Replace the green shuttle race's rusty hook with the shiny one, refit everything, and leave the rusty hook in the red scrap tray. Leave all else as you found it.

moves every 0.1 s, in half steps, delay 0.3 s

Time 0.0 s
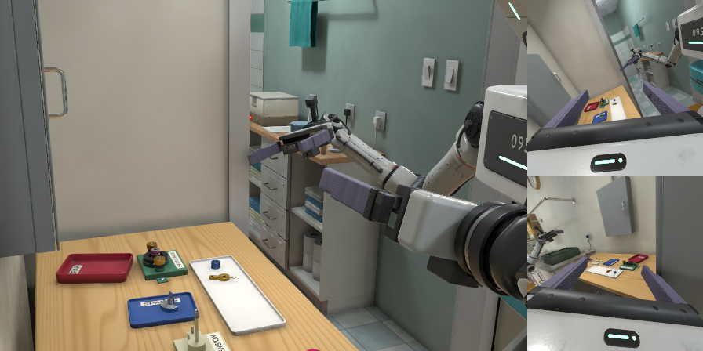C516 R509569543446507416422533553128e601599562 L533546395473507596593528524128e605594330

hold
R507500496
R522500488
R541500481
R556500473
R554500472
R542500477
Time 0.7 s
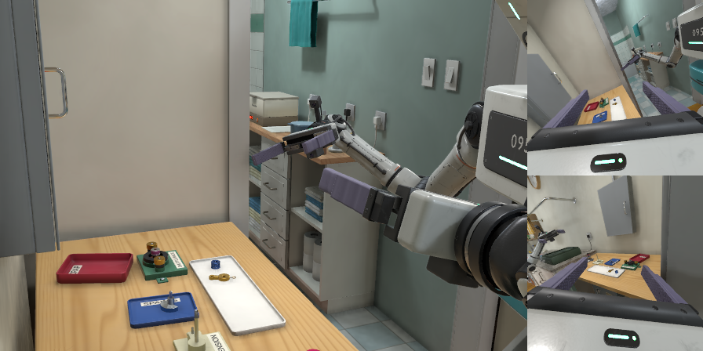C516 R512569541445507416422533553128e603600561 L533546395473507596593528524128e605594330

R527500487
R510500495
hold
hold
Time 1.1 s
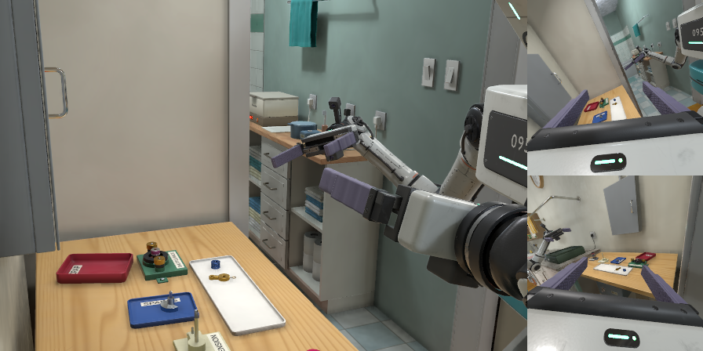C516 R523569536445507417422533554128e612605557 L533546395473507596593528524128e605594330

hold
R500496500 L500496500
R500486500e498488499 L500486500e500486500
R500474500e499474498 L500474500e502472501
R500464500e501462498 L500462500e500462500
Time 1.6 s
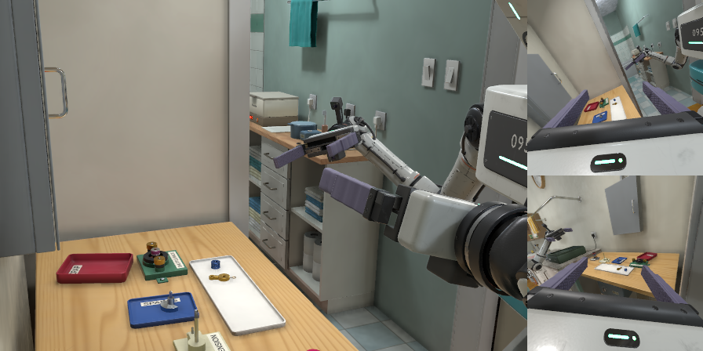C516 R523569536446507416422533553128e613605557 L533546395473507596593528524128e605594330

R500454500e499456502 L500454500e498456499
R500448500e498454506 L500448500e497452497
R500452500e499458504 L500454500e499456498
R500460500e500460500 L500460500e500460500
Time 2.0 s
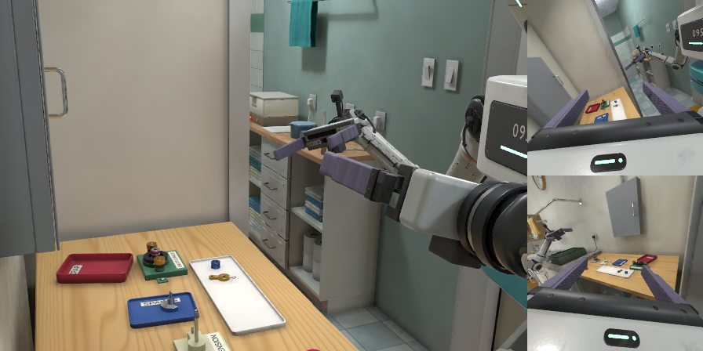C516 R523564535446507416422533553128e612600557 L533540395473507596593528524128e604589330

R500460500e501460498 L500460500e499462502
R500460500e501460498 L500460500e499460502
R500462500e501460498 L500460500e502460501
R500460500e500460500 L500460500e500458500
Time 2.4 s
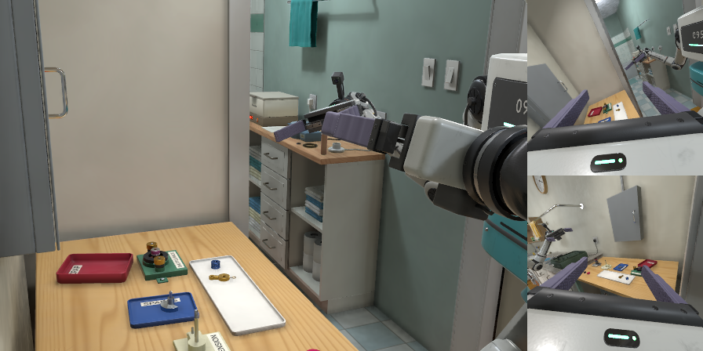C516 R523552535446507416422533553128e612588557 L533529395473507596593528524128e604576330

R500460500e500460500 L500460500e500460500
R500460500e500460500 L500462500e502462501
R500462500e500460500 L500462500e502462501
R500462500e500460500 L500460500e500460500
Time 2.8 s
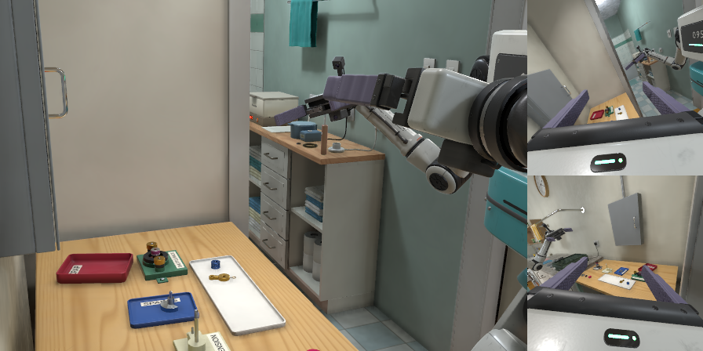C516 R523544535446507416422533553128e612581557 L533521395473507596593528524128e604570330

R500466500e501462498 L500464500e502462501
R500476500e504468495 L500476500e507470504
R500488500e504482495 L500490500
hold
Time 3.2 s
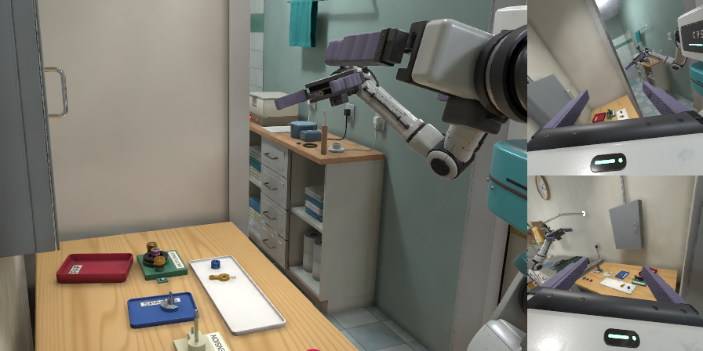C516 R523535535446507416422533553128e612572557 L533512395473507596593528524128e604561330

R500500500
hold
hold
hold
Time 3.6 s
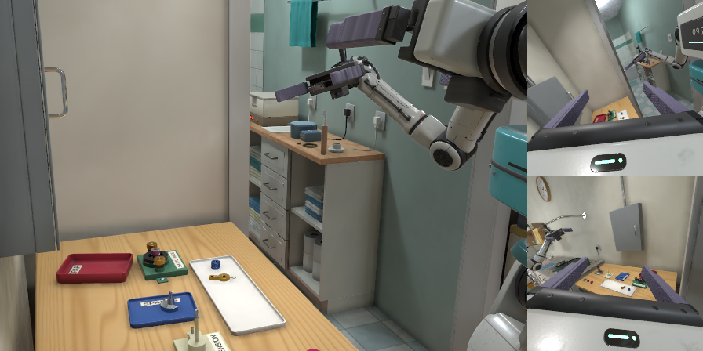C516 R523532535446507416422533553128e613568556 L533509395473507596593528524128e605557330

B501500495
B504500485
B507500473
R499500502 L498500501 B510500462
R501500502 B513499451
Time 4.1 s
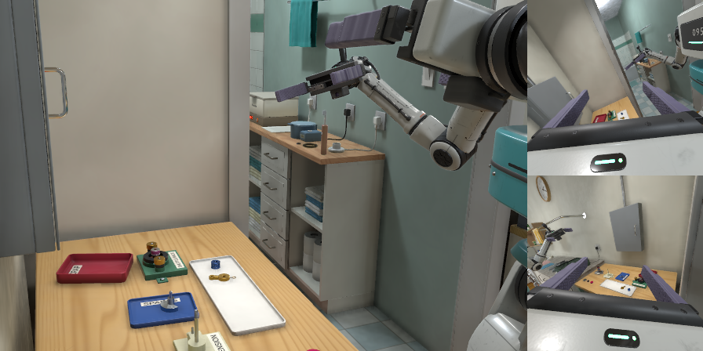C516 R524532536445507417422533554128e613568557 L532509395474507596593528524128e604557330

L499500502 B516499442
B517499435
L499500502 B518499430
R502500501 B519499426
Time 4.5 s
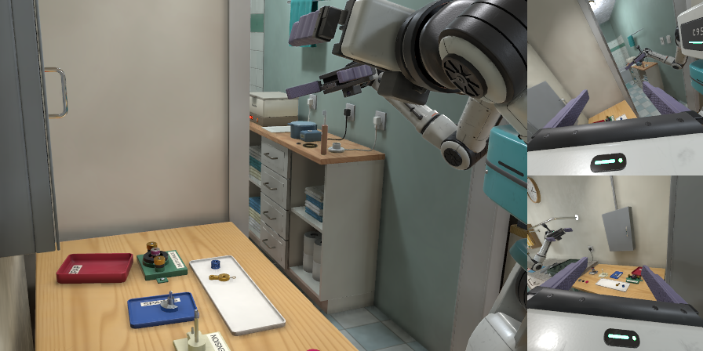C516 R530532547436507423429533562128e621568558 L523509406484507599595528513128e587557334

B520499425
B520498426
B519498429
B517499434
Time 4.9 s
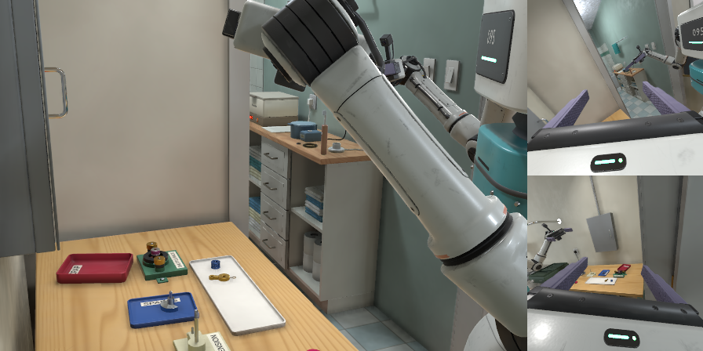C516 R546532567421507439444533576128e637568558 L508509431506507600596528492128e555557346

B515499441
B513499449
B511500459
R498498499 B508500470
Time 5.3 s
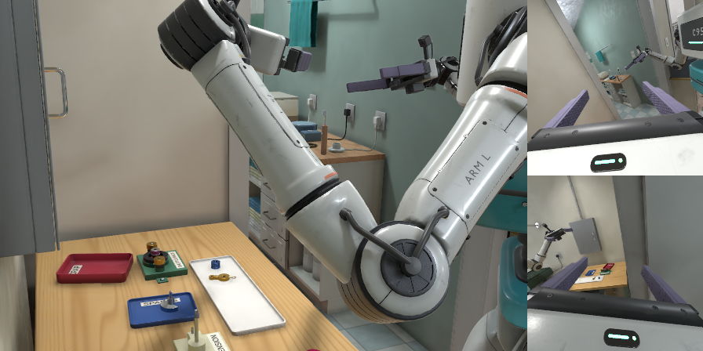C516 R566532584410507458462533586128e653568554 L499509459528507596592528471128e526557366

L499498496 B505500482
R498500499
R498500499
hold
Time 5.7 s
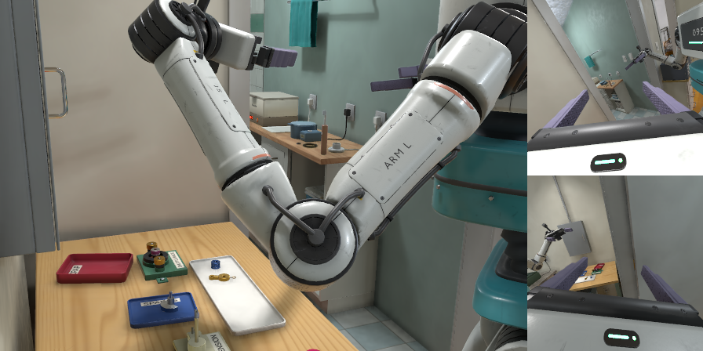C516 R579532591405507470474533591128e661568550 L497509476540507591587528459128e511557381

hold
hold
L498506499500496515460
L496514501499492531460
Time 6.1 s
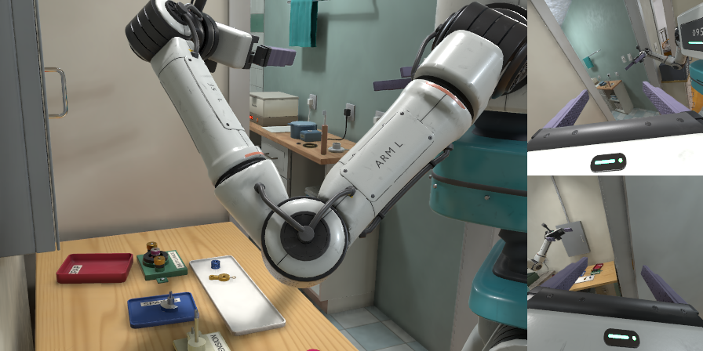C516 R580532591405507471474533591128e662568550 L497509477541507591587528459128e510557382

L494520500498490535460
L492524500498490535500
L487532500496490534500
L483538501494492534460
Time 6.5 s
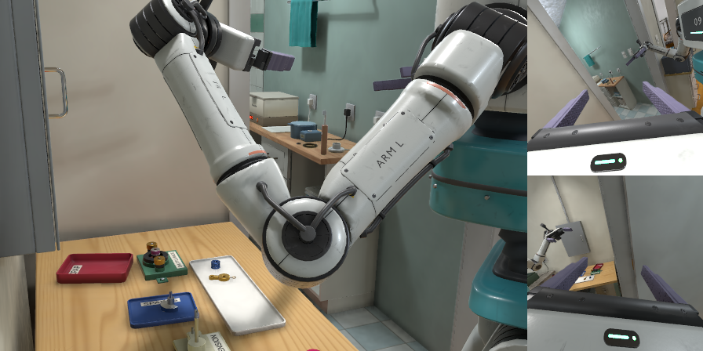C516 R580532591405507471474533591128e662568550 L496510477537512592584537461128e510556381

L481542501494494536460
L481544501492494535460
L481544501492494535460
L481544501492496535475
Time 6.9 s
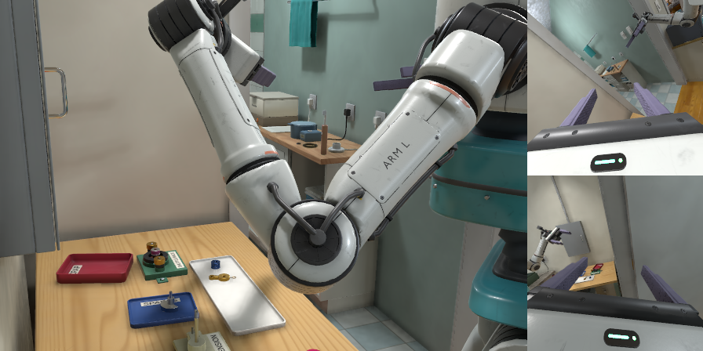C516 R580532591405507471474533591128e662568550 L493518477524524594572560466087e513557377

L479544500488498534500
L479546502488498534500
L479546502488498534500
L479544500486500531500
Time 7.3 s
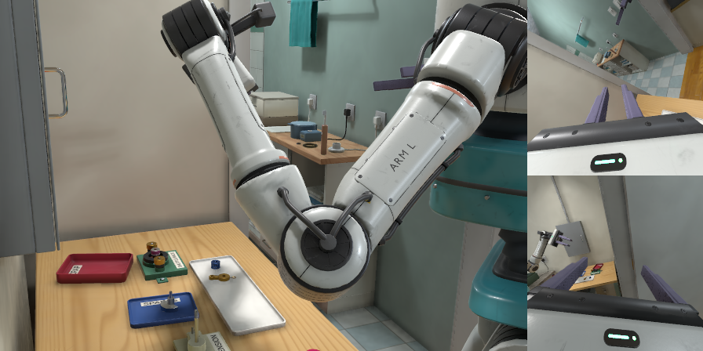C516 R580532591405507471474533591128e662568550 L489527477514534593557574464031e515557376

L479544500485500531500
L479544500482502532500
L479544500480502532500
L477544499481504530500e494494498
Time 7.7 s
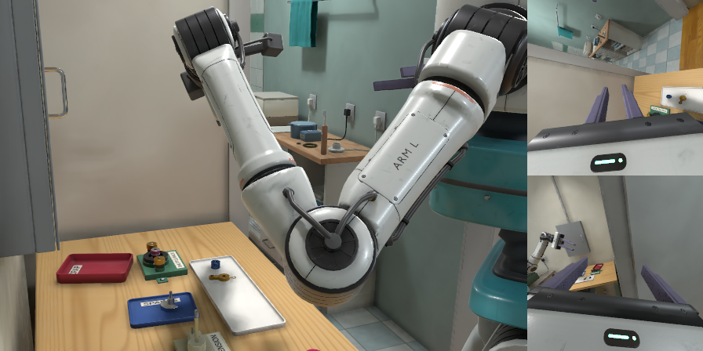C516 R580532591405507471474533591128e662568550 L484537478503545589538582457031e516557373

L478544498481506530500
L478544498479506529500
L477544499477506527500
L479544500476508524500
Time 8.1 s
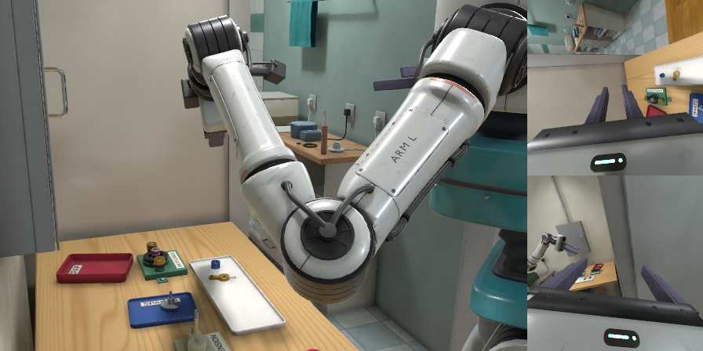C516 R580532591405507471474533591128e662568550 L480547478493557582516582445031e515555372

L478544498476510524500
L476544497476510524500
L478544498475512522500
L478542498473512519500
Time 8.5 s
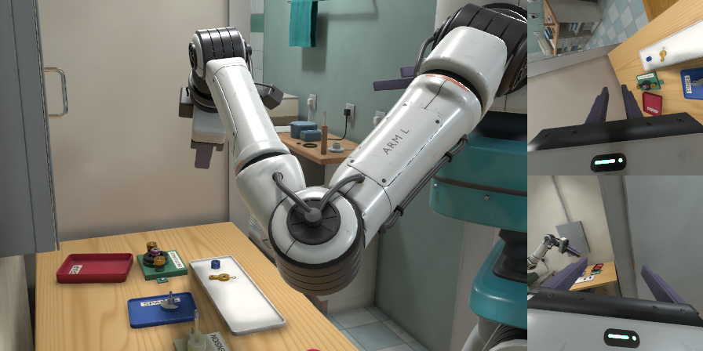C516 R580532591405507471475533591128e662568550 L474558478483569570494570429031e511551373

L478542498471514519500
L478542498470516516500
L476542497471516512500
L476542497472518510500
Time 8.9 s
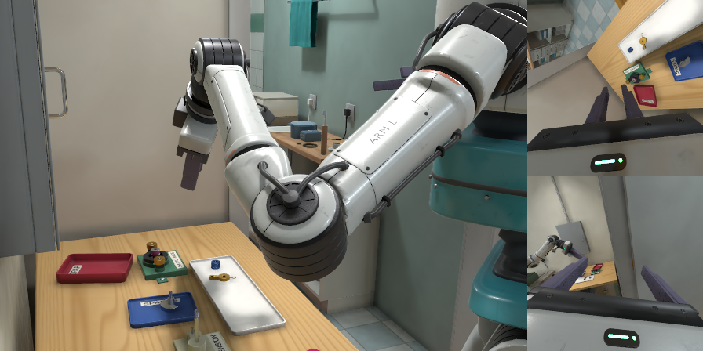C516 R580532591405507471475533591128e662568550 L469568477477579557477553418031e507549377

L478542498472520510500e484502539
L480540498472520508500
L482542499472522504500
L480542498472522502500
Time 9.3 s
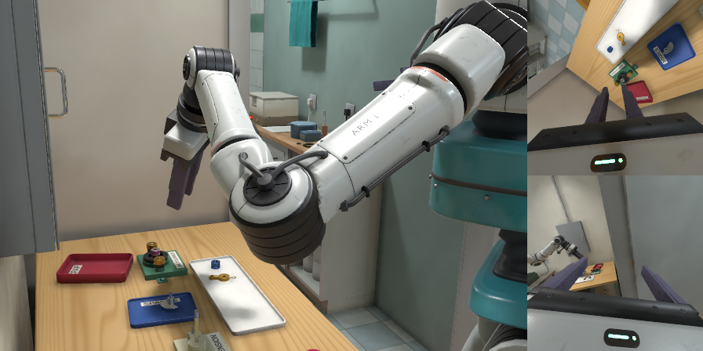C516 R580532591405507471475533591128e662568550 L464577476476588541461530413031e502548384

L482542499473522500500
L485544500474524496500
L487542502476526495500
L487538502477526493500
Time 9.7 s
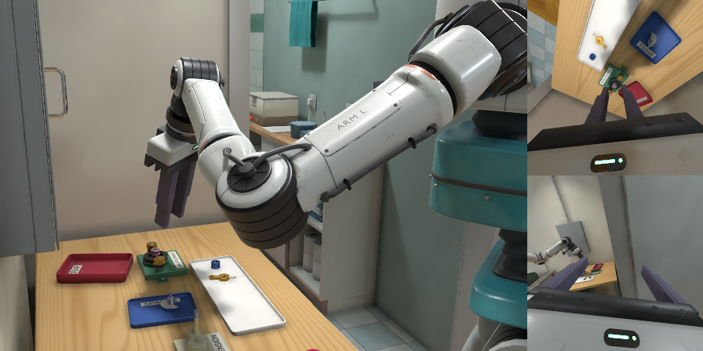C516 R580532591405507471475533591128e662568550 L460585476478594528447513416031e499547391

L491534502478526489500
L493528502481526488500e483476543
L494520505483528487500e480466540
L494512505488526486500e482466540
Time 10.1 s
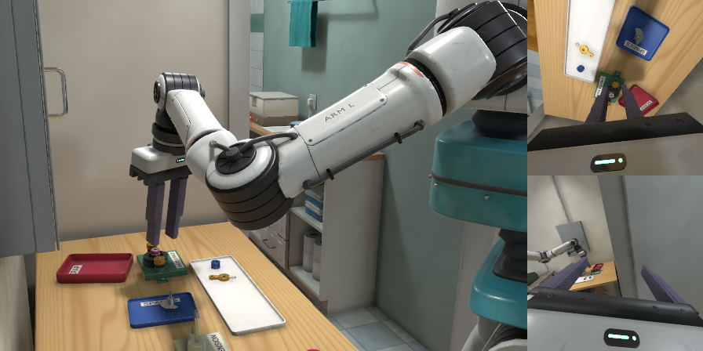C516 R580532591405507471475533591128e662568550 L456595476486598513432500427031e496546401

L497506503492514491500e491478524
L499500502499504498500
hold
L499500498500500500500
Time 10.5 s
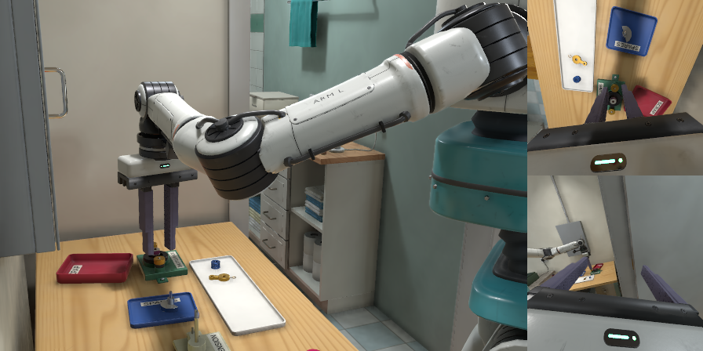C516 R580532591405507471475533591128e662568550 L455600477499600500417500444031e492538412

hold
L500500500
hold
L501510502
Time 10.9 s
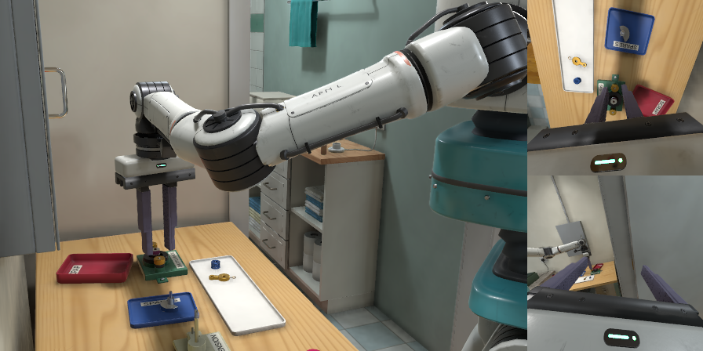C516 R580532591405507471474533591128e662568550 L455600477500600500417500444031e492538412

L501518502
L500522500
L500522500
L502514501
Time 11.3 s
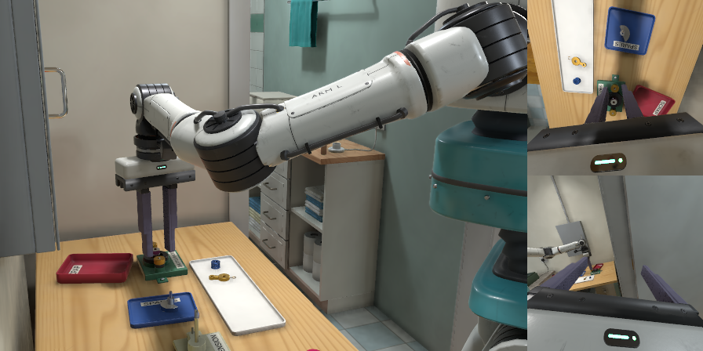C516 R580532591405507471474533591128e662568550 L455601477500600500417500444031e492538412

hold
hold
L500500500500500500469
hold
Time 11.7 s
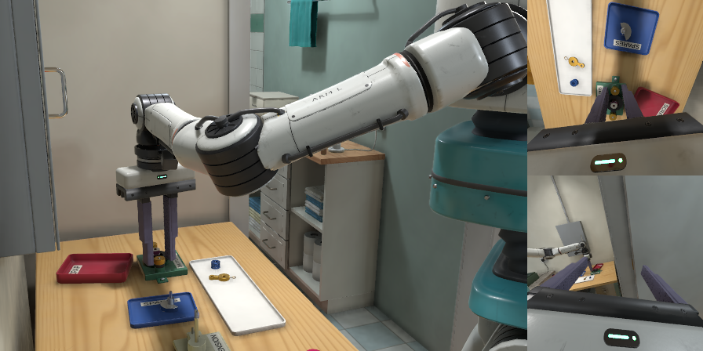C516 R580532591405507471474533591128e662568550 L455605477500600500417500444031e492540412

hold
hold
hold
hold
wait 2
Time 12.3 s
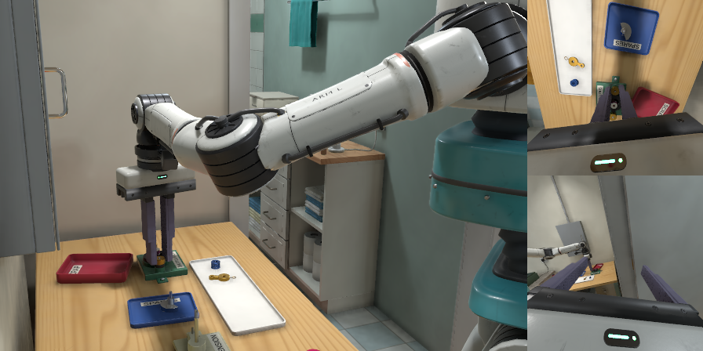C516 R580532591405507471474533591128e662568550 L455605477500600500417500444018e492540412

L500500500500456500500
L500500500500412500500
L500500500500398500500
L500500500500396500500
L500500500500396500500e509518505
L500500500500398500500
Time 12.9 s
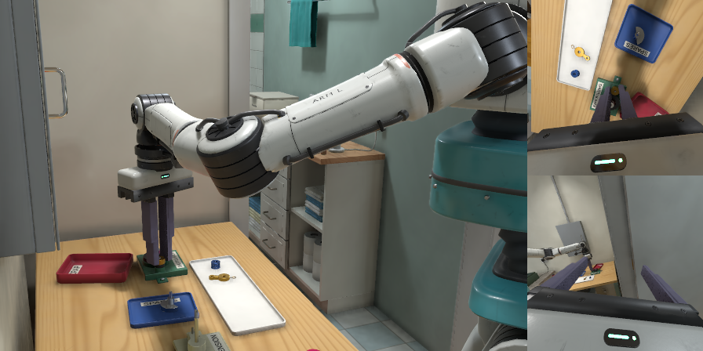C516 R580532591405507471474533591128e662568550 L455605477500600500447500415018e493541413

L500500500500398500500
L500500500500396500500
L500500500500396500500e512518510
L500500500500396500500
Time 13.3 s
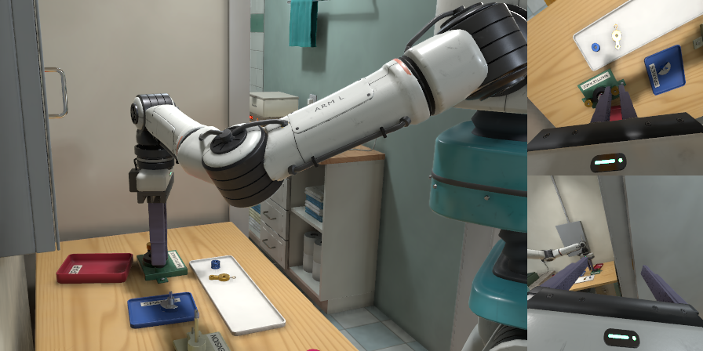C516 R580532591405507471474533591128e662568550 L455605477500600500523500403018e495545414

L500500500500396500500
L500500500500398500500
L501500498500398500500e503506503
L501500498498396499500
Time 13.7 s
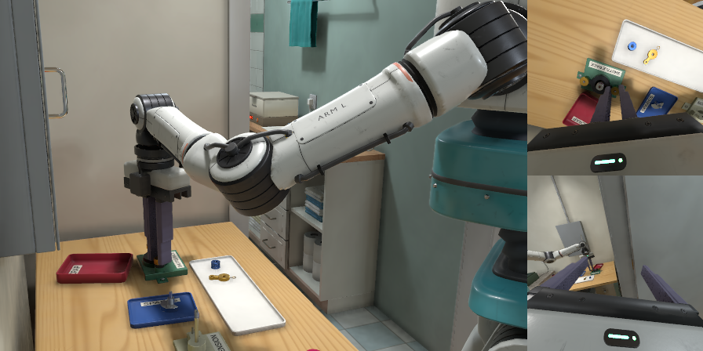C516 R580532591405507471474533591128e662567550 L455605477500600500580500441018e497547415

L501500498498396499500e498498499
L501500498500396500500
L501500498500396500500e498498499
L502500499498398499500
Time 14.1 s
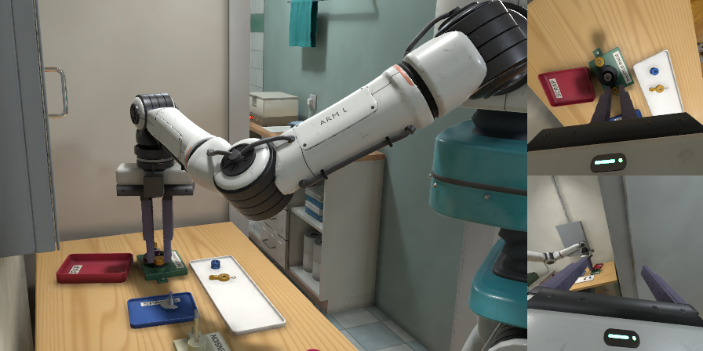C516 R580532591405507471474533591128e662567550 L455605477500600500599500515018e498549417

L502500499498398499500e498498499
L502500499500396500500
L502500499500396500500e498498499
L502500501498396499500
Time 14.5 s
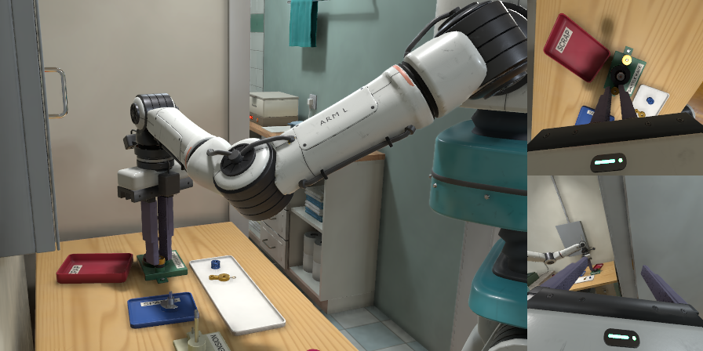C516 R580532591405507471474533591128e662567550 L455605477500600500559500581018e498549416

L502500501498396499500e499498502
L502500501500398500500
L502500501501398498500e498498499
L502500501501396498500
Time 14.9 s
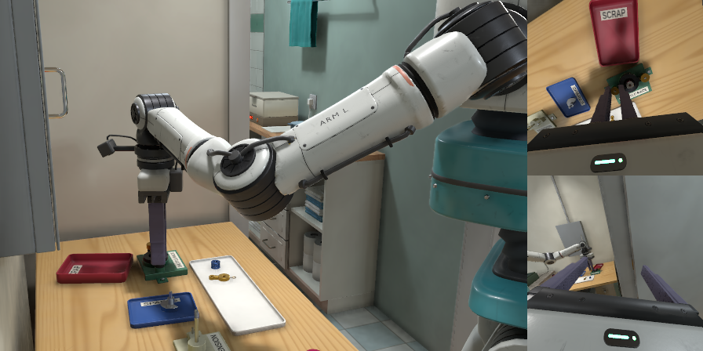C516 R580532591405507471474533591128e662568550 L455605477500600500473500596018e498549416

L502500501500396500500e498496499
L502500501500398500500
L502500501500398500500
L502500501500404500510
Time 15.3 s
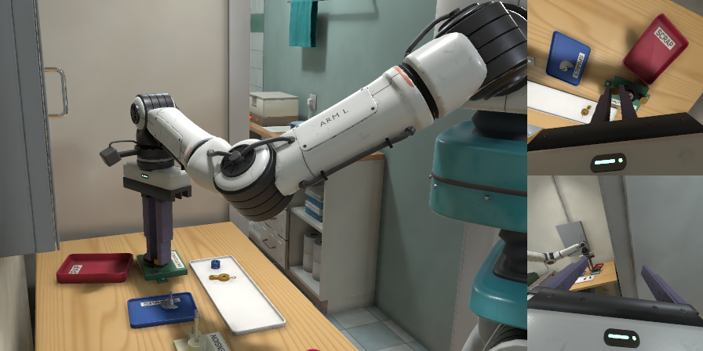C516 R580532591405507471474533591128e662568550 L455605477500600500418500557018e498550416

L502500501500440500507
hold
L502500501500498500500
hold
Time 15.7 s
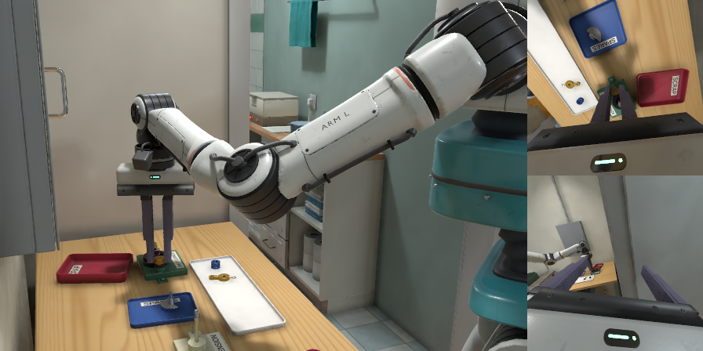C516 R580532591405507471474533591128e662568550 L455605477500600500401500484018e499551418

L498500499
hold
hold
hold
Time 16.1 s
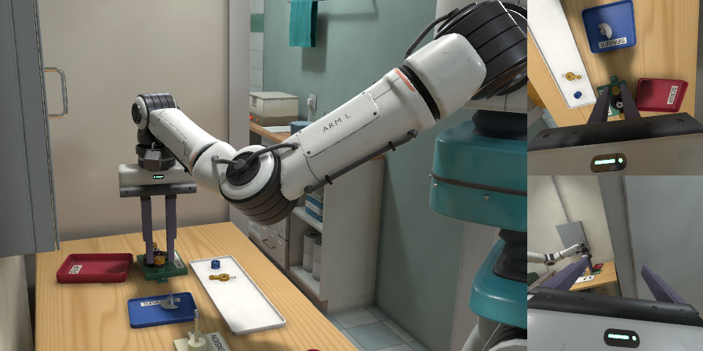C516 R580532591405507471474533591128e662568550 L456605477500600500403500475025e499552418

L500498500500544500500
L499498502500590500500
L498500501500606500500
L500502500501606498500
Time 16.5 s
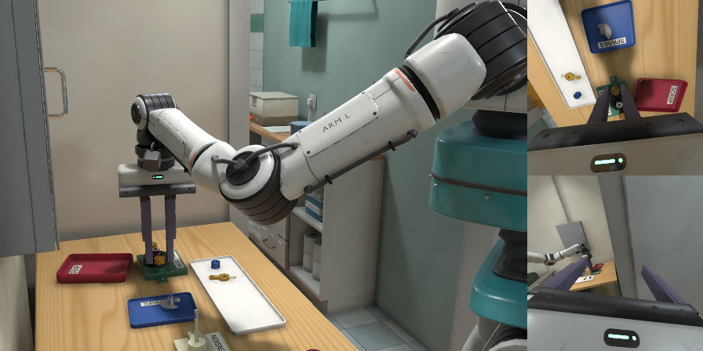C516 R580532591405507471474533591128e662568550 L455605477500600500402500480025e499551418

L500500500501606498500
L501500498500608500500
L498500499502608501500
L500500500502606501500
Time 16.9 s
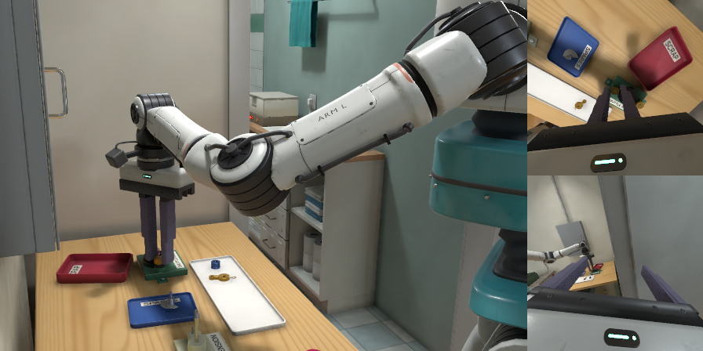C516 R580532591405507471474533591128e662568550 L455605478500600500417500556025e497547416

L500500500500606500500
L502500501500606500500
L500500500500606500500e495492496
L498500499500608500500
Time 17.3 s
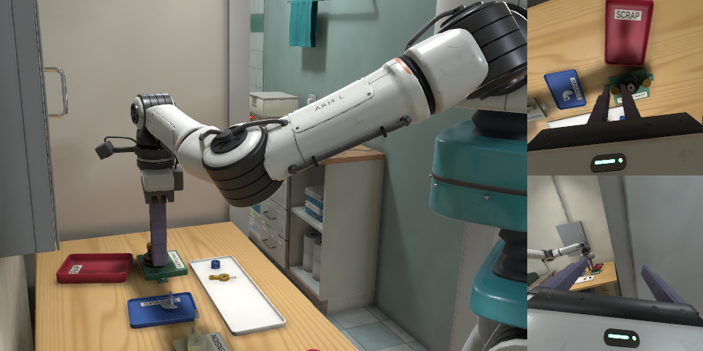C516 R580532591405507471474533591128e662568550 L455605477500600500495500600025e494543413

L500500500501608498500
L500500500501606498500
L500500500500606500500
L500500500500606500500
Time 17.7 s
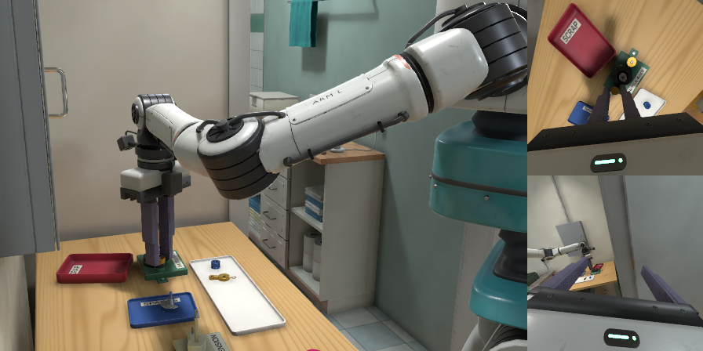C516 R580532591405507471474533591128e662568550 L455605477500600500562500578025e493541412

L500498500500606500500
L500500500500606500500
L500500500501608498500
L500500500501608498500
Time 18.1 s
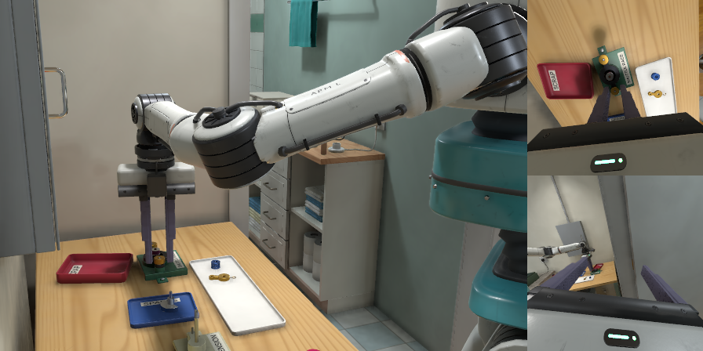C516 R580532591405507471474533591128e662568550 L455605477500600500600500509025e491538412

L500500500500606500500
L500500500500606500500
L500500500500606500500
L500500500500606500500
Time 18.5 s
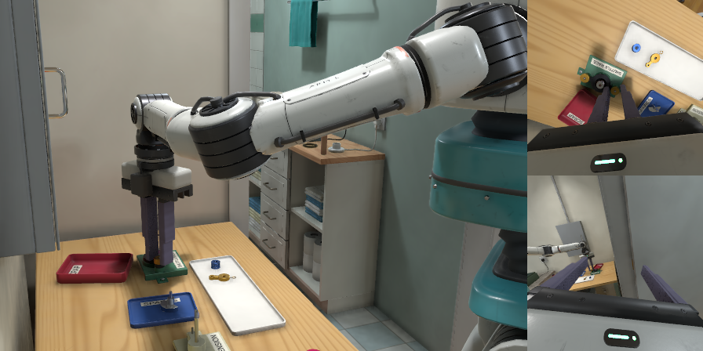C516 R580532591405507471474533591128e662568550 L455605477500600500567500426025e490534411

L500500500501608498500
L500500500501608498500
L500500500500606500500e500498500
L500500500500600500500
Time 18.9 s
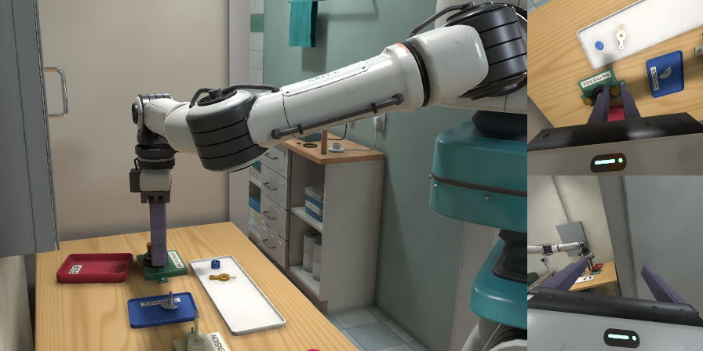C516 R580532591405507471474533591128e662568550 L455605477500600500502500400025e490532411

L500502500500562500500
L499500502
L500500500500502500500
L500500500500500500475
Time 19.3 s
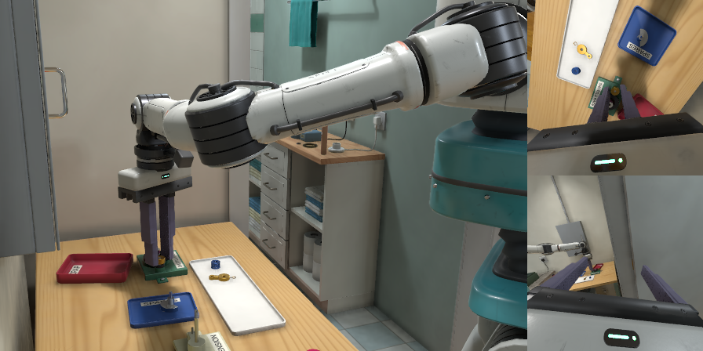C516 R580532591405507471474533591128e662568550 L455605477500600500431500427025e489531411

hold
L500500500
hold
hold
hold
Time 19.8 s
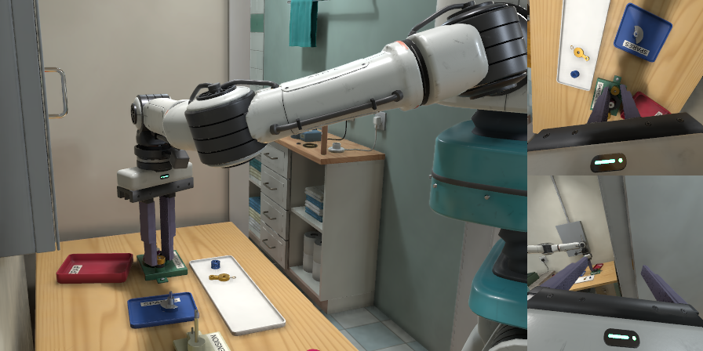C516 R580532591405507471474533591128e662568550 L455605477500600500430500428025e489531411

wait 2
L500500500500456500500
L500500500500410500500
L500500500500394500500
L500500500500394500500
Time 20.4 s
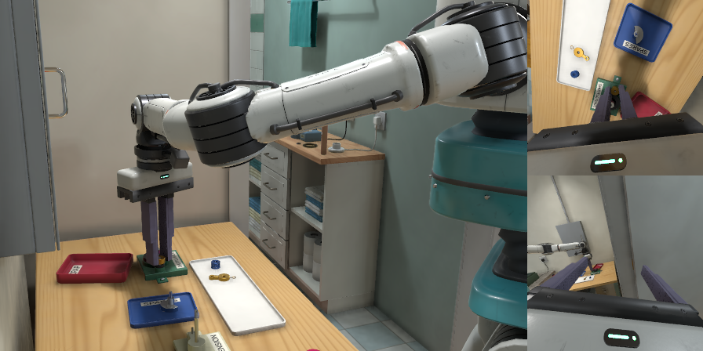C516 R580532591405507471474533591128e662568550 L455605477500600500434500425018e489531411

L500500500500394500500
L500500500500394500500
L500500500500394500500
L500500500500394500500
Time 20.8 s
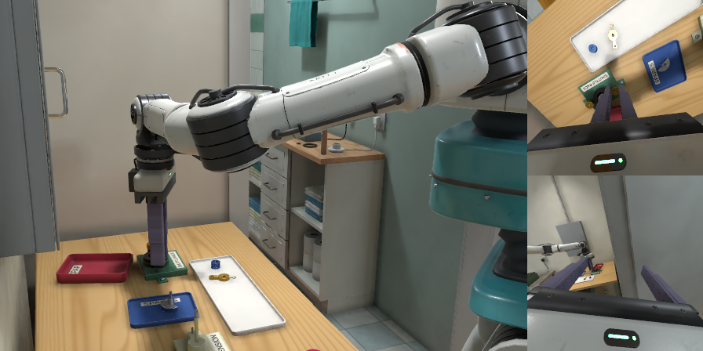C516 R580532591405507471474533591128e662568550 L455605477500600500508500400018e490533411

L500500500500394500500
L500500500500394500500e505516504
L500500500500394500500
L500500500500394500500
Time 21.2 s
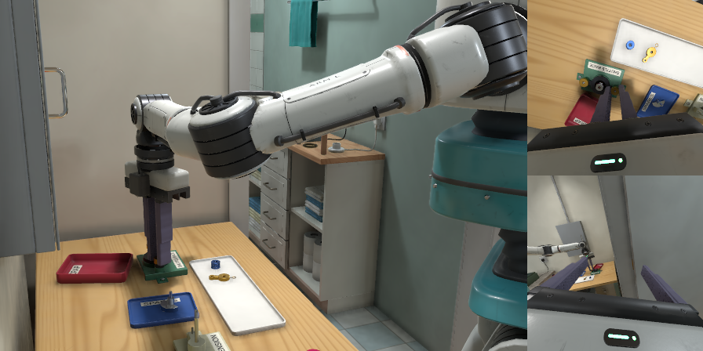C516 R580532591405507471474533591128e662568550 L455605477500600500578500437018e490534411

L500500500500394500500
L500500500500394500500
L500500500500394500500
L500500500500396500500
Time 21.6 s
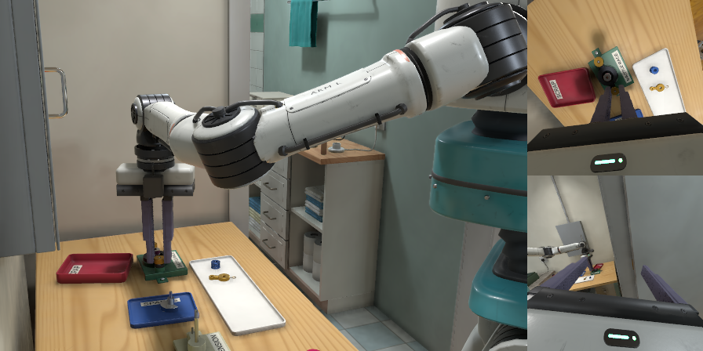C516 R580532591405507471474533591128e662568550 L455605477500600500597500523018e492538411

L500500500500394500500
L500500500500394500500e508518509
L500500500500394500500
L500500500500394500500
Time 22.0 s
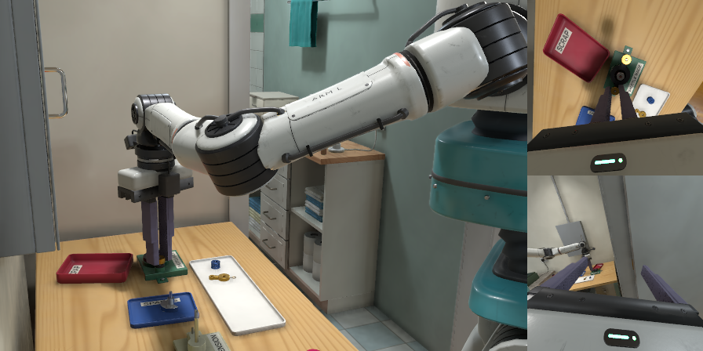C516 R580532591405507471474533591128e662568550 L455605477500600500559500581018e492540412

L500500500500394500500
L500500500500394500500
L500500500500394500500
L500500500500394500500
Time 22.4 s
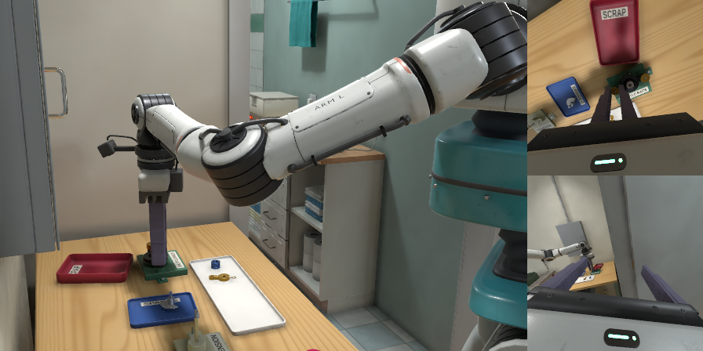C516 R580532591405507471474533591128e662568550 L455605477500600500482500598018e494543413

L500500500500394500500
L500500500500394500500e513520512
L500500500500394500500
L500500500500402500510
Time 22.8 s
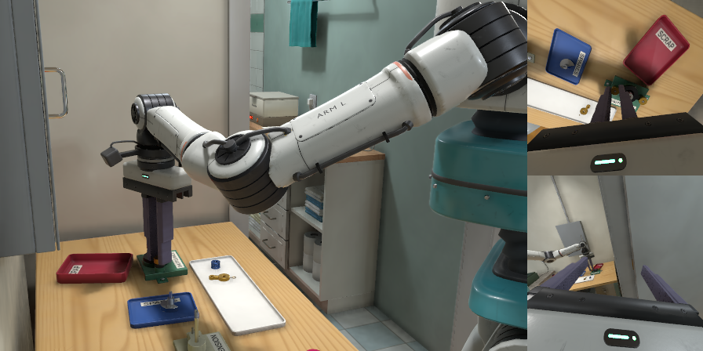C516 R580532591405507471474533591128e662568550 L455605477500600500416500555018e496546415

L500500500500440500507
L500500500500480500500
hold
hold
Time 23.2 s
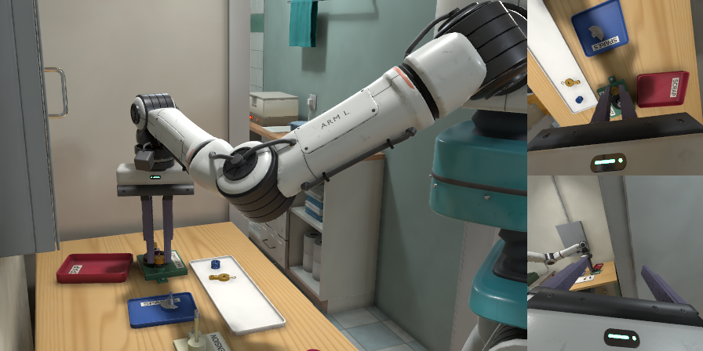C516 R580532591405507471474533591128e662568550 L455605477500600500401500484022e498550417

hold
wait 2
L500500500500546500500
L500500500500590500500
L500498500500604500500
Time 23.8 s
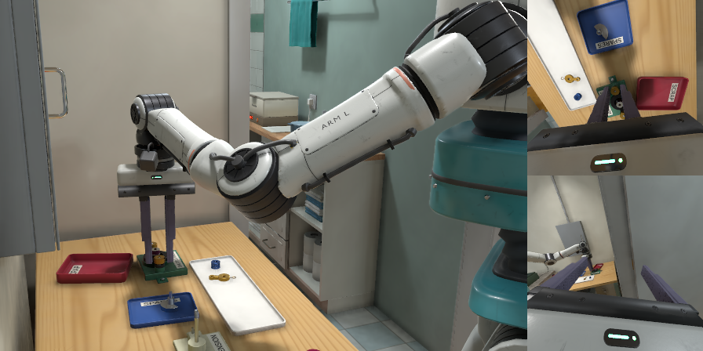C516 R580532591405507471474533591128e662568550 L455605477500600500402500480025e499551417

L500498500500606500500
L500500500500606500500
L498500499501606498500
L500500500501606498500e493490494
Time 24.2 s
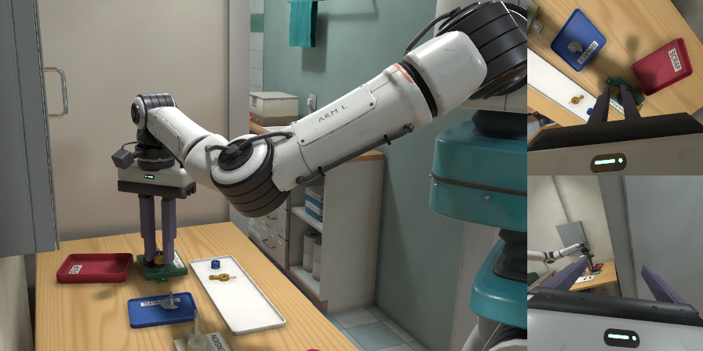C516 R580532591405507471474533591128e662568550 L455605478500600500410500543025e497548416

L500500500502606501500
L500500500502606501500
L500500500500606500500
L500500500500606500500
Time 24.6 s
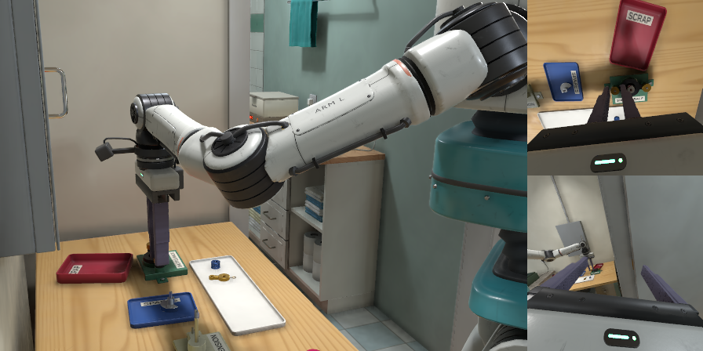C516 R580532591405507471474533591128e662568550 L455605477500600500469500595025e495544414

L500500500500606500500
L500500500500606500500
L500500500500606500500
L500500500500606500500
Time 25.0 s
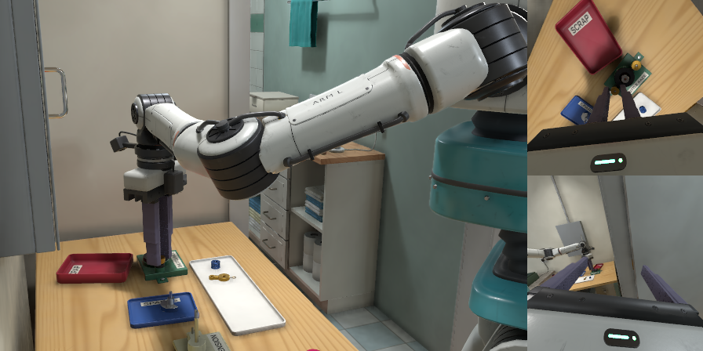C516 R580532591405507471474533591128e662568550 L455605477500600500548500588025e493541412

L500498500501606498500
L500500500501606498500
L500500500500606500500
L500500500500606500500
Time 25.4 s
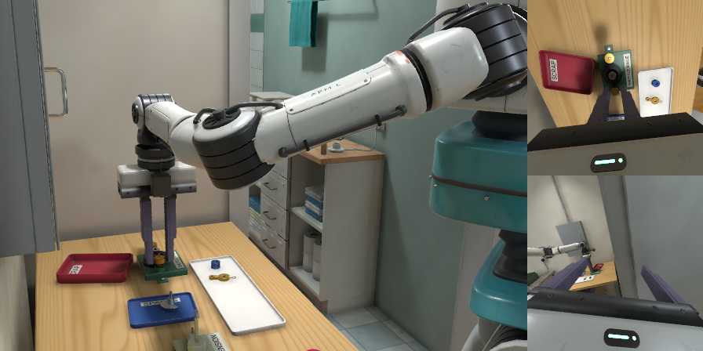C516 R580532591405507471474533591128e662568550 L455605477500600500597500525025e491538411

L500500500500606500500
L500500500500606500500
L500500500500606500500e500498500
L498500499500606500500
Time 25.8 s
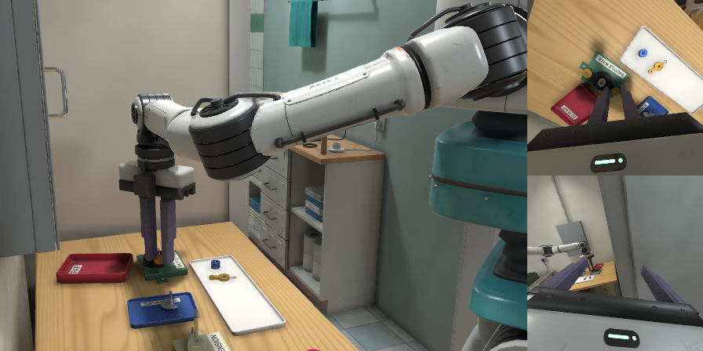C516 R580532591405507471474533591128e662568550 L455605477500600500585500447025e490535411

L500500500500606500500
L500500500500606500500
L500500500500606500500
L500500500500606500500
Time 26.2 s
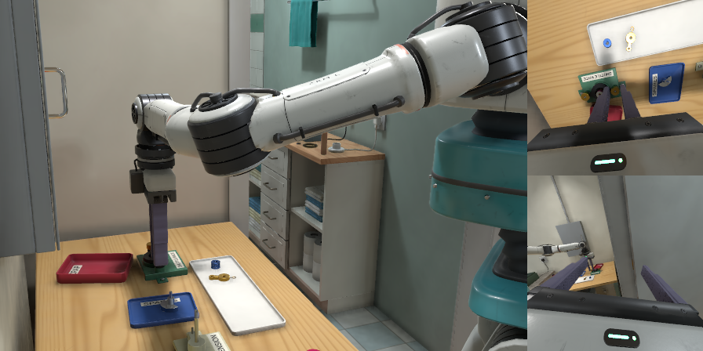C516 R580532591405507471474533591128e662567550 L455605477500600500520500402025e490534411

L500500500500598500500
L500500500498560499500
L500500500498520499500
hold
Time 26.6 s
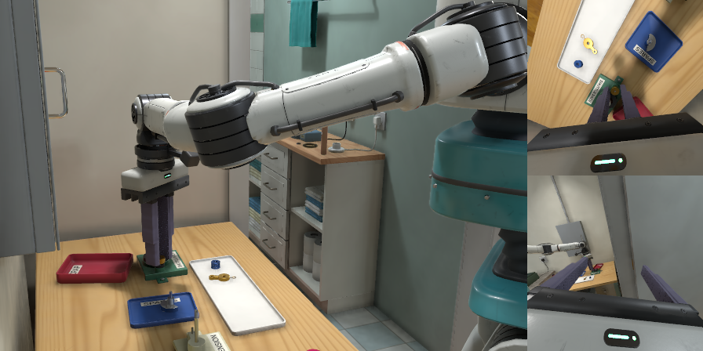C516 R580532591405507471474533591128e662568550 L455605477500600500436500423025e489531410

L500500500500500500475
hold
hold
hold
hold
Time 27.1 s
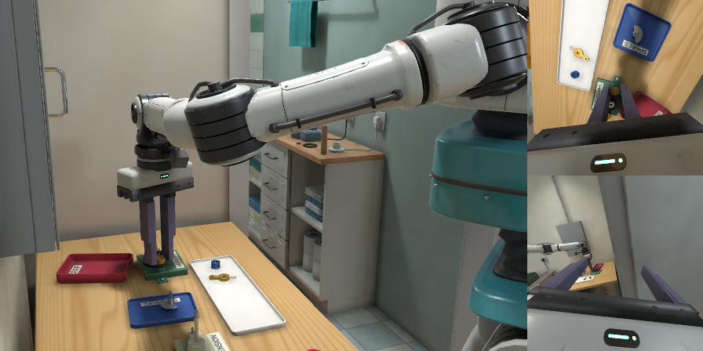C516 R580532591405507471474533591128e662568550 L455605477500600500429500429025e489531411

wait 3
L500500500500454500500
L500500500500410500500
L500500500500396500500
L500500500500394500500
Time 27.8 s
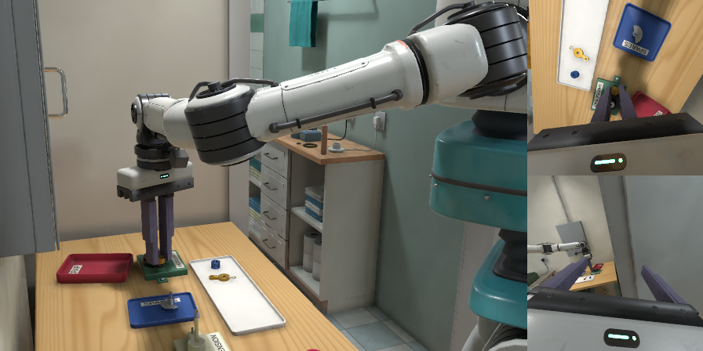C516 R580532591405507471474533591128e662568550 L455605477500600500430500429018e489531411

L502500501500394500500
L502500501500394500500
L502500501500394500500
L502500501500394500500e506516502
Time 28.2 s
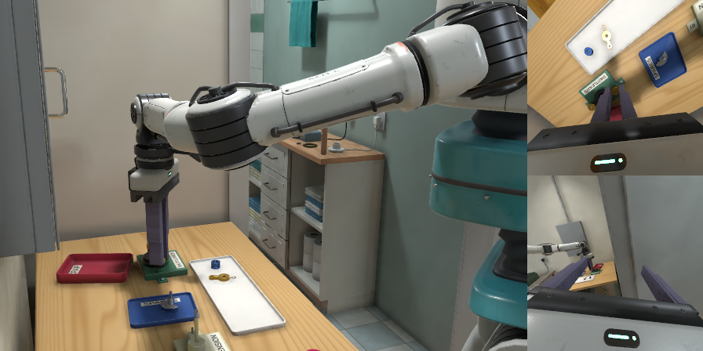C516 R580532591405507471474533591128e662568550 L455605477500600500496500400018e489532411

L502500501500394500500
L500500500500394500500
L500500500500394500500
L499500502500394500500
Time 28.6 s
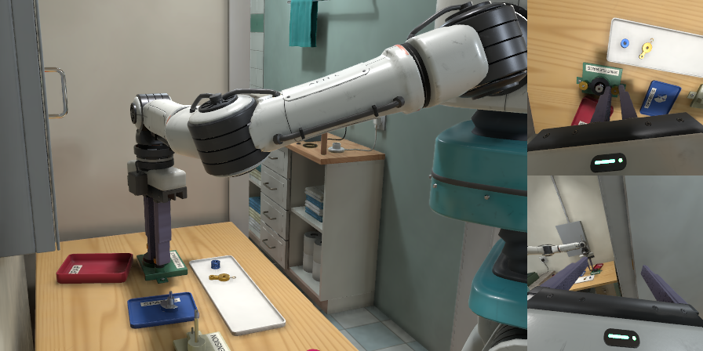C516 R580532591405507471474533591128e662567550 L455605477500600500570500429018e490534411

L499500502500394500500
L499500502499394502500
L500500500500394500500
L500500500500394500500
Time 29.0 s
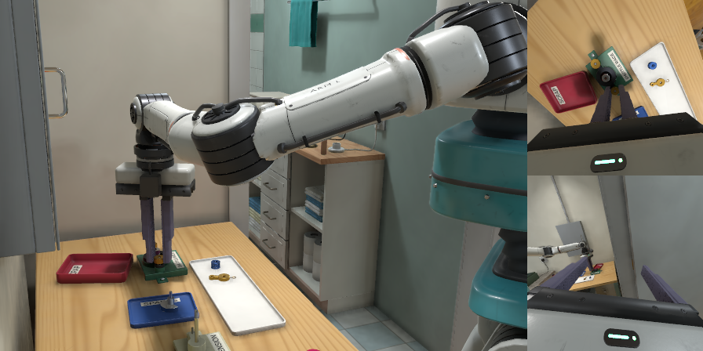C516 R580532591405507471474533591128e662567550 L455605477500600500599500512018e491537411

L499500502500394500500e508518507
L499500502500394500500
L500500500498394499500
L500500500498394499500
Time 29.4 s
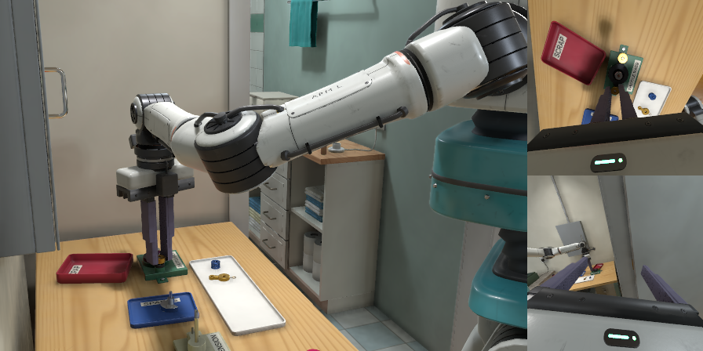C516 R580532591405507471474533591128e662567550 L455605477500600500568499574018e492539412

L500500500500394500500
L500500500498394499500
L500500500498394499500
L500500500500394500500
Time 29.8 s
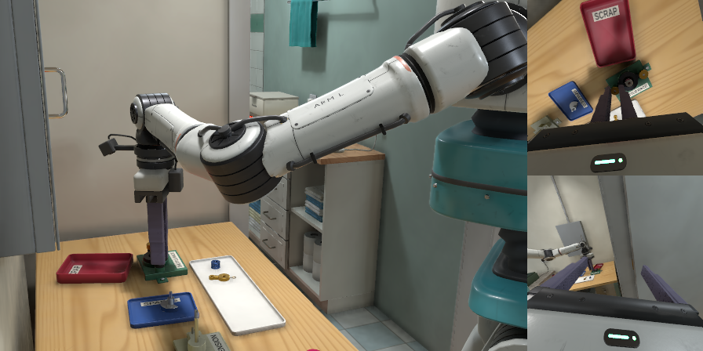C516 R580532591405507471474533591128e662567550 L455605477500600501483499599018e494544413

L500498500498394499500e511520512
L500498500498394499500
L500496500500394500500
L500494500500400500500
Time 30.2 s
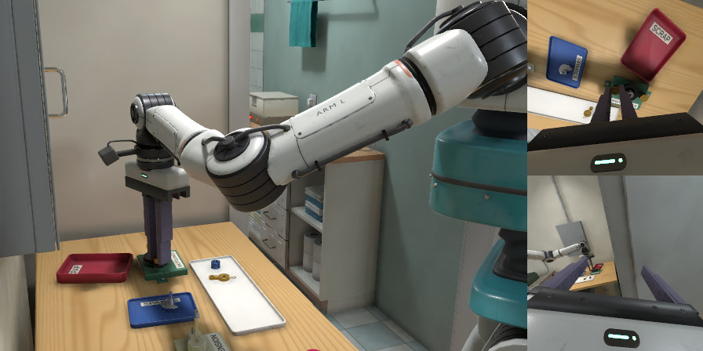C516 R580532591405507471474533591128e662567550 L455605477500600501423500563018e496546414

L500494500500438500500
L500494500500480500500
hold
hold
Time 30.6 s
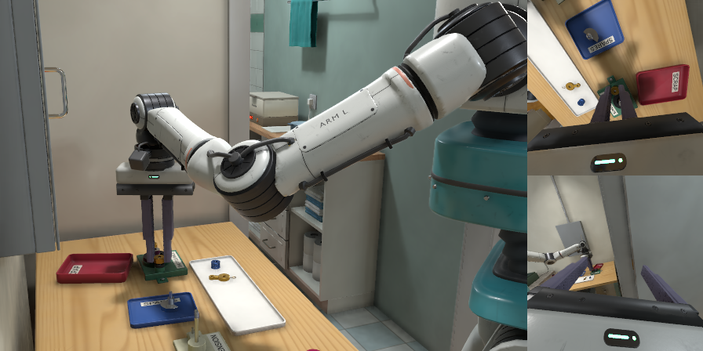C516 R580532591405507471474533591128e662568550 L455604477500600500401500484018e498550417

L500494500500500500510
L500494500500500500507
hold
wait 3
L501504498498524499500
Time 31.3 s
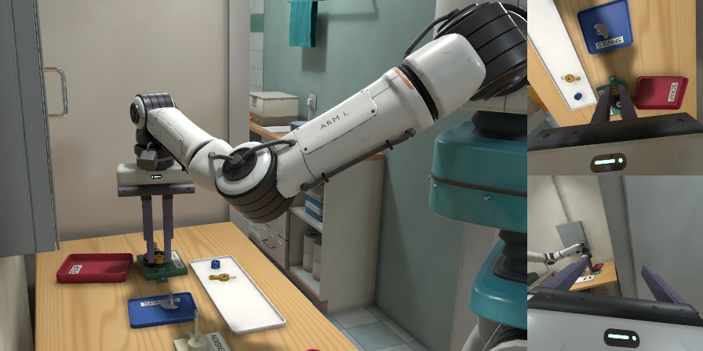C516 R580532591405507471474533591128e662568550 L455604477500600500402500480018e498550417

L501504498500568500500
L500500500500596500500
L500500500500604500500
L502502501500606500500
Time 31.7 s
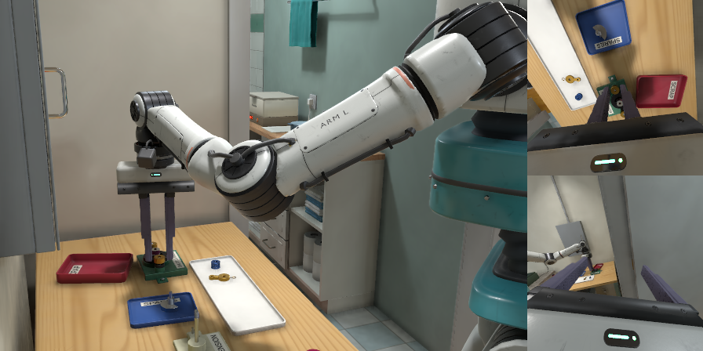C516 R580532591405507471474533591128e662568550 L455604477500600500401500488025e498550417

L500500500500606500500
L500500500500606500500
L500500500501606498500
L500500500501606498500e495490494
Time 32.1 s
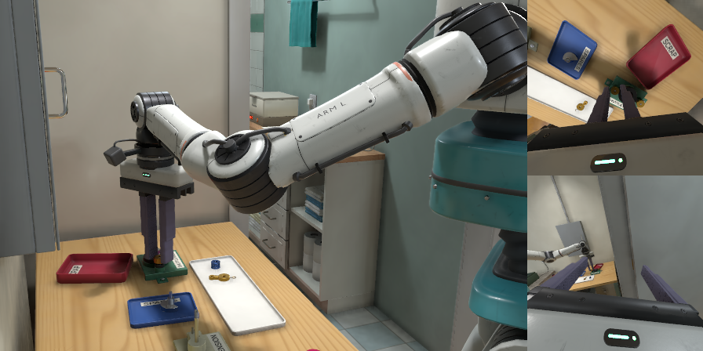C516 R580532591405507471474533591128e662568550 L455604477500600500420500560025e495546415

L500500500500606500500
L500500500502606501500
L500500500502606501500
L500500500500606500500
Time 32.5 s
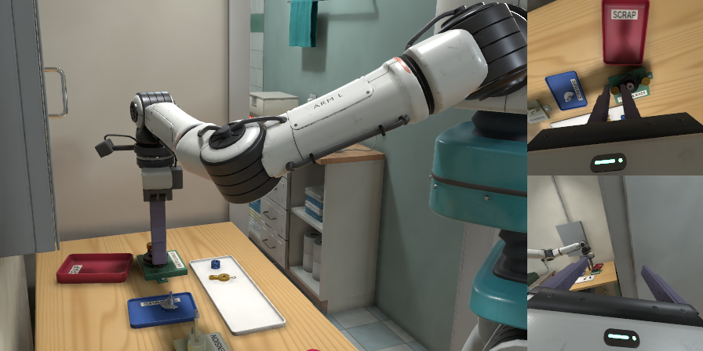C516 R580532591405507471474533591128e662568550 L455604477500600500489500599025e494542413

L500500500500606500500
L500500500500606500500
L500500500500606500500
L500502500500606500500
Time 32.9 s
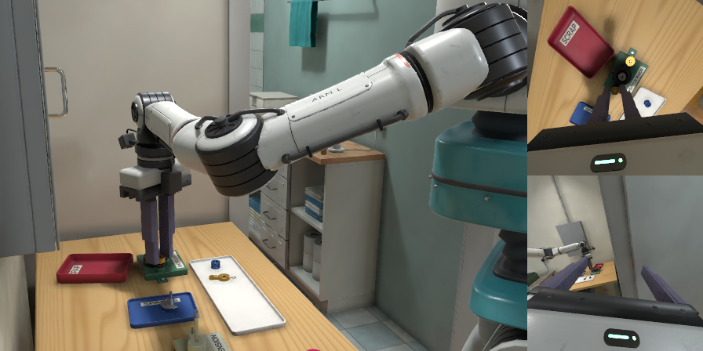C516 R580532591405507471474533591128e662568550 L455604477500600500565500576025e492539412

L500500500501606498500
L500500500500608500500
L500500500500606500500
L500500500500606500500
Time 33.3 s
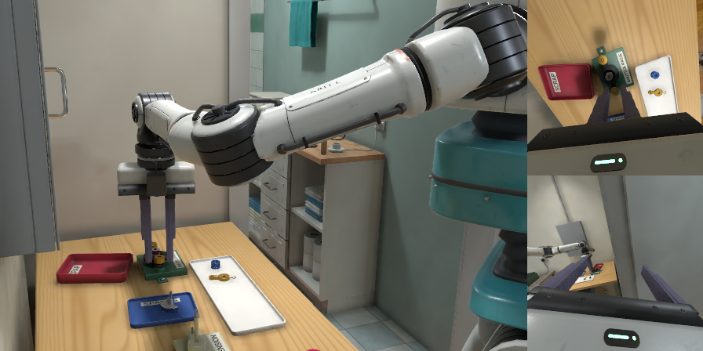C516 R580532591405507471474533591128e662568550 L455604477500600500600500505025e491536411

L500500500500606500500
L500500500500606500500
L500500500500606500500e500498500
L500502500500606500500
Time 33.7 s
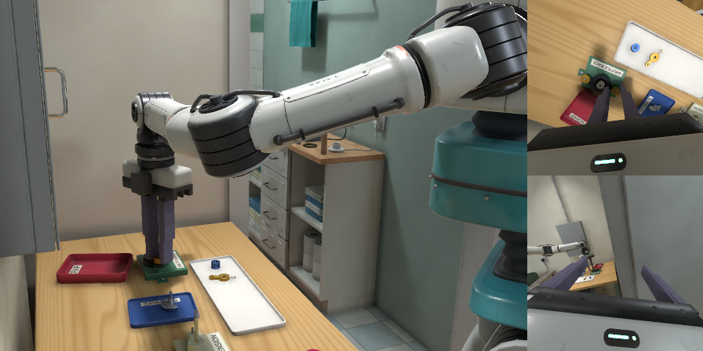C516 R580532591405507471474533591128e662568550 L455604477500600500565500424025e490533410

L500502500498606499500
L498500499500606500500
L500500500500606500500
L500500500500582500500
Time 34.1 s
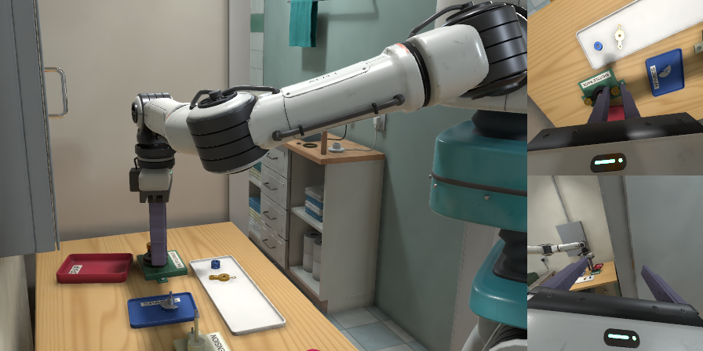C516 R580532591405507471474533591128e662568550 L455605477500600500499500400025e490533410

L502500501500540500500
L500500500
hold
L500500500500498500475
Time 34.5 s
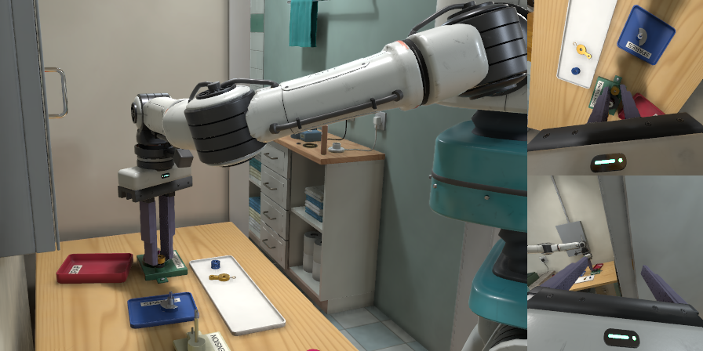C516 R580532591405507471474533591128e662568550 L455605477500600500432500427025e489531410

hold
hold
hold
hold
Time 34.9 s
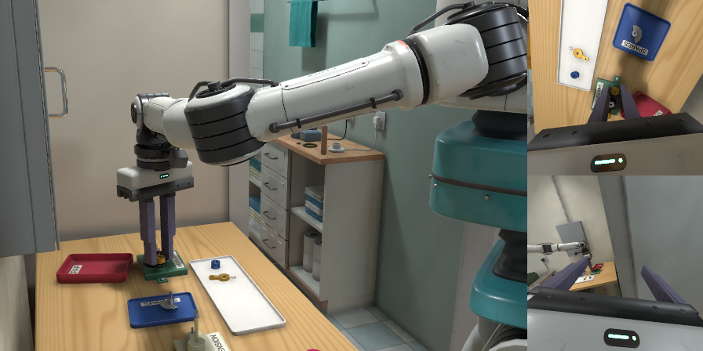C516 R580532591405507471474533591128e662568550 L455604477500600500429500430025e489530410

hold
L500500500500456500500
L500500500500410500500
L500500500500396500500
L500500500500394500500
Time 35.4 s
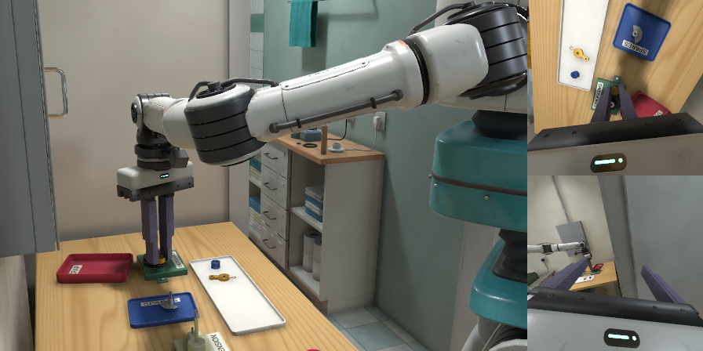C516 R580532591405507471474533591128e662568550 L455604477500600500433500426018e489530410

L500500500500394500500
L500500500500394500500
L500500500500394500500
L500500500500394500500
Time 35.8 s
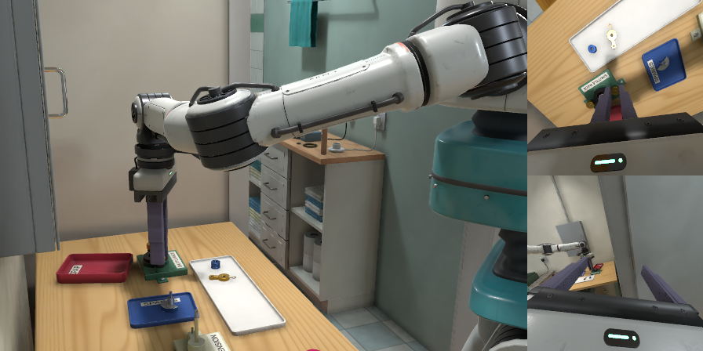C516 R580532591405507471474533591128e662568550 L455604477500600500506500400018e489532410

L500500500500394500500
L500500500500394500500e505516504
L500500500500394500500
L500500500500394500500
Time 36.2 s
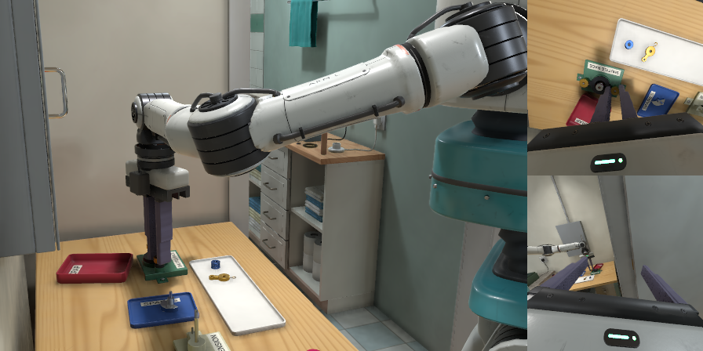C516 R580532591405507471474533591128e662568550 L455604477500600500582500443018e490534411

L500500500500394500500
L500500500500394500500
L500500500500394500500
L500500500500394500500
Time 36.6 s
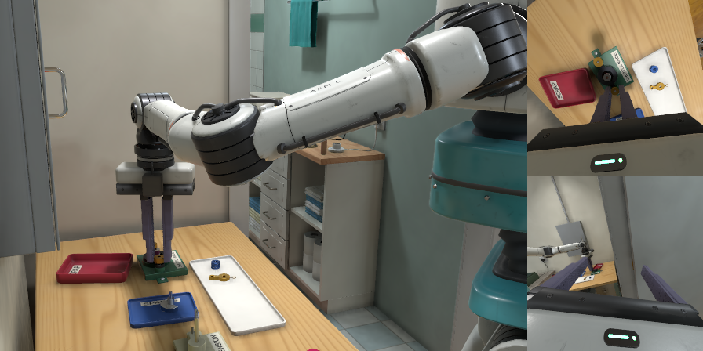C516 R580532591405507471474533591128e662568550 L455604477500600500599500511018e491537411

L500500500500394500500
L500500500500394500500e508518507
L500500500500394500500
L500500500499394502500
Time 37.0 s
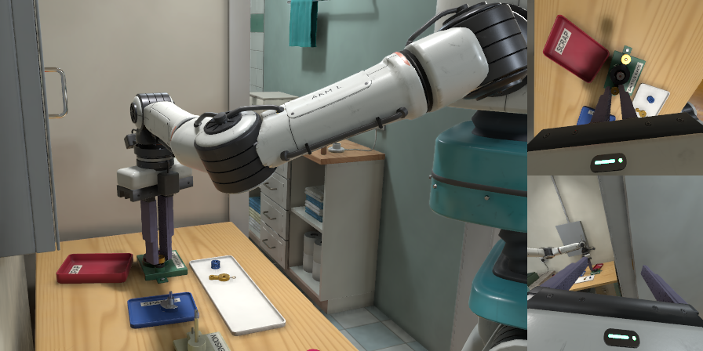C516 R580532591405507471474533591128e662568550 L455604477500600500560500580018e492539412

L500500500498394501500
L500500500500394500500
L500500500500394500500
L500500500500394500500
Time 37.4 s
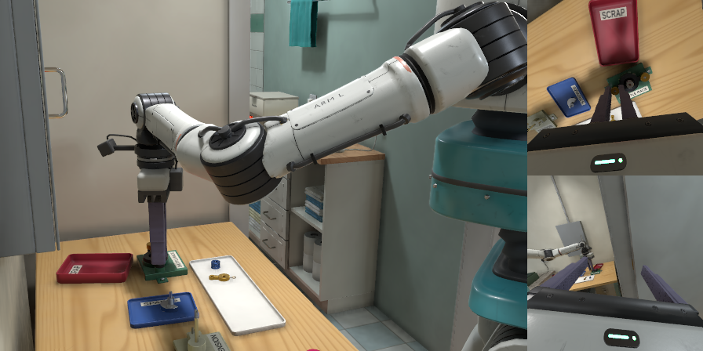C516 R580532591405507471474533591128e662568550 L455604477500600500474500596018e494543413

L500498500500394500500
L500498500500394500500e511520514
L500496500500394500500
L500498500500402500500
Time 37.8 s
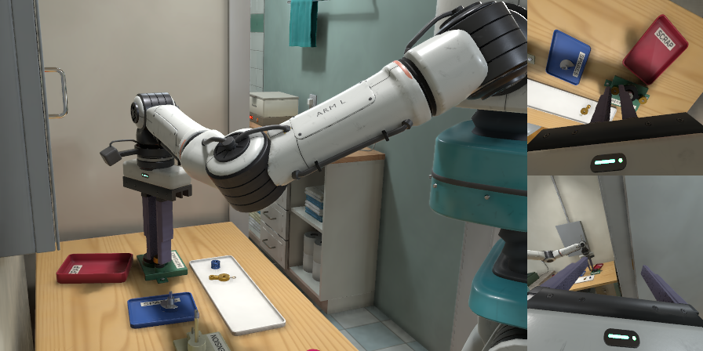C516 R580532591405507471474533591128e662568550 L455604477500600500412500547018e496546414

L500498500500440500500
L502500501498478499500
hold
hold
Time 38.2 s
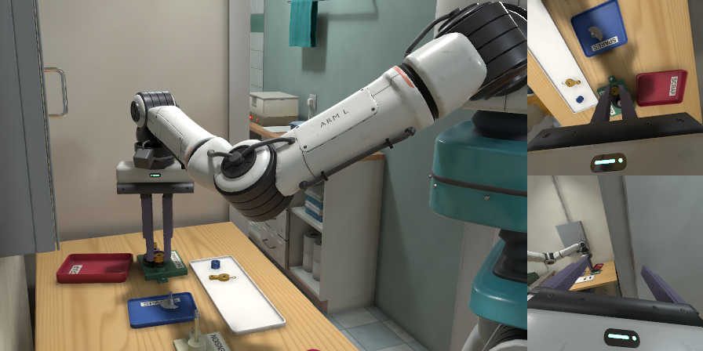C516 R580532591405507471474533591128e662568550 L455604477500600500401500485018e498549416

L500486500
L501474502502504501500
L507470517500516500500
L517474534501530498500
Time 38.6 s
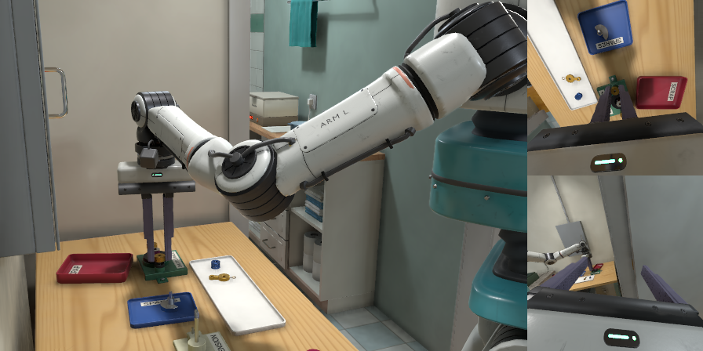C516 R580532591405507471474533591128e662568550 L455603477500600500402500481018e498549417

L528484561500538500500
L537492578500538500500
L541498585500538500500
L541506585500538500500
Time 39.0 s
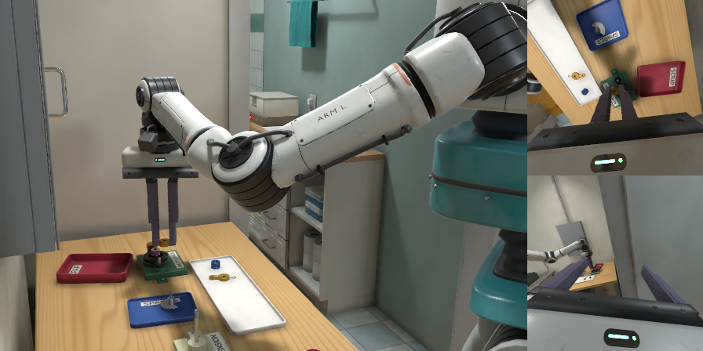C516 R580532591405507471474533591128e662568550 L458598483500600500400500496018e497547420

L536526574502536501500
L528546559502536501500
L515552534502538501500
L505544512502534501500
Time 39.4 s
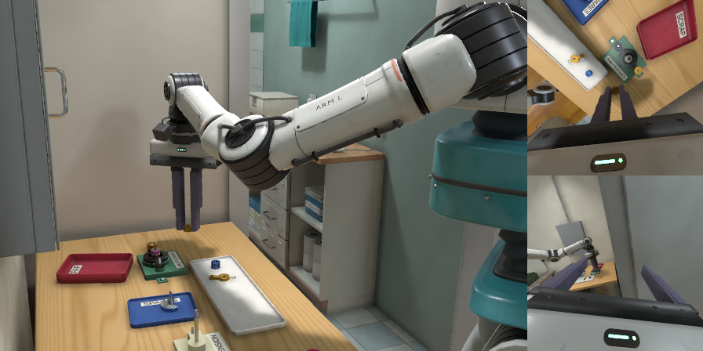C516 R580532591405507471475533591128e662568550 L468600503500600500404500529018e499544436

L502526501500520500500
L500508500
hold
hold
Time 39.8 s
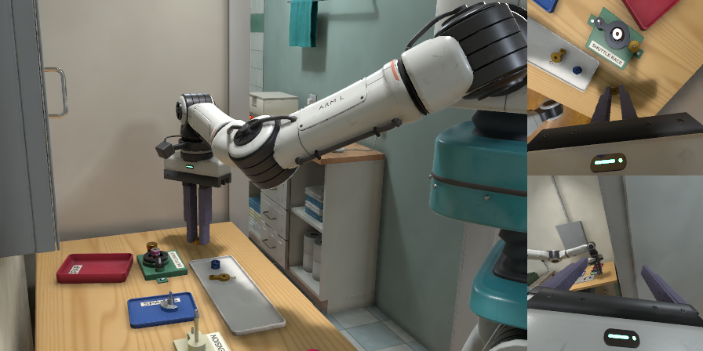C516 R580532591405507471475533591128e662568550 L470609507500600500413500550018e501545440

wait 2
L498506499
L500512500
L502514501
L500512500500500500514
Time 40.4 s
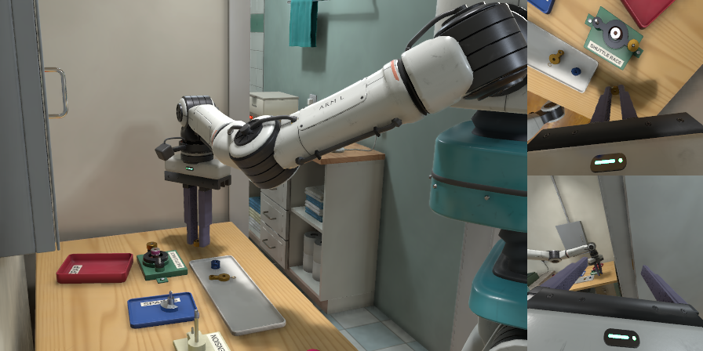C516 R580532591405507471474533591128e662568550 L469609508500600500414500550018e502545440

L500508500
hold
hold
hold
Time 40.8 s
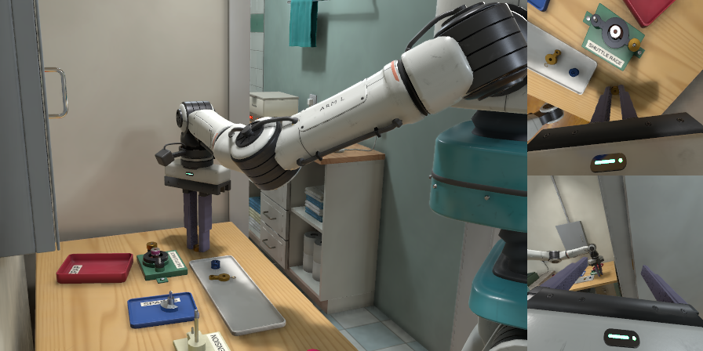C516 R580532591405507471474533591128e662568550 L470612508500600500414500550018e502546440

hold
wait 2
L500488500
L500476500500508500500
L498480499500546500500
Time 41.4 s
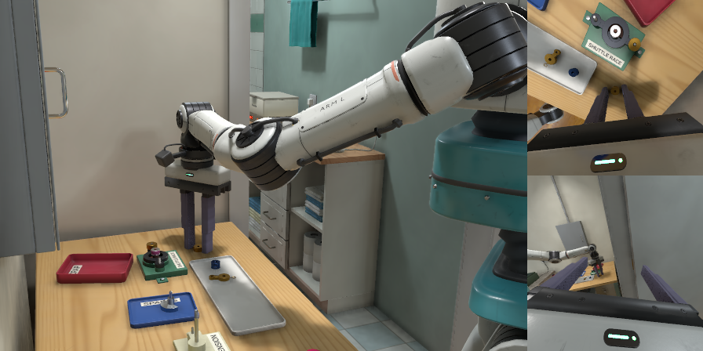C516 R580532591405507471474533591128e662568550 L470612508500600500414500550032e502546440

L499494498500588500500
L500500500500606500500
L500500500500608500500e495492496
L500500500501608498500
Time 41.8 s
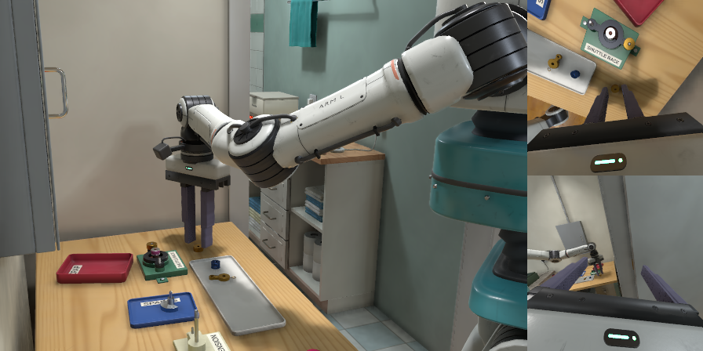C516 R580532591405507471474533591128e662568550 L470609508500600500422500563032e501545440

L500500500501608498500
L500500500500608500500
L500500500500608500500
L500500500500608500500
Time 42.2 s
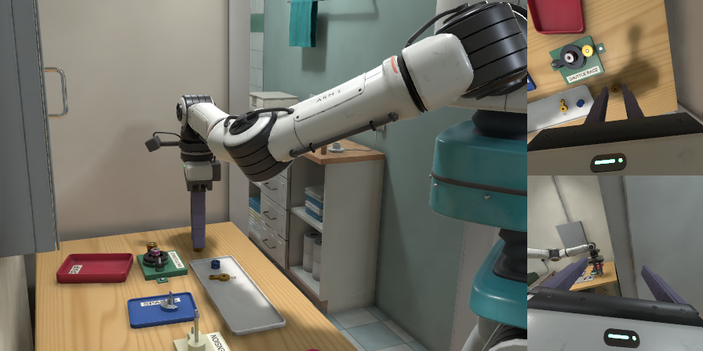C516 R580532591405507471474533591128e662567550 L470609508500600500493500600032e499542439

L500500500501608498500
L500500500501608498500
L500500500500608500500
L500500500500608500500
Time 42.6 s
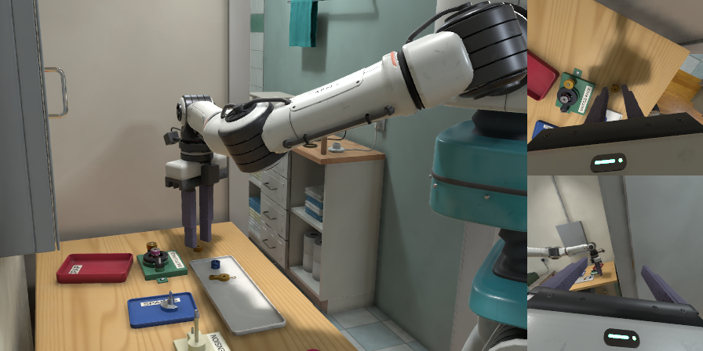C516 R580532591405507471474533591128e662568550 L470609508500600500576500565032e497538438

L499498502500608500500e498496499
L500500500501608498500
L502502501501610498500
L498500499500608500500
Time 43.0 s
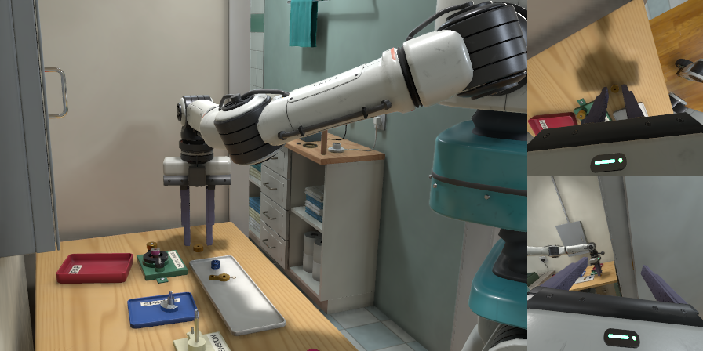C516 R580532591405507471474533591128e662568550 L470609508500600500600500498032e496536438

L500498500500608500500
L500498500500608500500
L500498500500604500500
L500490500500578500500
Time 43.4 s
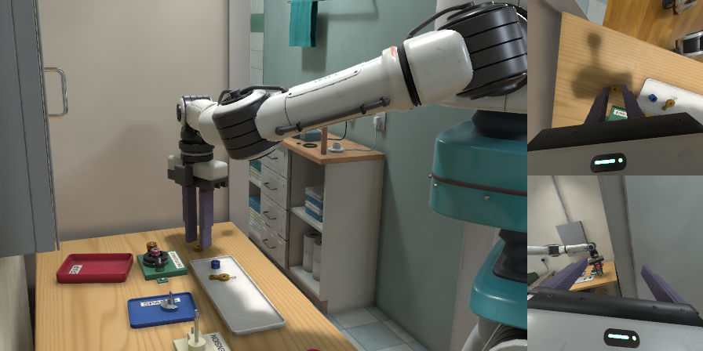C516 R580532591405507471474533591128e662568550 L470609508500600500566500425032e495535437

L498478499500552500500
L493464496500540500500
L484454489500536500500
L468458480499536498500
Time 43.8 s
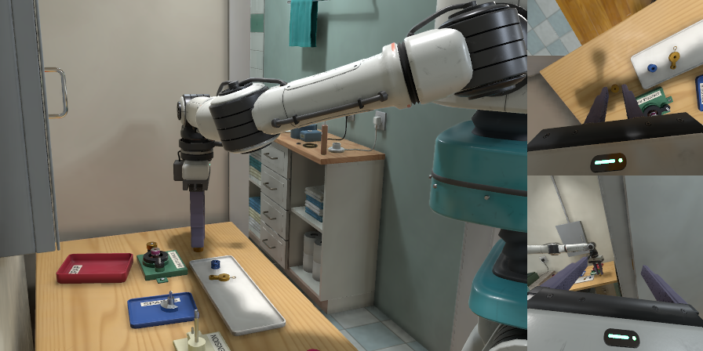C516 R580532591405507471474533591128e662568550 L470608508500600500499500400032e494532437

L454470472498536499500
L446486465500536500500
L444496464500536500500
L445504467500536500500
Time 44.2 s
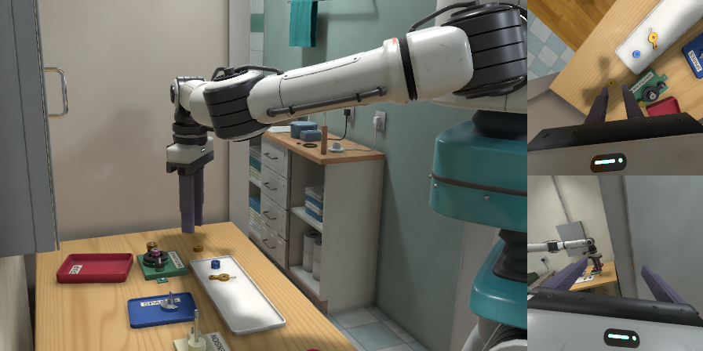C516 R580532591405507471474533591128e662568550 L466599505500600500469500405032e492527435

L452508471500538500500
L467510478500538500500
L481512488499534502500
L491510495499522502500
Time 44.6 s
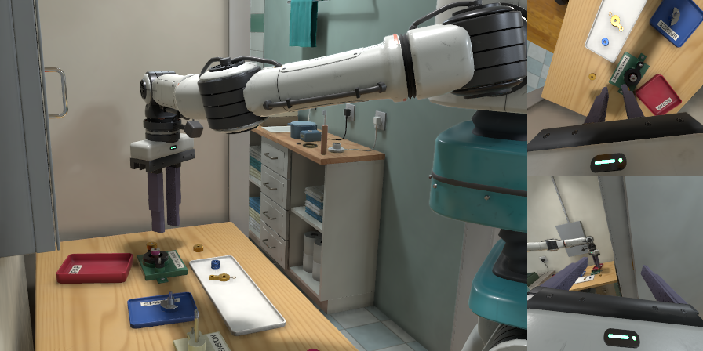C516 R580532591405507471474533591128e662568550 L454597498500600500444500417032e491525432

hold
L500500500
hold
L500502500
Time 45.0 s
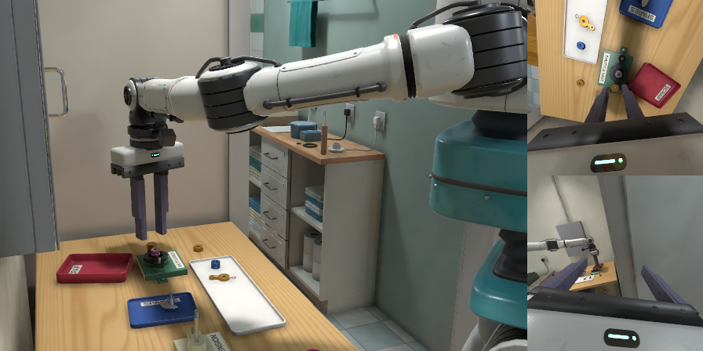C516 R580532591405507471474533591128e662568550 L448600494500600500426500433032e491525432

L500510500
L500520500
L500524500
L500522500
L500514500
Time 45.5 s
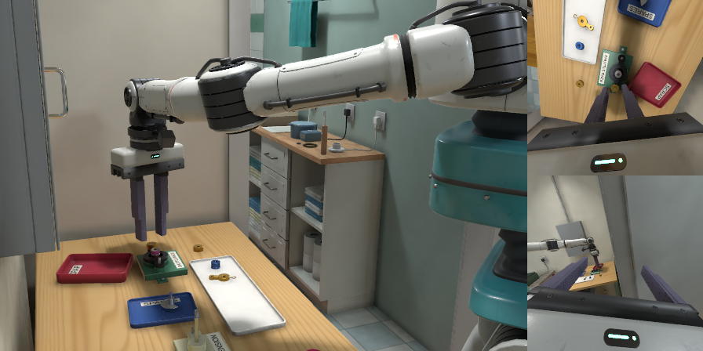C516 R580532591405507471474533591128e662568550 L449600494500600500426500433032e491525432

hold
hold
L500498500500500500467
hold
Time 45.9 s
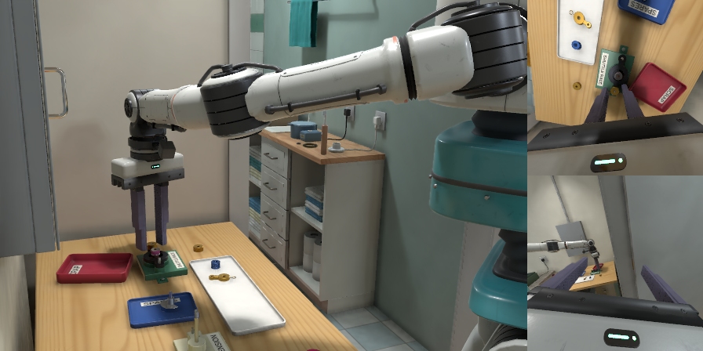C516 R580532591405507471474533591128e662568550 L449605494500600500426500433032e491527433

hold
hold
hold
hold
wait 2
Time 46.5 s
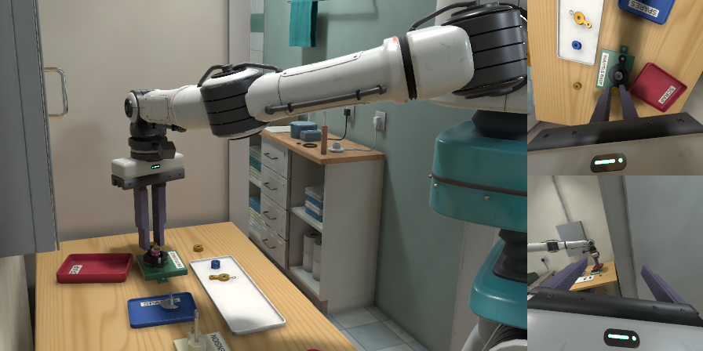C516 R580532591405507471474533591128e662568550 L449605494500600500426500433019e491527433

L498500499500452500500
L498500499500406500500
L498500499500392500500
L498500499500390500500
L498500499500388500500e504510501
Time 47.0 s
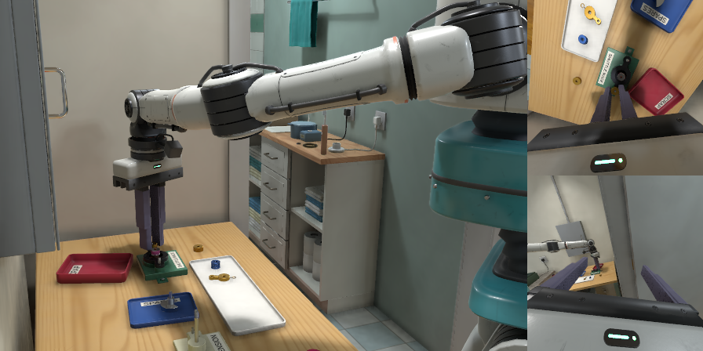C516 R580532591405507471474533591128e662568550 L449605494500600500444500417018e491527433

L498500499500390500500
L498500499500390500500
L498500499500390500500
L499500498500390500500
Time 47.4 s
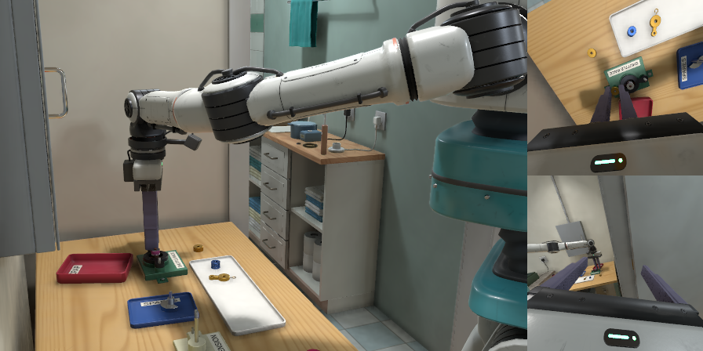C516 R580532591405507471474533591128e662567550 L449605494500600500524500403018e492529433

L499500498500390500500
L499500498498390499500
L499500498498390499500
L499500498500390500500
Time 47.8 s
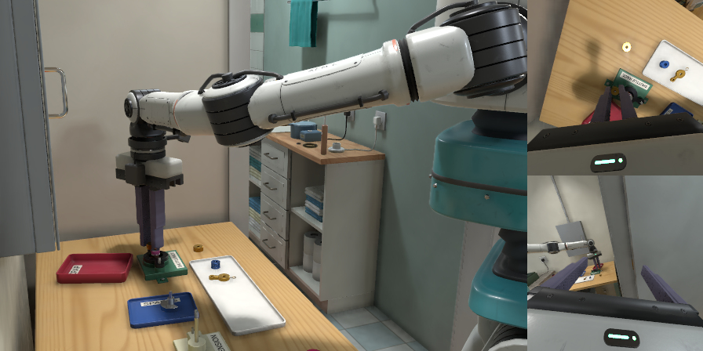C516 R580532591405507471474533591128e662567550 L449605495500600500588500453018e492530433

L499500498500390500500
L501500498500390500500
L501500498500390500500
L501500498500392500500e503514503
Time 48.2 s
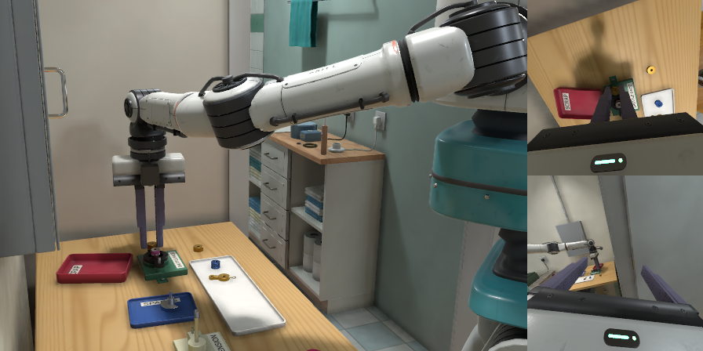C516 R580532591405507471474533591128e662567550 L449605495500600500594500534018e493530434

L501500498500392500500
L501500498500390500500
L501500498500390500500
L501500498500390500500
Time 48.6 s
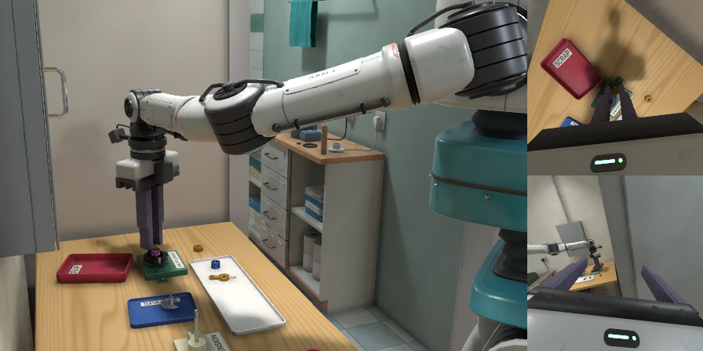C516 R580532591405507471474533591128e662568550 L448605494500600500528500596018e493533434

L500500500500390500500
L500500500500392500500
L500500500500392500500
L500500500500390500500
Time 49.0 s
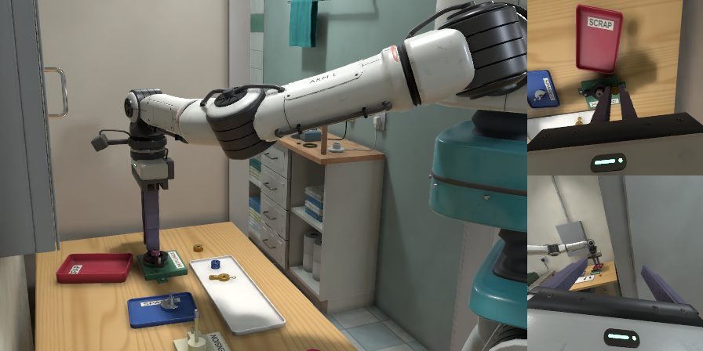C516 R580532591405507471474533591128e662568550 L448605494500600500447500584018e494534434

L500500500500390500500
L500500500500390500500
L500500500500398500510
L500500500500438500507
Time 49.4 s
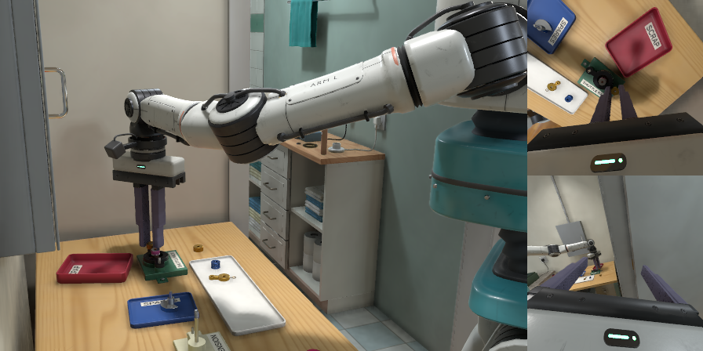C516 R580532591405507471474533591128e662568550 L449605494500600500404500527018e494535435

L500500500500480500500
hold
L500500500500500500500
hold
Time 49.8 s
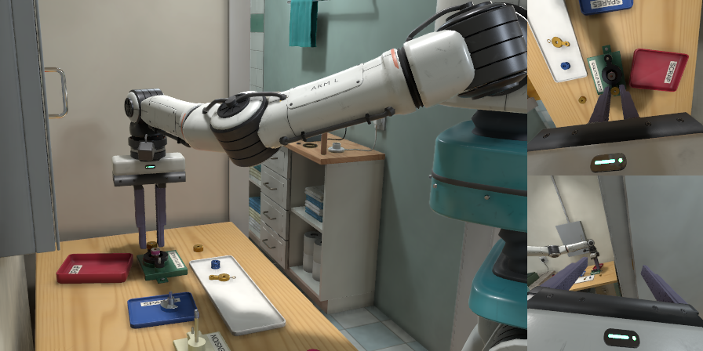C516 R580532591405507471474533591128e662568550 L448605494500600500405500469028e495536435

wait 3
L500500500500546500500
L500500500500592500500
L500500500500606500500
L500500500500608500500
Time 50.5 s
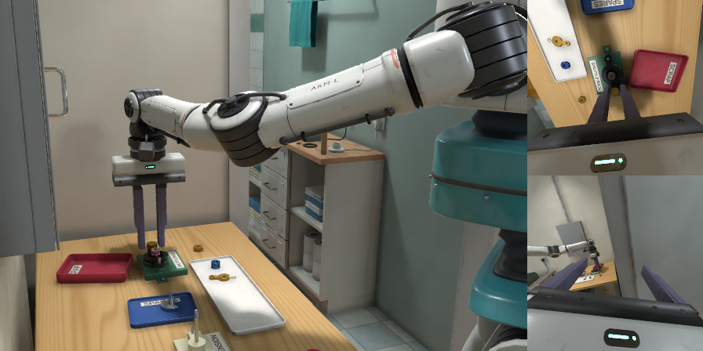C516 R580532591405507471474533591128e662568550 L448605494500600500405500469025e495536435

L500500500500608500500
L500500500500608500500
L500500500500608500500e498498501
L500500500500608500500
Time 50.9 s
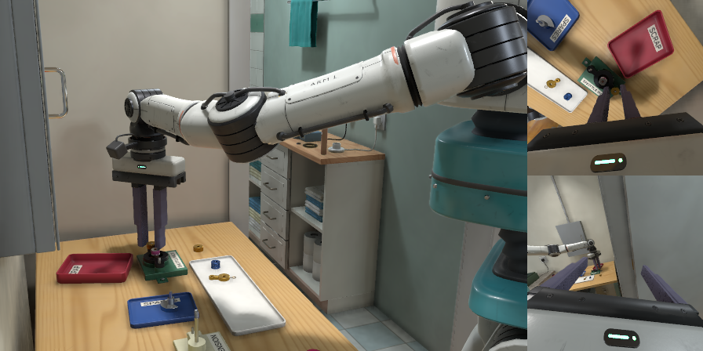C516 R580532591405507471474533591128e662568550 L449605494500600500409500542025e494535434

L502502501500608500500
L499500502500608500500
L499500502500606500500
L500500500501606498500
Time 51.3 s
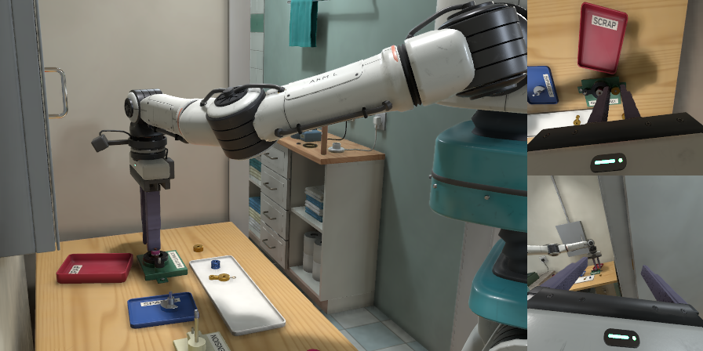C516 R580532591405507471474533591128e662568550 L449605494500600500470500595025e494534434

L499500498500608500500
L500500500500608500500
L500500500500608500500
L500500500500608500500
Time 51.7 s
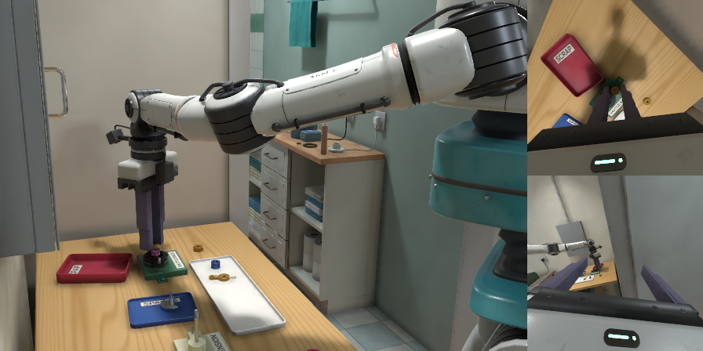C516 R580532591405507471474533591128e662568550 L449605494500600500549500587025e493532434

L500500500500608500500
L500500500501608498500
L500500500500608500500
L500500500500608500500
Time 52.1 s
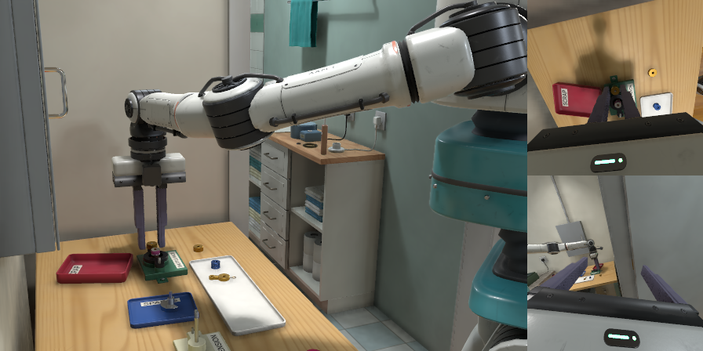C516 R580532591405507471474533591128e662568550 L449605494500600500597500522025e492530433

L500500500500608500500
L500500500500606500500
L500500500498606499500e503500503
L500500500500608500500
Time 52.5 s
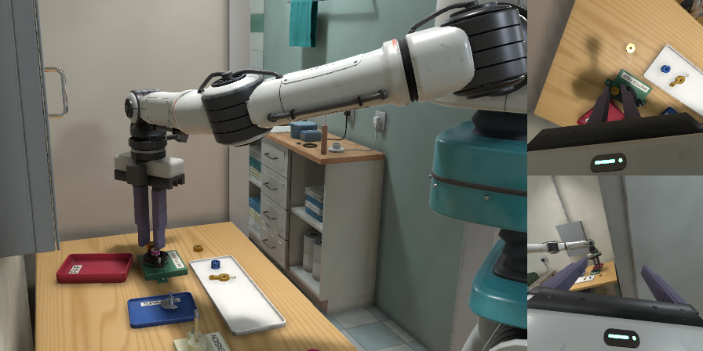C516 R580532591405507471474533591128e662568550 L448605494500600500582500443025e492529433

L500500500500608500500
L499500498500608500500
L501500502500608500500
L500500500500600500500
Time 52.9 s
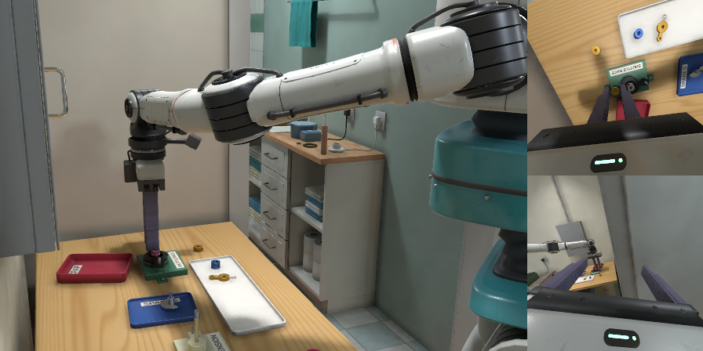C516 R580532591405507471474533591128e662568550 L449605494500600500504500400025e492528433

L500500500500562500500
L500500500498522499500
hold
L500500500500498500475
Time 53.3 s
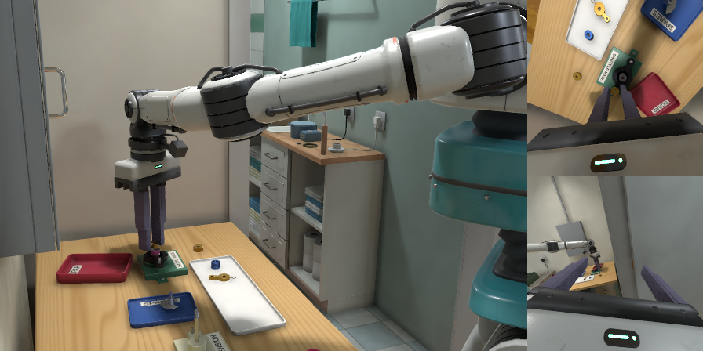C516 R580532591405507471474533591128e662568550 L448605494500600500435500424025e491527433

hold
hold
hold
hold
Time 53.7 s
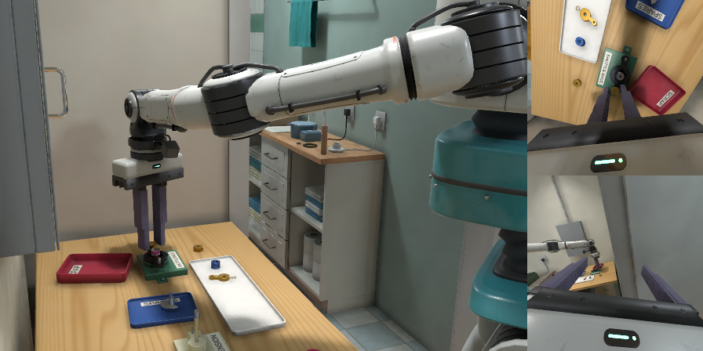C516 R580532591405507471474533591128e662568550 L449605494500600500432500427025e492527434

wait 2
L498500499500454500500
L498500499500408500500
L498500499500394500500
L498500499500392500500
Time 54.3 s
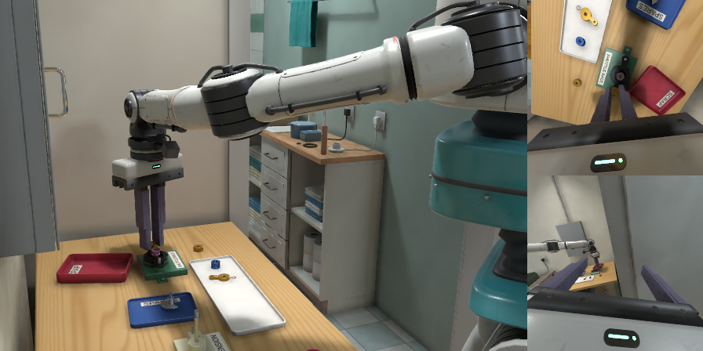C516 R580532591405507471474533591128e662568550 L449605494500600500443500418018e492527433

L498500499500390500500
L498500499500390500500
L498500499498392499500
L499500498498392499500e505512504
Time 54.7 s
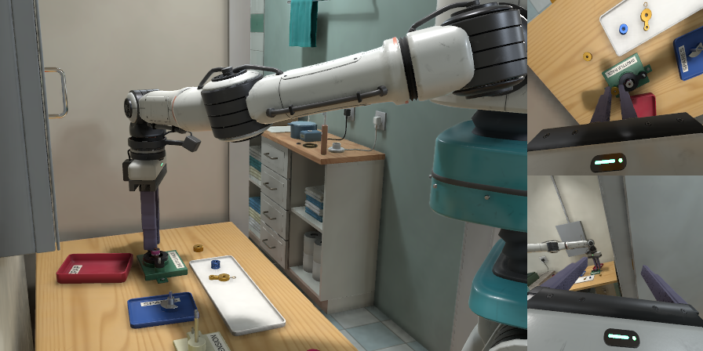C516 R580532591405507471474533591128e662568550 L449605494500600500511500401018e492528433

L499500498500390500500
L499500498500390500500
L498500499498392499500
L498500499498392499500
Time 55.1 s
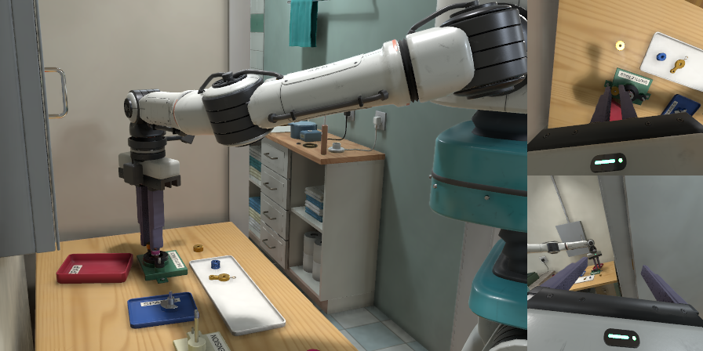C516 R580532591405507471474533591128e662568550 L449605494500600500580500441018e492529434

L499500498500390500500
L501500498499392502500
L501500498500392500500
L501500498500392500500
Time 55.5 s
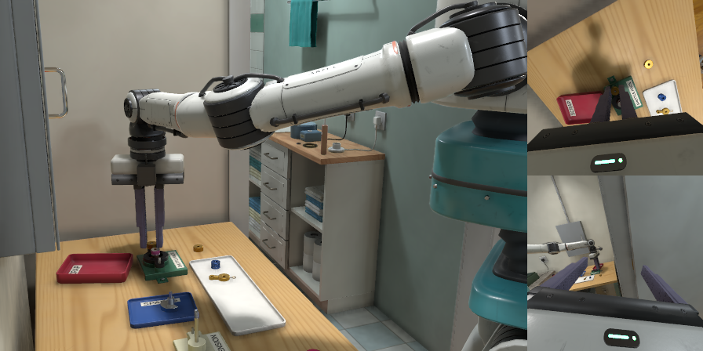C516 R580532591405507471474533591128e662568550 L449605494500600500595500530018e493531434

L501500498498392499500
L501500498498392499500
L501500498500392500500
L501500498500392500500
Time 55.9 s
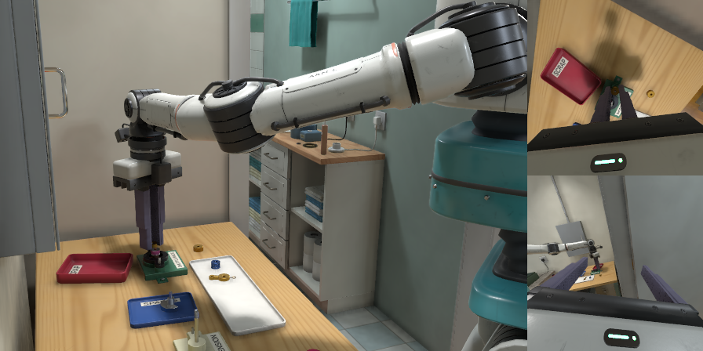C516 R580532591405507471474533591128e662568550 L449605494500600500552500585018e493532434

L501500498498392499500
L500500500498392499500
L500500500498392499500e508510507
L501500498498392499500
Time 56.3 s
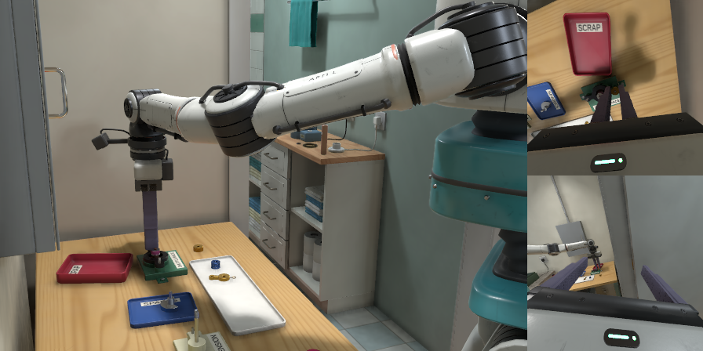C516 R580532591405507471474533591128e662568550 L449605494500600500472500596018e493533434

L501500498498392499500
L500500500500390500500
L500500500500390500500
L500500500500400500510
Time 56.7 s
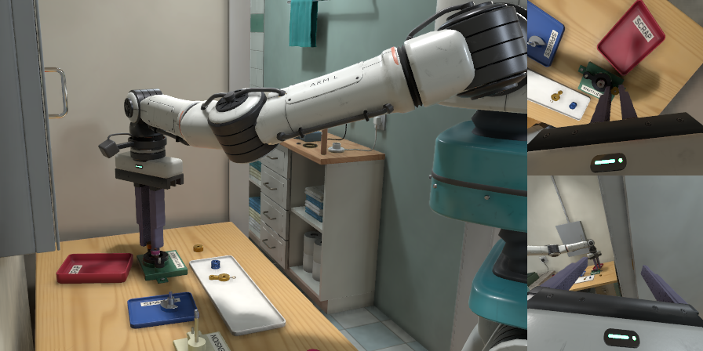C516 R580532591405507471474533591128e662568550 L449605494500600500411500545018e494535434

L500500500500438500507
hold
hold
L500500500
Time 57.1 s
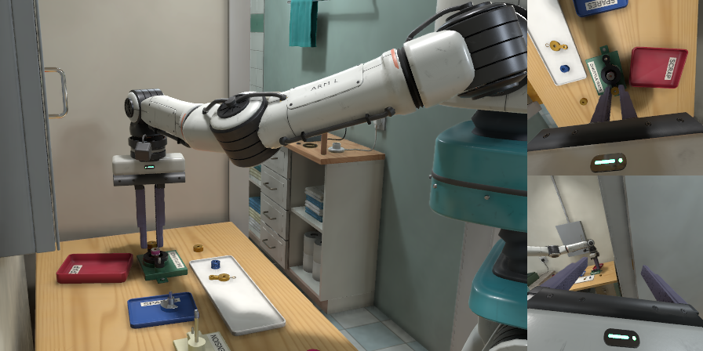C516 R580532591405507471474533591128e662568550 L449605494500600500404500470018e495536435

hold
hold
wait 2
L500500500500546500500
L500500500500592500500
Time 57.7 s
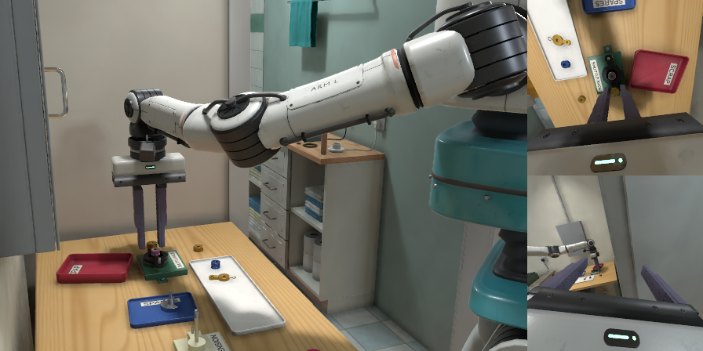C516 R580532591405507471474533591128e662568550 L448605494500600500406500467025e495536435

L500500500500606500500
L500500500500606500500
L500500500500608500500
L500500500500608500500
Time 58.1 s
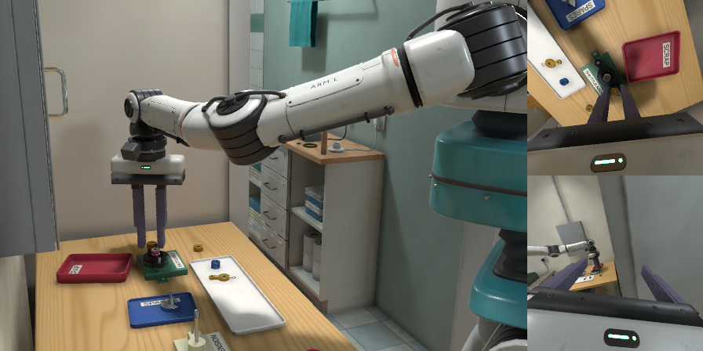C516 R580532591405507471474533591128e662568550 L449605494500600500401500511025e495536435

L500500500500608500500
L498500499500608500500
L500500500500608500500
L500500500500608500500
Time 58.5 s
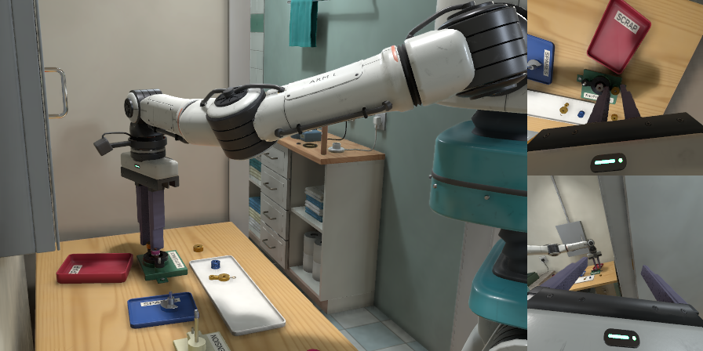C516 R580532591405507471474533591128e662568550 L449605494500600500449500586025e494533434

L500500500500608500500e500500500
L500500500500608500500
L502500501500608500500
L500500500500608500500
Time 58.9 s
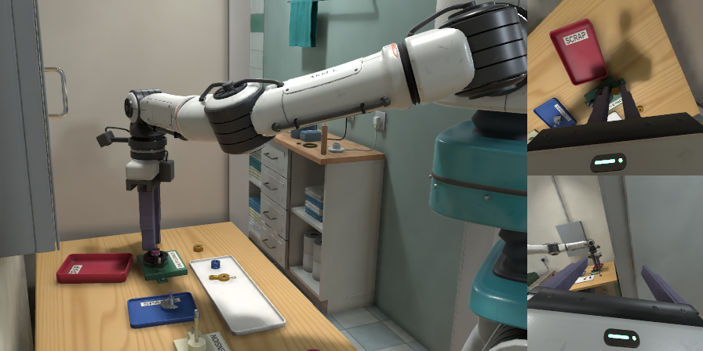C516 R580532591405507471474533591128e662568550 L448605494500600500519500598025e493532434

L499500502501608498500
L498500499501608498500
L500500500500608500500
L500500500500608500500
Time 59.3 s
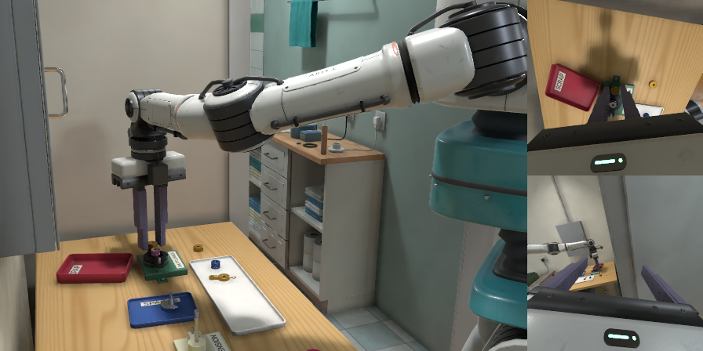C516 R580532591405507471474533591128e662568550 L449605494500600500585500552025e493531434

L500500500500608500500
L500500500500608500500
L500500500500608500500
L500500500500608500500
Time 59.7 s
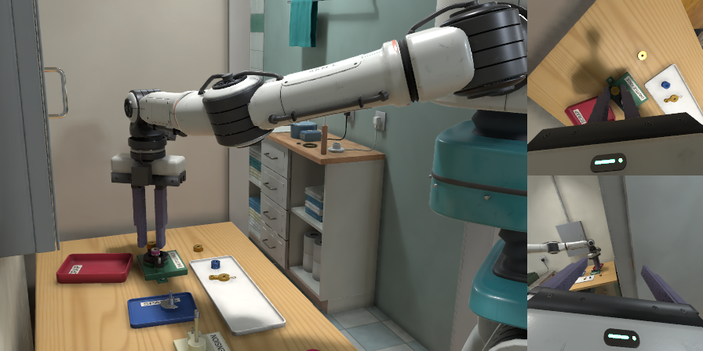C516 R580532591405507471474533591128e662568550 L449605494500600500596500472025e492530434

L500500500500608500500
L500500500500608500500
L500498500500608500500
L500500500498608499500
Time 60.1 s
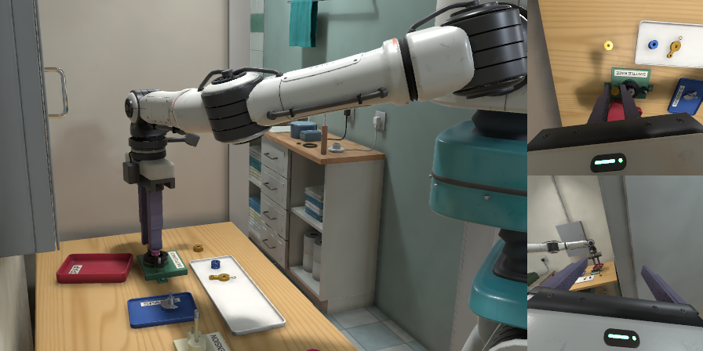C516 R580532591405507471474533591128e662568550 L449605494500600500535500406025e492528433

L500500500498608499500
L500500500501600498500
L500500500501562498500
L500500500500522500500
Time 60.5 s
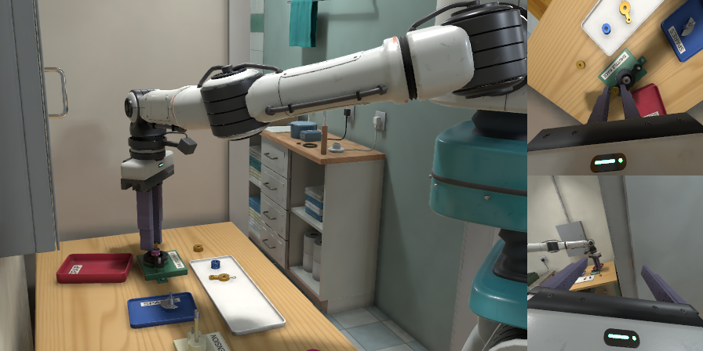C516 R580532591405507471474533591128e662568550 L449605494500600500464500407025e491527433

hold
L498500499500498500475
hold
L500500500500500500500
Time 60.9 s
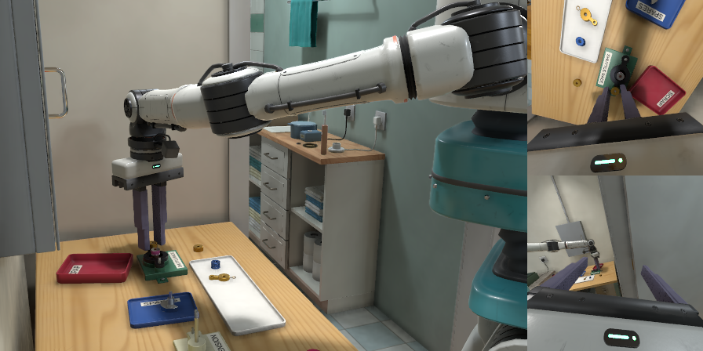C516 R580532591405507471474533591128e662568550 L449605494500600500432500427025e491527433

hold
hold
hold
hold
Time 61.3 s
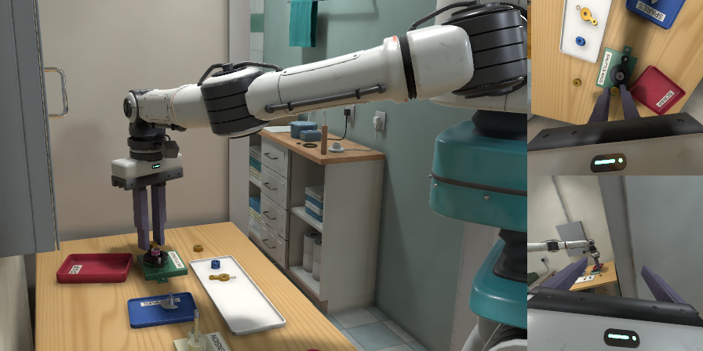C516 R580532591405507471474533591128e662568550 L449605494500600500432500427019e491527434

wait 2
L501500498499454502500
L501500498499408502500e501510498
L501500498500392500500
L501500498500392500500
L501500498500392500500
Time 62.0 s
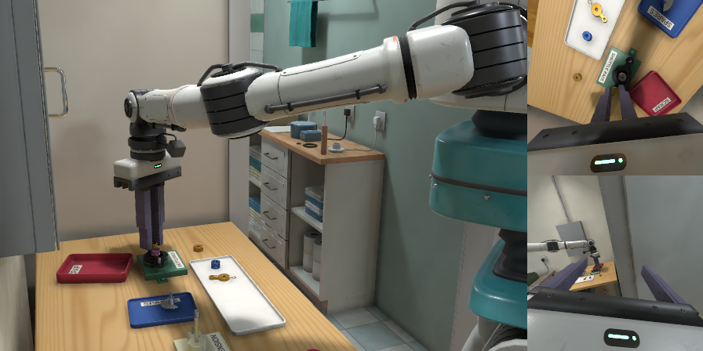C516 R580532591405507471474533591128e662568550 L449605494500600500452500412018e491527433

L500500500500392500500
L500500500500392500500
L500500500500392500500
L500500500500392500500
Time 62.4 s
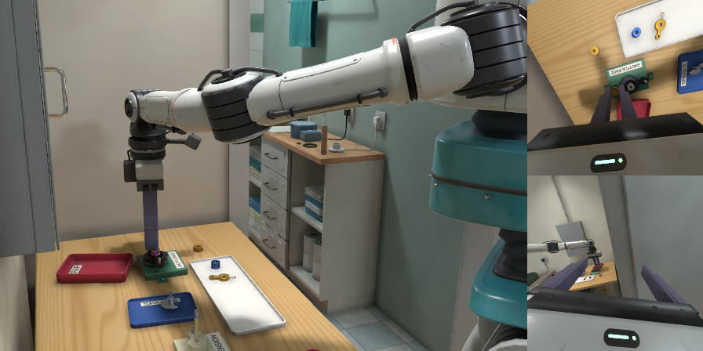C516 R580532591405507471474533591128e662567550 L449605494500600500532500405018e492528433

L500500500500392500500
L500500500500392500500
L500500500500392500500
L500500500500392500500
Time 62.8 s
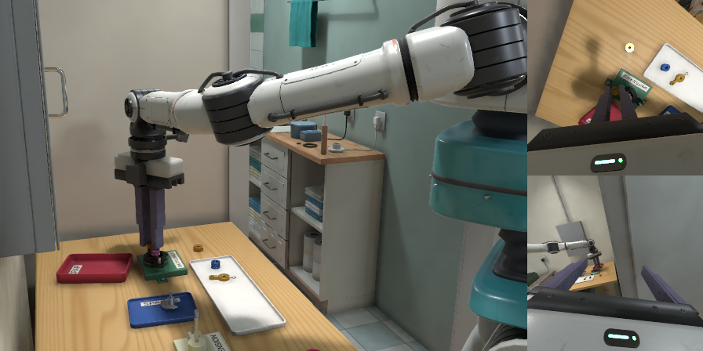C516 R580532591405507471474533591128e662568550 L449605494500600500591500459018e492529433

L500500500500392500500e504512501
L500500500500392500500
L500500500500390500500
L498500499500390500500
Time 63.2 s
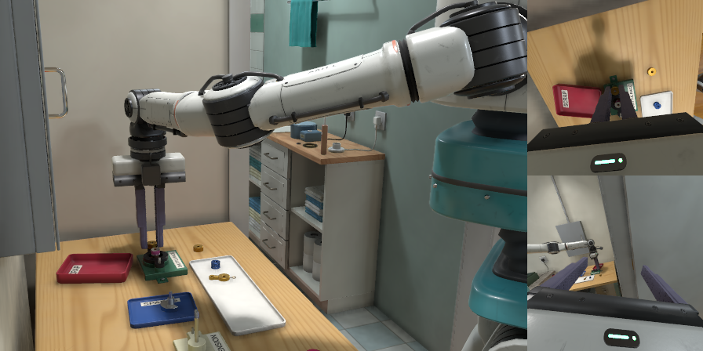C516 R580532591405507471474533591128e662568550 L449605494500600500587500549018e493531434

L498500499500392500500
L498500499500392500500
L498500499500392500500
L498500499500392500500
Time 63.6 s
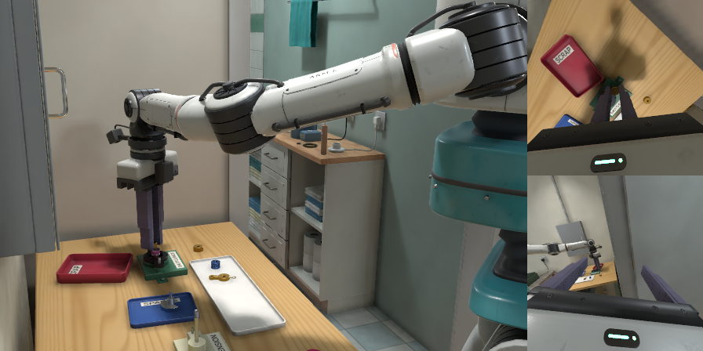C516 R580532591405507471474533591128e662568550 L449605494500600500523500597018e493532434

L498500499500392500500
L498500499498392499500
L499500498498392499500
L499500498499392502500e503512503
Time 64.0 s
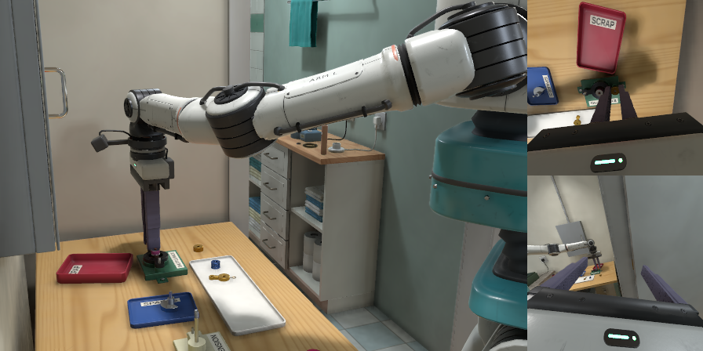C516 R580532591405507471474533591128e662568550 L449605494500600501444500583018e494534434

L499500498498392499500
L499500498500392500500
L499500498499398502510
L501500498498436499507
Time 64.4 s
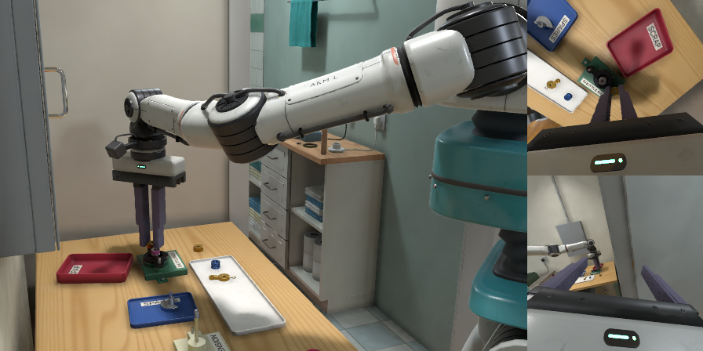C516 R580532591405507471474533591128e662568550 L449605494500600500403500525018e494535434

hold
hold
L500500500
hold
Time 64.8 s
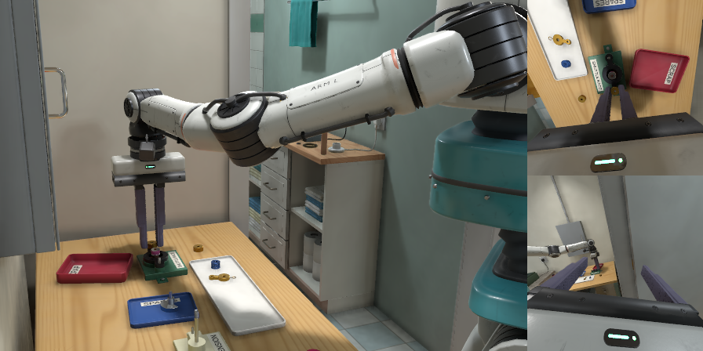C516 R580532591405507471474533591128e662568550 L449605494500600500406500466028e495536435

hold
hold
L500500500500546500500
L500500500500592500500
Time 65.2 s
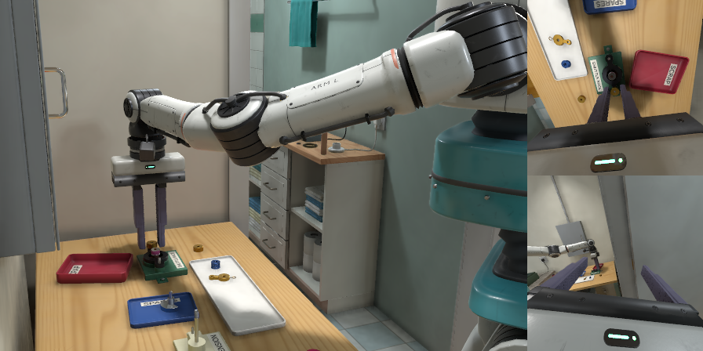C516 R580532591405507471474533591128e662568550 L448605494500600500406500466025e495536435

L500500500500606500500
L500500500500608500500
L500500500502608501500
L500500500500608500500
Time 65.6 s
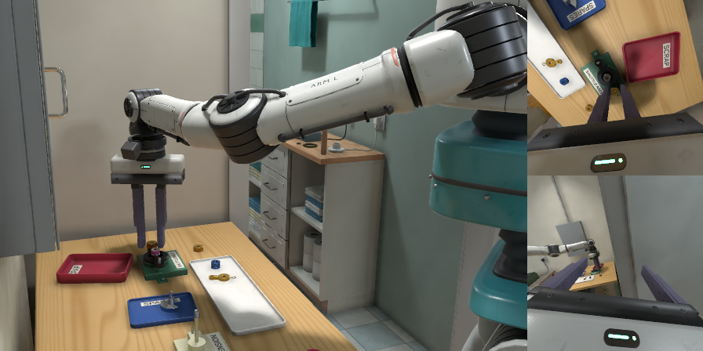C516 R580532591405507471474533591128e662568550 L449605494500600499402500520025e494535435

L500500500500608500500
L499498502501608498500
L500500500500608500500
L500500500500608500500
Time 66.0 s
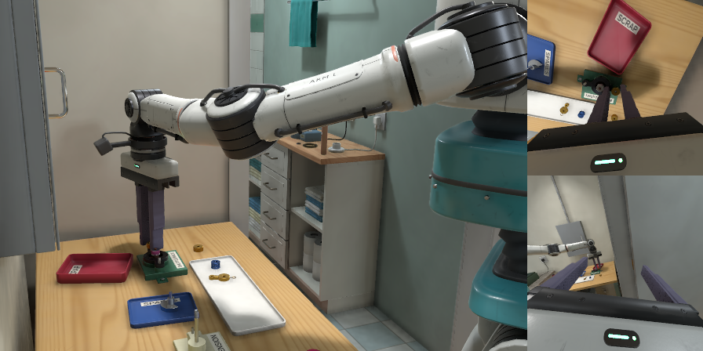C516 R580532591405507471474533591128e662568550 L449605494500600500440500580025e494534434

L498500499500608500500
L500500500501608498500
L500500500500608500500e500502500
L500500500500608500500
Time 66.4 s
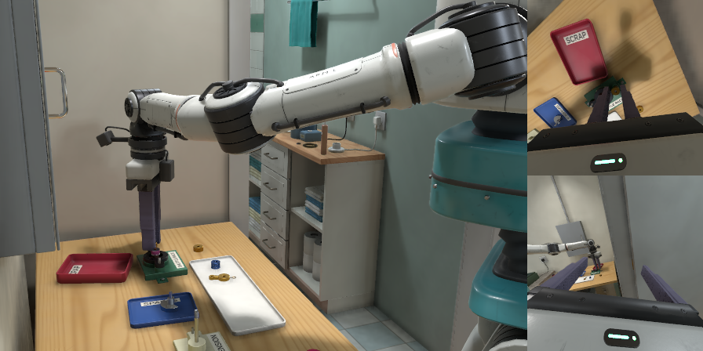C516 R580532591405507471474533591128e662568550 L448605494500600500519500598025e493532434

L502502501500608500500
L500500500500608500500
L500500500501608498500
L498500499501608498500
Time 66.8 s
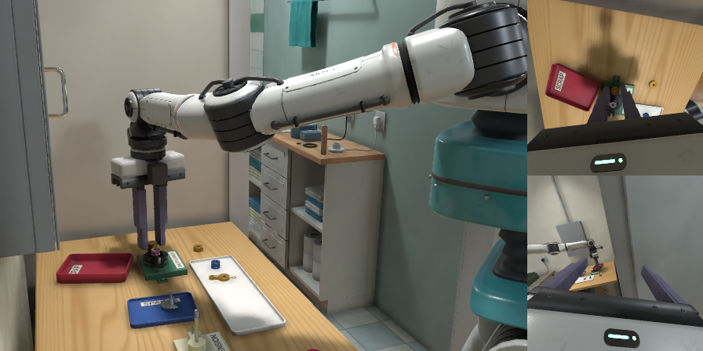C516 R580532591405507471474533591128e662568550 L449605494500600500585500553025e493531434

L500498500500608500500
L500498500500608500500
L500500500500608500500
L500502500500608500500
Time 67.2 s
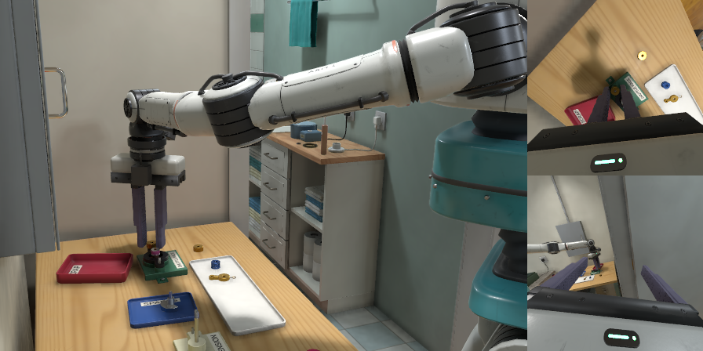C516 R580532591405507471474533591128e662568550 L448605494500600500596500473025e492530434

L500500500500608500500
L500500500500608500500
L500500500500608500500
L500500500500608500500
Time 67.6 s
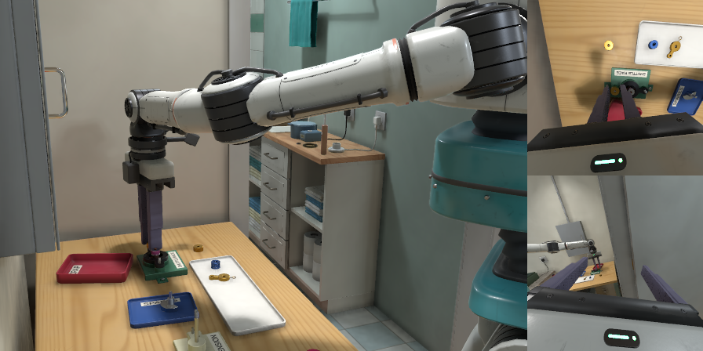C516 R580532591405507471474533591128e662568550 L449605494500600500545500411025e492529433

L500500500500608500500
L500500500498600499500
L500500500498562499500
hold
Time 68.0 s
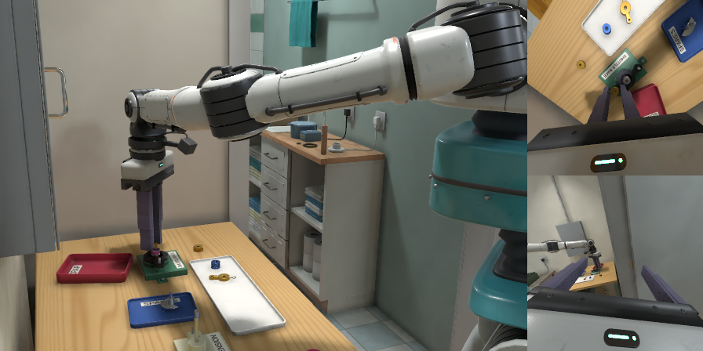C516 R580532591405507471474533591128e662568550 L448605494500600500465500406025e491528433

L500500500500502500500
L500500500500500500475
hold
hold
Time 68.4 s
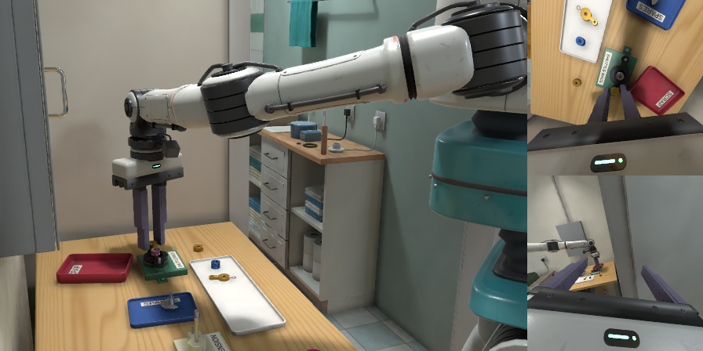C516 R580532591405507471474533591128e662568550 L449605494500600500432500426025e491527433

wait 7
L499500498
hold
hold
L499500498500454500500
L499500498500408500500
L499500498500392500500
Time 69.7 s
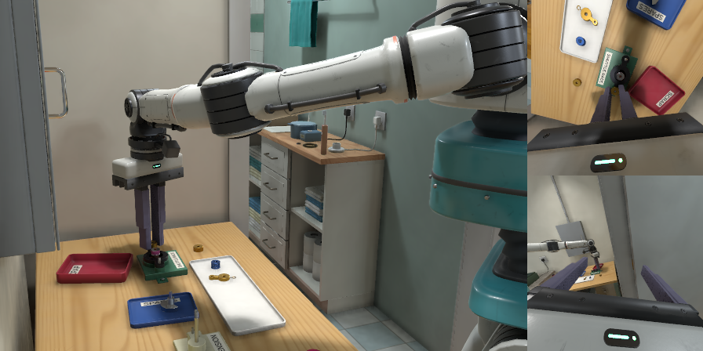C516 R580532591405507471474533591128e662568550 L449605494500600500432500426018e491527433

L499500498500390500500e502510499
L499500498500390500500
L499500498500392500500
L499500498500392500500
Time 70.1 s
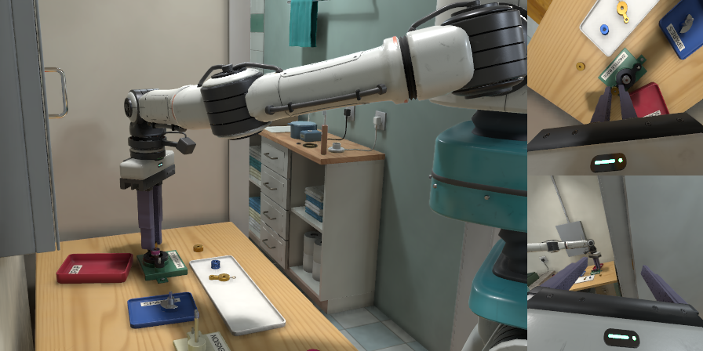C516 R580532591405507471474533591128e662568550 L449605494500600500480500402018e491527433

L499500498499390502500
L499500498499390502500
L499500498500390500500
L499500498500390500500
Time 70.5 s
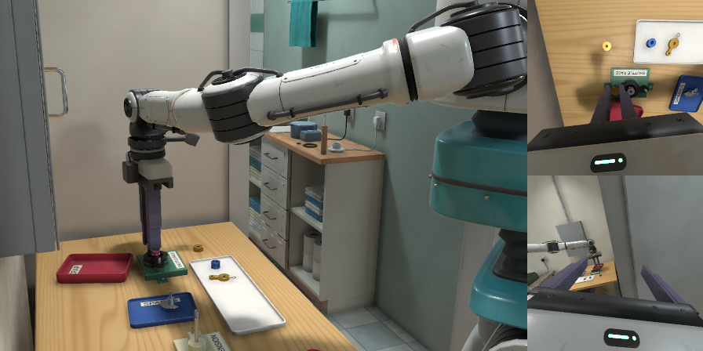C516 R580532591405507471474533591128e662568550 L449605494500600500558500419018e492529433

L499500498500390500500
L499500498498392499500
L499500498498392499500
L499500498499392502500e502512499
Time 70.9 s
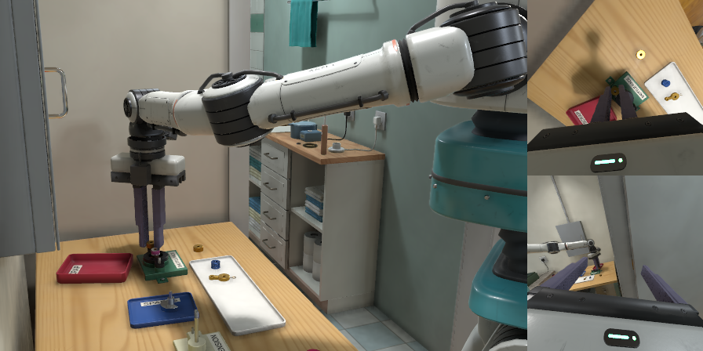C516 R580532591405507471474533591128e662568550 L449605494500600500599500489018e492530433

L499500498499392502500
L499500498500392500500
L499500498498392499500
L499500498498392501500
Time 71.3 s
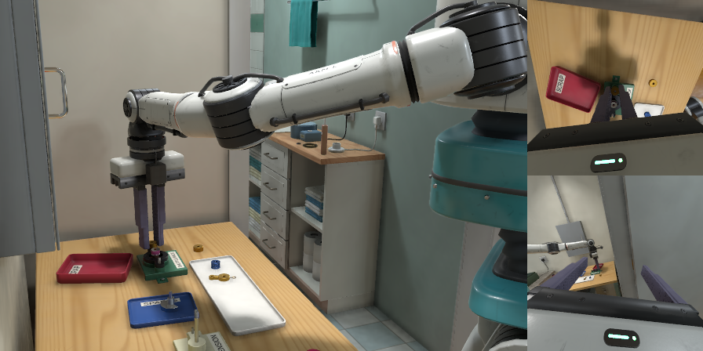C516 R580532591405507471474533591128e662568550 L449605494500600500575500566018e493531434

L499500498498392501500
L499500498500392500500
L499500498500392500500
L499500498500392500500
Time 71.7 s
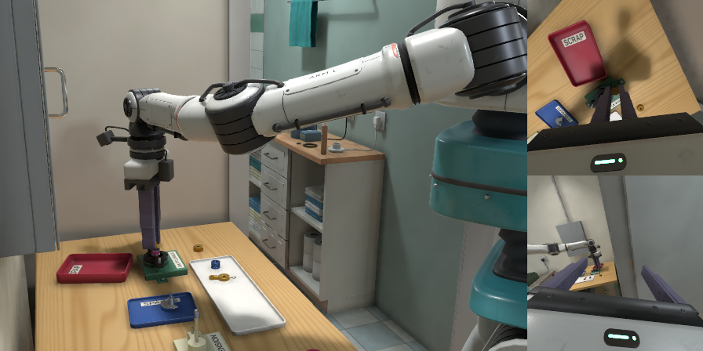C516 R580532591405507471474533591128e662568550 L449604494500600500502500600018e493532434

L499500498498392501500
L499498498498392499500
L499496498500392500500e505512504
L499496498500392500500
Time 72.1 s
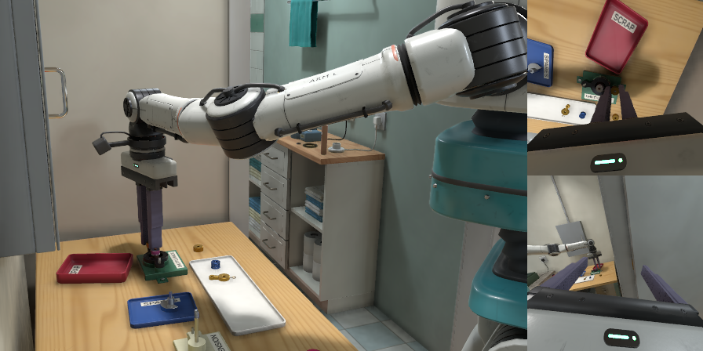C516 R580532591405507471474533591128e662568550 L449604494500600501428500569018e494534434

L499498498498400501500
L499498498498438501500
L499498498500478500500
hold
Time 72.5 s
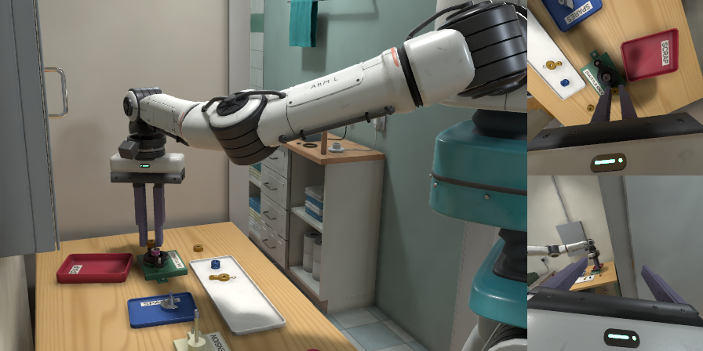C516 R580532591405507471474533591128e662567550 L449604494500600501401500485018e495536435

hold
L499488498
L502476501498504501500
L519470508498518501500
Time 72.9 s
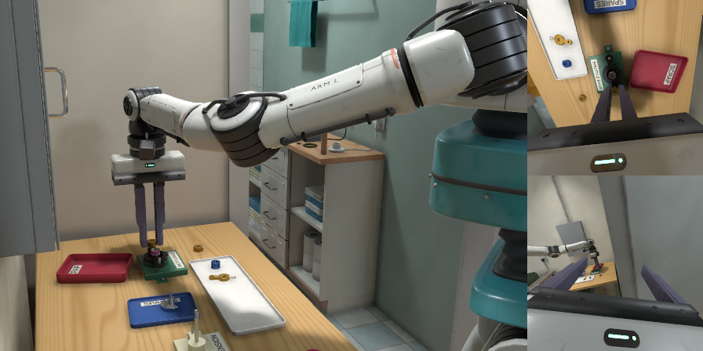C516 R580532591405507471474533591128e662567550 L449604494500600501406500466018e495536435

L544470521500532500500
L567482533501538498500
L586494540501538498500
L597500546501538498500
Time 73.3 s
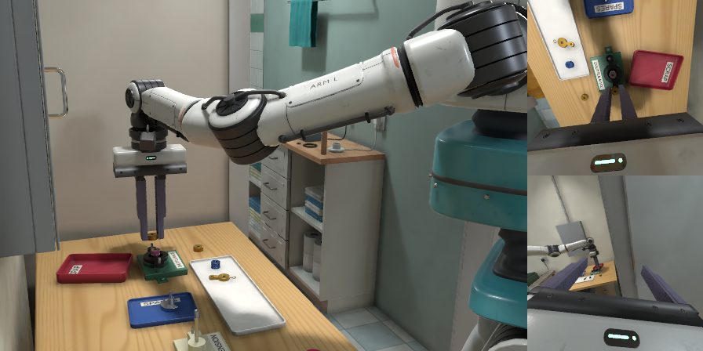C516 R580532591405507471474533591128e662567550 L450600495499600500404499472018e494535434

L595504545501538498500
L586522540499538498500
L571544534498536499500
L542554521500536500500
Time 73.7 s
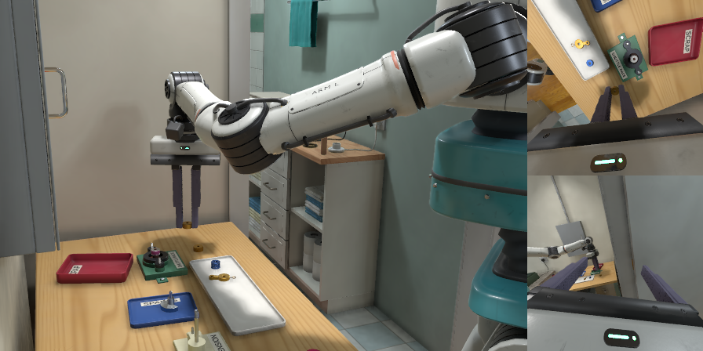C516 R580532591405507471474533591128e662567550 L470597505499600500400499504018e497540435

L517550507502534499500
L502528501502522499500
hold
L500500500
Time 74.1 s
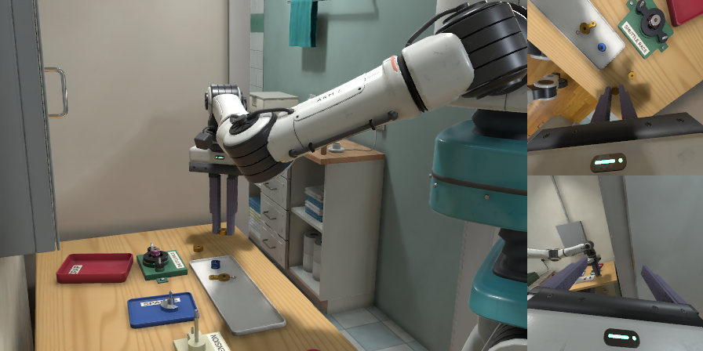C516 R580532591405507471474533591128e662567550 L483607511500600499405500532018e500544438

hold
hold
hold
hold
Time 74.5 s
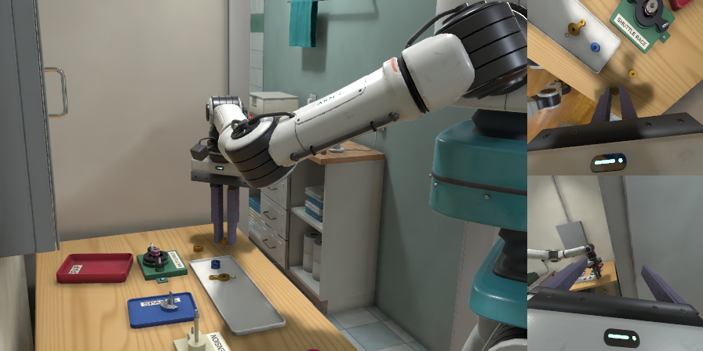C516 R580532591405507471474533591128e662567550 L483609511500600500407500538018e500545437

L499500502
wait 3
L500506500
L500512500
L502514501
L500512500500500500514
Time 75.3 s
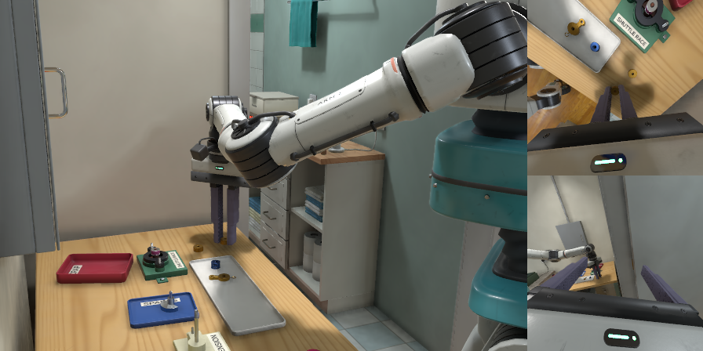C516 R580532591405507471474533591128e662567550 L483609511500600500407500538018e500545438

L500508500
hold
hold
hold
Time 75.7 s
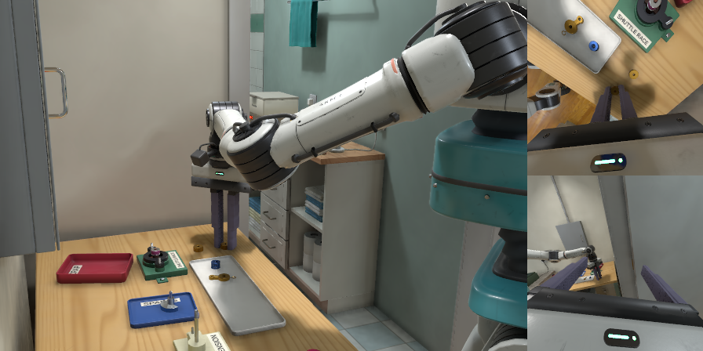C516 R580532591405507471474533591128e662567550 L483612511500600500407500538018e501545438

hold
L500486500
L498474499500508500500
L498480499500546500500
L502494501500586500500
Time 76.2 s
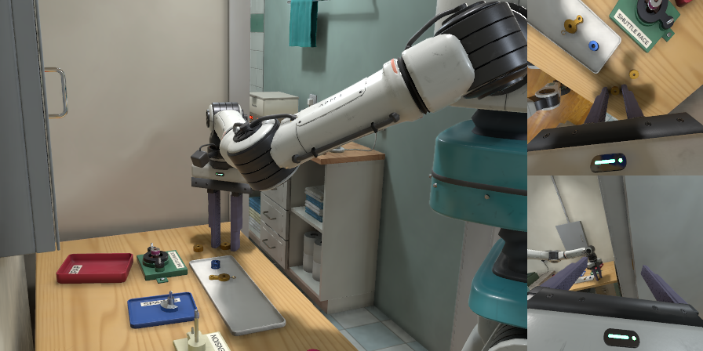C516 R580532591405507471474533591128e662567550 L483612511500600500407500538032e501546438

L500500500500604500500
L498498499499602502500
L496492499504574507500
L496480499509544513500
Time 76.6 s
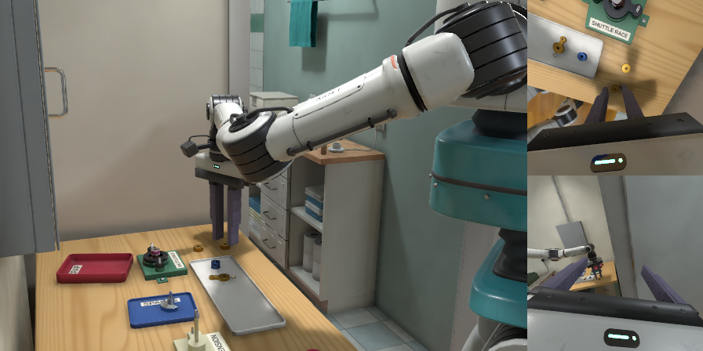C516 R580532591405507471474533591128e662567550 L483609511500600500433500574032e499543437

L493468496509530517500
L488458492507526519500
L475458484507526519500
L463462476507526519500
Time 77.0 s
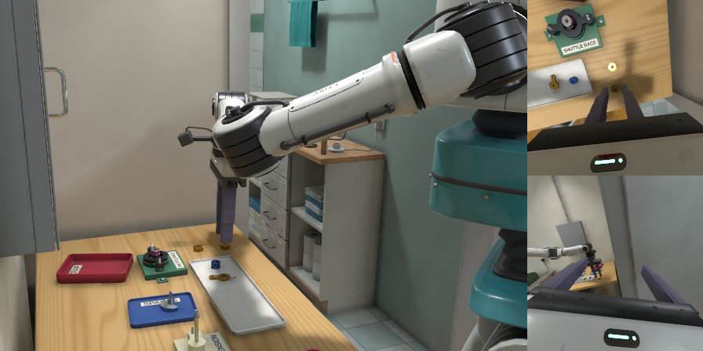C516 R580532591405507471474533591128e662567550 L482605511493600505477494597032e496540434

L455476468507526519500
L452488465505526518500
L450496464504526520500
L450498464504524522500
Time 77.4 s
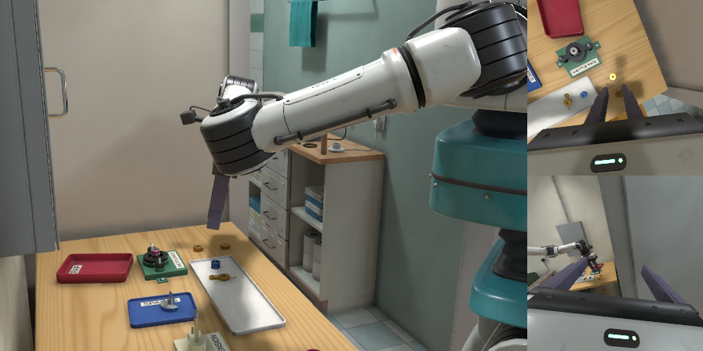C516 R580532591405507471474533591128e662567550 L475596505478597514502485599032e492536421

L450500464502524521500
L450498464502524521500
L450498464501524523500
L452500465501524523500
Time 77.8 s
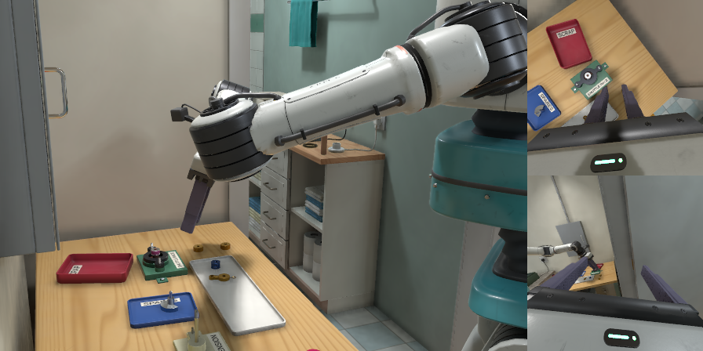C516 R580532591405507471474533591128e662567550 L465596498468592521520485597032e491535410

L459502469499524525500
L464504473499522525500
L476508482499520525500
L488510490499520525500
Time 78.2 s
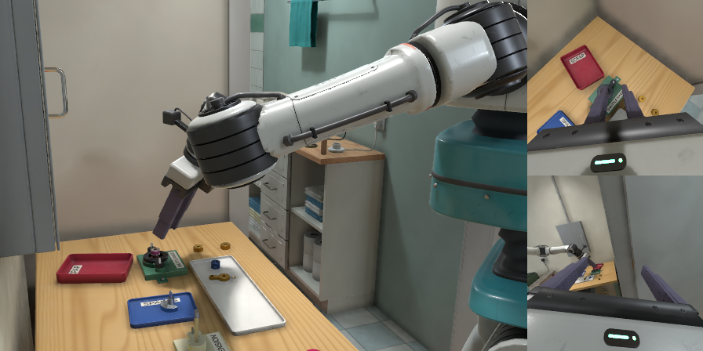C516 R580532591405507471474533591128e662567550 L454595490457585529541490591032e491534398

L495508496499512516500
hold
L499500502500500500500
hold
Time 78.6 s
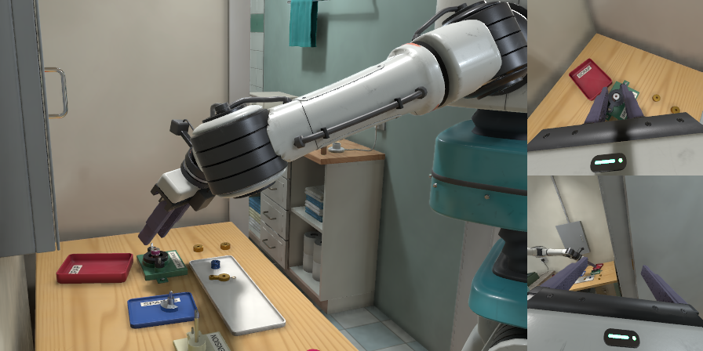C516 R580532591405507471474533591128e662567550 L450597487447577535555500583032e493534389

L500500500
L500508500
L502518501
L502524501
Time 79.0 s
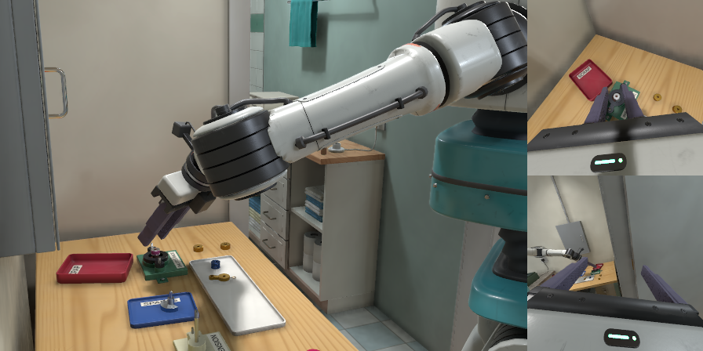C516 R580532591405507471474533591128e662567550 L450597487446576536556500583032e494534389

L502524501
L500514500
hold
hold
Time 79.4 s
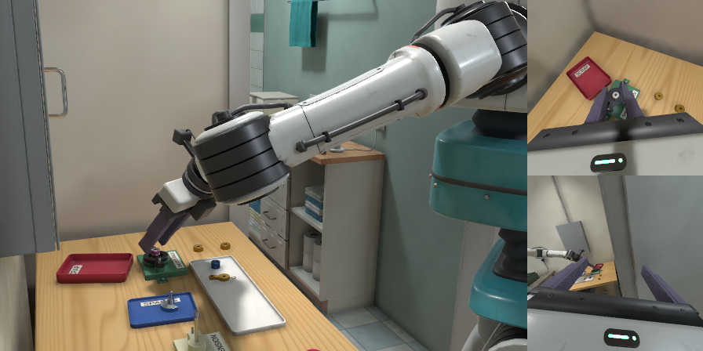C516 R580532591405507471474533591128e662567550 L450602487446576536556500583032e494536390

L501500498500500500479
hold
hold
hold
hold
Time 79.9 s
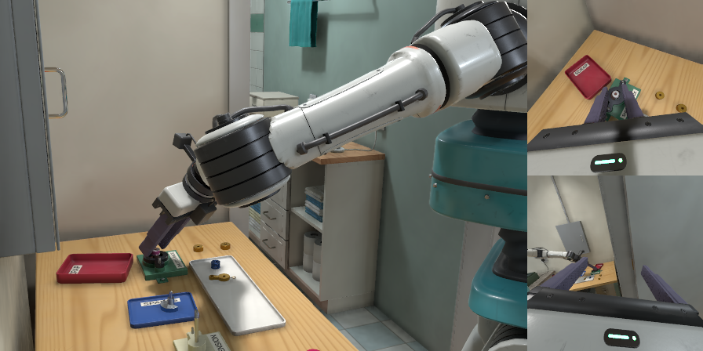C516 R580532591405507471474533591128e662567550 L450602487446576536556500583032e494537390

hold
L500500500500500500494
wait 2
L500492500
L500482500
L499478502
L497478503
L487478515
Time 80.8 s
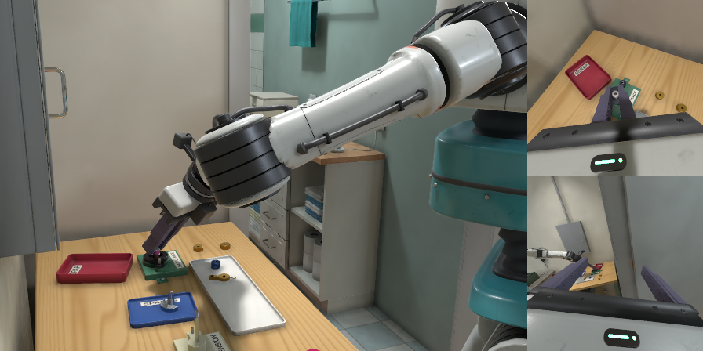C516 R580532591405507471474533591128e662567550 L450602487446576536556500583015e494536389

L472480529
L455486547
L440494559
L434498566e487498578
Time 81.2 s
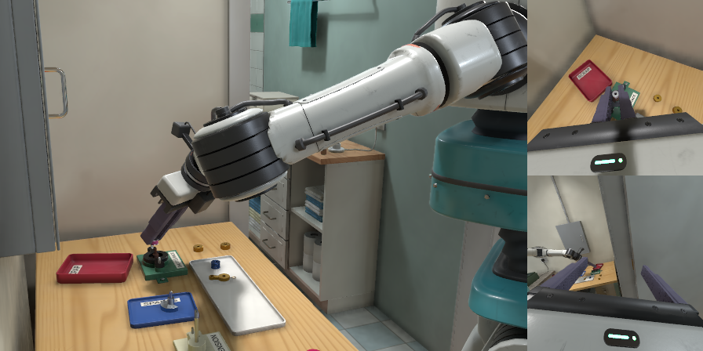C516 R580532591405507471474533591128e662567550 L448596489446576536556500583015e493535392

L437506565e491496579
L445526557
L458548544
L476554524
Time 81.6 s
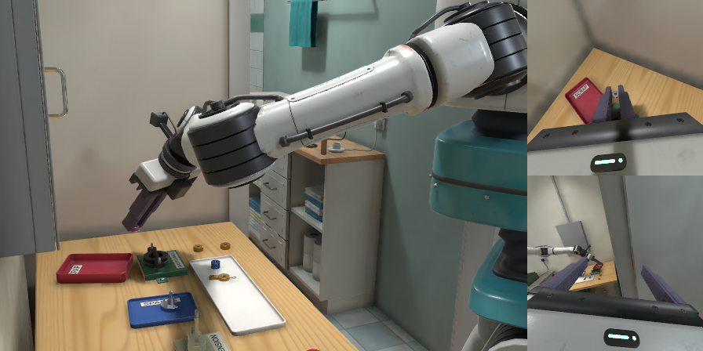C516 R580532591405507471475533591128e662568550 L437595501447577536556500583015e491535404

L491544508
L498526499
hold
hold
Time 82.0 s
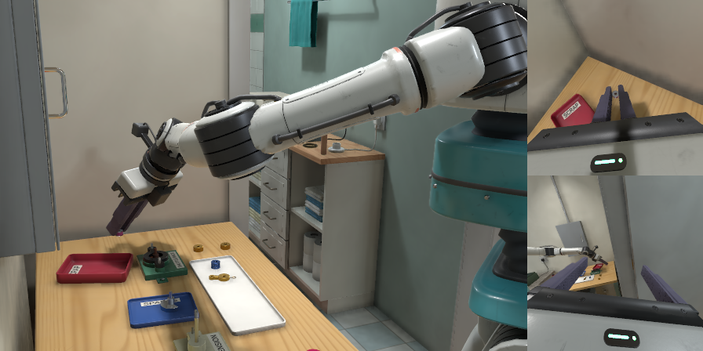C516 R580532591405507471475533591128e662568550 L427605510447577536556500583015e492538419

hold
L501506498
L500512500
L500516500
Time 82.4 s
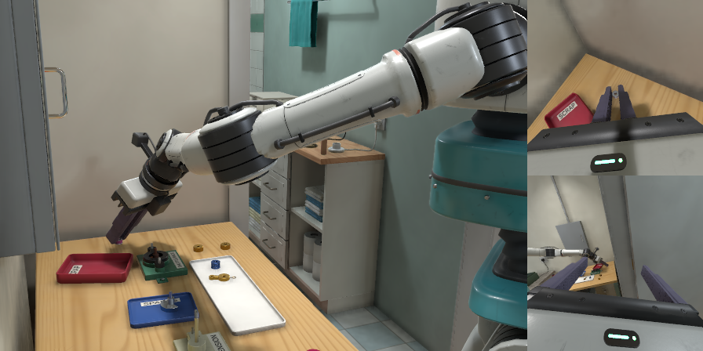C516 R580532591405507471474533591128e662568550 L427607510446576536556500583015e492539419

L500514500500500500514
L500508500
hold
hold
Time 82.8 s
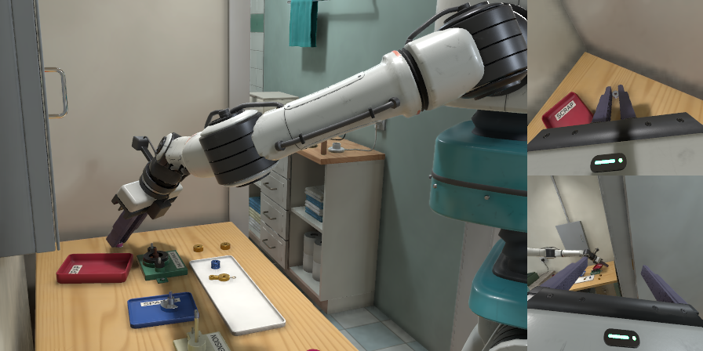C516 R580532591405507471474533591128e662568550 L427609510446576536556500583015e493540419

hold
hold
hold
hold
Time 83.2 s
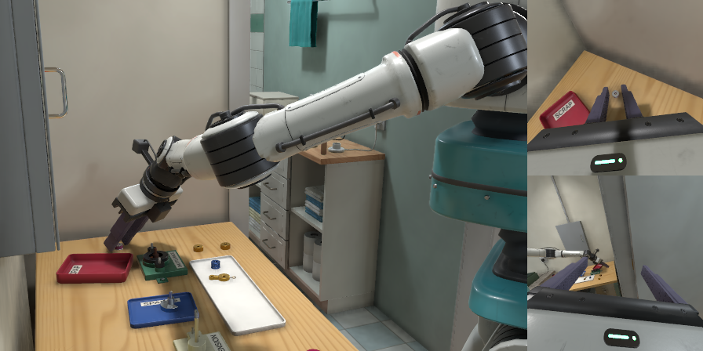C516 R580532591405507471474533591128e662568550 L427610510446576536556500583029e493540419

L500486500
L501468498500500500535
L504452495
L511446491
L528452471
L546462451
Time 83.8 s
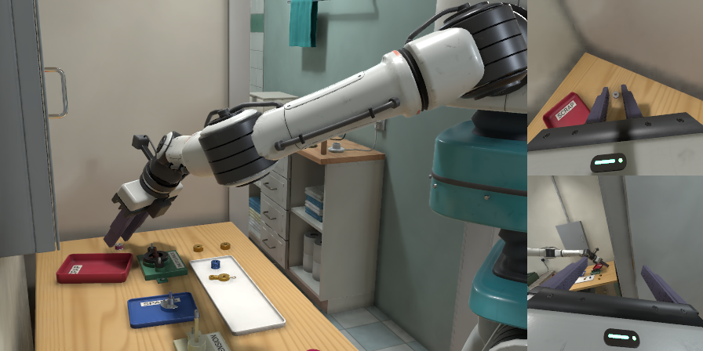C516 R580532591405507471474533591128e662568550 L427607510446576536556500583029e492539418

L556480439
L560496439
L560506439e508494431
L557508442
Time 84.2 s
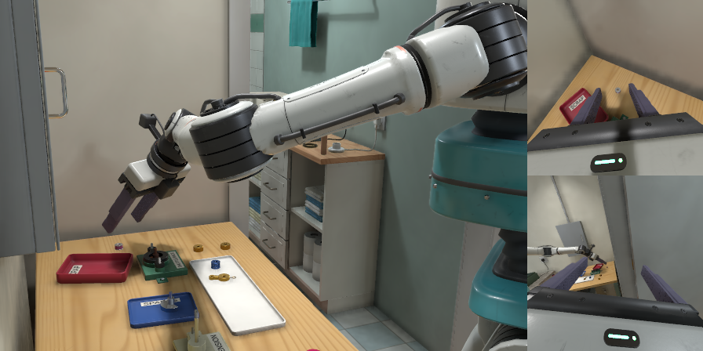C516 R580532591405507471474533591128e662568550 L433596504446576536556500583064e491535408

L542516456
L524522474
L512516489
hold
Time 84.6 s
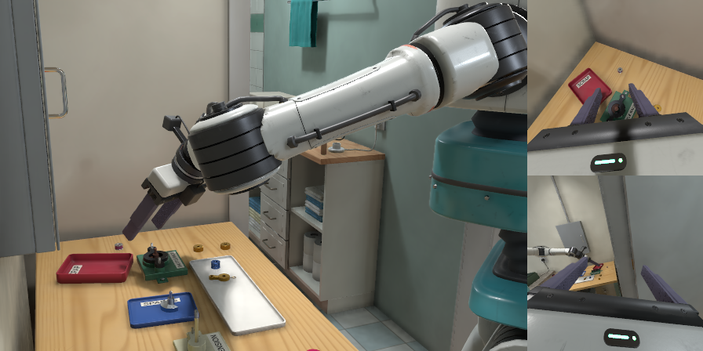C516 R580532591405507471474533591128e662568550 L447596491446576536556500583064e493534392

hold
L500502500
hold
hold
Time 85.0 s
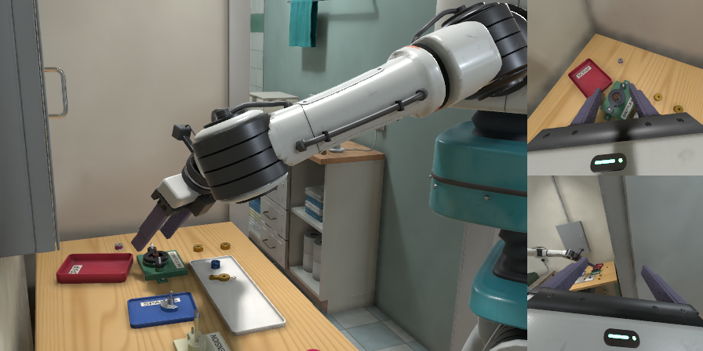C516 R580532591405507471474533591128e662568550 L450599487446576536556500583064e494535389

L502512501
L502524501
L500528500
L500526500
L501516498
hold
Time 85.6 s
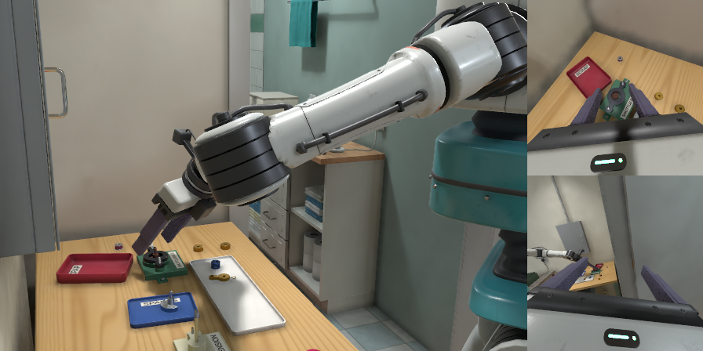C516 R580532591405507471474533591128e662568550 L450602487446577536556500583064e494537390

hold
L500500500500500500460
L500500500500500500460
L500500500500500500460
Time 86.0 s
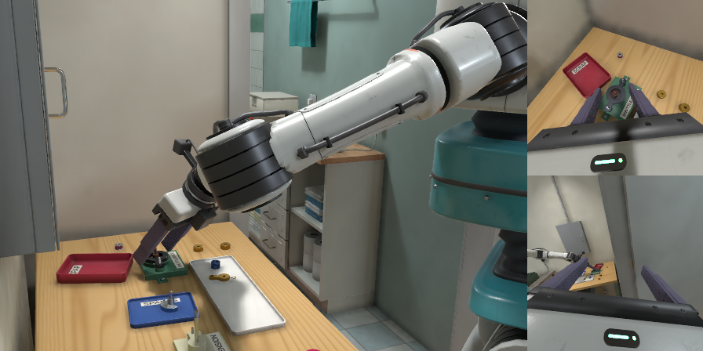C516 R580532591405507471474533591128e662568550 L450605487446576536556500583064e495538390

L500500500500500500460
L500500500500500500460
L500500500498500499490
L500500500498500499490
L500500500500500500490
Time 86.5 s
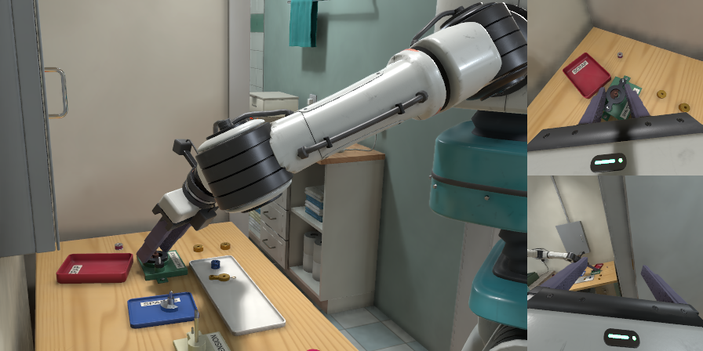C516 R580532591405507471474533591128e662568550 L450605487446576536556500583045e495538390

L500500500
hold
hold
hold
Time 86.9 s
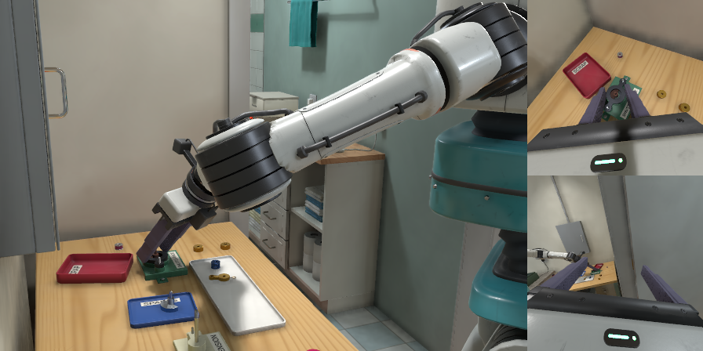C516 R580532591405507471474533591128e662568550 L450605487447577535556500583045e495538390

hold
L500488500
L500476500
L500472500
L499472504
L499470518
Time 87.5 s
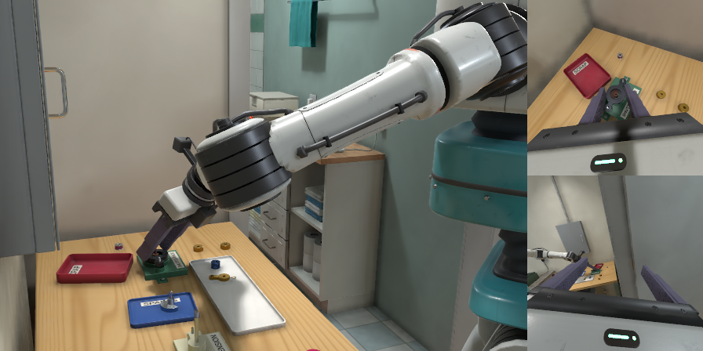C516 R580532591405507471474533591128e662568550 L450603487447577535556500583045e494537389

L499470539e488490534
L497480566
L495492586
L496498597
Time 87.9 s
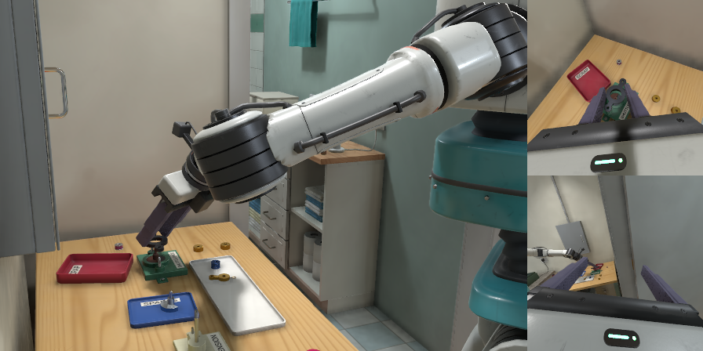C516 R580532591405507471474533591128e662568550 L450597490447577536556500583045e494536390

L497504595
L496524582
L498546564
L500554535
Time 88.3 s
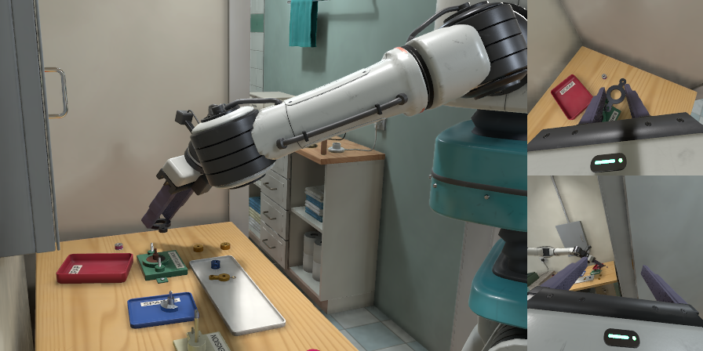C516 R580532591405507471475533591128e662567550 L449596509447577535555500583045e491537408

L500546513
L500526500
L501508498
hold
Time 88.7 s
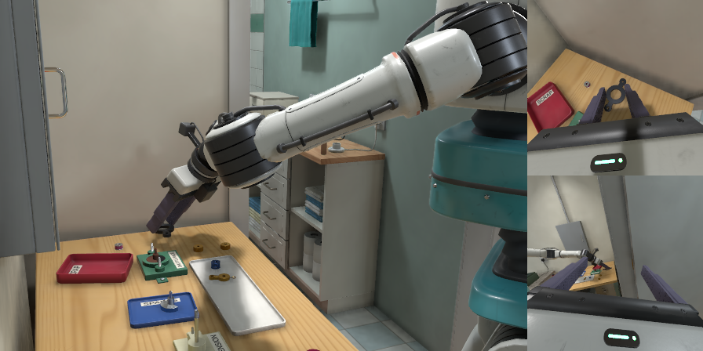C516 R580532591405507471475533591128e662567550 L448605521447577535555500583045e494541423

hold
L500506500
L500512500
L500514500
L500514500500500500514
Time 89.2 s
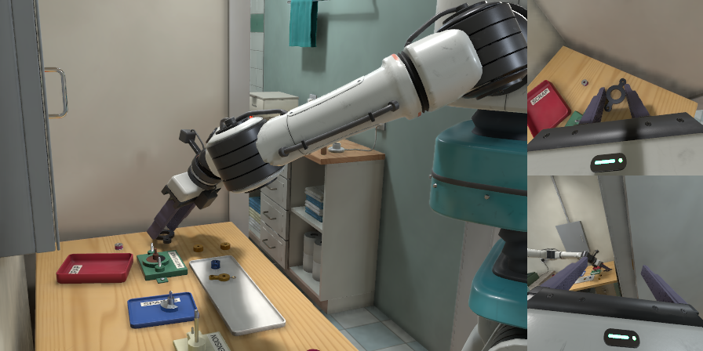C516 R580532591405507471474533591128e662567550 L448607520447577536556500583045e495543423

hold
L500502500
hold
hold
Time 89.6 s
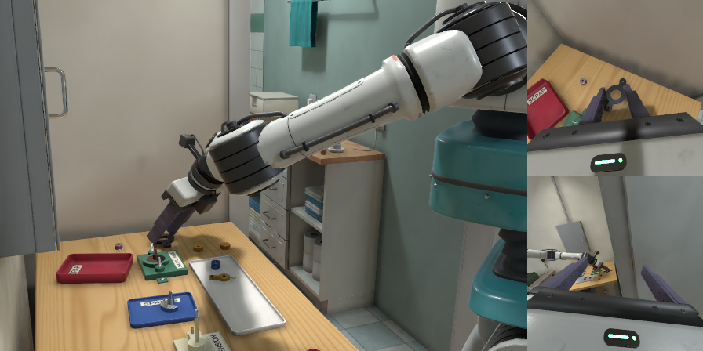C516 R580532591405507471474533591128e662567550 L448610521447577535556500583045e496544424

hold
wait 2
L500490500
L501476498500500500478
L499456496500496500500e488478492
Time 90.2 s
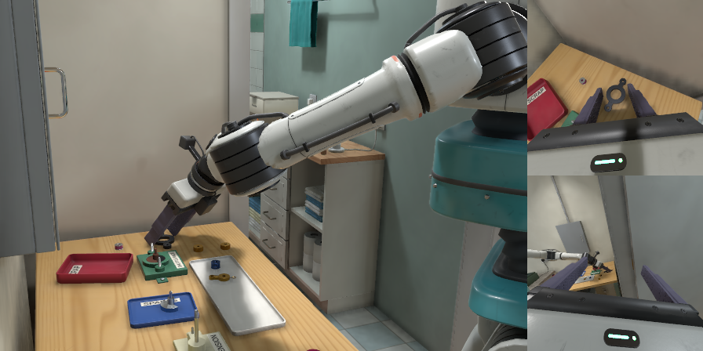C516 R580532591405507471474533591128e662567550 L448610521447577535556500583059e496544424

L500442487502494501500e483472487
L501446461501494502500
L502458432499492502500
L502478415500492500500
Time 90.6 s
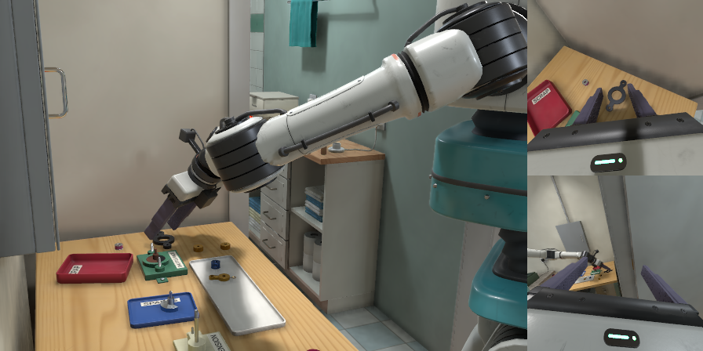C516 R580532591405507471474533591128e662568550 L448605520446577535555500584059e494542423

L504494411502492501500
L504502409501492502500
L505506414499492502500
L502512436499494502500
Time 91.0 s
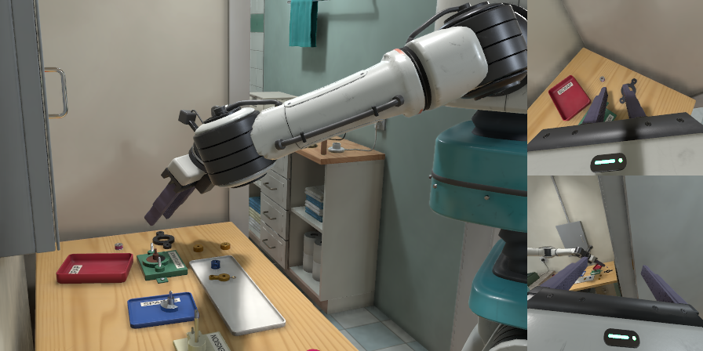C516 R580532591405507471474533591128e662568550 L449595507443576533550500587037e492538410

L501518461500494500500
L499512481
L499504496500498500500
hold
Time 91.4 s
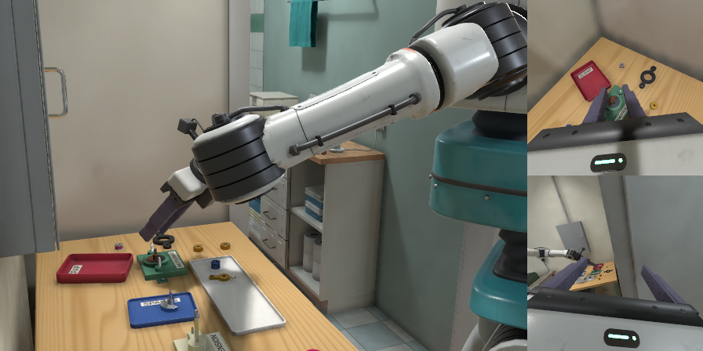C516 R580532591405507471474533591128e662568550 L450597488440574530545500589037e494538393

hold
L500512500
L502526501
L502532501
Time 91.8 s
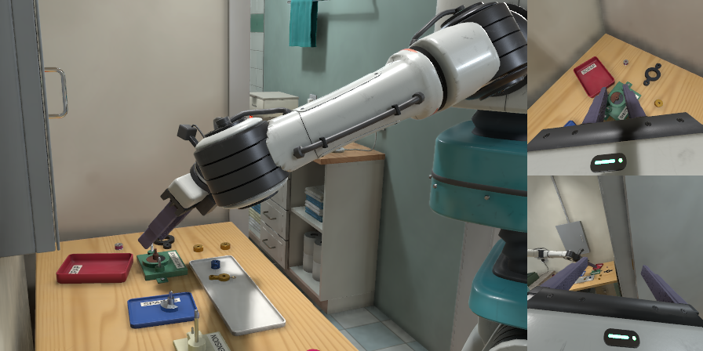C516 R580532591405507471474533591128e662568550 L450598487440574529543500590037e494538393

L502528501
L500516500
hold
L500500500
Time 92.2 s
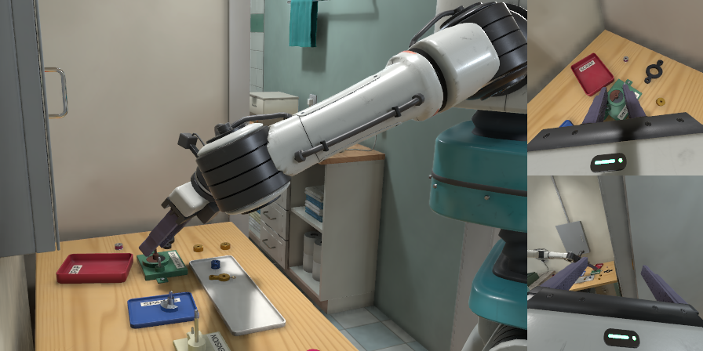C516 R580532591405507471474533591128e662568550 L450604487440574529543500590037e495541393

L500500500500500500463
hold
hold
hold
hold
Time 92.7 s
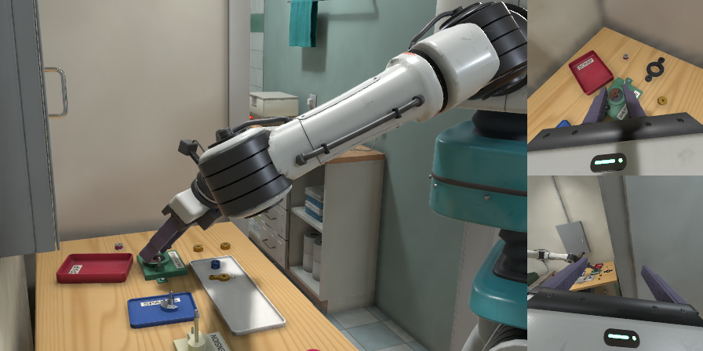C516 R580532591405507471474533591128e662568550 L450605487440574529543500590037e495541393

hold
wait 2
L500486500e494488498
L500470500
L500464500
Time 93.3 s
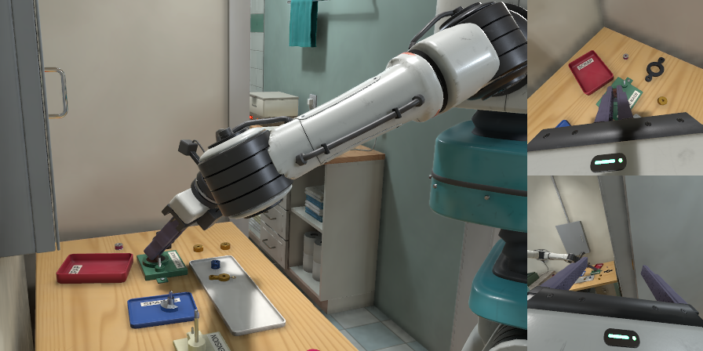C516 R580532591405507471474533591128e662568550 L450605487440574529543500590009e495541393

L498466499
L480466496500496500500
L459466492500492500500
L436478485500492500500
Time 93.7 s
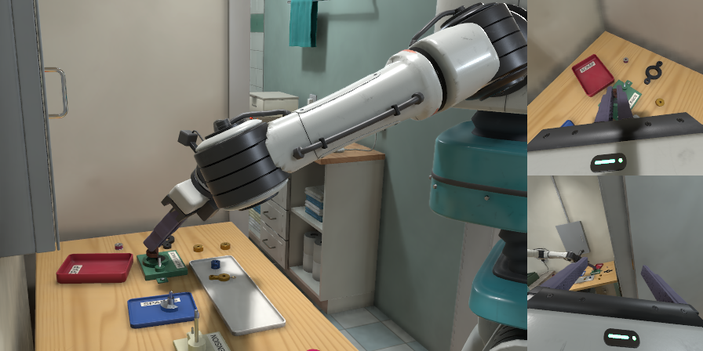C516 R580532591405507471474533591128e662568550 L450600487440574529543500590009e494538393

L418492480500492500500
L412506480500490500500
L418516482499490502500
L443524487499492502500
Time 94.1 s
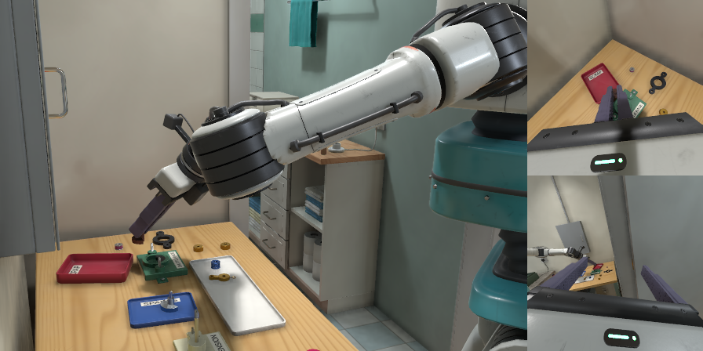C516 R580532591405507471474533591128e662568550 L439593484439575526539500592009e492535393

L473530494501492502500
L492522498
L500508500500498500500
hold
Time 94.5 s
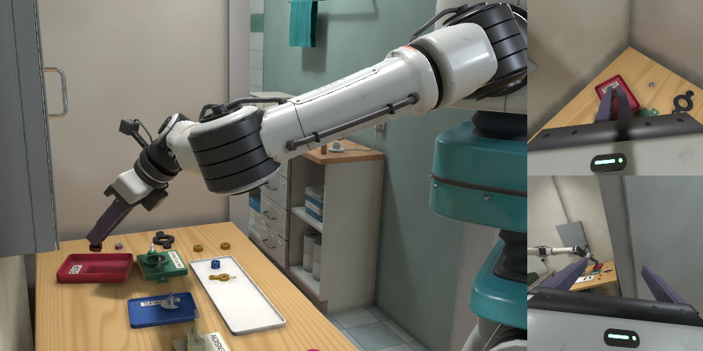C516 R580532591405507471475533591128e662568550 L425597481437575522533500594009e492535396

hold
L500510500
L500520500e501502502
L500524500e501502504
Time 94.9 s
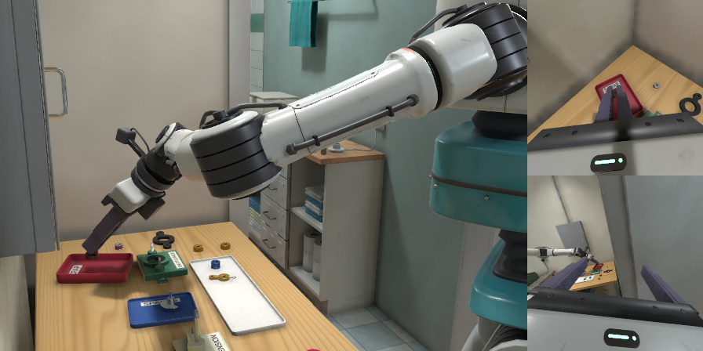C516 R580532591405507471474533591128e662568550 L424599480436574520530500595009e492537397

L500520500
L500522500
L500522500500500500515
L502514501
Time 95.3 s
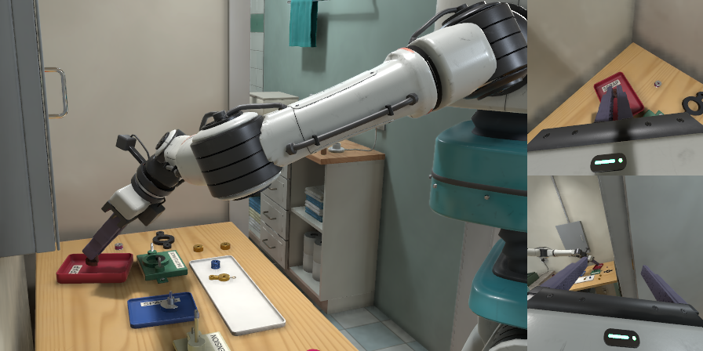C516 R580532591405507471474533591128e662568550 L424603480436574520530500595009e493537398

hold
hold
hold
hold
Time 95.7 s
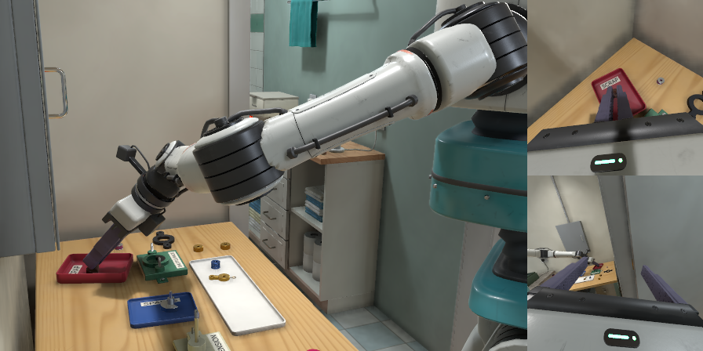C516 R580532591405507471474533591128e662568550 L424607480436574520530500595009e493539399

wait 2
L498488499
L498476499
L500470500
L502470499500500500512
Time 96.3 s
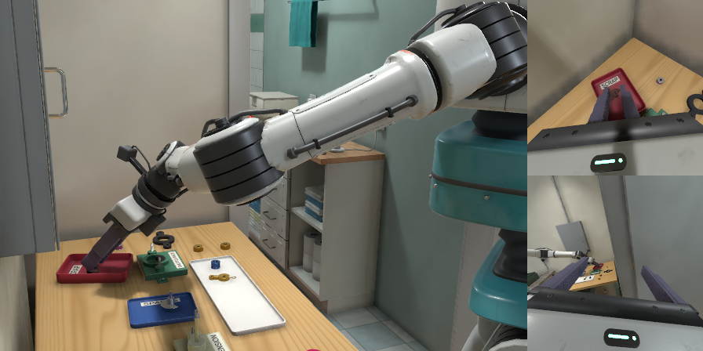C516 R580532591405507471474533591128e662568550 L424607480436574520530500595024e493539399

L515464486501496498500
L532462470499492498500
L553474455499492496500
L567490443499492496500
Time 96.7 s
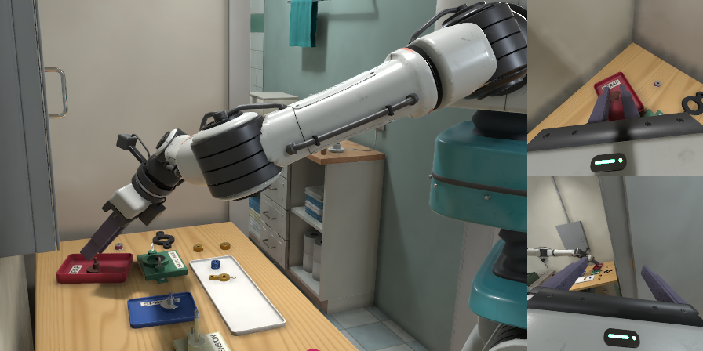C516 R580532591405507471474533591128e662568550 L424601480436574520530500595024e492537397

L571500436499490496500
L573502436499490496500e516486446
L573502436497490495500e515482448
L573504436497490495500
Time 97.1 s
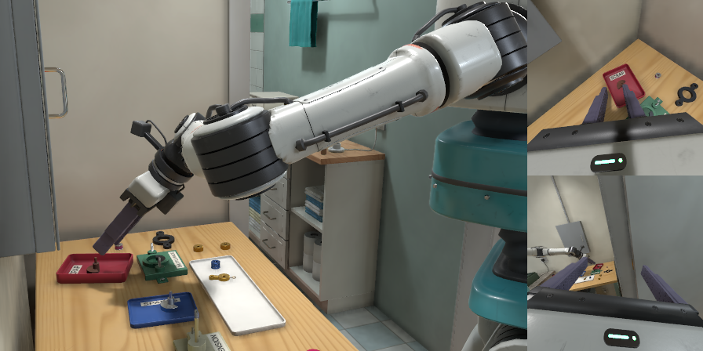C516 R580532591405507471474533591128e662568550 L435595471437576516525500597036e494534387

L573508436499490496500
L568510441499490496500
L549520456497492495500
L528528475497492495500
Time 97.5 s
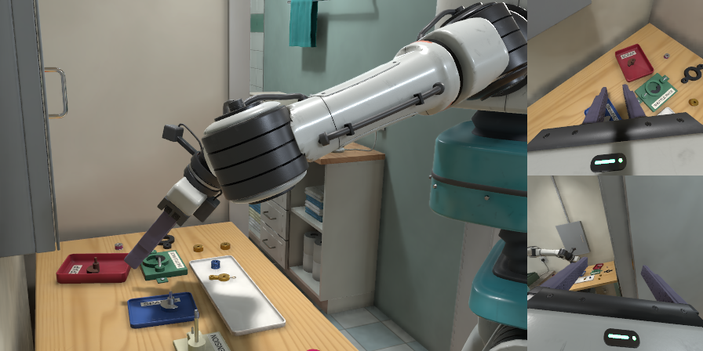C516 R580532591405507471474533591128e662568550 L453596455438578511517500599036e500530372

L512522489499494498500
hold
hold
hold
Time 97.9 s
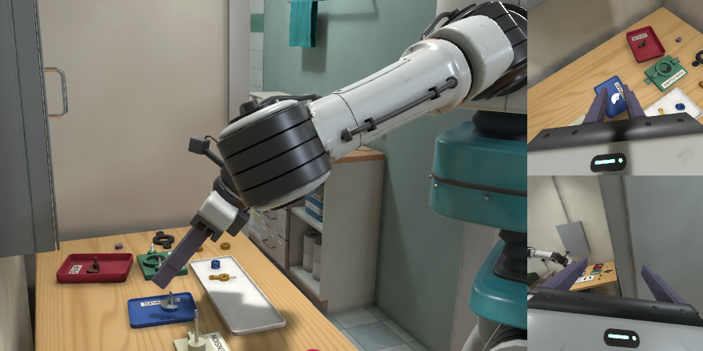C516 R580532591405507471474533591128e662568550 L462599447440580507511500599036e502530369

L499504504
L500508506
L501516502
L500522500
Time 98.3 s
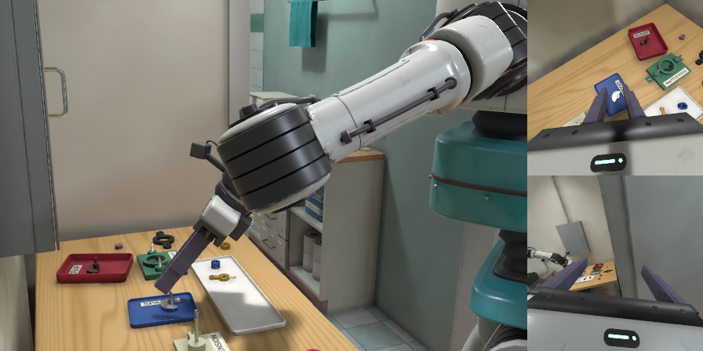C516 R580532591405507471474533591128e662568550 L462600447440580506510500599036e502531369

L500526500
L500524500
L500514500
hold
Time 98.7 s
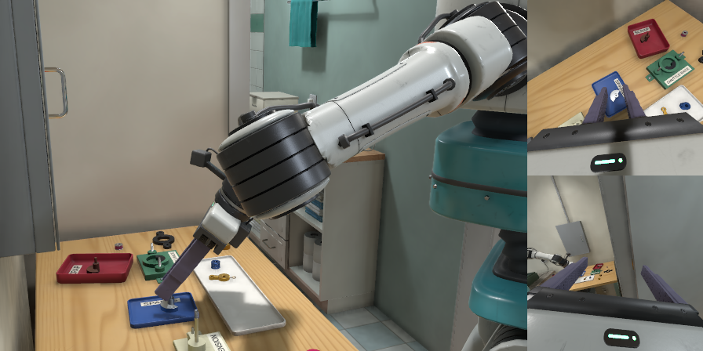C516 R580532591405507471474533591128e662568550 L462604448440580506510500600036e502533370

L500500500
L500500500500500500464
hold
hold
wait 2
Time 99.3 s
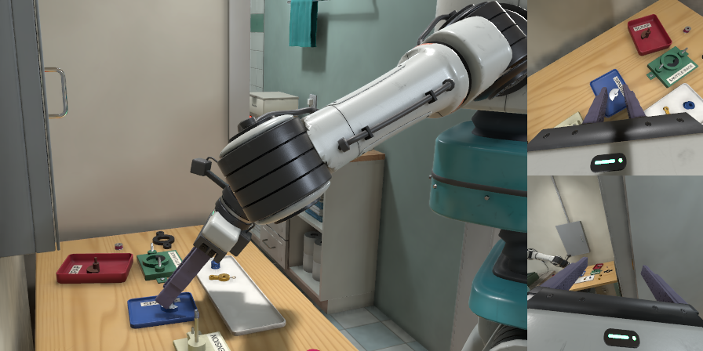C516 R580532591405507471474533591128e662568550 L462607448440580506510500599036e502534371

hold
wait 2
L500486500
L499470502500502500500
L497452510500510500500
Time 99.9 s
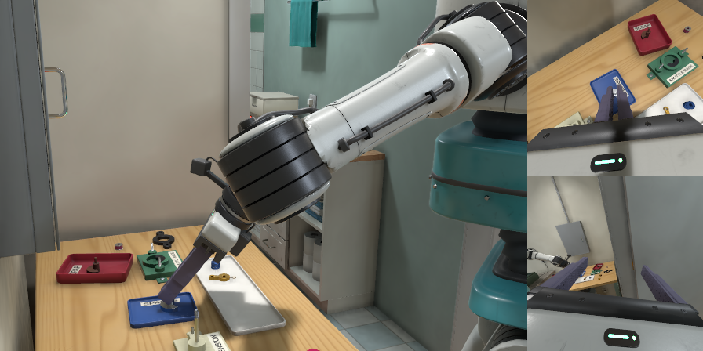C516 R580532591405507471474533591128e662568550 L462607448440580506510500599010e502534371

L493444523500520500500
L484452554500524500500e485482514
L473470584500524500500e472500544
L468486601500524500500e469514562
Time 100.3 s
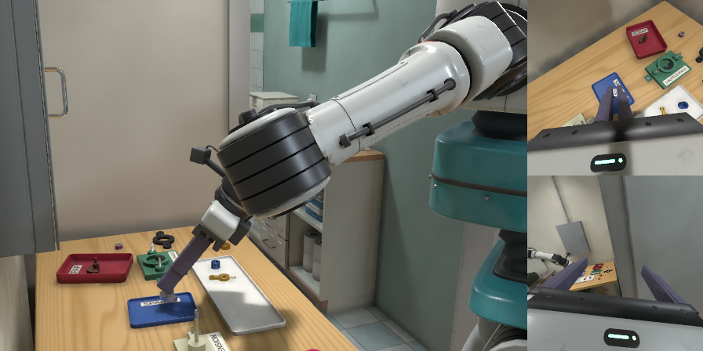C516 R580532591405507471474533591128e662568550 L462601448440580508513500599010e502531370

L467496603500524500500e474518567
L468500601502524501500e478514566
L469508595502524501500
L477520570502526501500
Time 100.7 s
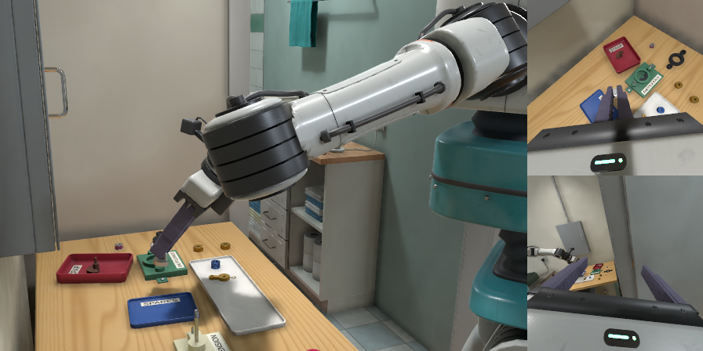C516 R580532591405507471475533591128e662568550 L457594465443580518531501595010e497531378

L487530542502524501500
L495522517502514501500
L499508504
hold
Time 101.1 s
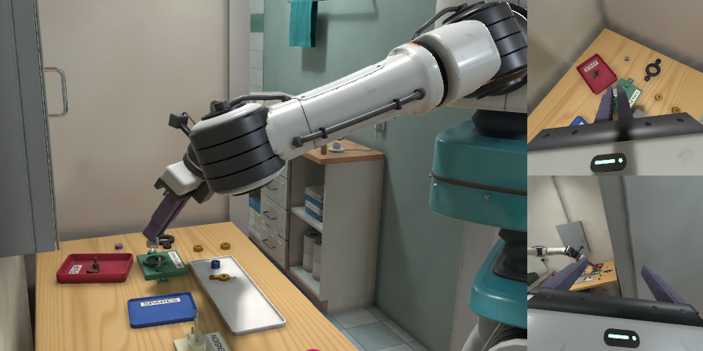C516 R580532591405507471475533591128e662567550 L450595485448580529549500587010e493534391

hold
L502516499
L502530501
L500528500
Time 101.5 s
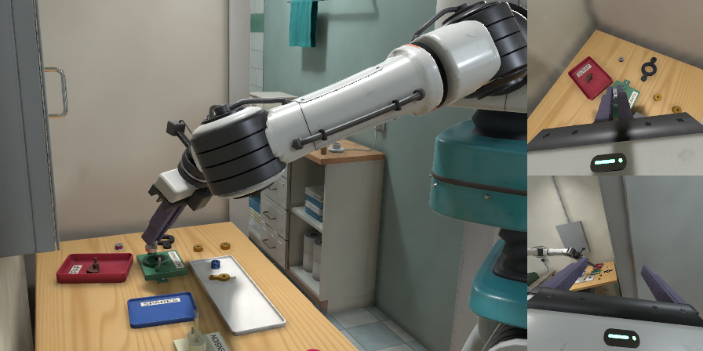C516 R580532591405507471474533591128e662567550 L450598487449580533554500584010e493535391

L500518500
L502514501
L500512500
L500506500
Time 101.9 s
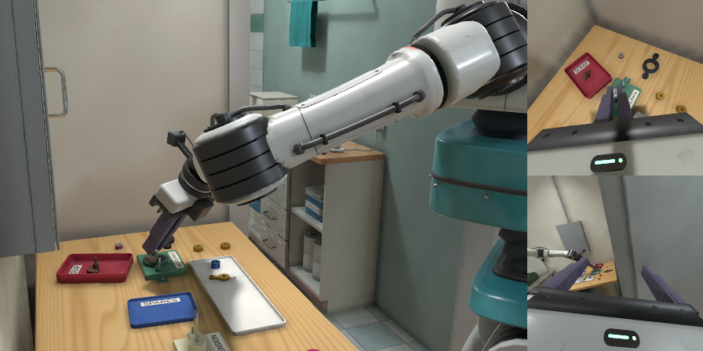C516 R580532591405507471474533591128e662567550 L450603487450580533554499584010e494537391

hold
hold
L500504500498500499525
hold
hold
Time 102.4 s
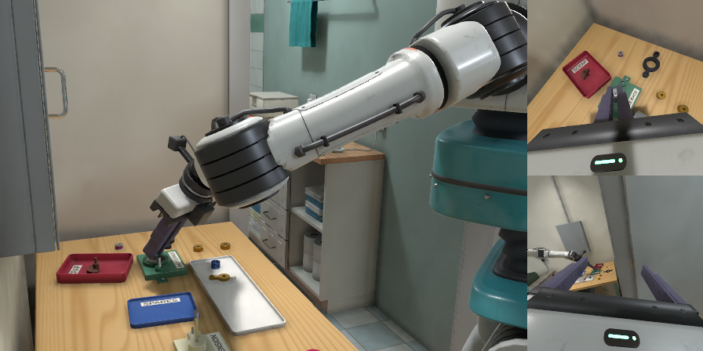C516 R580532591405507471474533591128e662567550 L450605487449580533554500584010e494538392

hold
hold
hold
hold
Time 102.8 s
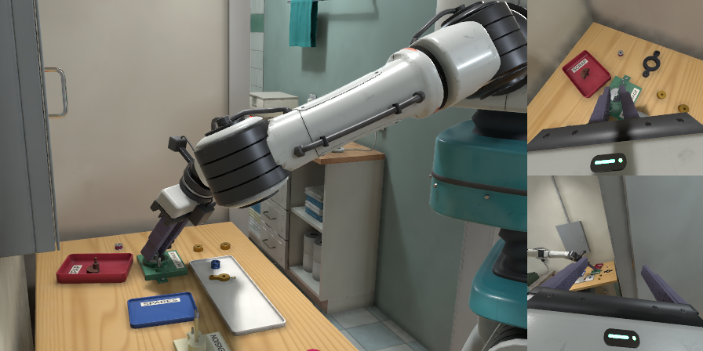C516 R580532591405507471474533591128e662567550 L450605487449580532554500584035e494538392

hold
L500476500
L499454504502500501530
L498454522
L499468546
L496482570501500502500
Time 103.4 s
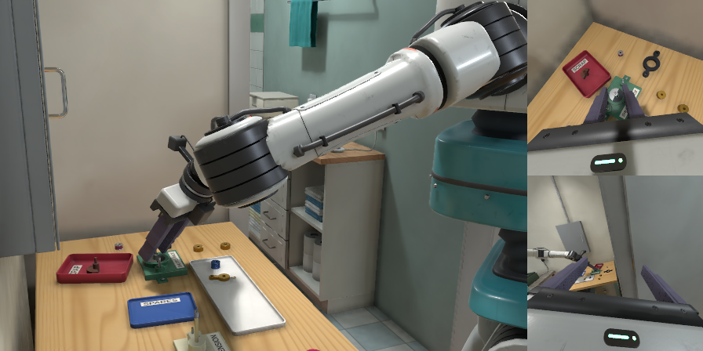C516 R580532591405507471474533591128e662567550 L450602487449580532554500584035e494536392

L498494585e492506577
L496500589501502502500e495506586
L496504589501502504500e502508584
L497522579
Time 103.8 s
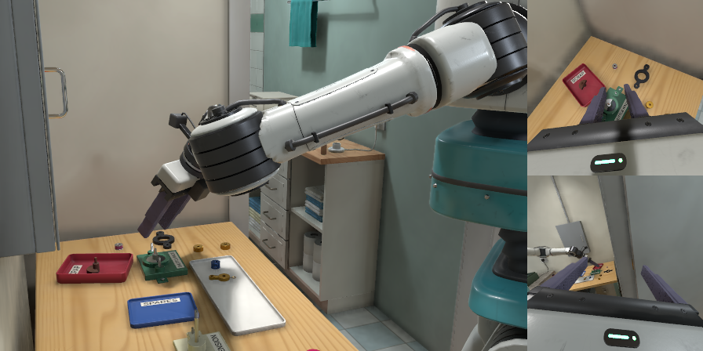C516 R580532591405507471475533591128e662567550 L449596497449579533554500584054e492536400

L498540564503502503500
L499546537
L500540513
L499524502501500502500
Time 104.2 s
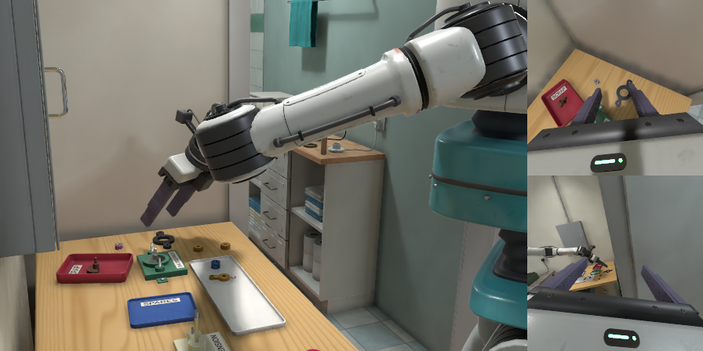C516 R580532591405507471475533591128e662568550 L448599518447578534555501584065e493539422

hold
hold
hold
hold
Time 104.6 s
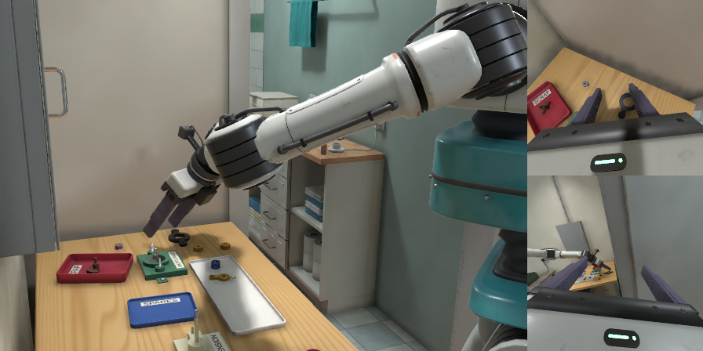C516 R580532591405507471475533591128e662568550 L448606521447577535555500583065e495542424

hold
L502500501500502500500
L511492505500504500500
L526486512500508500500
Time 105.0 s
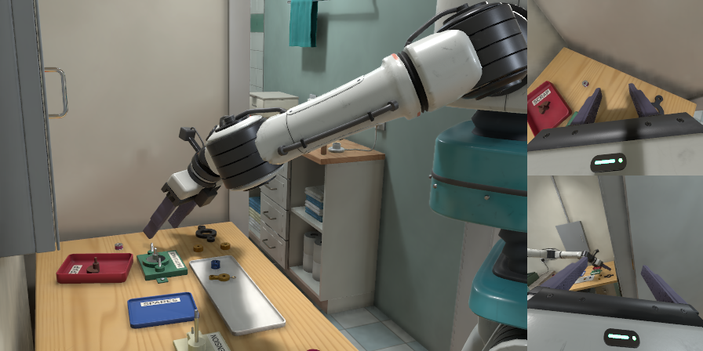C516 R580532591405507471474533591128e662568550 L448606521446577535555500583065e495542423

L548488523500510500500
L564494530500508500500
L573500534500508500500
L570504531500508500500
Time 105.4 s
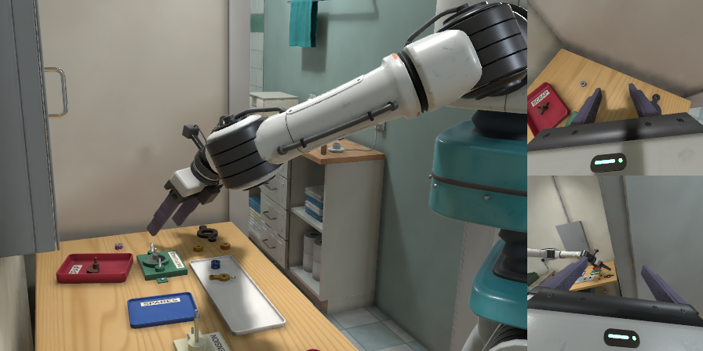C516 R580532591405507471474533591128e662568550 L451604522448577537558500581065e494542423

L553510524500510500500
L535514517501508498500
L516510509501506498500
L503504503500502500500
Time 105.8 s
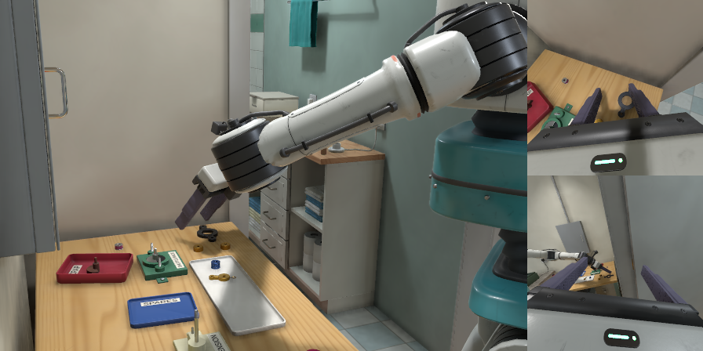C516 R580532591405507471474533591128e662568550 L466604529450577540563500577065e496544427

hold
hold
L501516498
L502530499500500500460e504506501
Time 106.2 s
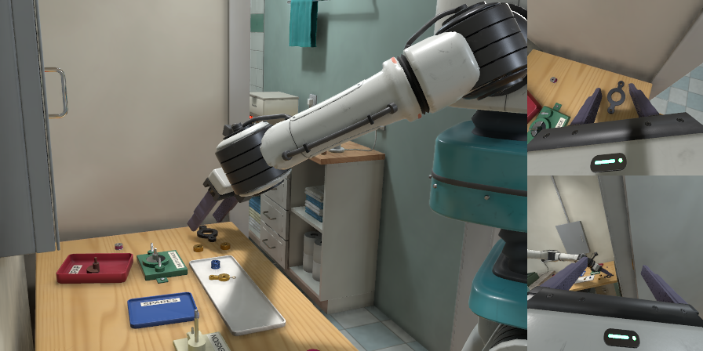C516 R580532591405507471474533591128e662568550 L470606531452577543567500575065e497545428

L502522499500500500460
L500504500500500500460
L500500500
L500500500500500500460
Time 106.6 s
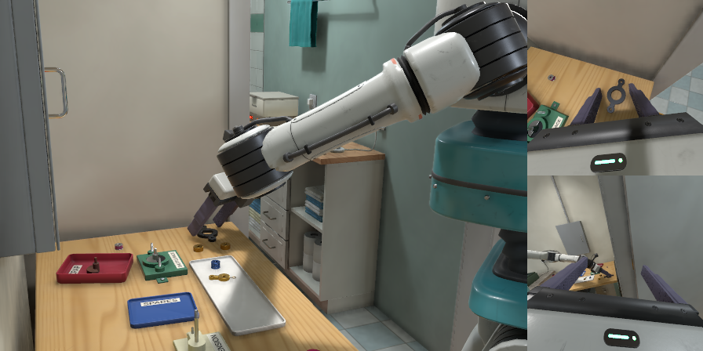C516 R580532591405507471474533591128e662568550 L471610531452577542566500575065e498546428

L500500500500500500460
L500500500500500500490
L500500500500500500490
L500500500500500500490
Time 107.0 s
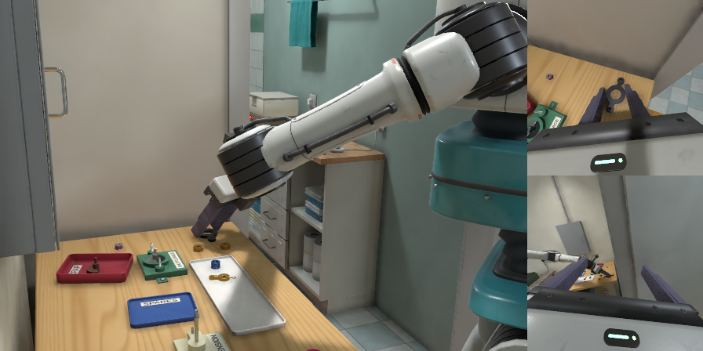C516 R580532591405507471474533591128e662568550 L471610531452577542566500575045e498546428

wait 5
L500492500
L500480500
L498458499
L495442490
L482442463
L469450436
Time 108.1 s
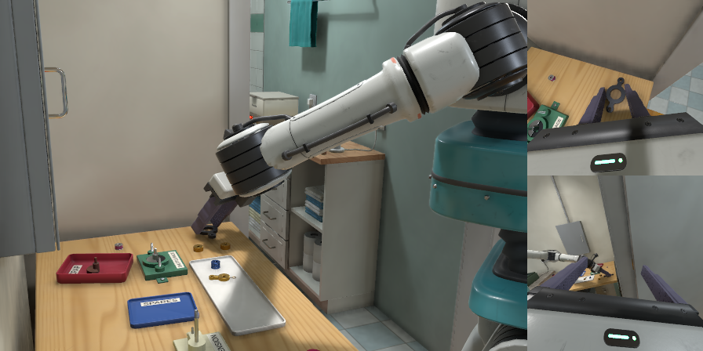C516 R580532591405507471474533591128e662568550 L471607531452577542566500575045e497545428

L460472417
L456490410
L457502408e495480407
L457502408e500478410
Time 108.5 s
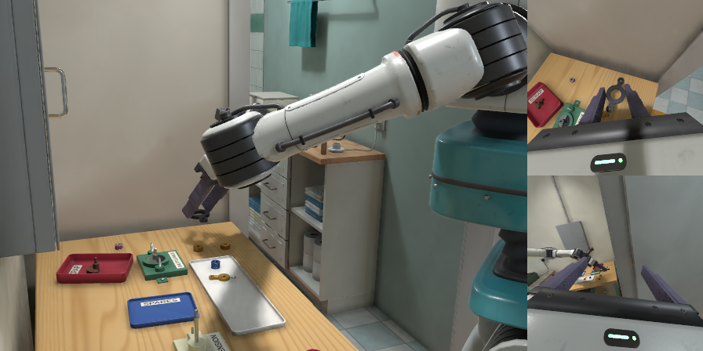C516 R580532591405507471474533591128e662568550 L466595521452577543567500575045e493540420

L457502408e505476412
L458506410e510476419
L468516432
L481524459
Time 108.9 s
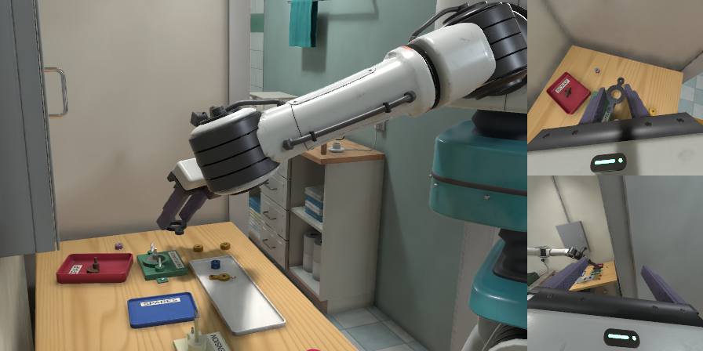C516 R580532591405507471474533591128e662568550 L456595500452577543567500575045e492536399

L491516483
hold
hold
hold
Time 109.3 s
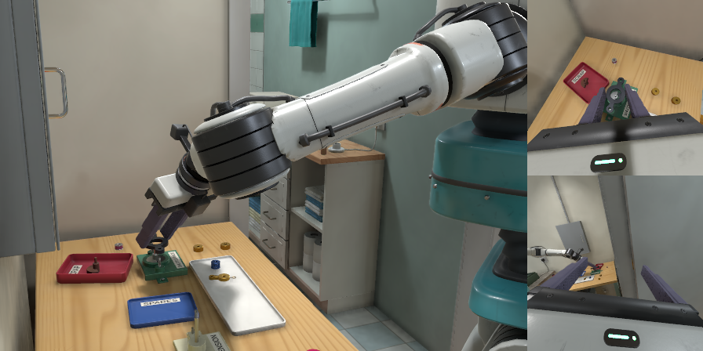C516 R580532591405507471474533591128e662568550 L450599487452577543567500575045e494533385

L500504500
L500508500
L502512501
L500514500
L501514498
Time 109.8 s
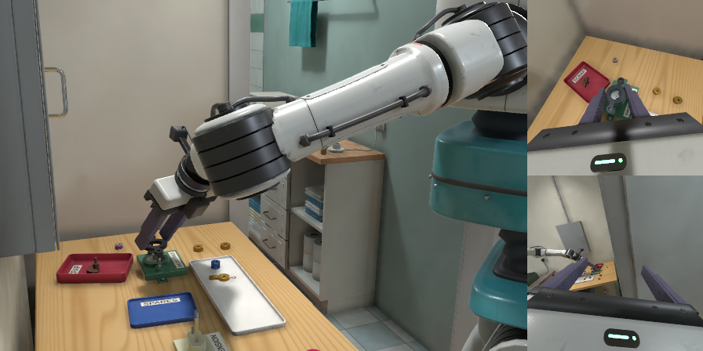C516 R580532591405507471474533591128e662568550 L450599487452577542566500575045e494533386

L501514498
L500516500
L500514500
L500508500
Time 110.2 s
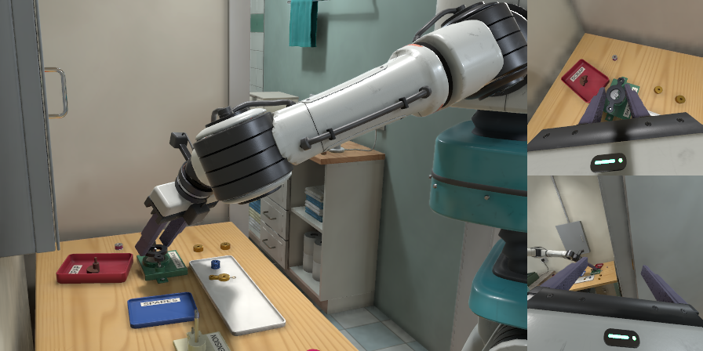C516 R580532591405507471474533591128e662568550 L450602487452577542566500575045e495535386

hold
hold
hold
L500500500500500500514
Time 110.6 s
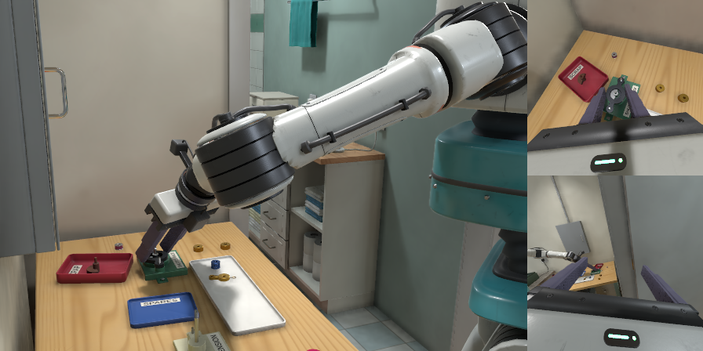C516 R580532591405507471474533591128e662568550 L450605487452577542566500575045e495536386

hold
hold
hold
hold
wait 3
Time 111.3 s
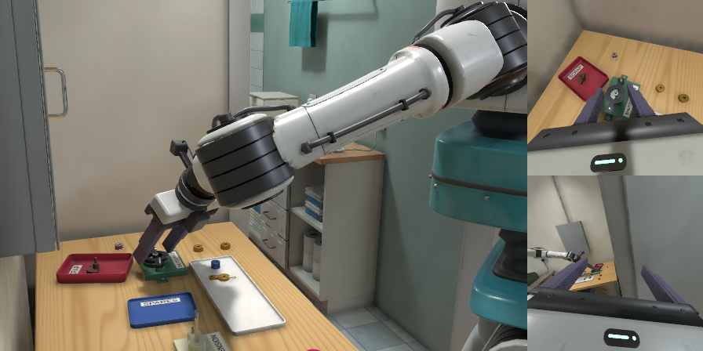C516 R580532591405507471474533591128e662568550 L450605487452577542566500575059e495536386

L500488500
L500476500
L500472500
L499472502500500500474
L485472516500496500500
L468474530500494500500
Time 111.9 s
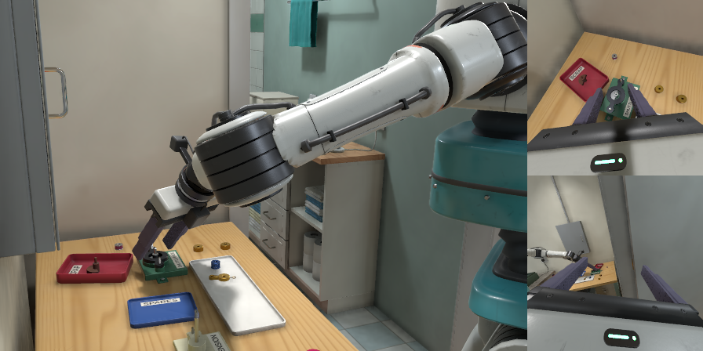C516 R580532591405507471474533591128e662568550 L450602487452577542566500575059e495534386

L455482547500494500500e483496556
L443492558502492501500e483500570
L437498563502492501500
L440504561500492500500
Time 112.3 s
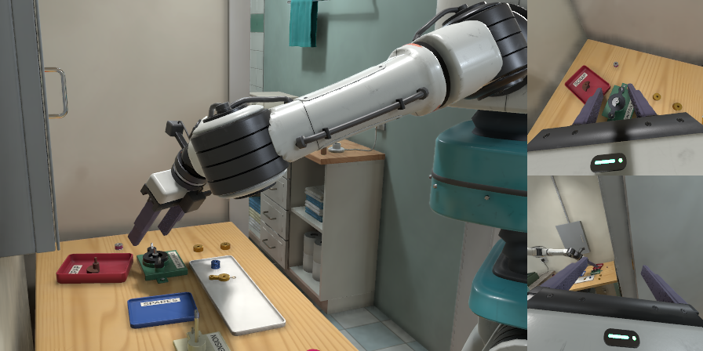C516 R580532591405507471474533591128e662568550 L446596492451577541564500577059e492533393

L446518555499494502500
L455536545501494502500
L471542527501492502500
L488538511
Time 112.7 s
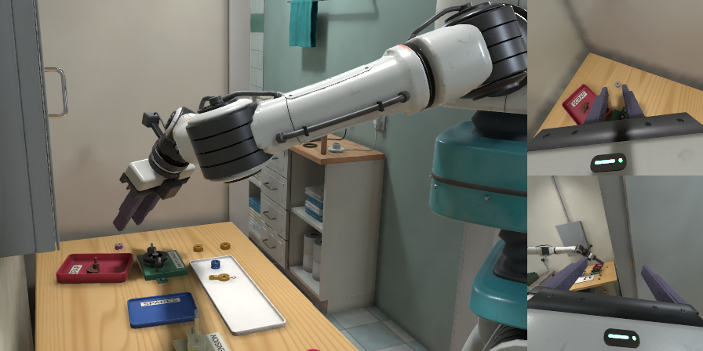C516 R580532591405507471475533591128e662568550 L432596505449577538560500580033e490535411

L498522501500496500500
hold
hold
L502512501
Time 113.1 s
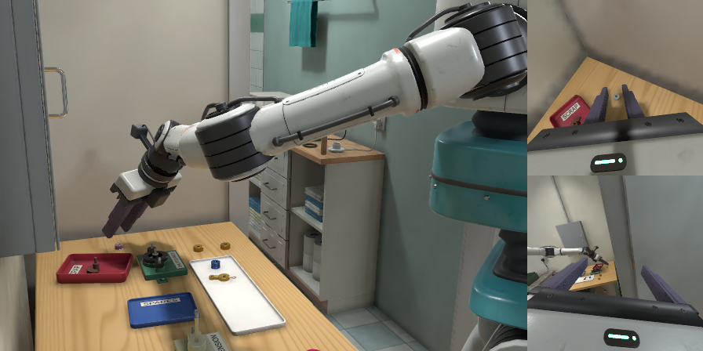C516 R580532591405507471475533591128e662568550 L427604510447577536556500583033e492538418

L500522500
L500524500
L502522501
hold
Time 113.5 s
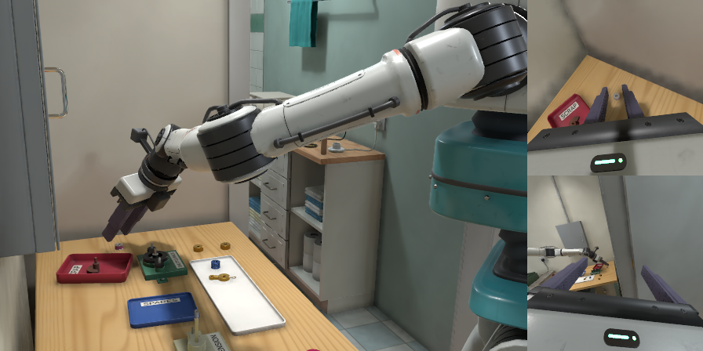C516 R580532591405507471474533591128e662568550 L427606510447577536555500583033e492538419

hold
L500500500
L498500499500500500478
hold
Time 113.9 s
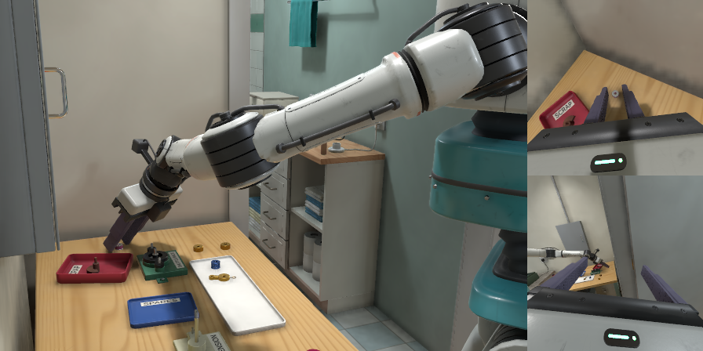C516 R580532591405507471474533591128e662568550 L427610510447577536555500583033e493540420

hold
hold
hold
hold
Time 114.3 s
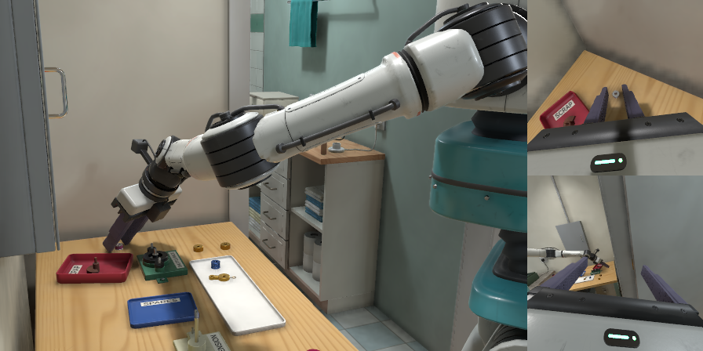C516 R580532591405507471474533591128e662568550 L427610510447577536555500583033e493540420

hold
L500500500500500500494
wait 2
L500492500
L500482500
L501464498
L506448493
L523442478
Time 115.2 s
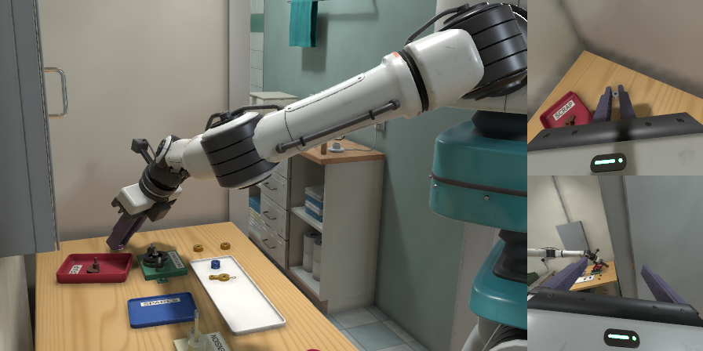C516 R580532591405507471474533591128e662568550 L427609510447577536555500583015e493540419

L540448458e490478436
L555470443e496482424
L563492435500500500500
L566504432
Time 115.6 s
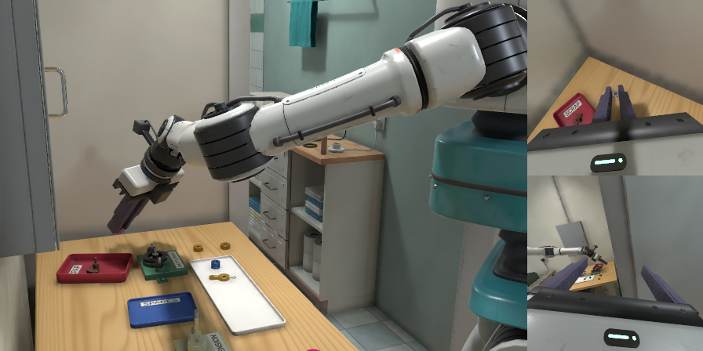C516 R580532591405507471474533591128e662568550 L430599508447577536555500583015e491536414

L563508435
L548514452
L530520469
L515516486
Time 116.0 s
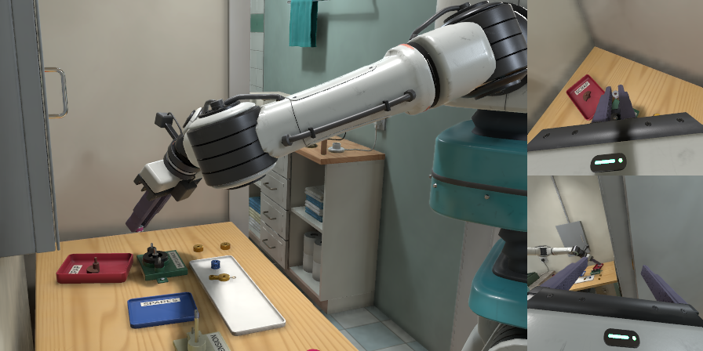C516 R580532591405507471474533591128e662567550 L443595495446576536555500583015e492534397

hold
hold
hold
L500504500
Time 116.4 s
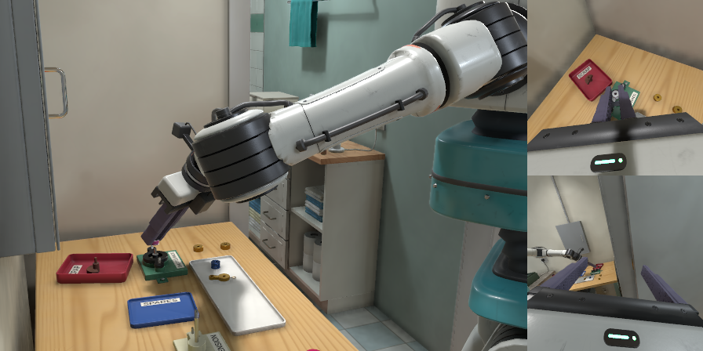C516 R580532591405507471474533591128e662567550 L450598487446576536555500583015e494535389

L500508500
L500512500
L500516500
L500518500
L500516500
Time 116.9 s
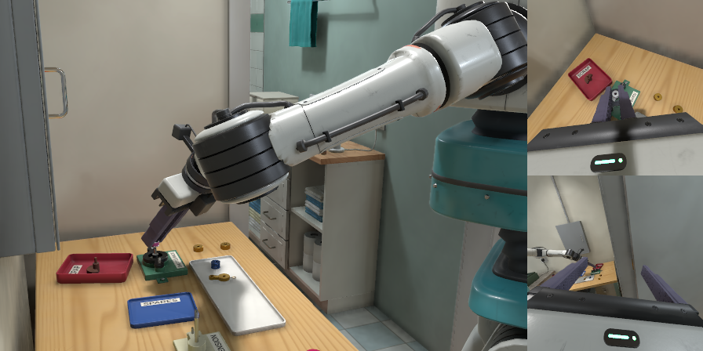C516 R580532591405507471474533591128e662567550 L450599487446576536555500583015e494536389

hold
hold
L500500500
hold
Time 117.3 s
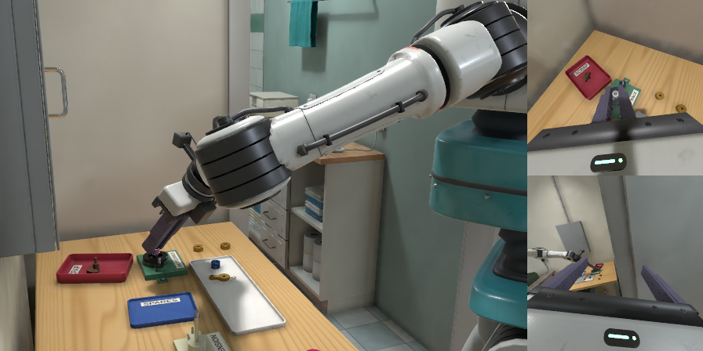C516 R580532591405507471474533591128e662567550 L450602487446576536555500583015e495537390

L500500500500500500514
hold
hold
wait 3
L500486500
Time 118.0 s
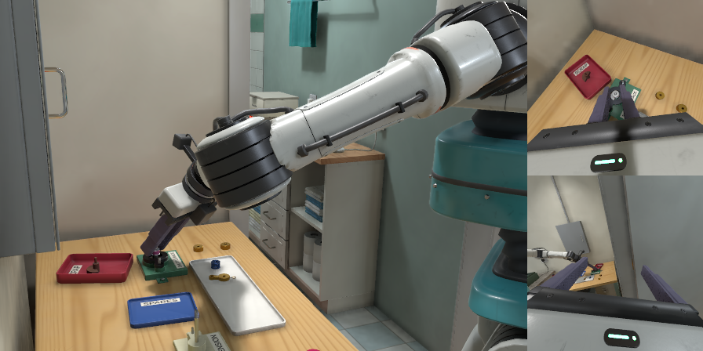C516 R580532591405507471474533591128e662567550 L450603487446576536555500583029e495537390

L500474500501498498500
L503472503503492489503
L510478507507484477500e490484514
L522486517508478473500
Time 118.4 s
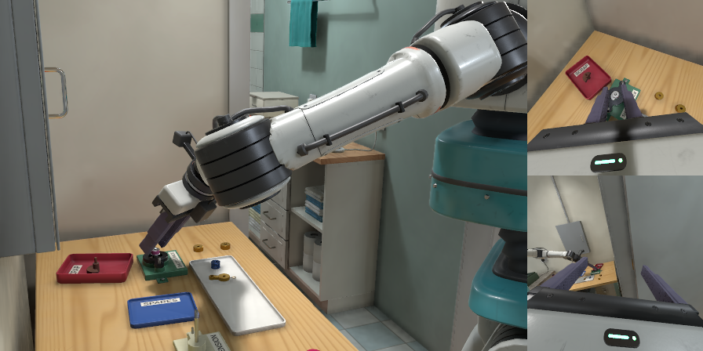C516 R580532591405507471474533591128e662567550 L450601487446576536555500583029e495537389

L530492524506476473500
L536496527504476474500
L539500529504476474500
L539502529503474476500
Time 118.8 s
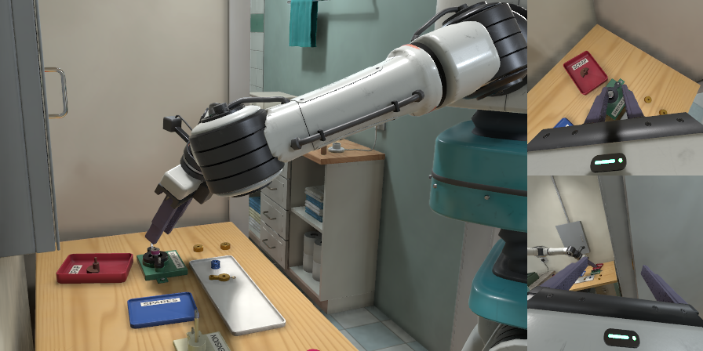C516 R580532591405507471474533591128e662568550 L454597490455583533543487590032e493534392

L539502529501474475500
L539502529501474477500
L541502529499472477500
L541502529499472477500
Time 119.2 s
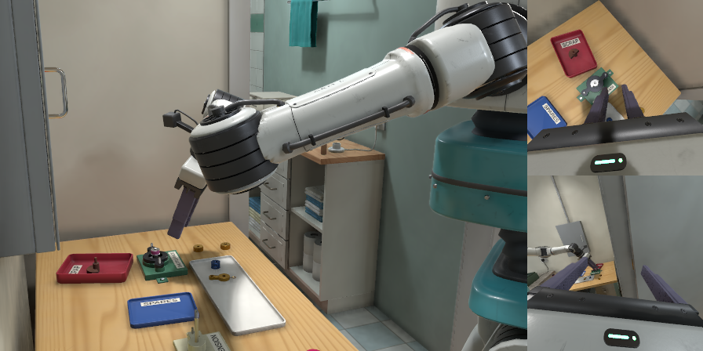C516 R580532591405507471474533591128e662568550 L463596497468591527518478596032e492537404

L541504531496472478500
L541506529496472480500
L541510529493472481500
L538520526493470483500
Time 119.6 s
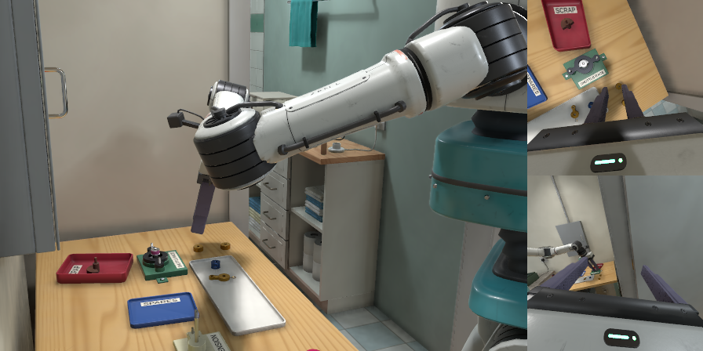C516 R580532591405507471475533591128e662568550 L471597503478595521496477597032e492538412

L533528522493470483500
L523532515491470483500
L514532508490470484500
L509526505489470486500
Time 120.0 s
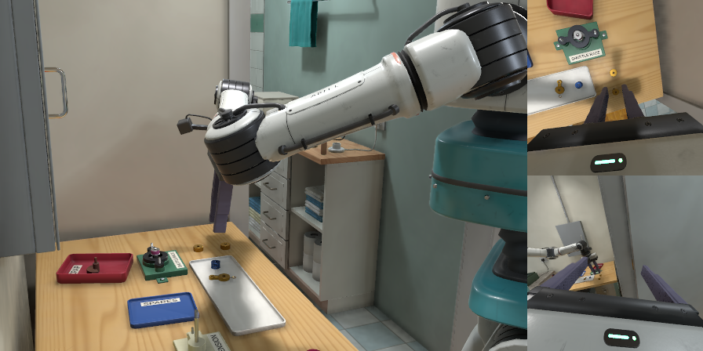C516 R580532591405507471475533591128e662568550 L480600509488599512471485595032e494540425

L506518502487472488500
L502508501492482493500
hold
hold
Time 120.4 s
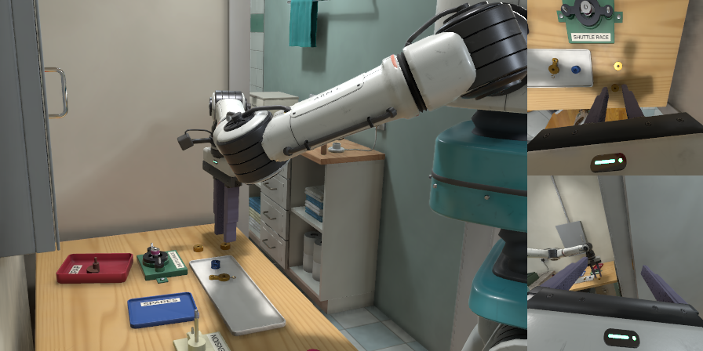C516 R580532591405507471475533591128e662568550 L483607511499600502449497586032e497542434

hold
hold
L500510500
L499518502
L499522502
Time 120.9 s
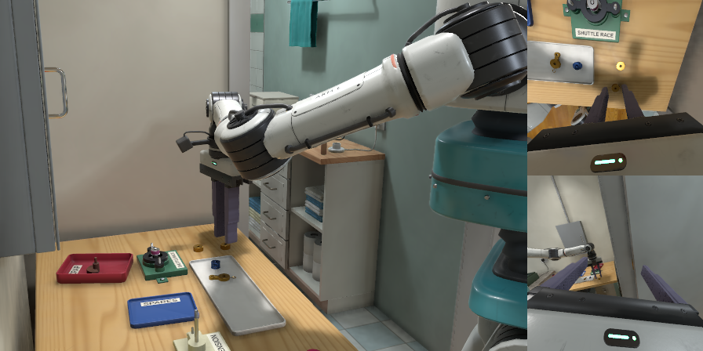C516 R580532591405507471474533591128e662568550 L483607511500600500445500583032e498542437

L500520500
L500512500
hold
hold
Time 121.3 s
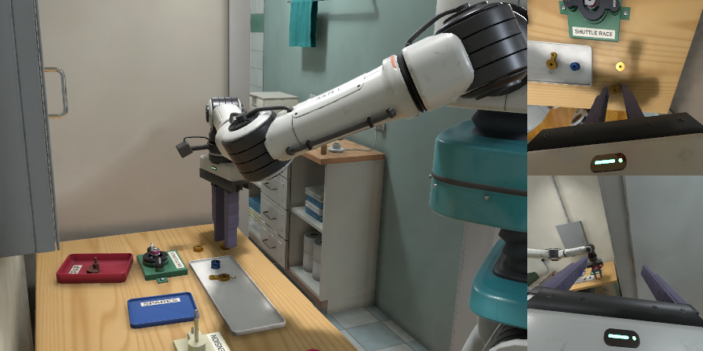C516 R580532591405507471474533591128e662568550 L483610511500600500445500583032e499543438

L500500500500500500467
hold
hold
hold
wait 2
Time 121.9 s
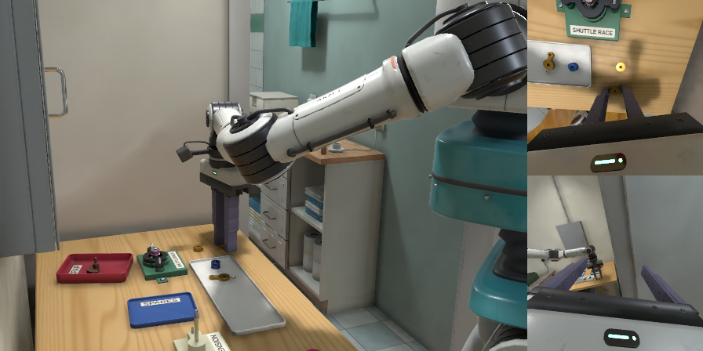C516 R580532591405507471474533591128e662568550 L483612511500600500445500583032e499543438

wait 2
L500492500
L500484500500498500500
L498476499500484500500
L498470499500470500500
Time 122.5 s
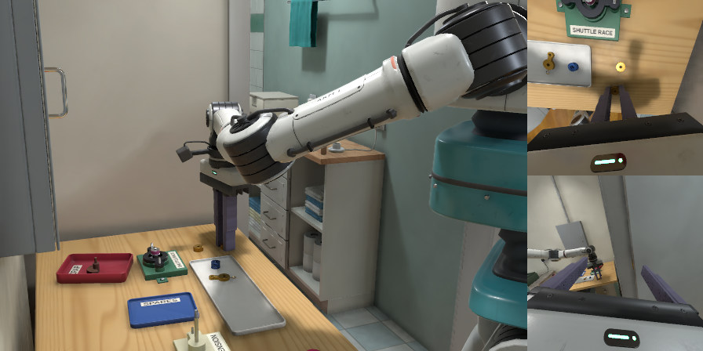C516 R580532591405507471474533591128e662568550 L483612511500600500445500583018e499543438

L496462499500464500500
L489456495500462500500
L474458488500462500500
L461466482500462500500
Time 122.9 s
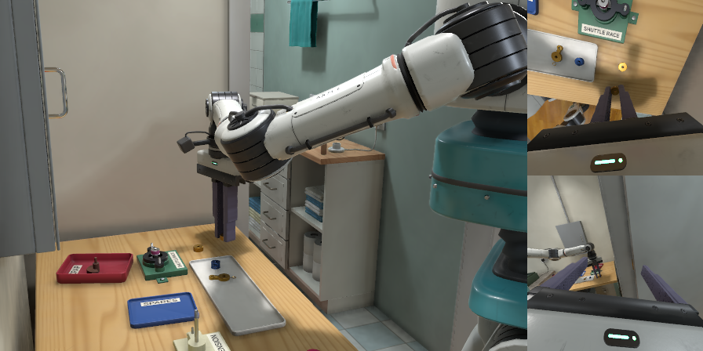C516 R580532591405507471474533591128e662568550 L483606511500600500433500574018e499542437

L454480478498464499500
L449492476500464500500
L447498474500462500500
L447500474499462502500
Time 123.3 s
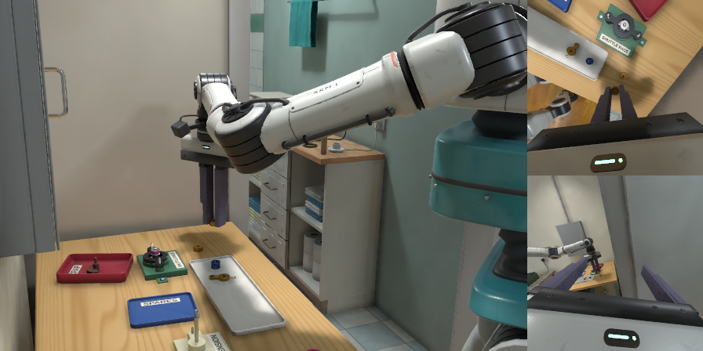C516 R580532591405507471474533591128e662568550 L476598508500600500414500551018e497539436

L447500476499464502500
L447500476500464500500
L447500476500462500500
L447502476499462502500
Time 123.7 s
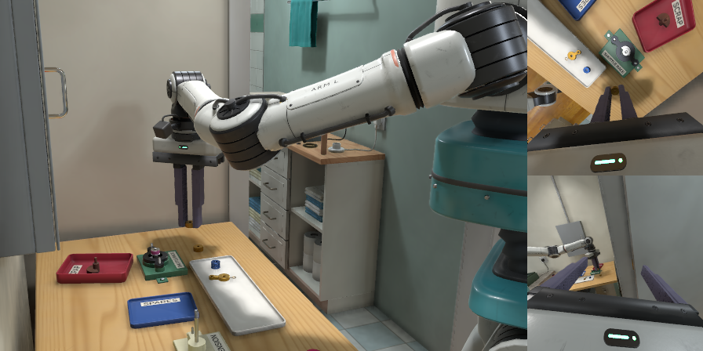C516 R580532591405507471474533591128e662568550 L465597502500600500403500524018e495537434

L454508480499464502500
L463512483499464502500
L476514489499464502500
L487514494502466501500
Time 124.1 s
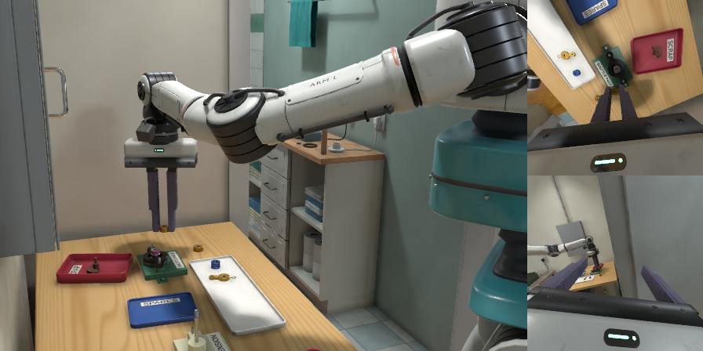C516 R580532591405507471474533591128e662568550 L453598497500600500400500495018e494535434

L496510499500478500500
hold
L500500500
hold
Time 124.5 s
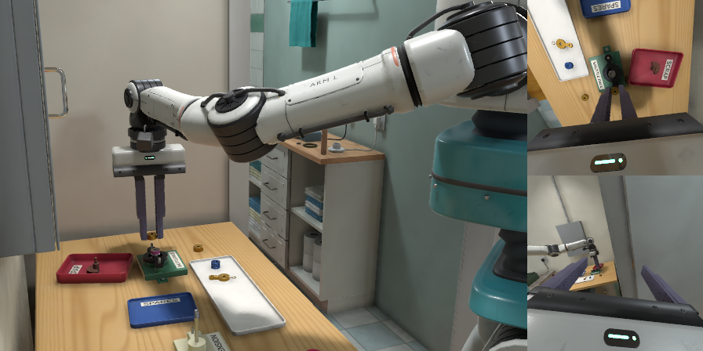C516 R580532591405507471474533591128e662568550 L449601494500600500405500469018e494535435

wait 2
L500504500
L500508500
L502512501
L502512501
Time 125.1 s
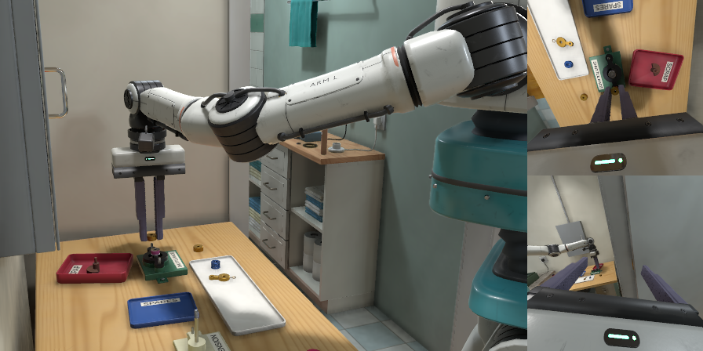C516 R580532591405507471474533591128e662568550 L448601494500600500405500469018e494535435

L500512500
L498512499
L500508500
hold
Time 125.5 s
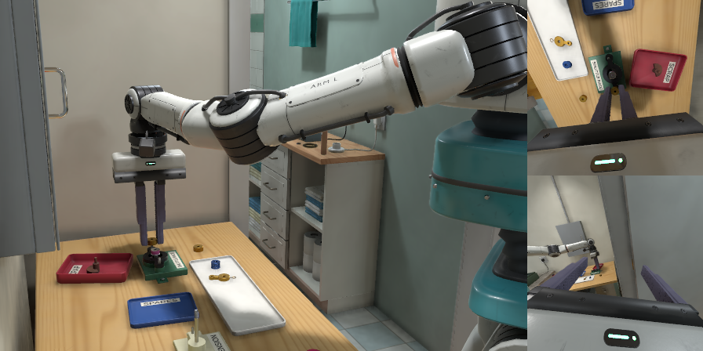C516 R580532591405507471474533591128e662568550 L449603494500600500405500469018e495535435

hold
L500500500500546500500
L500500500500592500500
L500500500500606500500
L500500500500606500500
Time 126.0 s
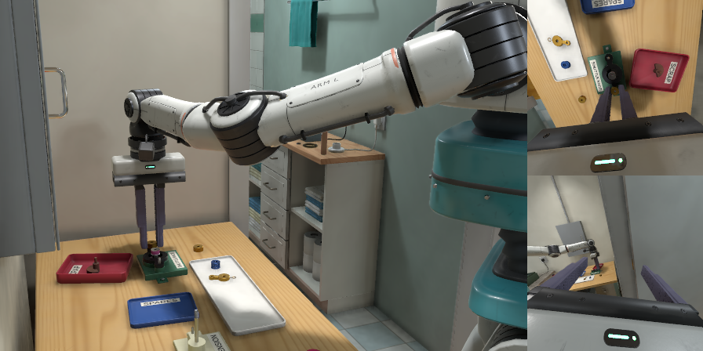C516 R580532591405507471474533591128e662568550 L449605494500600500405500469018e495536435

L500500500500608500500
L500500500500608500500
L500500500500608500500
L500500500500608500500
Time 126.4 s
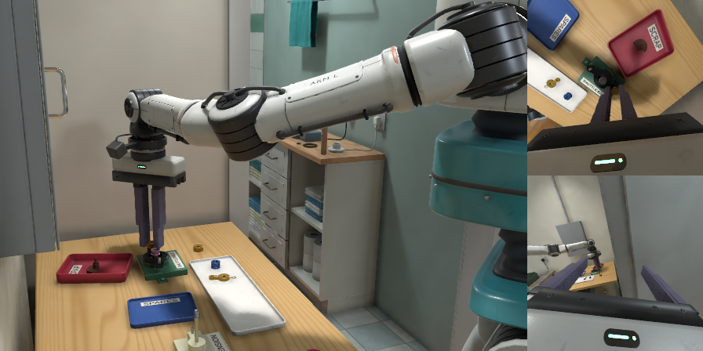C516 R580532591405507471474533591128e662568550 L449605494500600500409500542018e494534435

L500500500500606500500
L500500500500606500500
L500500500500608500500
L500500500500608500500
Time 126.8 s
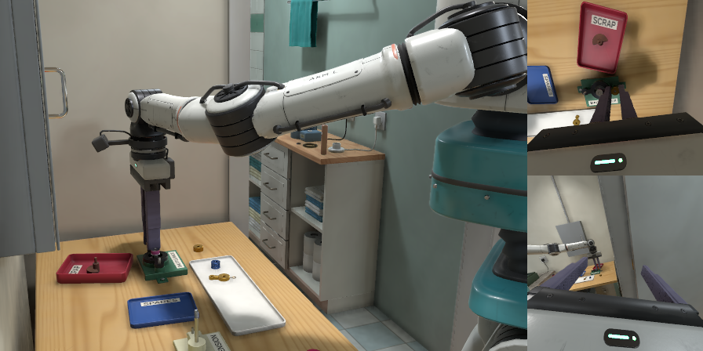C516 R580532591405507471474533591128e662568550 L449605494500600500470500595018e493533434

L500500500500608500500
L500500500500608500500
L500500500500608500500
L500500500500608500500
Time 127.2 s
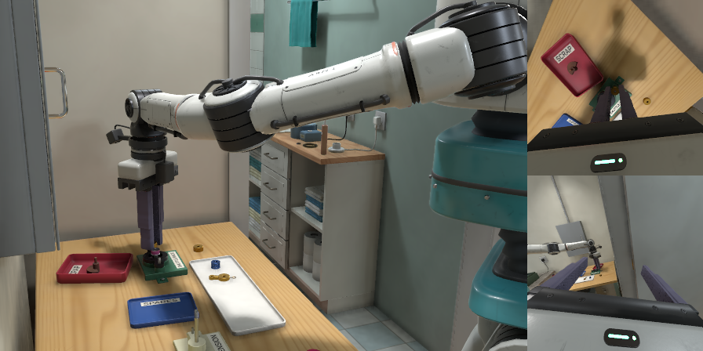C516 R580532591405507471474533591128e662568550 L449605494500600500549500587018e493531433

L500500500498608499500
L500500500498608499500
L500500500500608500500
L500500500500608500500
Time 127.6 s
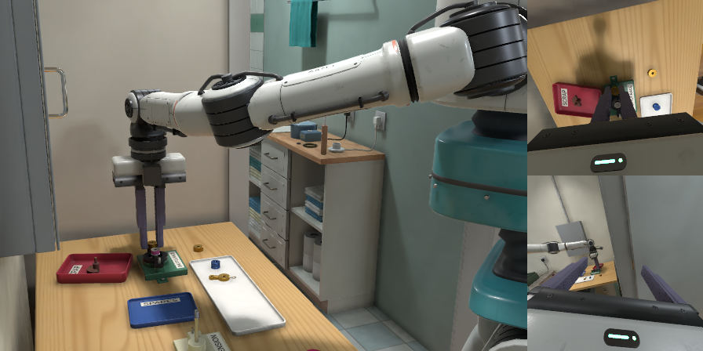C516 R580532591405507471474533591128e662568550 L449605494500600500597500523018e492530433

L500500500500608500500
L500500500500608500500
L500500500500608500500e499502502
L500500500500608500500
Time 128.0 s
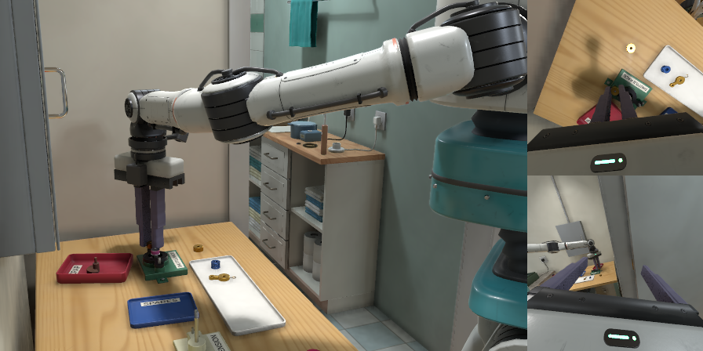C516 R580532591405507471474533591128e662568550 L449605494500600500583500444018e492528433

L500500500500608500500
L500500500500608500500
L500500500500608500500
L500500500500600500510
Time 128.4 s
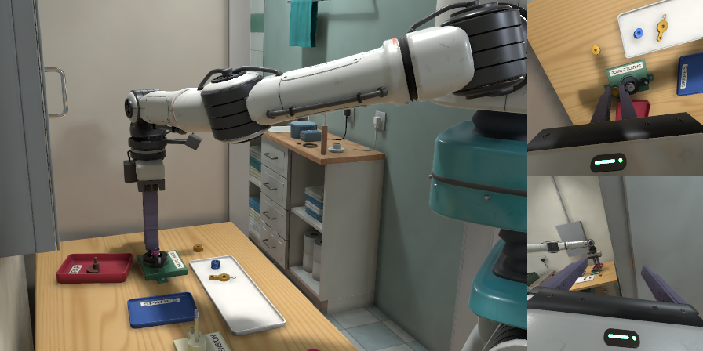C516 R580532591405507471474533591128e662568550 L449605494500600500515500401018e492528433

L500500500500562500507
hold
hold
L500500500500500500500
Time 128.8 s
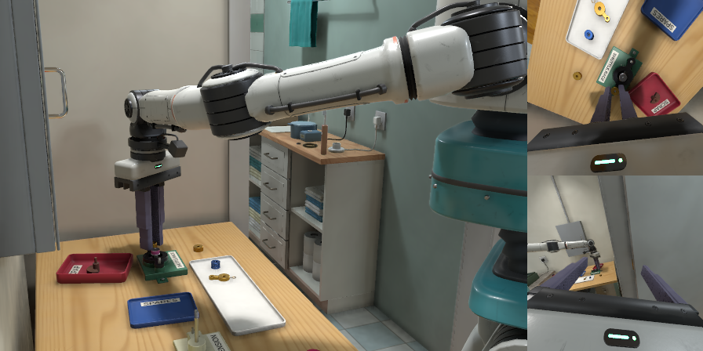C516 R580532591405507471474533591128e662568550 L449605494500600500439500421018e491527433

hold
hold
hold
hold
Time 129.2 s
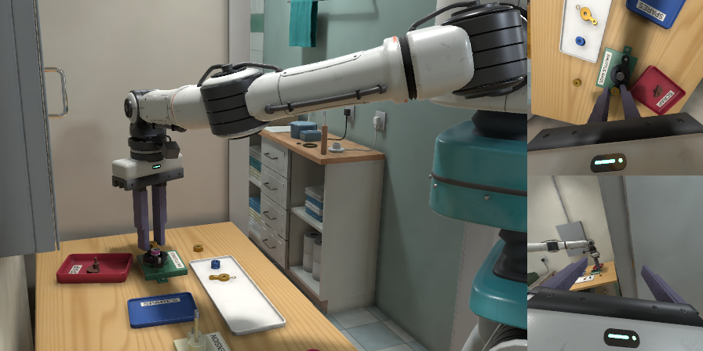C516 R580532591405507471474533591128e662568550 L449605494500600500432500427025e491527433

L500500500500454500500
L500500500500408500500
L500500500500394500500
L502500501500392500500
L502500501500392500500
L500500500500392500500
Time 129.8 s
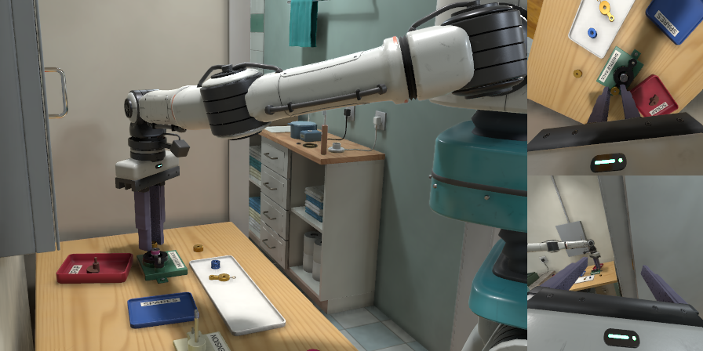C516 R580532591405507471474533591128e662568550 L448605494500600500470500405025e491527433

L500500500500392500500
L500500500500392500500
L500500500500392500500e504512501
L500500500500392500500
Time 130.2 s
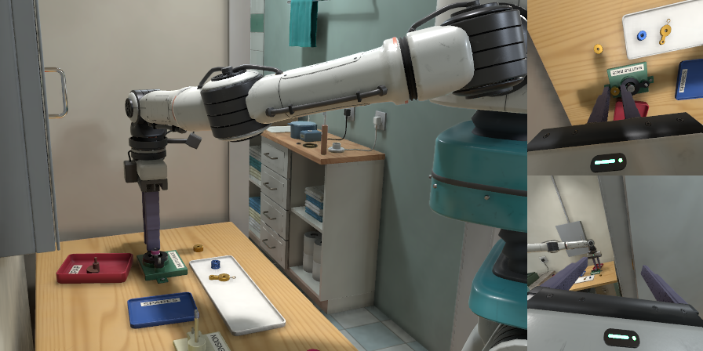C516 R580532591405507471474533591128e662568550 L449605494500600500541500409025e492528433

L498500499500392500500
L498500499500392500500
L500500500500392500500
L500500500500392500500
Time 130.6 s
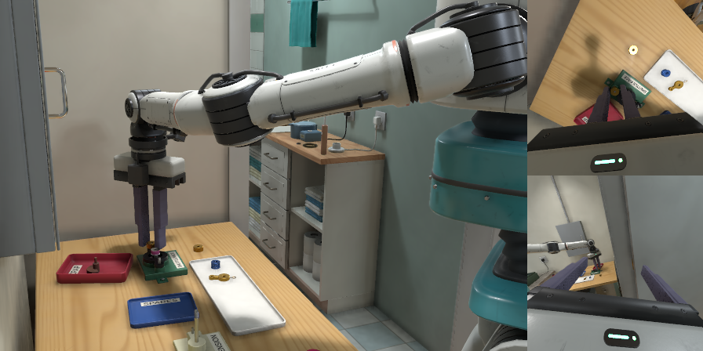C516 R580532591405507471474533591128e662568550 L449605495500600500595500468025e492530434

L500500500500392500500
L500500500499392502500
L500500500499392502500
L500500500500392500500
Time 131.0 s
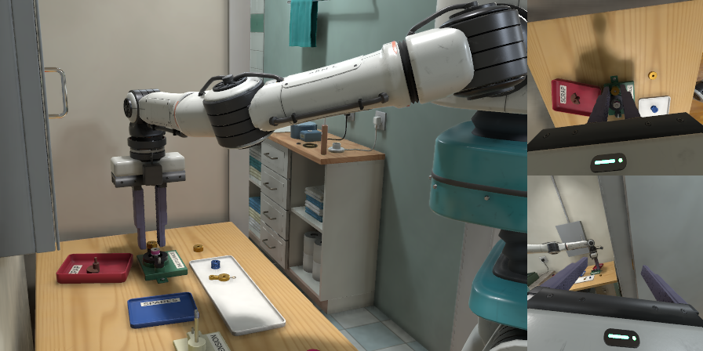C516 R580532591405507471474533591128e662568550 L448605494500600500582500557025e493531434

L500500500500392500500
L502500501500392500500
L500500500500392500500
L498500499500392500500
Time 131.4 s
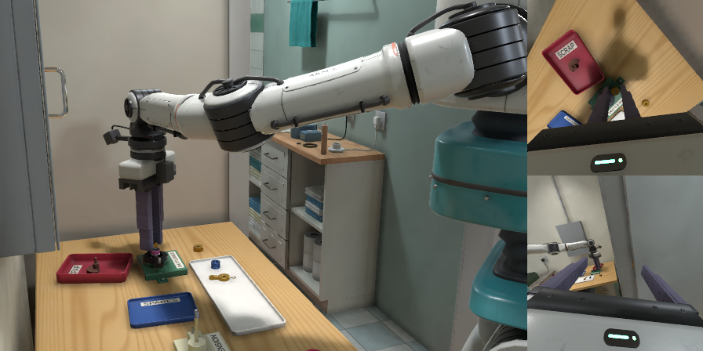C516 R580532591405507471474533591128e662568550 L448605494500600500523500597025e493531434

L500500500500392500500e505512504
L502500501500392500500
L502500501500392500500
L498500499498392499500
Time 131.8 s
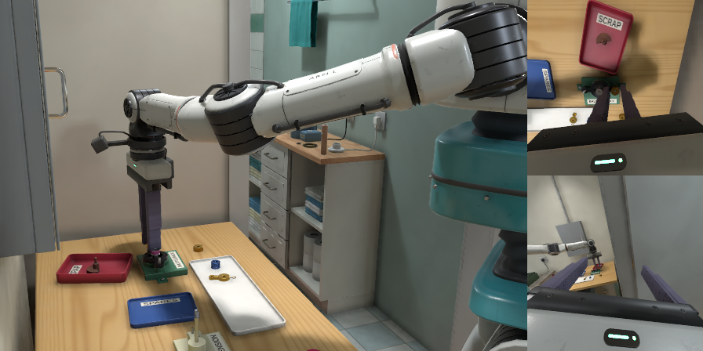C516 R580532591405507471474533591128e662568550 L448605494500600500436500577025e494533434

L500500500498392499500
L500500500500398500500
L500500500500438500500
L501500498500480500500
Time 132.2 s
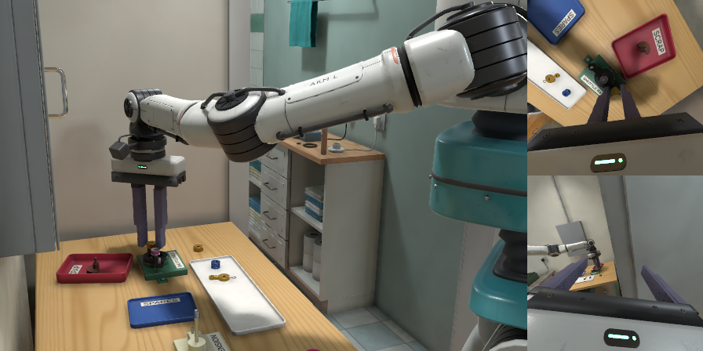C516 R580532591405507471474533591128e662568550 L449605494500600500401500515025e494535435

hold
L500500500500500500475
hold
hold
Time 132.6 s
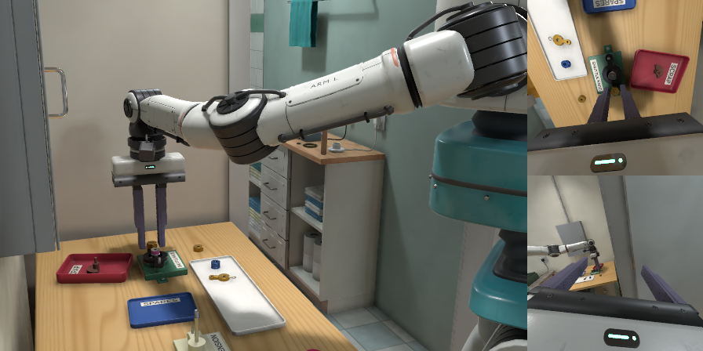C516 R580532591405507471474533591128e662568550 L449605494500600500406500467025e495536435

hold
hold
hold
hold
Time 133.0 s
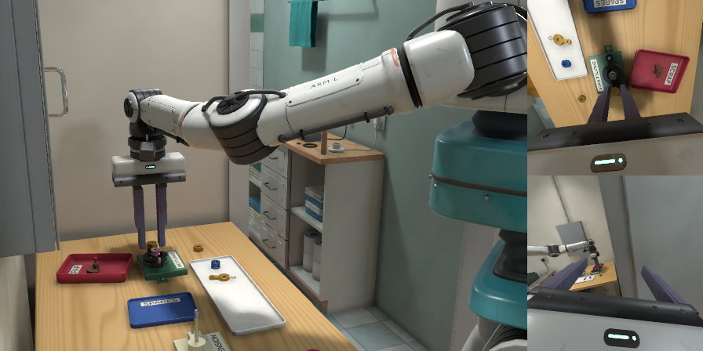C516 R580532591405507471474533591128e662568550 L449605494500600500406500467019e495536435

hold
L500500500500546500500
L500500500500592500500
L500500500500606500500
L500500500500608500500
L500500500500608500500
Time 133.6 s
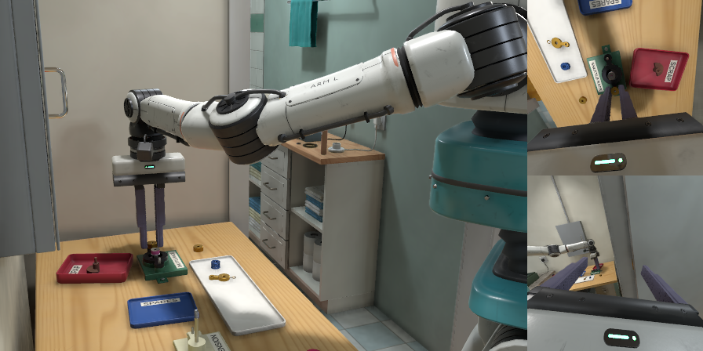C516 R580532591405507471474533591128e662568550 L449605494500600500400500491018e494535435

L500500500500608500500
L500500500500608500500
L500500500500608500500
L500500500500608500500
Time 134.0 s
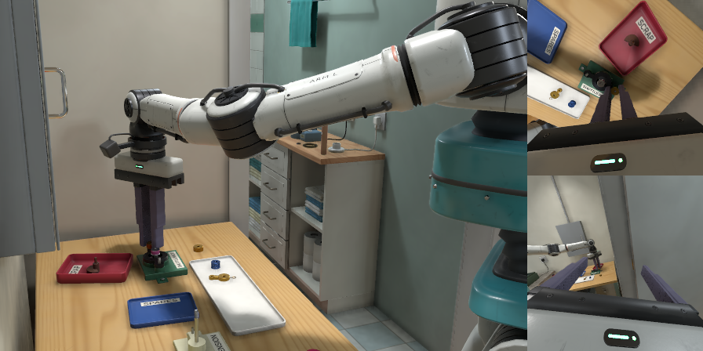C516 R580532591405507471474533591128e662568550 L449605494500600500419500559018e494533434

L500500500500610500500
L500500500500610500500
L500500500500608500500
L500500500500608500500
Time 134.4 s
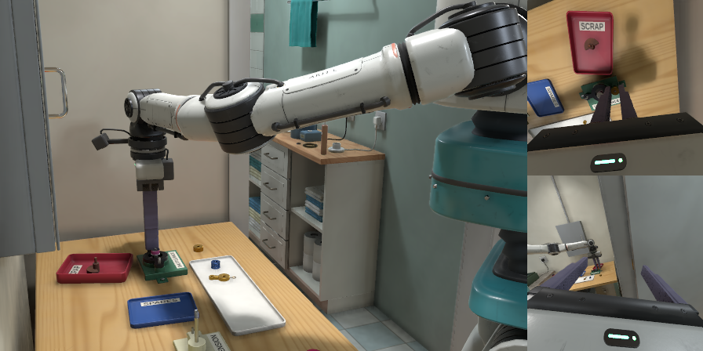C516 R580532591405507471474533591128e662568550 L449605494500600500499500600018e493531434

L500500500500608500500
L500500500500608500500
L500500500500608500500
L500500500500608500500e499500502
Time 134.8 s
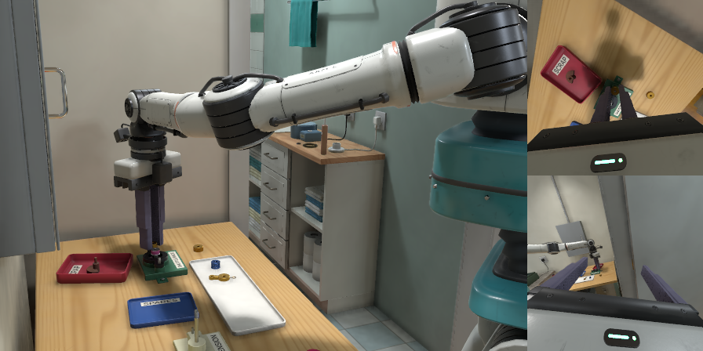C516 R580532591405507471474533591128e662568550 L449605494500600500566500575018e492530434

L500500500500608500500
L500500500500608500500
L500500500500608500500
L500500500500608500500
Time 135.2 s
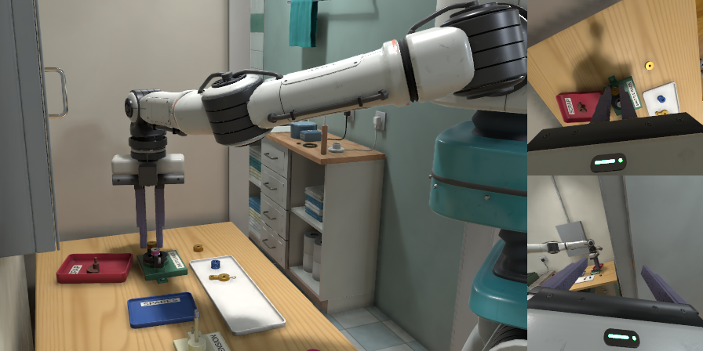C516 R580532591405507471474533591128e662568550 L449605494500600500600500503018e492530433

L500500500500608500500
L500500500500610500500
L500500500500610500500
L500500500500608500500
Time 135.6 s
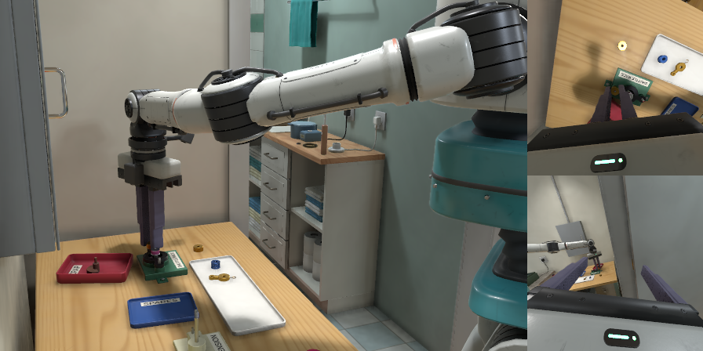C516 R580532591405507471474533591128e662568550 L449605494500600500562500421018e492528433

L500500500500608500500
L500500500500608500500
L500500500500600500510
L500500500500562500507
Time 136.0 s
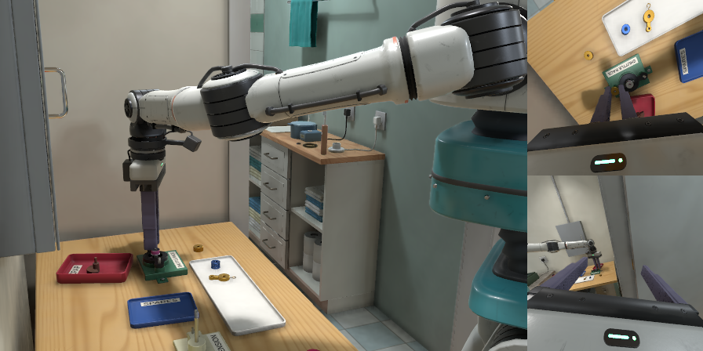C516 R580532591405507471474533591128e662568550 L449605494500600500494500400018e491527433

L500500500500522500500
hold
hold
hold
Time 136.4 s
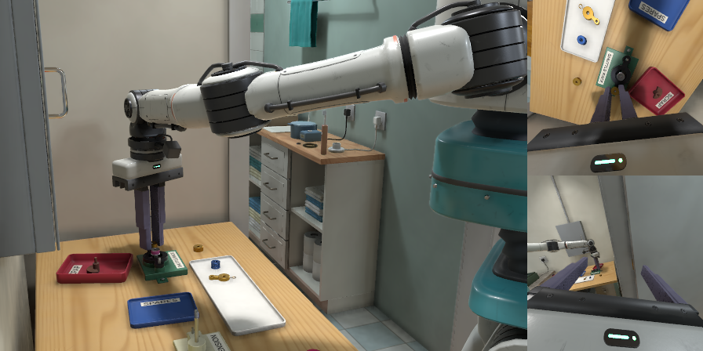C516 R580532591405507471474533591128e662568550 L449605494500600500432500426018e491527433

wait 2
L500500500500454500500
L500500500500408500500
L500500500500392500500
L500500500500392500500e502510501
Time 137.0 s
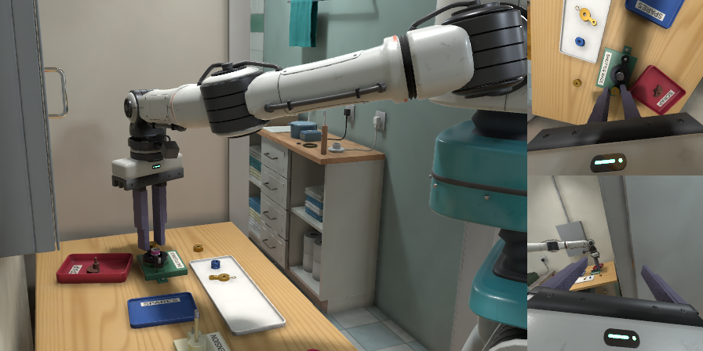C516 R580532591405507471474533591128e662568550 L449605494500600500431500427025e491527433

L500500500500392500500
L500502500500392500500
L500500500500392500500
L500500500500392500500
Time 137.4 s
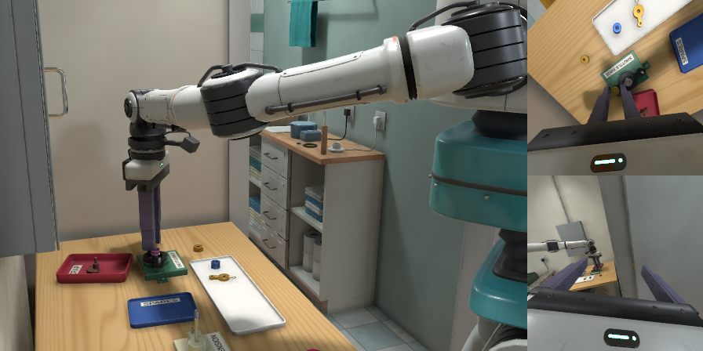C516 R580532591405507471474533591128e662568550 L448605494500600500500500400025e491528433

L500500500500392500500
L500500500500392500500
L500500500500392500500
L500500500500392500500
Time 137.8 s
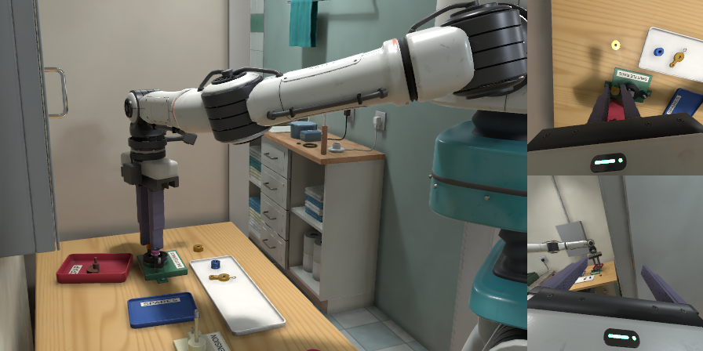C516 R580532591405507471474533591128e662568550 L449605494500600500574500432025e492529433

L500500500500390500500
L500502500500390500500
L500500500500392500500
L500500500500392500500
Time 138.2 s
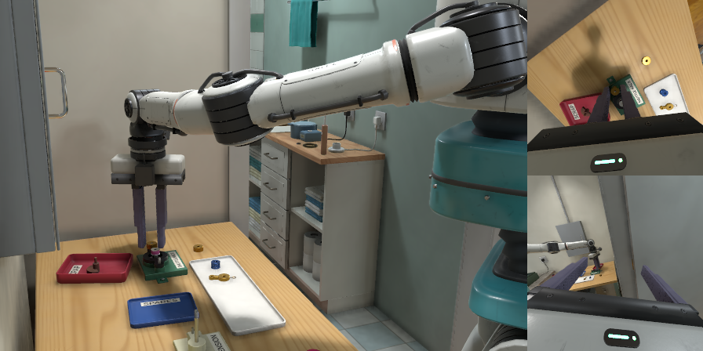C516 R580532591405507471474533591128e662568550 L449605494500600500600500509025e492529434

L500500500500392500500e504512501
L500500500500392500500
L500500500499392502500
L500500500499392502500
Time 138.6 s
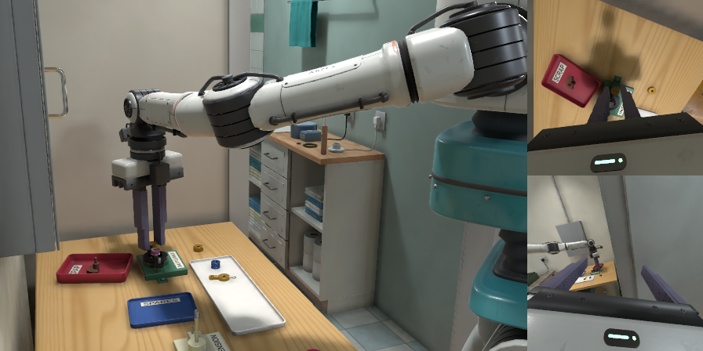C516 R580532591405507471474533591128e662568550 L449605494500600500560500580025e492530434

L500500500500392500500
L500500500500392500500
L500500500500392500500
L502500501500392500500
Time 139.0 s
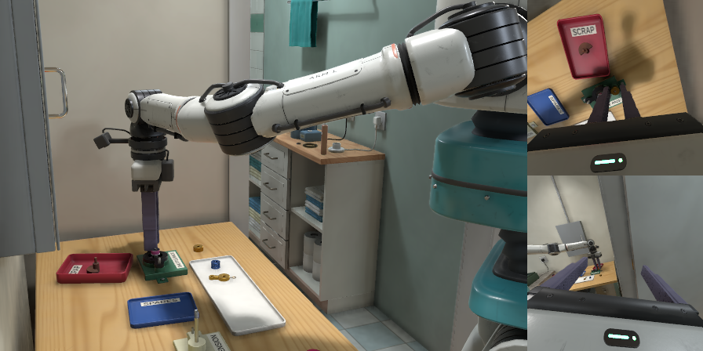C516 R580532591405507471474533591128e662568550 L449605494500600500482500598025e493533434

L500500500500392500500
L500500500500392500500
L500500500500392500500
L500500500500400500500
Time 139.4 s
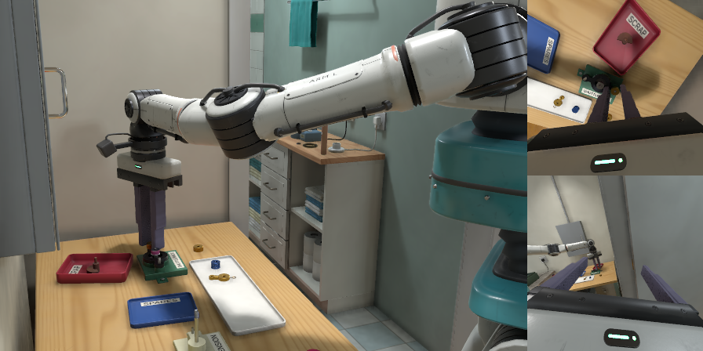C516 R580532591405507471474533591128e662568550 L449605494500600500415500553025e494534434

L500500500501438498500
L501500498501478498500
hold
L500500500500500500475
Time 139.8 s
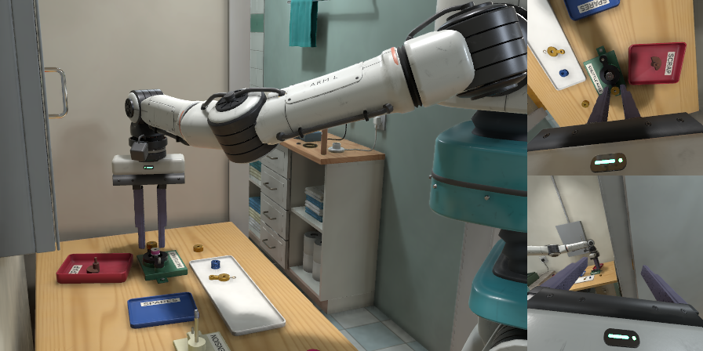C516 R580532591405507471474533591128e662568550 L449605494499600500403500476025e494535435

hold
hold
hold
hold
hold
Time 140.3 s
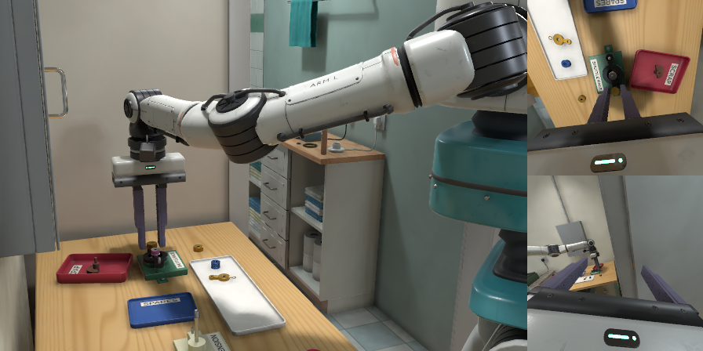C516 R580532591405507471474533591128e662568550 L449605494500600500406500466025e494535435

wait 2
L500500500500546500500
L500500500500592500500
L500500500500608500500
L500500500500608500500
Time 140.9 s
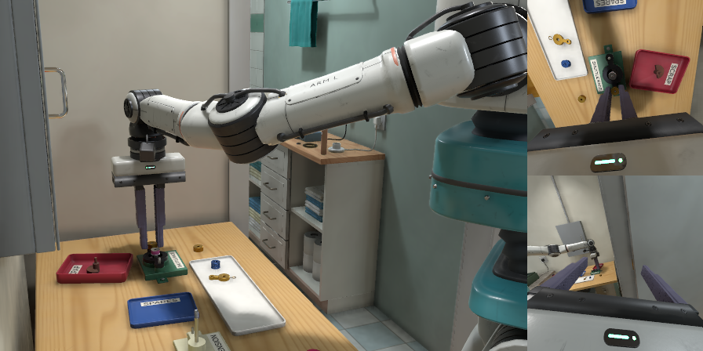C516 R580532591405507471474533591128e662568550 L449605494500600500404500471018e494535435

L500500500500608500500
L500500500500608500500e501500498
L500500500500608500500
L500500500500610500500
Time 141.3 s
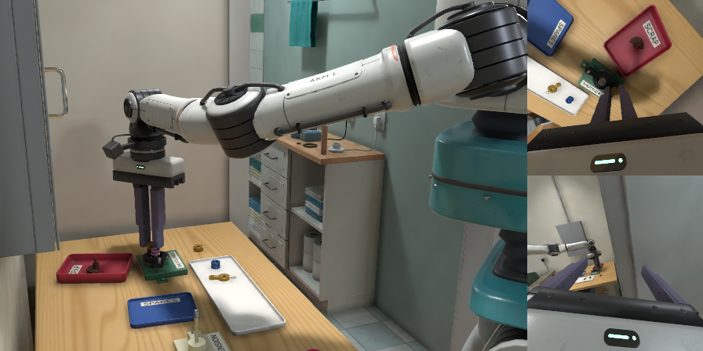C516 R580532591405507471474533591128e662568550 L449605494500600500419500559018e494533434

L500500500500610500500
L500500500500608500500
L500500500500608500500
L500500500500608500500
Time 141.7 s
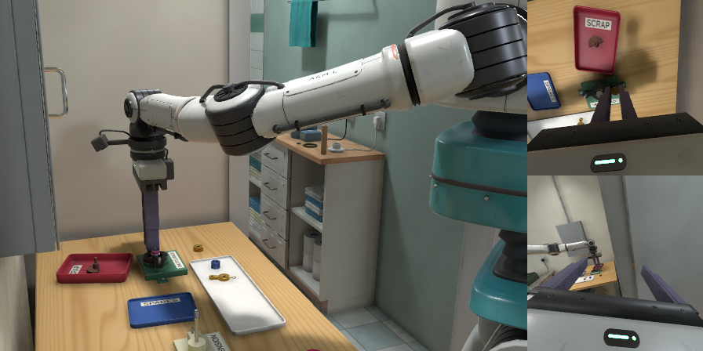C516 R580532591405507471474533591128e662568550 L449605494500600500479500598018e493533434

L500500500500608500500
L500500500500608500500
L500500500500608500500
L500500500501608498500
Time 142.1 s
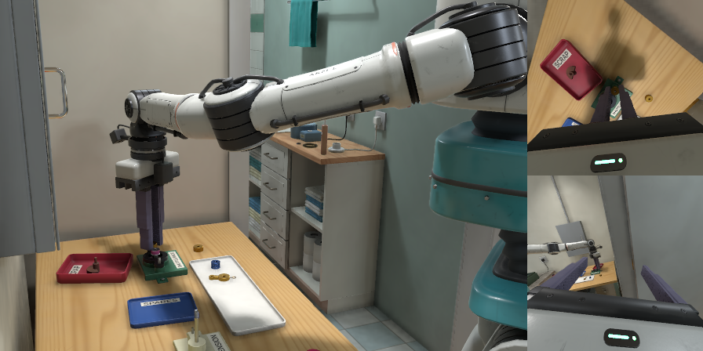C516 R580532591405507471474533591128e662568550 L449605494500600500558500582018e493531434

L500500500501608498500
L500500500500608500500
L500500500500608500500
L500500500500610500500
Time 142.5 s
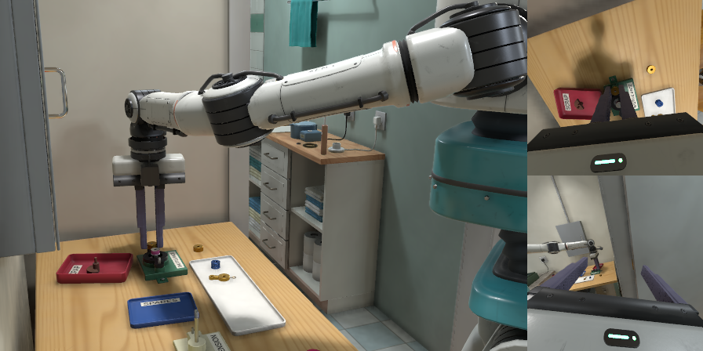C516 R580532591405507471474533591128e662568550 L449605494500600500599500513018e492530434

L500500500500610500500
L500500500500608500500
L500500500500608500500
L500500500500608500500
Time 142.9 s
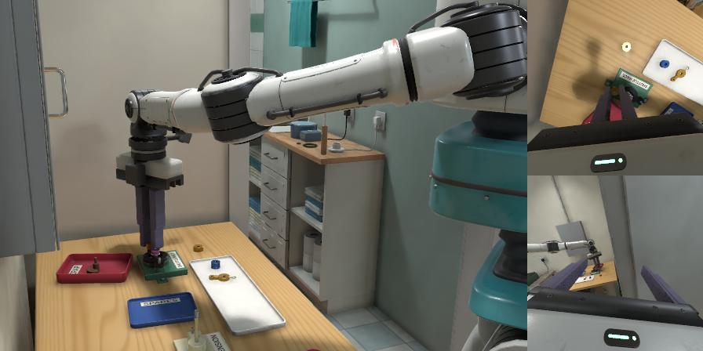C516 R580532591405507471474533591128e662568550 L449605494500600500576500435018e492529433

L500500500500608500500
L500500500500608500500
L500500500500610500500
L500500500500602500510
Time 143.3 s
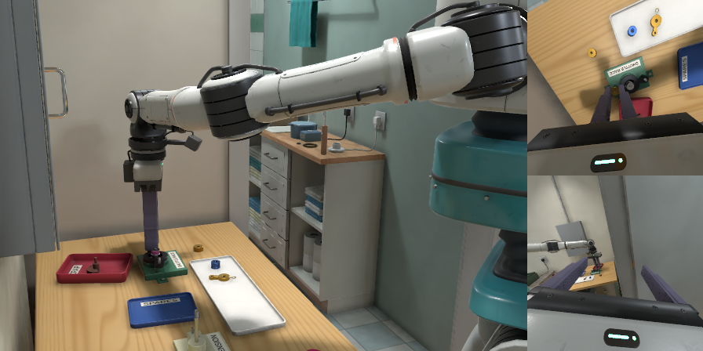C516 R580532591405507471474533591128e662568550 L449605494500600500494500400018e491527433

L500500500500562500507
hold
L500500500500504500500
hold
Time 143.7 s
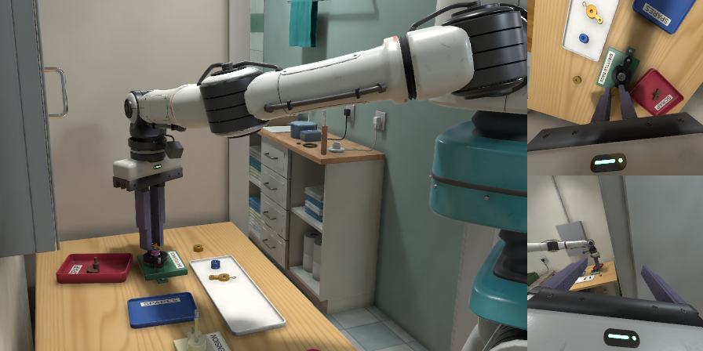C516 R580532591405507471474533591128e662568550 L449605494500600500434500425018e491527433

hold
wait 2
L500500500500452500500
L500500500500406500500
L500500500500392500500e503512503
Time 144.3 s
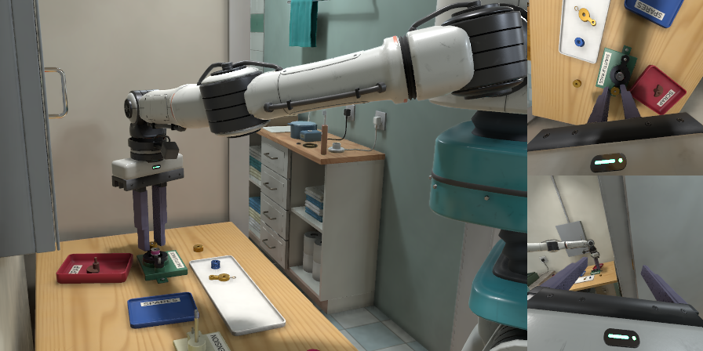C516 R580532591405507471474533591128e662568550 L449605494500600500431500428025e491526433

L500500500500392500500
L500502500500390500500
L500500500500390500500
L500500500500390500500
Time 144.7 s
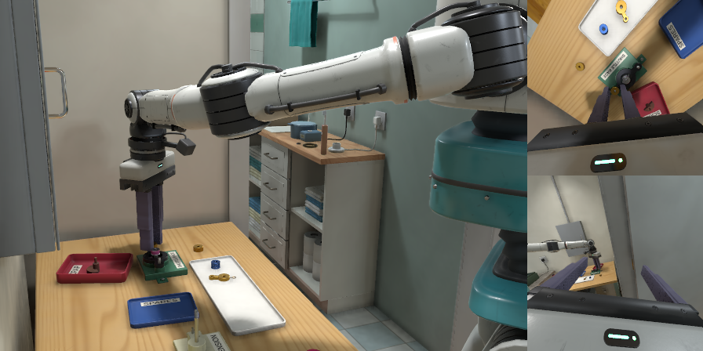C516 R580532591405507471474533591128e662568550 L448605494500600500480500402025e491528433

L500500500500390500500
L500500500500392500500
L501500498500392500500
L501500498500390500500
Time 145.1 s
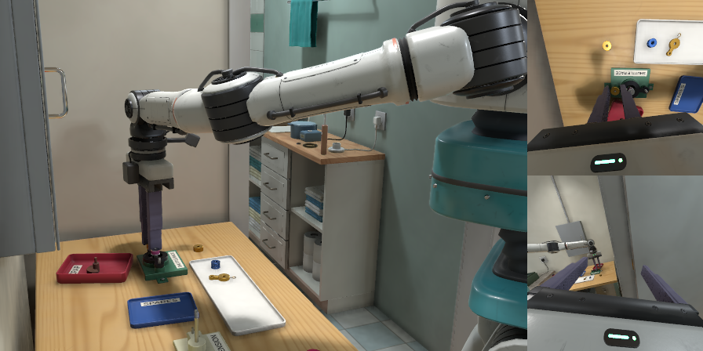C516 R580532591405507471474533591128e662568550 L449605494500600500559500419025e492529433

L500500500500390500500
L499500502500390500500
L500500500500390500500
L500500500500392500500
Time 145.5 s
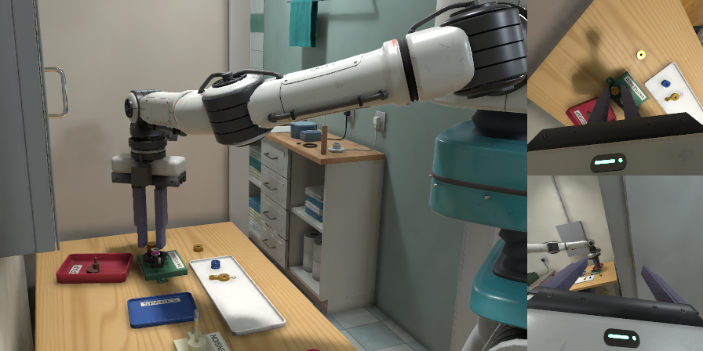C516 R580532591405507471474533591128e662568550 L449605494500600500600500501025e492530434

L500500500500392500500
L500500500500390500500
L500500500499390502500
L500500500499392502500
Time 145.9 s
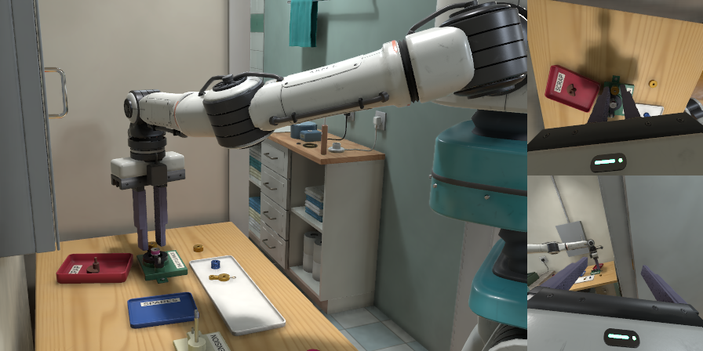C516 R580532591405507471474533591128e662568550 L449605494500600500567500574025e493531434

L500500500500392500500e505512504
L500500500500390500500
L500500500500390500500
L500500500500390500500
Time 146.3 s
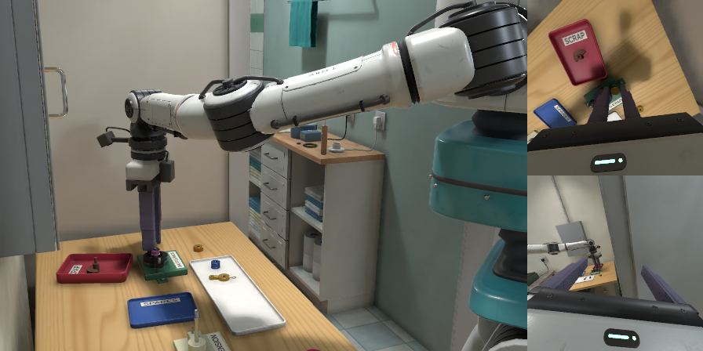C516 R580532591405507471474533591128e662568550 L449605494500600500500500600025e493531434

L500500500500398500500
L502500501500438500500
L500500500500480500500
hold
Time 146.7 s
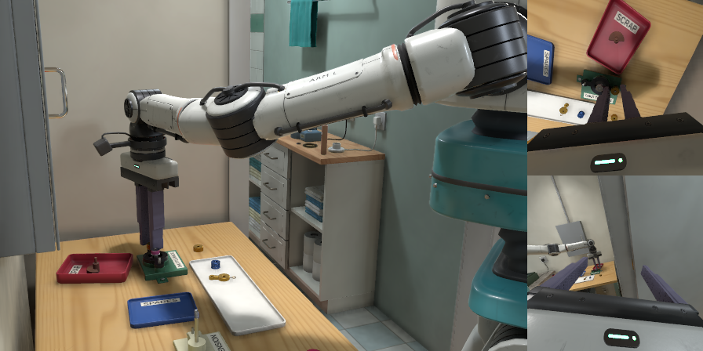C516 R580532591405507471474533591128e662567550 L448605494500600500425500566025e494533434

L500500500500500500475
hold
L500500500
hold
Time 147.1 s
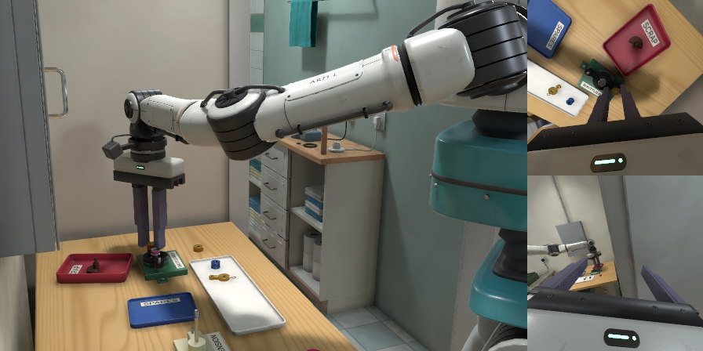C516 R580532591405507471474533591128e662567550 L449605494500600500410500543025e494534434

hold
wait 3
L500500500500546500500
L500500500500594500500
L500500500500608500500
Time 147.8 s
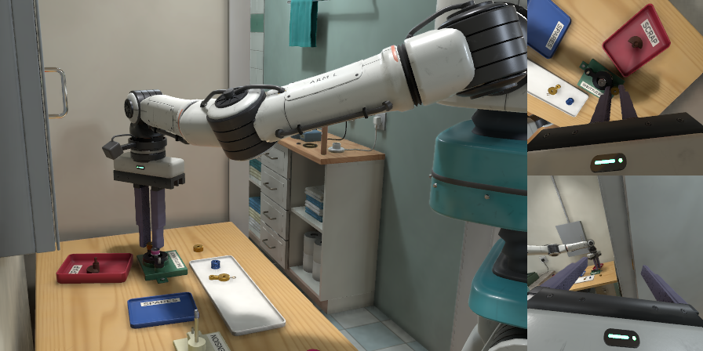C516 R580532591405507471474533591128e662567550 L449605494500600500410500543018e494534434

L500500500500608500500
L500500500500610500500
L500500500500610500500
L500500500500608500500
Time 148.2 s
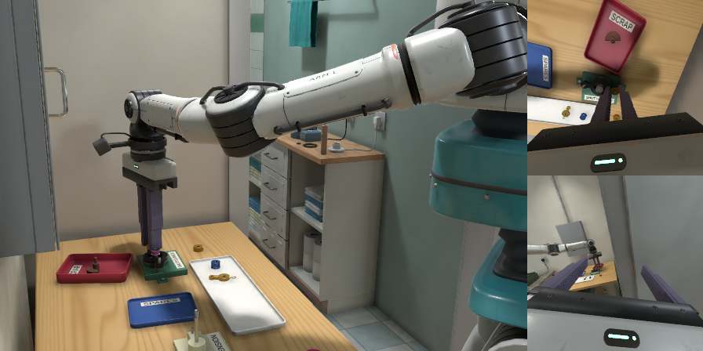C516 R580532591405507471474533591128e662567550 L449605494500600500446500584018e493533434

L500500500500608500500
L500500500500610500500
L500500500500610500500
L500500500500610500500
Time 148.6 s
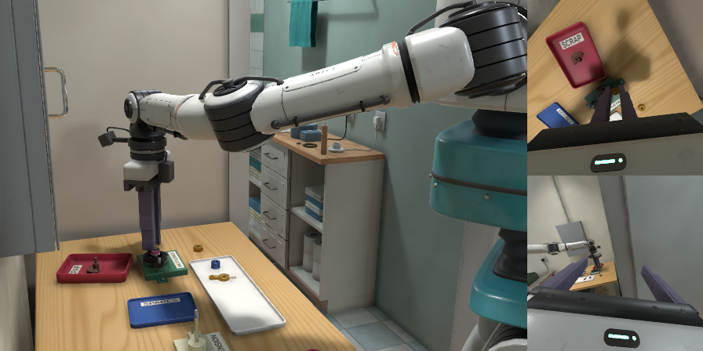C516 R580532591405507471474533591128e662567550 L449605494500600500527500596018e493531434

L500500500500610500500
L500500500500610500500
L501500498500612500500
L501500498500612500500
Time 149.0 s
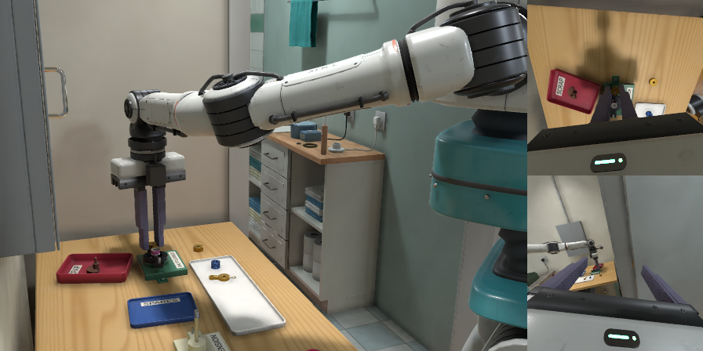C516 R580532591405507471474533591128e662567550 L449605494500600500593500536019e492529434

L500500500500612500500
L500500500500612500500
L502500501500614500500e499502502
L502500501500612500500
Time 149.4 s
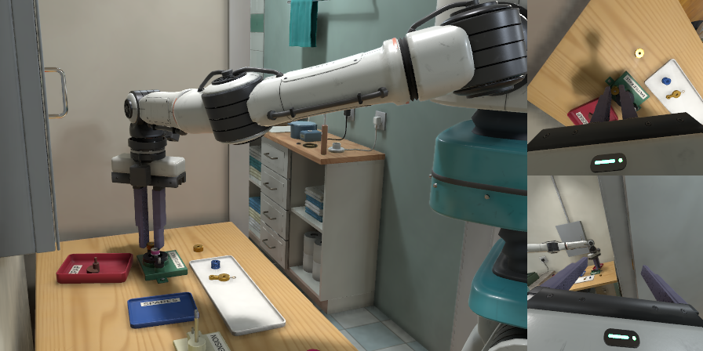C516 R580532591405507471474533591128e662567550 L449605494500600500593500464019e492529433

L502500501500612500500
L500500500500612500500
L500500500500612500500
L500500500500612500500
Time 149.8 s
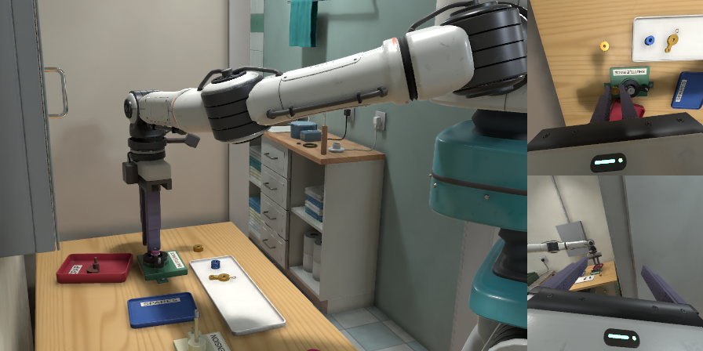C516 R580532591405507471474533591128e662567550 L449605494500600500536500407019e492528433

L500500500500604500510
L500500500500566500506
hold
hold
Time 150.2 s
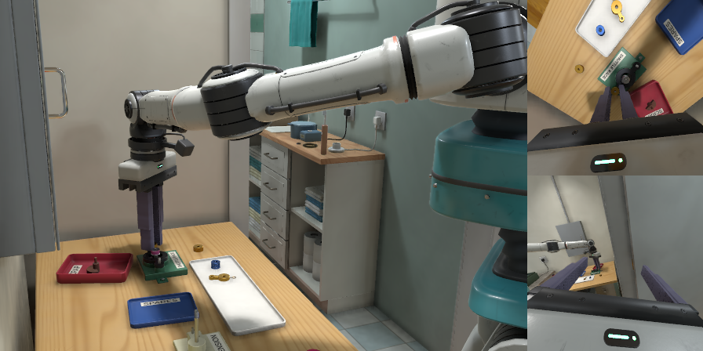C516 R580532591405507471474533591128e662567550 L449605494500600500455500411019e491527433

hold
hold
hold
hold
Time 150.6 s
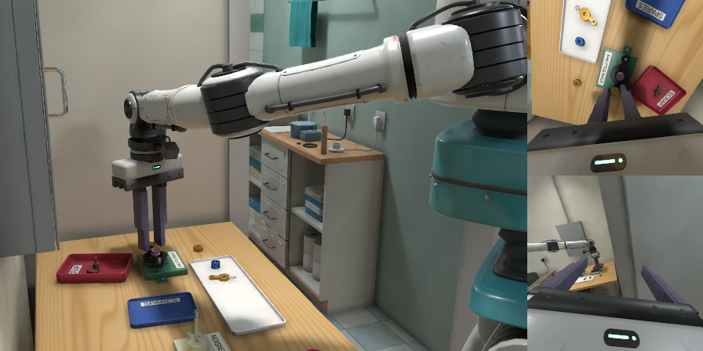C516 R580532591405507471474533591128e662567550 L449605494500600500431500427025e491527433

L500484500
L500472500500494500500
L500478500500454500500
L500494500500412500500
L500500500498396499500
L500500500498392499500
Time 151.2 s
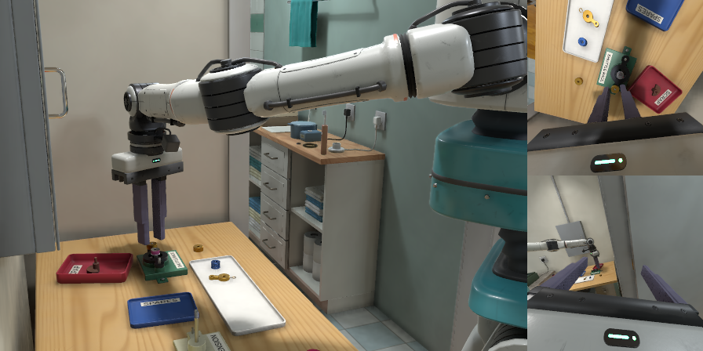C516 R580532591405507471474533591128e662567550 L449601494500600500436500423025e491525433

L500500500500392500500
L500502500500392500500
L500500500500392500500
L500500500500392500500e503512497
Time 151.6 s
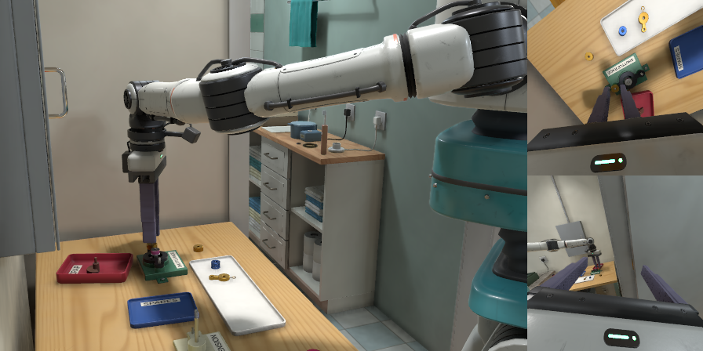C516 R580532591405507471474533591128e662567550 L449601494500600500510500401025e491525433

L500500500499392502500
L500500500500392500500
L500500500500392500500
L500502500500390500500
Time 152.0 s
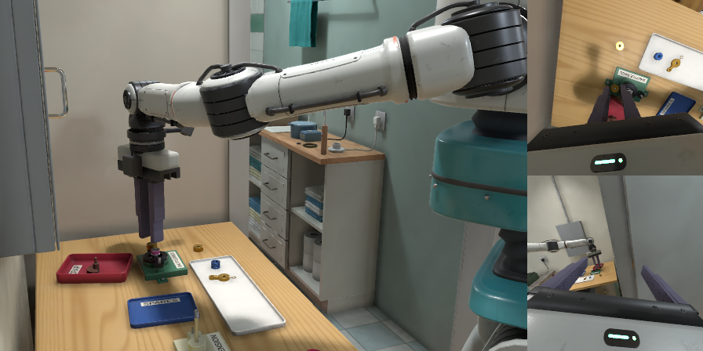C516 R580532591405507471474533591128e662568550 L449601494500600500580500440025e491527433

L499500502500390500500
L500498500499392502500
L500500500499392502500
L500500500500392500500
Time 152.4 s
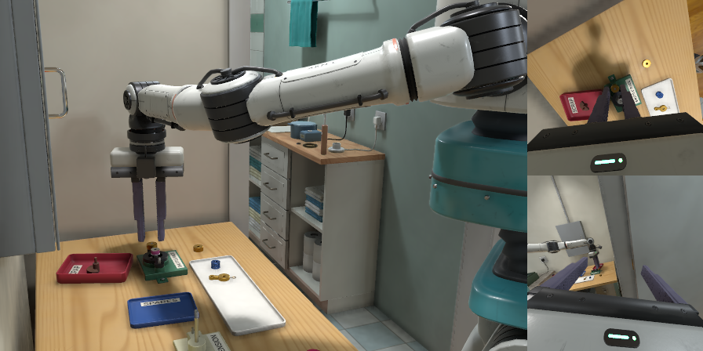C516 R580532591405507471474533591128e662568550 L449601494500600500598500519025e492528433

L500500500500392500500
L501500498500392500500
L501502498500392500500
L502498501500396500506
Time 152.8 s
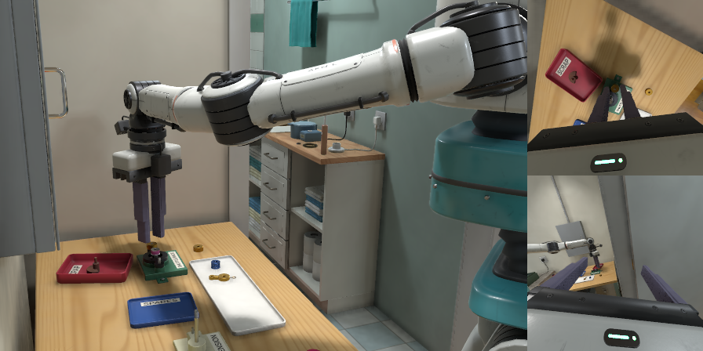C516 R580532591405507471474533591128e662568550 L448601494500600500543500590025e492529433

L512488510500422500500
L528480519500452500500e504508501
L551482532500464500500
L572496545500466500500
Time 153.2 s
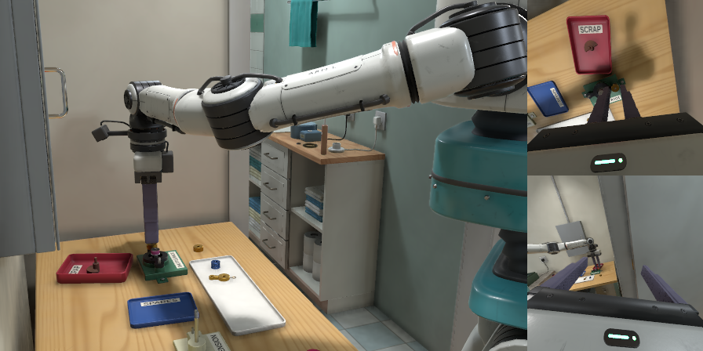C516 R580532591405507471474533591128e662568550 L450600495500600500472500596025e492530433

L576516548500466500500
L568534543498466499500
L544542528498466499500
L519542512500470500500
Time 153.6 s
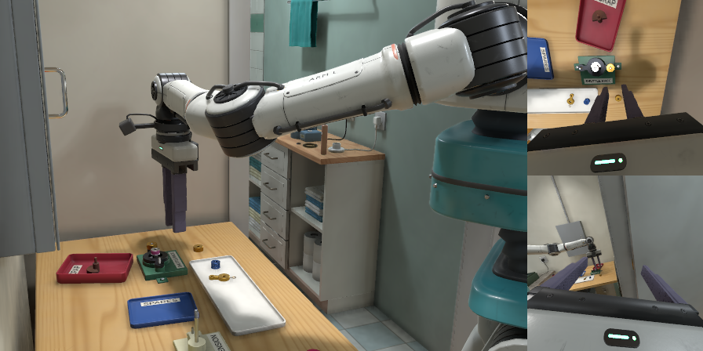C516 R580532591405507471474533591128e662567550 L464599504500600501447499585031e494534435

L504526501500482500500
L502508499501494498500
L500500500
hold
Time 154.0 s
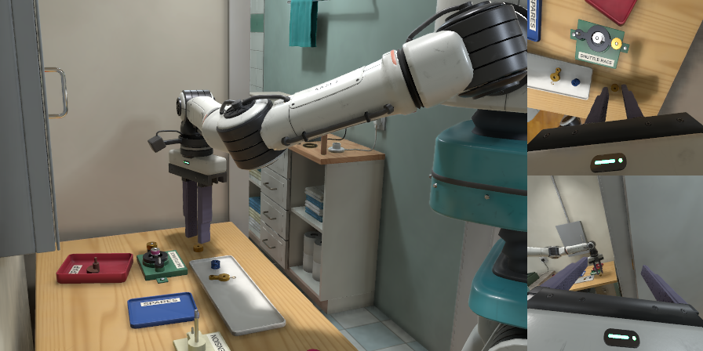C516 R580532591405507471474533591128e662567550 L469607508500600500431500572031e497538438

hold
L500508500
L500518500
L500522500
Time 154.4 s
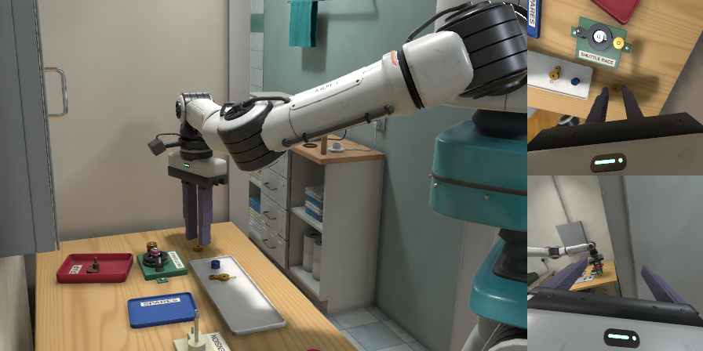C516 R580532591405507471474533591128e662567550 L470607508500600500430500572031e497539438

L499520502
L500512500
hold
hold
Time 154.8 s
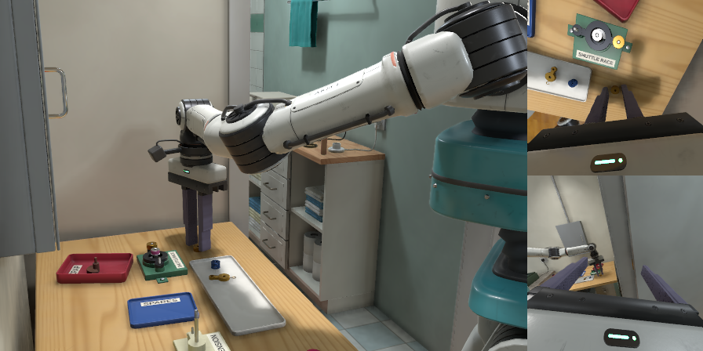C516 R580532591405507471474533591128e662567550 L469611508500600500430500572031e498540438

L500500500500500500469
hold
hold
hold
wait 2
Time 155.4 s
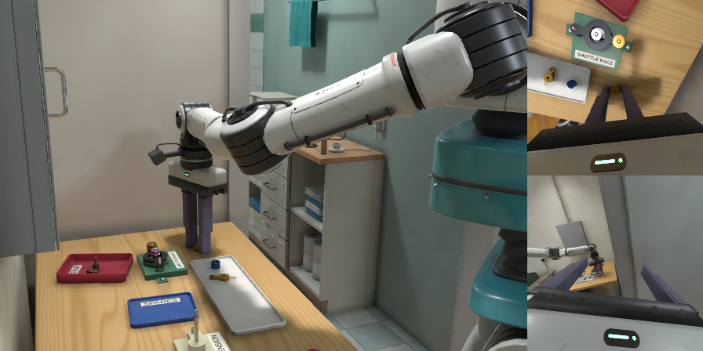C516 R580532591405507471474533591128e662567550 L469612508500600500430500572031e498540438

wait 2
L500492500
L500484500500496500500
L500472500500484500500
L499464498500472500500
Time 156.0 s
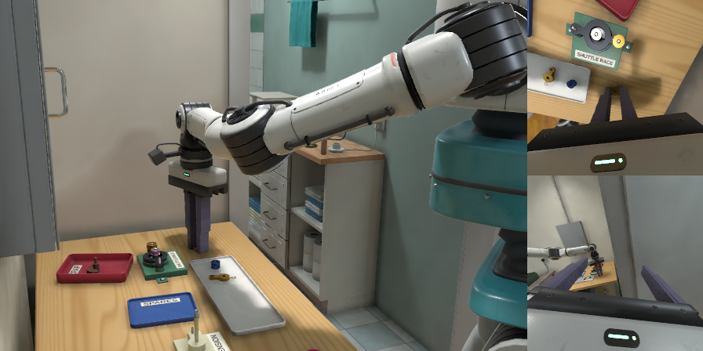C516 R580532591405507471474533591128e662567550 L470612508500600500430500572018e498540438

L495452490500466500500
L490448478500464500500
L482458461500464500500
L474476446498466499500
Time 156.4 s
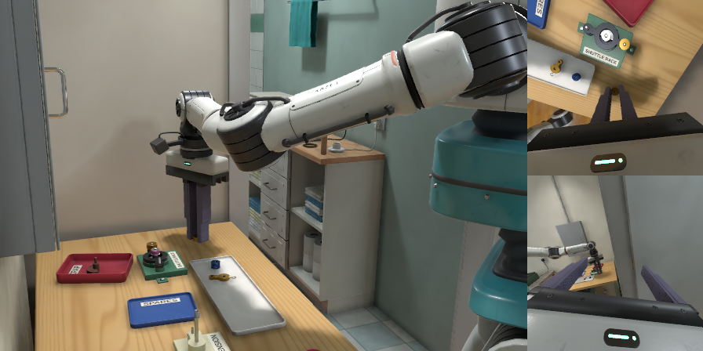C516 R580532591405507471474533591128e662567550 L469605507500600500420500560018e497539438

L470490439498466499500
L471498437500464500500
L471500437500464500500
L471502437501466498500
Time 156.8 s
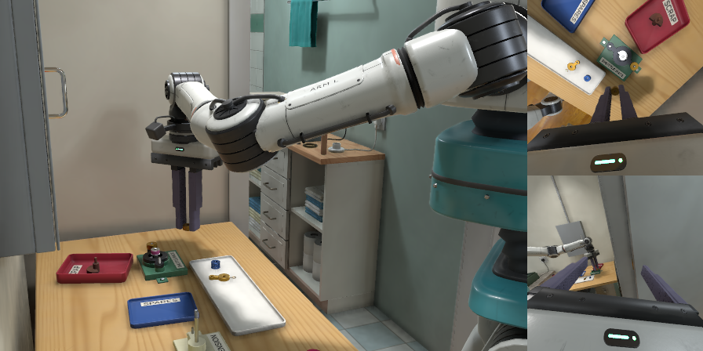C516 R580532591405507471474533591128e662567550 L465597498500600500407500537018e494537430

L472506441500466500500
L475512451500464500500
L483518466498464499500
L491518483498468499500
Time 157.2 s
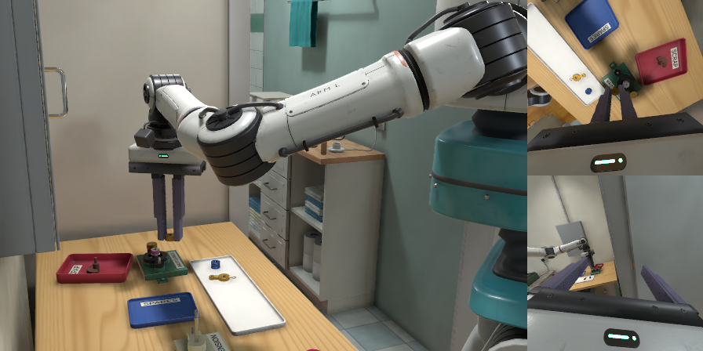C516 R580532591405507471474533591128e662567550 L458597484500600500400500510018e492538418

L496512493499480502500
hold
L500498500500500500500
hold
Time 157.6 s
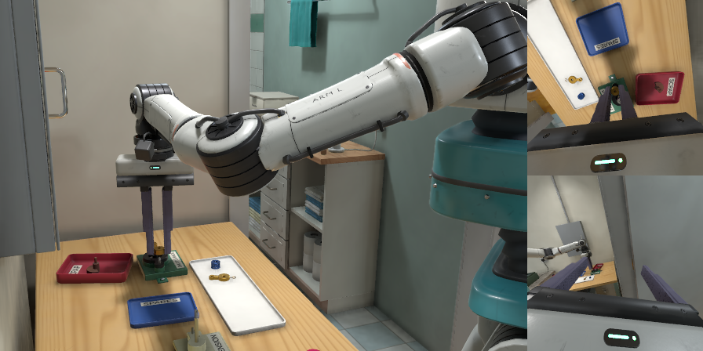C516 R580532591405507471474533591128e662567550 L455601477500600500401500485018e493540413

L502500501
L502504501
L500508500
L500510500
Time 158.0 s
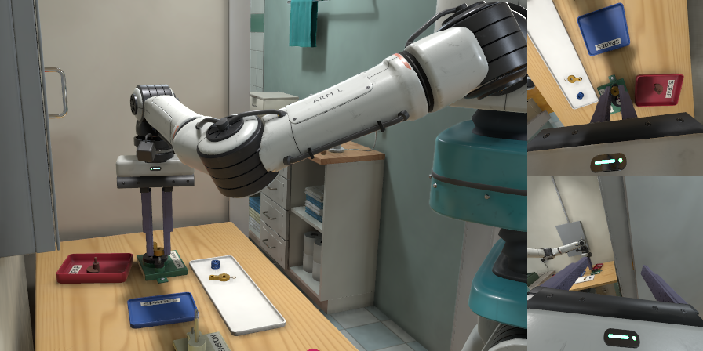C516 R580532591405507471474533591128e662567550 L455601477500600500401500484018e493540412

L500512500
L500512500
L500512500
L500508500
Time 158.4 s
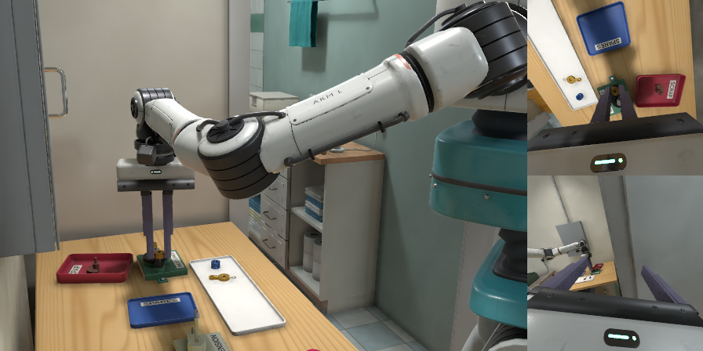C516 R580532591405507471474533591128e662567550 L455603477500600500401500484018e493541413

hold
hold
L500500500500546500500
L500500500500592500500
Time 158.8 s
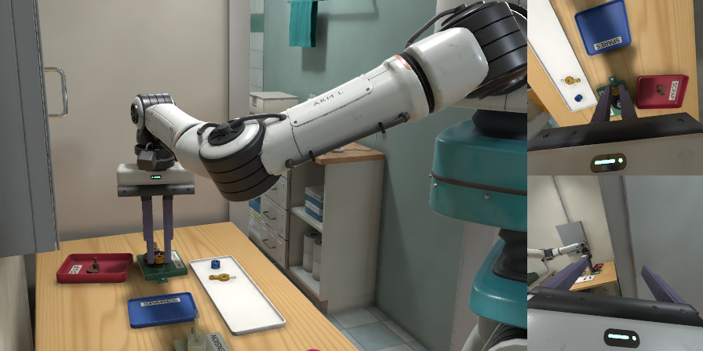C516 R580532591405507471474533591128e662567550 L455605477500600500401500484018e493542413

L500500500500606500500
L500500500500606500500
L500500500500606500500
L500500500500608500500
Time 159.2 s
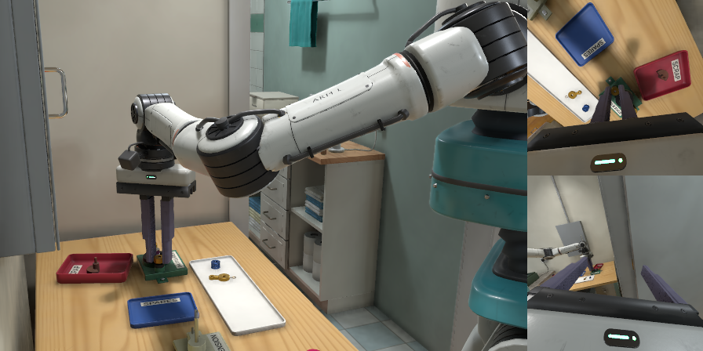C516 R580532591405507471474533591128e662567550 L455605477500600500404500528018e493540412

L500500500500608500500
L500500500500606500500
L500500500500608500500
L500500500500608500500
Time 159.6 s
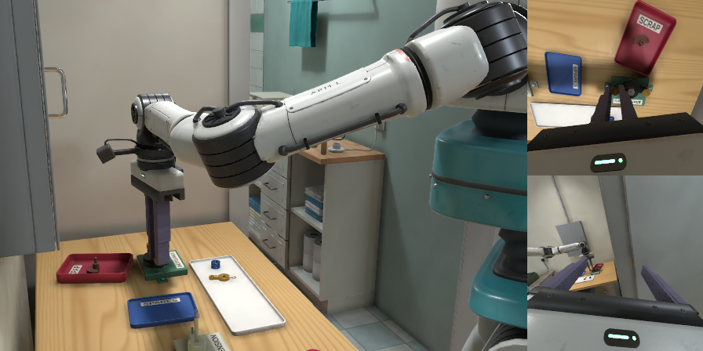C516 R580532591405507471474533591128e662567550 L455605477500600500455500589018e491537411

L500500500500606500500
L500500500500606500500
L500500500500608500500
L500500500500608500500
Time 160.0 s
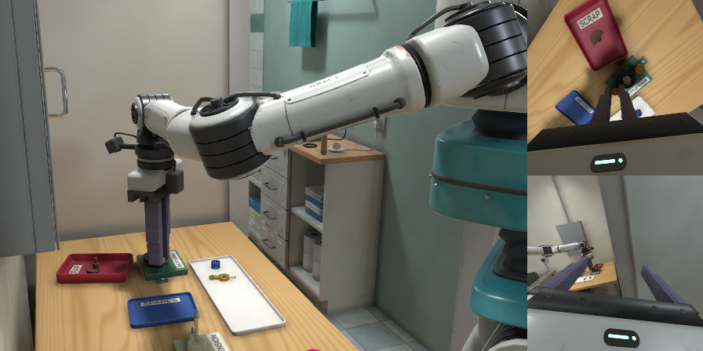C516 R580532591405507471474533591128e662567550 L455605477500600500535500594018e490535411

L500500500500608500500
L500500500500608500500
L500500500500606500500
L500500500500606500500
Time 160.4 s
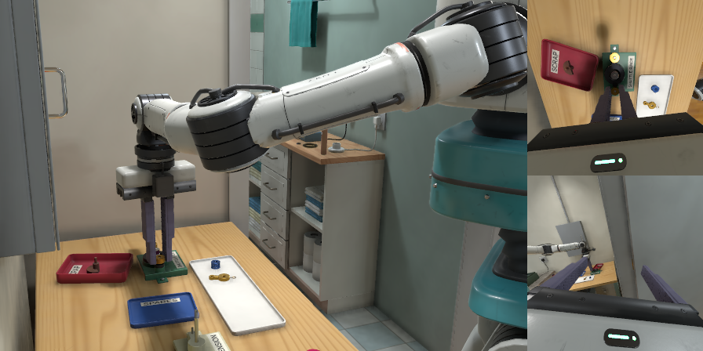C516 R580532591405507471474533591128e662567550 L455605477500600500592500539018e490532410

L500500500500608500500
L500500500500608500500
L500500500500608500500
L500500500500608500500
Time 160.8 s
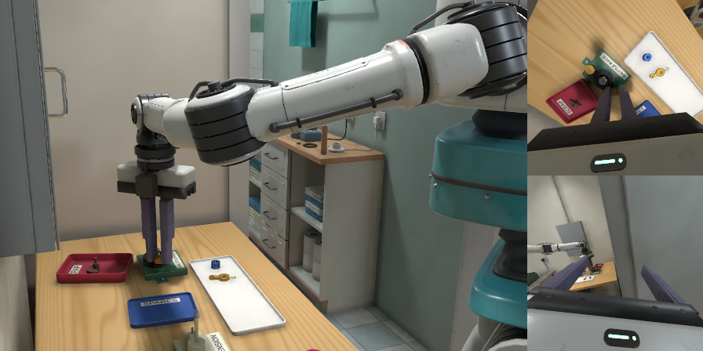C516 R580532591405507471474533591128e662567550 L455605477500600500591500459018e489530410

L500500500500608500500
L500500500500608500500
L500500500500606500500
L500500500500606500500
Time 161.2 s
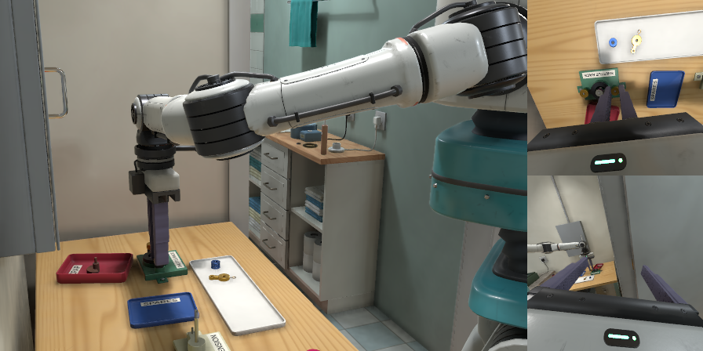C516 R580532591405507471474533591128e662567550 L455605477500600500521500402018e488528410

L500500500500608500500
L500500500500602500510
L500500500500562500507
L500500500500520500500
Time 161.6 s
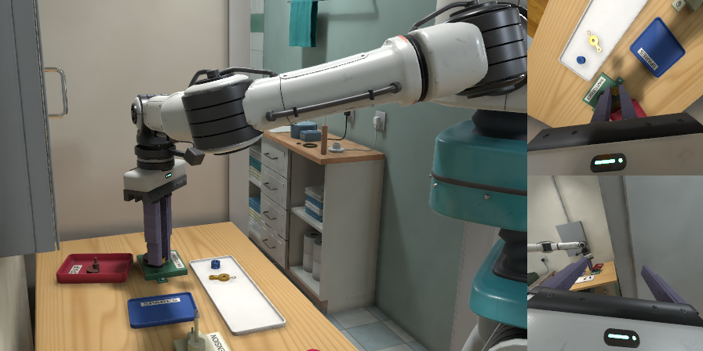C516 R580532591405507471474533591128e662567550 L455605477500600500452500412018e488527410

hold
L500500500500500500500
hold
hold
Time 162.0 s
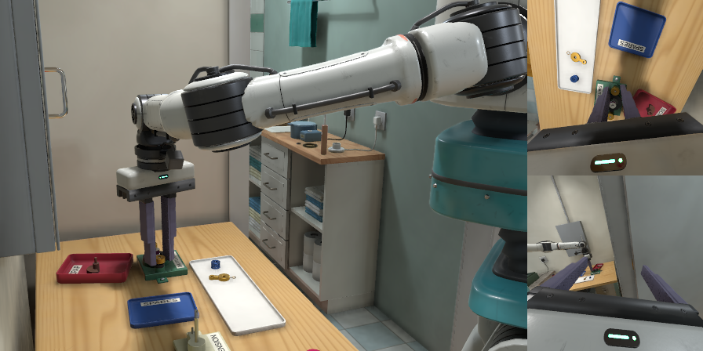C516 R580532591405507471474533591128e662567550 L455605477500600500423500437025e488526410

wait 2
L500500500500454500500
L500500500500408500500
L500500500500394500500
L500500500500392500500
L500500500500392500500
L500500500500392500500
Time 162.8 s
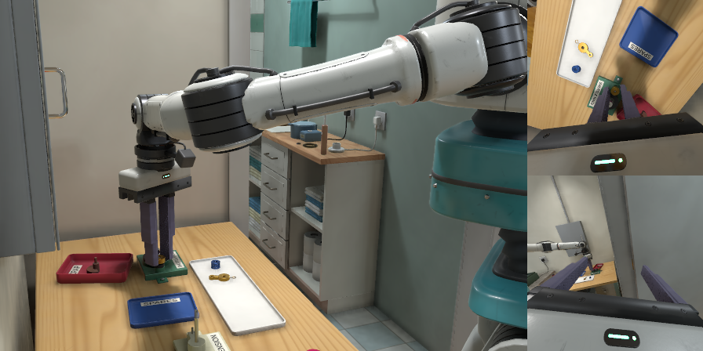C516 R580532591405507471474533591128e662567550 L455605477500600500449500414025e488527410

L499500502500392500500
L500500500500392500500
L500500500500394500500
L500500500500394500500e504516499
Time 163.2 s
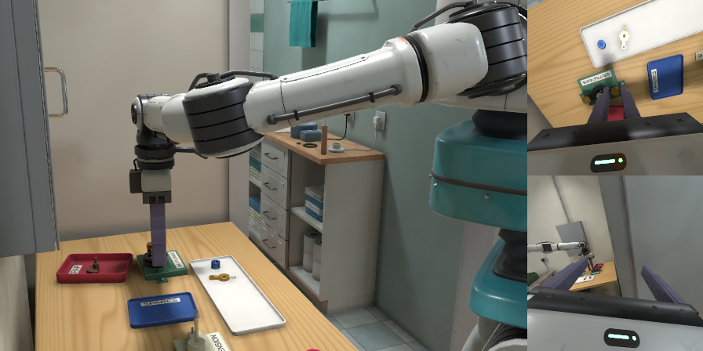C516 R580532591405507471474533591128e662567550 L455605477500600500528500404025e488528410

L500500500500392500500
L500500500500392500500
L500500500500392500500
L500500500500392500500
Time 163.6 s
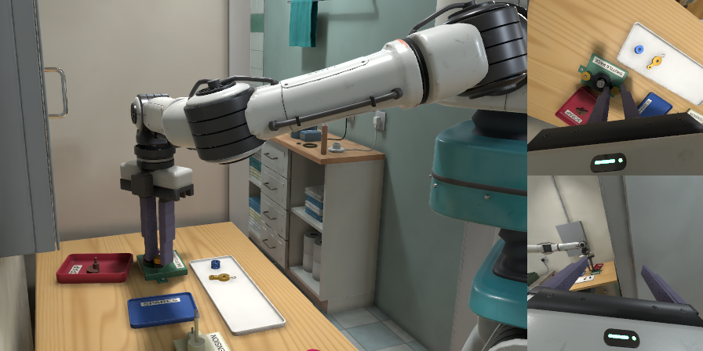C516 R580532591405507471474533591128e662568550 L455605477500600500589500455025e489531411

L500500500499392502500
L500500500499392502500
L500500500500394500500
L500500500500392500500
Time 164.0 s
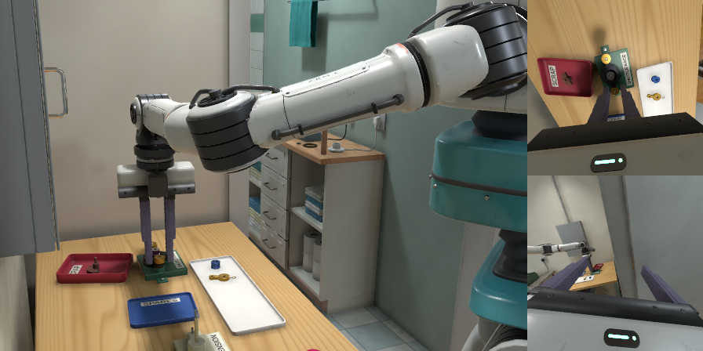C516 R580532591405507471474533591128e662568550 L455605477500600500593500536025e490533411

L500500500500392500500
L500500500500392500500
L500500500500392500500
L502500501500392500500
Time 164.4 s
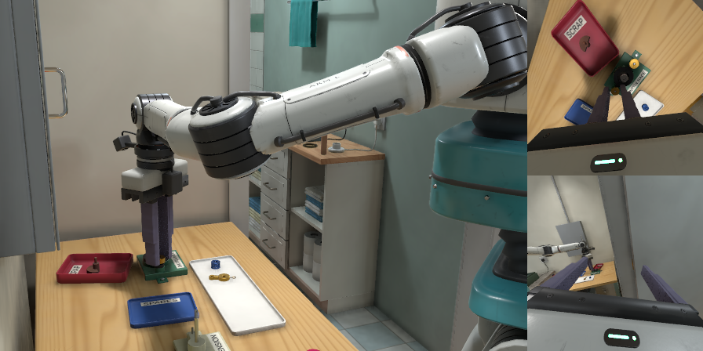C516 R580532591405507471474533591128e662568550 L455605477500600500537500593025e490535411

L500500500500394500500
L500500500500394500500
L500502500500392500500
L500500500500392500500
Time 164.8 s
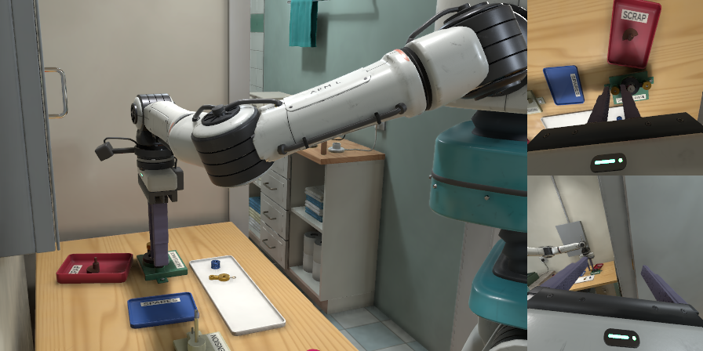C516 R580532591405507471474533591128e662568550 L455605477500600500448500585025e492538411

L500500500498392499500
L500500500498400499500
L500500500500438500500
hold
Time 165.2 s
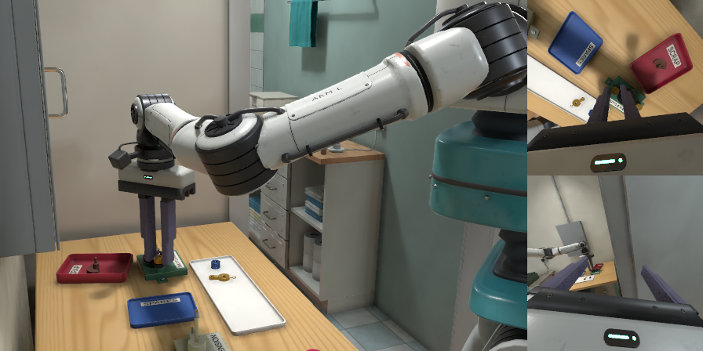C516 R580532591405507471474533591128e662568550 L455605477500600501405500530025e492540412

L500500500500498500500
L500500500500500500475
hold
hold
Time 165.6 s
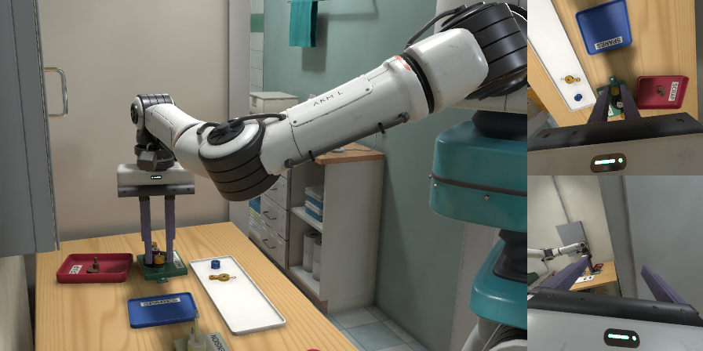C516 R580532591405507471474533591128e662568550 L455605477500600500402500482025e493542413

hold
hold
hold
hold
hold
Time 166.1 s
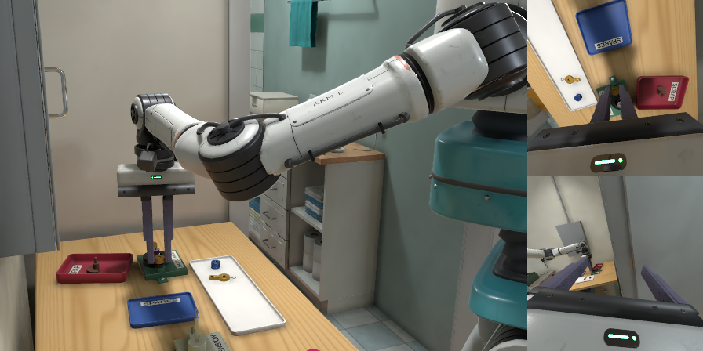C516 R580532591405507471474533591128e662568550 L455605477500600500402500482018e493542413

L500500500500546500500
L500500500500592500500
L500500500500606500500
L500500500500608500500
L500500500500608500500
L500500500500608500500
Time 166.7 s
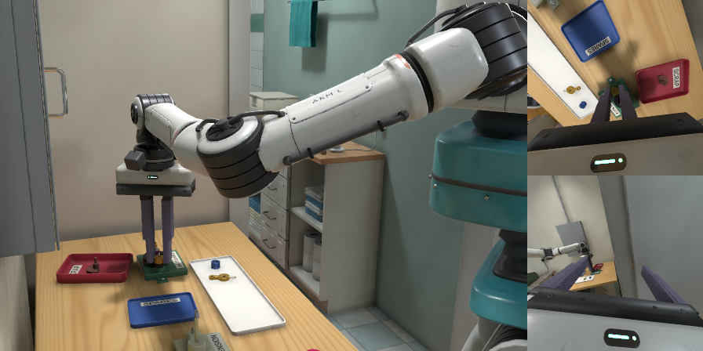C516 R580532591405507471474533591128e662568550 L455605477500600500401500516018e493540412

L500500500500608500500
L500500500500608500500
L500500500500608500500
L500500500500608500500
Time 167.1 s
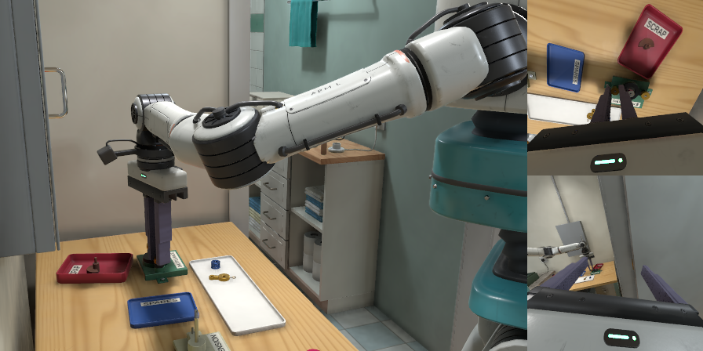C516 R580532591405507471474533591128e662568550 L455605477500600500445500584018e491537411

L500500500500608500500
L500500500500606500500
L500500500500606500500
L500500500500608500500
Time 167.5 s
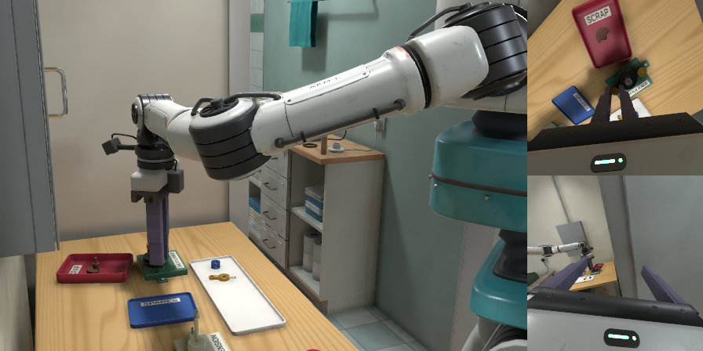C516 R580532591405507471474533591128e662568550 L455605477500600500524500597018e490535411

L500500500500608500500
L500500500500608500500
L500500500500608500500
L500500500500608500500
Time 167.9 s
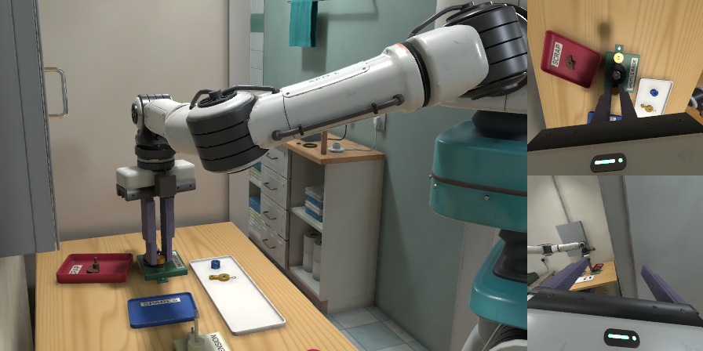C516 R580532591405507471474533591128e662568550 L455605477500600500588500548018e490532410

L500500500500608500500
L500500500500608500500
L500500500500608500500
L500500500500608500500
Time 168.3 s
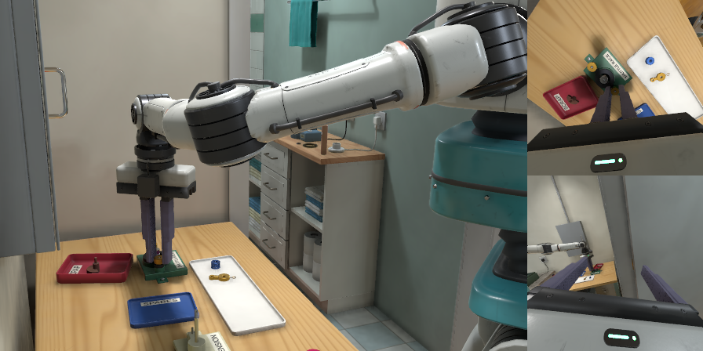C516 R580532591405507471474533591128e662568550 L455605477500600500595500468018e489531410

L500500500500608500500
L500500500500608500500
L500500500500608500500
L500500500500608500500
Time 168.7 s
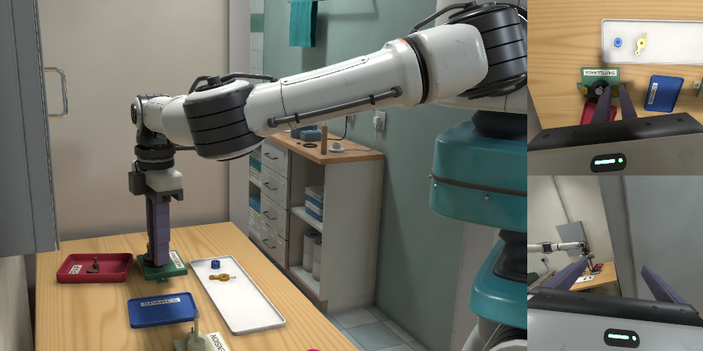C516 R580532591405507471474533591128e662568550 L455605477500600500541500409018e488529410

L500500500500608500500
L500500500500600500510
L500500500500562500507
hold
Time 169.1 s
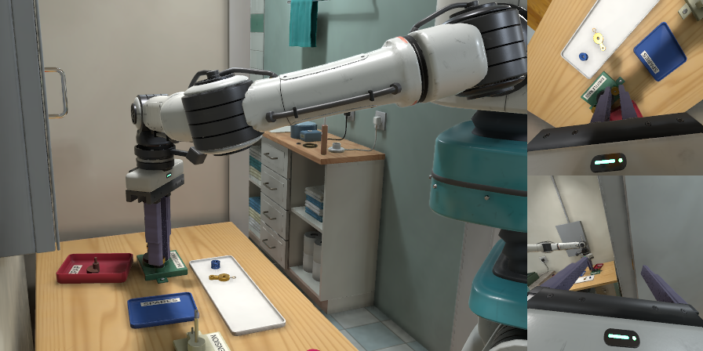C516 R580532591405507471474533591128e662568550 L455605477500600500451500413018e488527410

hold
L500500500500500500500
hold
hold
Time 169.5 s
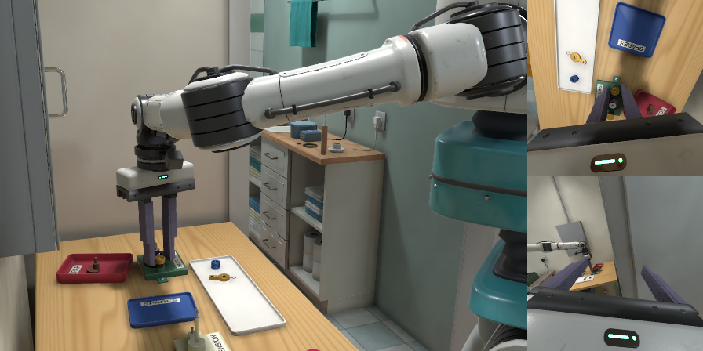C516 R580532591405507471474533591128e662568550 L455605477500600500422500437028e488527411

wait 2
L500500500500454500500
L500500500500408500500
L500500500500394500500
L500500500500392500500
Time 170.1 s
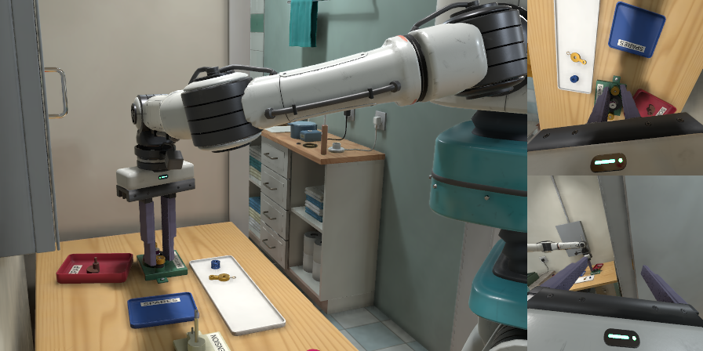C516 R580532591405507471474533591128e662568550 L455605477500600500426500433025e488527411

L500500500500392500500
L500500500500392500500
L499500502500392500500
L500500500500392500500
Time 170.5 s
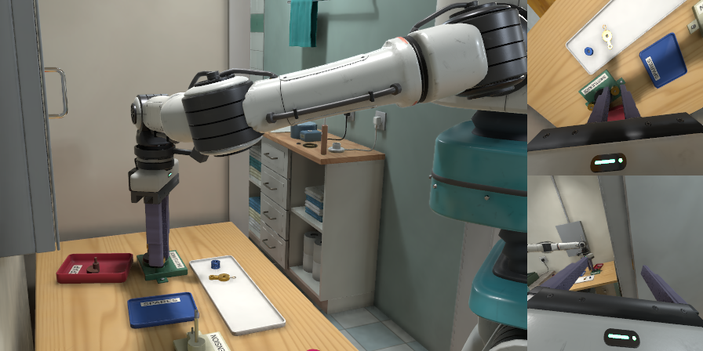C516 R580532591405507471474533591128e662568550 L455605477500600500507500400025e488528410

L500500500500392500500
L500500500500392500500
L500500500500392500500
L500500500500392500500
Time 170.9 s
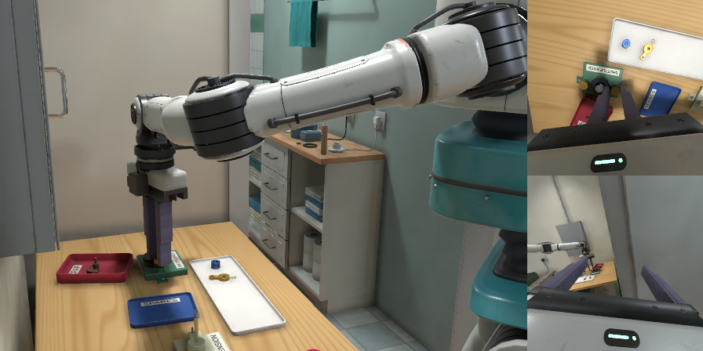C516 R580532591405507471474533591128e662568550 L455605477500600500579500438025e489530410

L502500501500394500500e506518502
L500500500500394500500
L500500500500392500500
L500500500499392502500
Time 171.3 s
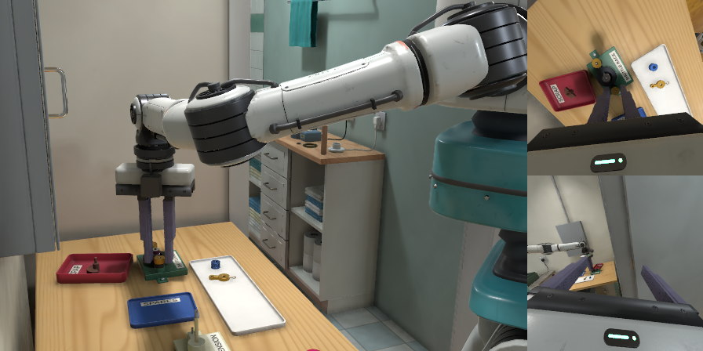C516 R580532591405507471474533591128e662568550 L455605477500600500600500505025e489531410

L500500500499392502500
L500500500500392500500
L500500500500392500500
L500500500500392500500
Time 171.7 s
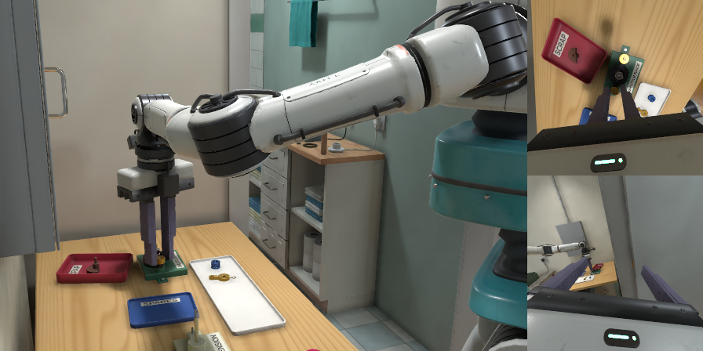C516 R580532591405507471474533591128e662568550 L455605477500600500556500583025e490535411

L500500500500392500500
L500500500500392500500
L500500500500392500500
L500500500500394500500
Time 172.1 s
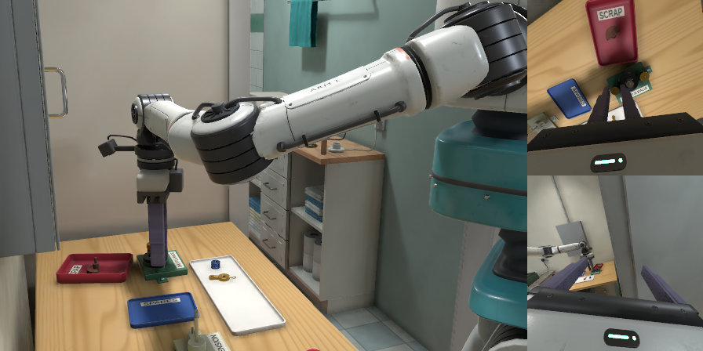C516 R580532591405507471474533591128e662568550 L455605477500600500486500599025e491536411

L500500500500394500500
L500500500500392500500
L500502500498392499500
L500500500500400500500
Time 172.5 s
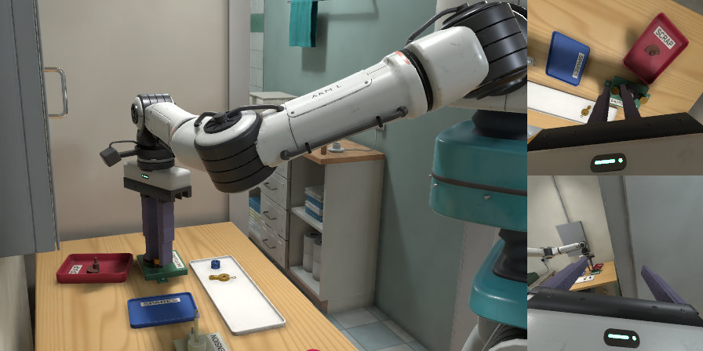C516 R580532591405507471474533591128e662568550 L455605477500600500413500549025e492539412

L500500500500438500500
L501500498500478500500
L500500500
L500500500500500500475
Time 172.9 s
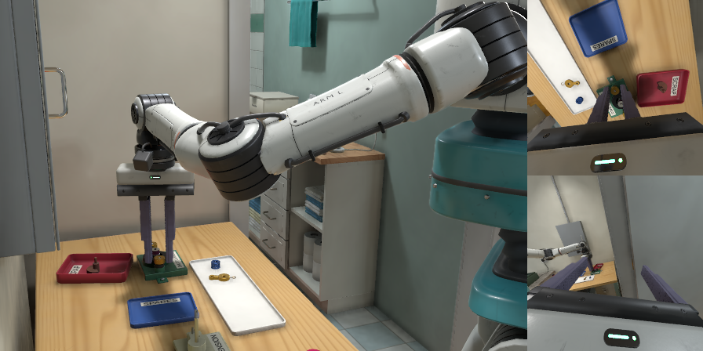C516 R580532591405507471474533591128e662568550 L455605477500600500401500486025e493542413

hold
hold
hold
hold
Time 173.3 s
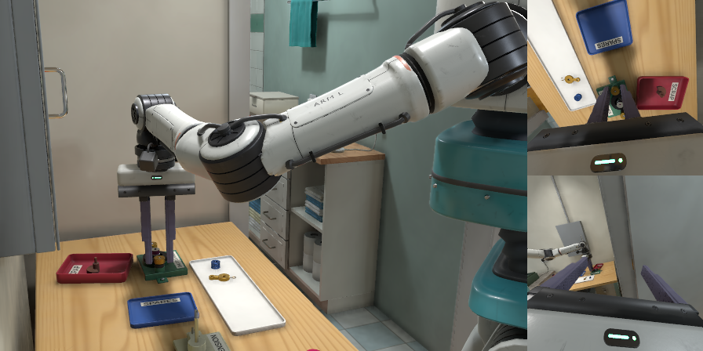C516 R580532591405507471474533591128e662568550 L455605477500600500402500481025e493542413

hold
L500500500500546500500
L500500500500592500500
L500500500500608500500
L500500500500608500500
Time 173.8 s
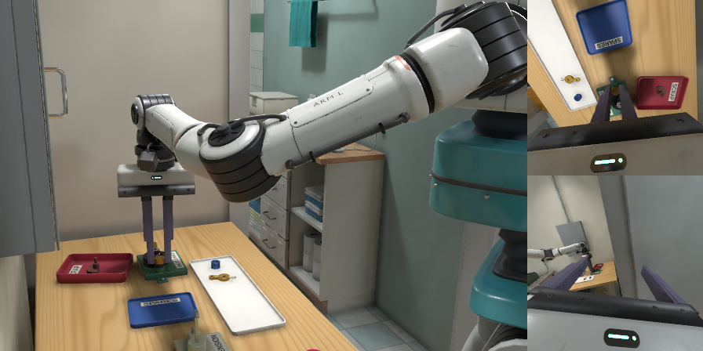C516 R580532591405507471474533591128e662568550 L455605477500600500401500486018e493542413

L500500500500608500500
L500500500500608500500
L500500500500608500500
L500500500500608500500
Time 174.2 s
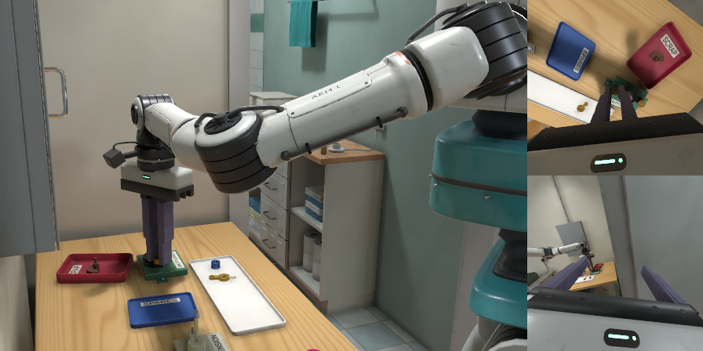C516 R580532591405507471474533591128e662568550 L455605477500600500422500563018e492539412

L500500500500608500500
L500500500500608500500
L500500500500608500500
L500500500500608500500
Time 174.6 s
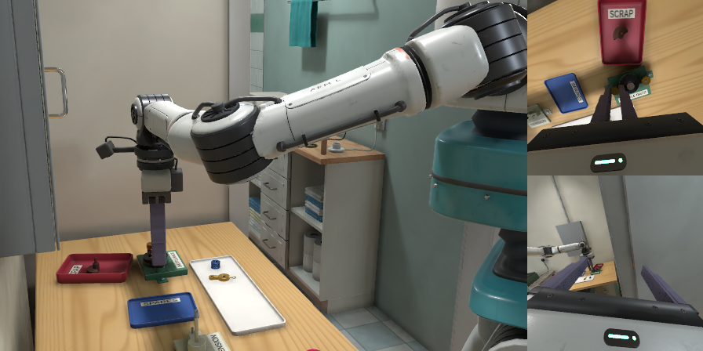C516 R580532591405507471474533591128e662568550 L455605477500600500493500600018e491536411

L500500500500608500500
L500500500500608500500
L500500500500606500500
L500500500500608500500
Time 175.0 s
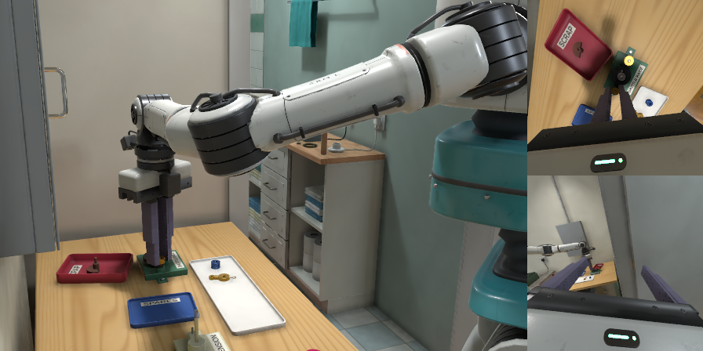C516 R580532591405507471474533591128e662568550 L455605477500600500569500572018e490534411

L500500500500608500500
L500500500500608500500
L500500500500608500500
L500500500500608500500
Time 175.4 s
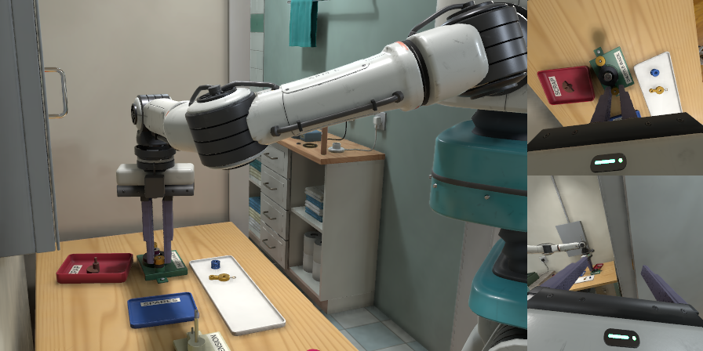C516 R580532591405507471474533591128e662568550 L455605477500600500599500488018e489531410

L500500500500608500500
L500500500500608500500
L500500500500608500500
L500500500500608500500
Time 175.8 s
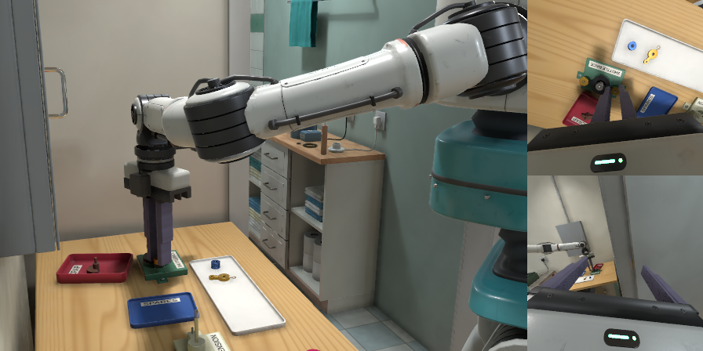C516 R580532591405507471474533591128e662568550 L455605477500600500567500425018e489530410

L500500500500608500500
L500500500500608500500
L500500500500608500500
L500500500500600500510
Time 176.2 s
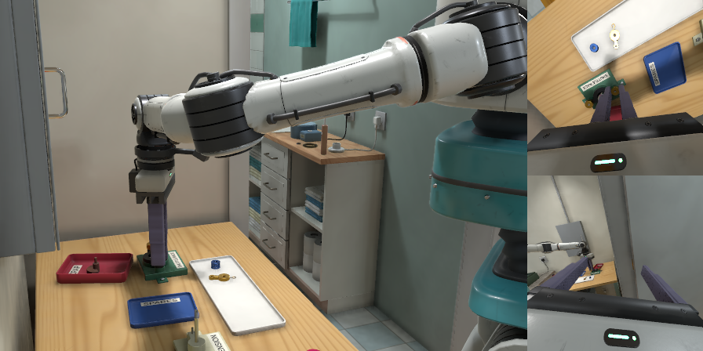C516 R580532591405507471474533591128e662568550 L455605477500600500480500402018e488528410

L500500500500562500507
hold
hold
L500500500500500500500
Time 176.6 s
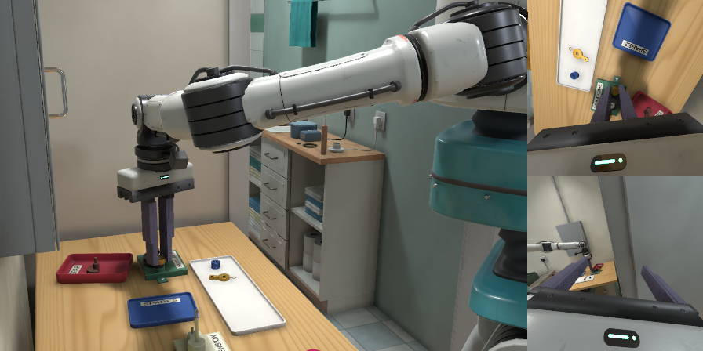C516 R580532591405507471474533591128e662568550 L455605477500600500425500434020e488527410

hold
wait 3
L500500500500454500500
L500500500500406500500
L500500500500392500500
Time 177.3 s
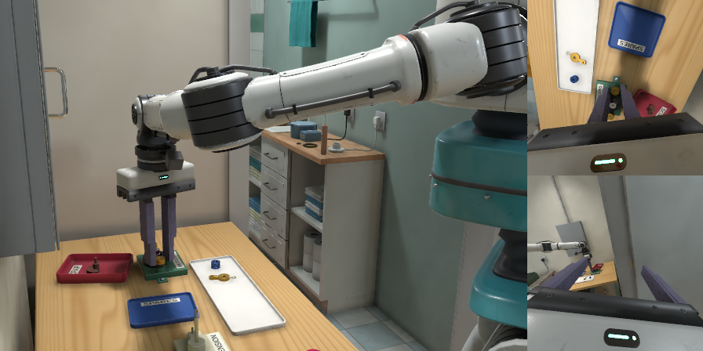C516 R580532591405507471474533591128e662568550 L455605477500600500422500437025e488527410

L500500500500392500500
L500500500500390500500
L500500500500390500500
L499500502500390500500
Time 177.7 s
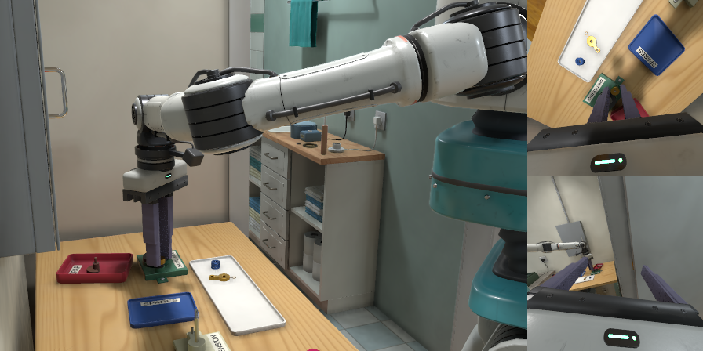C516 R580532591405507471474533591128e662568550 L455605477500600500477500403025e488528410

L500500500500390500500
L500500500500392500500
L500500500500392500500
L500500500500390500500
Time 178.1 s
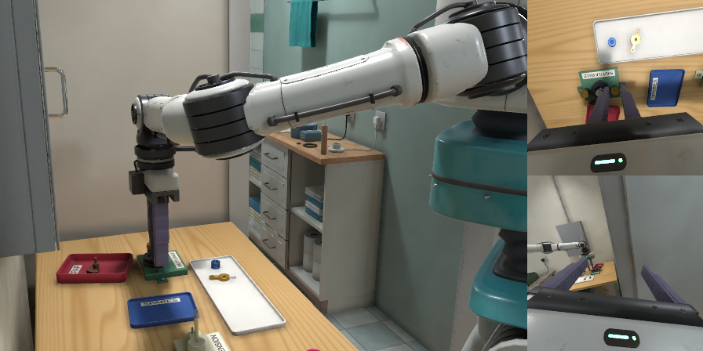C516 R580532591405507471474533591128e662568550 L455605477500600500557500418025e489529411

L500500500500390500500
L500500500500390500500
L500500500499390502500
L500500500499392502500
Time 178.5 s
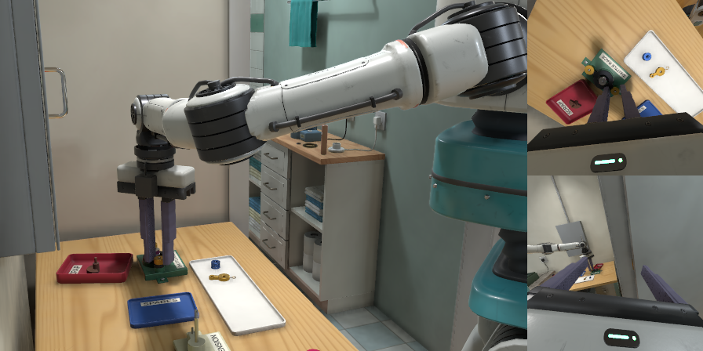C516 R580532591405507471474533591128e662568550 L455605477500600500597500477025e489530411

L500500500500400500500
L500500500500436500500
hold
hold
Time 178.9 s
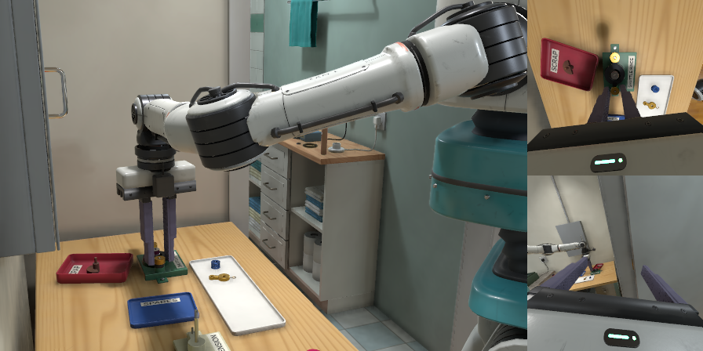C516 R580532591405507471474533591128e662568550 L455605477500600500582500557025e490532411

L500500500500500500475
hold
hold
hold
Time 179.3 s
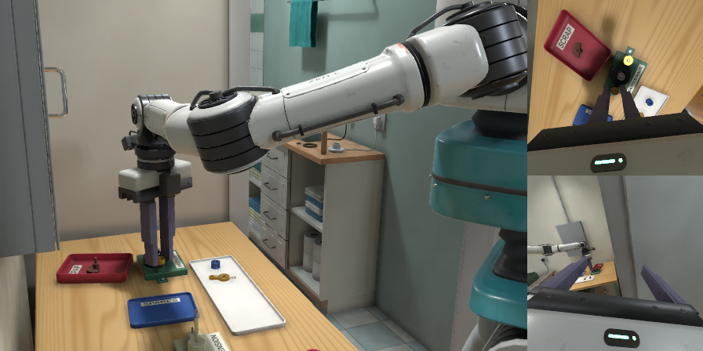C516 R580532591405507471474533591128e662568550 L455605477500600500563500578025e490533411

hold
hold
L500500500500548500500
L500500500500594500500
L500500500500608500500
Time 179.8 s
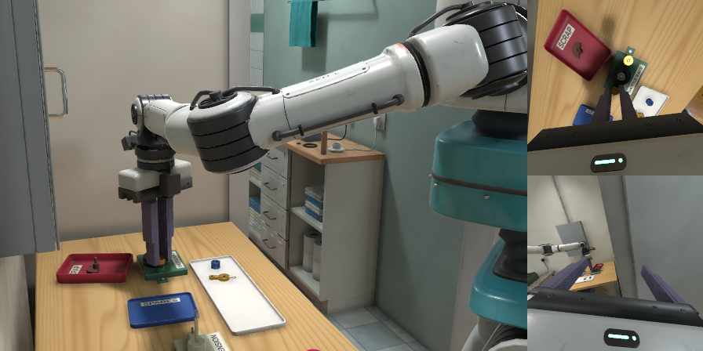C516 R580532591405507471474533591128e662568550 L455605477500600500563500578018e490533411

L500500500500608500500
L500500500500610500500
L500500500500610500500
L500500500501610498500
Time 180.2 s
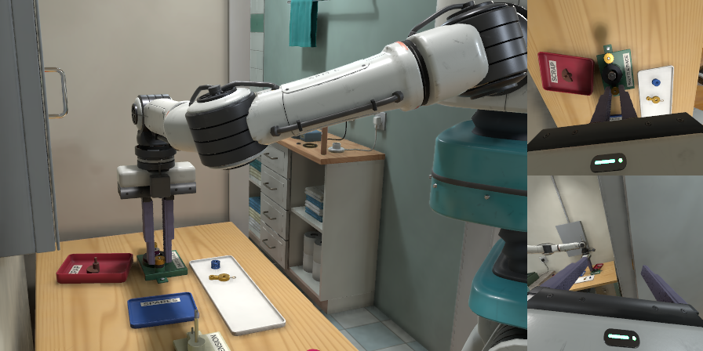C516 R580532591405507471474533591128e662568550 L455605477500600500597500523018e489532411

L500500500501610498500
L500500500500608500500
L500500500500608500500
L500500500500610500500
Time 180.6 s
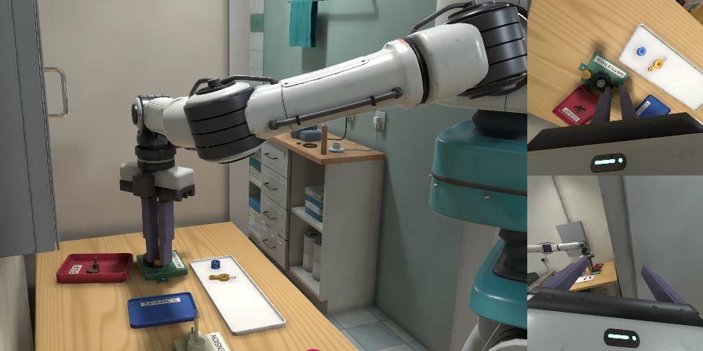C516 R580532591405507471474533591128e662568550 L455605477500600500582500443018e489530410

L500500500500610500500
L500500500500610500500
L500500500500610500500
L500500500500612500500
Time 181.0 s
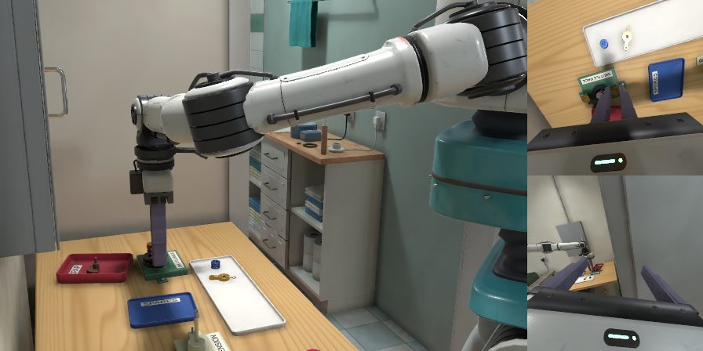C516 R580532591405507471474533591128e662568550 L455605477500600500513500401018e488528410

L500500500500606500510
L500500500499566502506
L500500500499524502500
L500500500500506500500
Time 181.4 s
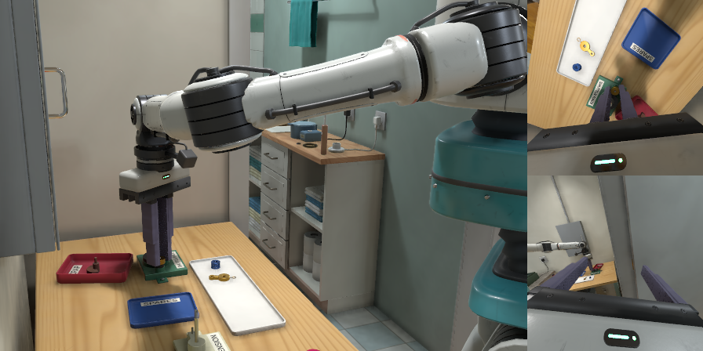C516 R580532591405507471474533591128e662568550 L455605477500600500436501423019e488527410

hold
hold
hold
hold
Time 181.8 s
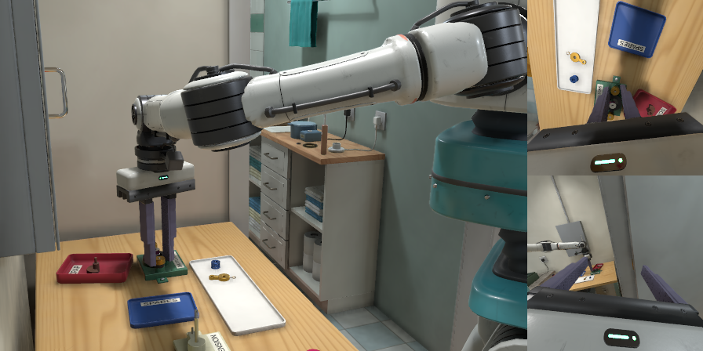C516 R580532591405507471474533591128e662568550 L455605477500600500422500437025e488526410

L500484500
L500468500500498500540
L501458498504488507540
L503454497509476513540
L505444497512472514540
L505434497512470514540
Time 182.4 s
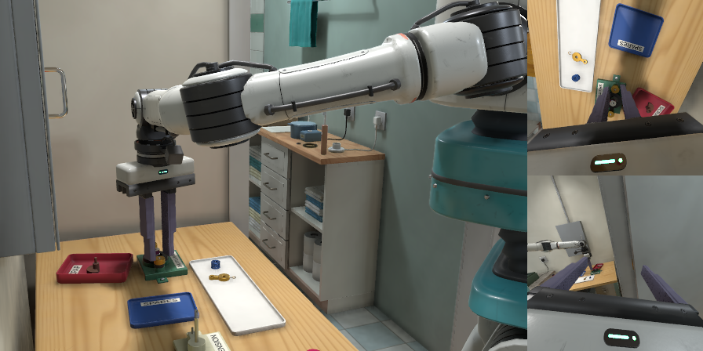C516 R580532591405507471474533591128e662568550 L455600477499600501424500436025e487524408

L505430497512470514540
L507432496515472513525
L520440487516472511500
L535448479516472511500
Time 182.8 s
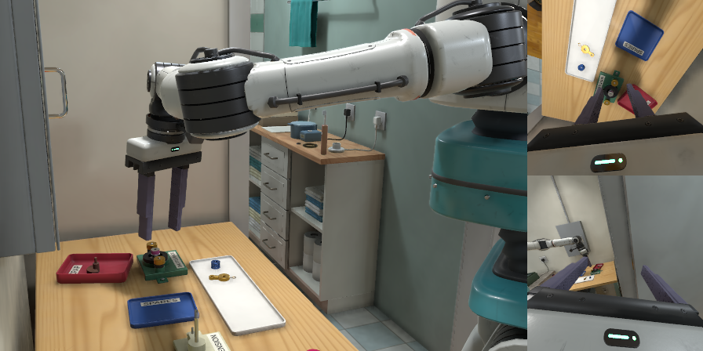C516 R580532591405507471474533591128e662568550 L456589477488599507437498422065e487520400

L550468471517472511500
L560488466517474511500
L560502466518474510500
L555508470521474508500
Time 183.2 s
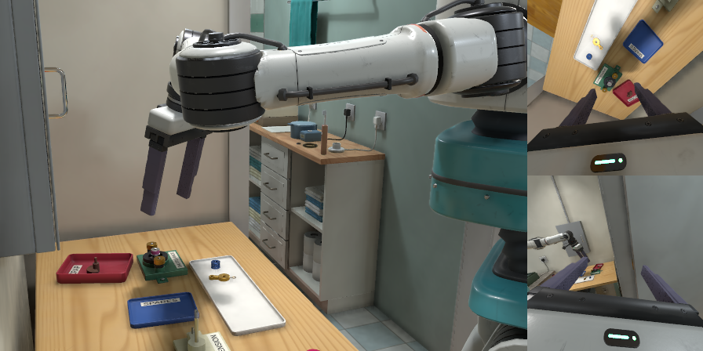C516 R580532591405507471474533591128e662568550 L461575474476596515456503410090e489516390

L539512480521474508500
L524514488519476508500
L512510495511486503500
L504504499
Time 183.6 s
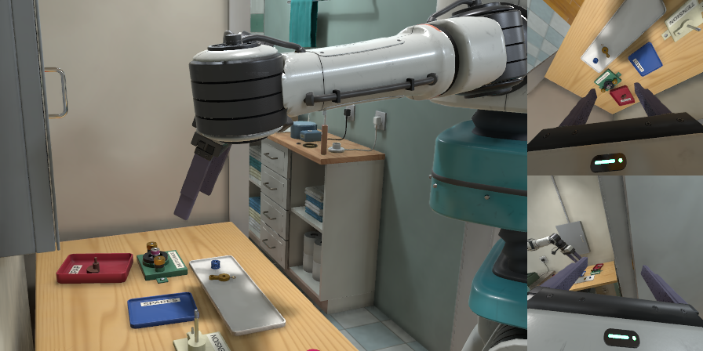C516 R580532591405507471474533591128e662568550 L474575466462589524476515404090e495518375

hold
hold
hold
hold
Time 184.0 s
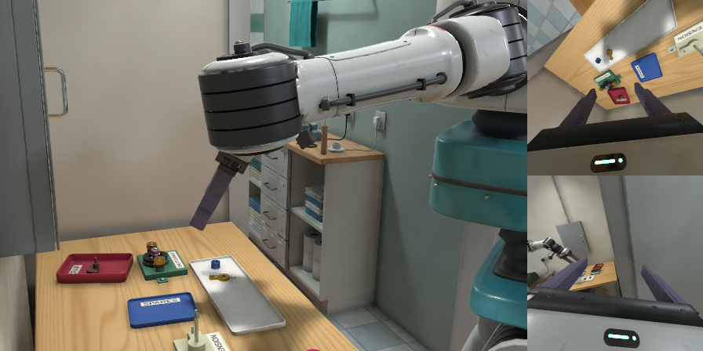C516 R580532591405507471474533591128e662567550 L477576466457586526484522404090e496519373

L500500500500498500500
hold
L500500500500500500500
hold
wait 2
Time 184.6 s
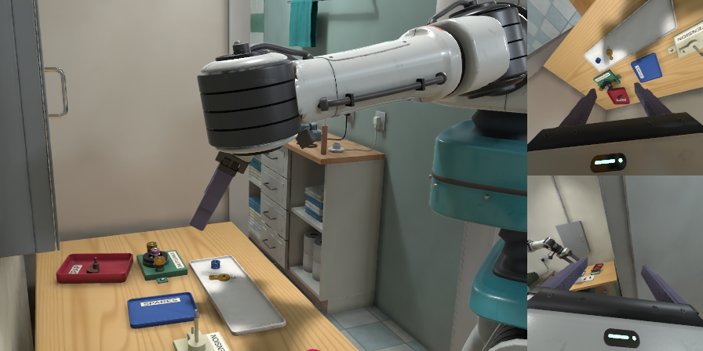C516 R580532591405507471474533591128e662568550 L477576465457587526485522403090e496519373

hold
hold
hold
hold
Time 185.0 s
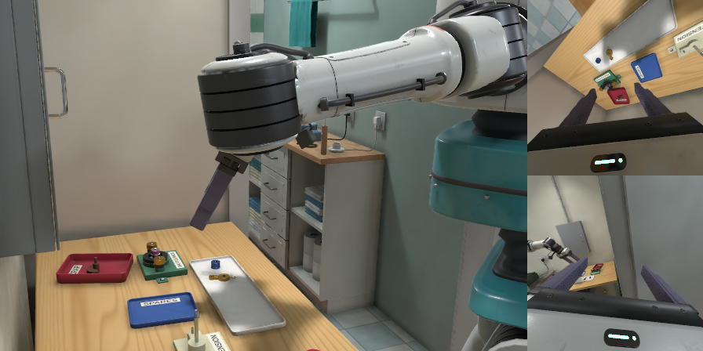C516 R580532591405507471474533591128e662568550 L477576466457587526485522404090e496519373

hold
hold
hold
hold
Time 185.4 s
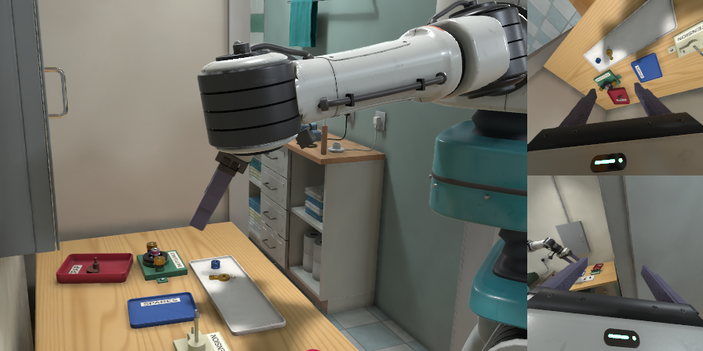C516 R580532591405507471474533591128e662568550 L477576466457587526485522404090e496519373

done
